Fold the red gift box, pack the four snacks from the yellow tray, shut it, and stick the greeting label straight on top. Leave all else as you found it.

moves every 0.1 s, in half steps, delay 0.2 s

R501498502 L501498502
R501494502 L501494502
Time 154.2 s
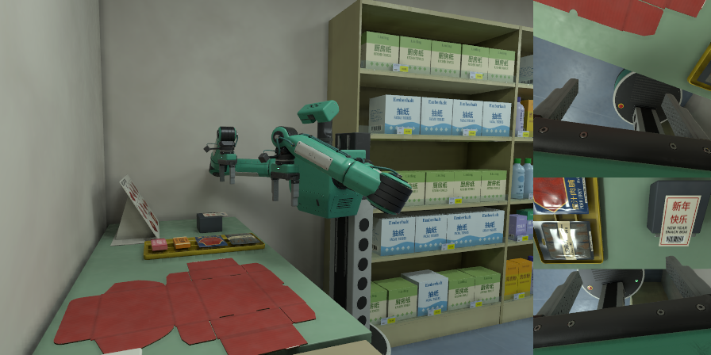C505 R455540632500600500451500587110e435525714 L515546528500600500451500587110e587531486

R501480502e500484500 L501480502e498482501
R501464502e500466500 L501464502e498464501
R504452502e500456500 L502452503e498454501
R502448503e501454497 L502446503e496454500
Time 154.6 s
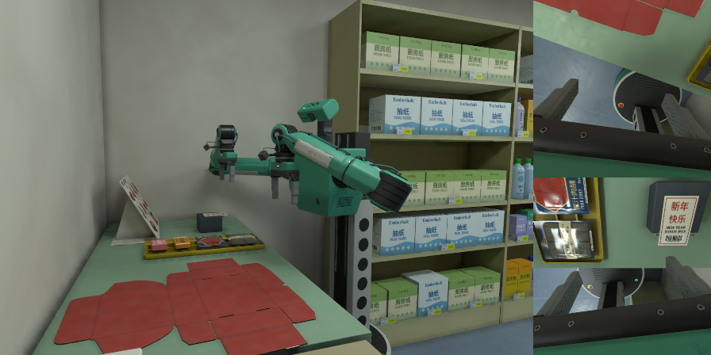C505 R455537632500600500451500587110e435523714 L515543528500600500451500587110e587529486

R501444502e500452496 L501444502e493454500
R501458502e501462497 L501458502e496464500
R501464502e499466498 L501464502e496468500
R503470501e500468500 L501470502e503466501
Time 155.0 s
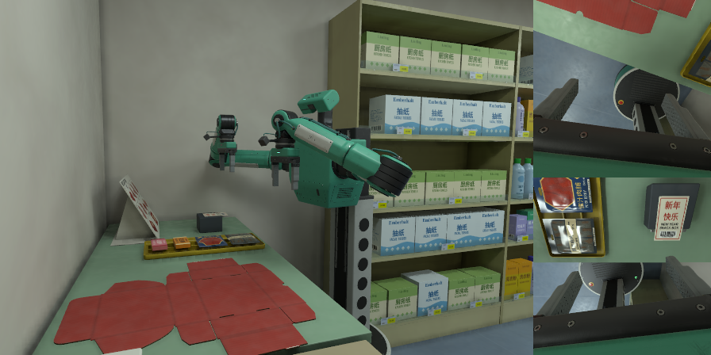C505 R455525632500600500451500587110e435512714 L515532528500600500451500587110e586519486

R504482502e502476503 L501480502e504474500
Re501494502 Le500492500
hold
L501498502
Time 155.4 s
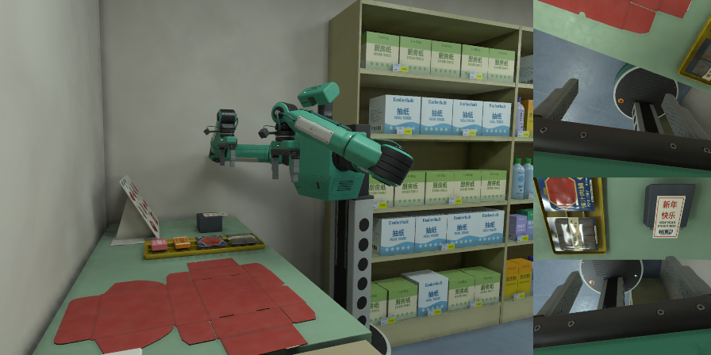C505 R455521632500600500451500587110e435505714 L515527528500600500451500587110e587512486

hold
hold
B500503500
R501498502 B498508501
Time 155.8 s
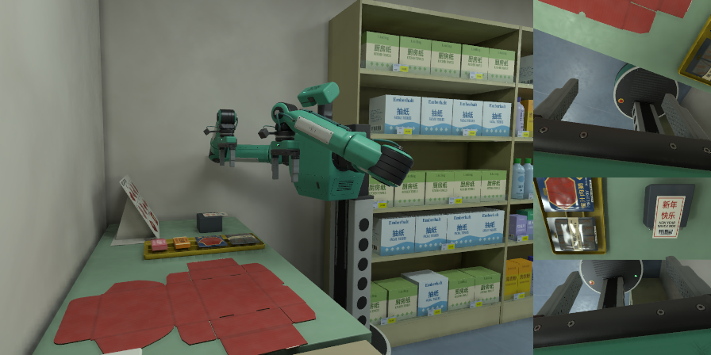C505 R455521632500600500451500587110e435505714 L515527528500600500451500587110e587512486

B497516501
B496524502
B494531502
B492538503
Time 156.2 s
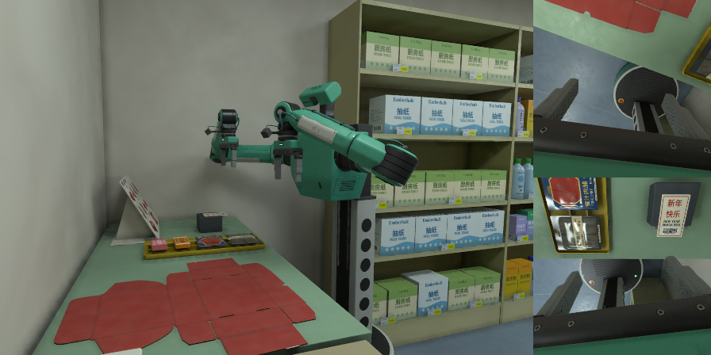C505 R458521629500600500451500587110e437505711 L518526525500600500451500587110e590512483

B492545504
B491550504
B490554504
B489559505
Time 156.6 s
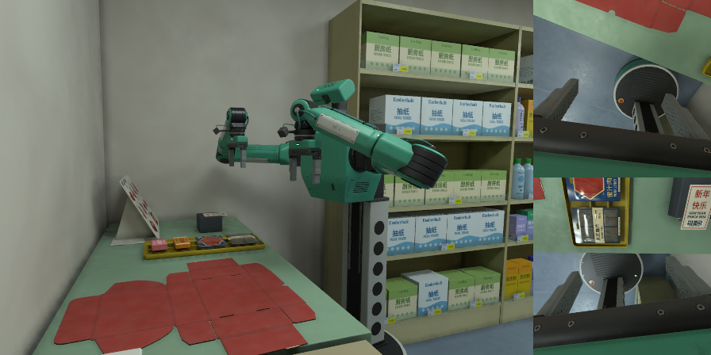C505 R470521613500600500450500587110e447505696 L532527510500600500450500587110e602512470

B488562505
B487567505
B487567505
B487569506
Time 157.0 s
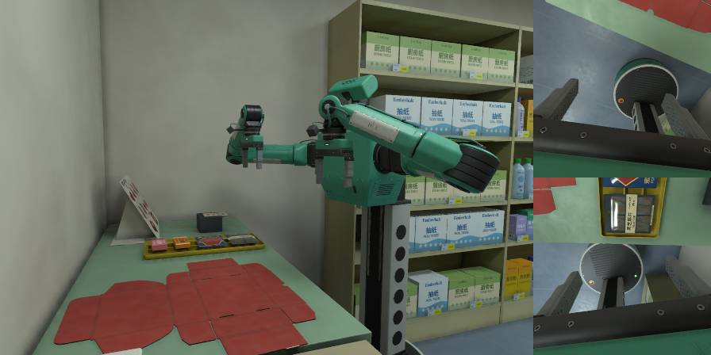C505 R488521590500600500449500586110e464505674 L551527488500600500449500586110e621512450

B487569506
B488567505
B488566505
B488562505
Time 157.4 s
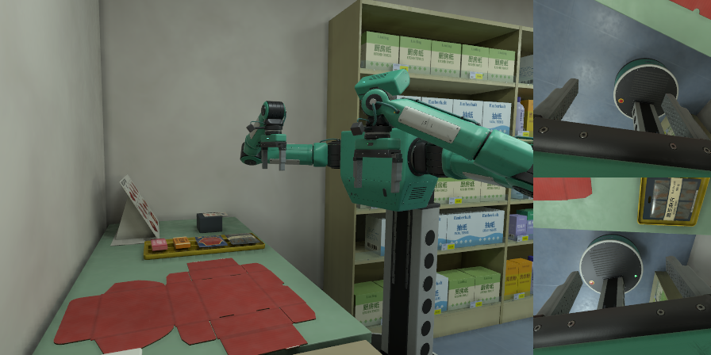C505 R509521564500600500447500585110e483505649 L574527463500600500447500585110e644512427

B488560505
B490556504
B491551504
B491544504
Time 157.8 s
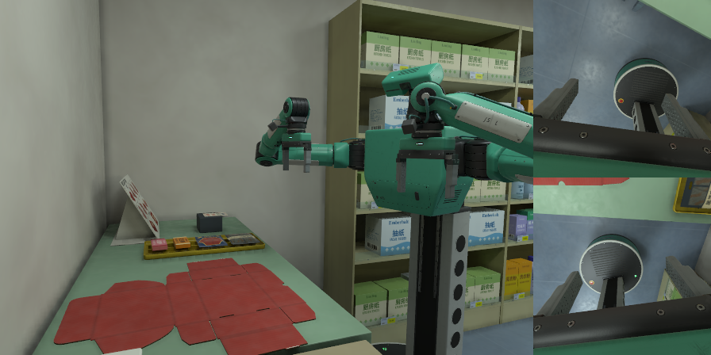C505 R528520542500600500446500584110e501505625 L594527442500600500446500584110e666512406

B493537503
B494531502
B495525502
B497517502
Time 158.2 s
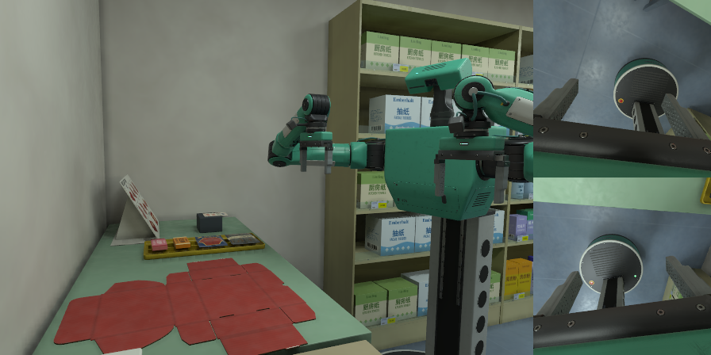C505 R542520527500600500445500584110e514505609 L609527427500600500445500584110e681512392

B499510501
hold
hold
hold
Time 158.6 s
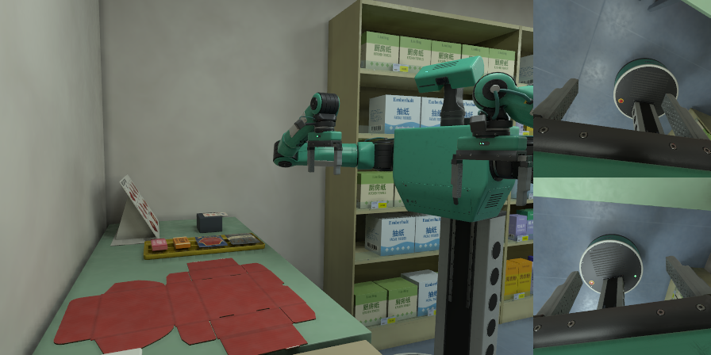C505 R546520521500600501445500583110e520505602 L614527422500600500445499583110e688512385

hold
hold
hold
hold
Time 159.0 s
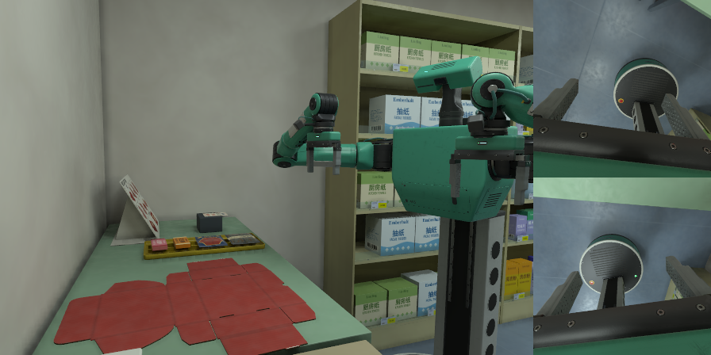C505 R546521521500600500445500583110e520505602 L613527422500600500445500583110e688512385

hold
hold
R504500500499502498500
R509502496496504493500
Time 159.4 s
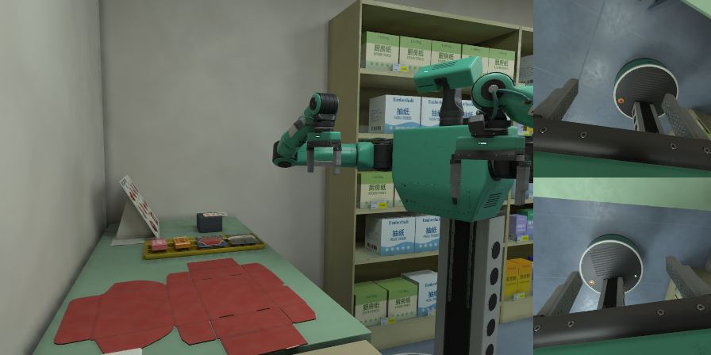C505 R546521521500600500445500583110e520505602 L613527422500600500445500583110e688512385

R516504492495504489500
R522506486492508484500e499508503
R527508480489512479500e502508506
R534506478487514473500e502516506
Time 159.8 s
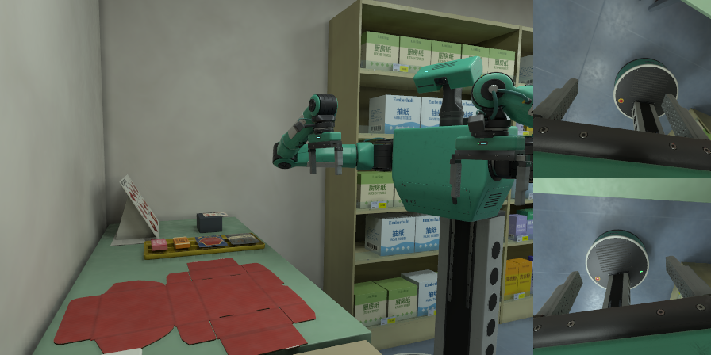C505 R548521520506600497448506585110e520507601 L614527422500600500445500583110e688512385

R539504475487518468500e502522506
R543500470488522463500e501524509
R544492465486524457500e502524511
R546486461486528449500e503528512
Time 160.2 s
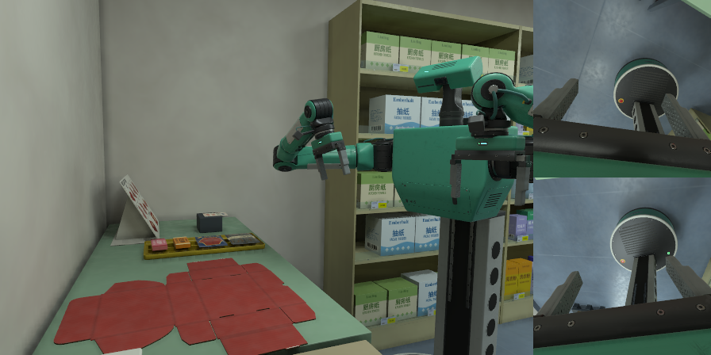C505 R556523514527595486462524590110e520510603 L614527422500600500445500583110e688512385

R545476459489534443500e504530509
R541466457491538439500e505532511
R532456453493540433500e506534513
R520446449494544425500e508534519
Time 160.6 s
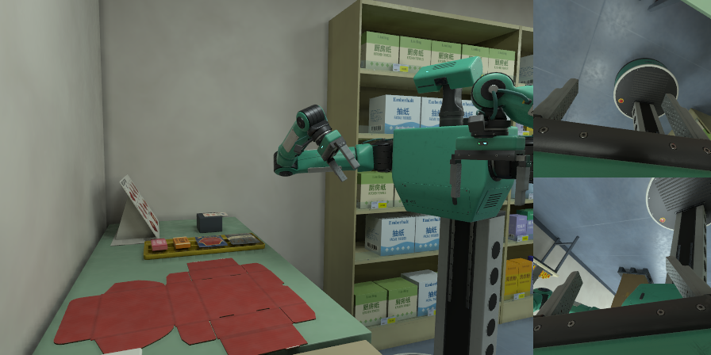C505 R566519504556576468498540592110e521515606 L614527422500600500445500583110e688512385

R502438451498546420500e509536518
R482432450502546415500e510536522
R458430451505548409500e511538521
R435432451507548405500e512538518
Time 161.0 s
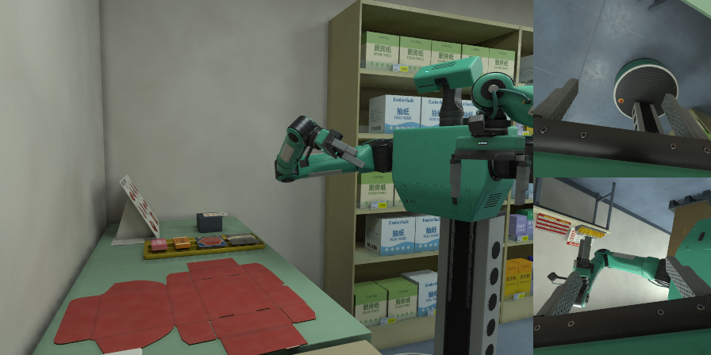C505 R568507493574536444549527583110e522522609 L613527422500600500445500583110e688512385

R408436454509548399500e512536518
R386444460512546397500
R363454465510546391500
R348466472509544389500
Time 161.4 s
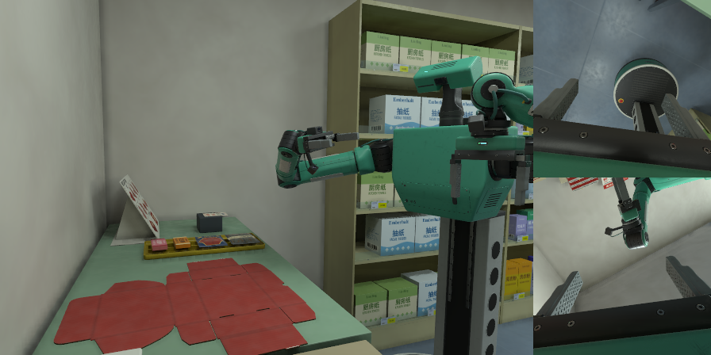C505 R547491481554486417576464555110e525530615 L614527422500600500445500583110e688512385

R338488481506542389500
R332510495503540386500
R334538505503538386500
R340564511501538387500
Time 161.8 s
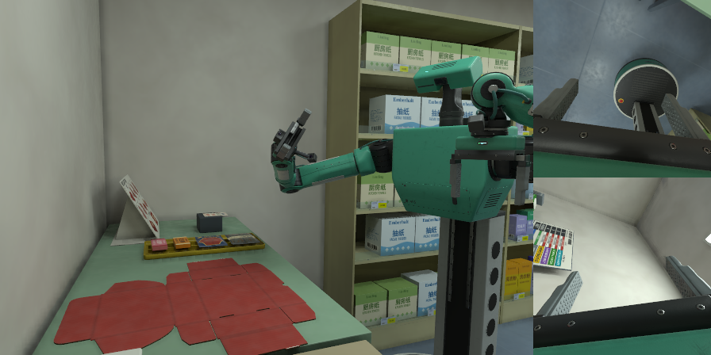C505 R512489476502466406533411533110e527536616 L613527422500600500445500583110e688512385

R357584511499538391500
R375602505498538394500e500520471
R399608499497538400500e494510458
R423612495498538406500e493510449
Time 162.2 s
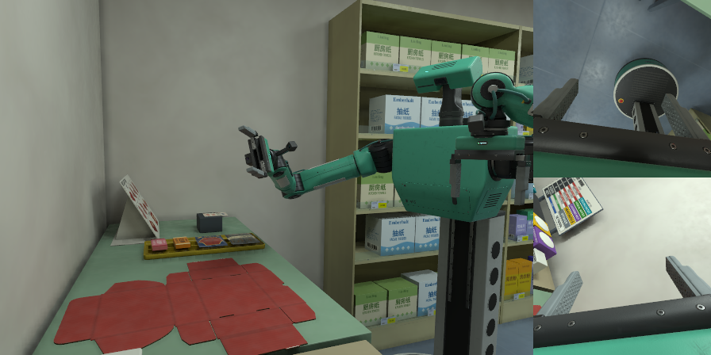C505 R483504478458482411471410532110e528540615 L613527422500600500445500583110e688512385

R446618494499538410500e494510447
R466616498499540417500e494506447
R482610505500540423500e495504448
R495602508503540431500e496502450
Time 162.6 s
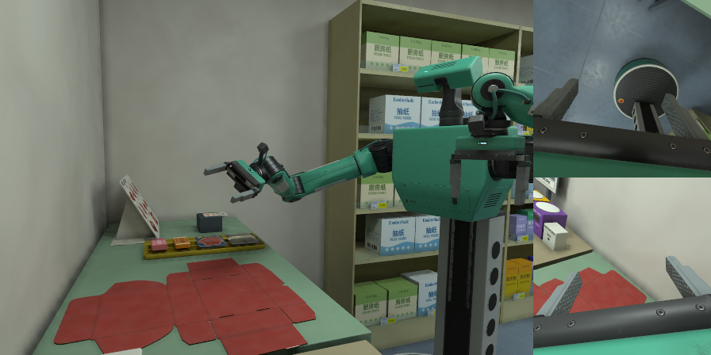C505 R467530477434521427430448549110e527543606 L613527422500600500445500583110e688512385

R509596511505540437500e497502452
R519588514506538443500e498502456
R524576515508536450500e498500461
R528564518509534456500e499500462
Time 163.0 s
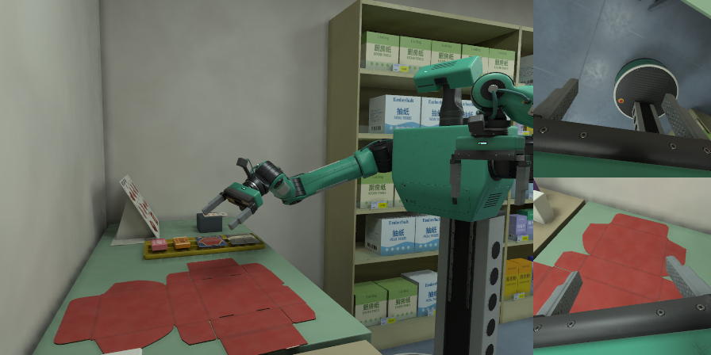C505 R467552479435556449431484571110e526544596 L614527422500600500445500583110e688512385

R530554516509530463500e502500466
R530546516510528467500e502500470
R529536515510524475500e501500473
R526528514509520480500e502502477
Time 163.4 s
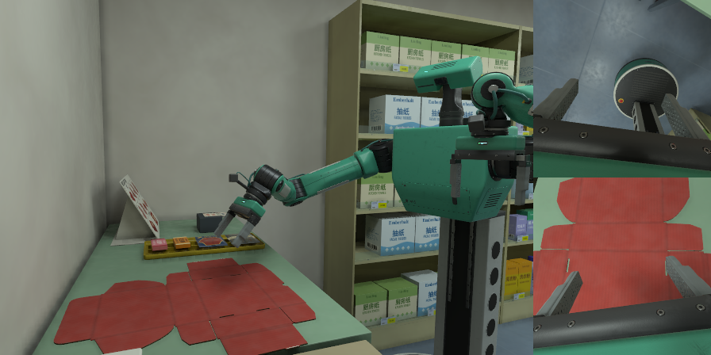C505 R473567482446578468448499585110e526544589 L613527422500600500445500583110e688512385

R522520512506516484500e501500480
R517514511506512487500e500498486
R510508508505506492500
R505502504502502496500
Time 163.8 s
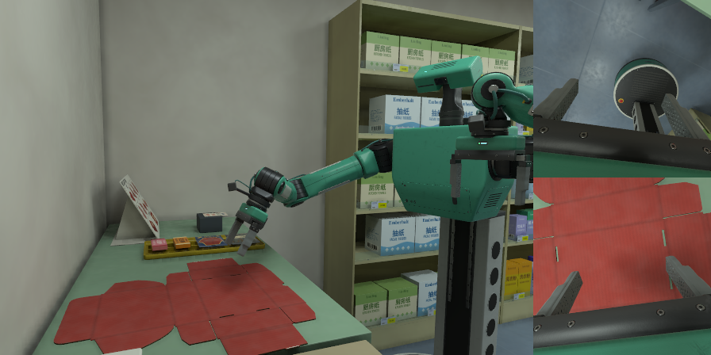C505 R478573485454587481461500592110e527544585 L614527422500600500445500583110e688512385

hold
hold
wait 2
R504496502
hold
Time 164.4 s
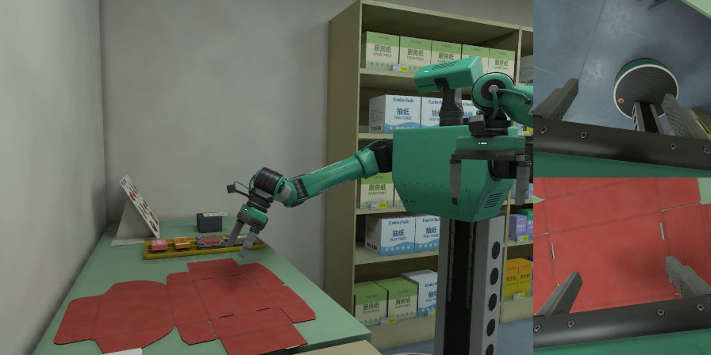C505 R478573485456588483463500593110e526544583 L614527422500600500445500583110e688512385

hold
hold
R497546507 L488512515495514503500e494488499
R494592509500500500489 L474526529488528508496e483478499
R493606512500498500500 L468530535487534509500e478476500
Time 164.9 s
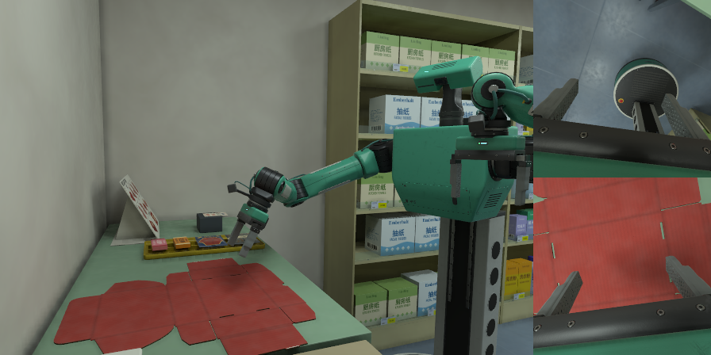C505 R479573485456588483463500593110e526544584 L614527422500600500445500583110e688512385

R494592509498498501488 L470530534489534509488e481480500
R499568506 L471530533489534509500e478488500
R504546502 L473528532489532509500
R503520501 L484514520494518506500
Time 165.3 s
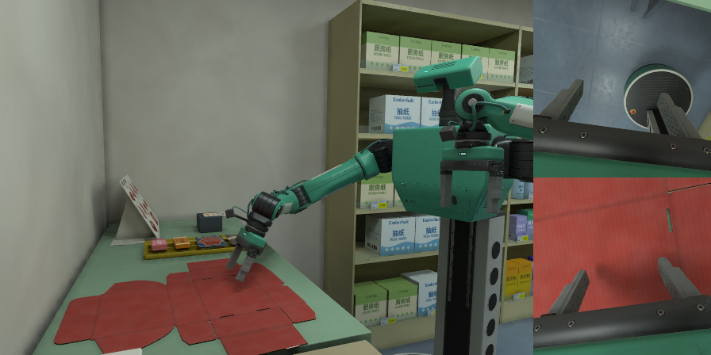C505 R477594487457588482462500593090e530552586 L607534429493599492466505594097e685507385

R501512502 L494504506
L498500501
L498500501500500500500
L498500504498502501500
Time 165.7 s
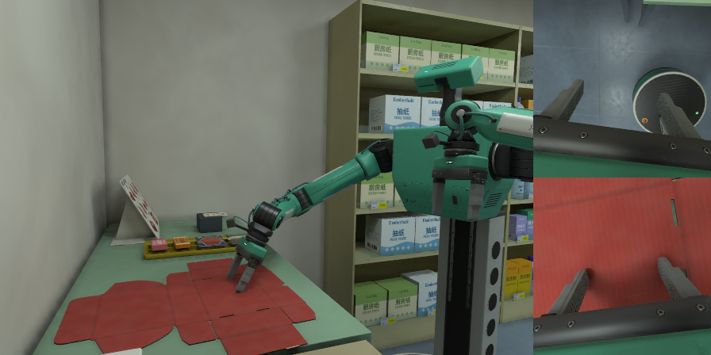C505 R477599487456588482462500593090e531554586 L603537433488599489480509598097e681507385

R501512502 L486512516493514504500
R505514504 L472524527491528508496
R529514515 L467528533489532509500
R556512528 L468530535488534508495
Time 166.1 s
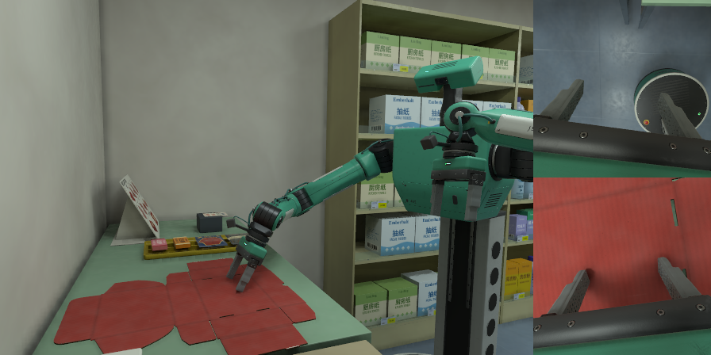C505 R477599487455588482462499593090e531554586 L602539434486598487484511598097e679508386

R571514535500502496500 L469530537487534509500
R571514535 L469528537488534510496
R571512535e508512538 L470528534489532509500
R571512535500502496500e508510535 L467530533489532509496
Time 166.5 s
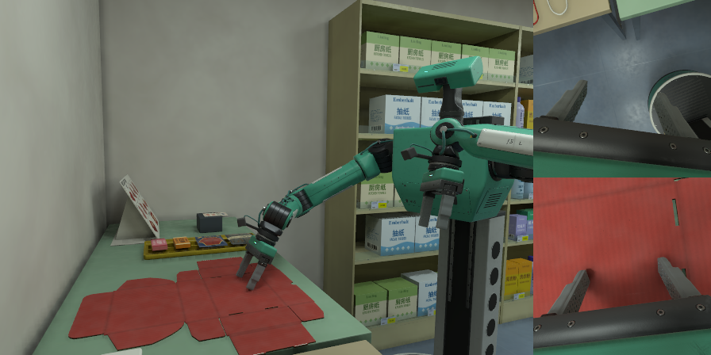C505 R486599491455587482462499593090e532556592 L594546441476596483509519598088e671511387

R568512535e512512533 L468530535488534510500
R569512534500502496500e513514532 L468530535488534510496
R568512535500504496500e512514530 L468528535489532509500
R569512536 L468530535489534509495
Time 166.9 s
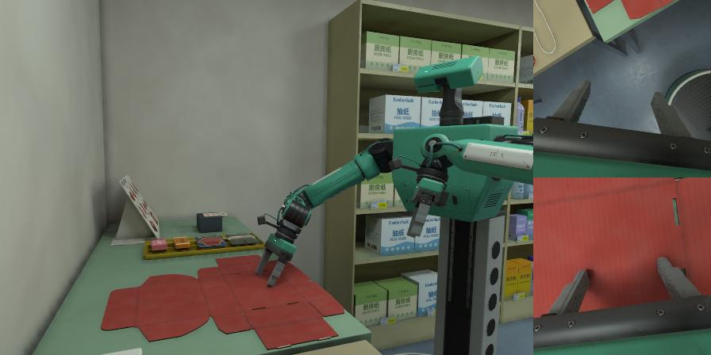C505 R501599498455587482463500593090e534558601 L587553448465592483532529590080e665516388

R567512537500502496500 L468530535488534510500
R570512538500502496500 L469530537488534510496
R565512541500504496500 L469528537489532509500
R559512540500504496500 L469528537489532509496e474512512
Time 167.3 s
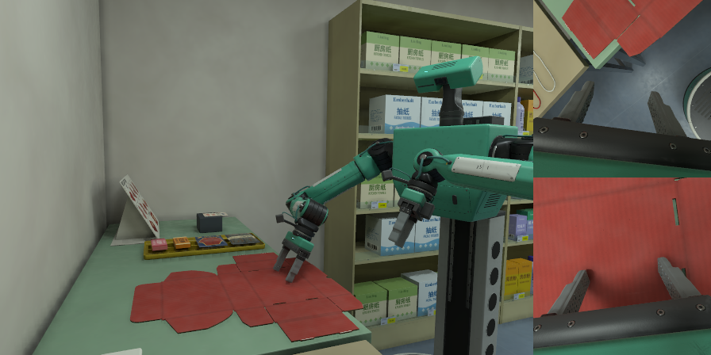C505 R515599505454587483465500594090e537561607 L579560456454587485551540576071e659520390

R539512527 L469530537488534510500
L469530537488534510496
L469530537489534509500
R505512504500502496500 L469528537489532509495
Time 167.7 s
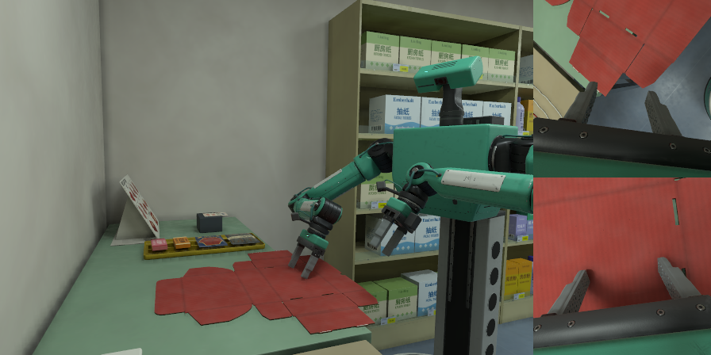C505 R526599512454587484466500594090e539563613 L572567463445583490565550557063e653523393

L470530538488534510500
R503506505 L476528537488530510496
R503476508498504494500e492488503 L497522533489516512500
R503444512493508493497e487478506 L517518527490504514500
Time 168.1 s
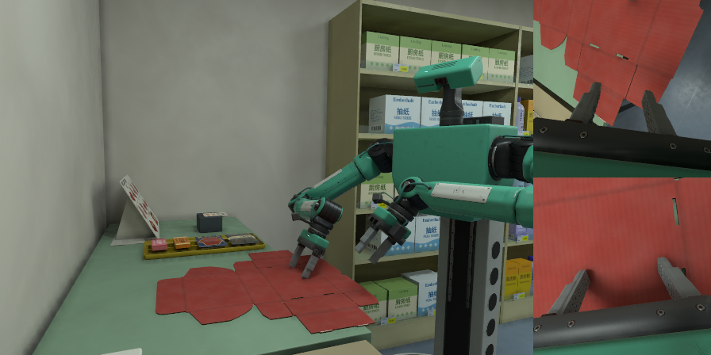C505 R526599512454587484467500594090e539563613 L565574472437578498573560534054e648527395

R501442521486516490500 L530514524492498517500
R500462529481524486492 L532516524492496517500
R497474533479526485500 L531516525492496517500e493538519
R497476535477526486492 L528516525490496518500
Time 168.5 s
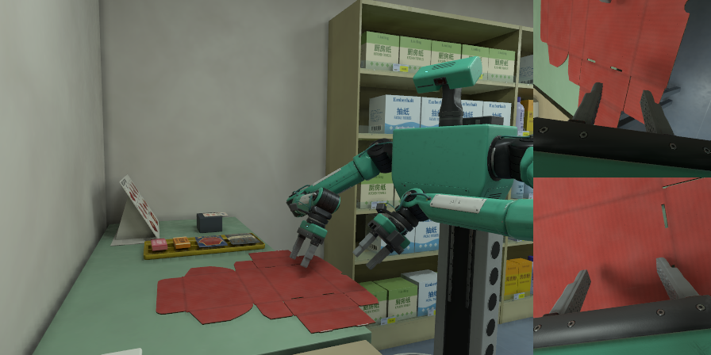C505 R526591515458589483473506596087e538559615 L567579478430571496568569524050e647534398

R497476533477526486500 L528514525490496518500
R497476533479526485492 L532516524491494515500
R497474533479526485500 L531516523491494515500
R497474533479526485492 L528516525492496517500
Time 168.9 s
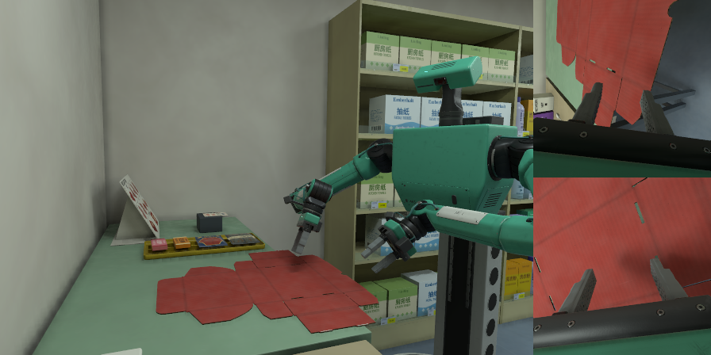C505 R525585522464590475495525597072e541558626 L573583483421560489558579520050e646544402

R497476533479526485500 L518518531492496517500
R497476533479524485493 L504522536491494515500e469542544
R497474533479524485500 L496526541493494514500
R497476535479522485491 L493524545493494514500
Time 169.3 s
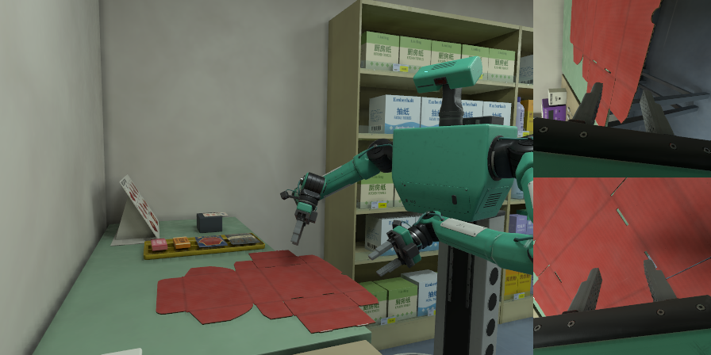C505 R524580529468589467518540590056e545555638 L579587489415549483547587517050e644554409

R503486548483506480500 L495524544492494513500
R508496564486486475487 L495524544493494514500
R508498571486478475500 L495524544494494513500
R507498574486476475473 L495524544494494513503e489544557
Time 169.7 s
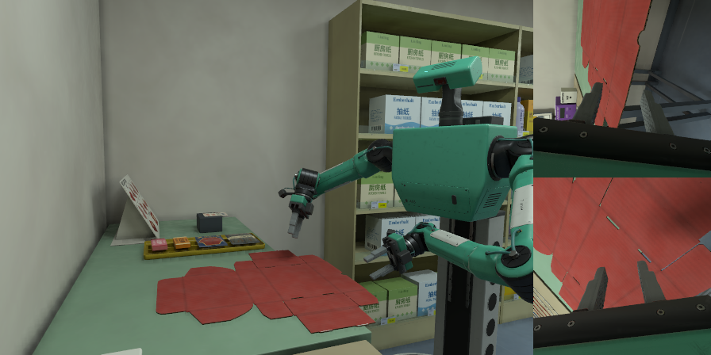C505 R524576538475587457535549580040e551547652 L577593499411539476537592513050e636564421

R509496573487476473500 L493524545493494514500e503554560
R507496567486478475500 L496524541494494513500e515554557
R503496541491486487500 L498514523495496508500e513534535
hold
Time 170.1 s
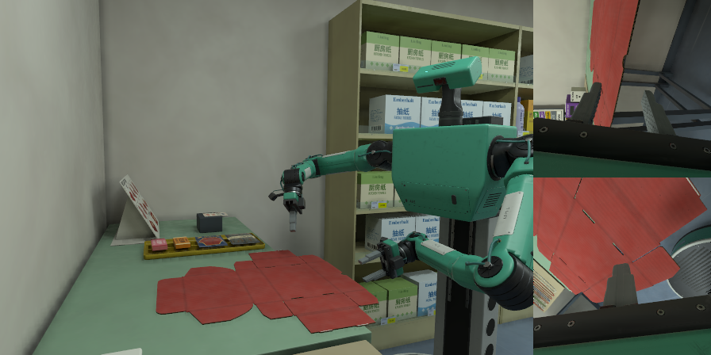C505 R525576554501584446532551580000e559519670 L575598509409528470526596509053e635575434

hold
L502498499
hold
hold
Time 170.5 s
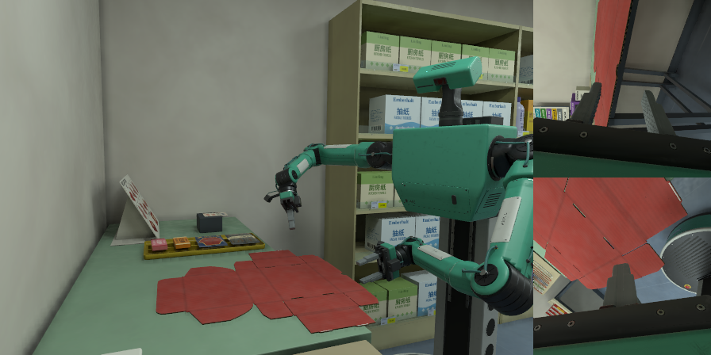C505 R525576560509582443530552580000e561508672 L575600511409524468523597508053e636579438

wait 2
R504498500 L504498500
hold
R504498500
hold
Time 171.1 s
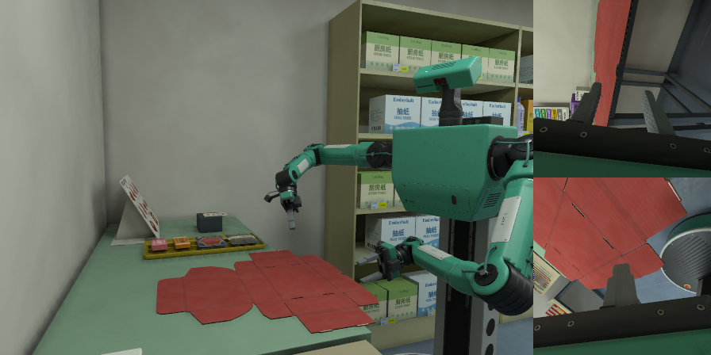C505 R525576560509582443530552580000e561508672 L575600512408524468523597507053e636579438

L502498499
L498498497
L469498482501504502500
L439498468501506502497
L433498467499504503500e483466473
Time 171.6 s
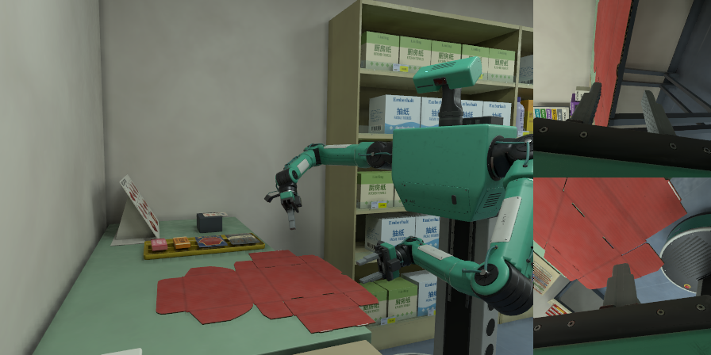C505 R526576560509582443530552580000e561508672 L574600511408524468523597508053e636579438

L436496475e477470486
L438496481499502503500e478478493
L444496484e483484496
L469496489499500503500e490490499
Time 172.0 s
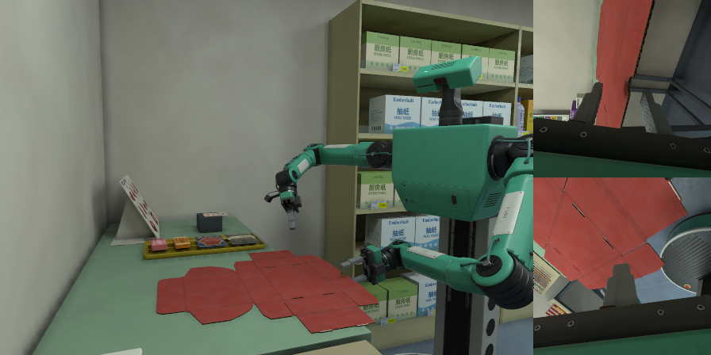C505 R525576560509582443530552580000e561508672 L558600504407522470521597507050e633573433

L492496495499500503497
hold
L504498500500500500497
hold
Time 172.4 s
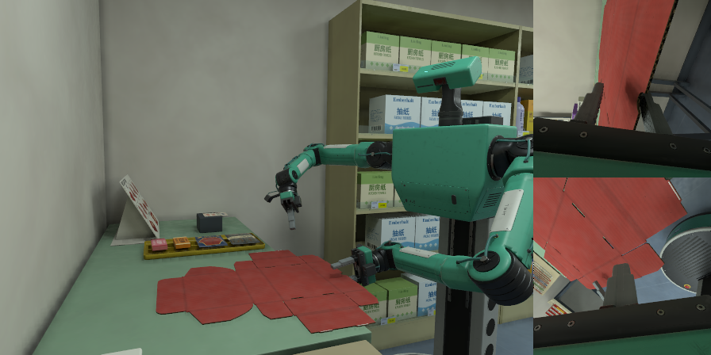C505 R525576560509582443530552580000e561507672 L552600502407521471520598506047e631570433

hold
L502498499500500500460
L502498499500500500460
L502498499500500500476
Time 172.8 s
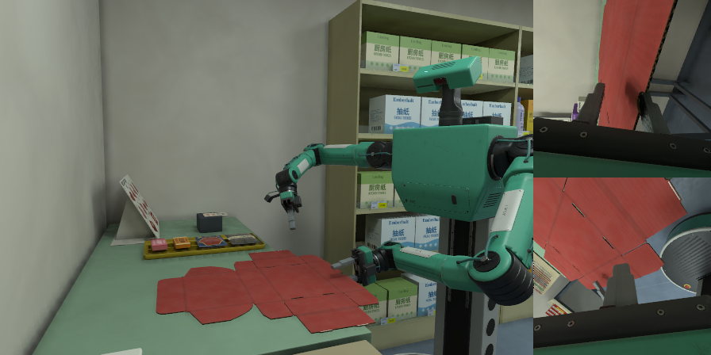C505 R525576560509582443530552580000e561507672 L552600502407521471520598506035e631570433

hold
hold
hold
hold
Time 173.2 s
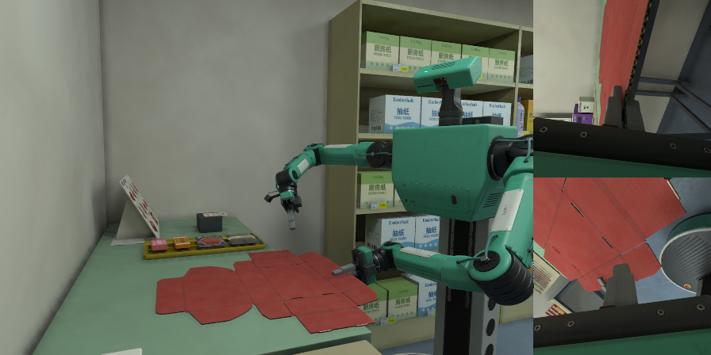C505 R525576560509582443530552580000e561507672 L552599502407520471520598506003e631570433

hold
R508502505499508491500 L500496500506500484500
R513506508501516483500 L500492500511500469500
R513508508500518481500 L499492498512500464500
R513508508500518481500 L499494498512500464500
R511508510500520481500 L499494498512500464500e486480493
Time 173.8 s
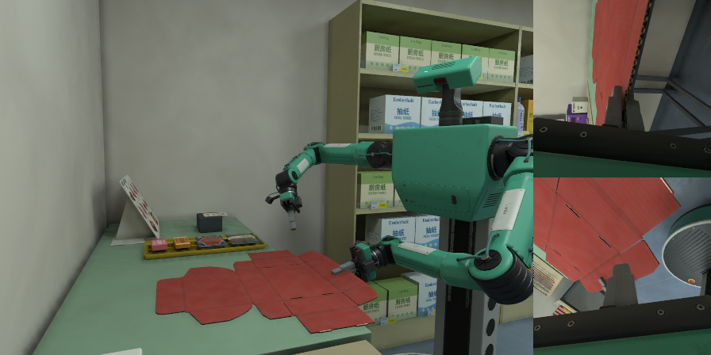C505 R527577561511581443538550578000e561505672 L552599502410531471530595509003e630569432

R511508510500518481500 L499496498512500464500
R513506508500518481500 L499496498512500464500
R514508510500518481500 L499496498512500464500
R513506508500518481500 L499498498512500464500
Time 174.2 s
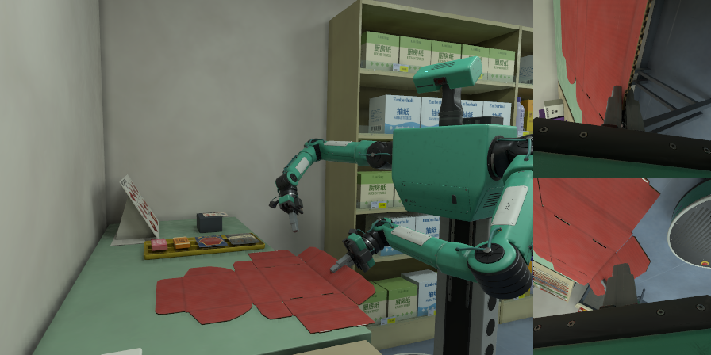C505 R529579563515579440556543571000e561501672 L551597502421556475554583516003e628565430

R513506508500518481500 L498500497512500464500
R511508510500518481500 L498500497512500464500
R511508510500518481500 L496502498511500462500
R513506508500518481500 L496502498511498462500e478484510
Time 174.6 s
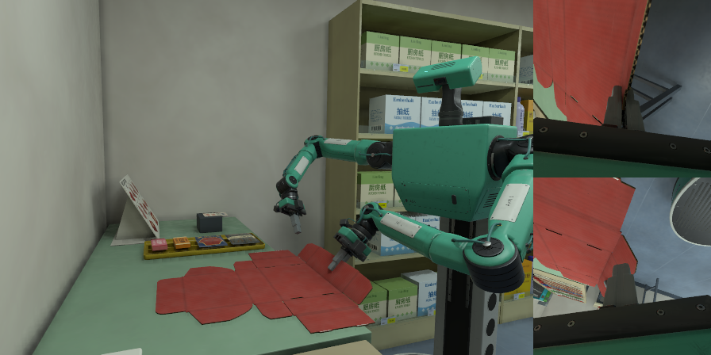C505 R531581565518576438571534562000e562497672 L550595502438576480573565522003e624562431

R513508506500520481500 L495502496511498462500
R511512488500520481500 L495504496512500464500
R512514466502518482500 L497506495510500465500
R511518457504518481500 L495506496510498465500
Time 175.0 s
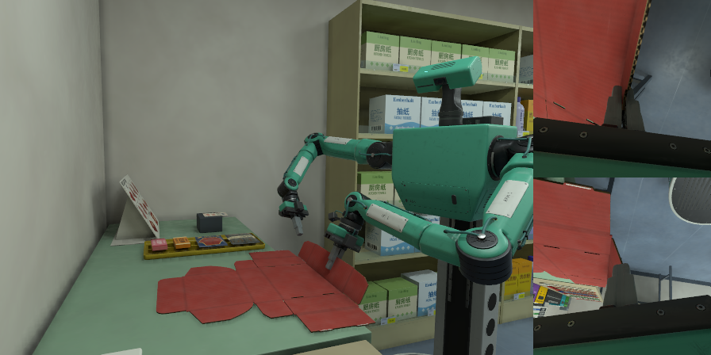C505 R533583566519573435584522550000e562494672 L548594501461591488587541527003e620558432

R511516457502520482500 L495506496510498465500
R512516456502520482500 L495506496510498465500
R506514458501518483500 L495506496508498468500
R473510462501512490500 L498506497505498478500
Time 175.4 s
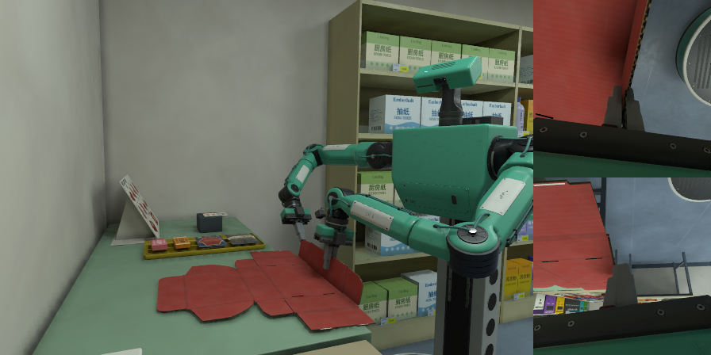C505 R535587558521572433592508537000e561510672 L547594501486599496595514529003e615556436

R441502467
R435498459e478588455
R445496445500500500500 L503506498499500498500
R463496429
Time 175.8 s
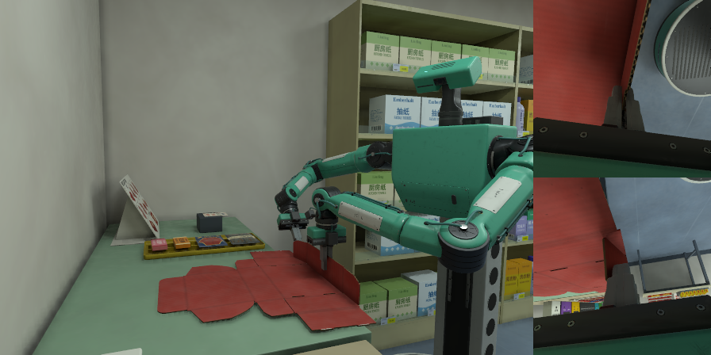C505 R529590550521571432596500530000e560530668 L546593501501600501595499530003e612555440

R487500420 L504508500
R513500420
R533498429
R546500442
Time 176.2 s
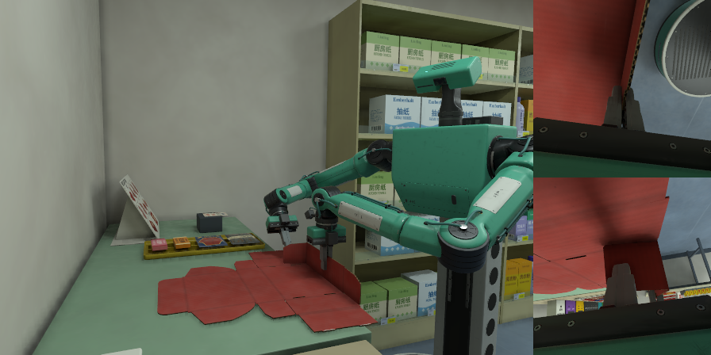C505 R521590535522571433595499530000e554547654 L546593501501600500595499530003e612555440

R549498461
R549496476
R543498486
R526498493
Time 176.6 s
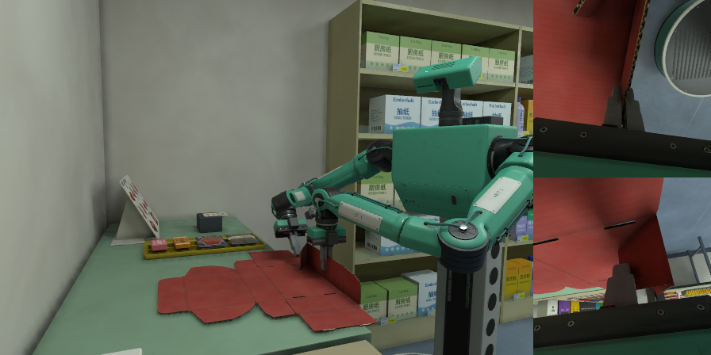C505 R529590523521571433595500530000e551554647 L546593501501600500595499530003e612555440

R504494500
R473468513
R446440528
R435434540497500499500
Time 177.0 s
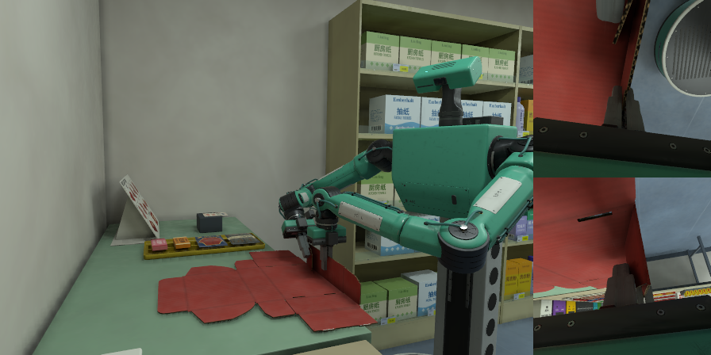C505 R534589521521571433595500530000e552555646 L546593501501600500595499530003e612555440

R433442548494500499500
R429452553492500498500
R428464554491496497500
R422478548490490495500
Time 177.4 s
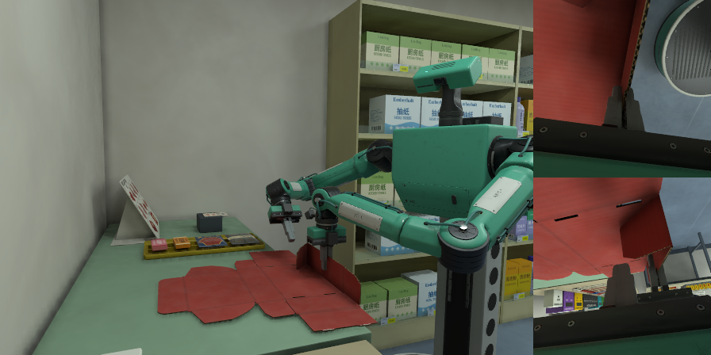C505 R521577529521569431595500530000e550547650 L546593501501600500595499530003e612555440

R414488544490484495500
R414496539488482496500
R411498536488482496500
R411510524490480495500
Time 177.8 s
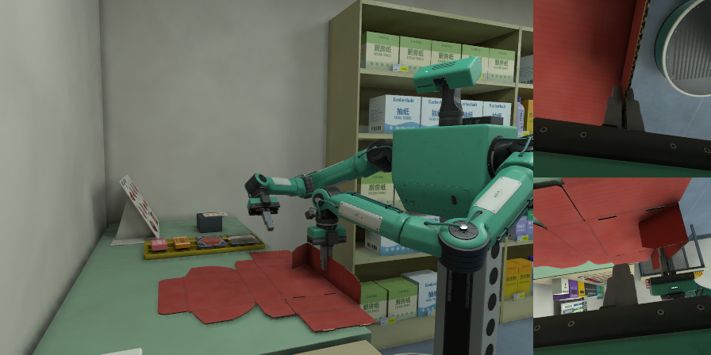C505 R502571540529563428593499537000e549546650 L546593501501600500595499530003e612555440

R416524509491478494500
R422530501492478495500
R431530497493480497500
R452536495495484496500 L503504498502500499500
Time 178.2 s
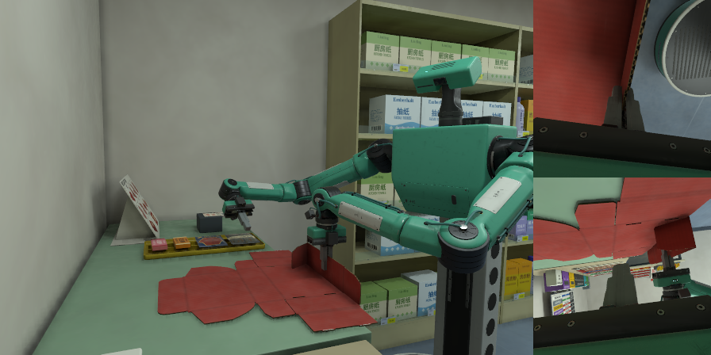C505 R480574546545553428585500553000e537550627 L546593501501600500595499530003e612555440

R485550491498492497500 L505498497504500500500
R505560490499498498500 L505492497508500502500
R513562491 L504488495511500502500
R516554485500500500500 L504486495511500502500
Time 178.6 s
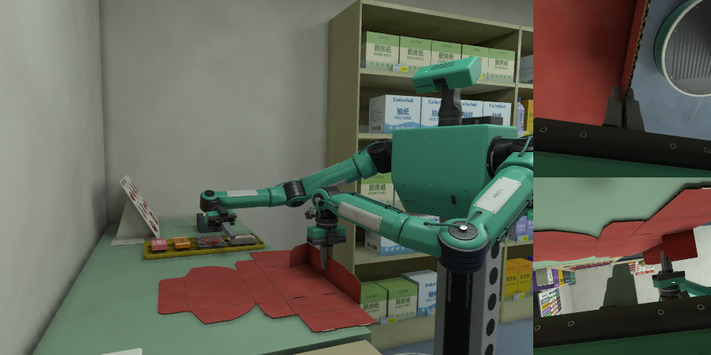C505 R471582546553548430580500560000e531549613 L546593500502600501595498530003e613555439

R523540473 L502486496509500503500
R530528462500500500500 L502484496511500502500
R534516454 L503482498511500502500
R532506460 L504494500
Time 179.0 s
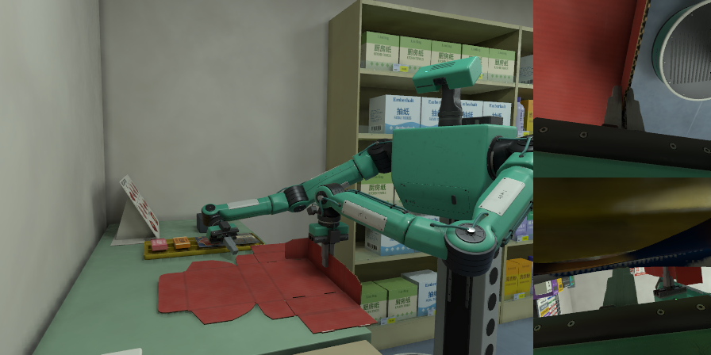C505 R474594542554547430580500561000e533554610 L546590500499600507596499529003e615556437

R517496479 L502512503496500498500
R507488496e497494502 L499524506488498496500
R502486499 L500530507485498495500
R503478491500506500500 L502524506488500496500
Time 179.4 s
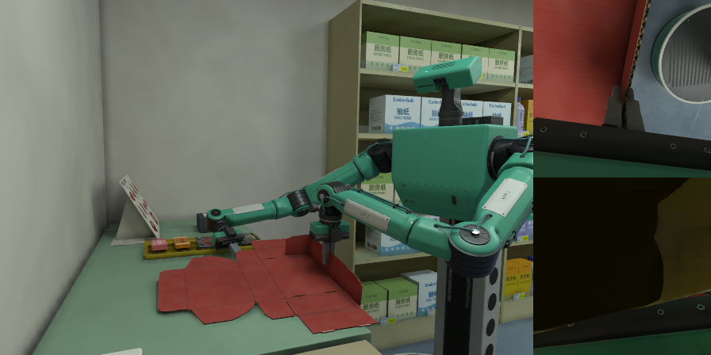C505 R480596534554547430579500561000e536558610 L546589499499600509596499529003e615556436

R512456471498516501500
R519450452498524501500
R521460441500524500500
R523478433499522498500
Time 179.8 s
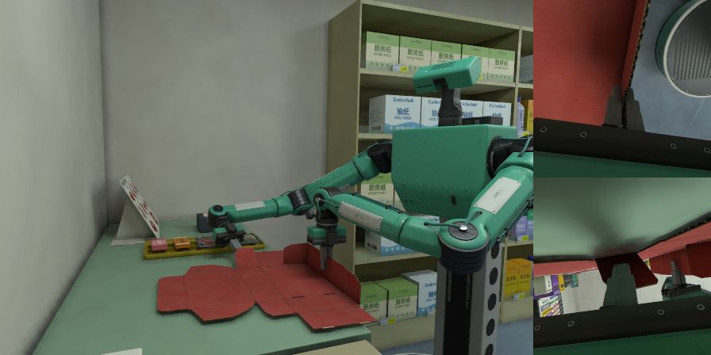C505 R481590530547547426584500554000e538559617 L546593501500600500595500530003e613555439

R523498428499522498500
R521514434500522500500
R518528448500520500500
R516536459498516501500
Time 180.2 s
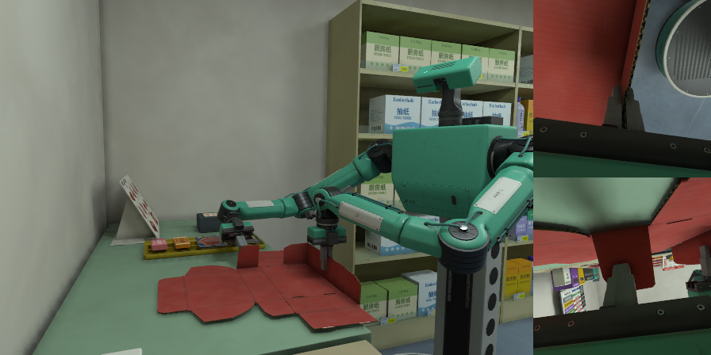C505 R485587517536547419592500540000e540562617 L546593501500600500595500530003e613555439

R513536472
R508526483500502500500
R503512493
R503502498
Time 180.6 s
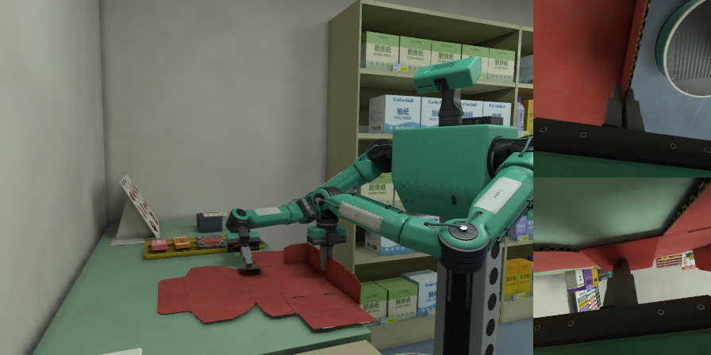C505 R488594507526547416596500530000e544568616 L546593501500600500595500530003e612555440

hold
hold
R502492506497500499500
R503484515494500499521
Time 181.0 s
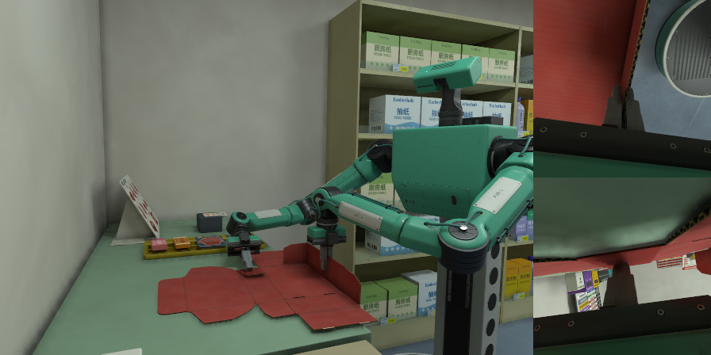C505 R488595506526547416596500529000e544569615 L546593501500600500595500530003e612555440

R502482518494500499500
R502482518494500499540
R503486515494500499521
R502490511493500497523e502498506
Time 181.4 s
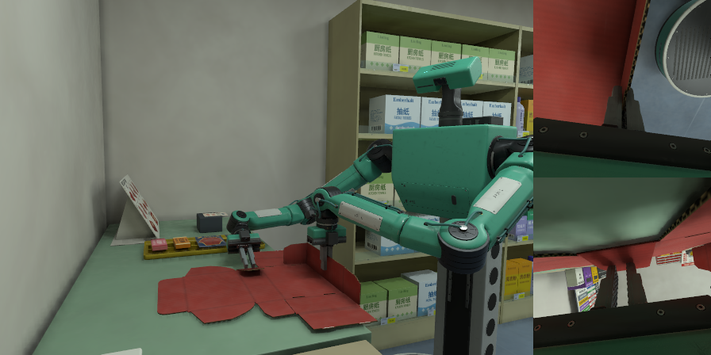C505 R488593509526544414596500529021e545569617 L546593501500600500595500530003e612555440

R501492509492500498500
R501494509492500498523
R503494508493500497500
R504494507493500497522
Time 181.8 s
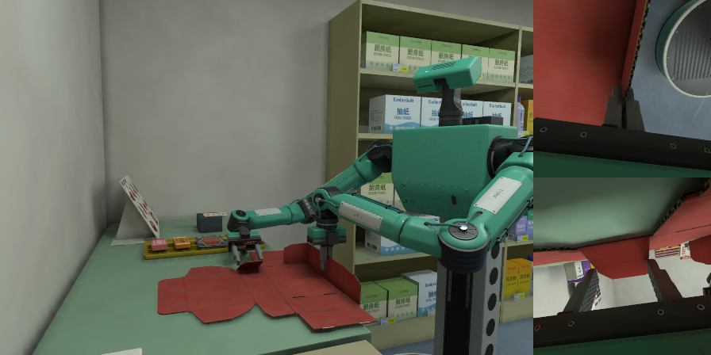C505 R488591512527538411596500529074e547569620 L546593501500600500595500530003e612555440

R509494506
R512496504498500501497
R514498503
R517496504500500500497
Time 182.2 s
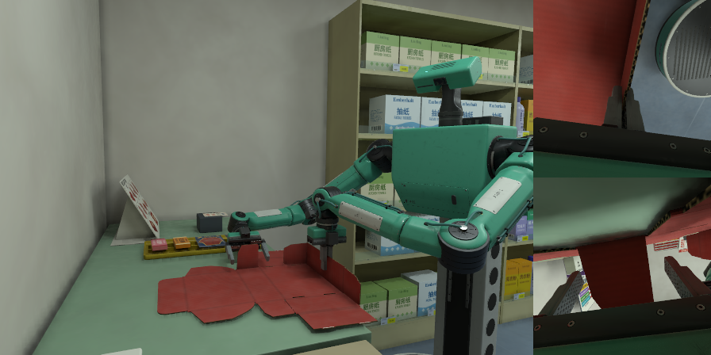C505 R489590514527534410596500529106e548570622 L546593501500600500595500530003e612555440

R525478505497500499500
R533462510494498499500
R541460512492498498500
R546462513492500498500
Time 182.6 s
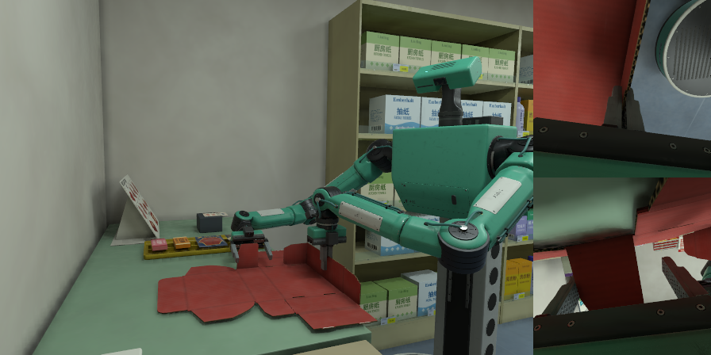C505 R492588515527533410596500529100e549570625 L546593501500600500595500530003e613555440

R552470514492500498500
R555480515491498497500
R556490513491498497500
R559500514493498497500
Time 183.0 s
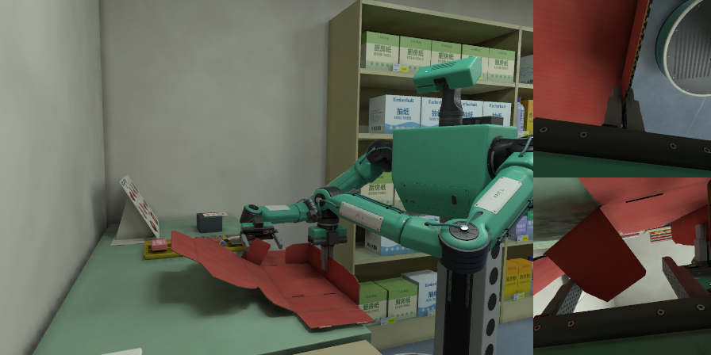C505 R501581518527528408596501529101e554570633 L546593501500600500596500528003e613555439

R559510517493498497500
R553516516494498494500
R534520509497498495500 L502510499498496504500
R513522501 L503510498497496507500
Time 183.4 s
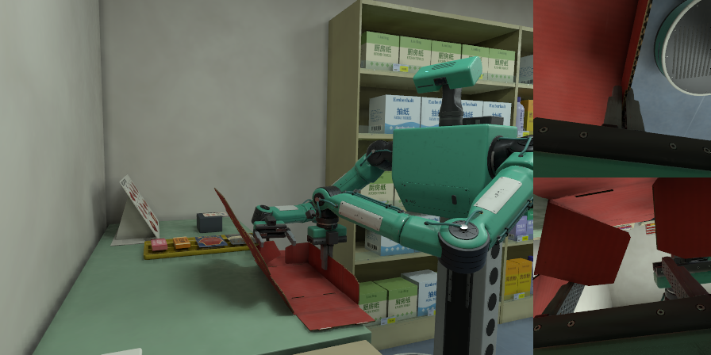C505 R513579521528521406596503529101e562572640 L546593501501600500596499528003e612555440

L502510499498498504500
hold
hold
R501518497
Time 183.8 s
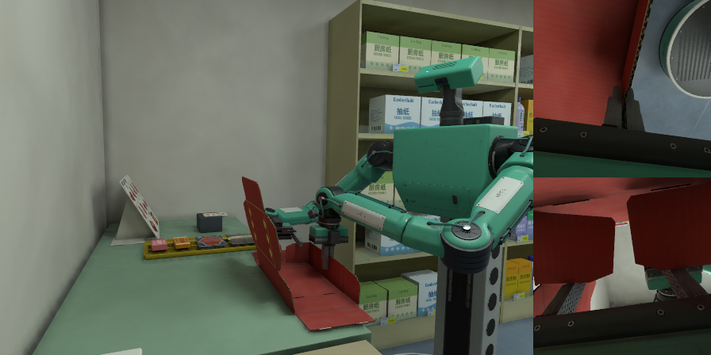C505 R517580522528518406595504530100e565574642 L546593501497600499596503528003e613555439

R501520497503502493500 L502510499499496498522
hold
L500506500500498500500
R500520500506500494500
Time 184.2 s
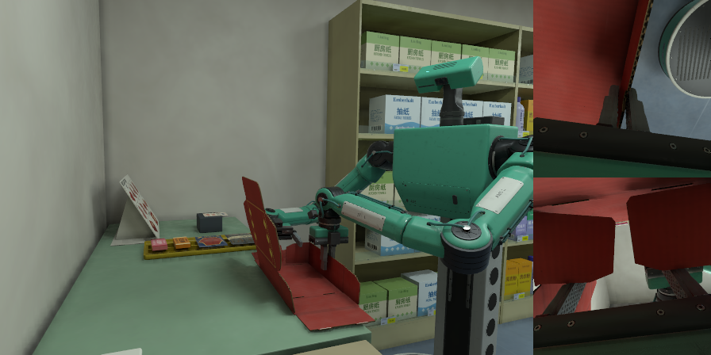C505 R517580522528518406596504529099e566574642 L547594501498600499596502529021e613555439

R501520497 L501496497
R501520490506504494500 L501488497
R504520483503510493500 L502478499e492484495
R503520486503508493500 L503458501e483456485
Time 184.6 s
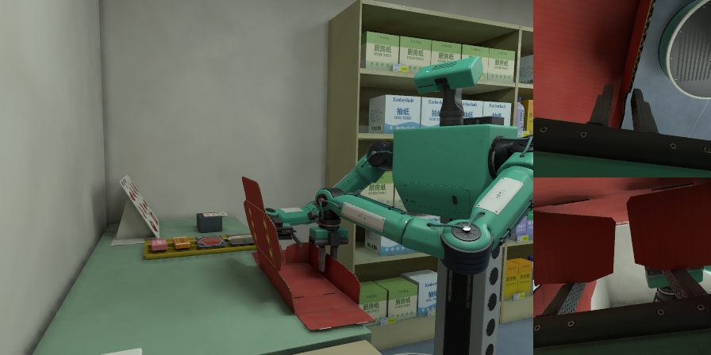C505 R517580522527518406596504529099e565574642 L547594501498600499595503530025e613556439

R503522491504504495491 L503440498e476430475
L508428490500498500500e481420467
R501518497503502493500 L516430480504494500500e497436462
L532454453512484500500e531478444
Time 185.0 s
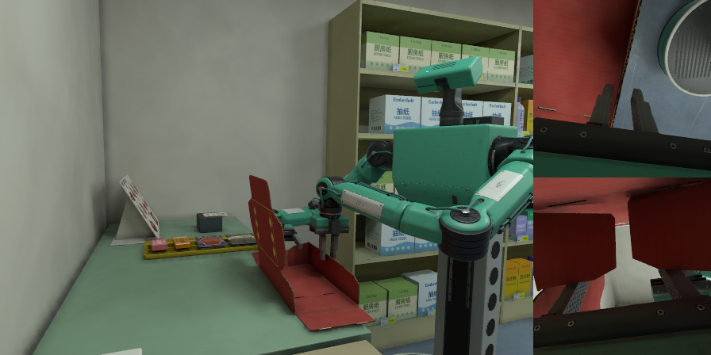C505 R517581519523518405597504524090e566574642 L547583500497600499595503530025e610547435

L546480427516476499491
L552494419519474500500
L554496417519472500484
R500516500 L552496419518472498500
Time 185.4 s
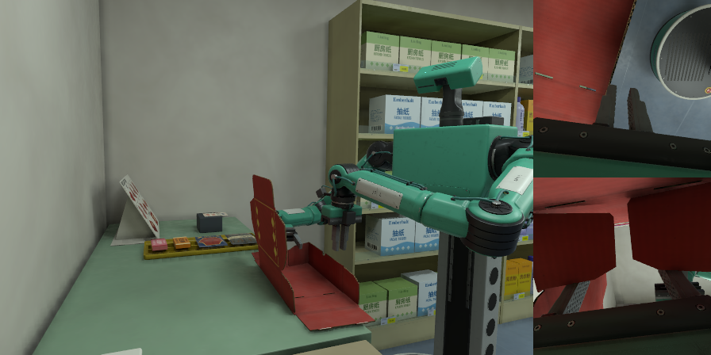C505 R518581519523518404597504524090e566575642 L555575489496600507590500543016e617540423

L546494425516474499500
L529496453512484500500
L511500483
hold
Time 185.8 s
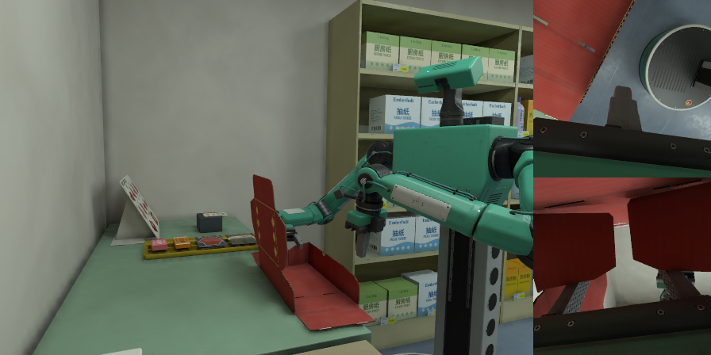C505 R518581519523519404597504524090e566575642 L565573472493598519580494560000e636545408

hold
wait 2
L498500501
hold
hold
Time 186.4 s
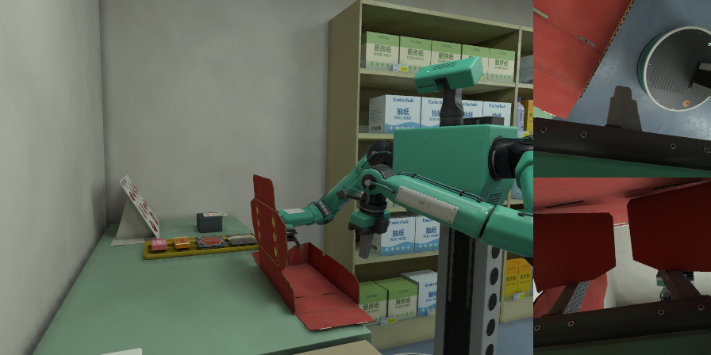C505 R518581519523518404597503524090e566575642 L566574471494598520580493560000e639546407

L500500500
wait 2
L499532484503492498500
R500514500502500496496 L495564467505484497500
L496574460508480497500
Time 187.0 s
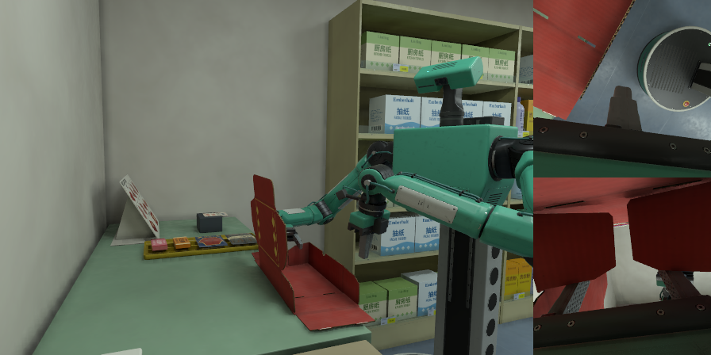C505 R518581519523518404597503524090e566575642 L565576470494598521578492562000e640547406

R500512500502500496496 L493566464508480497500
L469542470505476497500
L441514479503474493500
R498510501 L428500492502472492500
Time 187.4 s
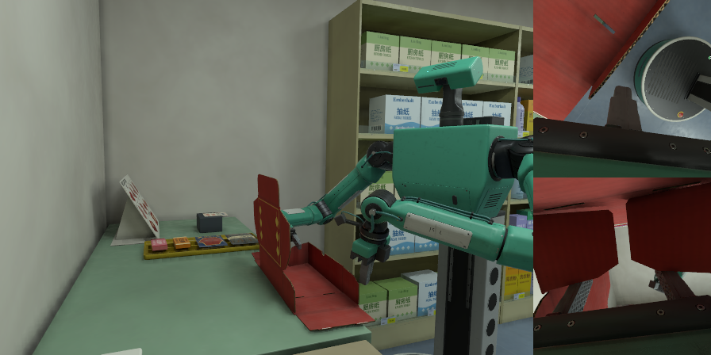C505 R518581519523519405597503524082e566575642 L563590463493597524569487571000e647552406

L428500504502468492500
L435500518501468494500
L441498531501468494500
L454498547503468493500e450496540
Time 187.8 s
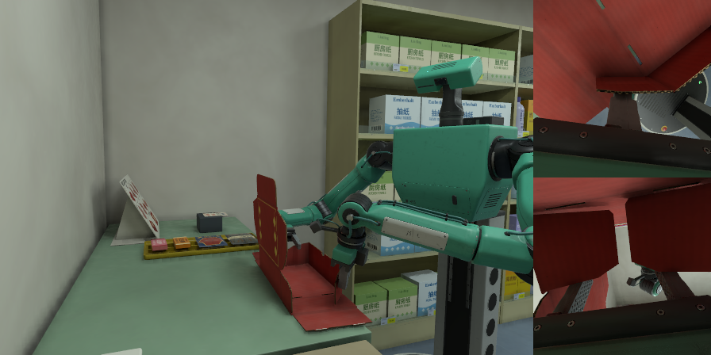C505 R517581519523519405597503524081e566574642 L548591462494597525550481585000e637552412

L467498559503468493500
L480498565503468493500
L496500564502468492500
L510498556501472494500
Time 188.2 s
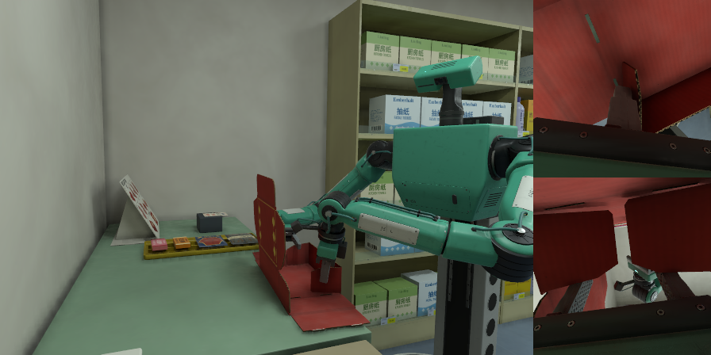C505 R517581519523519405597503524081e566574642 L539591473493597525526478594000e626552421

L519498547502478496500
L525498539502482496500
L524498530502486496500
L515500516501492497500
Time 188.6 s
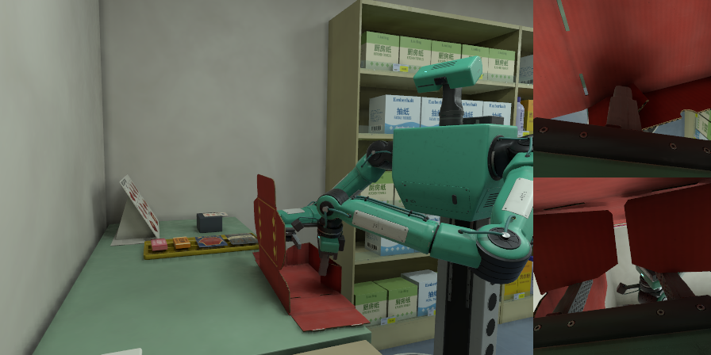C505 R517581519523519405597503524082e566574642 L541591485493597525506476597000e623555426

L504494502502496499500
L489462483511490498500
L478430462521482499500
L477430443523480499500
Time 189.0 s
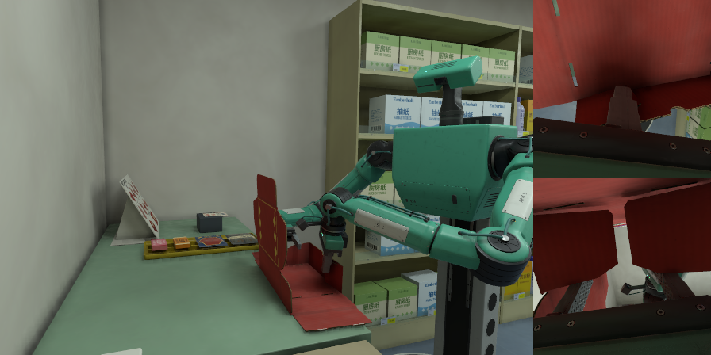C505 R517581519524519405597503524081e566574642 L543589487493596526499474597000e624557427

L483448430523482499500
L487466418525484498500
L488480408526484500500
L485488407524488501500
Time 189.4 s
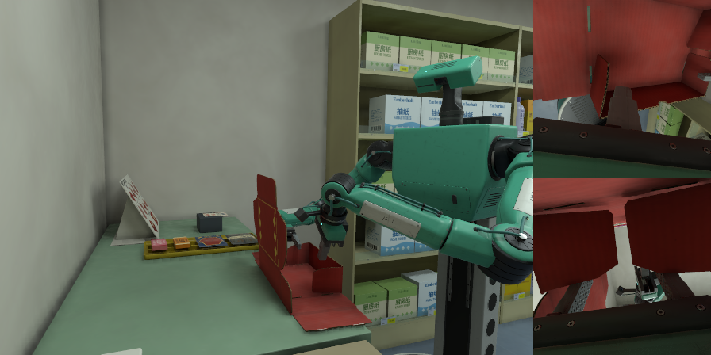C505 R517581519523519405597503524081e566574642 L538575474488590541485457589000e626554422

L477490410523490502500
L462496415521494503500
L448504419520498506500
L438508426520500506500
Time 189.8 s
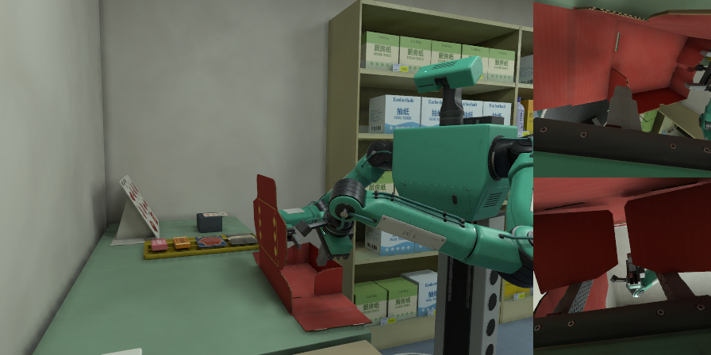C505 R517581519523519405597503524081e566574642 L534573453484581556478441578000e631554417

L434512435518500505500
L441514457512500504500
L451516479507500503500
L454516487505498504500
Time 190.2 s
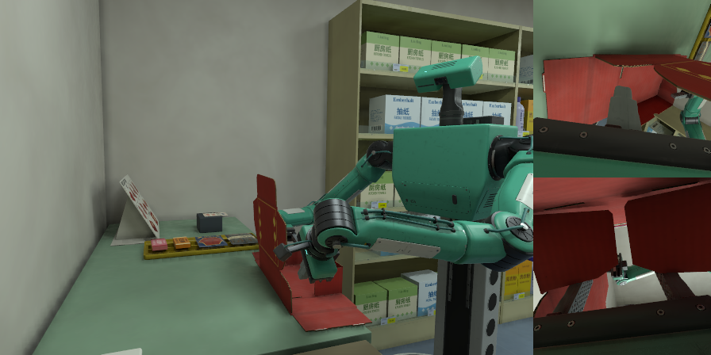C505 R517581519523519405597503524081e566574642 L520575438481571568480429568000e622547422

L459520491504498502500
L473538510
L487556532498500501500
L499556550
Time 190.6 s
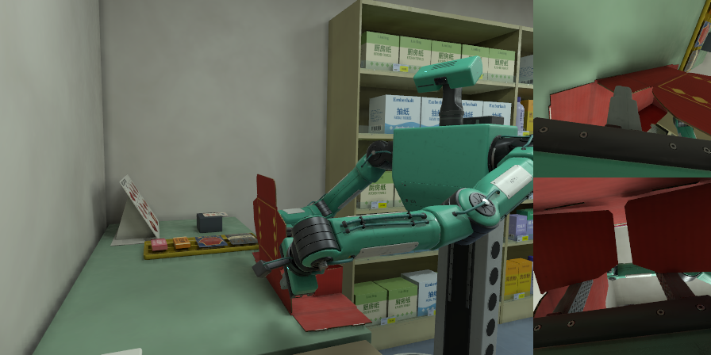C505 R517581519523519405597503524081e566574642 L511580435479566572481425564000e609536431

L507538562
L533518550e555572471
L559502533e578572452
L571498533502492499500
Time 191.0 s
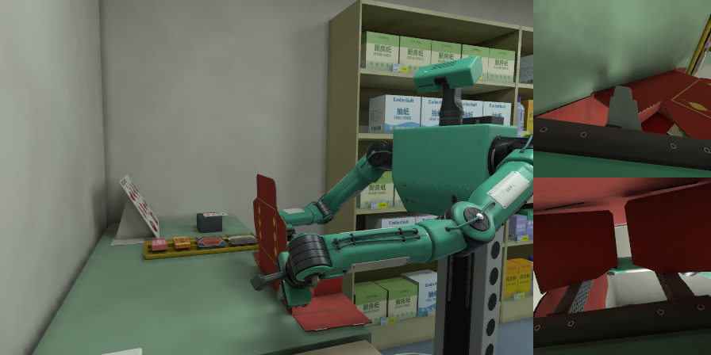C505 R517581519523519405597503524081e566574642 L511590446479567571481426564000e609544435

L564496547503478501500
L549494564503470501500
R500512500501502497500 L530494576503466501500
L503496579502464499500
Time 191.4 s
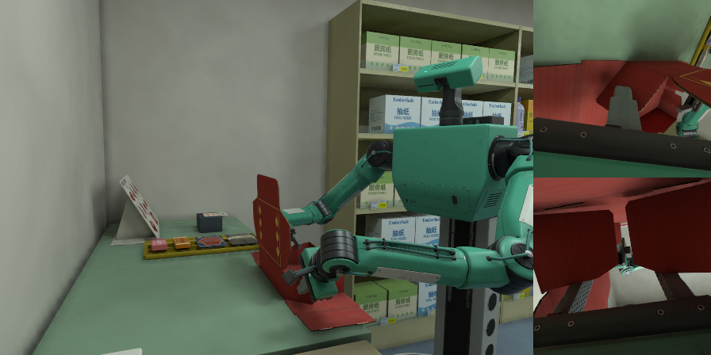C505 R517581519524519405597503524081e566574642 L524590455471567568474426562000e629562425

L482498576502464499500
L466498565501466502500
L457500547501468502500
L454500535503472501500
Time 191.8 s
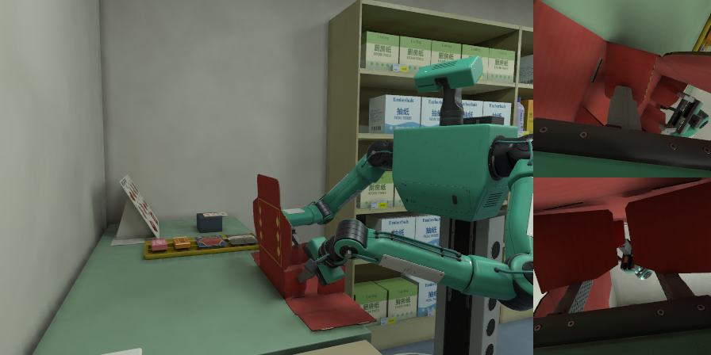C505 R517581519523518404597502524081e566574642 L523590472454567558458426553000e638572427

L456500521502476499500
L470500510500484500500
Le491496501
L517480496500506500500
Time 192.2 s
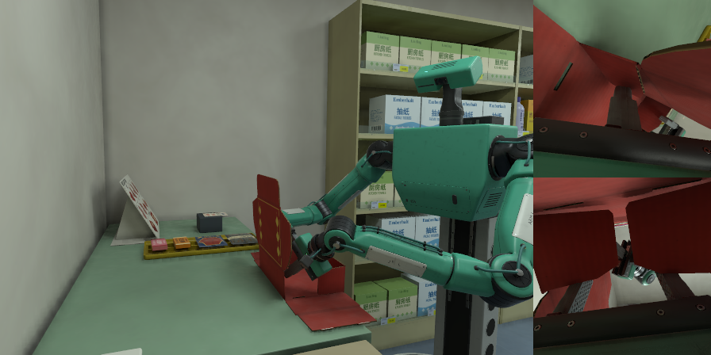C505 R517581519523518404597502524081e566574642 L514590479443567548448426542000e633574434

R500510500 L547448488500520500500
L567436478498524501500
L574444467498520501500
R503508501 L575460454500514500500
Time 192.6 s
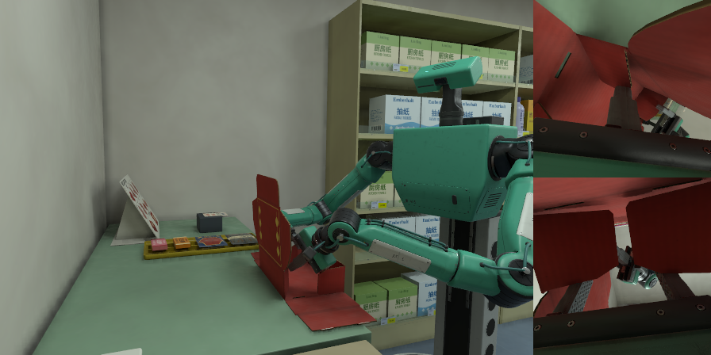C505 R517581519523518404597503524081e566575642 L519583477447567552452426547000e634572431

L576474441
R500506500 L581488438503502501500
L582500442504502502514
R500506500 L582512447505502504509
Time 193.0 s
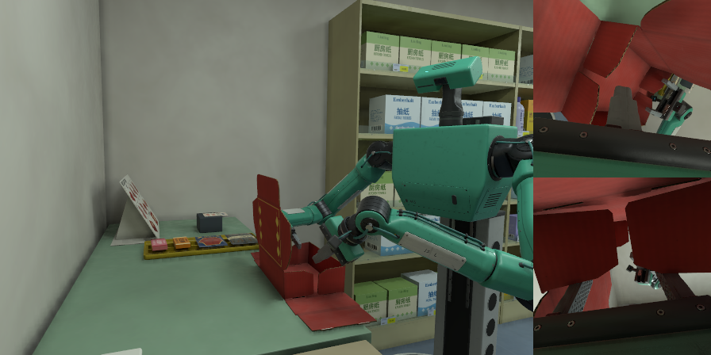C505 R517581519523518404597502524082e566574642 L536575466450567555456426550000e646570420

R500504500 L585520452507500503519
L587524453508500505500
L587526453506502506534
R503502501502500499500 L585524454506502506500
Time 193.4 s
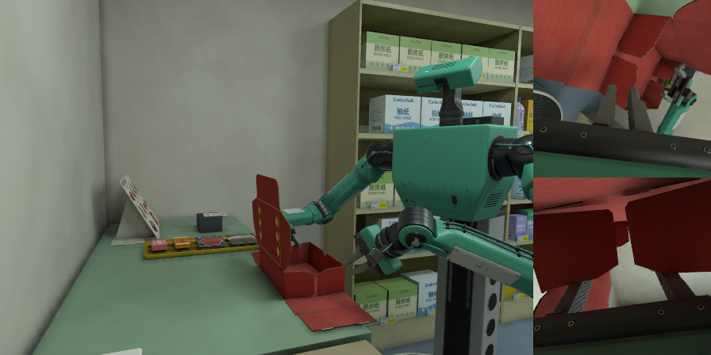C505 R517581519523519404597502524082e566574642 L554578455449563558458423547022e666573413

L585524454508500505500
L562518467505500504500
L527506487
hold
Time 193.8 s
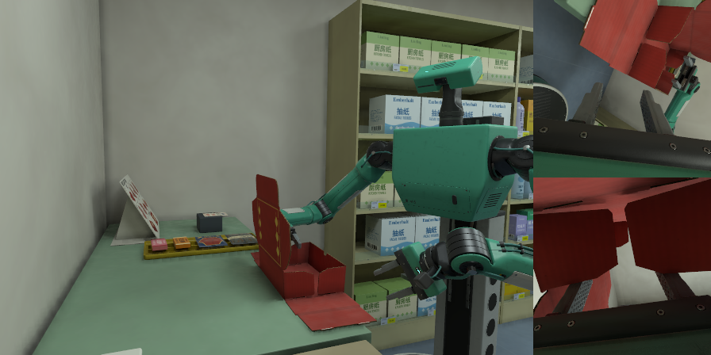C505 R518581519523519405597502524082e566574642 L572583445446558561461419544050e690573410

L498500501
hold
R500504500
L504520500504500502500
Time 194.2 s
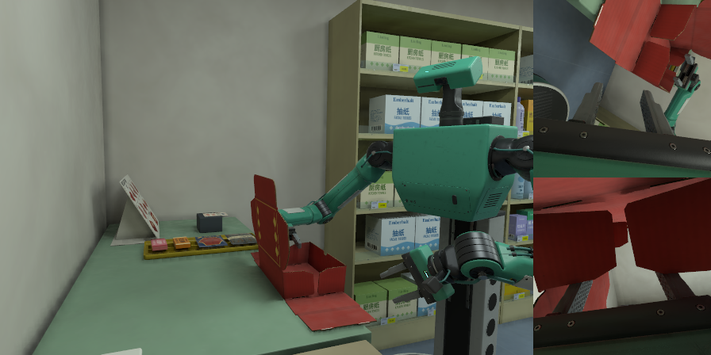C505 R518580519523519405597502524082e566574642 L574584444446558561462418544050e694573410

R500504500500500500497 L508554495509498506510
R500506500 L511574491510498508500
L511576491508498509519
R502508499 L510576493508498509500
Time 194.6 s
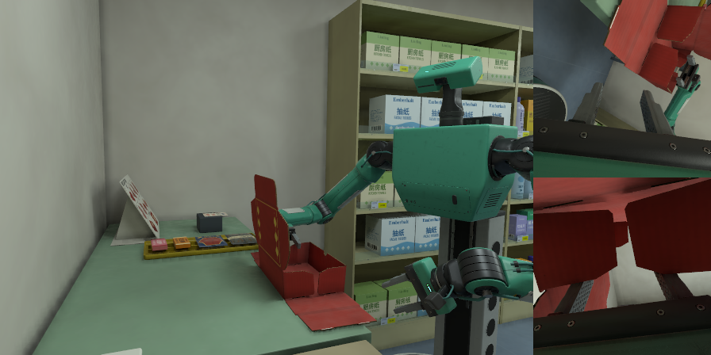C505 R517581519523519405597502524079e566574642 L575592443444554563464416540059e696575413

L510578493510498508510
R500510500 L503578491509498506500
R500510500501500497496 L496580493
L476558492501500502500
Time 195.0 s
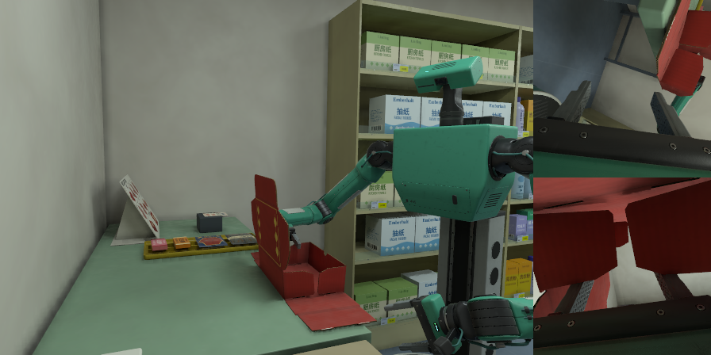C505 R517581519523519405597502524079e566574642 L577612441440544567470410533079e700584422

L454524487
L441502483
L440498481
L455480486497500499500e454488484
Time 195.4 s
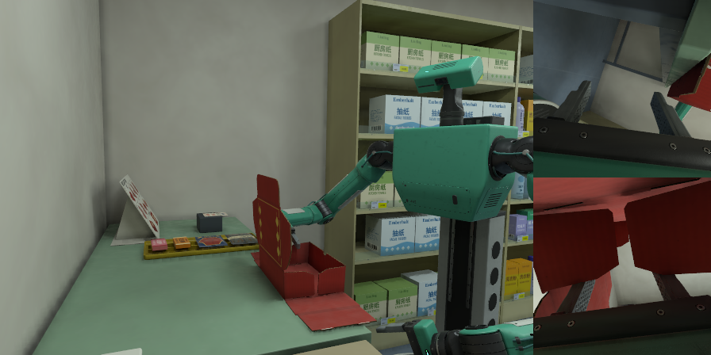C505 R517581519523519405597502524075e566574642 L570619439440543567471410532079e694587425

L481448493
L499430498495500496500
L503428505494500494500
L499428510494502494500
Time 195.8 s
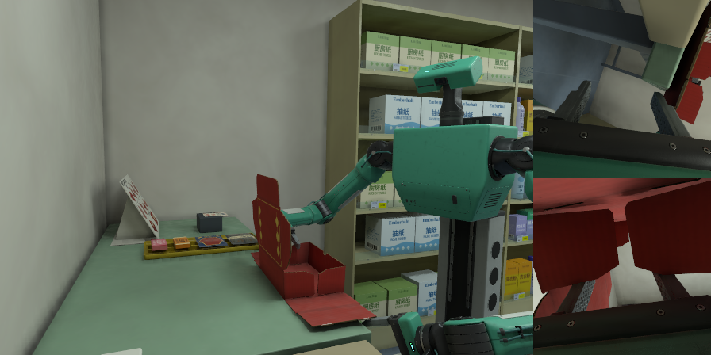C505 R517581519523519405597502524075e566574642 L562612436440544566470410533079e685584422

L495432515493506493500
L491432520491512494500
L489434524492518495500
L485440531494524494500
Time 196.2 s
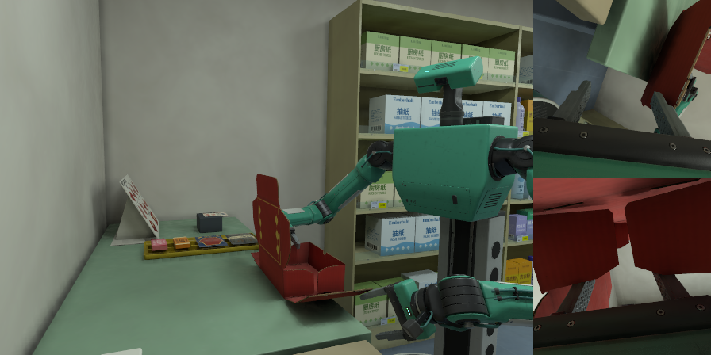C505 R517581519523519404597502524075e566574642 L561595439446552566467415540079e682577415

L479446542495526496500
L477452549496528498500
L475456554496528498500
L475464557497524499500
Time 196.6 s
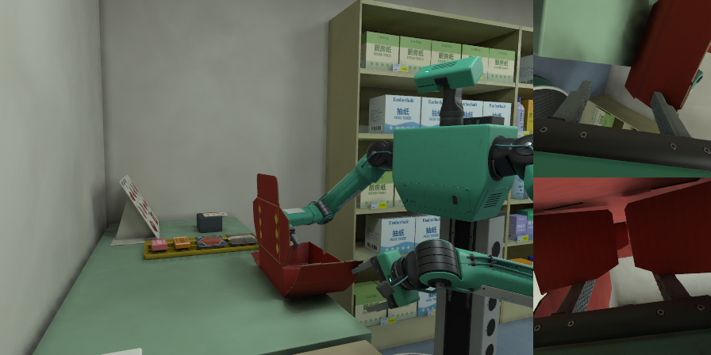C505 R517581519523519404597502524075e566574642 L557584446459556572472417549079e672573412

L473472561500522500500
L474482562499518498500
L477490567497512499500
L479500566494504499500
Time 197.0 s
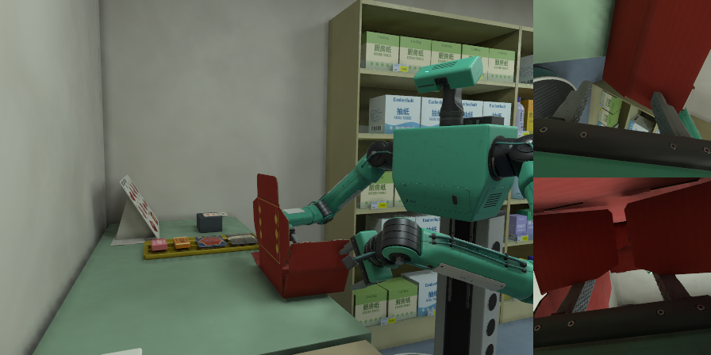C505 R517581519523519405597502524075e566574642 L551577461474558578482418555079e654570415

L481504562492500498500
L484510553482500495500
L490518540473500491500
L494522528467500490500
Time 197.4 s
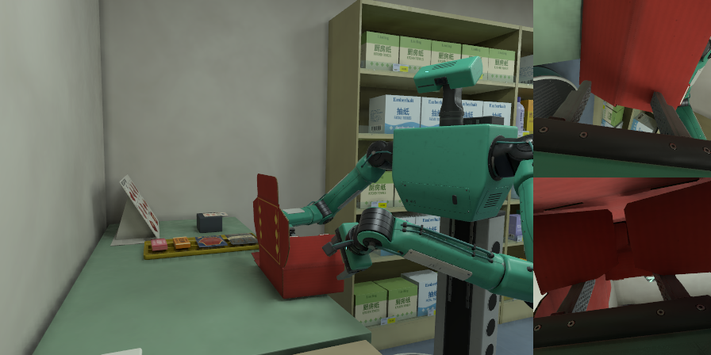C505 R517581519523519405597502524075e566574642 L547578473477562575481422559078e648570419

L496526517465500490500
L498526511465500490500
L498526508465500490500
L499526506465500490500
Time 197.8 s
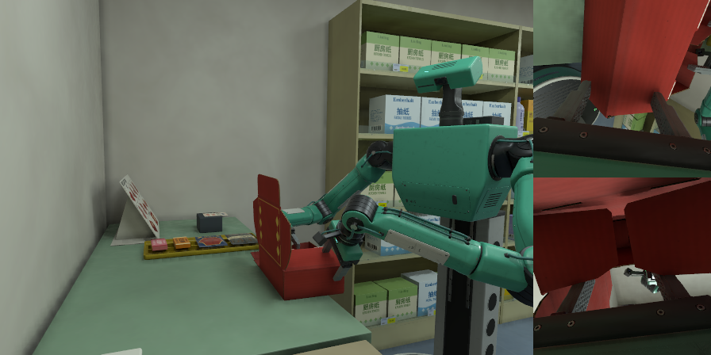C505 R517581519523519405597502524075e566574642 L545583478483580557476440577079e640565420

L500528504462500489493
L502528499462500489500
L502526496465500490489
L505526492465500490500
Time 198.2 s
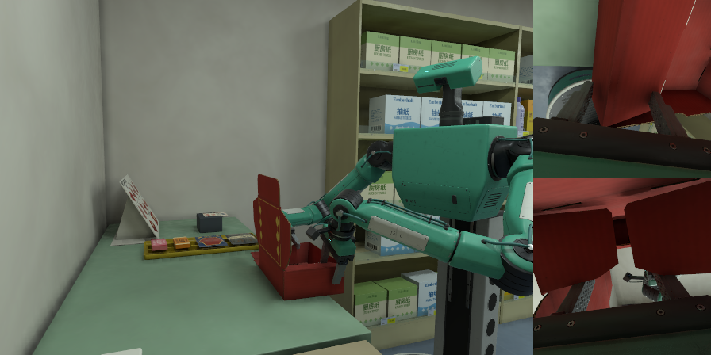C505 R517581519523519405597502524075e566574642 L545589480490594533472465590072e631560421

L505526490465500490489
L503532491471500485500
L504536495483500480500e470488524
L505530492491500487500e481492515
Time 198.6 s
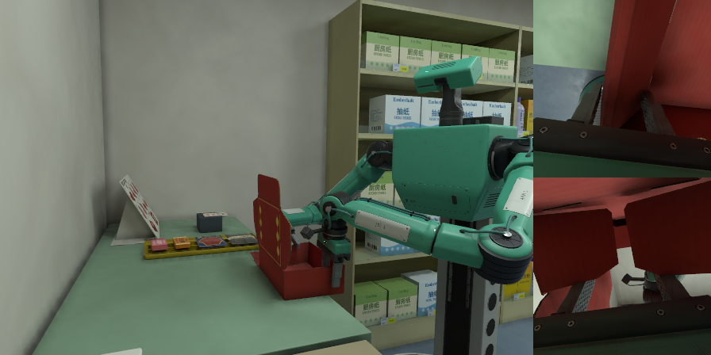C505 R517581519523519405597502524075e566574642 L545594478498600508471492595052e624555425

L506512487497500495480
L508502483
L507498481
L506498484
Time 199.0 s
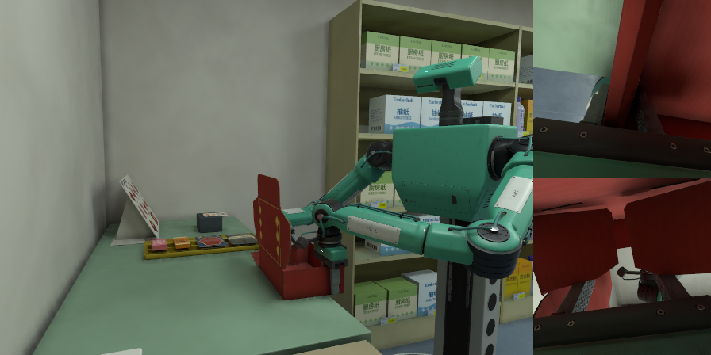C505 R517581519523519405597501524075e566574642 L546600476506600502470500596033e620554428

hold
L504498495
L502498496499500498480
hold
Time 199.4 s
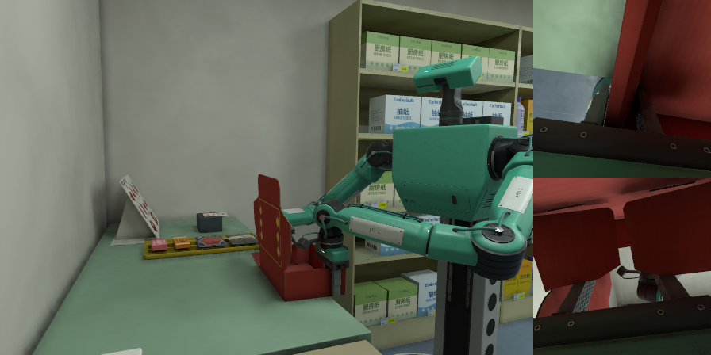C505 R517581519523519405597502524074e566574642 L546600474506600502470500596033e622554426

L502498496500500500500
L502500499
L501498502
hold
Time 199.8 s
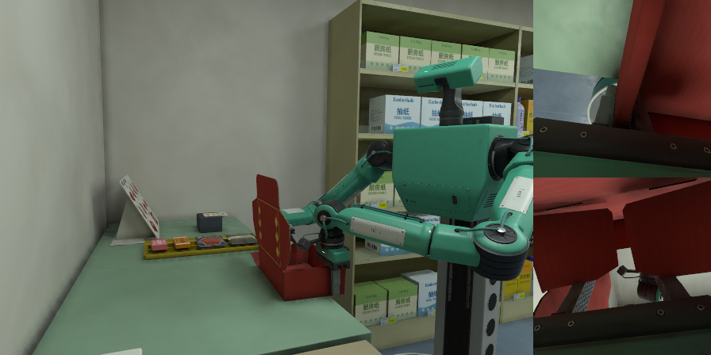C505 R517581519523519405597501524075e566574642 L547600473506600503471499596017e622554426

L501498502499500498492
L501498502499500498492
L499498503500500500494
L499498503500498500495
L499498503500498500495
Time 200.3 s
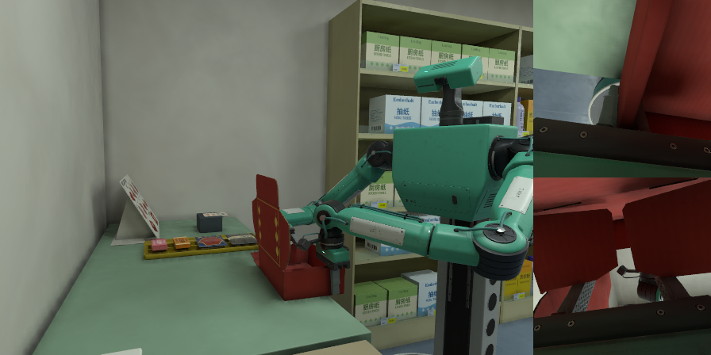C505 R517581519523519405597501524074e566574642 L547600473507600502471500596009e622553426

L499498503500500500495
hold
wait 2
L503498505503498491507
L506498506507498481500
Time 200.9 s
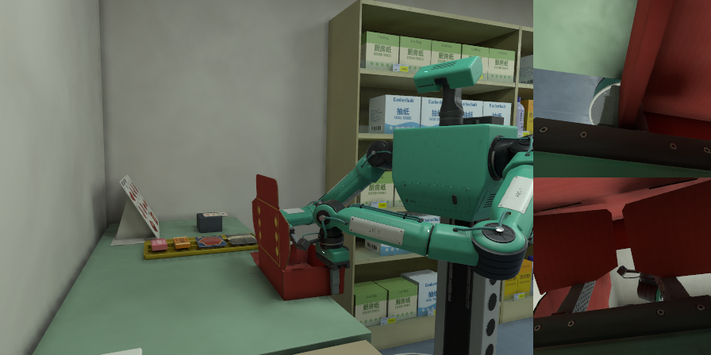C505 R517581519523519405597501524074e566574642 L547600473507600502471500596009e622553426

L509498506510500475507e474482515
L509498506509500473500e472470511
L509500503509498473500e472468511
L509502503509498473500e473470513
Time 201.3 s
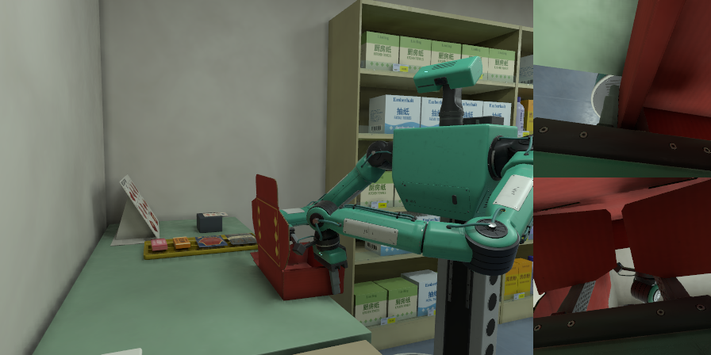C505 R517581519523519405597501524074e566574642 L548600474520598506471500596010e619552428

L511506502509498473500e472474516
L511508502509498470500e473476520
L510512501509498473507
L507514500
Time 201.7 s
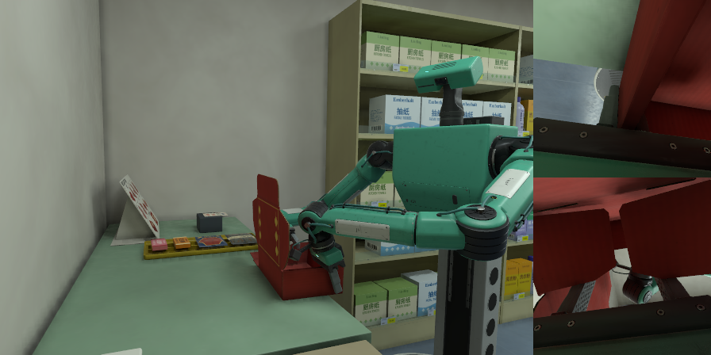C505 R517581519523519405597501524074e566574642 L549599475532594509471500596010e614544428

hold
hold
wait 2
R501480497 L503510501502498492490
R499458506503500501500 L501504502502500499500
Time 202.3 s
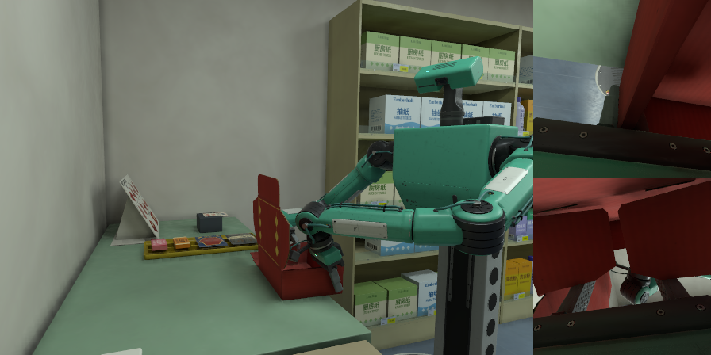C505 R517581519523519405597501524074e566574642 L550598475535593510472500596010e613542429

R493470545515498505500e482446542 L503502501502500499500
R492498586526494507530e485424565
R490512606532492508500
R490516599530492506500
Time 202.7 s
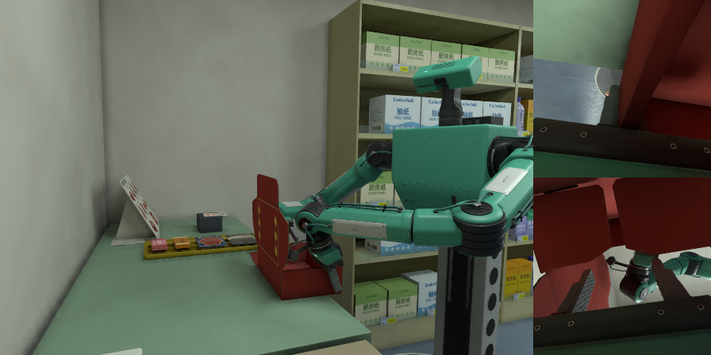C505 R516577526524527407597501525075e564568647 L549598475534593510472500596009e613542428

R494510561519496504500
R500504519
hold
hold
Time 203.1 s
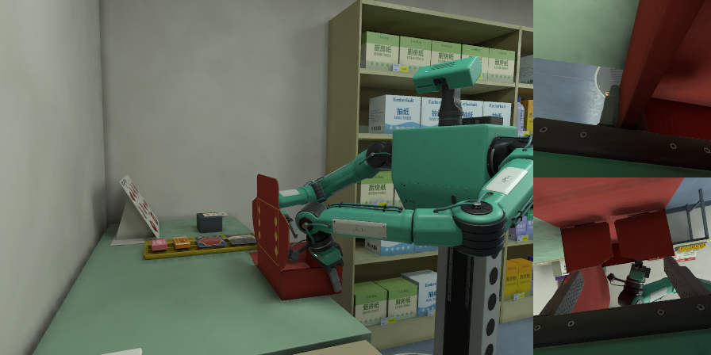C505 R514579543526543414596500529105e563553659 L549598475534593510472500596009e613542428

hold
R499526484494500499500
R497550466489500498505
R503546450491502497500
R513524439
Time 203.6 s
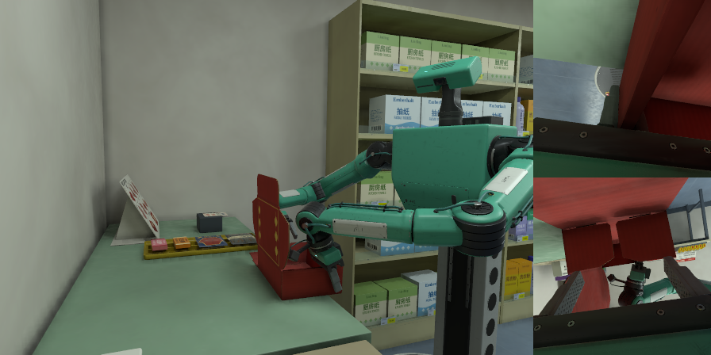C505 R514582542526542413596500529105e563555658 L549598475534593510472500596009e613542428

R523514433498500501500
R524508430
R524510427
R520508439
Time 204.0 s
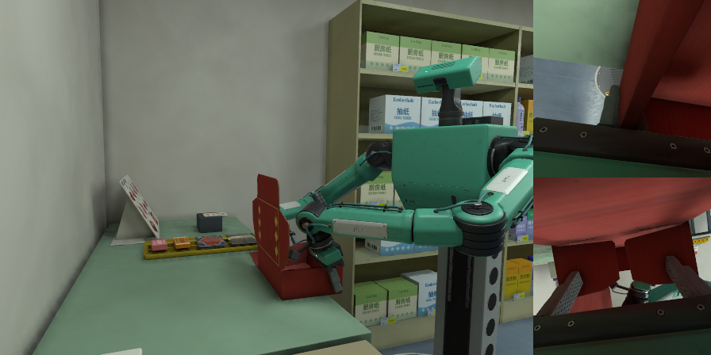C505 R516589529526537411596500529110e563565649 L549598475534593510472500596009e613542428

R503496501
R485484565
R476478592
R478474591503500501495
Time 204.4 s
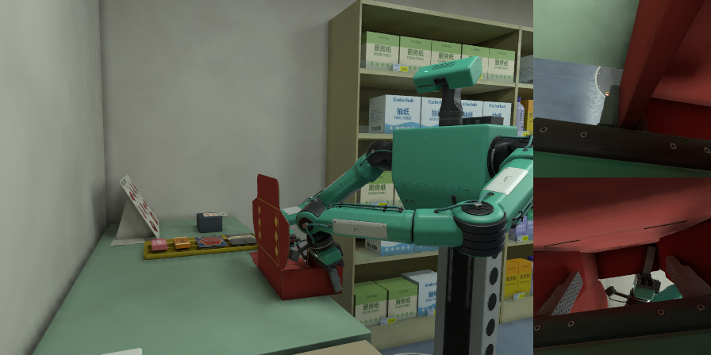C505 R519590519527538411596500529110e561569643 L549598475534593510472500596009e613542428

R482458583508500502500
R489446571512500504500
R496464541509500503500
R500488512
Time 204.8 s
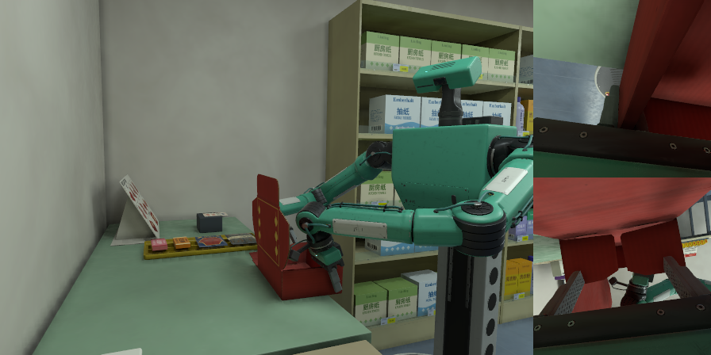C505 R513584539526540412596500528105e564558656 L549598475534593510471500596009e613542428

hold
hold
hold
hold
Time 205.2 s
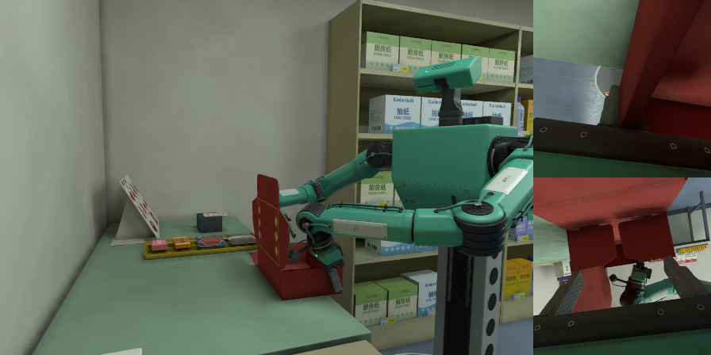C505 R512580545525544414596500528105e563552660 L549598475534593510472500596009e613542428

R513500513498498516500
R522502526498494530496
R526502529498492534500
R526500529497494535493
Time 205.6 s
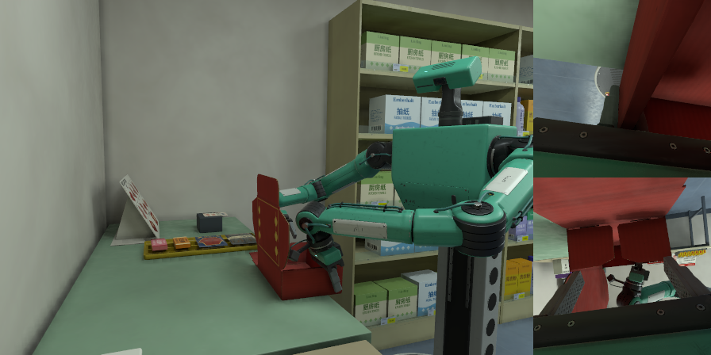C505 R514580547523545414595508529105e565551661 L549598475534593510472500596009e613542428

R526502529497494535500e536480534
R526502529497492535496e538486530
R525502527496492534500e542498525
R526502529497494535496
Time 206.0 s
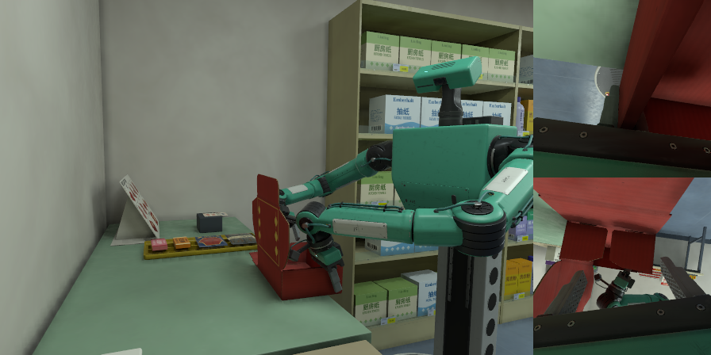C505 R519581553514548414588534533093e572546670 L549598475534593510472500596009e613542428

R526502529497494535500
R526500529496494534496
R525500527496494534500
R526506529498494534496
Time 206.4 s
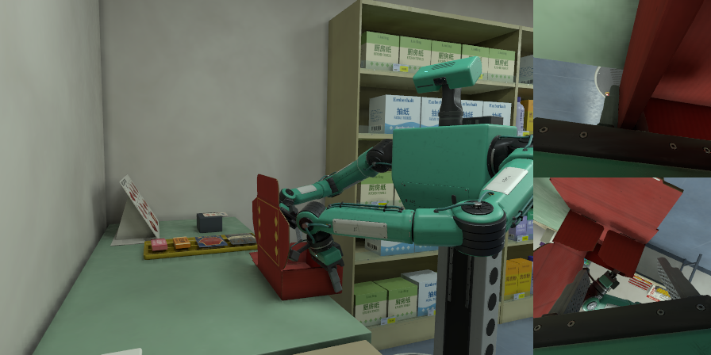C505 R524582560505548413574557536085e584547675 L549598475534593510472500596009e613542428

R522522531498492534500
R518540531500490533500
R516554532501490535500e557532492
R517562534501490535500
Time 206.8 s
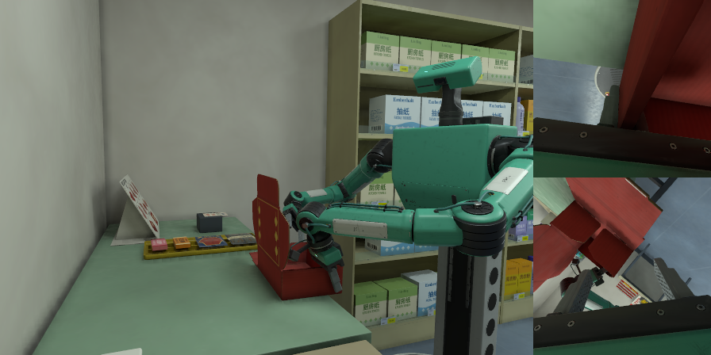C505 R529585567497547412554575538081e600554676 L549598475534593510472500596009e613542428

R518560531502490532500
R516562532503490534500
R516560532501490535500
R515564531502490532500
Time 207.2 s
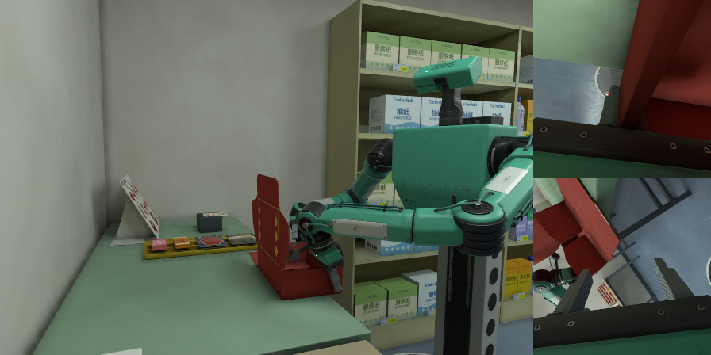C505 R532599574491546411529586542081e614562673 L549598475534593510472500596009e613542428

R507574522501494523500
R492576510501496513500
R465548494502498506500
R443514482
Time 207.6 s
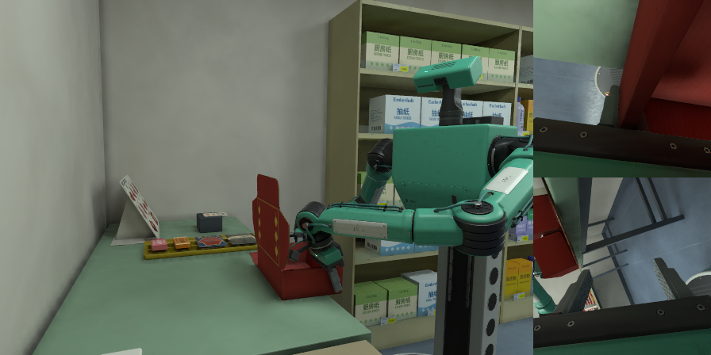C505 R534616579487543411507590543081e624573665 L549598475534593510472500596009e613542428

R435498480
R439492483
R464466488
R490438495503500501500e477472524
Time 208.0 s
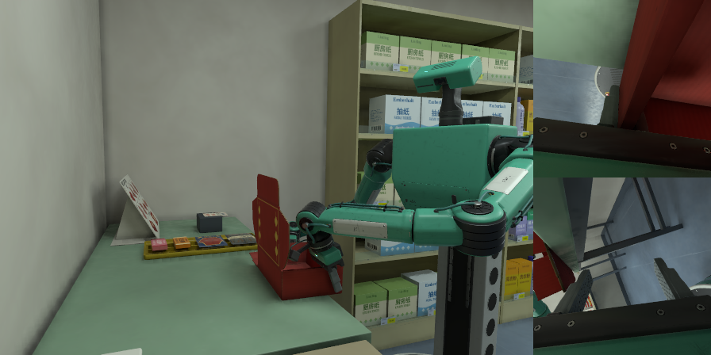C505 R521618576487544411506590543081e614576662 L549598475534593510472500596009e613542428

R503426498506500501500e482458535
R506428494509500499500
R506428487509496499500
R509428480509492499500
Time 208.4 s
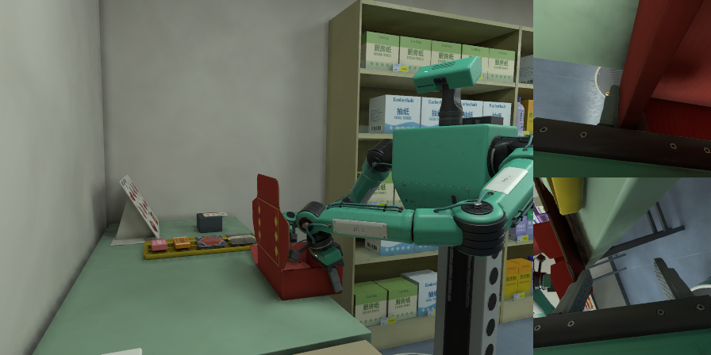C505 R518606575487547412507589546081e608571666 L549598475534593510472500596009e613542428

R507430474509486499500
R508434468509480499500
R510440460507476500500
R512448449506472501500
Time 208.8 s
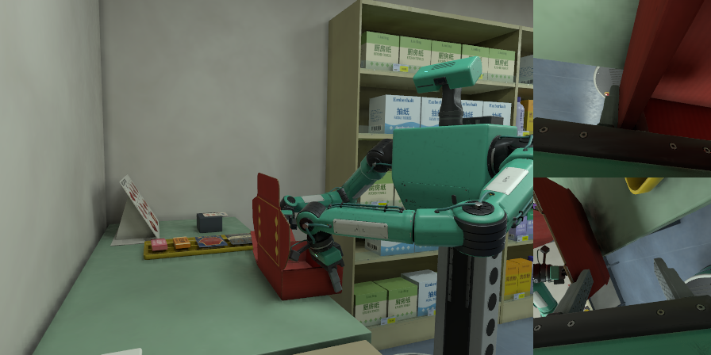C505 R519591570495553416503585553080e600561672 L549598475534593511471499596009e613542428

R513452444503472501500
R513458444503474501500
R516466440503476501500
R517474434500480500500
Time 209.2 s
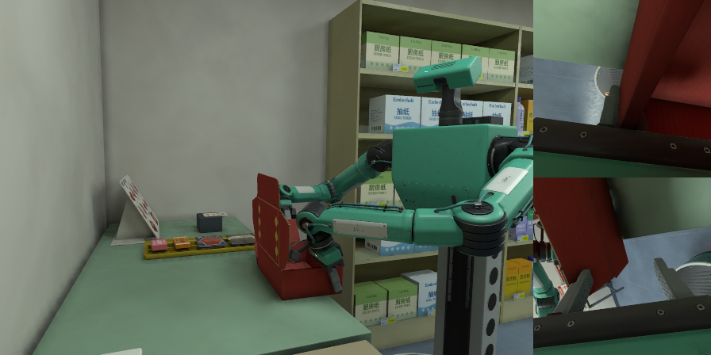C505 R522580559512557419492582556081e583554671 L549598475534593511471499596009e613542428

R519486433500486500500
R520494432503492501500
R521502436507496503500
R521506441509500503500
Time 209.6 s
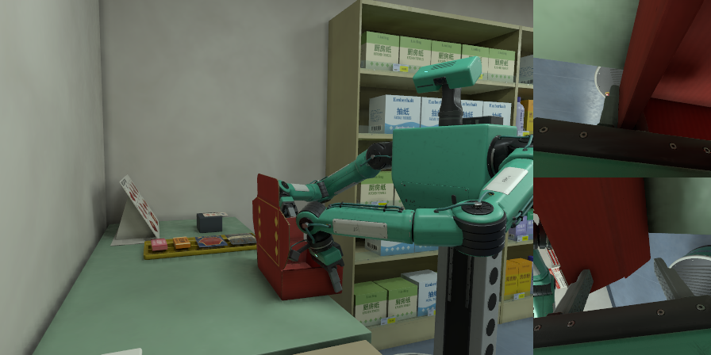C505 R525576545523558422484581556081e569553663 L549598475534593510472500596009e613542428

R517512453520500506500
R513518468530500509500
R509522477534500512500
R507526486535500510500
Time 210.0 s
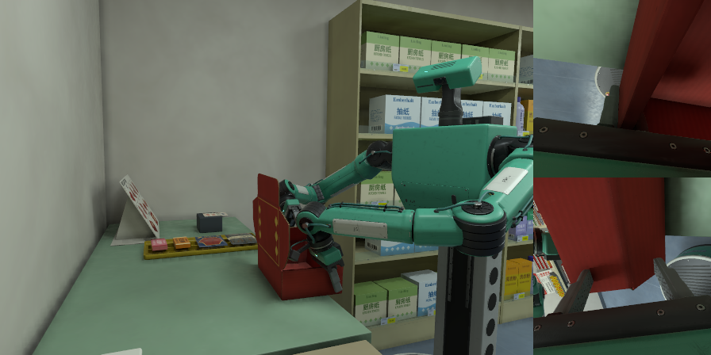C505 R528578534521569430480573566080e561556655 L549598475534593510472500596009e613542428

R505526490535500510500
R505526492535500510497
R504526495535500510500
R503526498535500510494
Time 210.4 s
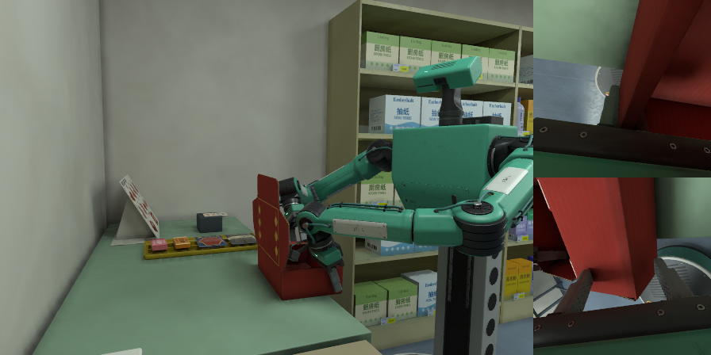C505 R529584530515586451475551582080e552557645 L549598475534593510472500596009e613542428

R503526501536500512500
R502526503535500510491
R502526506535500510500
R498528508534500509488
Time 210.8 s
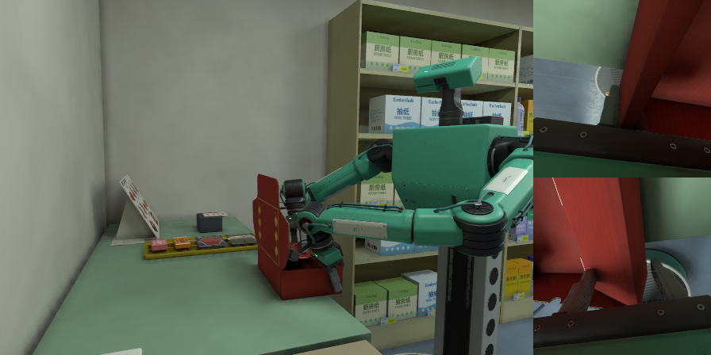C505 R529590530507597476472525593064e545559634 L549598475534593510472500596009e613542428

R500534507529500500500
R502536503521500491500e488504467
R500524507512500492500e491496487
R497506514503500498480
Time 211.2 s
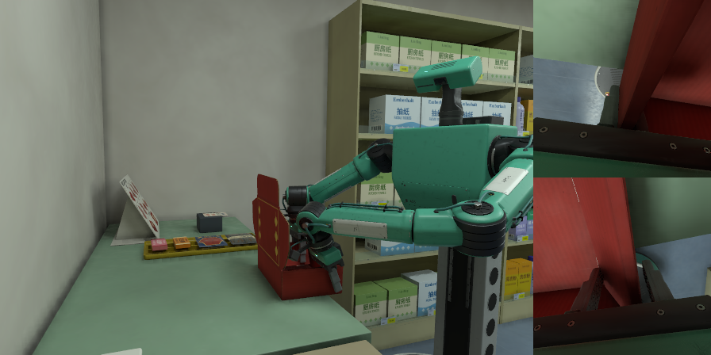C505 R529597532505600499471503596052e542560624 L549598475534593510472500596009e613542428

R498500518
R498498518501500502500
R497498514501500502479
hold
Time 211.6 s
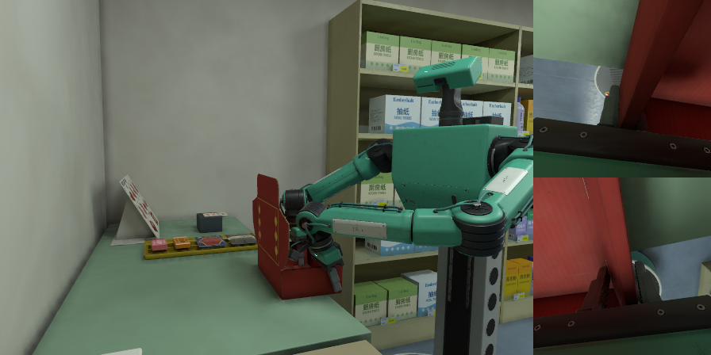C505 R529599534507600501471501596034e541559624 L549598476534593510472500596009e613542429

hold
R499500503503500501500
R499500503503500501492
R499500503503500501492
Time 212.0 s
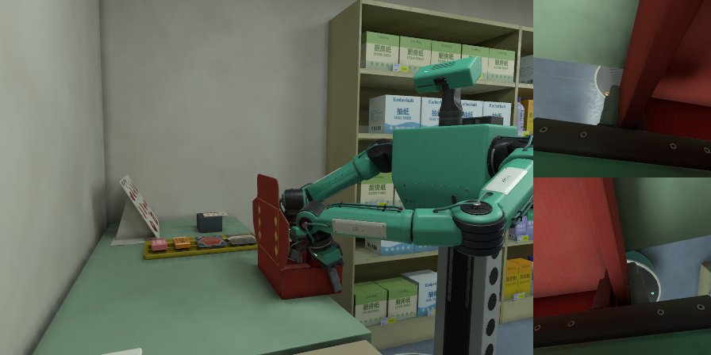C505 R528599535507600501471501596016e541559625 L549598476534593510472500596009e613542428

R501500502501500502495
R502500499500500500495
R502500499500500500495
hold
hold
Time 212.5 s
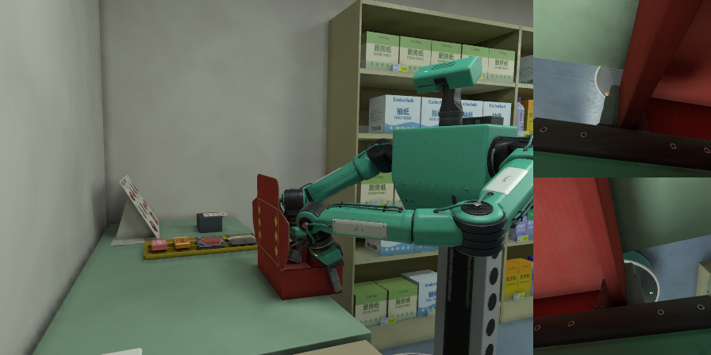C505 R528599536507600502472500596009e541559625 L549598475534593510472500596009e613542428

R506500501502500489507
R508500502506500480500e490492488
R511500502506500472500e481480486
R511500502506500472507e480476487
R511502502507500474500e481478486
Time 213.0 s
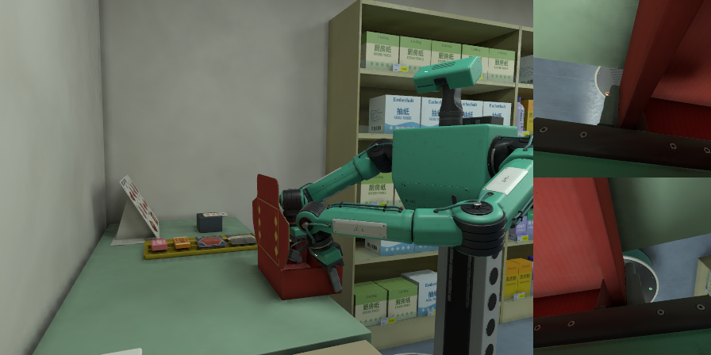C505 R529599536515599505472500596009e539556624 L549598475534593510472500596009e613542428

R510504501507500474500e483480485
R510506501507500474507e484480482
R511508502508502471500e486484483
R508508502506502477500e492496484
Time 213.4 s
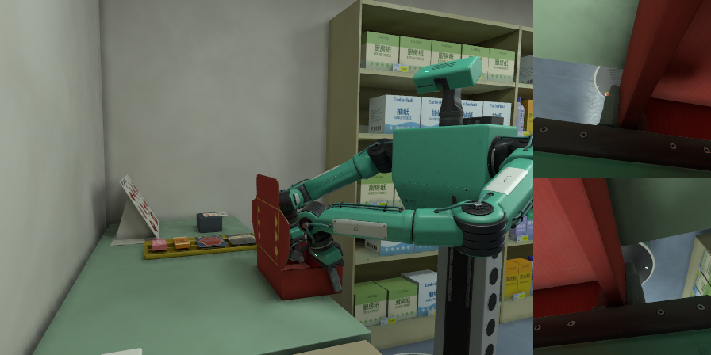C505 R531598536531595510471500596010e535551622 L549598475534594511471500596009e613542428

Re497506485
hold
hold
R503508501502502492490
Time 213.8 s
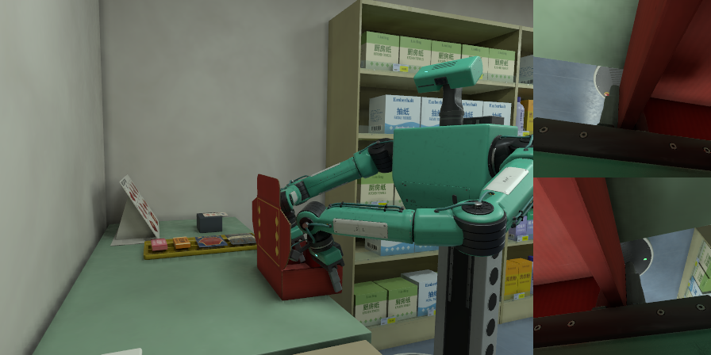C505 R531598537535593511471500596010e534549621 L549598475534594511471500596009e613542428

R501496502500500500516
R499464498497502509500
R496426498495502518500
R497410495487500525500 L509502496
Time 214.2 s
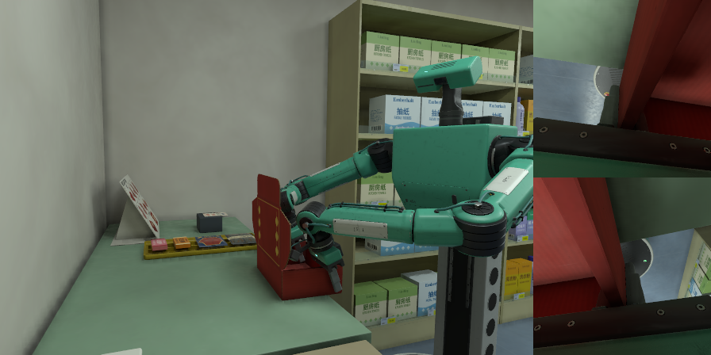C505 R531597537533594511471499596010e534549622 L549598475534594511471499596009e613542428

R499410491482500531500
R498414494480500532500
R502432499485500529500 L498502504
R497460492489502519500 L468502509501498497500
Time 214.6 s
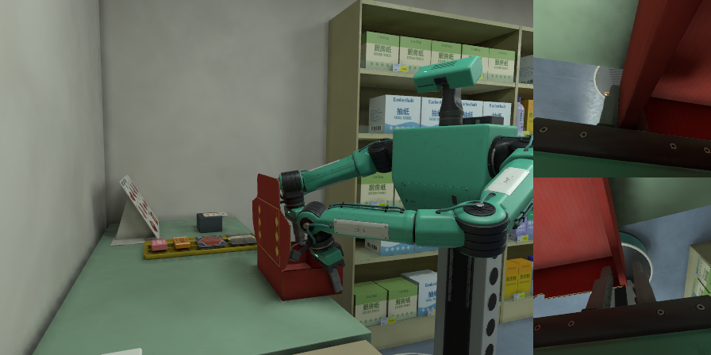C505 R530580536514599507471498596026e532543624 L549598475534593510471500596009e614542428

R492484488493504507500 L435502514501496497500
R490496488496504500500 L420502516501496497500
R490496488496506500503 L423502517501496497500
R490496488497506502500 L457502511
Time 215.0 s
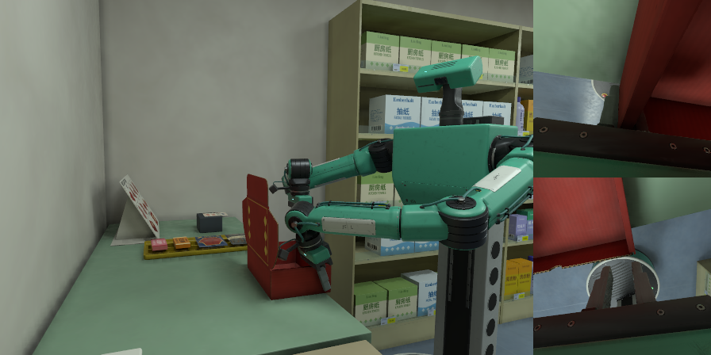C505 R529573535502600500473501596026e532539626 L539598477534593511469500595009e608540435

R491494487497504502500 L491502504502500499517
R493494485497504502500
R491494487495506503503 L501496497500500500500
R491494489 L488464496495498508500
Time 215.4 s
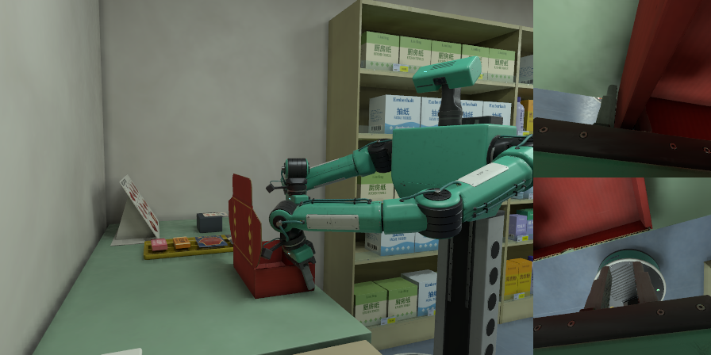C505 R526572532501600497477503597029e531539625 L531598479534593512467500595025e601537445

R491494489497504502500 L475428495493498519500
R492494488497506502500 L483418496492500529500e506456458
R492494488497506502500 L497426499490500533500e518466448
R491494487497504502500 L504430500490500533500e522472450
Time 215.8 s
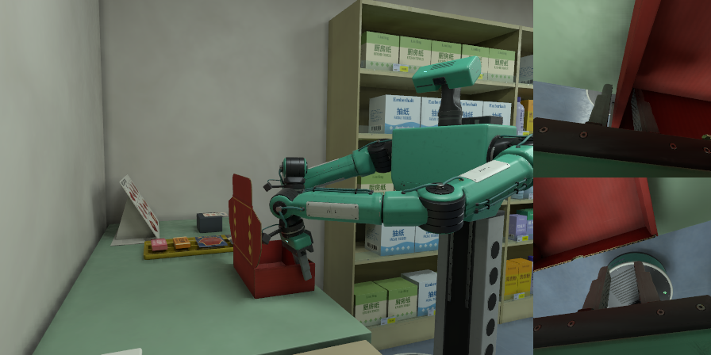C505 R523571530499600494481506598032e531539624 L527588478524597508467501594026e601534443

R492494488497504502504 L508438495491500530500
R491496489497506502500 L531460468494492520500
R491496489495506503500 L558484439500482512503
R491494487 L570492421503480508500
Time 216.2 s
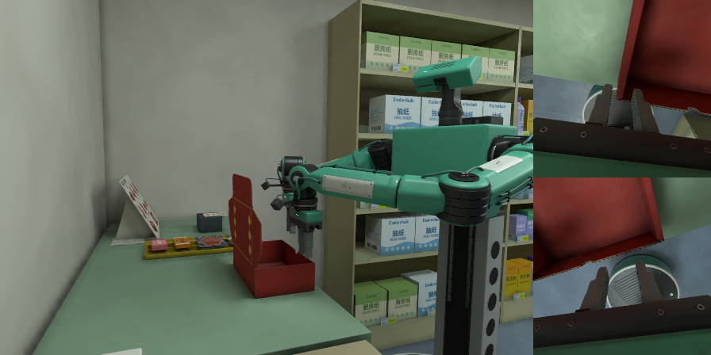C505 R521570527498600491484508598036e530540622 L528574477501600500466500594026e606526431

R491494487497504502500 L574494419503480505503
R492494488497506502500 L573494422502480503500e579502430
R492494491497506502504e496496493 L571494425502480503500
R491494489497504502500 L569492427503480505500
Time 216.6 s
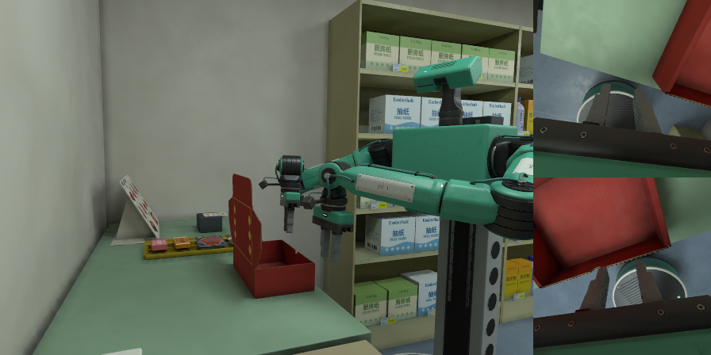C505 R518570524496599489488511599036e530540621 L543572460494600501452496588030e621529413

R490494488497504502500 L571494423503480505505
R491494487495506503500 L572494420503480505500
R491494489495506503500 L571494423502480506500
R492494491497504502500 L570494424500480504500
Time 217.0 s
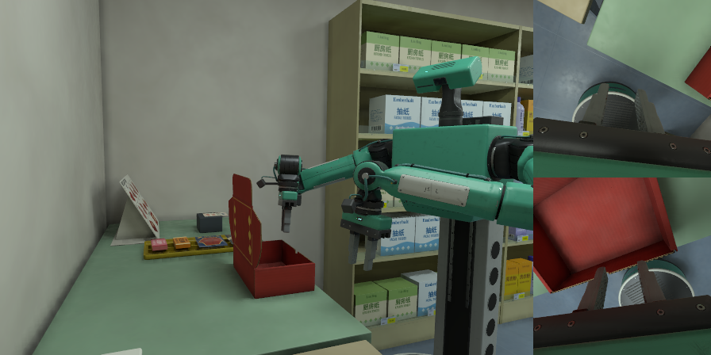C505 R516569522494599486492514599040e529539619 L560571441489599502438492578035e646530397

R491494489497504502504 L570492424502478503504e598492467
R490494488497506502500 L570494424503480505500e597484473
R491494489497506502504 L568494425502480506500
R491496489497504502500 L570492424502480506500
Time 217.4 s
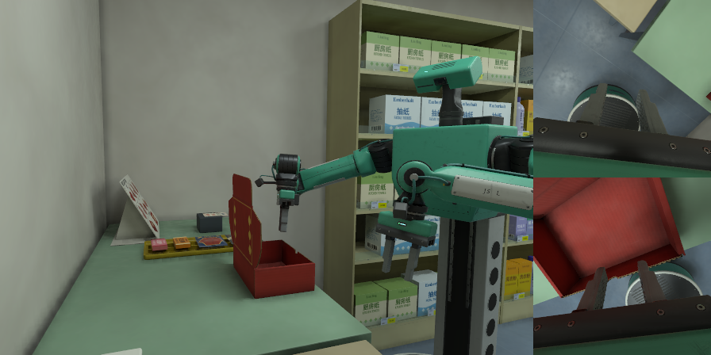C505 R513568519492598483496516599044e529540618 L575569424485599501427488567039e669528389

R491496489497504502500 L570492424502480506504
R489494490497504502500 L570494424502480506500
R489494490495506503503 L570494424503480505500
R490494492495506503500 L568494425503480505500
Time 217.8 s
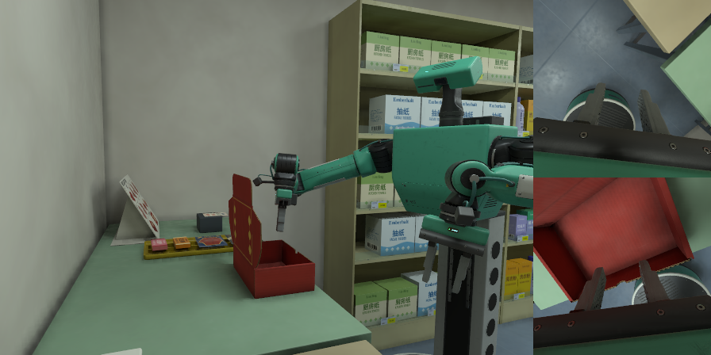C505 R511567517490598481498518598045e528540616 L589568409480598499419484556043e686526387

R490494492497504502500 L568492425500480504507
R489494490497504502500 L568492425500480504500
R489496490497504502500 L566494429502480506500
L540496459
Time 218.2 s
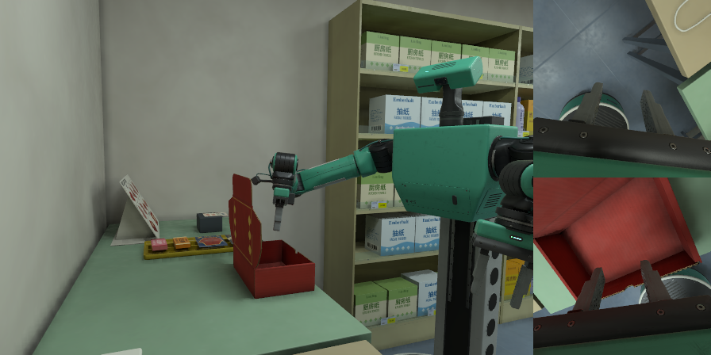C505 R508566514487597479502521598048e528540615 L604567392476597498412480543050e707521388

R500498500498502501503 L513496487500496500500
L499498503
hold
hold
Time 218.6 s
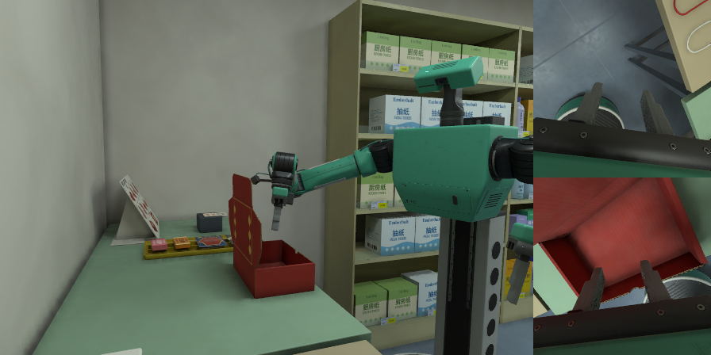C505 R507566513486596478504523597048e528540614 L611566384474597497410477536050e717517391

hold
hold
hold
hold
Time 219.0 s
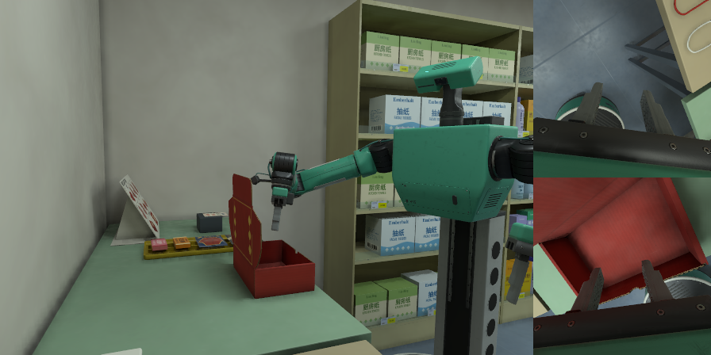C505 R507566513486596478504523597051e528540614 L611566384475597497410478536050e717517391

hold
hold
R498498504 L502496503
hold
L500498504
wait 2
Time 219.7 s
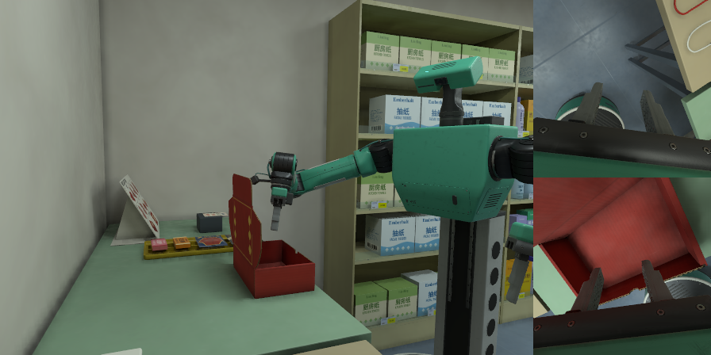C505 R507566513486597478504523597051e528540614 L611566384475597497410478536050e717517391

L501496502e499492498
R502488503e499488498 L501488502e497484499
R502472503e498472497 L501470502e497474499
R501458502e497462495 L501456502e497466499
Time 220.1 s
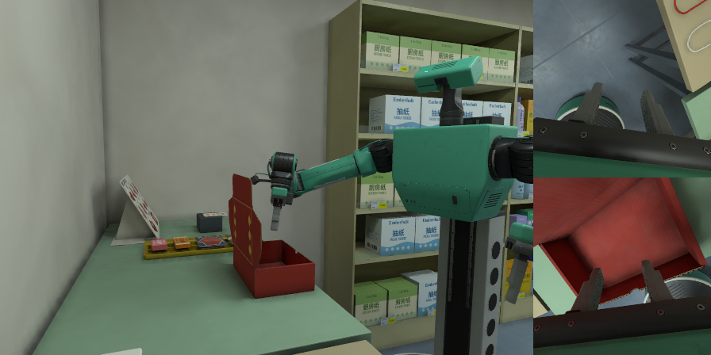C505 R507566513486597478504523597051e528540614 L611566384475597497410478536050e717517390

R501452502e498460494 L501450502e497464499
R501452502e498458494 L501452502e497462499
R501456502e500460496 L501458502e496462498
R501464502e501462497 L501462502e497462499
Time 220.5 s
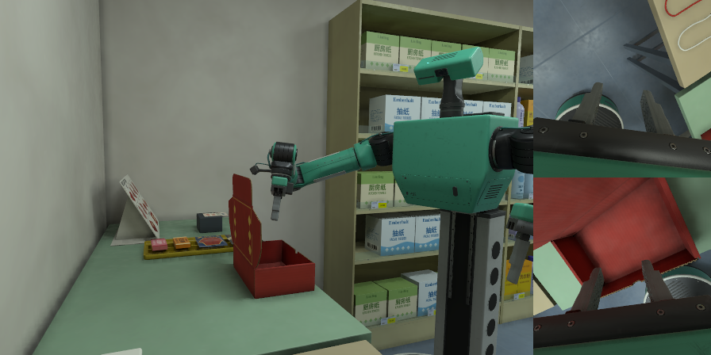C505 R507556513486596478504523597051e528533614 L611556384474597497410477536050e717509390

R501480502e502472499 L502478503e497470499
hold
hold
hold
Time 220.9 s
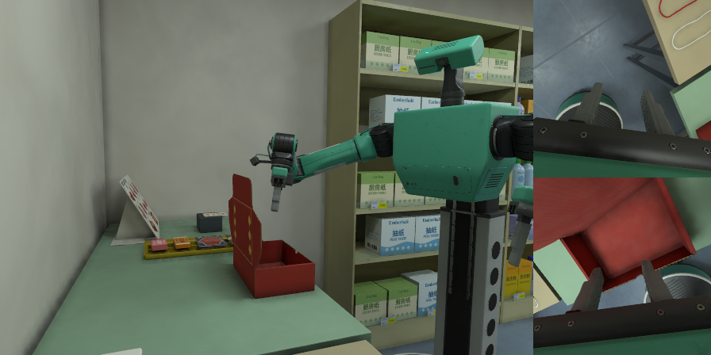C505 R507550513486597478504523597051e528524614 L611550384475597497410478536050e718501390

hold
R502496503 L501496502
B499497501
B495488503
B489476505
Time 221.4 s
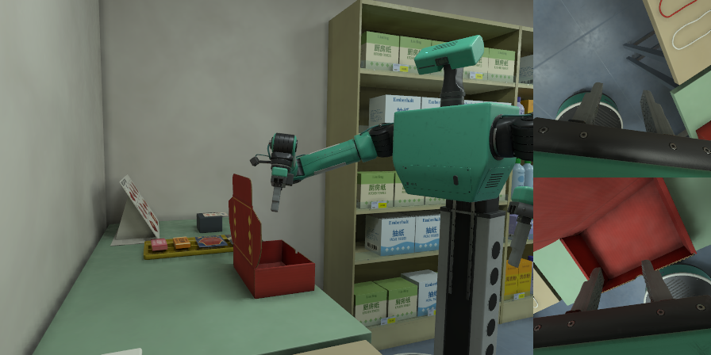C505 R507550513486597478504523597051e528524614 L611550384475597497410478536050e718501390

B484464507
B481455509
B478449511
B477447512
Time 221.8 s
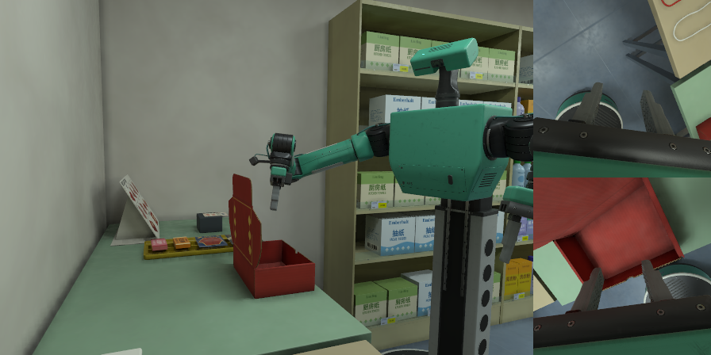C505 R506550521486597478502522597051e525524624 L612551393475597497409477535050e718501402

B477447512
B479451511
B482457509
B485466507
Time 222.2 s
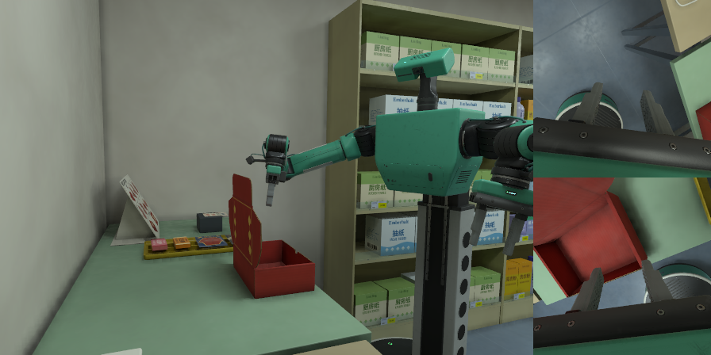C505 R502550541487596477499523597051e518524643 L613550417475597495408478532050e719501429

B490477505
B496489502
B503493501
B509485502
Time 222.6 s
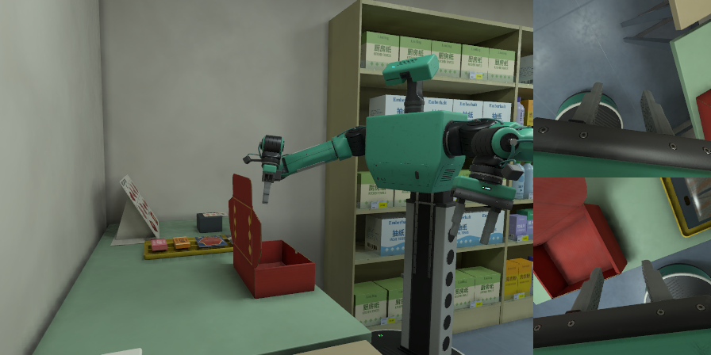C505 R499550555488596476496523597051e513524656 L613550434475597494407478530050e718501447

B516473505
B522462506
B526455506
B528450507
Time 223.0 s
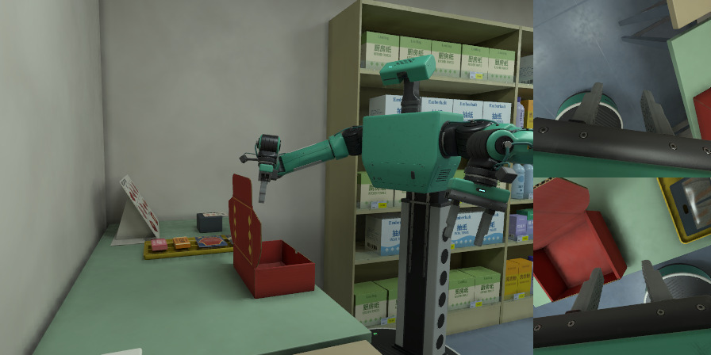C505 R491550555487597477495522597051e500524660 L606551435475597495407477528050e708501452

B529449508
B529451508
B526456507
B521463506
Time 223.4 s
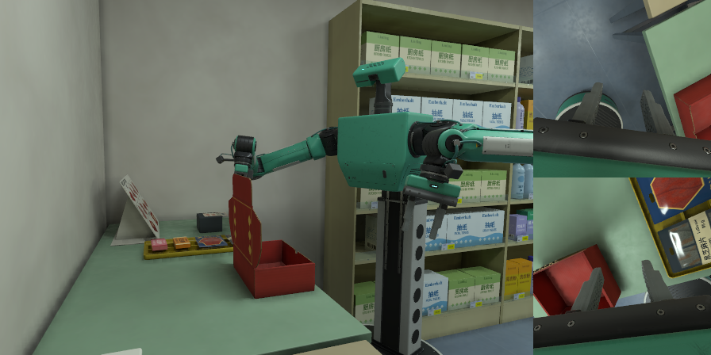C505 R471550562488596477494523597051e481524664 L588550444475597494406478527050e693501461

B516472505
B509484502
hold
hold
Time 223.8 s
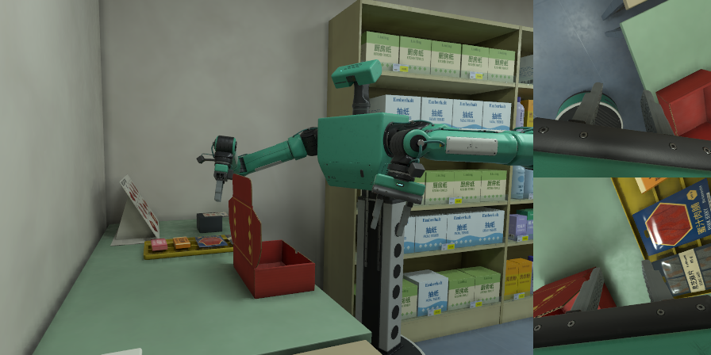C505 R452551566489596476492523597051e461524669 L572550451476597493406478525050e677501470

hold
hold
hold
hold
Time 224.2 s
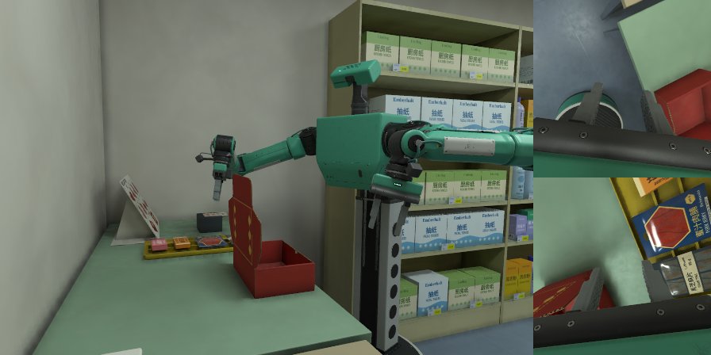C505 R453550566489596476491523597051e461524669 L573550450475597494406477525050e677501470

hold
hold
hold
hold
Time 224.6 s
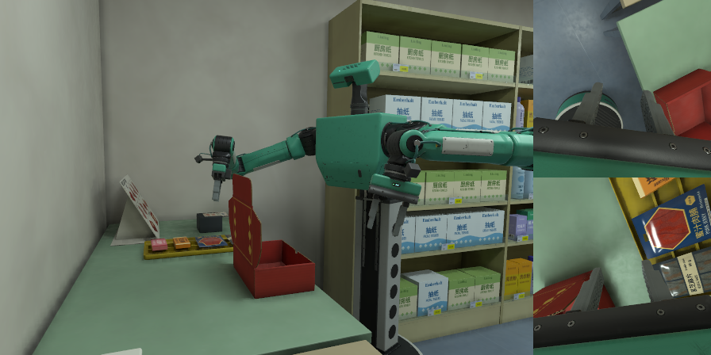C505 R452550566489597476492523597051e461524669 L572550450475597494406478525050e676501470

R476510504503514501500
R454518506506530498503
R447522506506534498500
R448522508507534500500
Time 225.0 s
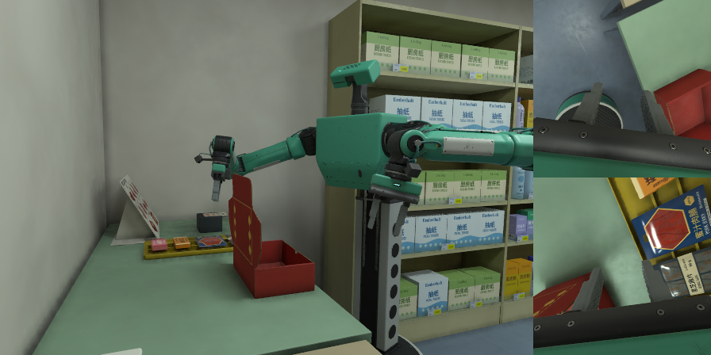C505 R450551566488597478496522597051e461524668 L572550450475597494406478525050e677501470

R448522508507534500500
R449520507507532500505
R448522508507534500500
R449522507507534500503
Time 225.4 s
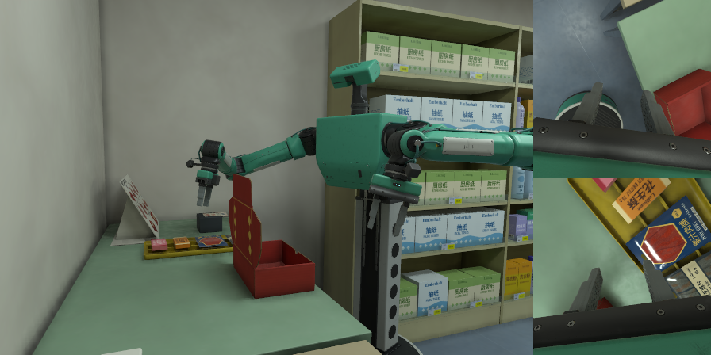C505 R438556567484598487522516596054e461525664 L572550450475597494406478525050e677501470

R449520507507534500500
R448520508507534500500
R449522507507534503500
R449522507507534503505
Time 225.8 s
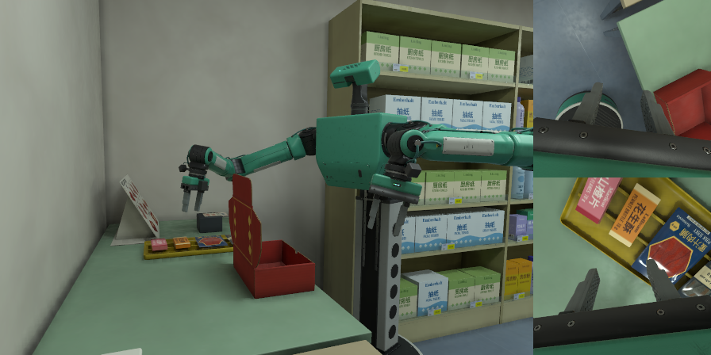C505 R427561568483598497546511588062e461526659 L572550450475597494406478525050e677501470

R451520505507532500500
R449520507507532500503e499488458
R452522507507534500500
R452520507506534501503
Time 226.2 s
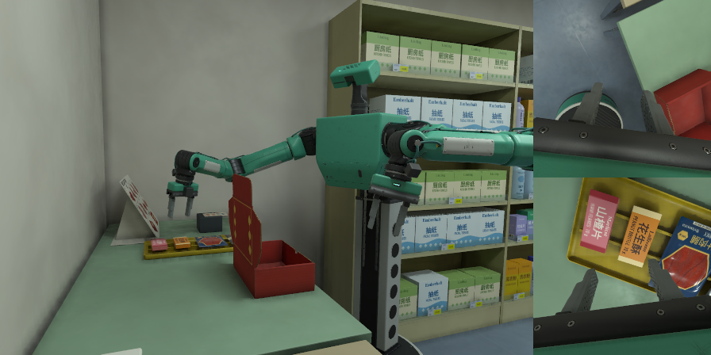C505 R415566569483598508567506574067e461526651 L572550450475597494406478525050e677501470

R452522507507534500500
R451522505507532500506
R450522504506532501500
R456520505506530501500
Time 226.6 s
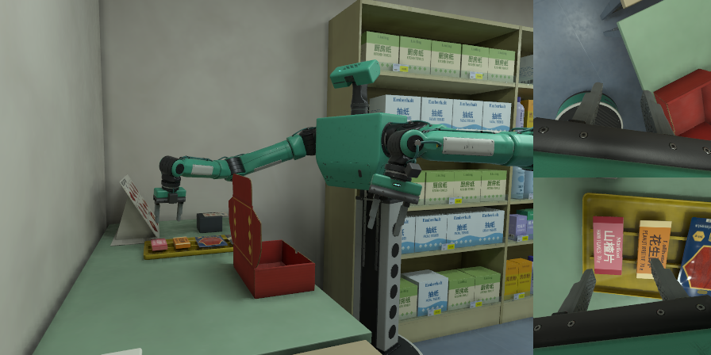C505 R404572570487598517584502553073e461524640 L572550450475597494406478525050e677501470

R474510505506518501500
R492500503501506502500
R500498504
hold
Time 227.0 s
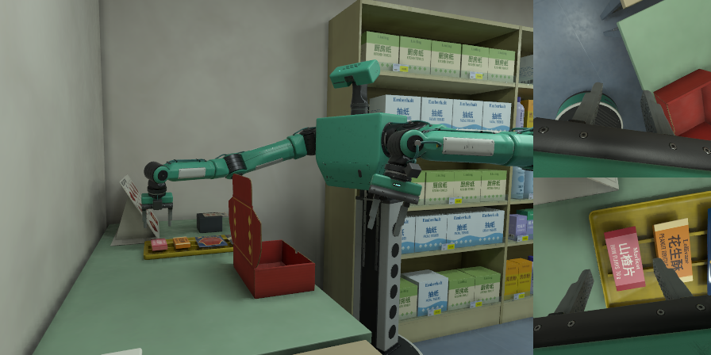C505 R394576571491597524594500535079e463520627 L572550450475597494406478525050e677501470

hold
hold
R507530500500496500500
R509560499500494500500
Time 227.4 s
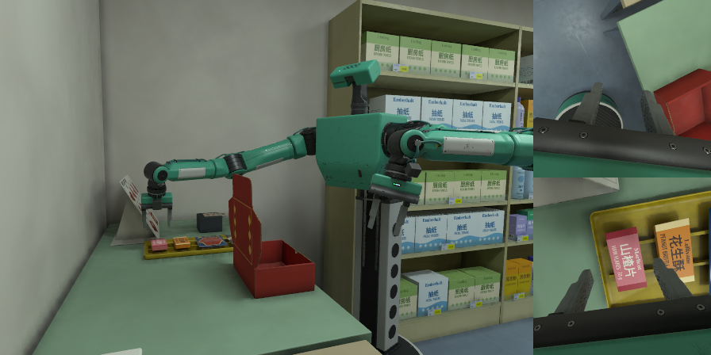C505 R394576571491597524594500534079e463520627 L572550450475597494406478525050e677501470

R509568499500496500500
R507558500500496500497
R507550503
R504538502
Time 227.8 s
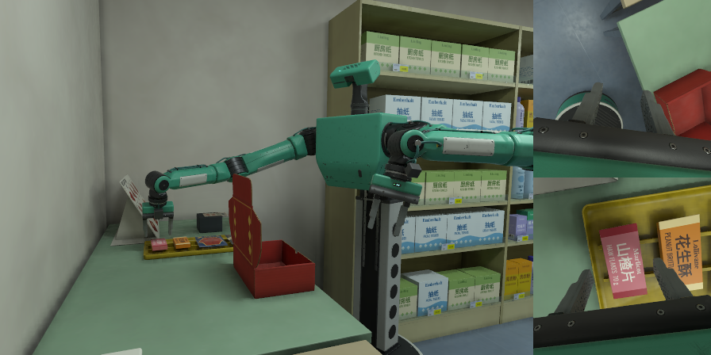C505 R395586570490597524593500537079e465524625 L572550450475597494406478525050e677501470

R502522503
hold
hold
R502498503500500500460
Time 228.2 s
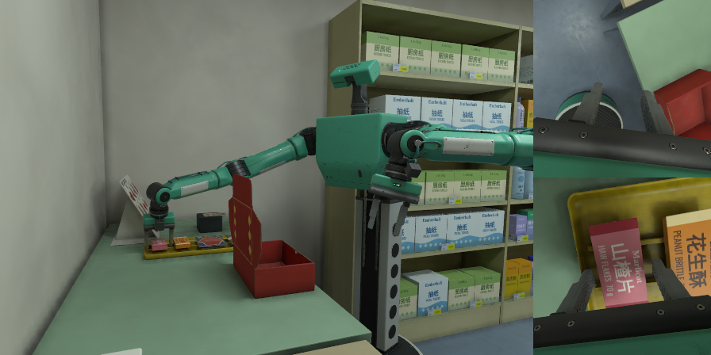C505 R396595570490597524592500538076e467527623 L572550450475597494406478525050e677501470

R502498503500500500460
R501498502498500501460
R501498502498500501490
R502498503500500500490
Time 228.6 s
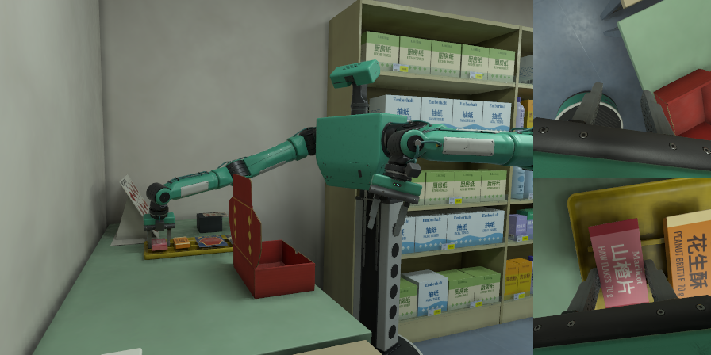C505 R396595570490597524592500538055e467527622 L572550450475597494406478525050e677501470

R502498503500500500490
hold
hold
hold
hold
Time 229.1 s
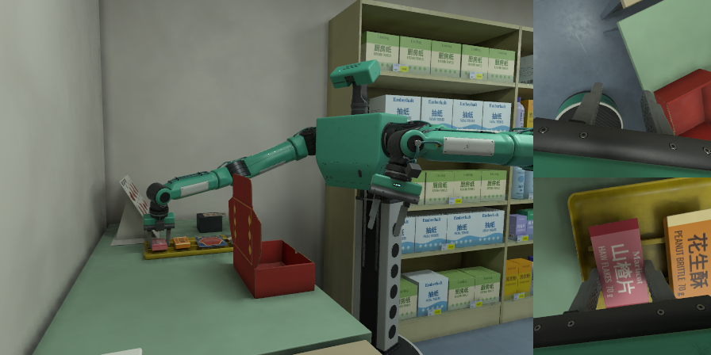C505 R396595570490597524592500538054e467527623 L572550450475597494406478525050e677501470

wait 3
R502496506
hold
R502498503
hold
R504490502
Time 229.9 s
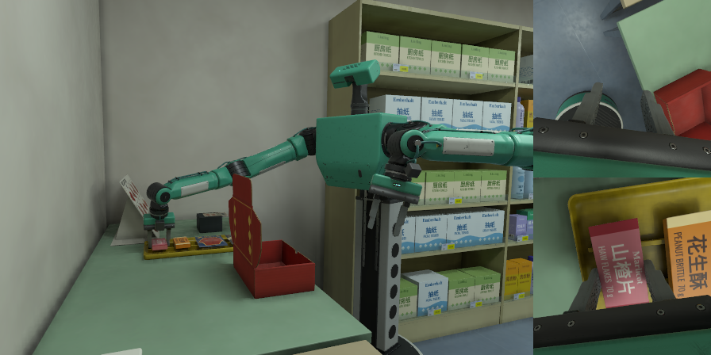C505 R396595570490597524592500538054e467527623 L572550450475597494406478525050e677501470

R518458505500492500500
R539428508500484500500e476496570
R561420510500478500500
R579430511499472498500
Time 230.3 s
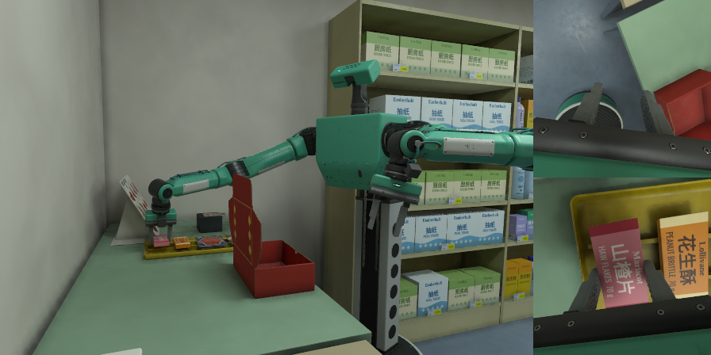C505 R400587571488596523590501544054e464527632 L572550450475597494406478525050e677501470

R590440506501468497500
R593446500501470497500
R597452495501470497500
R599456491502470499500e495492522
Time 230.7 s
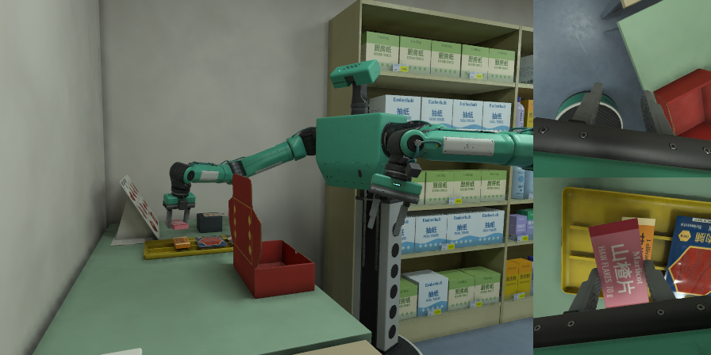C505 R416575572483596520579501561054e462528646 L572550451475597494406477525050e677501470

R598460486500472500500e488472515
R600464481499472498500e483454506
R603468476501470497500e483448492
R604474473501470497500e487452480
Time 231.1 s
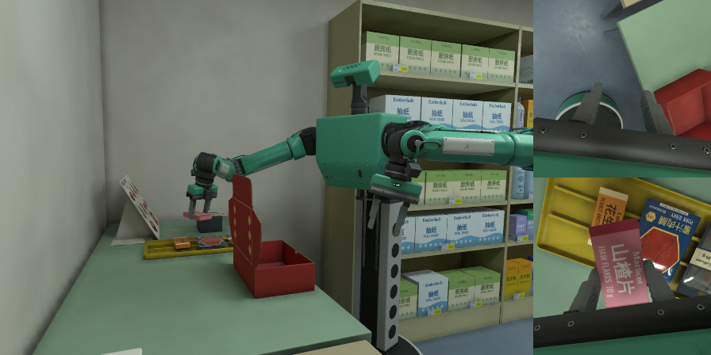C505 R437566569479596516564501577054e461526652 L572550450475597494406478525050e677501470

R604478469501470497500e491458468
R602482462499472498500e493460457
R598486456499472498500e501476442
R596488450500470500500e507488434
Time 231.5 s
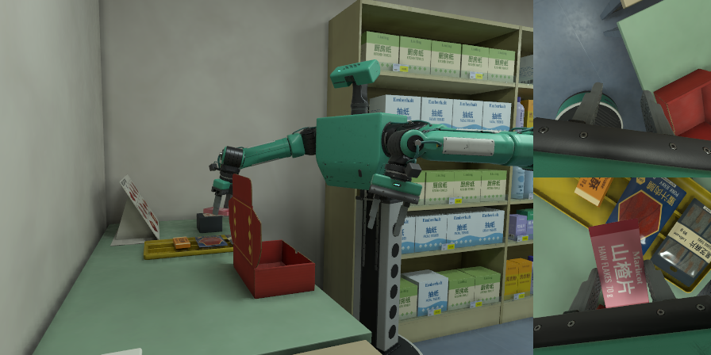C505 R462561561476596511543501590054e457513647 L572550450475597494406478525050e677501470

R593494442500470500500e507472426
R588498438499470498500e512476423
R581502433499470498500e524498415
R574506426500470500500e530506414
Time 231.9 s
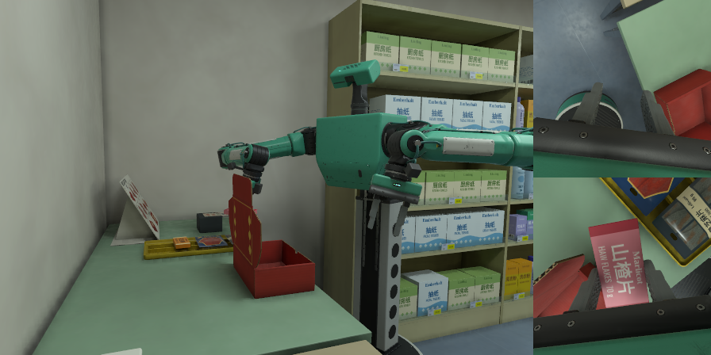C505 R483560548474596505521500598054e459509631 L572550450475597494406478525050e677501470

R567510419500470500500e534504413
R559514414499470498500e540506415
R549518411497472499500e543506420
R538522408498472501500e547506422
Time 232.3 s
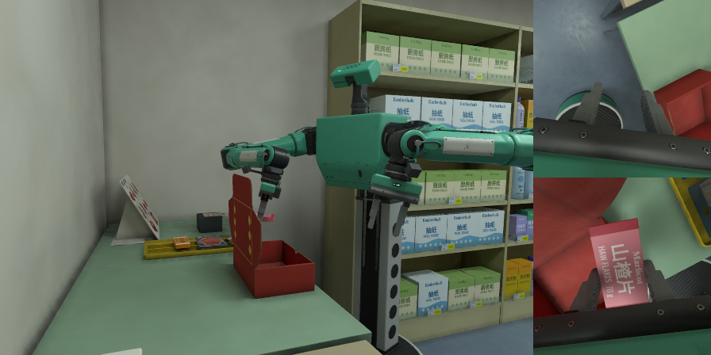C505 R496562532474597501501499600054e464510617 L572550450475597494406478525050e677501470

R526524404498472501500e549506428
R518526400497474499500e552506430
R510528398497476499500e559516433
R502526408498478501500e559518440
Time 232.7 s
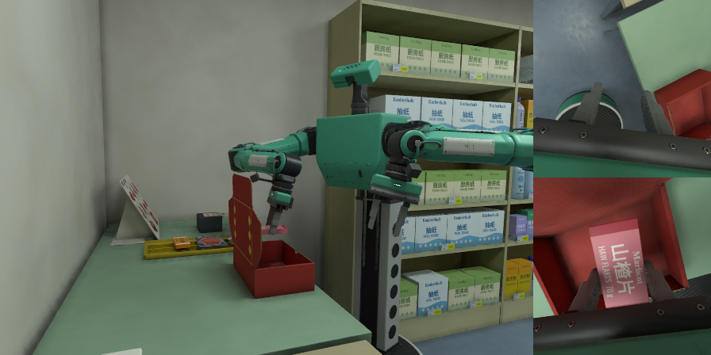C505 R503567511474597495479499598054e474511599 L572550450475597494406478525050e677501470

R498516446498486501500e538512463
R499504484
hold
hold
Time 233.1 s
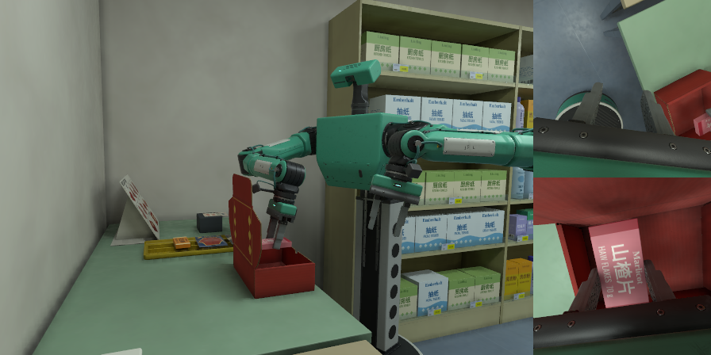C505 R505572494475597492467500594054e485513587 L572551450475597494406477525050e676501470

hold
hold
R498498501
R498498501
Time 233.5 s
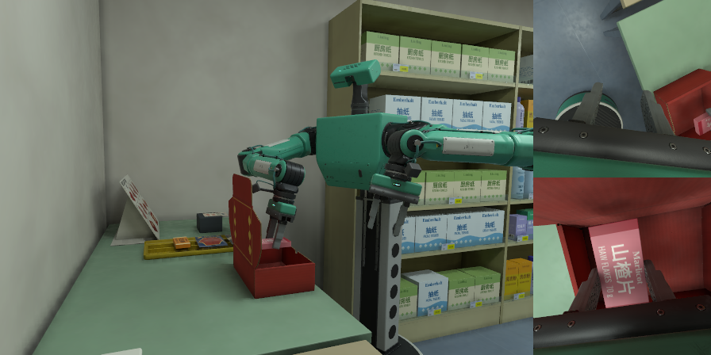C505 R504572494475597491467500594054e485513587 L572550450475597494406478525050e676501470

hold
hold
R500542504
R499586506
R499598506
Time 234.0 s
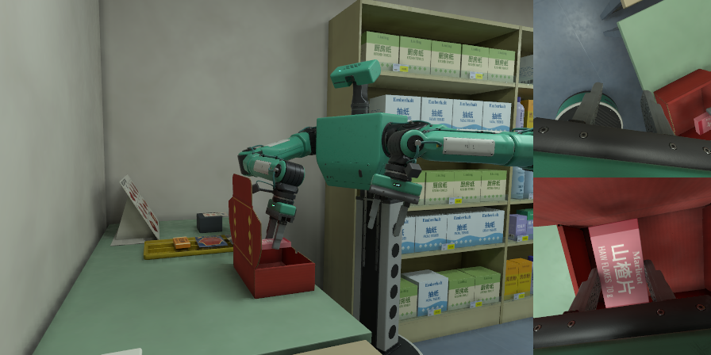C505 R504572494475597491467500594054e485514587 L572550450475597494406478525050e677501470

R498588504e521540499
R499568506
R500548504
R502524503
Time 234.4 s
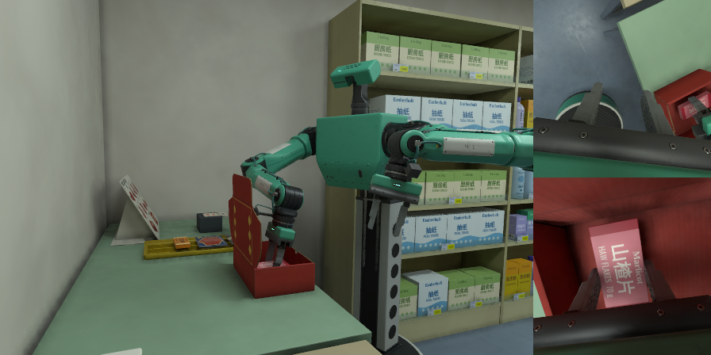C505 R504592494475597492467500594054e489524587 L572550450475597494406478525050e676501470

R499504503500498500514
R499498503500498500512
hold
hold
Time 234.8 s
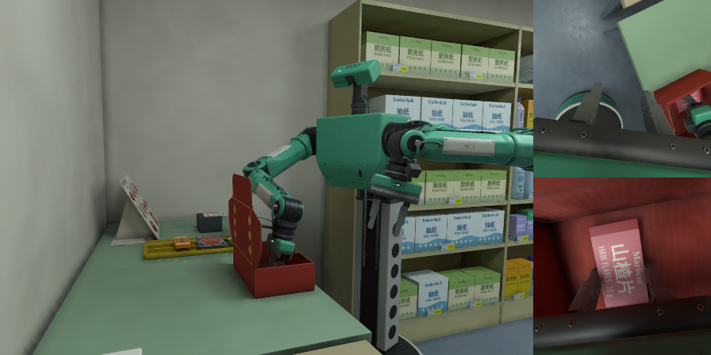C505 R504599495475597491466500594054e491527588 L572550450475597494406478525050e677501470

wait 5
R500496504
hold
hold
hold
R501454502 L499496503
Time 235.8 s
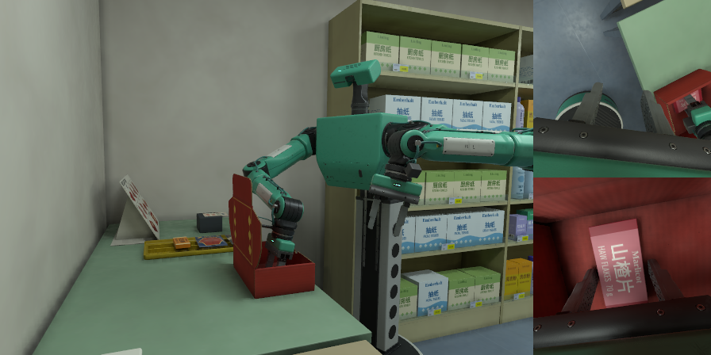C505 R504599495475597491466500594066e490527588 L572550450475597494406478525050e676501470

R501408502e481454496
R499390503 L500496504
R499402510500504500504
R503430534500516500500
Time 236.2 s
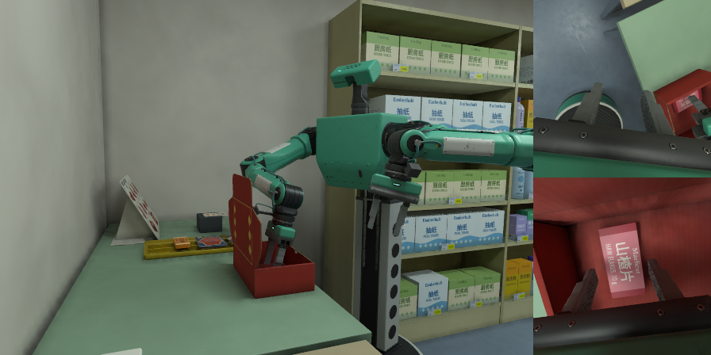C505 R504586495475596491466500594066e488522588 L572550450475597494406477525050e676501470

R504462562500528500500
R500480581502534499500e463500543
R495486591502536499500e462504548
R488490596502538499500e463510553
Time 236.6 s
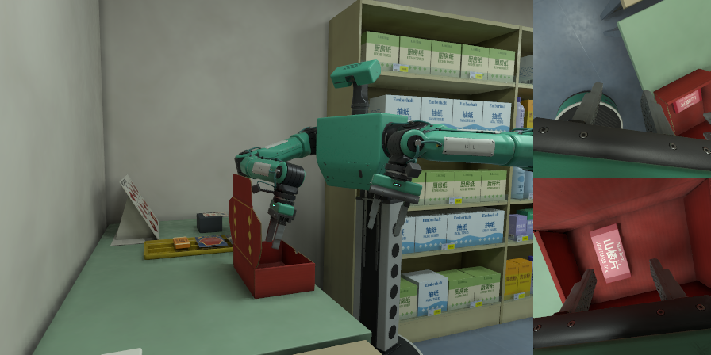C505 R504573506474596495483500599070e480516594 L572550450475597494406477525050e676501470

R483494599502538499500e461512561
R475496602500536500500e461514568
R467500603500536500503e462514574
R459502603502536499500e465510578
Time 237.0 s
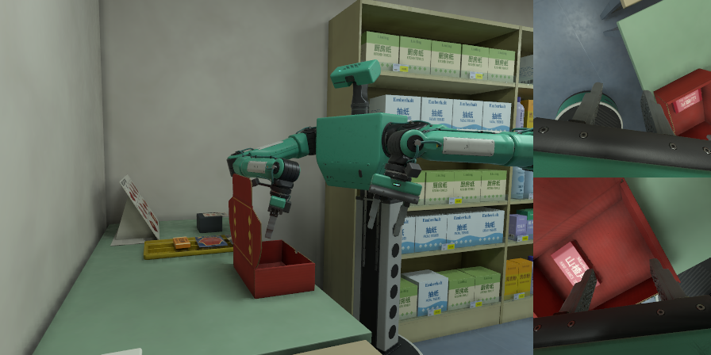C505 R501571524474597501508501600070e473517604 L572550450475597494406477525050e676501470

R453502597502536499500
R448504593502534499500
R443506589502532499500
R436506585500534500500e478498583
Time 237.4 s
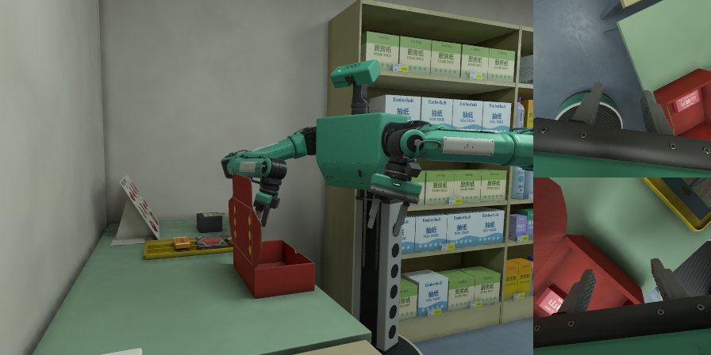C505 R492571546476597508534501594073e464520623 L572550451475597494406477525050e676501470

R430506579501534502500
R423506572503532501500
R420506564502530499503
R415506557500530500500
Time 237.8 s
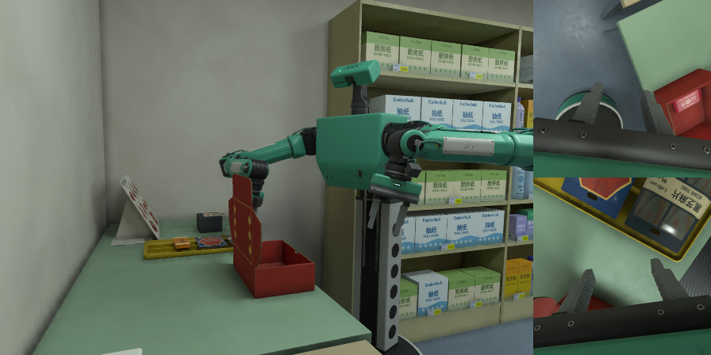C505 R477573564478597514557501582073e459520642 L572550451475597494406477525050e677501470

R411506550500530500500e494486554
R405504540500528500500
R401504531500528500500
R403504523500526500500
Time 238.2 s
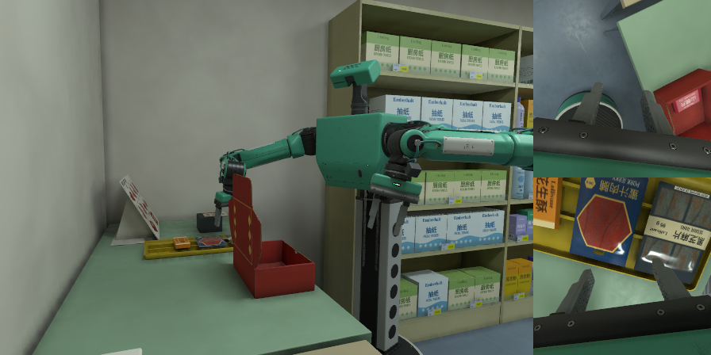C505 R458574575483597519574500567076e458518657 L572550450475597494406477525050e677501470

R400502515501524502500
R399500506499524503500
R400500500498524501503e497488469
R400500493498522501500
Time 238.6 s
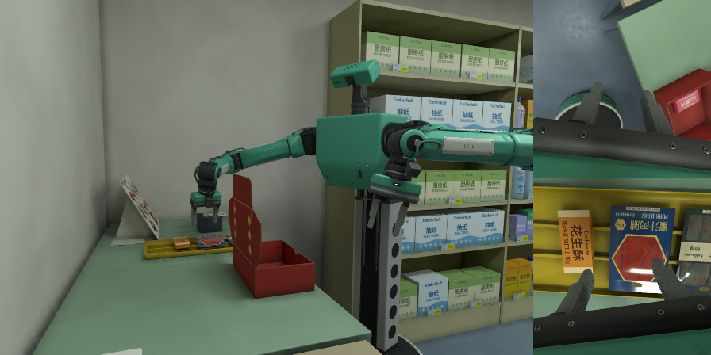C505 R436575579487597523586499551076e458517660 L572550451475597494406478525050e677501470

R408500490501520502500
R445498493
R484496498499502503500
R501498502
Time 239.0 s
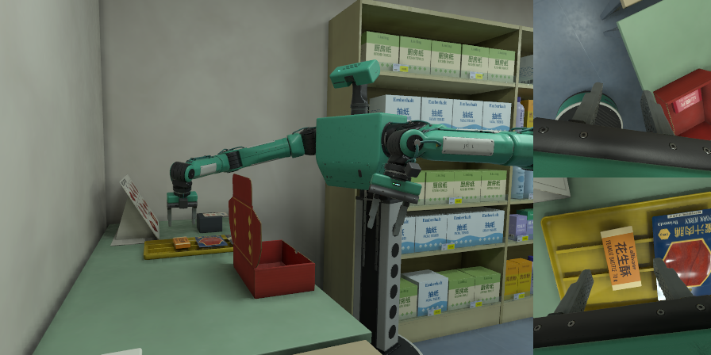C505 R415576578492597525593499536079e457515651 L572550450475597494406478525050e677501470

hold
hold
hold
R502500499 L500500500
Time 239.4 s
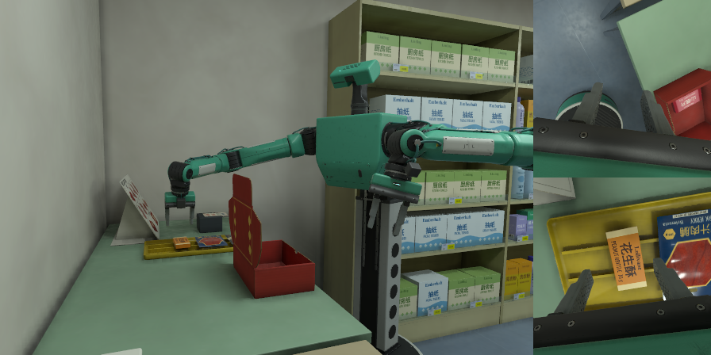C505 R414576578491597524593500536079e457515650 L572550451475597493406478525050e677501470

R502500499
hold
hold
R506544506500498500500
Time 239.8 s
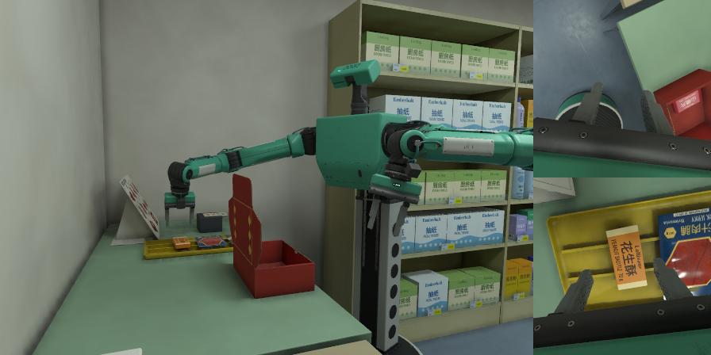C505 R414576577490597524593500536079e457515650 L572550450475597494406478525050e677501470

R510588508500496500497
R507592507
R502566503e508524487
R502534503
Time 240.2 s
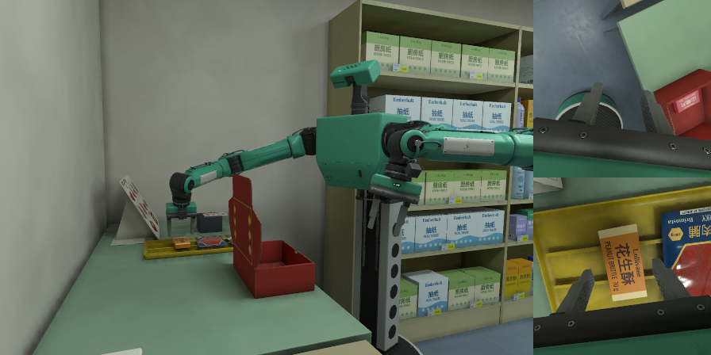C505 R416588578490596525593500538076e459520649 L572550450475597494406478525050e677501470

hold
hold
hold
R499500503500500500460
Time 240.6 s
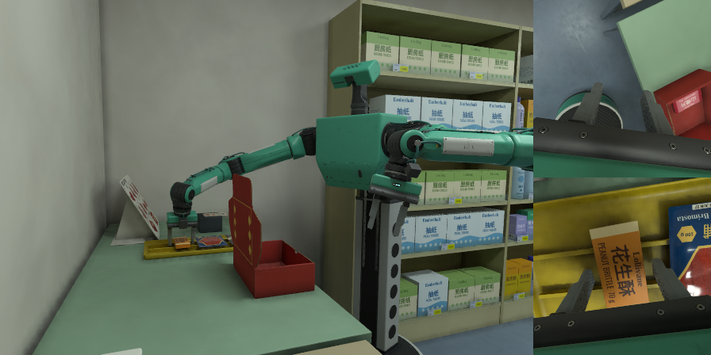C505 R416595578490596524593500538076e460523649 L572550450475597494406478525050e677501470

R499500503500500500460
R501498502500500500460
R501498502500500500460
R501498502500500500490
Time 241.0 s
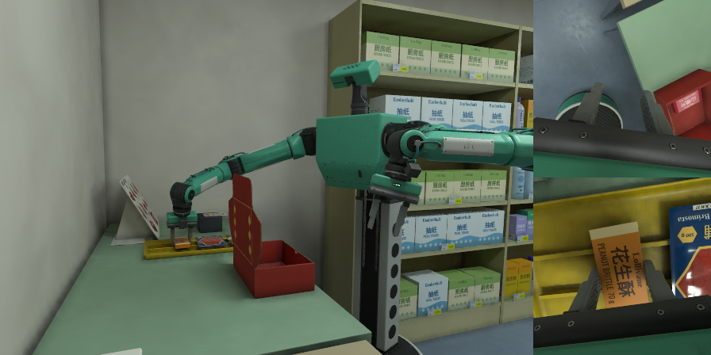C505 R416595578490596524593500538054e460523648 L572550450475597494406478525050e677501470

R501498502500500500490
R501498502500500500490
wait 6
R502496503
hold
R500496504
hold
hold
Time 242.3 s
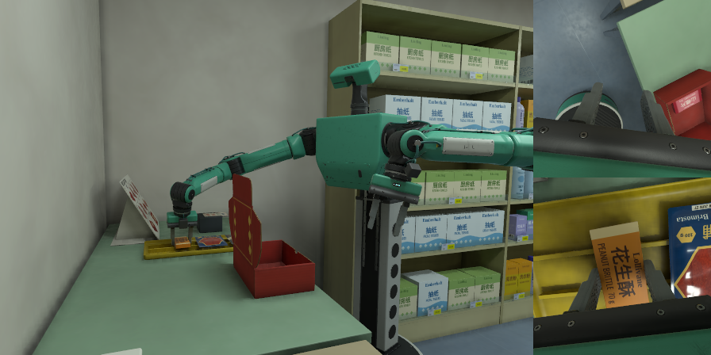C505 R416595578490596525593500538054e460523649 L572550450475597494406478525050e677501470

R518462505498492501500
R539428508498482501500
R559424514500474500500 L503496505
R578436514501466497500
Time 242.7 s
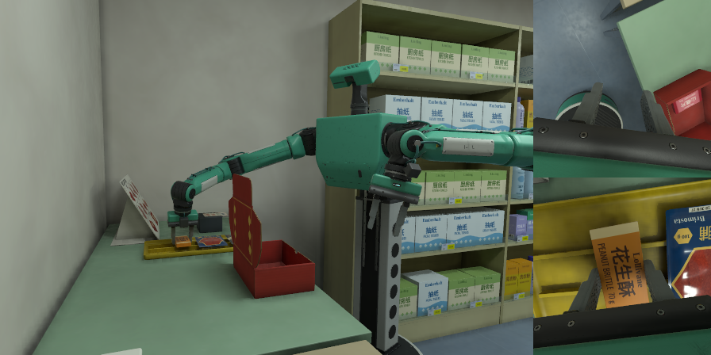C505 R417592578489596524592500540054e459522651 L572551450475597494406478525050e677501470

R588450510501464497500e495478537
R593456504500464500500
R596462497500466500500
R602466491502464499500
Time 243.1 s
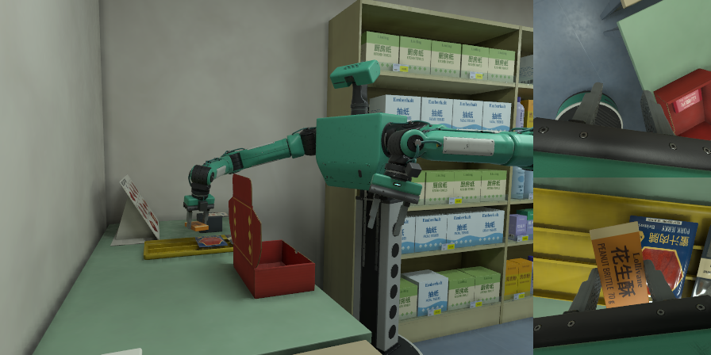C505 R433578581484597520579500561054e458516662 L572550451475597494406477525050e677501470

R603470486502464499500
R601476480501464497500e498496478
R600482474501466497500
R599484465500464500500
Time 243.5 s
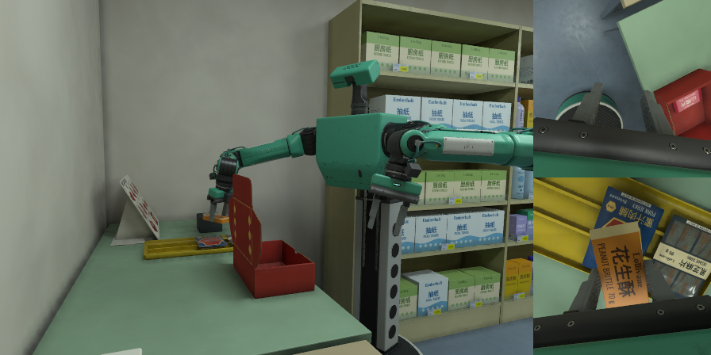C505 R455571579478596515560501580054e457515663 L572550451475597494406478525050e677501470

R593488456500464500500
R589492447500464500500e504506428
R582496439500464500500e509504418
R576500429499464498500e514506412
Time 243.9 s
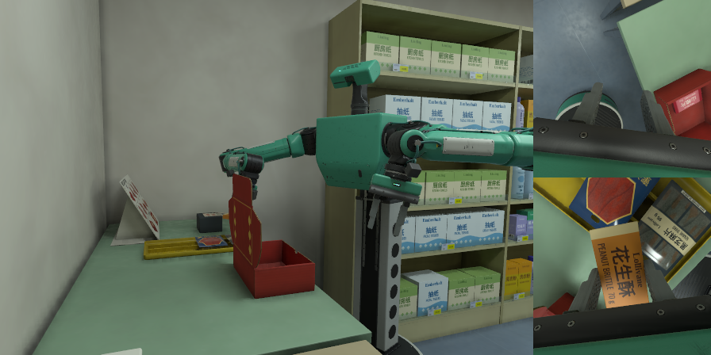C505 R476568570476597509536500593054e457516653 L572550450475597494406478525050e677501470

R563502421499466498500e519506411
R553504413500464500500e522504409
R540506407500464500500e526500414
R528506403497468499500e529498419
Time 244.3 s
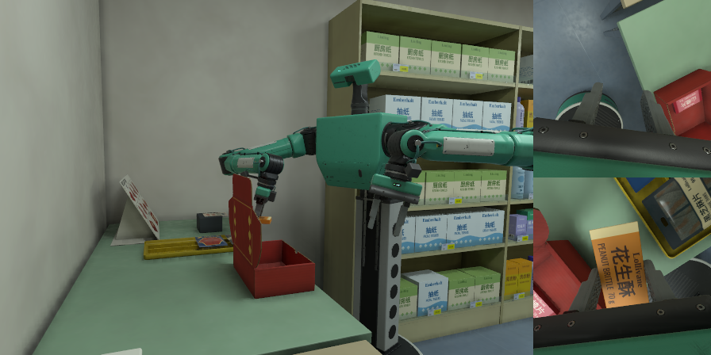C505 R492568554474597503509500600054e460517634 L572550450475597494406478525050e677501470

R514506400497470499500e530498426
R502510401498470501500e531494430
R494510399498472501500
R488506405497476499500
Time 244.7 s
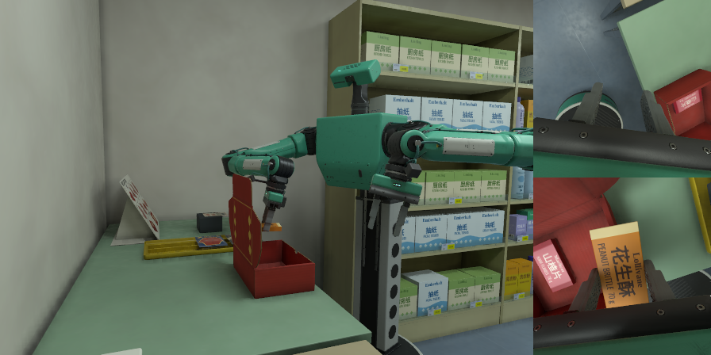C505 R499570532475597497483499599054e466517616 L572550450475597494406478525050e677501470

R490502444497486499500
hold
hold
hold
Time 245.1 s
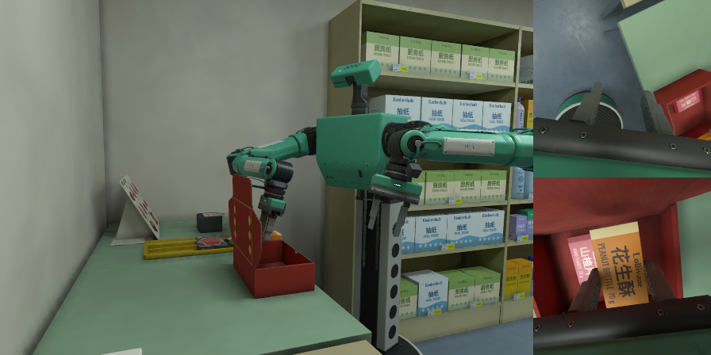C505 R498572513476597492467499594054e473515603 L572551450475597494406478525050e677501470

hold
R500498500
hold
L499498503
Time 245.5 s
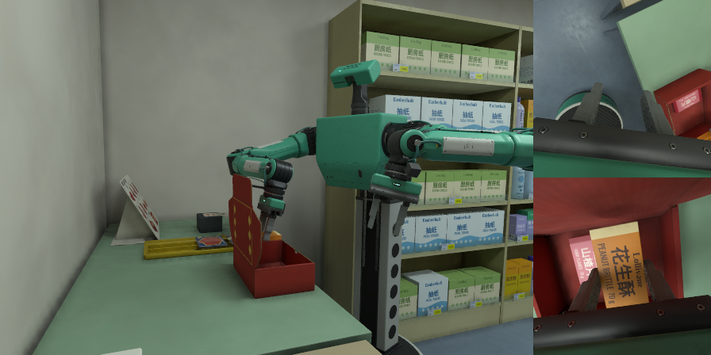C505 R497572513476597491467500594054e473516604 L572550451475597494406478525050e677501470

L499498503
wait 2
R500542504
R500586504e513540501
R500602504e517546501
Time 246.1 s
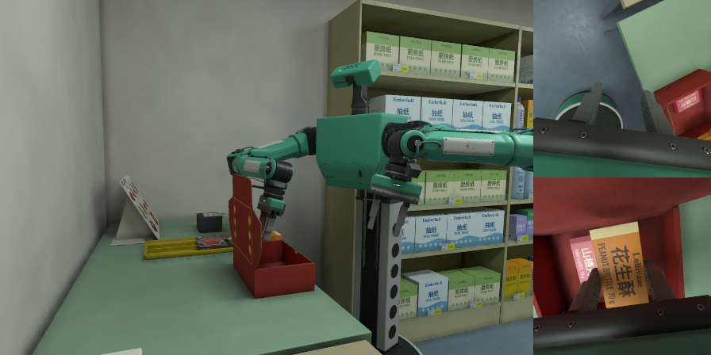C505 R497572513476597491467500594054e473518604 L572550450475597494406478525050e676501470

R499590503e519544500
R502572506e516538499
R502548503e512526497
R501522502
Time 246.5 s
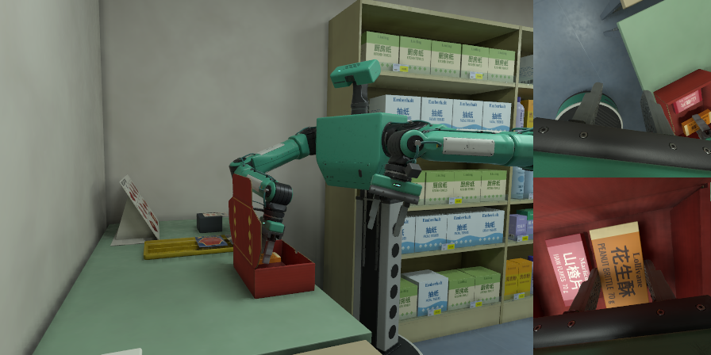C505 R497592513476597492467500594054e476525604 L572551450475597494406478525050e676501470

R499506503500500500514
R499498503500500500512
hold
hold
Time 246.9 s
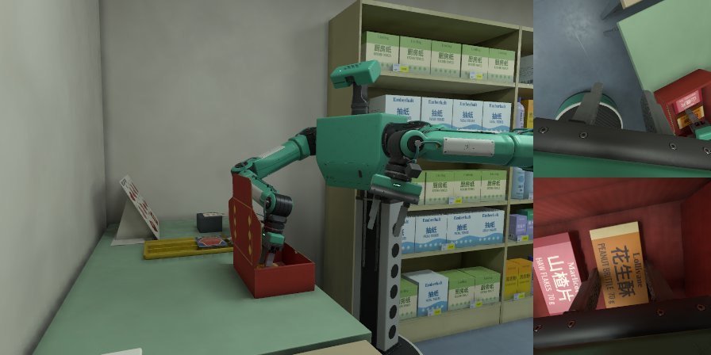C505 R497599513476597492467500594060e477528604 L572550450475597494406477525050e676501470

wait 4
L500496504
hold
hold
hold
R499452503
R499408503
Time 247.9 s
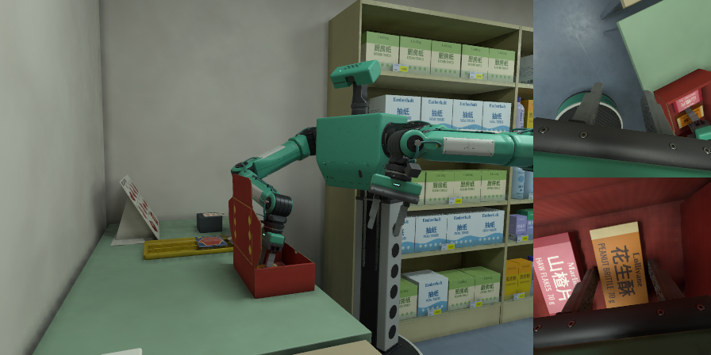C505 R497599513476597492467500594066e477528604 L572550450475597494406477525050e676501470

R502390503e482448498
R502398511500500500504e481448500
R500416540502500496500e471462526
R498440575502500492504e461476554
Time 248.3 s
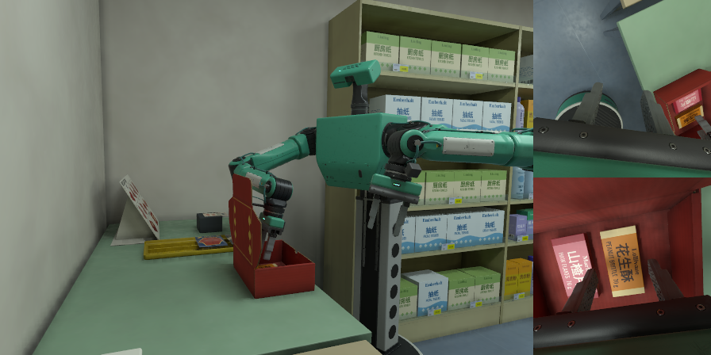C505 R497583514476597491467500594066e474521604 L572550450475597494406477525050e676501470

R495462596502500492500e458490575
R495474606505500492500e462500582
R496490608505500492500e468502583
R497498609503502493505e471502591
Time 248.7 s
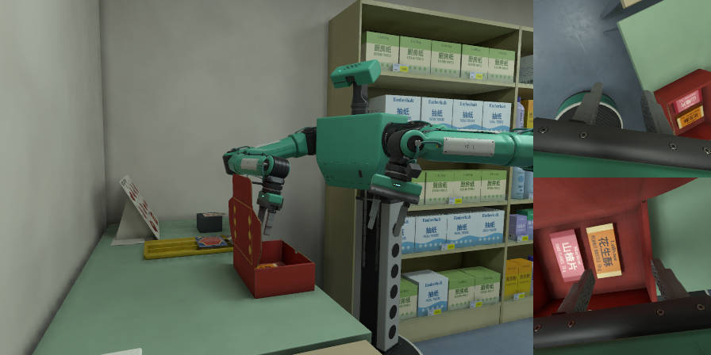C505 R497568530480598492466501594074e464515620 L572550451475597494406477525050e676501470

R498504606503502493500e476504592
R496508608503500493500
R497514609503500493500
R496518608504500495504
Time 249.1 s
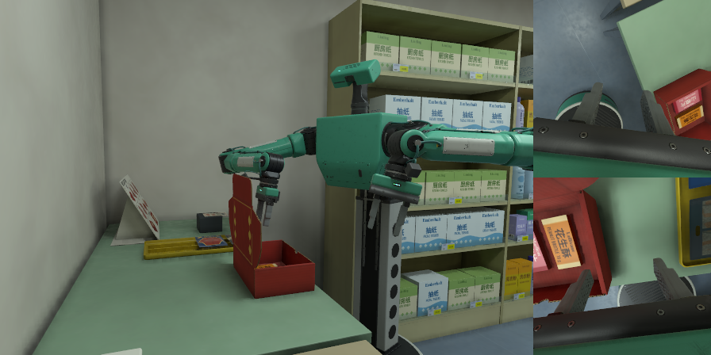C505 R496568550484599494467501594079e459515636 L572550450475597494406477525050e677501470

R496524608504500495500
R496526605503500493500
R497528602503500493500e507494603
R495532603504500495507e511488605
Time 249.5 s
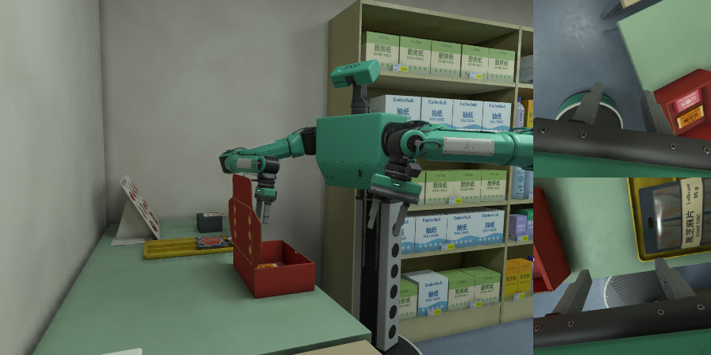C505 R495572574489599496467500594083e458517659 L572550450475597494406477525050e677501470

R497536602504500495500
R498534592503500493500
R498522559
hold
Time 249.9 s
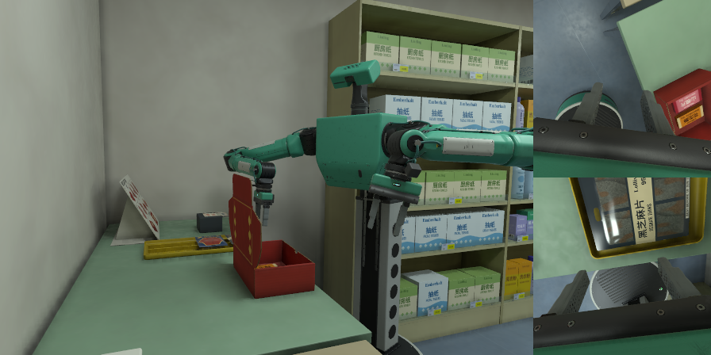C505 R495579596493600498467500594090e461515682 L572550451475597494406477525050e677501470

hold
hold
hold
hold
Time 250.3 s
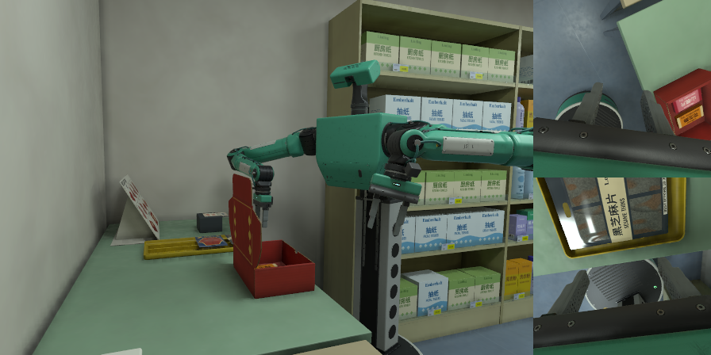C505 R494582603495600498467500594090e463514690 L572550451475597494406478525050e676501470

hold
L502496503
hold
L501498502
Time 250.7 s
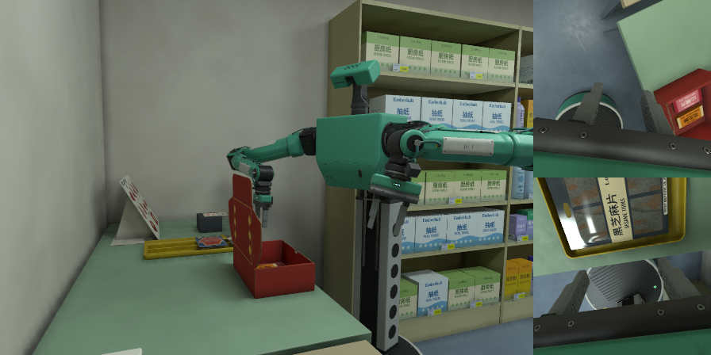C505 R494582603495600498467500594090e463514690 L572550451475597494406478525050e676501470

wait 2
R503532501
R503562498
R501558497
R494542499498498501500
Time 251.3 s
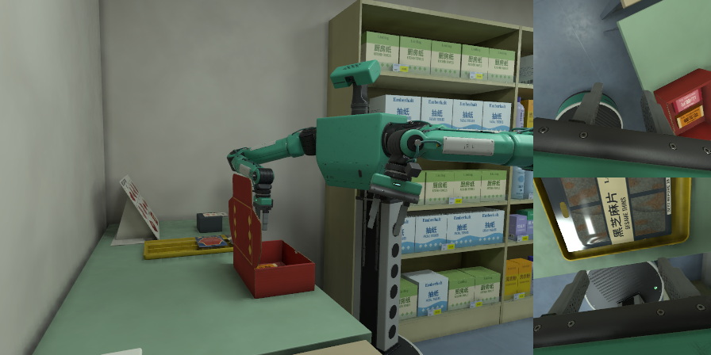C505 R495587603495600498467500594090e463516690 L572550451475597494406478525050e676501470

R477522494
R461504487
R451498484e493486490
R451500484
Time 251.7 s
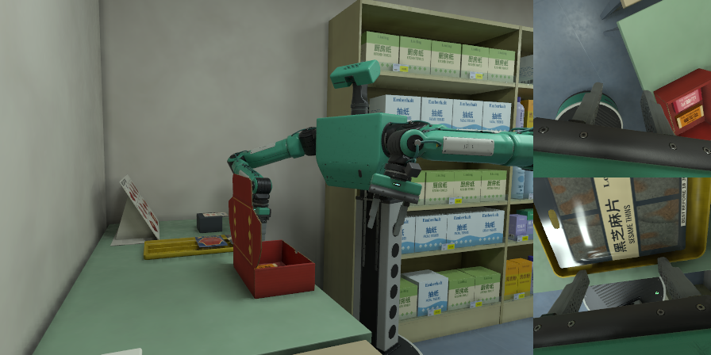C505 R491595601495600498466500594090e464520688 L572550451475597494406478525050e676501470

R450498482
R451498484
R451498484
R450498485
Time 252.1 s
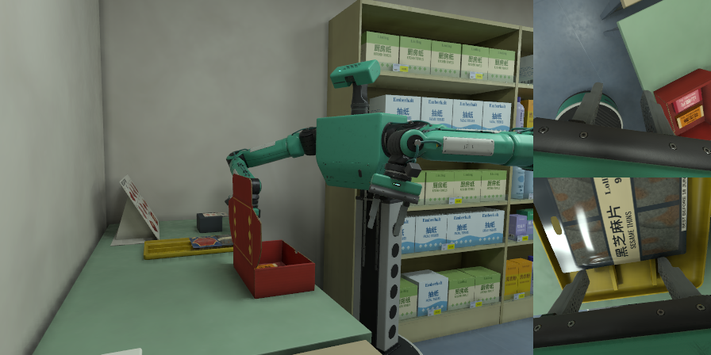C505 R480595597495600498466500594090e463518687 L572550451475597494406478525050e676501470

R451498484
R451500484
R451500484
R454498484
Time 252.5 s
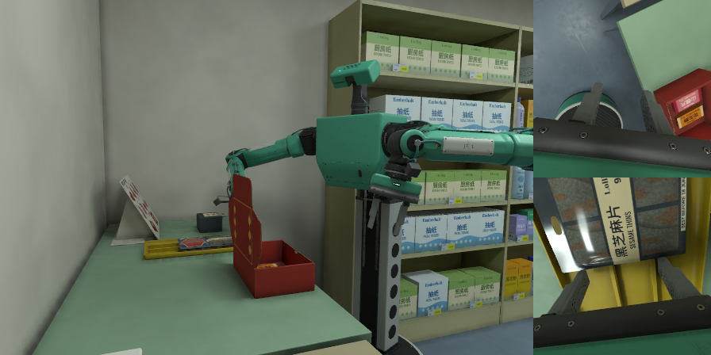C505 R469595593495600498466500594090e462517685 L572550451475597494406478525050e677501470

R473498491
R492498498
hold
hold
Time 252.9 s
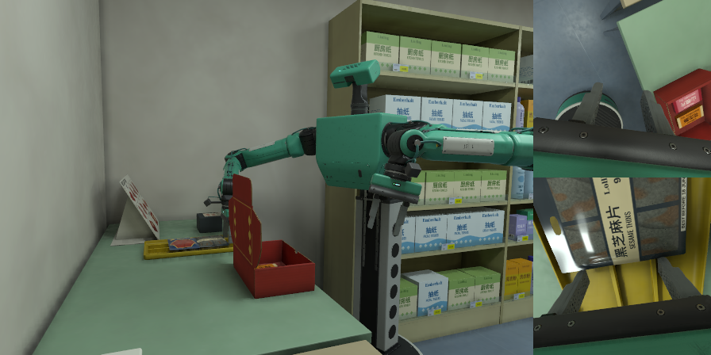C505 R461595590495600498466500594090e461517682 L572550451475597494406478525050e677501470

hold
hold
L500500500
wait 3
R512470507502496503500e494482499
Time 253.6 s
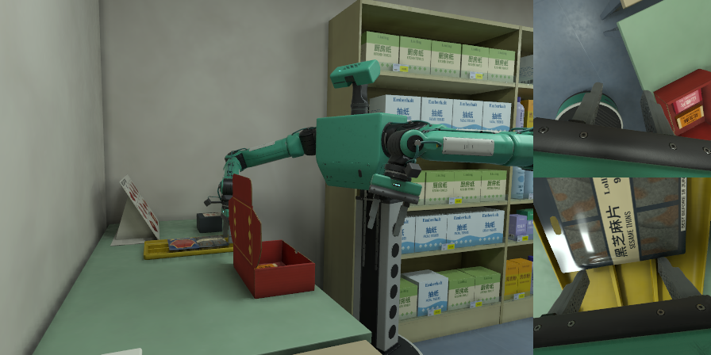C505 R461595590495600498466500594090e461517682 L572550450475597494406478525050e676501470

R521444510505490508500
R515450509507482515500
R505470508509474518503
R499482506510472520500
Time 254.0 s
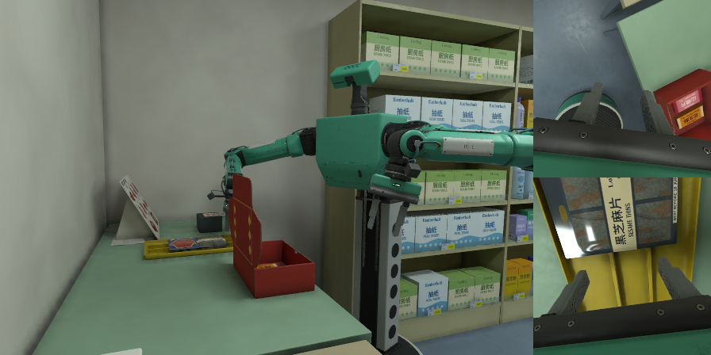C505 R464588591490600500461496592090e461514683 L572550450475597494406478525050e676501470

R499484506511472521500
R502484506511470521500
R503484505511470521500
R503484505511472521500
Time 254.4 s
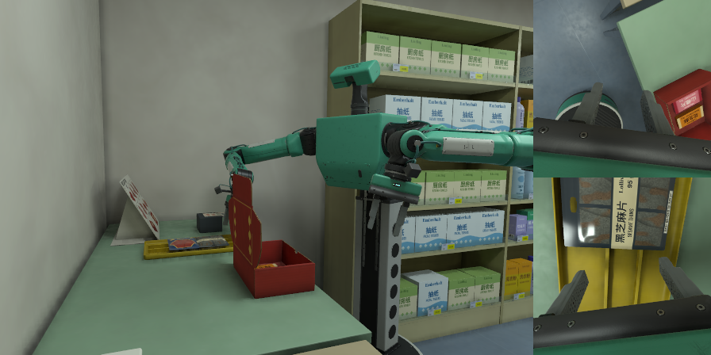C505 R463583593475597504444482581093e460512681 L572550450475597494406478525050e676501470

R500484504510472520504
R502488506510472520500
R503488505511472521500e495490484
R505488504511470521500
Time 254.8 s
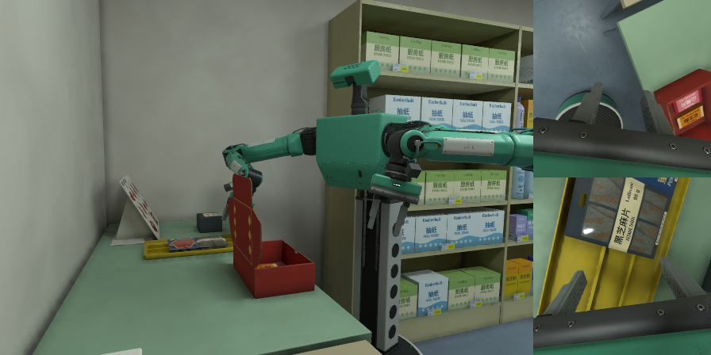C505 R464580593459591505431466564097e459511678 L572550450475597494406478525050e676501470

R503486505511470521503
R504488507510472520500
R506488506511472521500
R505488504511472521500
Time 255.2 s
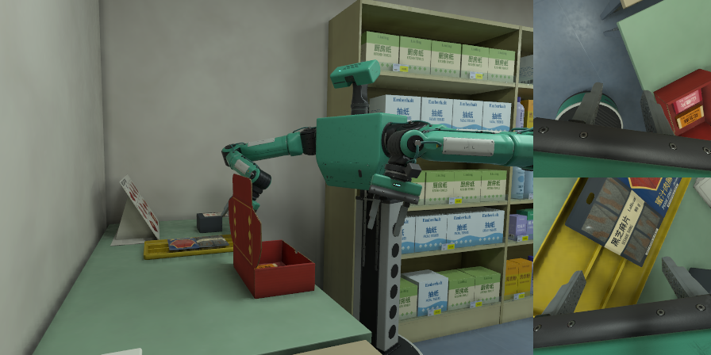C505 R464577594443582500425448541100e458509676 L572550450475597494406478525050e676501470

R505488504510472520503
R505490504510472520500
R505490504511470521500e498492494
R507488503510470522500e497488495
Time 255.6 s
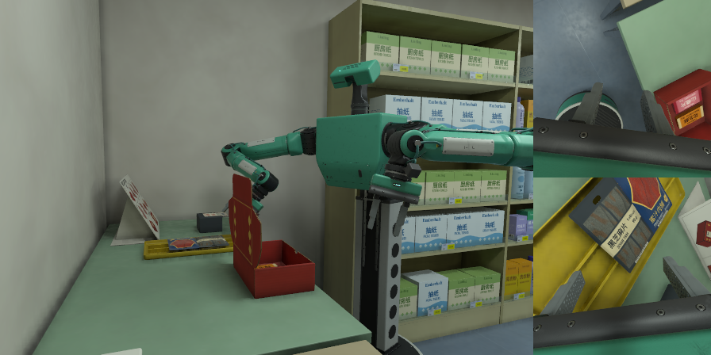C505 R465575594433574494427435523103e458508675 L572550450475597494406478525050e676501470

R507486503510472522504
R508488505510472520500
R507488503510472520503
R507486503511470521500
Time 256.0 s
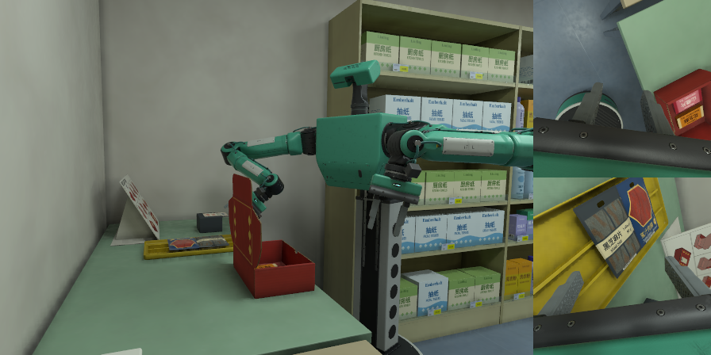C505 R466573595424563484436423501107e457506675 L572550450475597494406478525050e676501470

R506486501510474520500
R504492502505484511500
hold
R501498502
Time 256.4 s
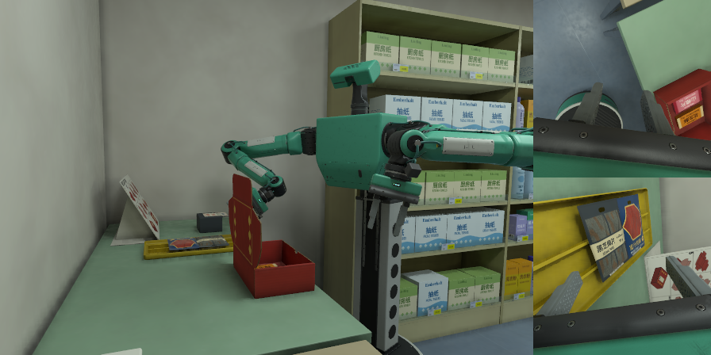C505 R468570595420553472450415483110e457505676 L572550450475597494406478525050e676501470

hold
R498502501499500503500
R489514502495500515500
R483528504490500525500
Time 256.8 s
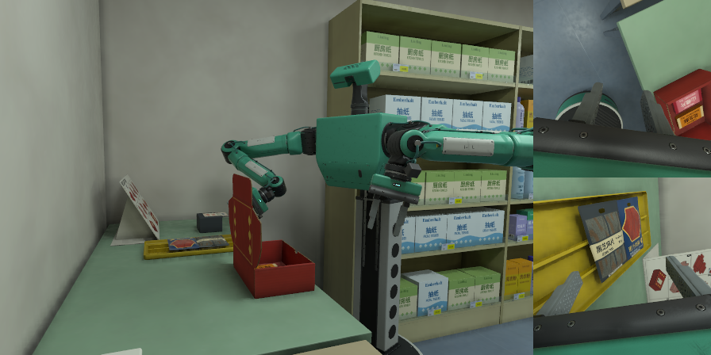C505 R468570595420553471450415482110e457505677 L572550450475597494406478525050e676501470

R481534503489500531500e510556489
R481534503489500531500e515564497
R479534501489500531500e517564496
R480532499490500528500e518560498
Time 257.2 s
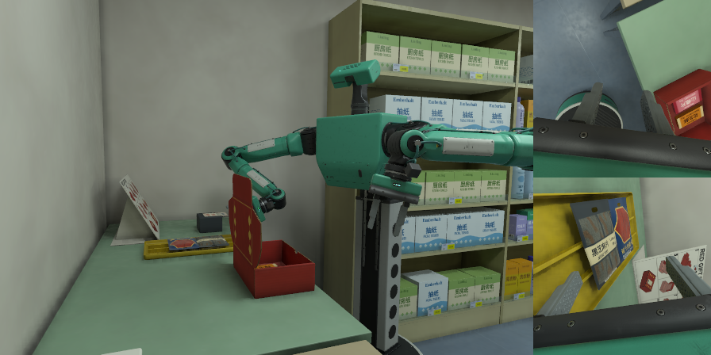C505 R464576595412534468468406488110e458512675 L572550450475597494406478525050e676501470

R487530499492500517500e514544500
R494526502e510526501
R498514501e506512501
Re503506501
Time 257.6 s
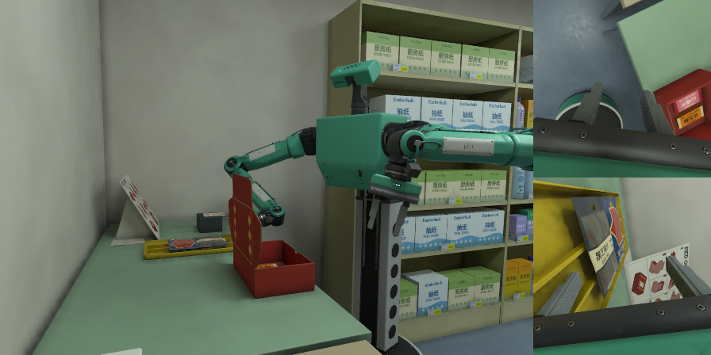C505 R460584594407517467484401495108e462526675 L572550450475597494406478525050e676501470

R498508501502500499500
hold
hold
R498506504
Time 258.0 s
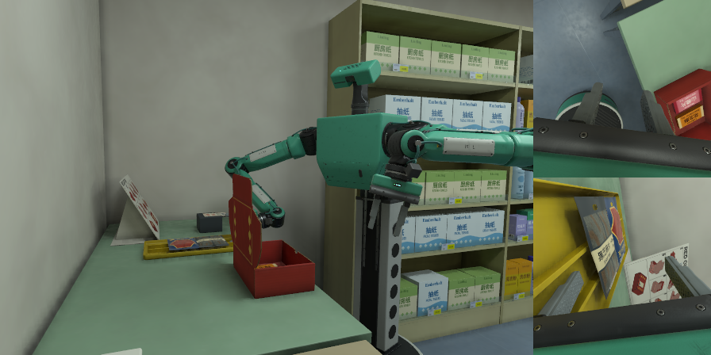C505 R460584594407516467485401494108e463526675 L572550450475597494406477525050e676501470

hold
L498496504
L498496504
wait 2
R497498502
R491492501e504500517
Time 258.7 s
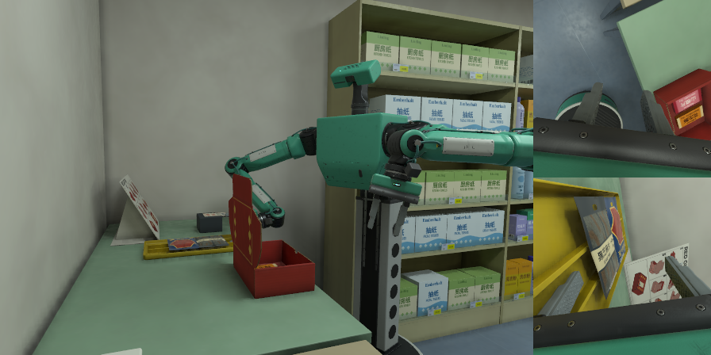C505 R460584594407516467485401494108e463526675 L572550450475597494406477525050e676501470

R474492493e504500521
R459494488e501494513
R454496487e497488507
R457498485e494486499
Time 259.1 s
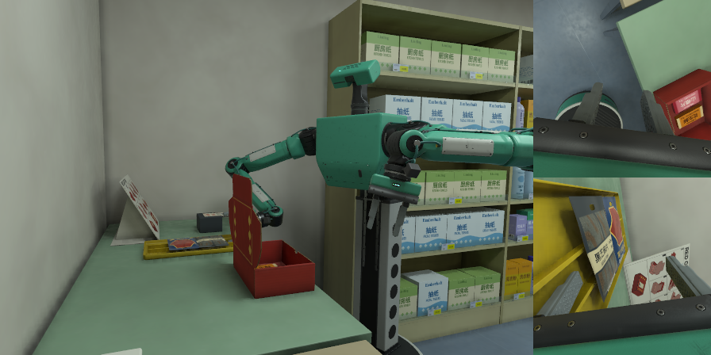C505 R456583593407517467484401494110e463526678 L572550450475597494406478525050e676501470

R475500490503500493500
R494502499505500485474
R505504504505500482500
R505504504505500485460
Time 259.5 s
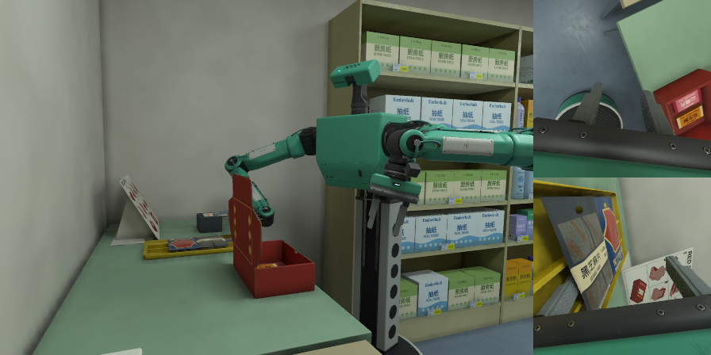C505 R448583590407519467482402493110e462524678 L572550450475597494406478525050e676501470

R504504502505500485468
R504504502506500484462
R504504502506500484500
R505504504505500485500
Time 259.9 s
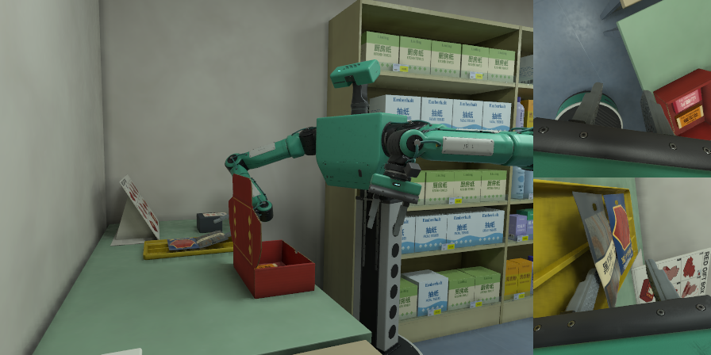C505 R449584590411532468470405489057e462521681 L572550451475597494406478525050e676501470

hold
R501498502501498497500
hold
R501498502500500500468
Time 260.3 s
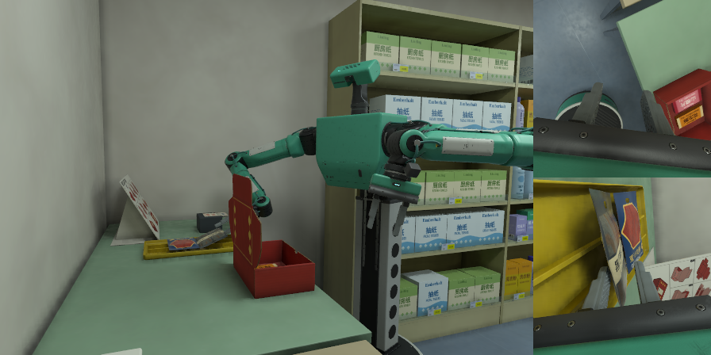C505 R450585591414542470461409486032e462519682 L572550451475597494406478525050e676501470

hold
hold
hold
hold
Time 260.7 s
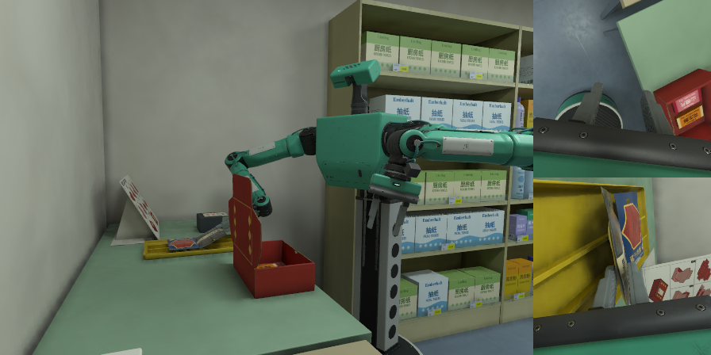C505 R450585591415542469460409486014e462519683 L572550450475597494406478525050e676501470

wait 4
L503498501
hold
hold
hold
R518460505501500494500e496480505
R537422505503500491500e493464512
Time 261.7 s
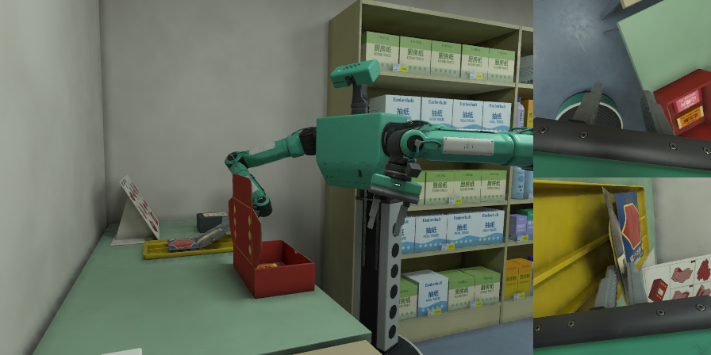C505 R450585591415542469460409486013e462519682 L572550450475597494406478525050e676501470

R555414500504500488500e493468500 L502498503
R565424494504502488500e490482480
R573432481504500488500e486490457
R579442471504500488500
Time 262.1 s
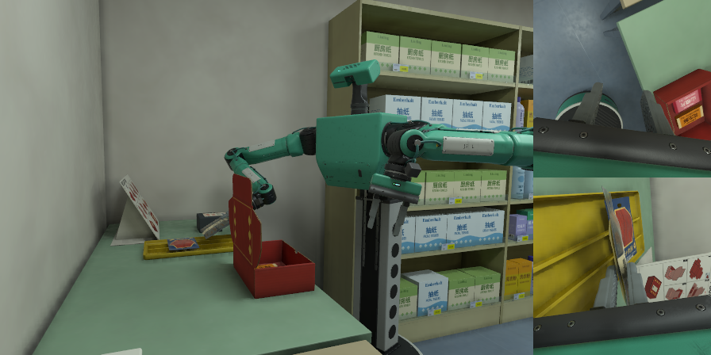C505 R457573591418548470455412484013e461513684 L572550450475597494406478525050e676501470

R581454459504500488500
R583462451504500488500
R579470442504502488500e497518378
R575478432504502488500e504518374
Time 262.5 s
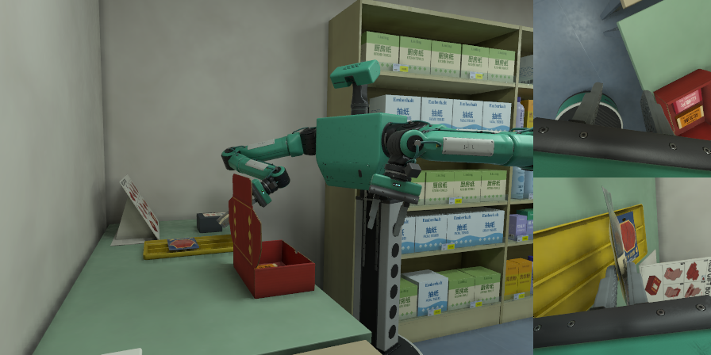C505 R474560584423557472446418481013e458513671 L572550450475597494406478525050e676501470

R569484427502500489500e513512377
R563490421502500489500e514492379
R555492416502498489500e520466380
R550496412502498489500e521444386
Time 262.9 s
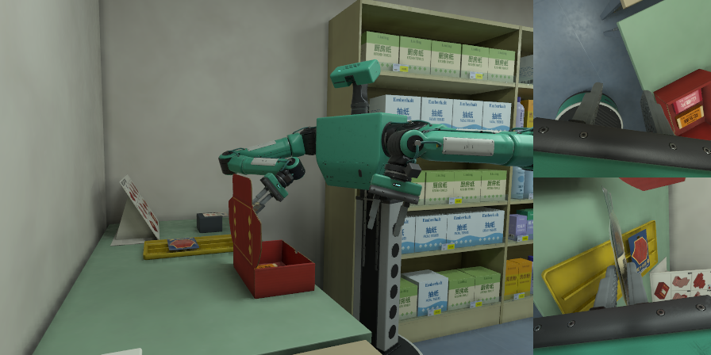C505 R490555570428565475439424479013e459517643 L572550450475597494406478525050e676501470

R544498410503500491500e525428391
R538500408503500491500e532422398
R532500406502498489500e536420412
R523500404501498490500e539442425
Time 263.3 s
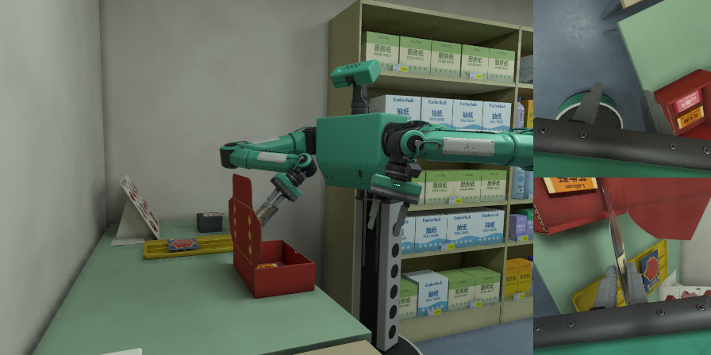C505 R501555550433571477433429477013e463506617 L572550450475597494406478525050e676501470

R515502405502500492500e540478436
R510504405502500492500e540498443
R506506403500498493500
R502504411500498493500
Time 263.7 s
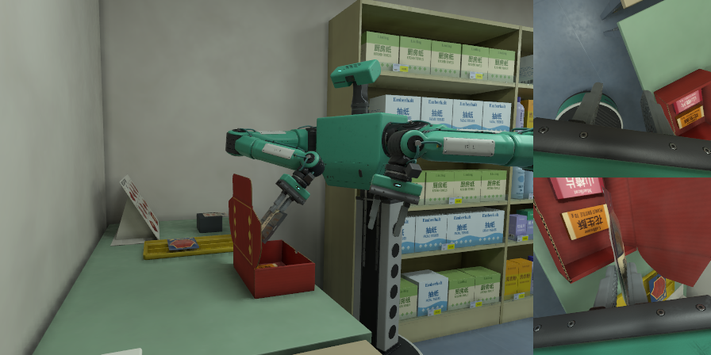C505 R506556528438576479429434475013e472494600 L572550450475597494406478525050e676501470

R500500448
R499500487
hold
hold
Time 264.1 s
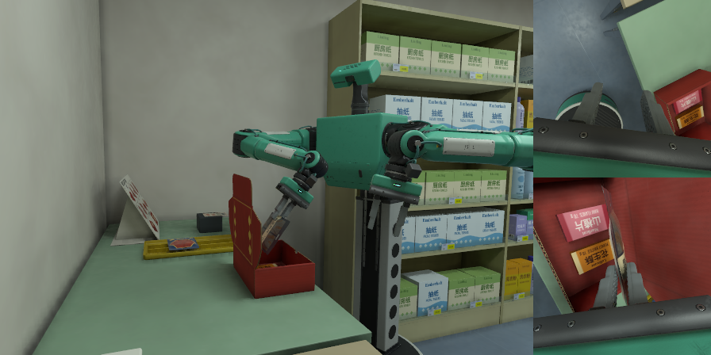C505 R507557509442579480425439474013e479495590 L572551450475597494406477525050e676501470

hold
L501498502
R492514498
R471546492
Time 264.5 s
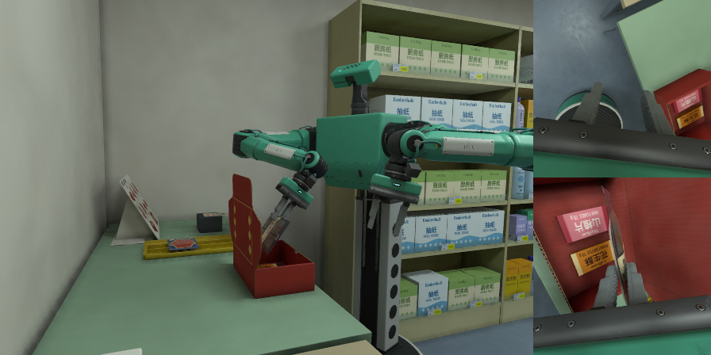C505 R507557509442579480426438474013e479496590 L572550450475597494406478525050e676501470

R466564491499500503500
R479560497497500507500
R493552500497500509500e514526489
R496550500497500509500e516526487
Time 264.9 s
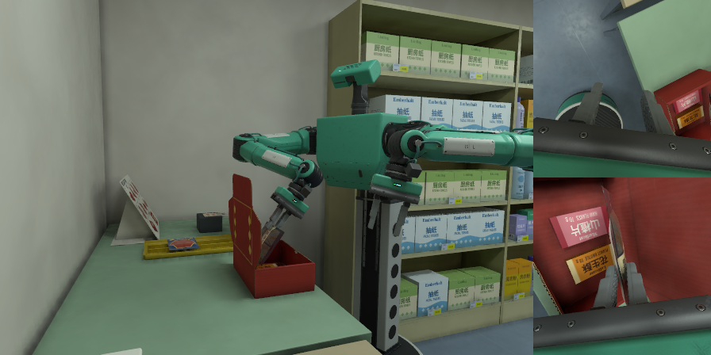C505 R502566507441578480426438474013e479501591 L572550450475597494406478525050e676501470

R502544503498500504500e512524492
R510536508500500496500e506522498
R514530507502500489515
R513540508507500481512
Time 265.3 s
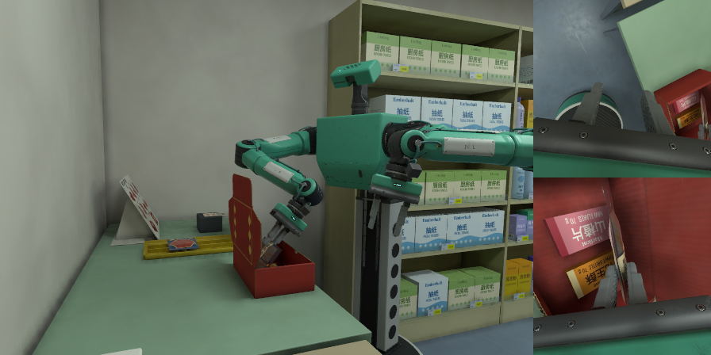C505 R501578507437575478429433475013e481506589 L572550450475597494406477525050e677501470

R507544507510500475529
R506538506509500470500
R515528509509500473529
R524508511505500482500
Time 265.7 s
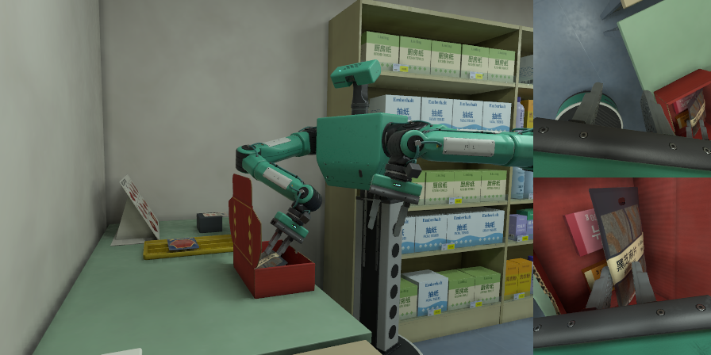C505 R503586508446582482422443473031e481511591 L572551450475597494406478525050e676501470

R523496509502500489500
R510496505501500494500
R502498503
hold
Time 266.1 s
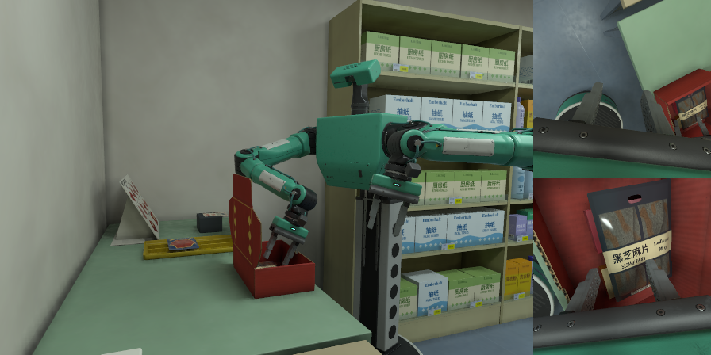C505 R507589509459590486415457471060e480515593 L572550450475597494406477525050e676501470

hold
R514476507501500497500
R528450513
R533424514e496462493
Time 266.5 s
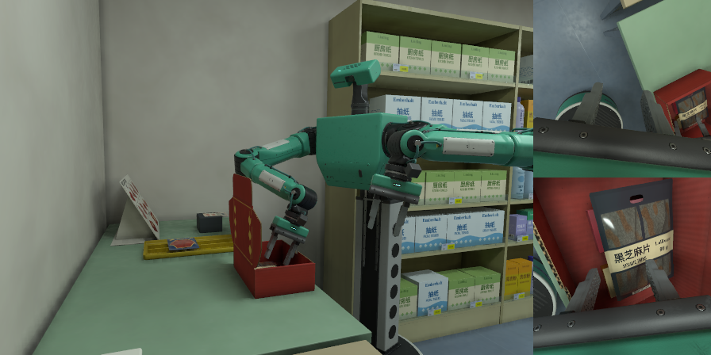C505 R508589510460591487414458470060e480515593 L572550450475597494406478525050e676501470

R530412516e495450492
R514414529499500506500
R496426545496500512505
R470452565493500519500
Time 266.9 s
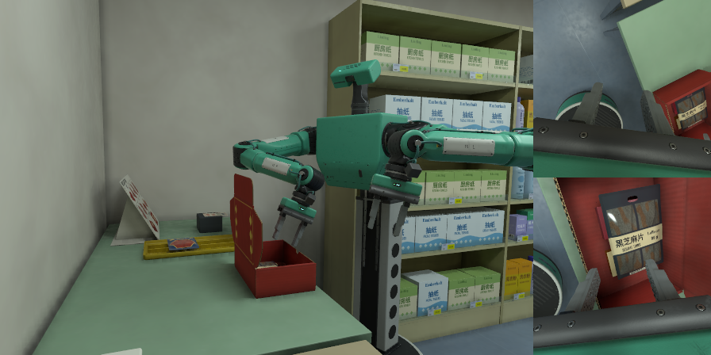C505 R515572513461591486414458470060e479507592 L572550450475597494406477525050e676501470

R449478579493500522507
R438492585494500520500
R436498585495500518506e456484569
R435504580495500515500e460486571
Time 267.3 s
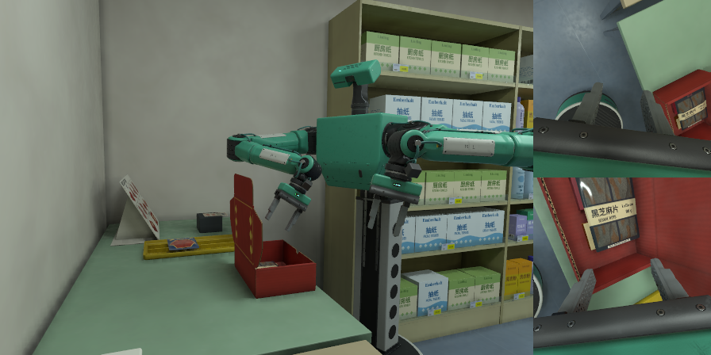C505 R507563527448584482421445473073e472500600 L572550450475597494406477525050e676501470

R432508580495500515505e464486573
R431508578495500515500
R430508576495500515505
R427510576495500515500
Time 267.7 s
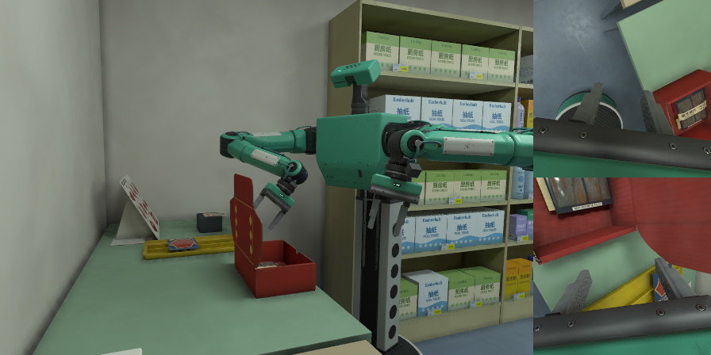C505 R492565545439576478428435475084e462496617 L572550450475597494406477525050e677501470

R426510574496502512504e477492586
R427508571496502512500e482488586
R423508569497500514504e487494590
R419508567496500512500e492496594
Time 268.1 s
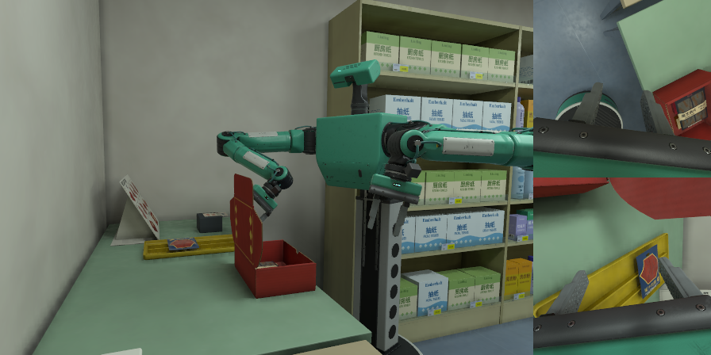C505 R476567561432569476435428477093e456495636 L572550450475597494406477525050e677501470

R418508565496500512505e497494590
R417508563494500513500e502494587
R415506560494500513508e506498589
R413504557496500512500e512516592
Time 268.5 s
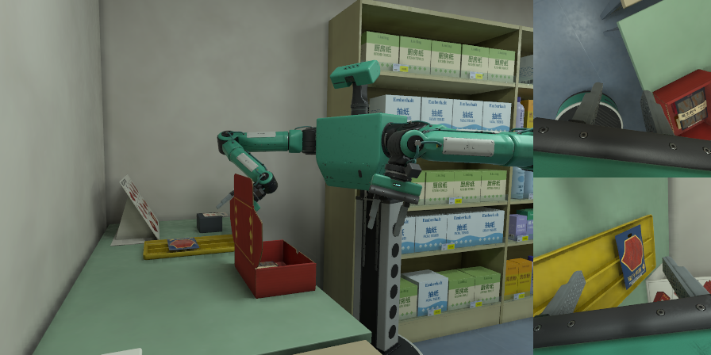C505 R458569575425561474443421480102e454493657 L572550450475597494406477525050e677501470

R417502552496500512500e514518588
R451500532
R486498511499500503500
hold
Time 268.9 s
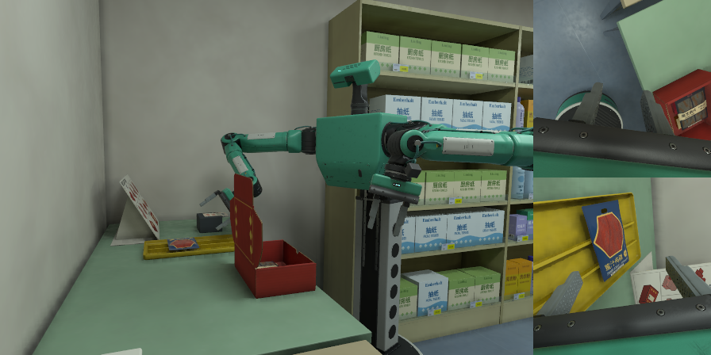C505 R440570587420553471450415482110e457495679 L572550451475597493406478525050e677501470

R502498499
R500500500499500503500
R493514500495500515500
R486528497490500525500e500550481
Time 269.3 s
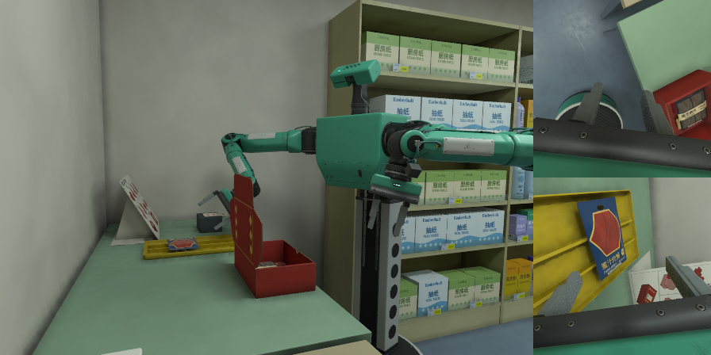C505 R439570587420553472450415482110e457495679 L572550450475597494406478525050e676501470

R483534496487500532500e502566482
R484534498487500532500
R483534496489500531500
R481534496490500528500
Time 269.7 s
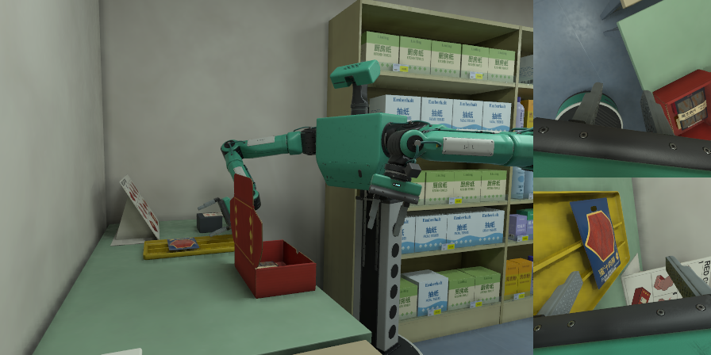C505 R436577586412534468468406488110e457504676 L572550450475597494406478525050e676501470

R486530497494500516500
R494524499499500506500
R498512501
hold
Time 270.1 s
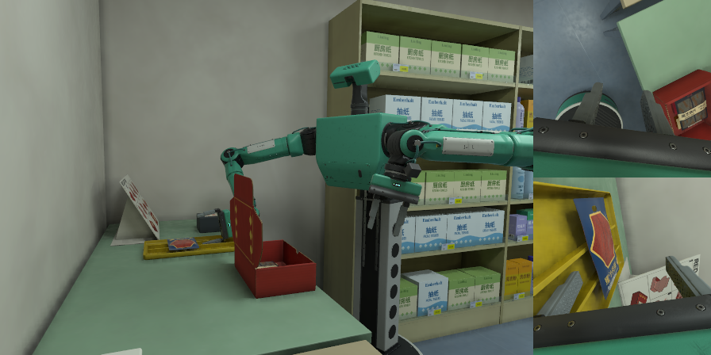C505 R433584584407517467484401494108e458515669 L572550450475597494406478525050e676501470

hold
R502508503501500497500
hold
hold
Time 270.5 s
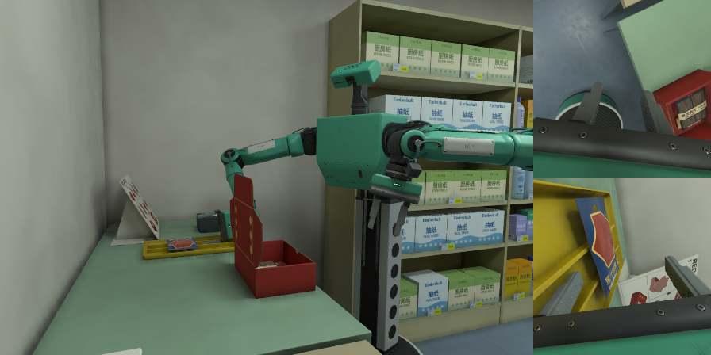C505 R433584584407516467485401494108e458515669 L572550450475597494406477525050e676501470

R499500503
R494492502
R477492494
R461494487e496488491
R454496484e496488486
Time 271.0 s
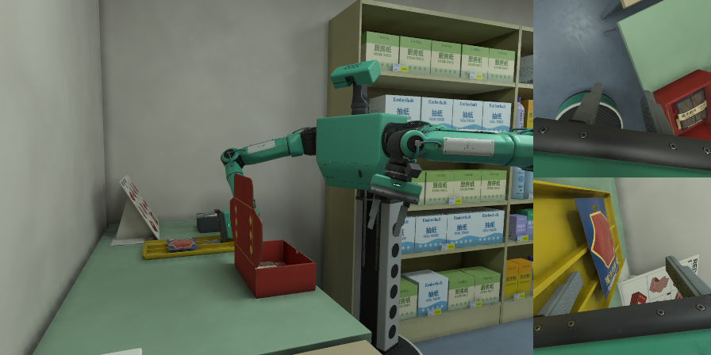C505 R432584584407517467484401494110e458515670 L572551450475597494406478525050e676501470

R455496486e497490488
R474500493502500492500
R494502499505500485475
R504504502506500484500
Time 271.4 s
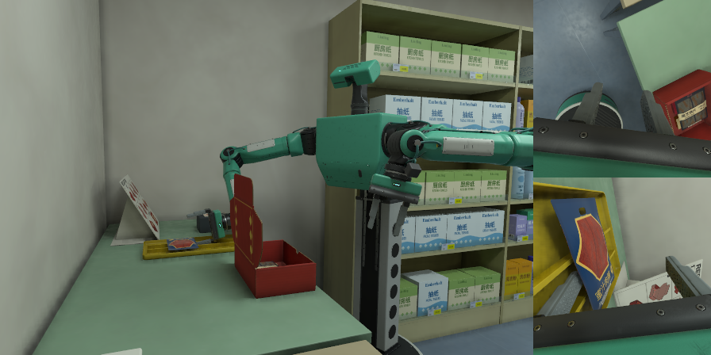C505 R422583581407517467484401494110e457512668 L572550450475597494406478525050e676501470

R505504504506500484460
R505504504505500485473
R504504502505500485466
R504504502506500484500
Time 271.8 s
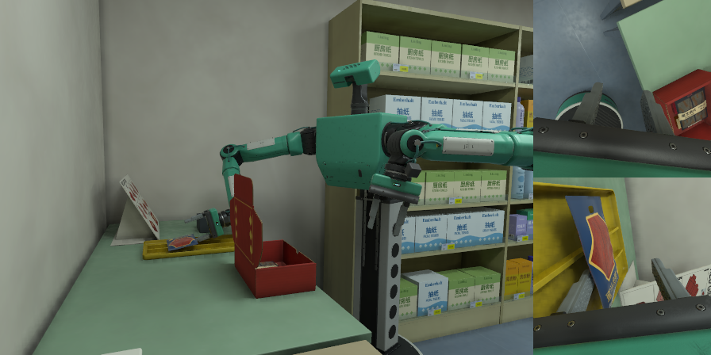C505 R422584581410529468473404490066e457510670 L572550451475597494406478525050e677501470

R504502502505500485500
R504500502503500491500
hold
hold
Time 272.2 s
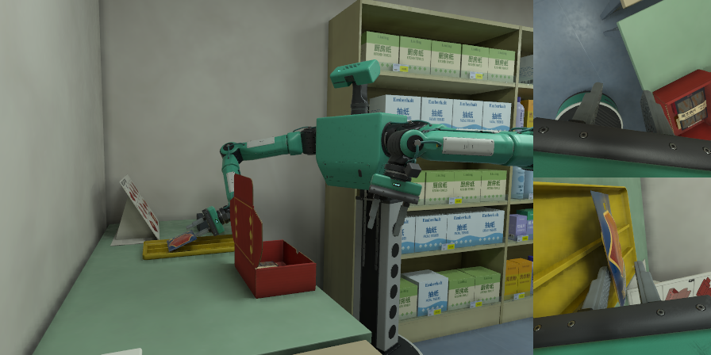C505 R422585581414541469462409486032e457507671 L572550450475597494406478525050e677501470

R499498503500500500468
hold
hold
hold
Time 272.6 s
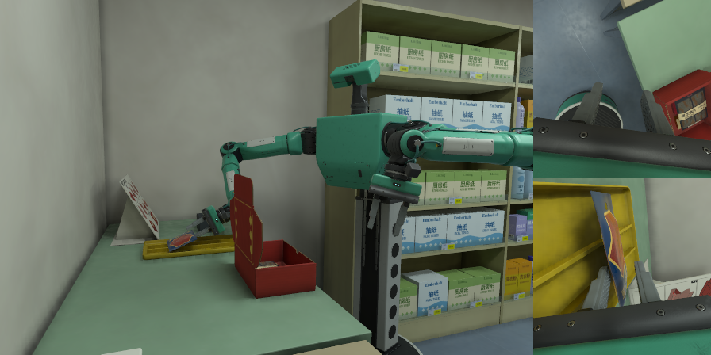C505 R423585581415542470460409485014e457507672 L572550450475597494406478525050e677501470

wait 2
R526462507500500496500e498474511
R553428511502500492500
R573420513503500491500
R585432509503500491500
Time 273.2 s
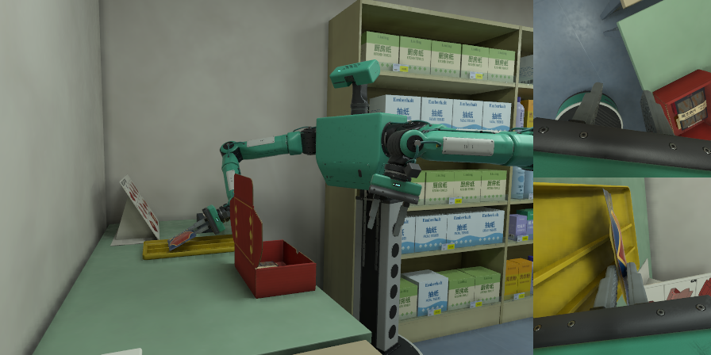C505 R425582581415544470459410485013e457504673 L572550450475597494406478525050e677501470

R592444502503500491500e497480492
R598452496503500491500e494482476
R601456490503500491500e493490457
R603462483502502489500e491496442
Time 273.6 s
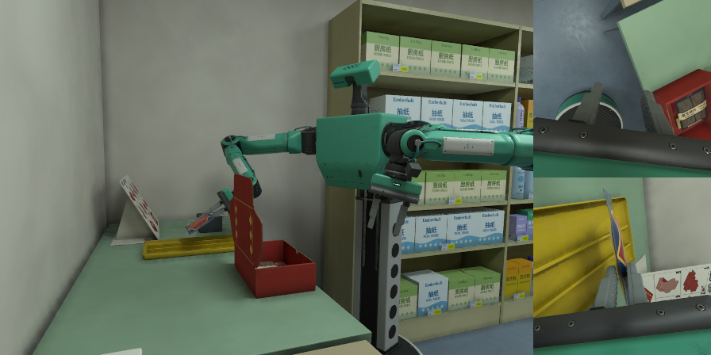C505 R445566583419552471451414482013e456497675 L572550451475597494406478525050e676501470

R605468477502502489500e492502422
R602474470503500491500
R601478461503500491500
R601482454502500489500
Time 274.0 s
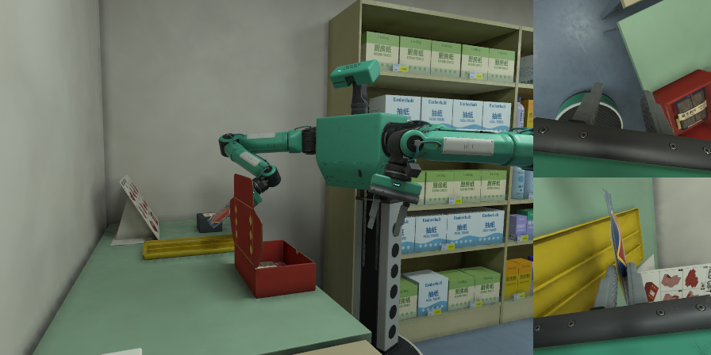C505 R465560579423558473445419481013e455496665 L572550450475597494406478525050e676501470

R596488445502500489500e515518380
R590490437503500491500e522496372
R580494429503498491500e532466369
R572496420502498489500e540440374
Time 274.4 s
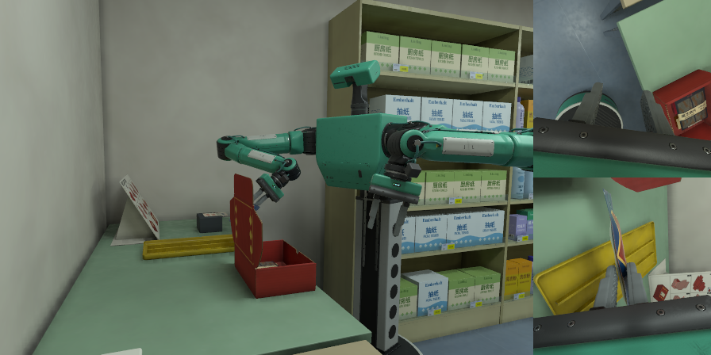C505 R489556567428565475438424479013e457499633 L572550450475597494406478525050e676501470

R563498414504500488500e548426383
R551500410502500489500e552442400
R537502402502500489500e545480423
R522504402503500491500e539508439
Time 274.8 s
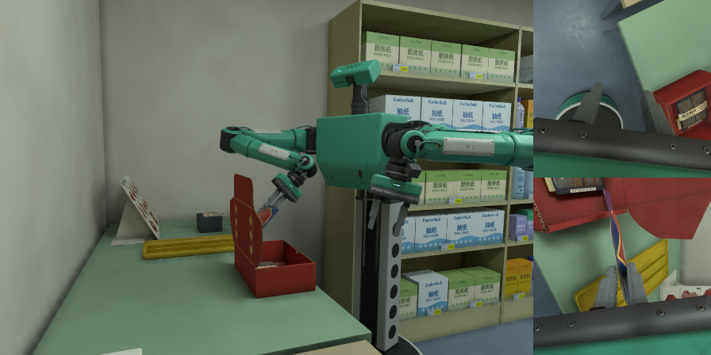C505 R502555551433570477434429476013e465489612 L572551450475597494406478525050e676501470

R511506400502500492500e536514446 Le496504498
R502504396500498493500
R493504397500498493500
R487502403500498493500
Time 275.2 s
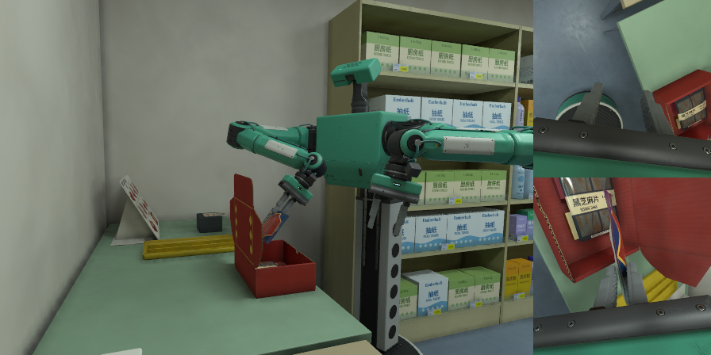C505 R508557528438576480428435475013e474487596 L572550450475597493406478525050e676500470

R490502444
R495500484
hold
hold
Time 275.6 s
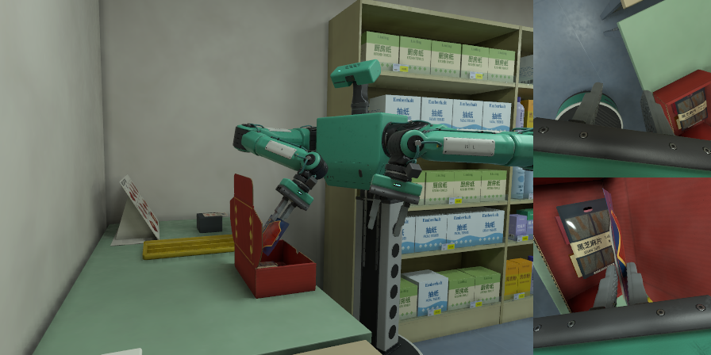C505 R507558508442579481425439474013e481490589 L572551450475597494406478525050e676501470

hold
hold
hold
R498498504
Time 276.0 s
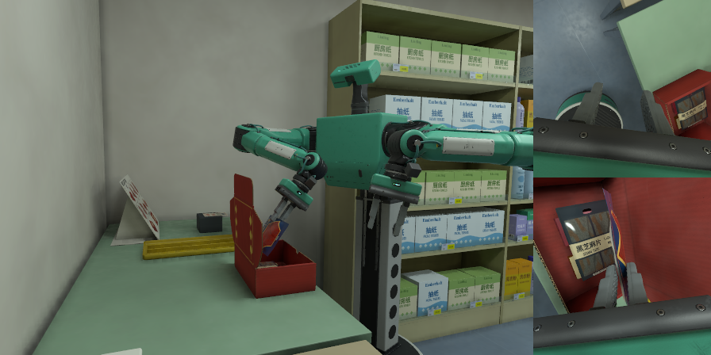C505 R506558508442579480426438474013e480490589 L572550450475597494406478525050e676501470

hold
hold
hold
R483526496
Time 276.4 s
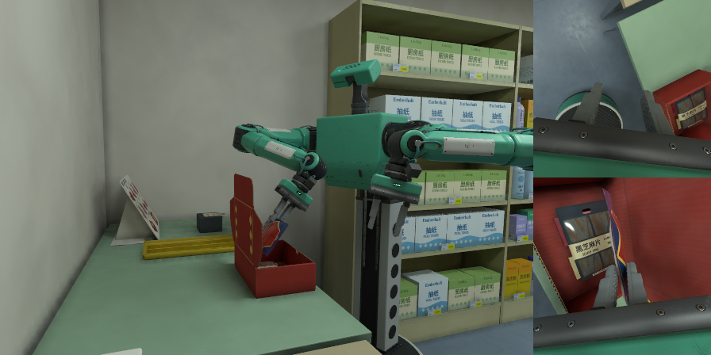C505 R506558508442579480426438474013e480490589 L572550450475597494406478525050e676501470

R467552493
R472554494498500504500e503530498
R486544497495500508500e509522492
R494540499497500509500e515522486
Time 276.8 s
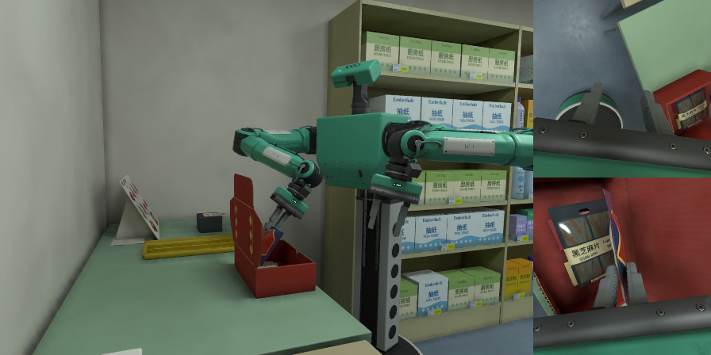C505 R501566507442579480426438474013e480494589 L572550450475597494406478525050e676501470

R497538502498500508500
R505532504498500501500
R513528508500500493514
R514532510505500485512
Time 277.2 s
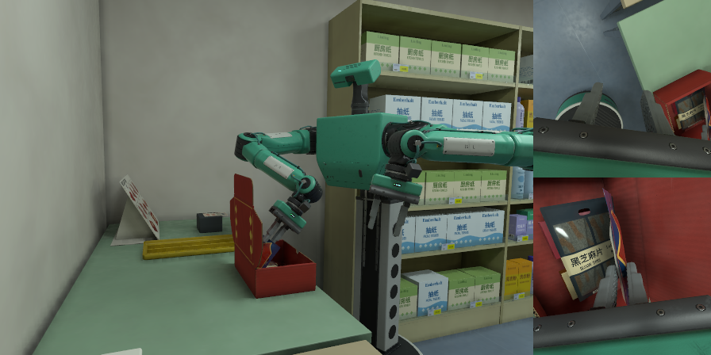C505 R500575506437575478430433475013e482499587 L572550450475597494406477525050e677501470

R510534508507500478523
R508536505509500473500
R509532503509500473524
R517516508507500478500
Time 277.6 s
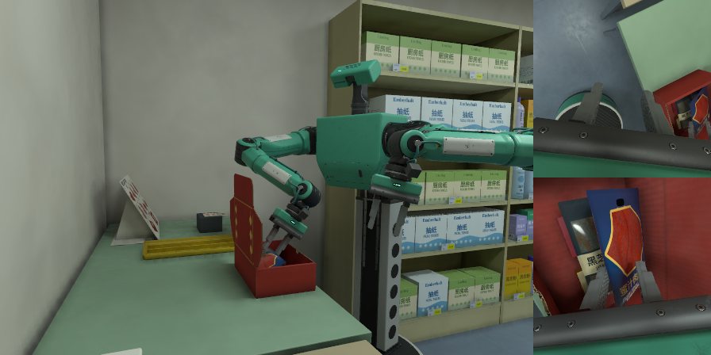C505 R503583507447583482422444473045e481504589 L572550450475597494406478525050e676501470

R522500512505500485500
R518496510502500492500
hold
hold
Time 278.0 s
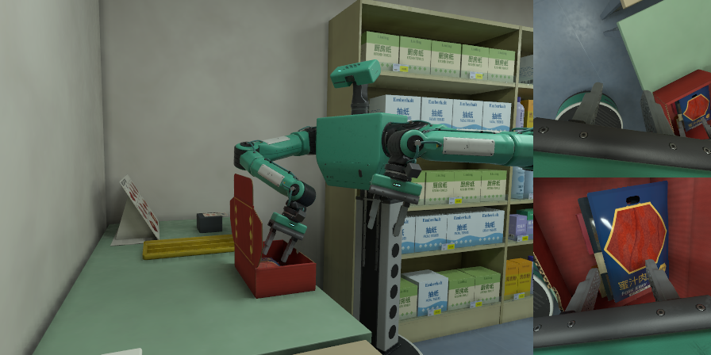C505 R506586508459590486415457471060e480508591 L572550450475597494406477525050e676501470

R501498502
hold
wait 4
R513478508501500497500e501486494
R525458513e498474497
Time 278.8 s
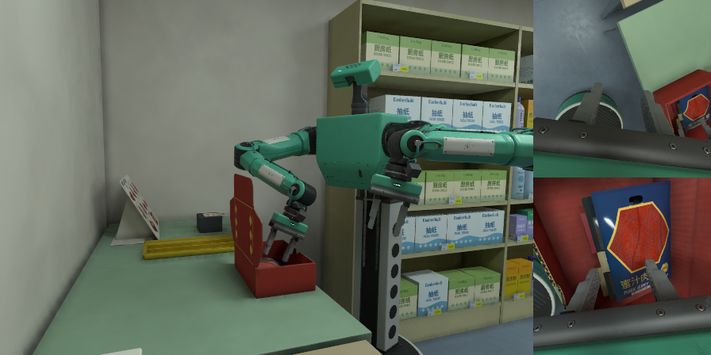C505 R507586509460590486415457471060e480508591 L572550450475597494406478525050e676501470

R526440511501500497500e498470497
R526428511e498466497
R526422511e498460497
R523426516
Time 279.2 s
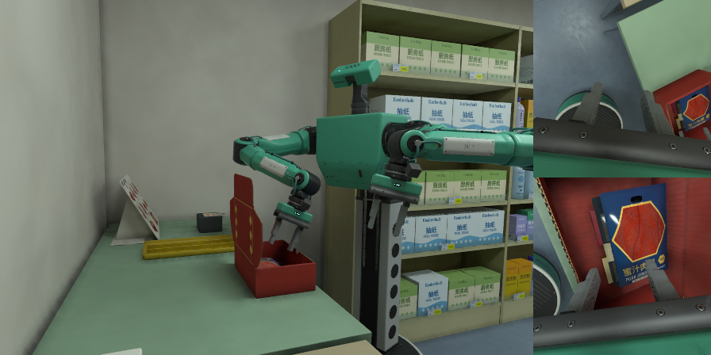C505 R512574511461591487414459470060e479501591 L572550450475597494406477525050e676500470

R491456541495508503500
R457486566491516504500
R442502580489520505500
R442504583489520505497e455496567
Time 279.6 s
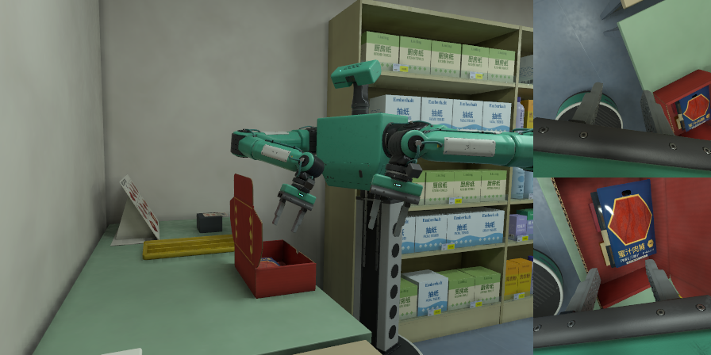C505 R512564517459590486413457475060e477495593 L572551450475597494406477525050e676501470

R444502579489520505500
R446500578489520505497
R446502578491520504500
R444502579489520505500
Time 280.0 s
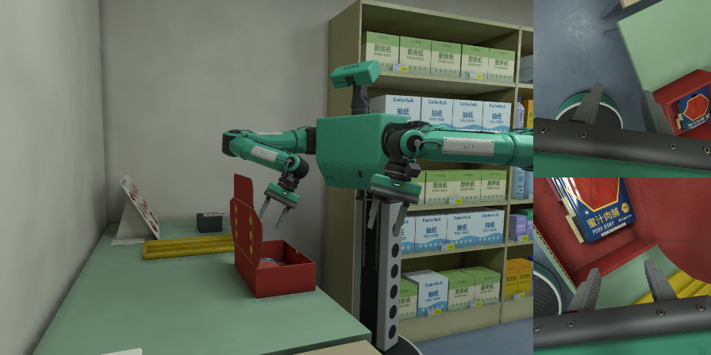C505 R499565534454587484412452493054e466495609 L572550450475597494406477525050e676501470

R444502579489520505500e473498577
R444502579490520507496e474494581
R446500578490520507500e480502582
R449502576491518504500e486504581
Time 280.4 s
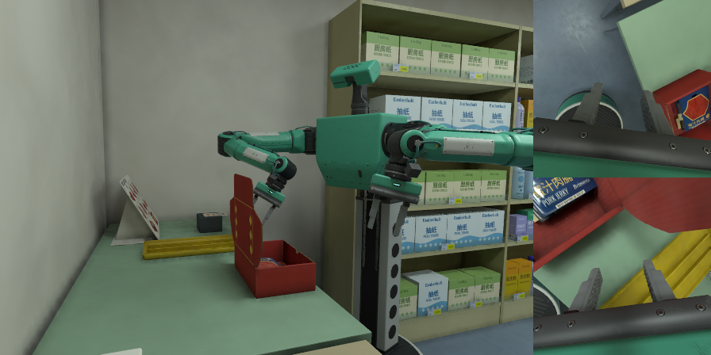C505 R487565551449584484414450510050e459495628 L572550450475597494406477525050e677501470

R468500547494510502500
R489500517498504501500
hold
hold
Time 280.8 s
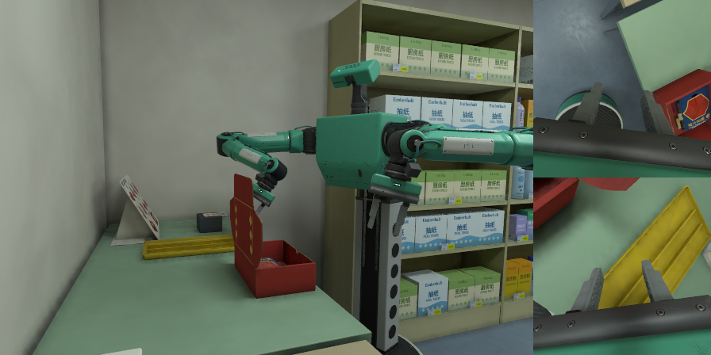C505 R478566564445582484417449522050e455495644 L572550451475597493406478525050e677500470

hold
hold
L499496506
L499496506
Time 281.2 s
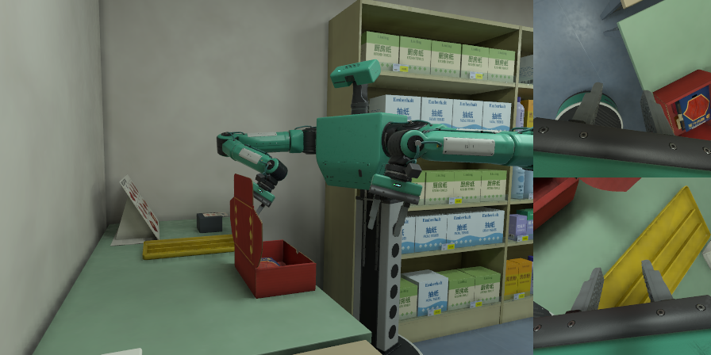C505 R479566563445582485417448522050e455496644 L572550450475597494406477525050e677500470

hold
hold
B500501499
B496507490
B488519475
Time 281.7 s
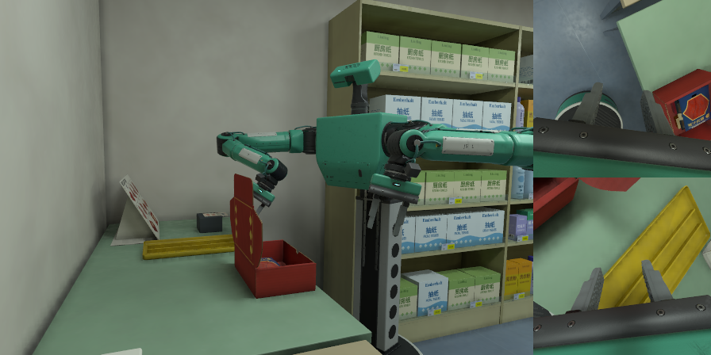C505 R479566563445582485417448522050e455495644 L572550451475597494406478525050e676501470

B481532459
B477543446
B475547441
B474547441
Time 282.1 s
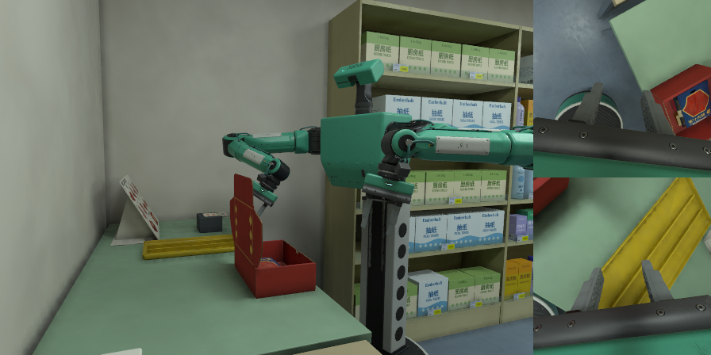C505 R483566571444582489419449528050e466495652 L567550451475597495408478532050e674500462

B476543445
B482533456
B488522471
B495508489
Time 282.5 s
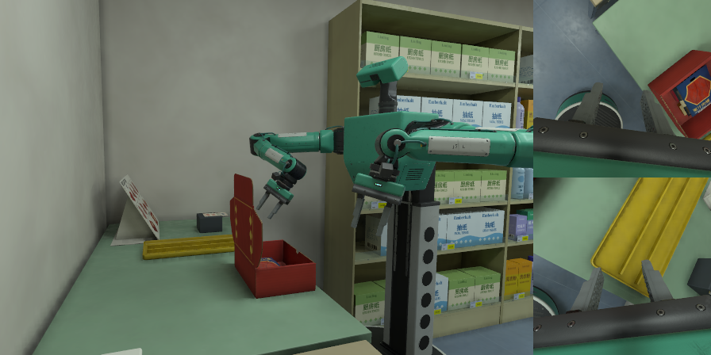C505 R498565583442582499425448542050e495496667 L561550451474597500415477547050e666501444

hold
hold
hold
hold
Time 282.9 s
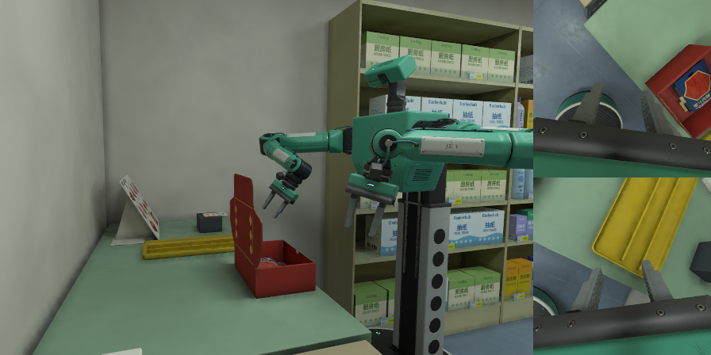C505 R502566587443582502428448546050e504496671 L557550452475597501417478552050e662501439

hold
hold
hold
hold
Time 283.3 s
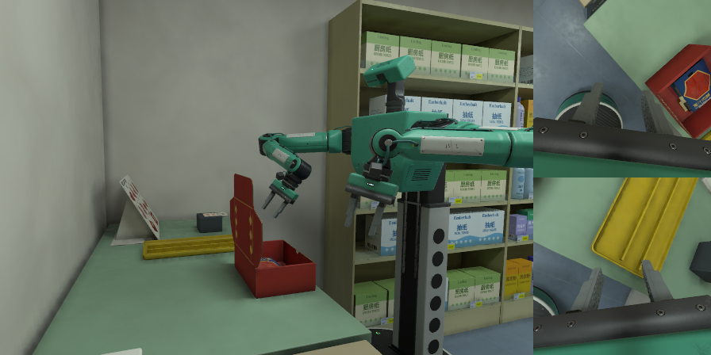C505 R502566587443582502428448546050e504495671 L558550452474597501418477552050e663500439

hold
Re501510502
Re505540511
Re509564518
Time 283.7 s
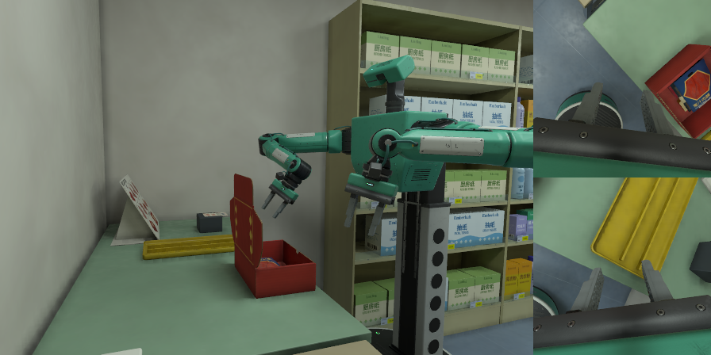C505 R502566587443582502428448546050e504495671 L557550452474597501417478552050e663501439

R500500504e514574517
Re518578517
R500500504e521580515
Re523576509
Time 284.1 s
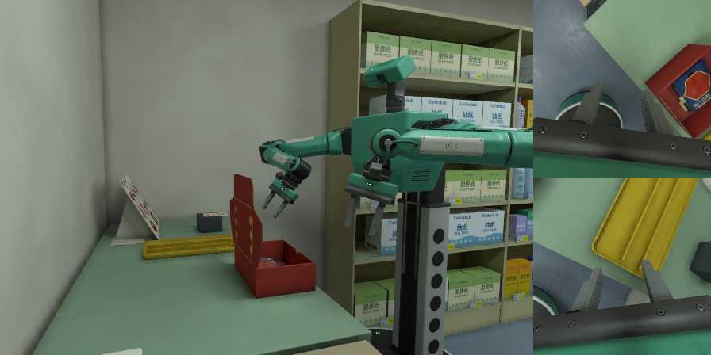C505 R502566587443582502427448545050e505507674 L557550452474597501417477552050e663501439

R499498503e525574505
Re528574503
Re531572499
R500500504e534572497
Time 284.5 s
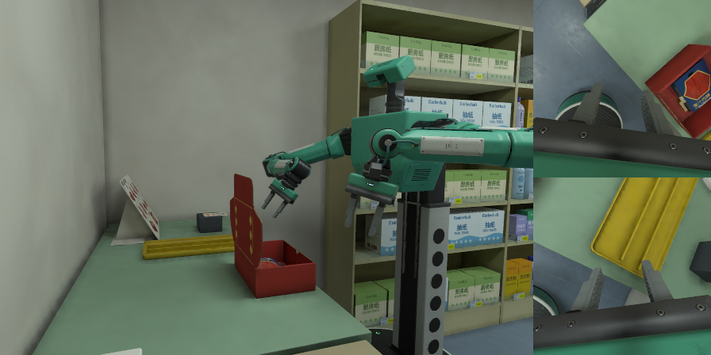C505 R502566587443582502427449545050e510524677 L557550452474597501417477552050e663501439

Re537572495
R502500503501500502500e538568489
R501500502e541568486
R499500503e544568483
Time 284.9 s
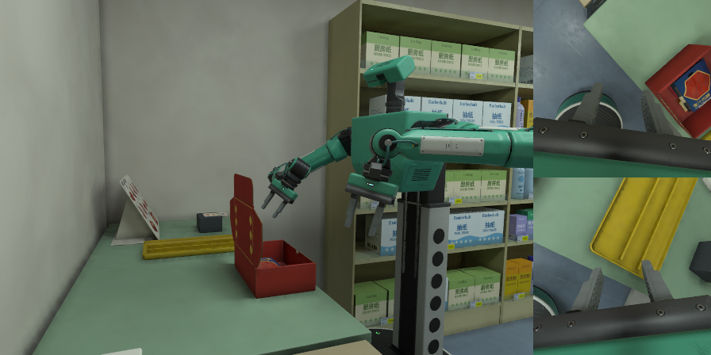C505 R502566587443582501427449545050e518540676 L557550452474597501417477552050e663501439

Re540556484
hold
hold
hold
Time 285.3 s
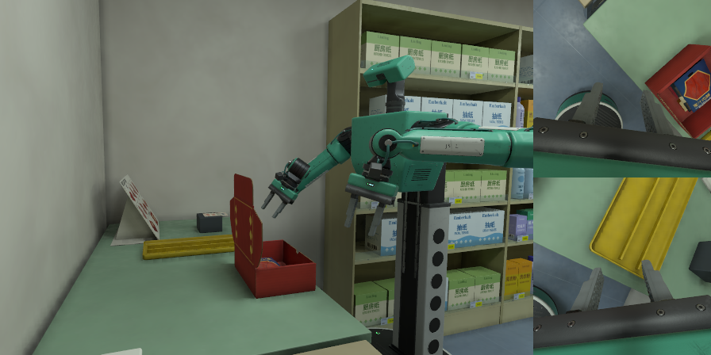C505 R502566587443582502427449545050e527554673 L557550452474597501417478552050e663501439

R491494494496494498500 L486486504497516499500
R483490485491488494500 L471474507496532498500
R476490482490484492500 L462472508496536498500
R476490482490484492500 L464474507494536499500
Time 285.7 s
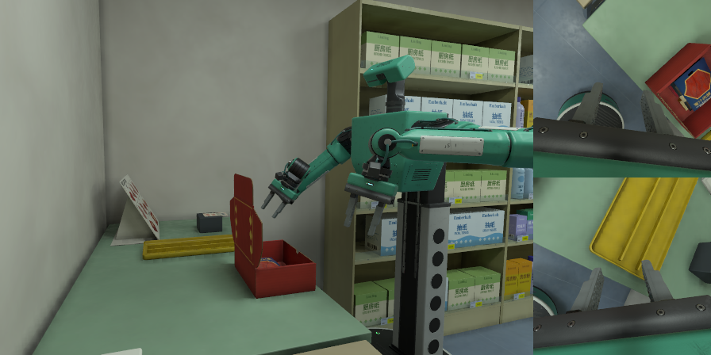C505 R501565586443583500426449544050e527554673 L556549452475597502420478556050e661501439

R478488481490484492500 L467474507494536499500
R481486481490484492500 L468476506494536499500
R481486481488484493500 L467478507494536499500
R478488481488484493500 L467478507494536499500
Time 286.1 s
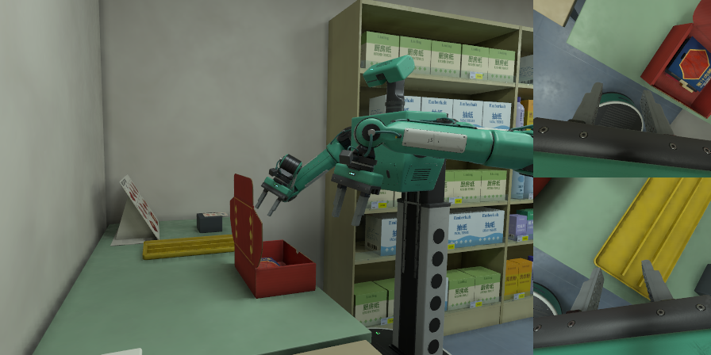C505 R496563581450586487418458538050e526553675 L548544453477597506439481577050e651502438

R478488481490484492500 L466478506496536498500
R481488481490484492500 L466480506496536498500
R481488481490484492500 L467484507494536499500
R481488481490484492500 L467484507494536499500
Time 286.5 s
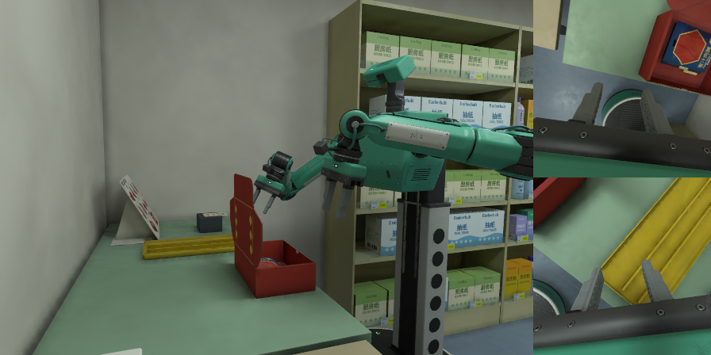C505 R491561577457587475411465531050e525551675 L540539454481598508462485591050e641503439

R481486481490484492500 L466484506494536499500
R481488481490484492500 L467486505494534499500e451488508
R481488481490484492500 L468488506494534499500e452490510
R482486483488486493500 L468488506494536499500
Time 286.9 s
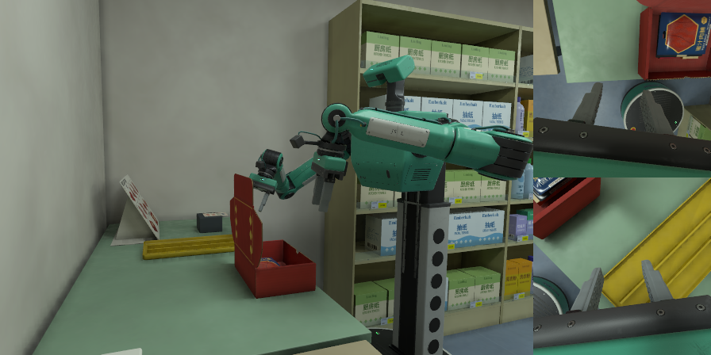C505 R486559572467587464406473521050e524549675 L532536455485598510489488599050e630503440

R482486483488486493500 L467492507494536499500
R480488484490484492500 L467492505494536499500
R479486483490484492500 L467492505493536497500
R481486481490484492500 L466494506493536497500
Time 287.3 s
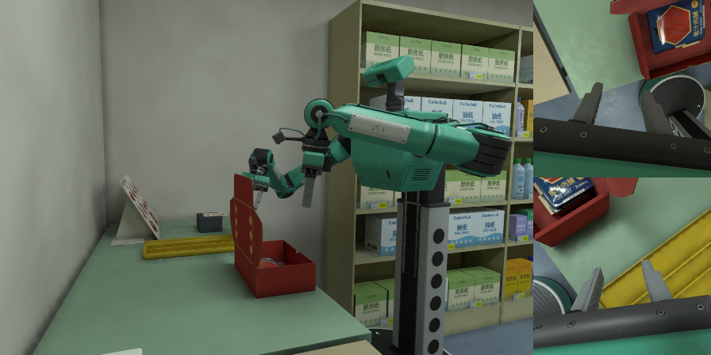C505 R482556568477586454403480512050e522548674 L525535456489599510516492598050e621501443

R481488481490484492500 L466496506494536499500
R482488483490484492500 L467496505494536499500
R482486483490484492500 L468498506496536498500
R482486483490484492500 L468500506496536498500
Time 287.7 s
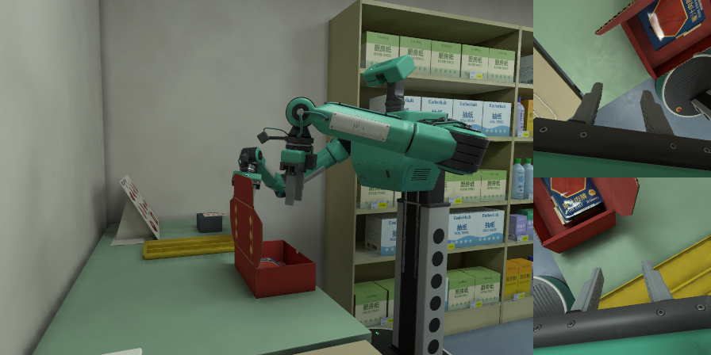C505 R477554563489583446401487501050e520546670 L517534456493599509543495590050e610500446

R482486483490486492500 L467502505494536499500
R482486483491486494500 L466502503494534499500
R482486483491484494500 L466502503494536499500
R482486483490484492500 L467504505494536499500e455486527
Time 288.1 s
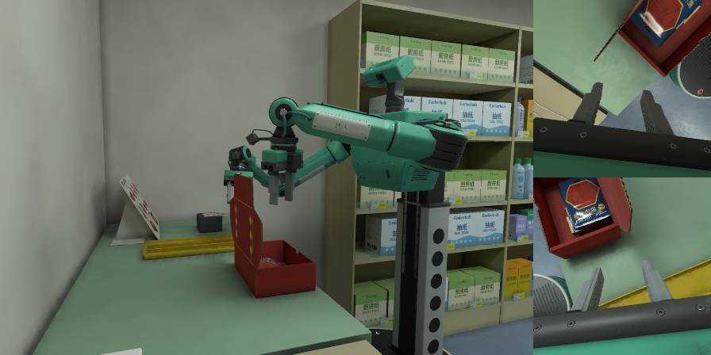C505 R473551559501579439401494489050e518545665 L509534457497600507567496574050e601499451

R482486483490486492500 L467506505494534499500
R482486483490484492500 L467506505494536499500
R482486483490484492500 L467508505494536499500
R485486484490486492500 L469508503496534500500
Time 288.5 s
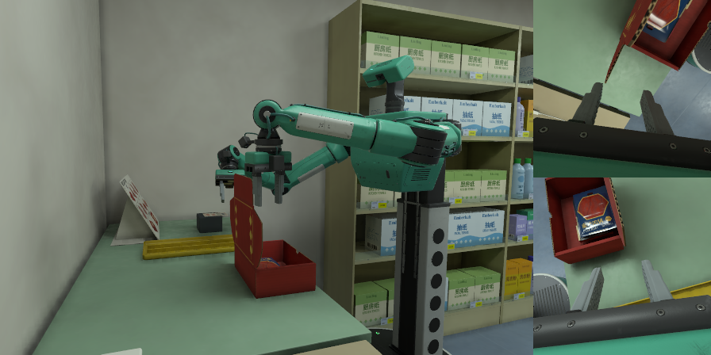C505 R468548555514574435403498477050e516542658 L501536457500600504584498553050e592496456

R492490491495492496500 L482504502497520499500
R499496498
hold
hold
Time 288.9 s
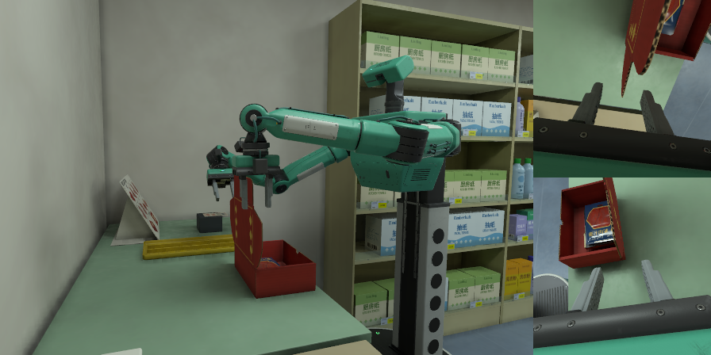C505 R464546551525569432405502468050e514539652 L494538458502600501594498533050e586496461

hold
hold
L503500501
R501498502 L503500501
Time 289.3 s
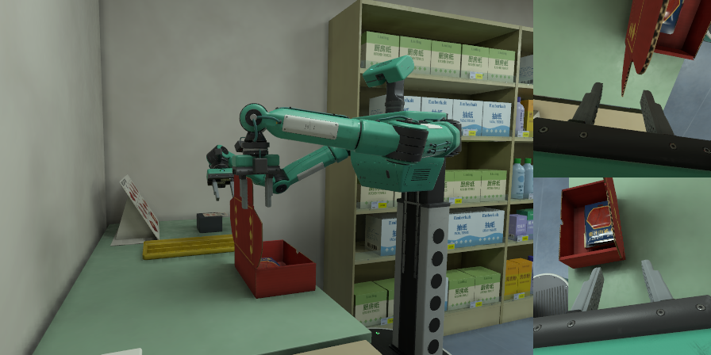C505 R465546551524570432405502468050e514539652 L495538458502600501594498533050e586496461

L503500501
R503498501 L503498501
hold
hold
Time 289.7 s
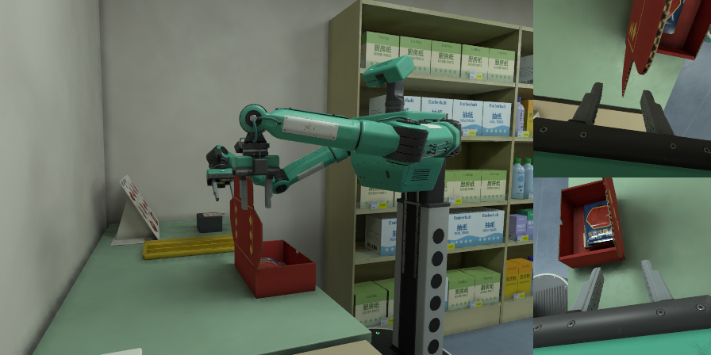C505 R464546551524570432405502468050e514539652 L495538457502600501594498533050e586496461

R509514485 L507518500
R517530467500500500497 L512540500500502500497
R521536463 L511550498
R521534463500500500497 L511548498
R520534465 L512546500
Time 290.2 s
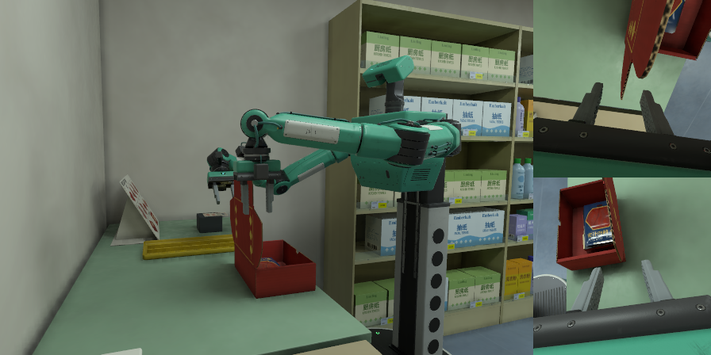C505 R467551546524570432405502468047e515541648 L496544457502600501595498532047e587500460

R519532466 L511542502
R511518481 L508524502501500502500
hold
hold
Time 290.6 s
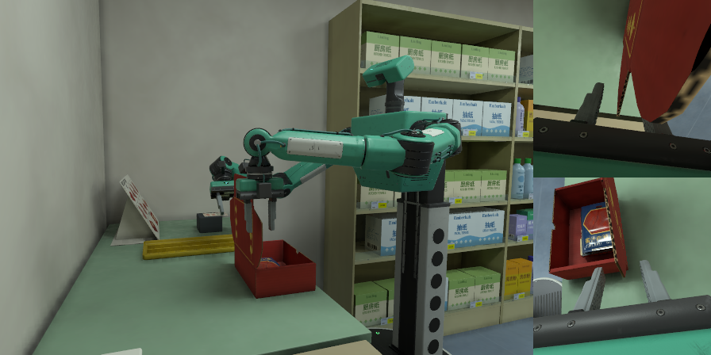C505 R470558539525570432405502468046e517543644 L498553457502600501595498532047e589504459

L502496503498500501497
hold
L501498502
R503498501498500501460 L501498502500500500460
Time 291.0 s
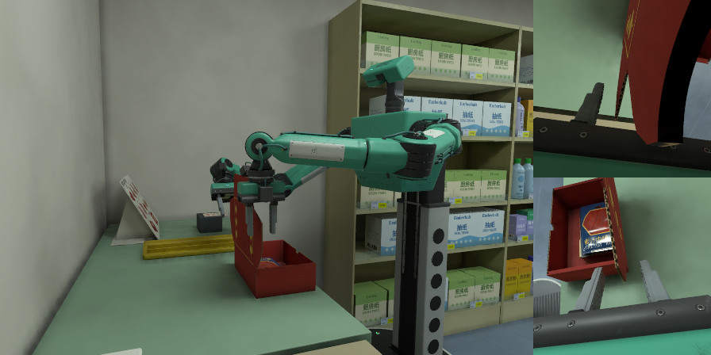C505 R470558539524570432405502468046e517544644 L498554456501600500595499532044e590505459

R501498502498500501460 L502498503500500500460
R502498503500500500464 L502498503500500500477
hold
hold
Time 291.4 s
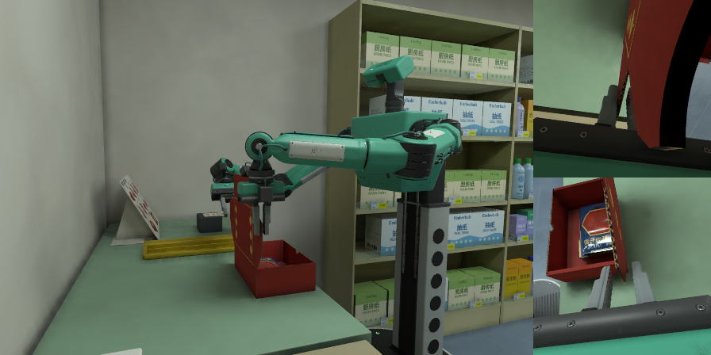C505 R470558538524569432405501468015e518544644 L498554456501600500595499532003e590505459

R501498502
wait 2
R508498502500516500500 L509498506500486500500e496496500
R517496504500532500500 L515498509500470500500e504496495
R519496504500538500500 L518498512500464500500
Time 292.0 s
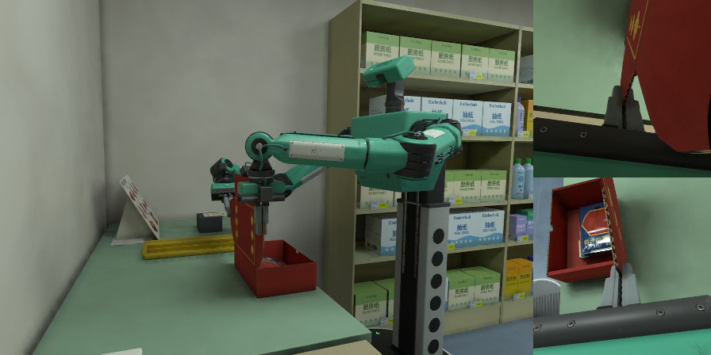C505 R470558538523569432405501469002e518544644 L498554456501600501594499534002e590505459

R518496502500536500500 L518498512499462498500
R520496501500536500500 L516498514499462498500
R519496500500536500500 L516498514500464500500
R521496499500536500500 L516498514500464500500
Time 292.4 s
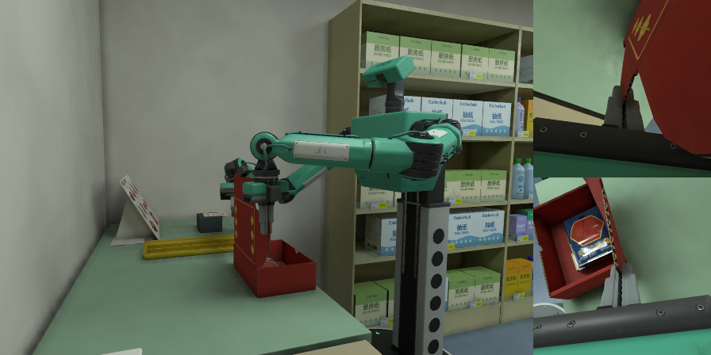C505 R474558539503570428400501497002e522551652 L501554458501600500581499558002e593505457

R521496496499536498500 L514498515499462498500
R519498497499536498500 L513498516499462498500
R518496495500536500500 L511498514500464500500
R517496494500536500500 L511498517500462500500
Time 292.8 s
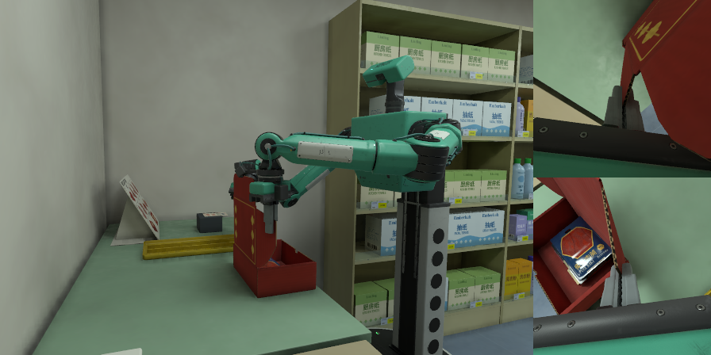C505 R478558539483570431403501525002e526556655 L504554461501600500562499579002e596506455

R517498494502538499500 L509498518499462498500
R519498492501538497500 L509498518499464498500
R516498492500536500500 L509498518500464500500e498500501
R515498490500536500500 L506498517500464500500
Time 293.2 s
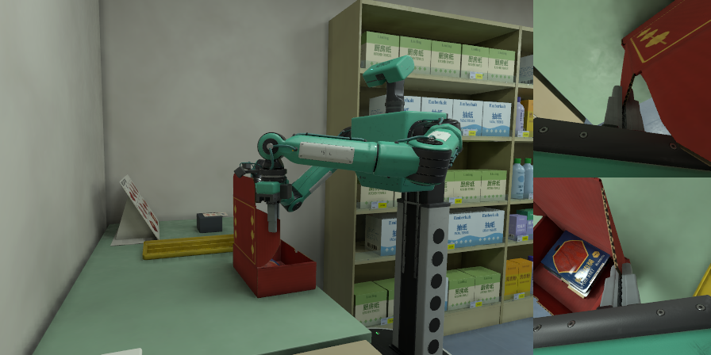C505 R481558537464570439415501552002e530560651 L506554464502600500537499593002e597507455

R515498490500536500500 L505498518500462500500
R512498490500536500500 L503498519500462500500
R512498490501536497500 L502498518500464500500
R512498490499536498500 L502498518500464500500
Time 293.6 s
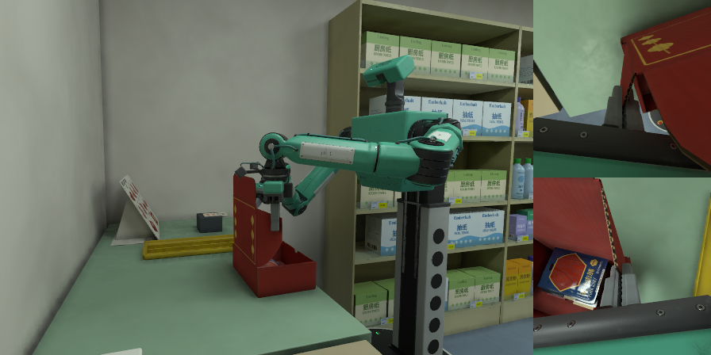C505 R484558535448570452432500574002e534564643 L507554468501600500509499600002e597508454

R512500490500536500500 L501498521500464500500
R511500488500536500500 L501498521499464503500
R511502488499536503500 L501500521499464503500
R512504490498536504500 L501500521499464506500e498504501
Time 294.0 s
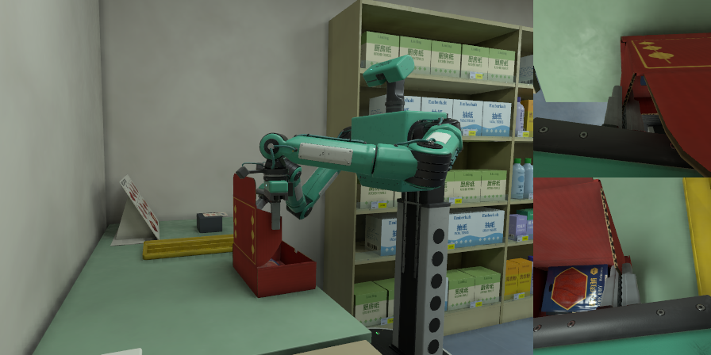C505 R486558532436570468455500589002e539565631 L507554471501600500481500598002e597509455

R512506492497532507500 L505502518498468508500e505504497
R517510501494518516500 L515510516495480518500
R523518509491506527500 L528516513492494529500
R526520511489500531500 L535522513490500533500
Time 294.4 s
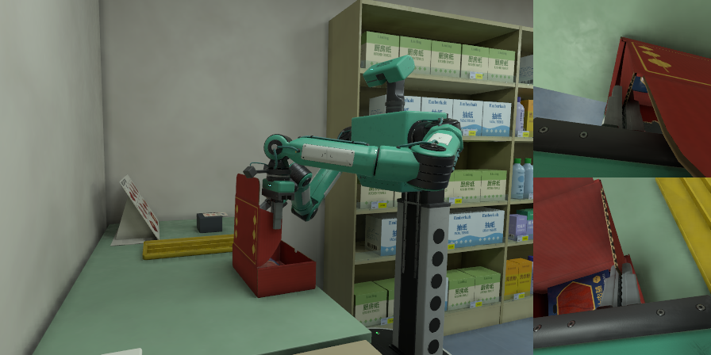C505 R489559529424563483479501598002e544567622 L508556475492600497457499590002e601512453

R525522513488500534500e513524546 L534524512491500534500
R522522512490500533500 L531526511493502533500
R519524511491498534500 L528530510490502533500
R517528511491498534500 L528532510490504533500
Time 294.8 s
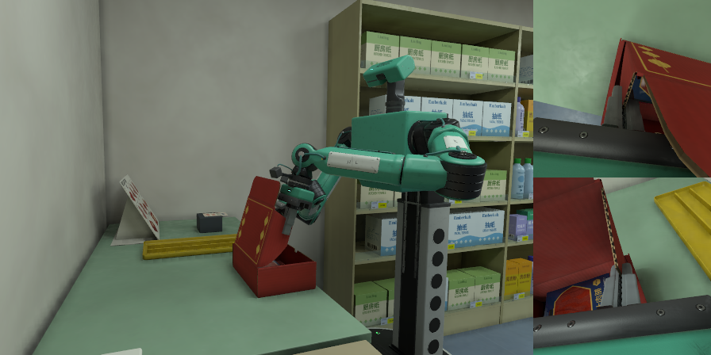C505 R495564531411539478478505597002e548573632 L514561477466593487458497591002e617517447

R514528510493496533500 L527534509489506531500
R512528511495496532500e501506531 L524534508491506530500
R510528512495496532500 L522534507490506528500
R505518508498498518500 L516522506495506515500
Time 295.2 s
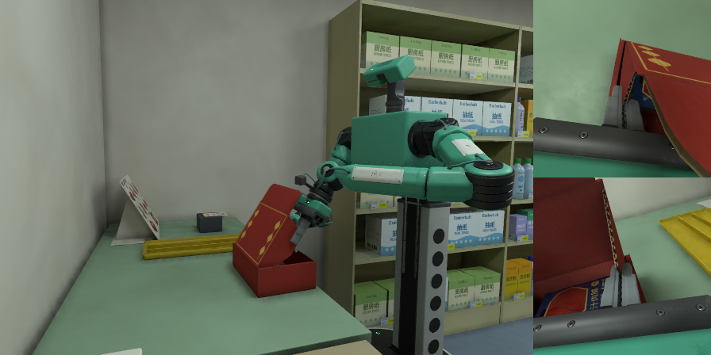C505 R498570532405515473473505596002e551576639 L519566478445581480461497592002e627521445

L509508503502504503515
L505504504505502497514
hold
hold
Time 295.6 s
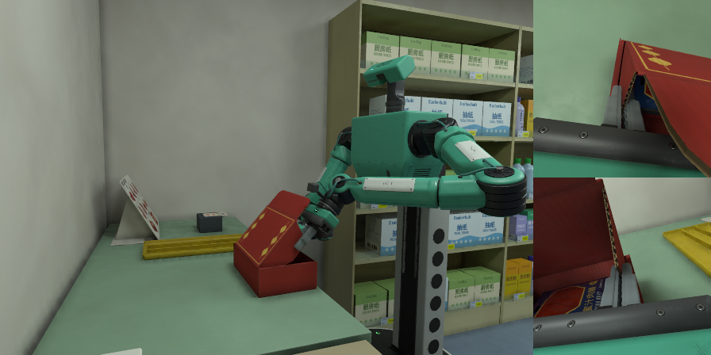C505 R499573533405503470471504595002e551576643 L521570479436574477463497593014e635524444

L505492504500502500500
L528464510e517476489
L550438515497504499500
L542438502494516494500
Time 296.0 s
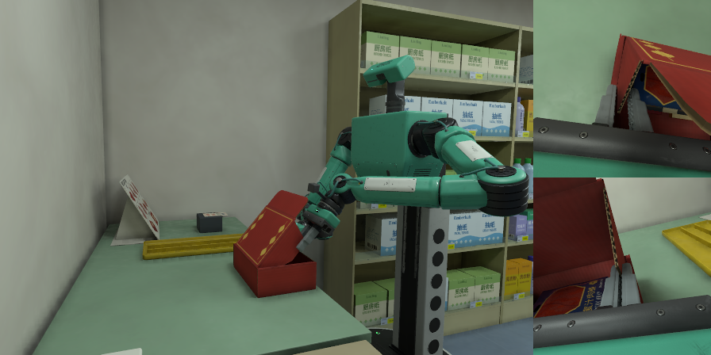C505 R499573533404504471471504596002e551576643 L522569479437574478464497593016e635524444

R500498504502500503500 L515454483491526489500
R499498503 L500462471487530487500
L497464469487530487500
L499464469487530487500
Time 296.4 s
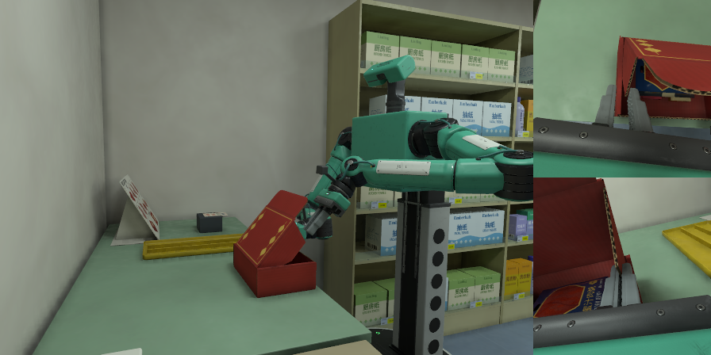C505 R499573533405504470470503595002e550576643 L529557478438577483478503597016e642515441

L499464472487532487500
R499496503501500502500 L490464485487532487500
L484466501489530486504
L480464510487530484500
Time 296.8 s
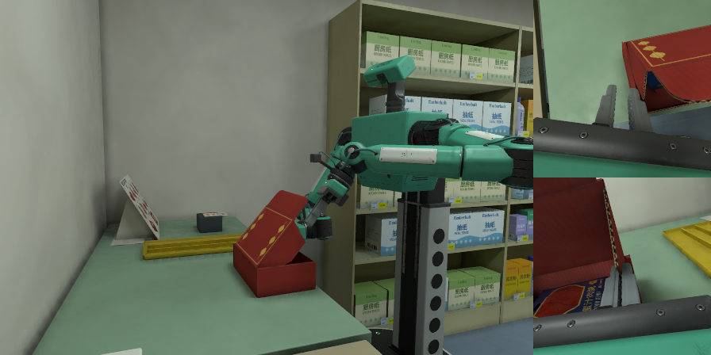C505 R499573533405504470470503595002e550576644 L528550471443581490502514599016e644508439

L480464510486532485504
R500498504502500503500 L482464509487532487500
L483466514487532487505
L479472530487530487500
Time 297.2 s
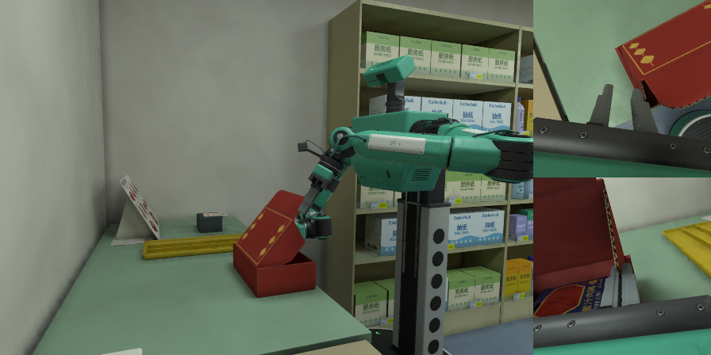C505 R499573533405504469470503595002e550576644 L524542472450587495528522594024e636505439

L477482549487530487506
L477490560487530487500e430486517
R499498503501500502500 L475492568487532487506
L476492570488532489500
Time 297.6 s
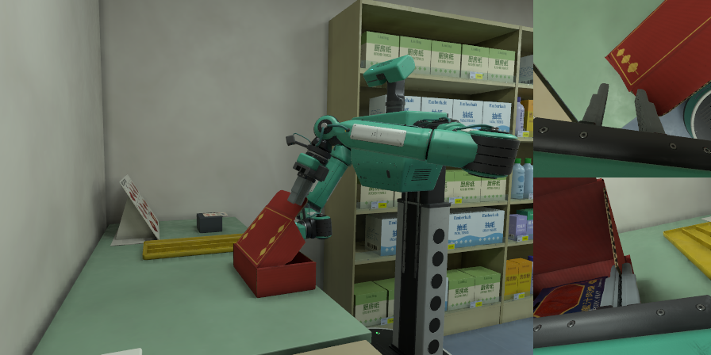C505 R499573534405504469469502595002e550576644 L519538480458591497552526582035e625502441

L476494570487530487508
R499498503501500502500 L476496570487530487500
L474494570487530487507
L475494568487532487500
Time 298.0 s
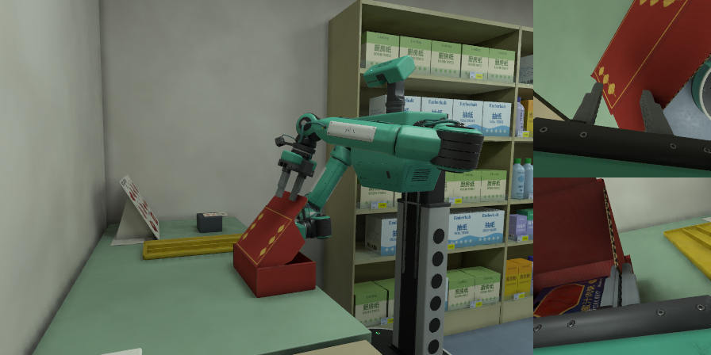C505 R499573534405504468468502595002e550576645 L513537495467594497572527564049e609500447

R500498504501500502500 L476494570489532486513
L476492570489530486500e429482548
R501496502501500502500 L477494567488528489500e437478546
Re497498495 L488496541491518494500e462488529
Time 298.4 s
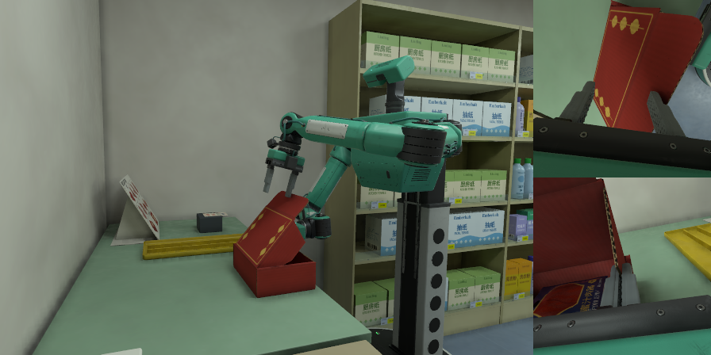C505 R499573534406504467467501595002e549576645 L507536510477597496588523542069e594497455

L497496514
L502496499
R503498501
hold
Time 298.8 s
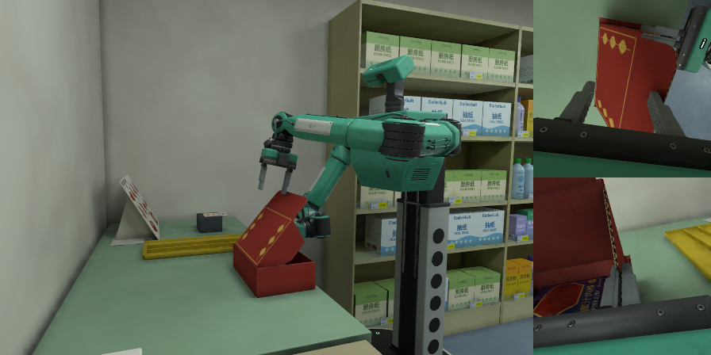C505 R499573534406505467467501594002e549575646 L504535517480598493593521531069e585494462

hold
L517522511500498500500
L531546518500496500500
L530562516
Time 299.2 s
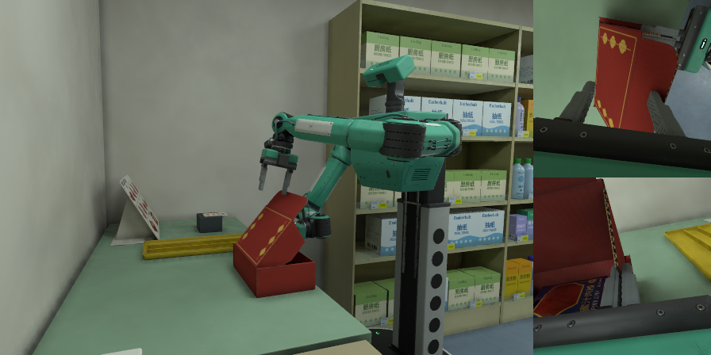C505 R499573534406504467467501595002e549575646 L505536517480598493593521531069e585494462

L518570512501498502504
L498570504
L486570500502500499506
L479562497506500487500
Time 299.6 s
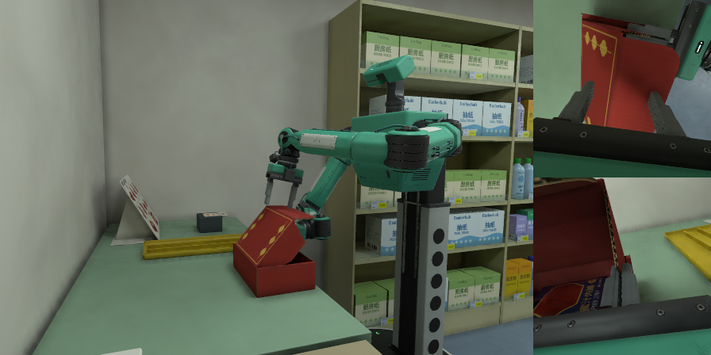C505 R499573534405503468468501595002e549575646 L509549519480598493592521533072e587501461

L477554494507500481487
L478534493500498500500e489512512
L485516495494498520500e509502492
L496510498495500518486e511502491
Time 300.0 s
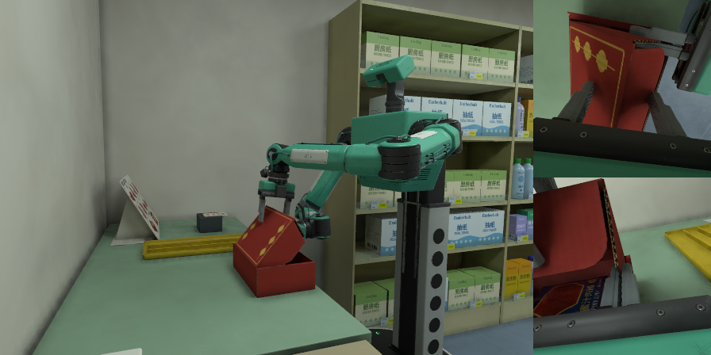C505 R499573534406504467467501595002e549575646 L504561518488599496593513534066e584507464

Le503504498
hold
hold
R497496502501502502515
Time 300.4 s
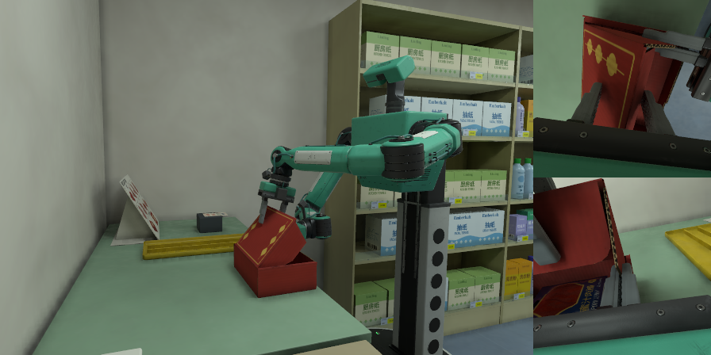C505 R499573534406504467467501594002e549576646 L502562517478597493591523534052e586507463

R497496502501502502512
hold
hold
R507500503
R530498514
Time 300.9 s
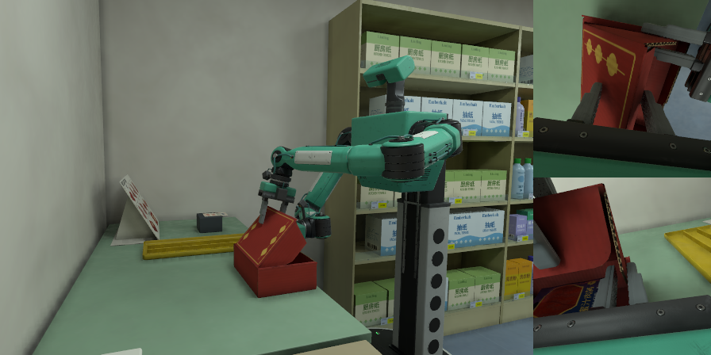C505 R499573534405504468468500595014e549576645 L503562517478597493591523534052e586507463

R555494526500498500500
R567492530501496497500e520510527
R562494529e516508525 L504506502498500501500
R537496535 L510518505494500513500
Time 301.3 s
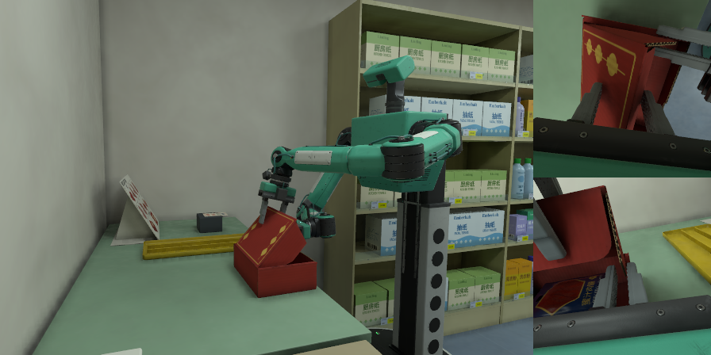C505 R505572537406504467467500594014e552578648 L503562517478597493591523534052e586507463

R514498541500500500503 L520530509490500525500
R504496543 L521536510487500532500
R502496544 L520538509488500534500
R502496544 L517538508490502533500
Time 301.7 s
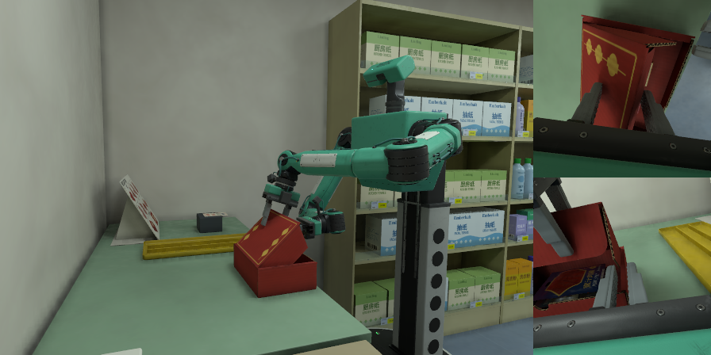C505 R514572544406505466466500594017e554579655 L505565518468594488588534533052e589509461

R502498544499500503505e495492539 L514538507488502534500
R504498543e495492539 L512538507488500534500
R503498541e498494537 L512536507491500527500
R502498525e500496522 L514520507499502503500
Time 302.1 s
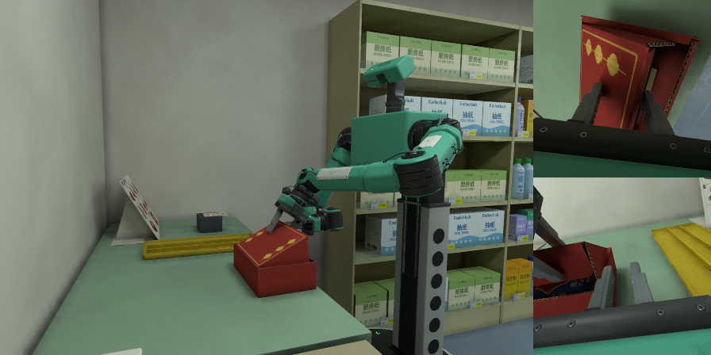C505 R514571554406505466466500594022e554578665 L508573519445581480576559528052e595517458

R501498509e499498506 L517504508507502478500
Re499498498 L516496506512500466500
R501500502500500500503 L516496506514500462503
L514494507514500462500
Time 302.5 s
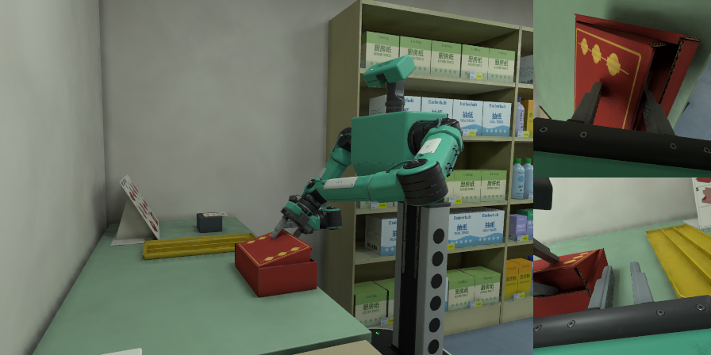C505 R515571559406505466466500594022e554577670 L510578520441578479573562526052e596520458

L513496506512500464500
L513502506512500464500
L512508504512500464500
L509514503514500462500
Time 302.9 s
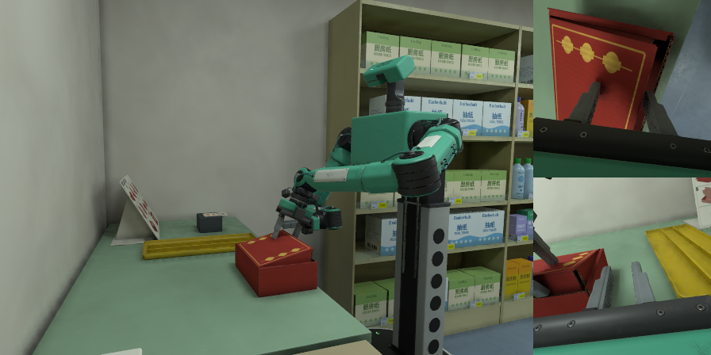C505 R514572559406505466466500594025e554577671 L513577521465593488587537532056e593515459

L509522503513500465507
L508528502509500473500
L506530501505500482500
L503520501503500491500
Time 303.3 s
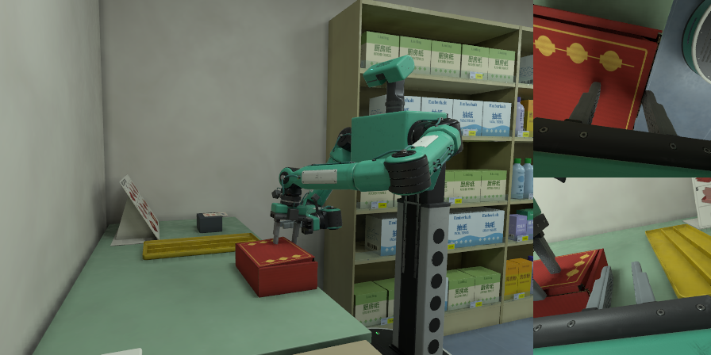C505 R515572559406505466466500594025e554577670 L515580522491600497594509534058e588515463

hold
hold
hold
hold
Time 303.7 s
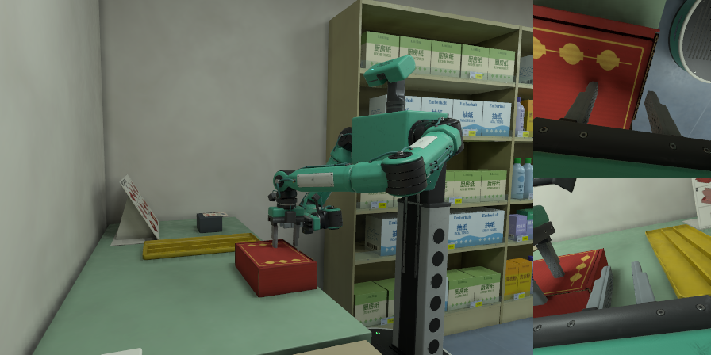C505 R515571559406504466466500594025e554577670 L515582522498600500594502534062e587516464

R500498500
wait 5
R499500498
hold
hold
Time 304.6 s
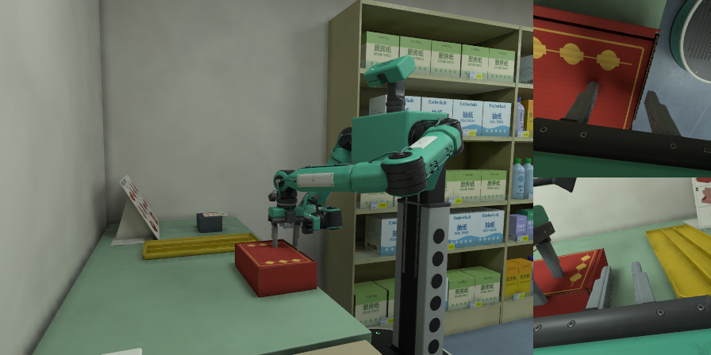C505 R515571559406505466466500594025e554577670 L515582522498600499594502534062e587516464

hold
R490490518516498502500 L504504500
R482480538529494505500 L505488497
R478478550535492506500e462462558 L503472493
R478480557535492506500e460454564 L503462491503500501500
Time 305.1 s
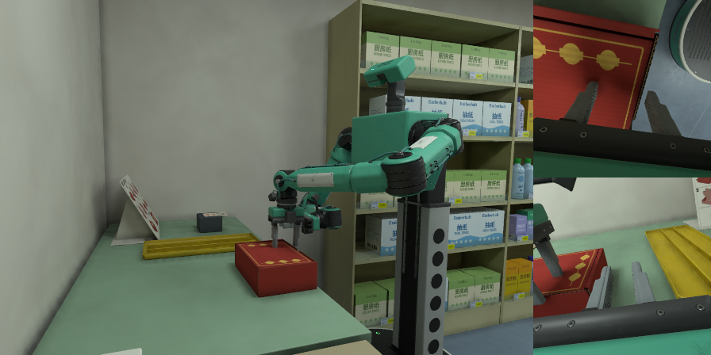C505 R514571561406506465465495594025e553576672 L516581522498600500594502534063e587516464

R474484567535492506500e464446573 L505466482505500504500
R470488572535492506500e470440579 L504476473506500506492
R465490578535492506500e474432586 L501480468506500506500
R461492583535492506500e479424590 L501480468507500507490
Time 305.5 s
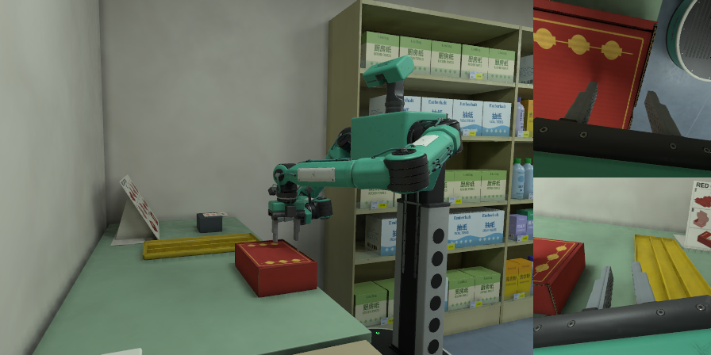C505 R508567573408512462460469586025e545566686 L516575519498600502594501534062e589514461

R459494588535492506500e487418590 L502478470507500507500
R459496591532492505500e494412587 L504478469505500508494
R458496594532494505500e501408585 L503478467505502508500
R458498594532494505500e509408580 L503478467507502507493
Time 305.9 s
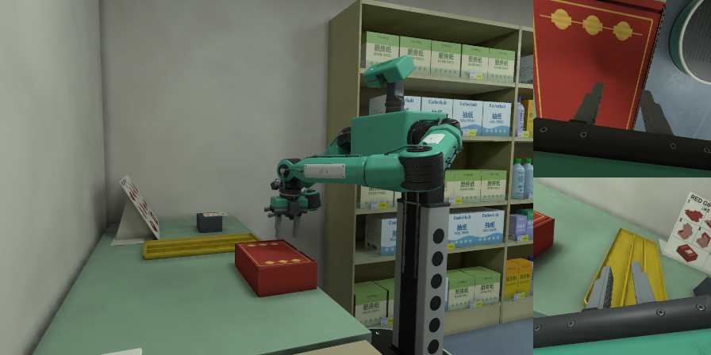C505 R499566591410519460457446572025e541550706 L516571512493600507594504534049e596512456

R459500591532492505500e516410573 L502480470507500507500
R457500592532492505500e522412564 L502480470506500506494
R457500595532494505500e526414559 L503478467506500506500
R458500594529494505500 L503478467507500507494
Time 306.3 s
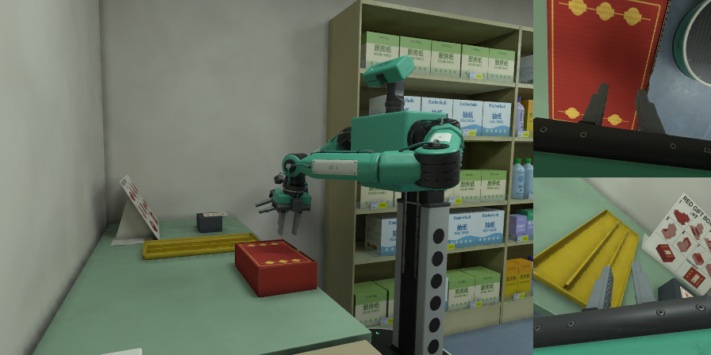C505 R490566612412525460455428554025e543529725 L516566505487598512594508533036e603511452

R460500593529492505500 L504480469507502507500
R459500595532492505500 L503480467507502507494
R458500594532494505500 L502480470507500507500e521488489
R458500594530494506500 L502480470507500507494e521488489
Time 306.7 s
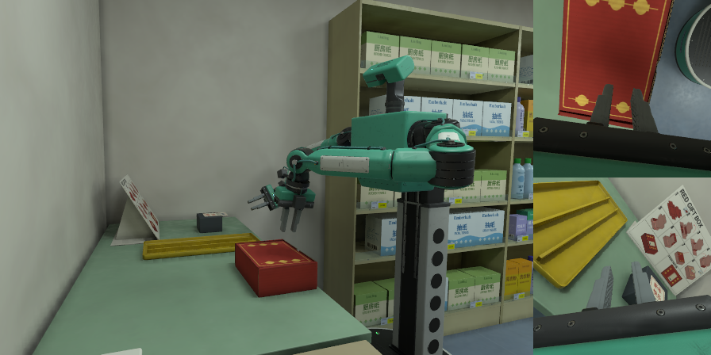C505 R479566636413532462456415529025e553506739 L516561497482597518594511533018e611509448

R457498595532492505500 L503478467507500507500e522494490
R458498594532492505500 L504478469507500507488
R459496595534494504500 L504478466507500507500
R462496589532494505500 L504480469506502506500
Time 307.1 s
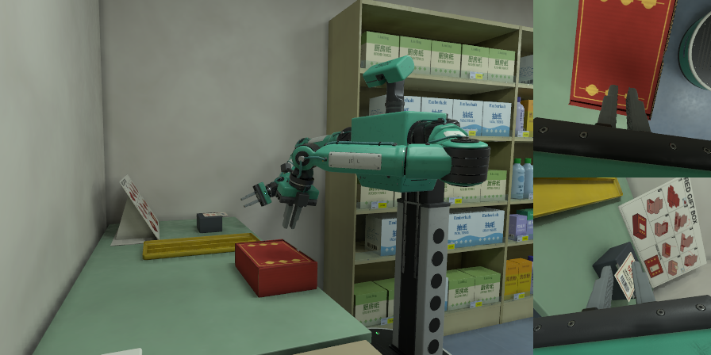C505 R470567655414536465458409508025e558497743 L516557491478595522593514533012e615508445

R477494553519496504500 L502486482
L501496494501500502500
hold
hold
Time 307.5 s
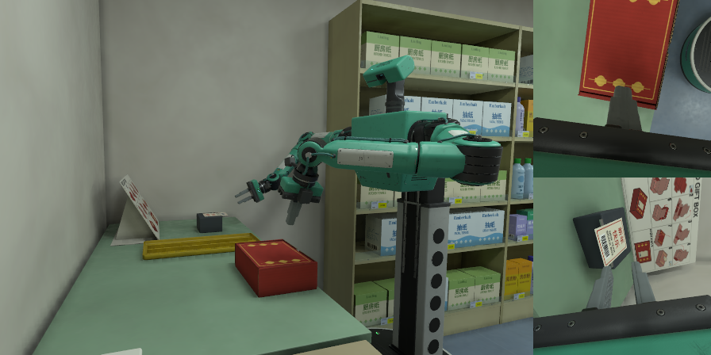C505 R462566672414540469462409487025e562490745 L517553485474593526593517533000e619507444

hold
hold
R504498500
R506498498 L503498498
hold
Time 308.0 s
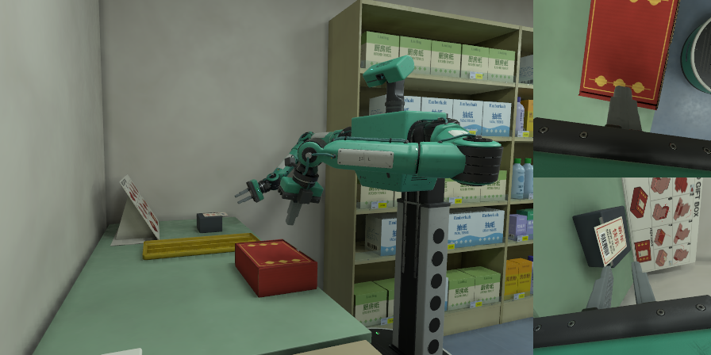C505 R462566672414541470462409487025e562490745 L517554485474593527593517534000e619507444

hold
hold
R493526493497502509500
R483556485494502520500
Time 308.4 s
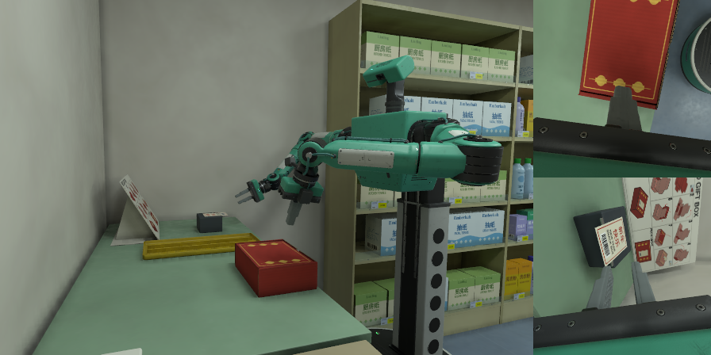C505 R463566672414541470462409487025e562490745 L517554485474593527593517534000e620507444

R478564481494502523500
R478558481493502522500
R468538480494502516500
R458520482497502509500
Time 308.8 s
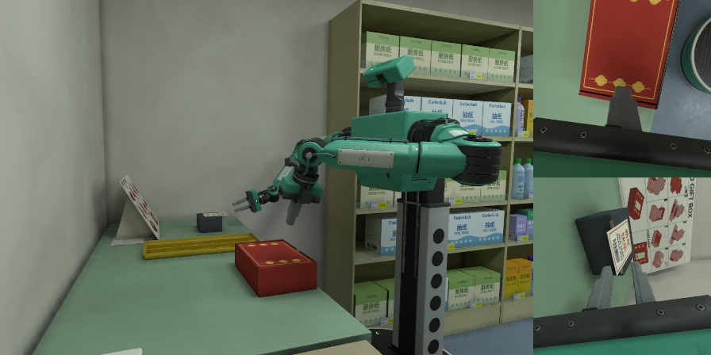C505 R458577669409527469474404491025e556501742 L517554485474593527593517534000e620507444

R457506485 L504498500
R464500488
R481498493
R496498498
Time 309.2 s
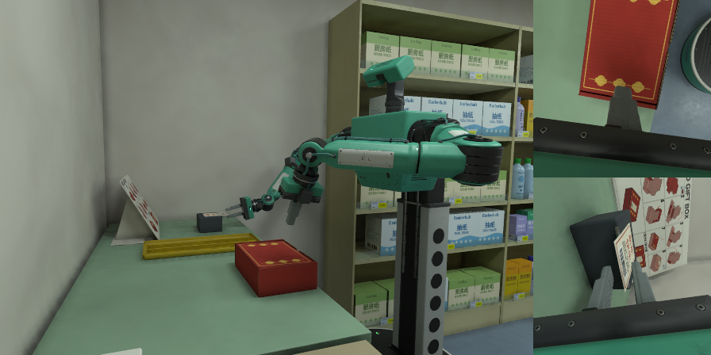C505 R449582665407521469480402494025e551512736 L517554485474593527593517534000e620507444

hold
hold
R502498499500500500475
hold
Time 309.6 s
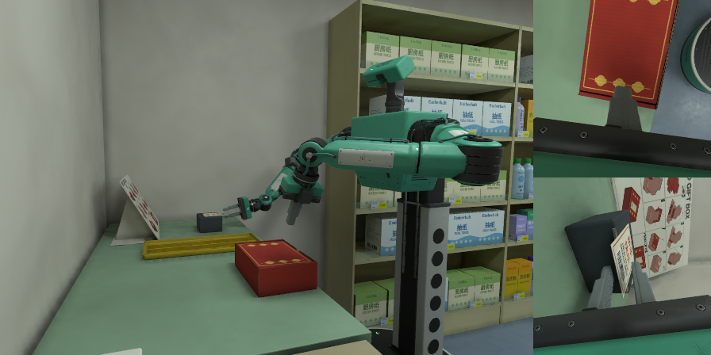C505 R447582665407521470480402494025e550513735 L517554485474593527593517534000e620507444

hold
hold
hold
hold
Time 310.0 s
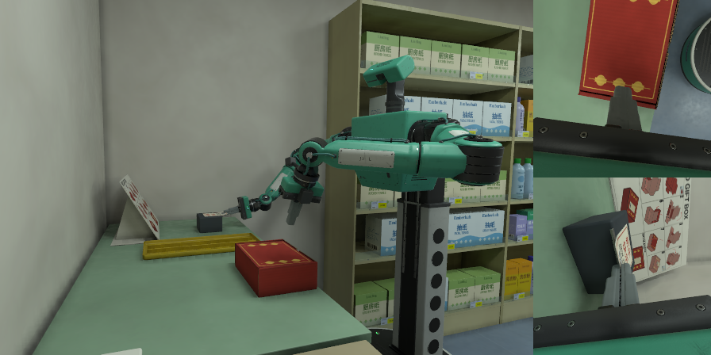C505 R447581665407520469481402494000e550513735 L517554485474593527593517534000e620507444

hold
R520490506500500500500
R542474513
R571454521499500503500
R580440520
R573442503499498503500
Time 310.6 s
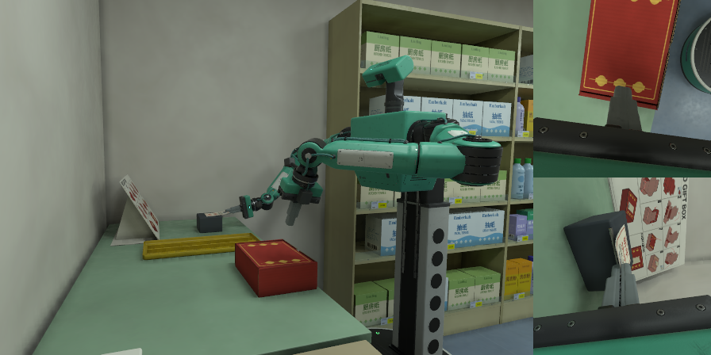C505 R451579666407520469481402494000e552510738 L516554485474593527593517534000e620507444

R560446475499498503500
R545450440
R534452416
R531456404
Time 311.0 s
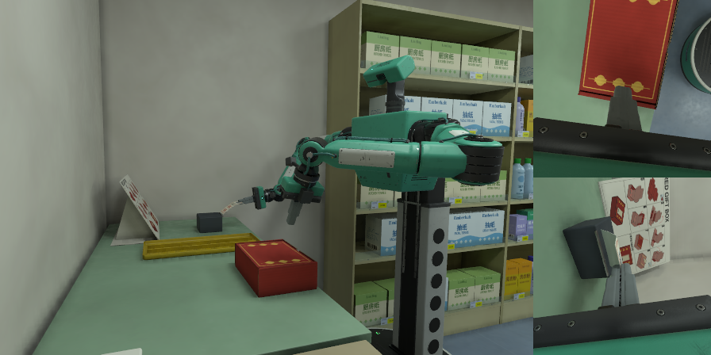C505 R468565665407518469483402494000e558497743 L517553485474593527593517534000e620507444

R531458401499498503500
R530462402e460550468
R530466402e453554461
R530468399498500501500e450564452
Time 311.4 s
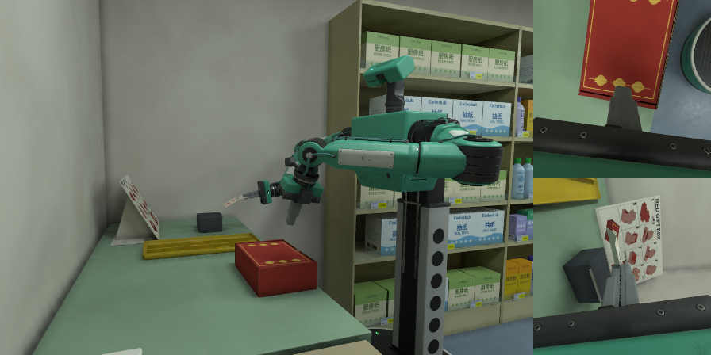C505 R474557646407517469484402494000e555504740 L517554485474593527593517534000e620507444

R532474398e448572441
R532476398e444572432
R532480398
R532482396
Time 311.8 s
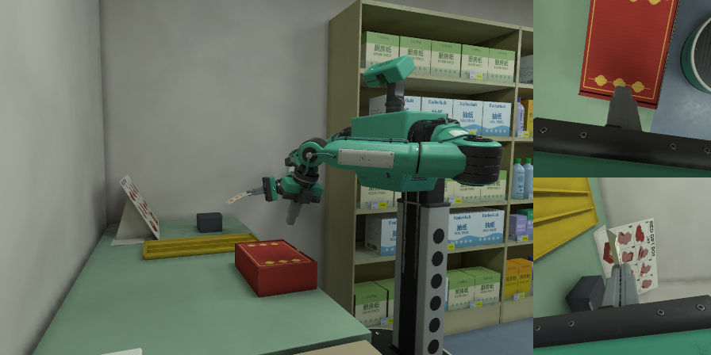C505 R480551624407517468484401495000e544517730 L517554485474593527593517534000e620507444

R532486398
R532490398499498503500e457564397
R533494397e461558389
R532498398498500501500e468554388
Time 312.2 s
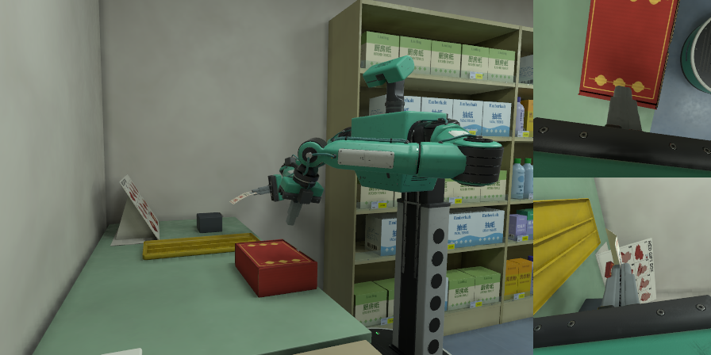C505 R486547601407517468484401494000e532533711 L517554485474593527593517534000e620507444

R531502397e476552382
R532506398e484546384
R533508400e491540387
R532512398e499536388
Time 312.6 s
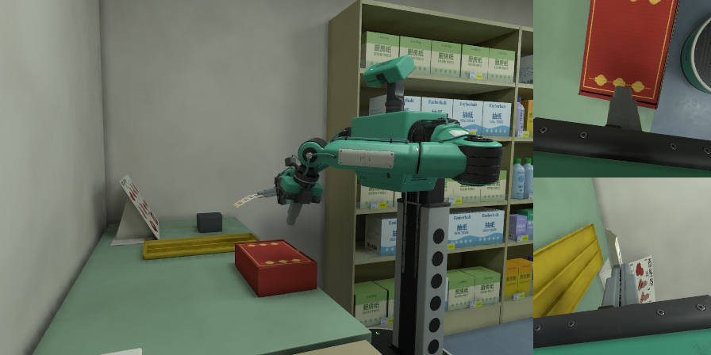C505 R493547577407515468485401495000e525546686 L517554485474593527593517534000e620507444

R530518399e506530391
R531522401e511524395
R532524403500498500500e517522401
R532528403e522520402
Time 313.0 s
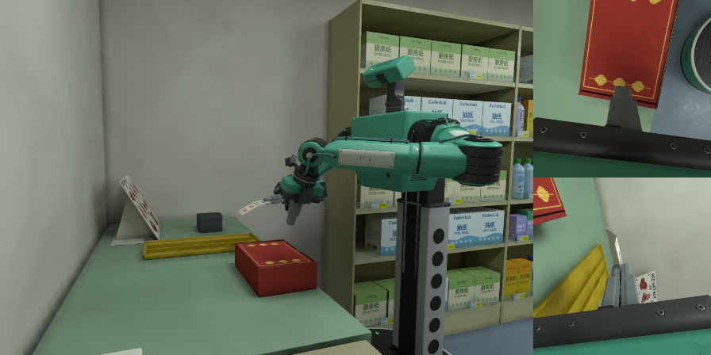C505 R500550554407515468486401495000e525554661 L517554485474593527593517534000e620507444

R531532404e527516406
R529534405498498501500e531510408
R532536406e535508411
R531540408e539506413
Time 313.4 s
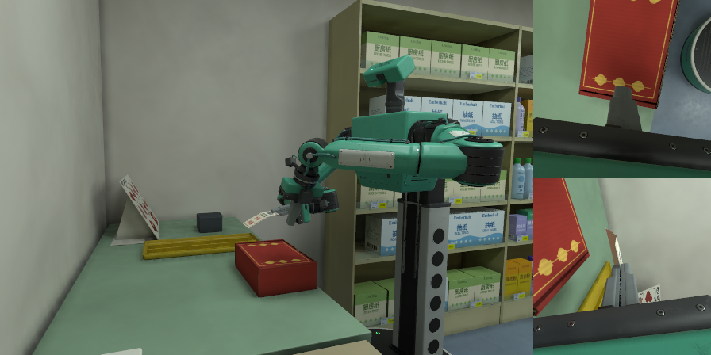C505 R506556532407515467486401495000e529558638 L517554485474593527593517534000e620507444

R528540415
R517524449
hold
hold
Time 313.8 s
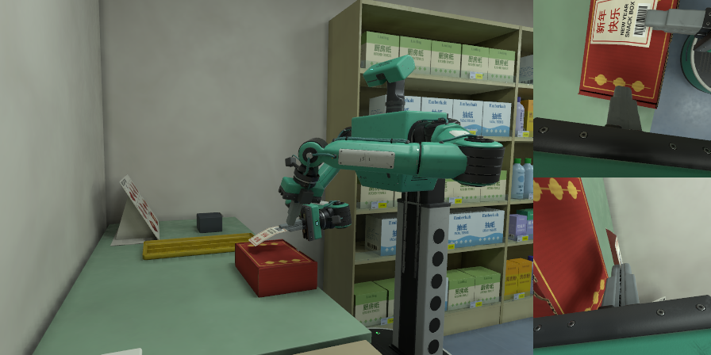C505 R512565511407513467487401495000e538560619 L517554484474593527593517534000e620507444

R499498506
hold
hold
R499498503
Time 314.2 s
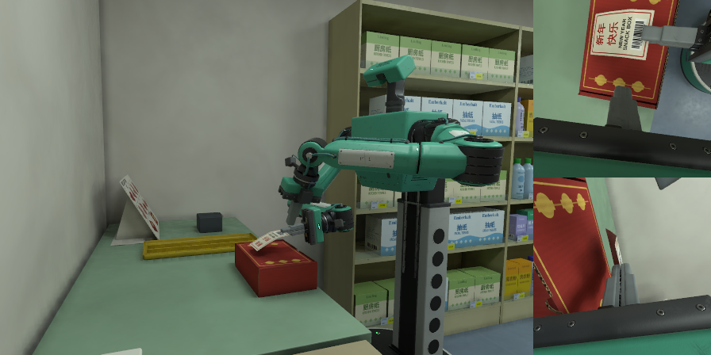C505 R513566509407514466487401495000e539560617 L517554485474593527593517534000e620507444

hold
hold
hold
hold
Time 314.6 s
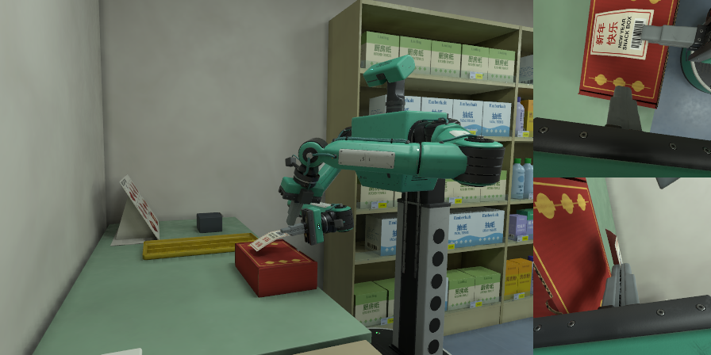C505 R513566508407514466487401495000e539560617 L517554484474593527593517534000e620507444

R500506504 L486506516501500497500
R500514504 L472516527498500494500
R499516506 L467520533497500492500
R500516504 L467518533497500492500
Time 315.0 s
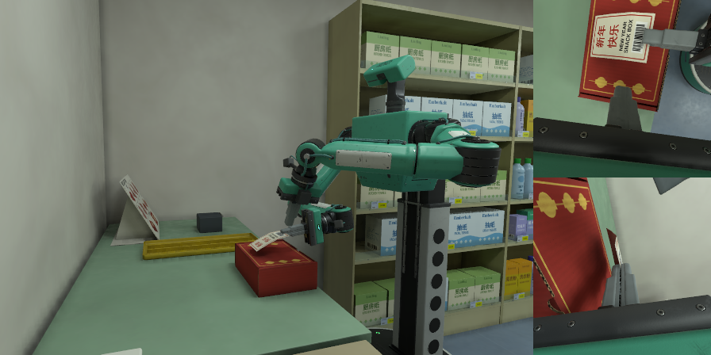C505 R513567509407514466487401495000e539560618 L515555486475593527593515534000e618507444

R503516505 L469518532499500491500
R505516504 L469518530500500493500
R505516504 L469518530498500494500
R505514504 L469518532497498492500
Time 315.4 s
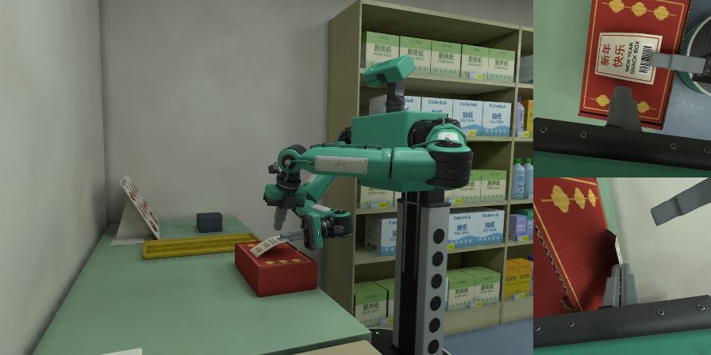C505 R513571509407514466487401495000e540561618 L507560493481595526594509533000e606509450

R506514506 L469518532497498492500
R506516506 L469518532497500492500
R505516504 L469518532498500494500e449502535
R507512503 L471520528498500494500
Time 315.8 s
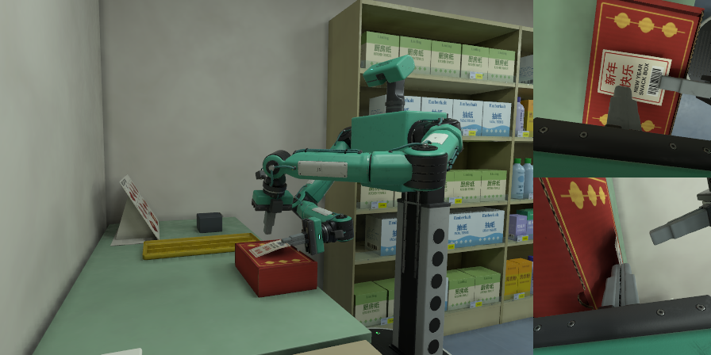C505 R514575510407514466487401495000e541563619 L500565499487596525594504534000e596511456

R507506503 L483534518500500496500
L495548508
R501498502 L501548502
L501538502
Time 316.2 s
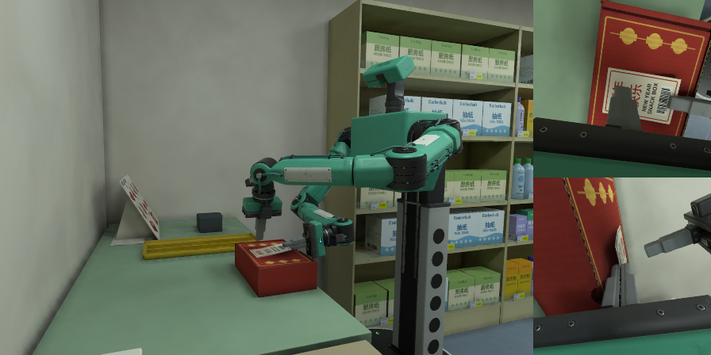C505 R514577510407514466487401495000e543564619 L495572504491597525594500534000e588513463

L502530503
L502522503
L502512503
hold
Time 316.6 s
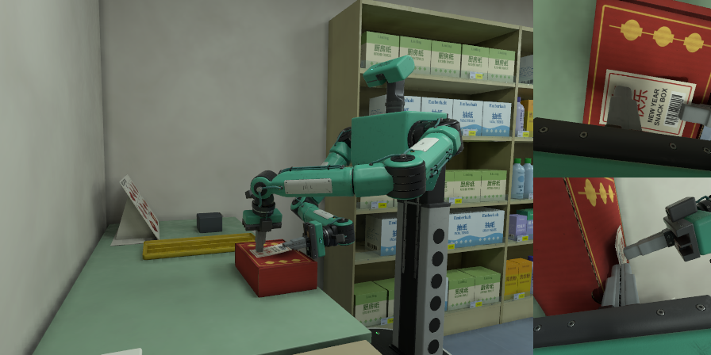C505 R514577510407514466487401495000e543564619 L495580504491597525594500534000e588517464

hold
hold
R502498503500500500514
R501498502500500500509
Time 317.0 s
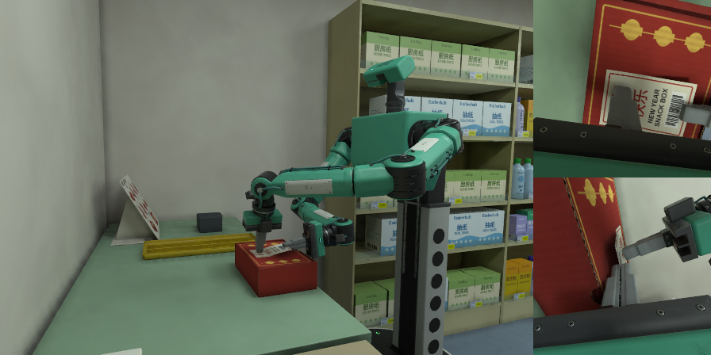C505 R514577510407514466487401495000e543564619 L495580504491597524594500534000e588518464

hold
hold
R504498502
R515496509e498498501
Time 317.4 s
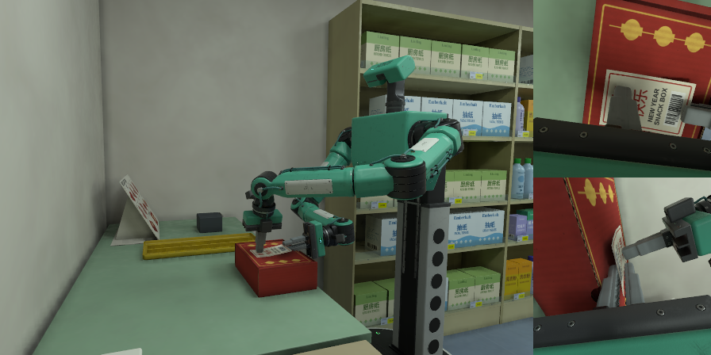C505 R514577510407514466487401495008e543564619 L495580504491597524594500534000e588518464

R530494514
R536492515
R535490518 L502506503
R528472536502500492500 L502486503
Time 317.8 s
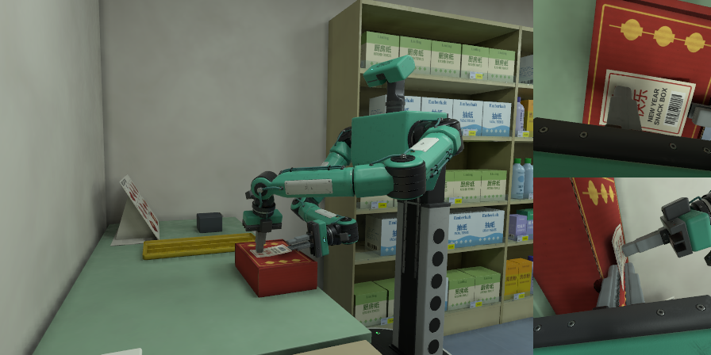C505 R519577512407514466487401495008e543564619 L495580504491597524594500534000e588518464

R517454556505500485513 L505464504
R495452570506502484500e469494548 L521458510e509480485
R474456574506502484519e463488557 L537470517500500500514e520484480
R462460574506500484500e462486563 L543480515
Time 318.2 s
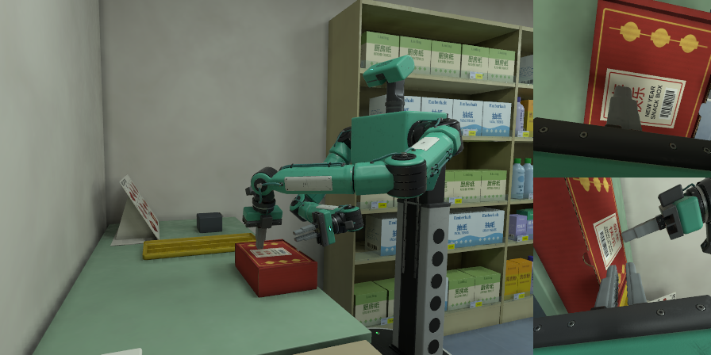C505 R524570520408522466479402492021e542566625 L495576504491597524594500534000e588517464

R460462574506500484510e466484562 L541486516500500500522
R460460574506502484500e469484563 L542504518
R465462568505502485510e474484555 L541522516
R481478544 L526528511
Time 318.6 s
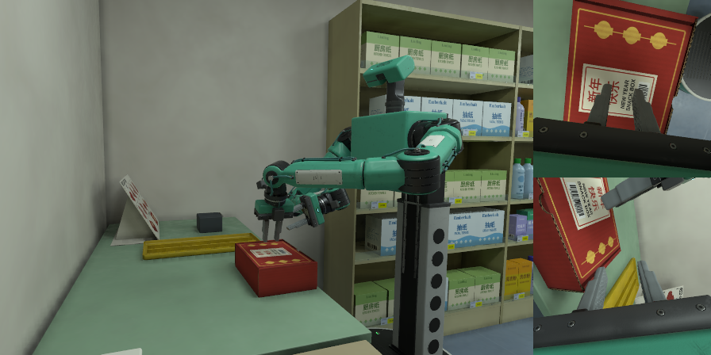C505 R515561538413537468465407487040e533562641 L506573508491597524594501534028e595514457

R494492516501500497500 L508526505
L501528502
L501526502
L501514502
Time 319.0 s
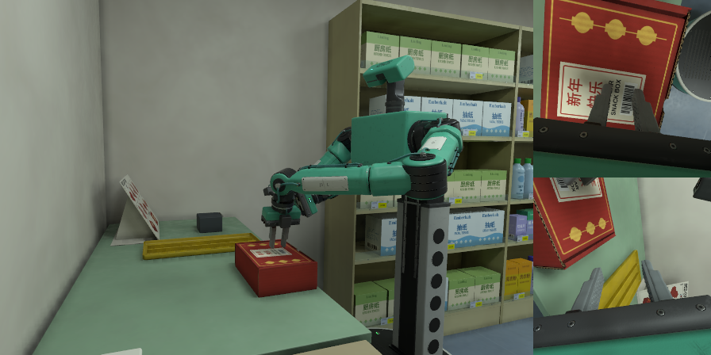C505 R512558544414541469461409486050e531561646 L509579509491597524594500534028e597517457

hold
hold
hold
hold
hold
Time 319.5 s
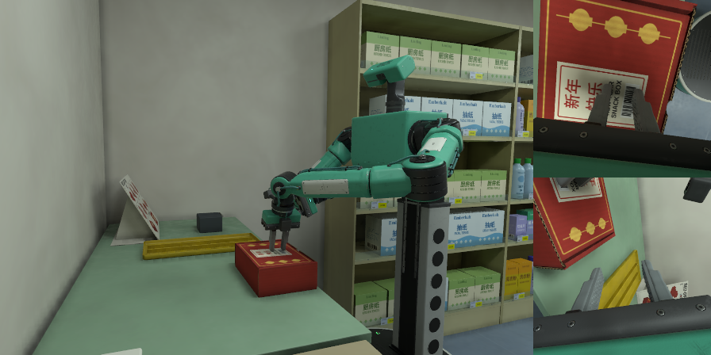C505 R512558544414541469462409486050e531561646 L509580509490597524594501534027e597518457

R492492510501500497500 L503468501
R484488520501500494506 L505430497
R484484527503500493500 L515420476500500504500
R486482526503500493506 L531436452501500509512
R486484523501500494500 L538446437502502511500e562472460
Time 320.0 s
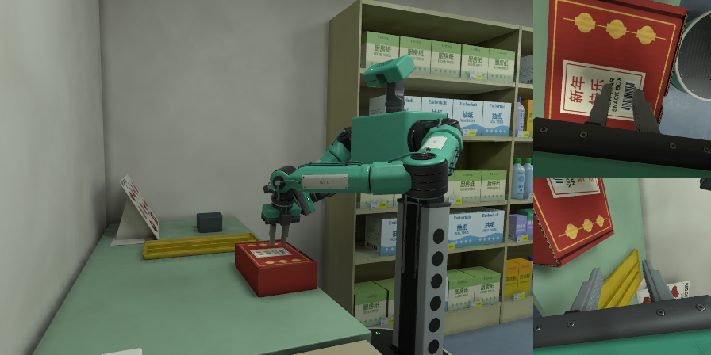C505 R510557545415543469460410485056e530560648 L509573508491597524594500534028e597515456

R484484523501500494506 L539448432503502512516
R484484523503500493500 L537450433501500513500
R483484525503502493511 L537448433500500512526
R485486524503500493500 L539448434502500511500
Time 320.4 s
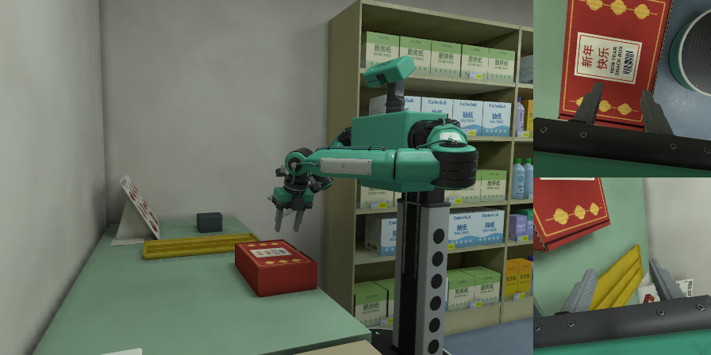C505 R507554551418548470455412484068e528559652 L516561495483595526594508534054e611509447

R485486521501500494500 L535452439502500511500
R491490515 L521470463
L508488490499500503500
hold
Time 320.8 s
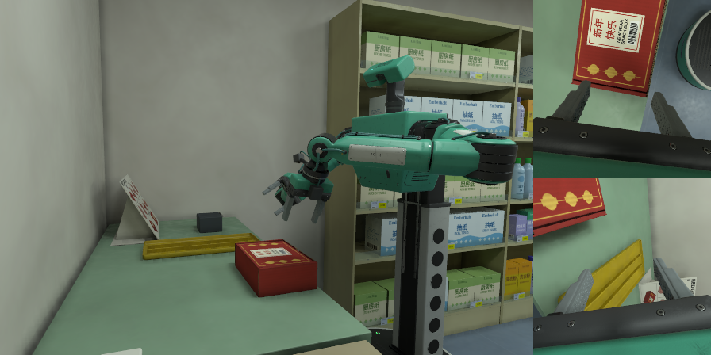C505 R503551555420552471451415482079e526556656 L524550481474593527593516534080e627505441

R499500503
hold
hold
L500498504
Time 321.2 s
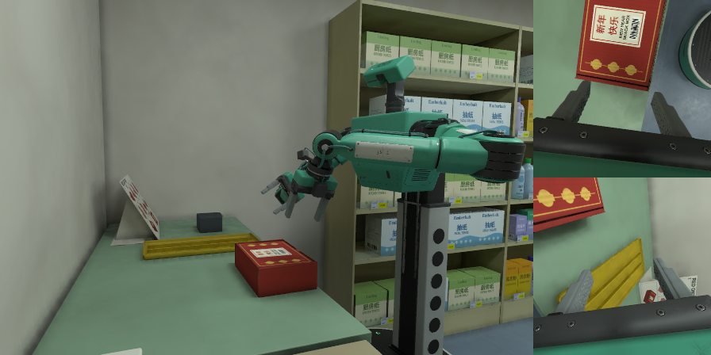C505 R502551556420553471451415482079e526556656 L525548479473593526593517534080e629505441

hold
hold
hold
hold
hold
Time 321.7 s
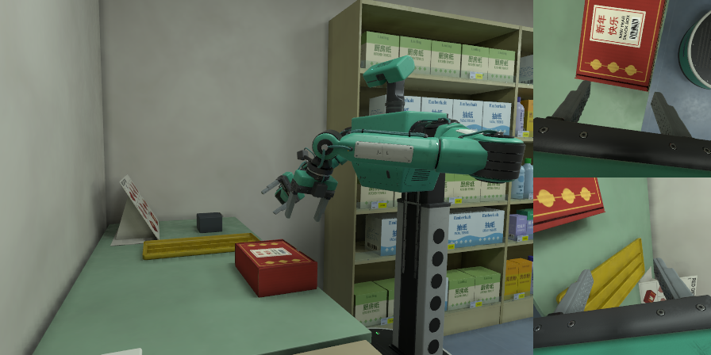C505 R502551556420553471451415482079e526556656 L525549479473593526593517534080e629505441

hold
hold
hold
hold
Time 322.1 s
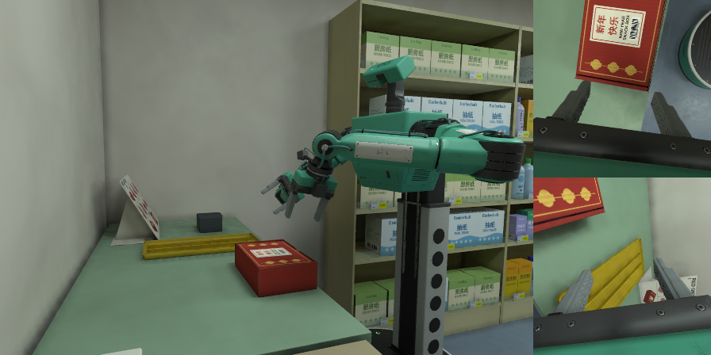C505 R502551556420553471451415482079e526556656 L525549479473593526593517534080e629505441

hold
hold
hold
hold
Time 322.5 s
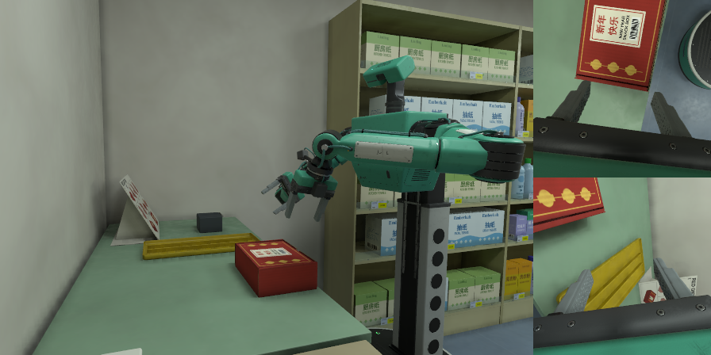C505 R502551556420553471451415482079e526556656 L525549479473593526593517534080e629505441

done
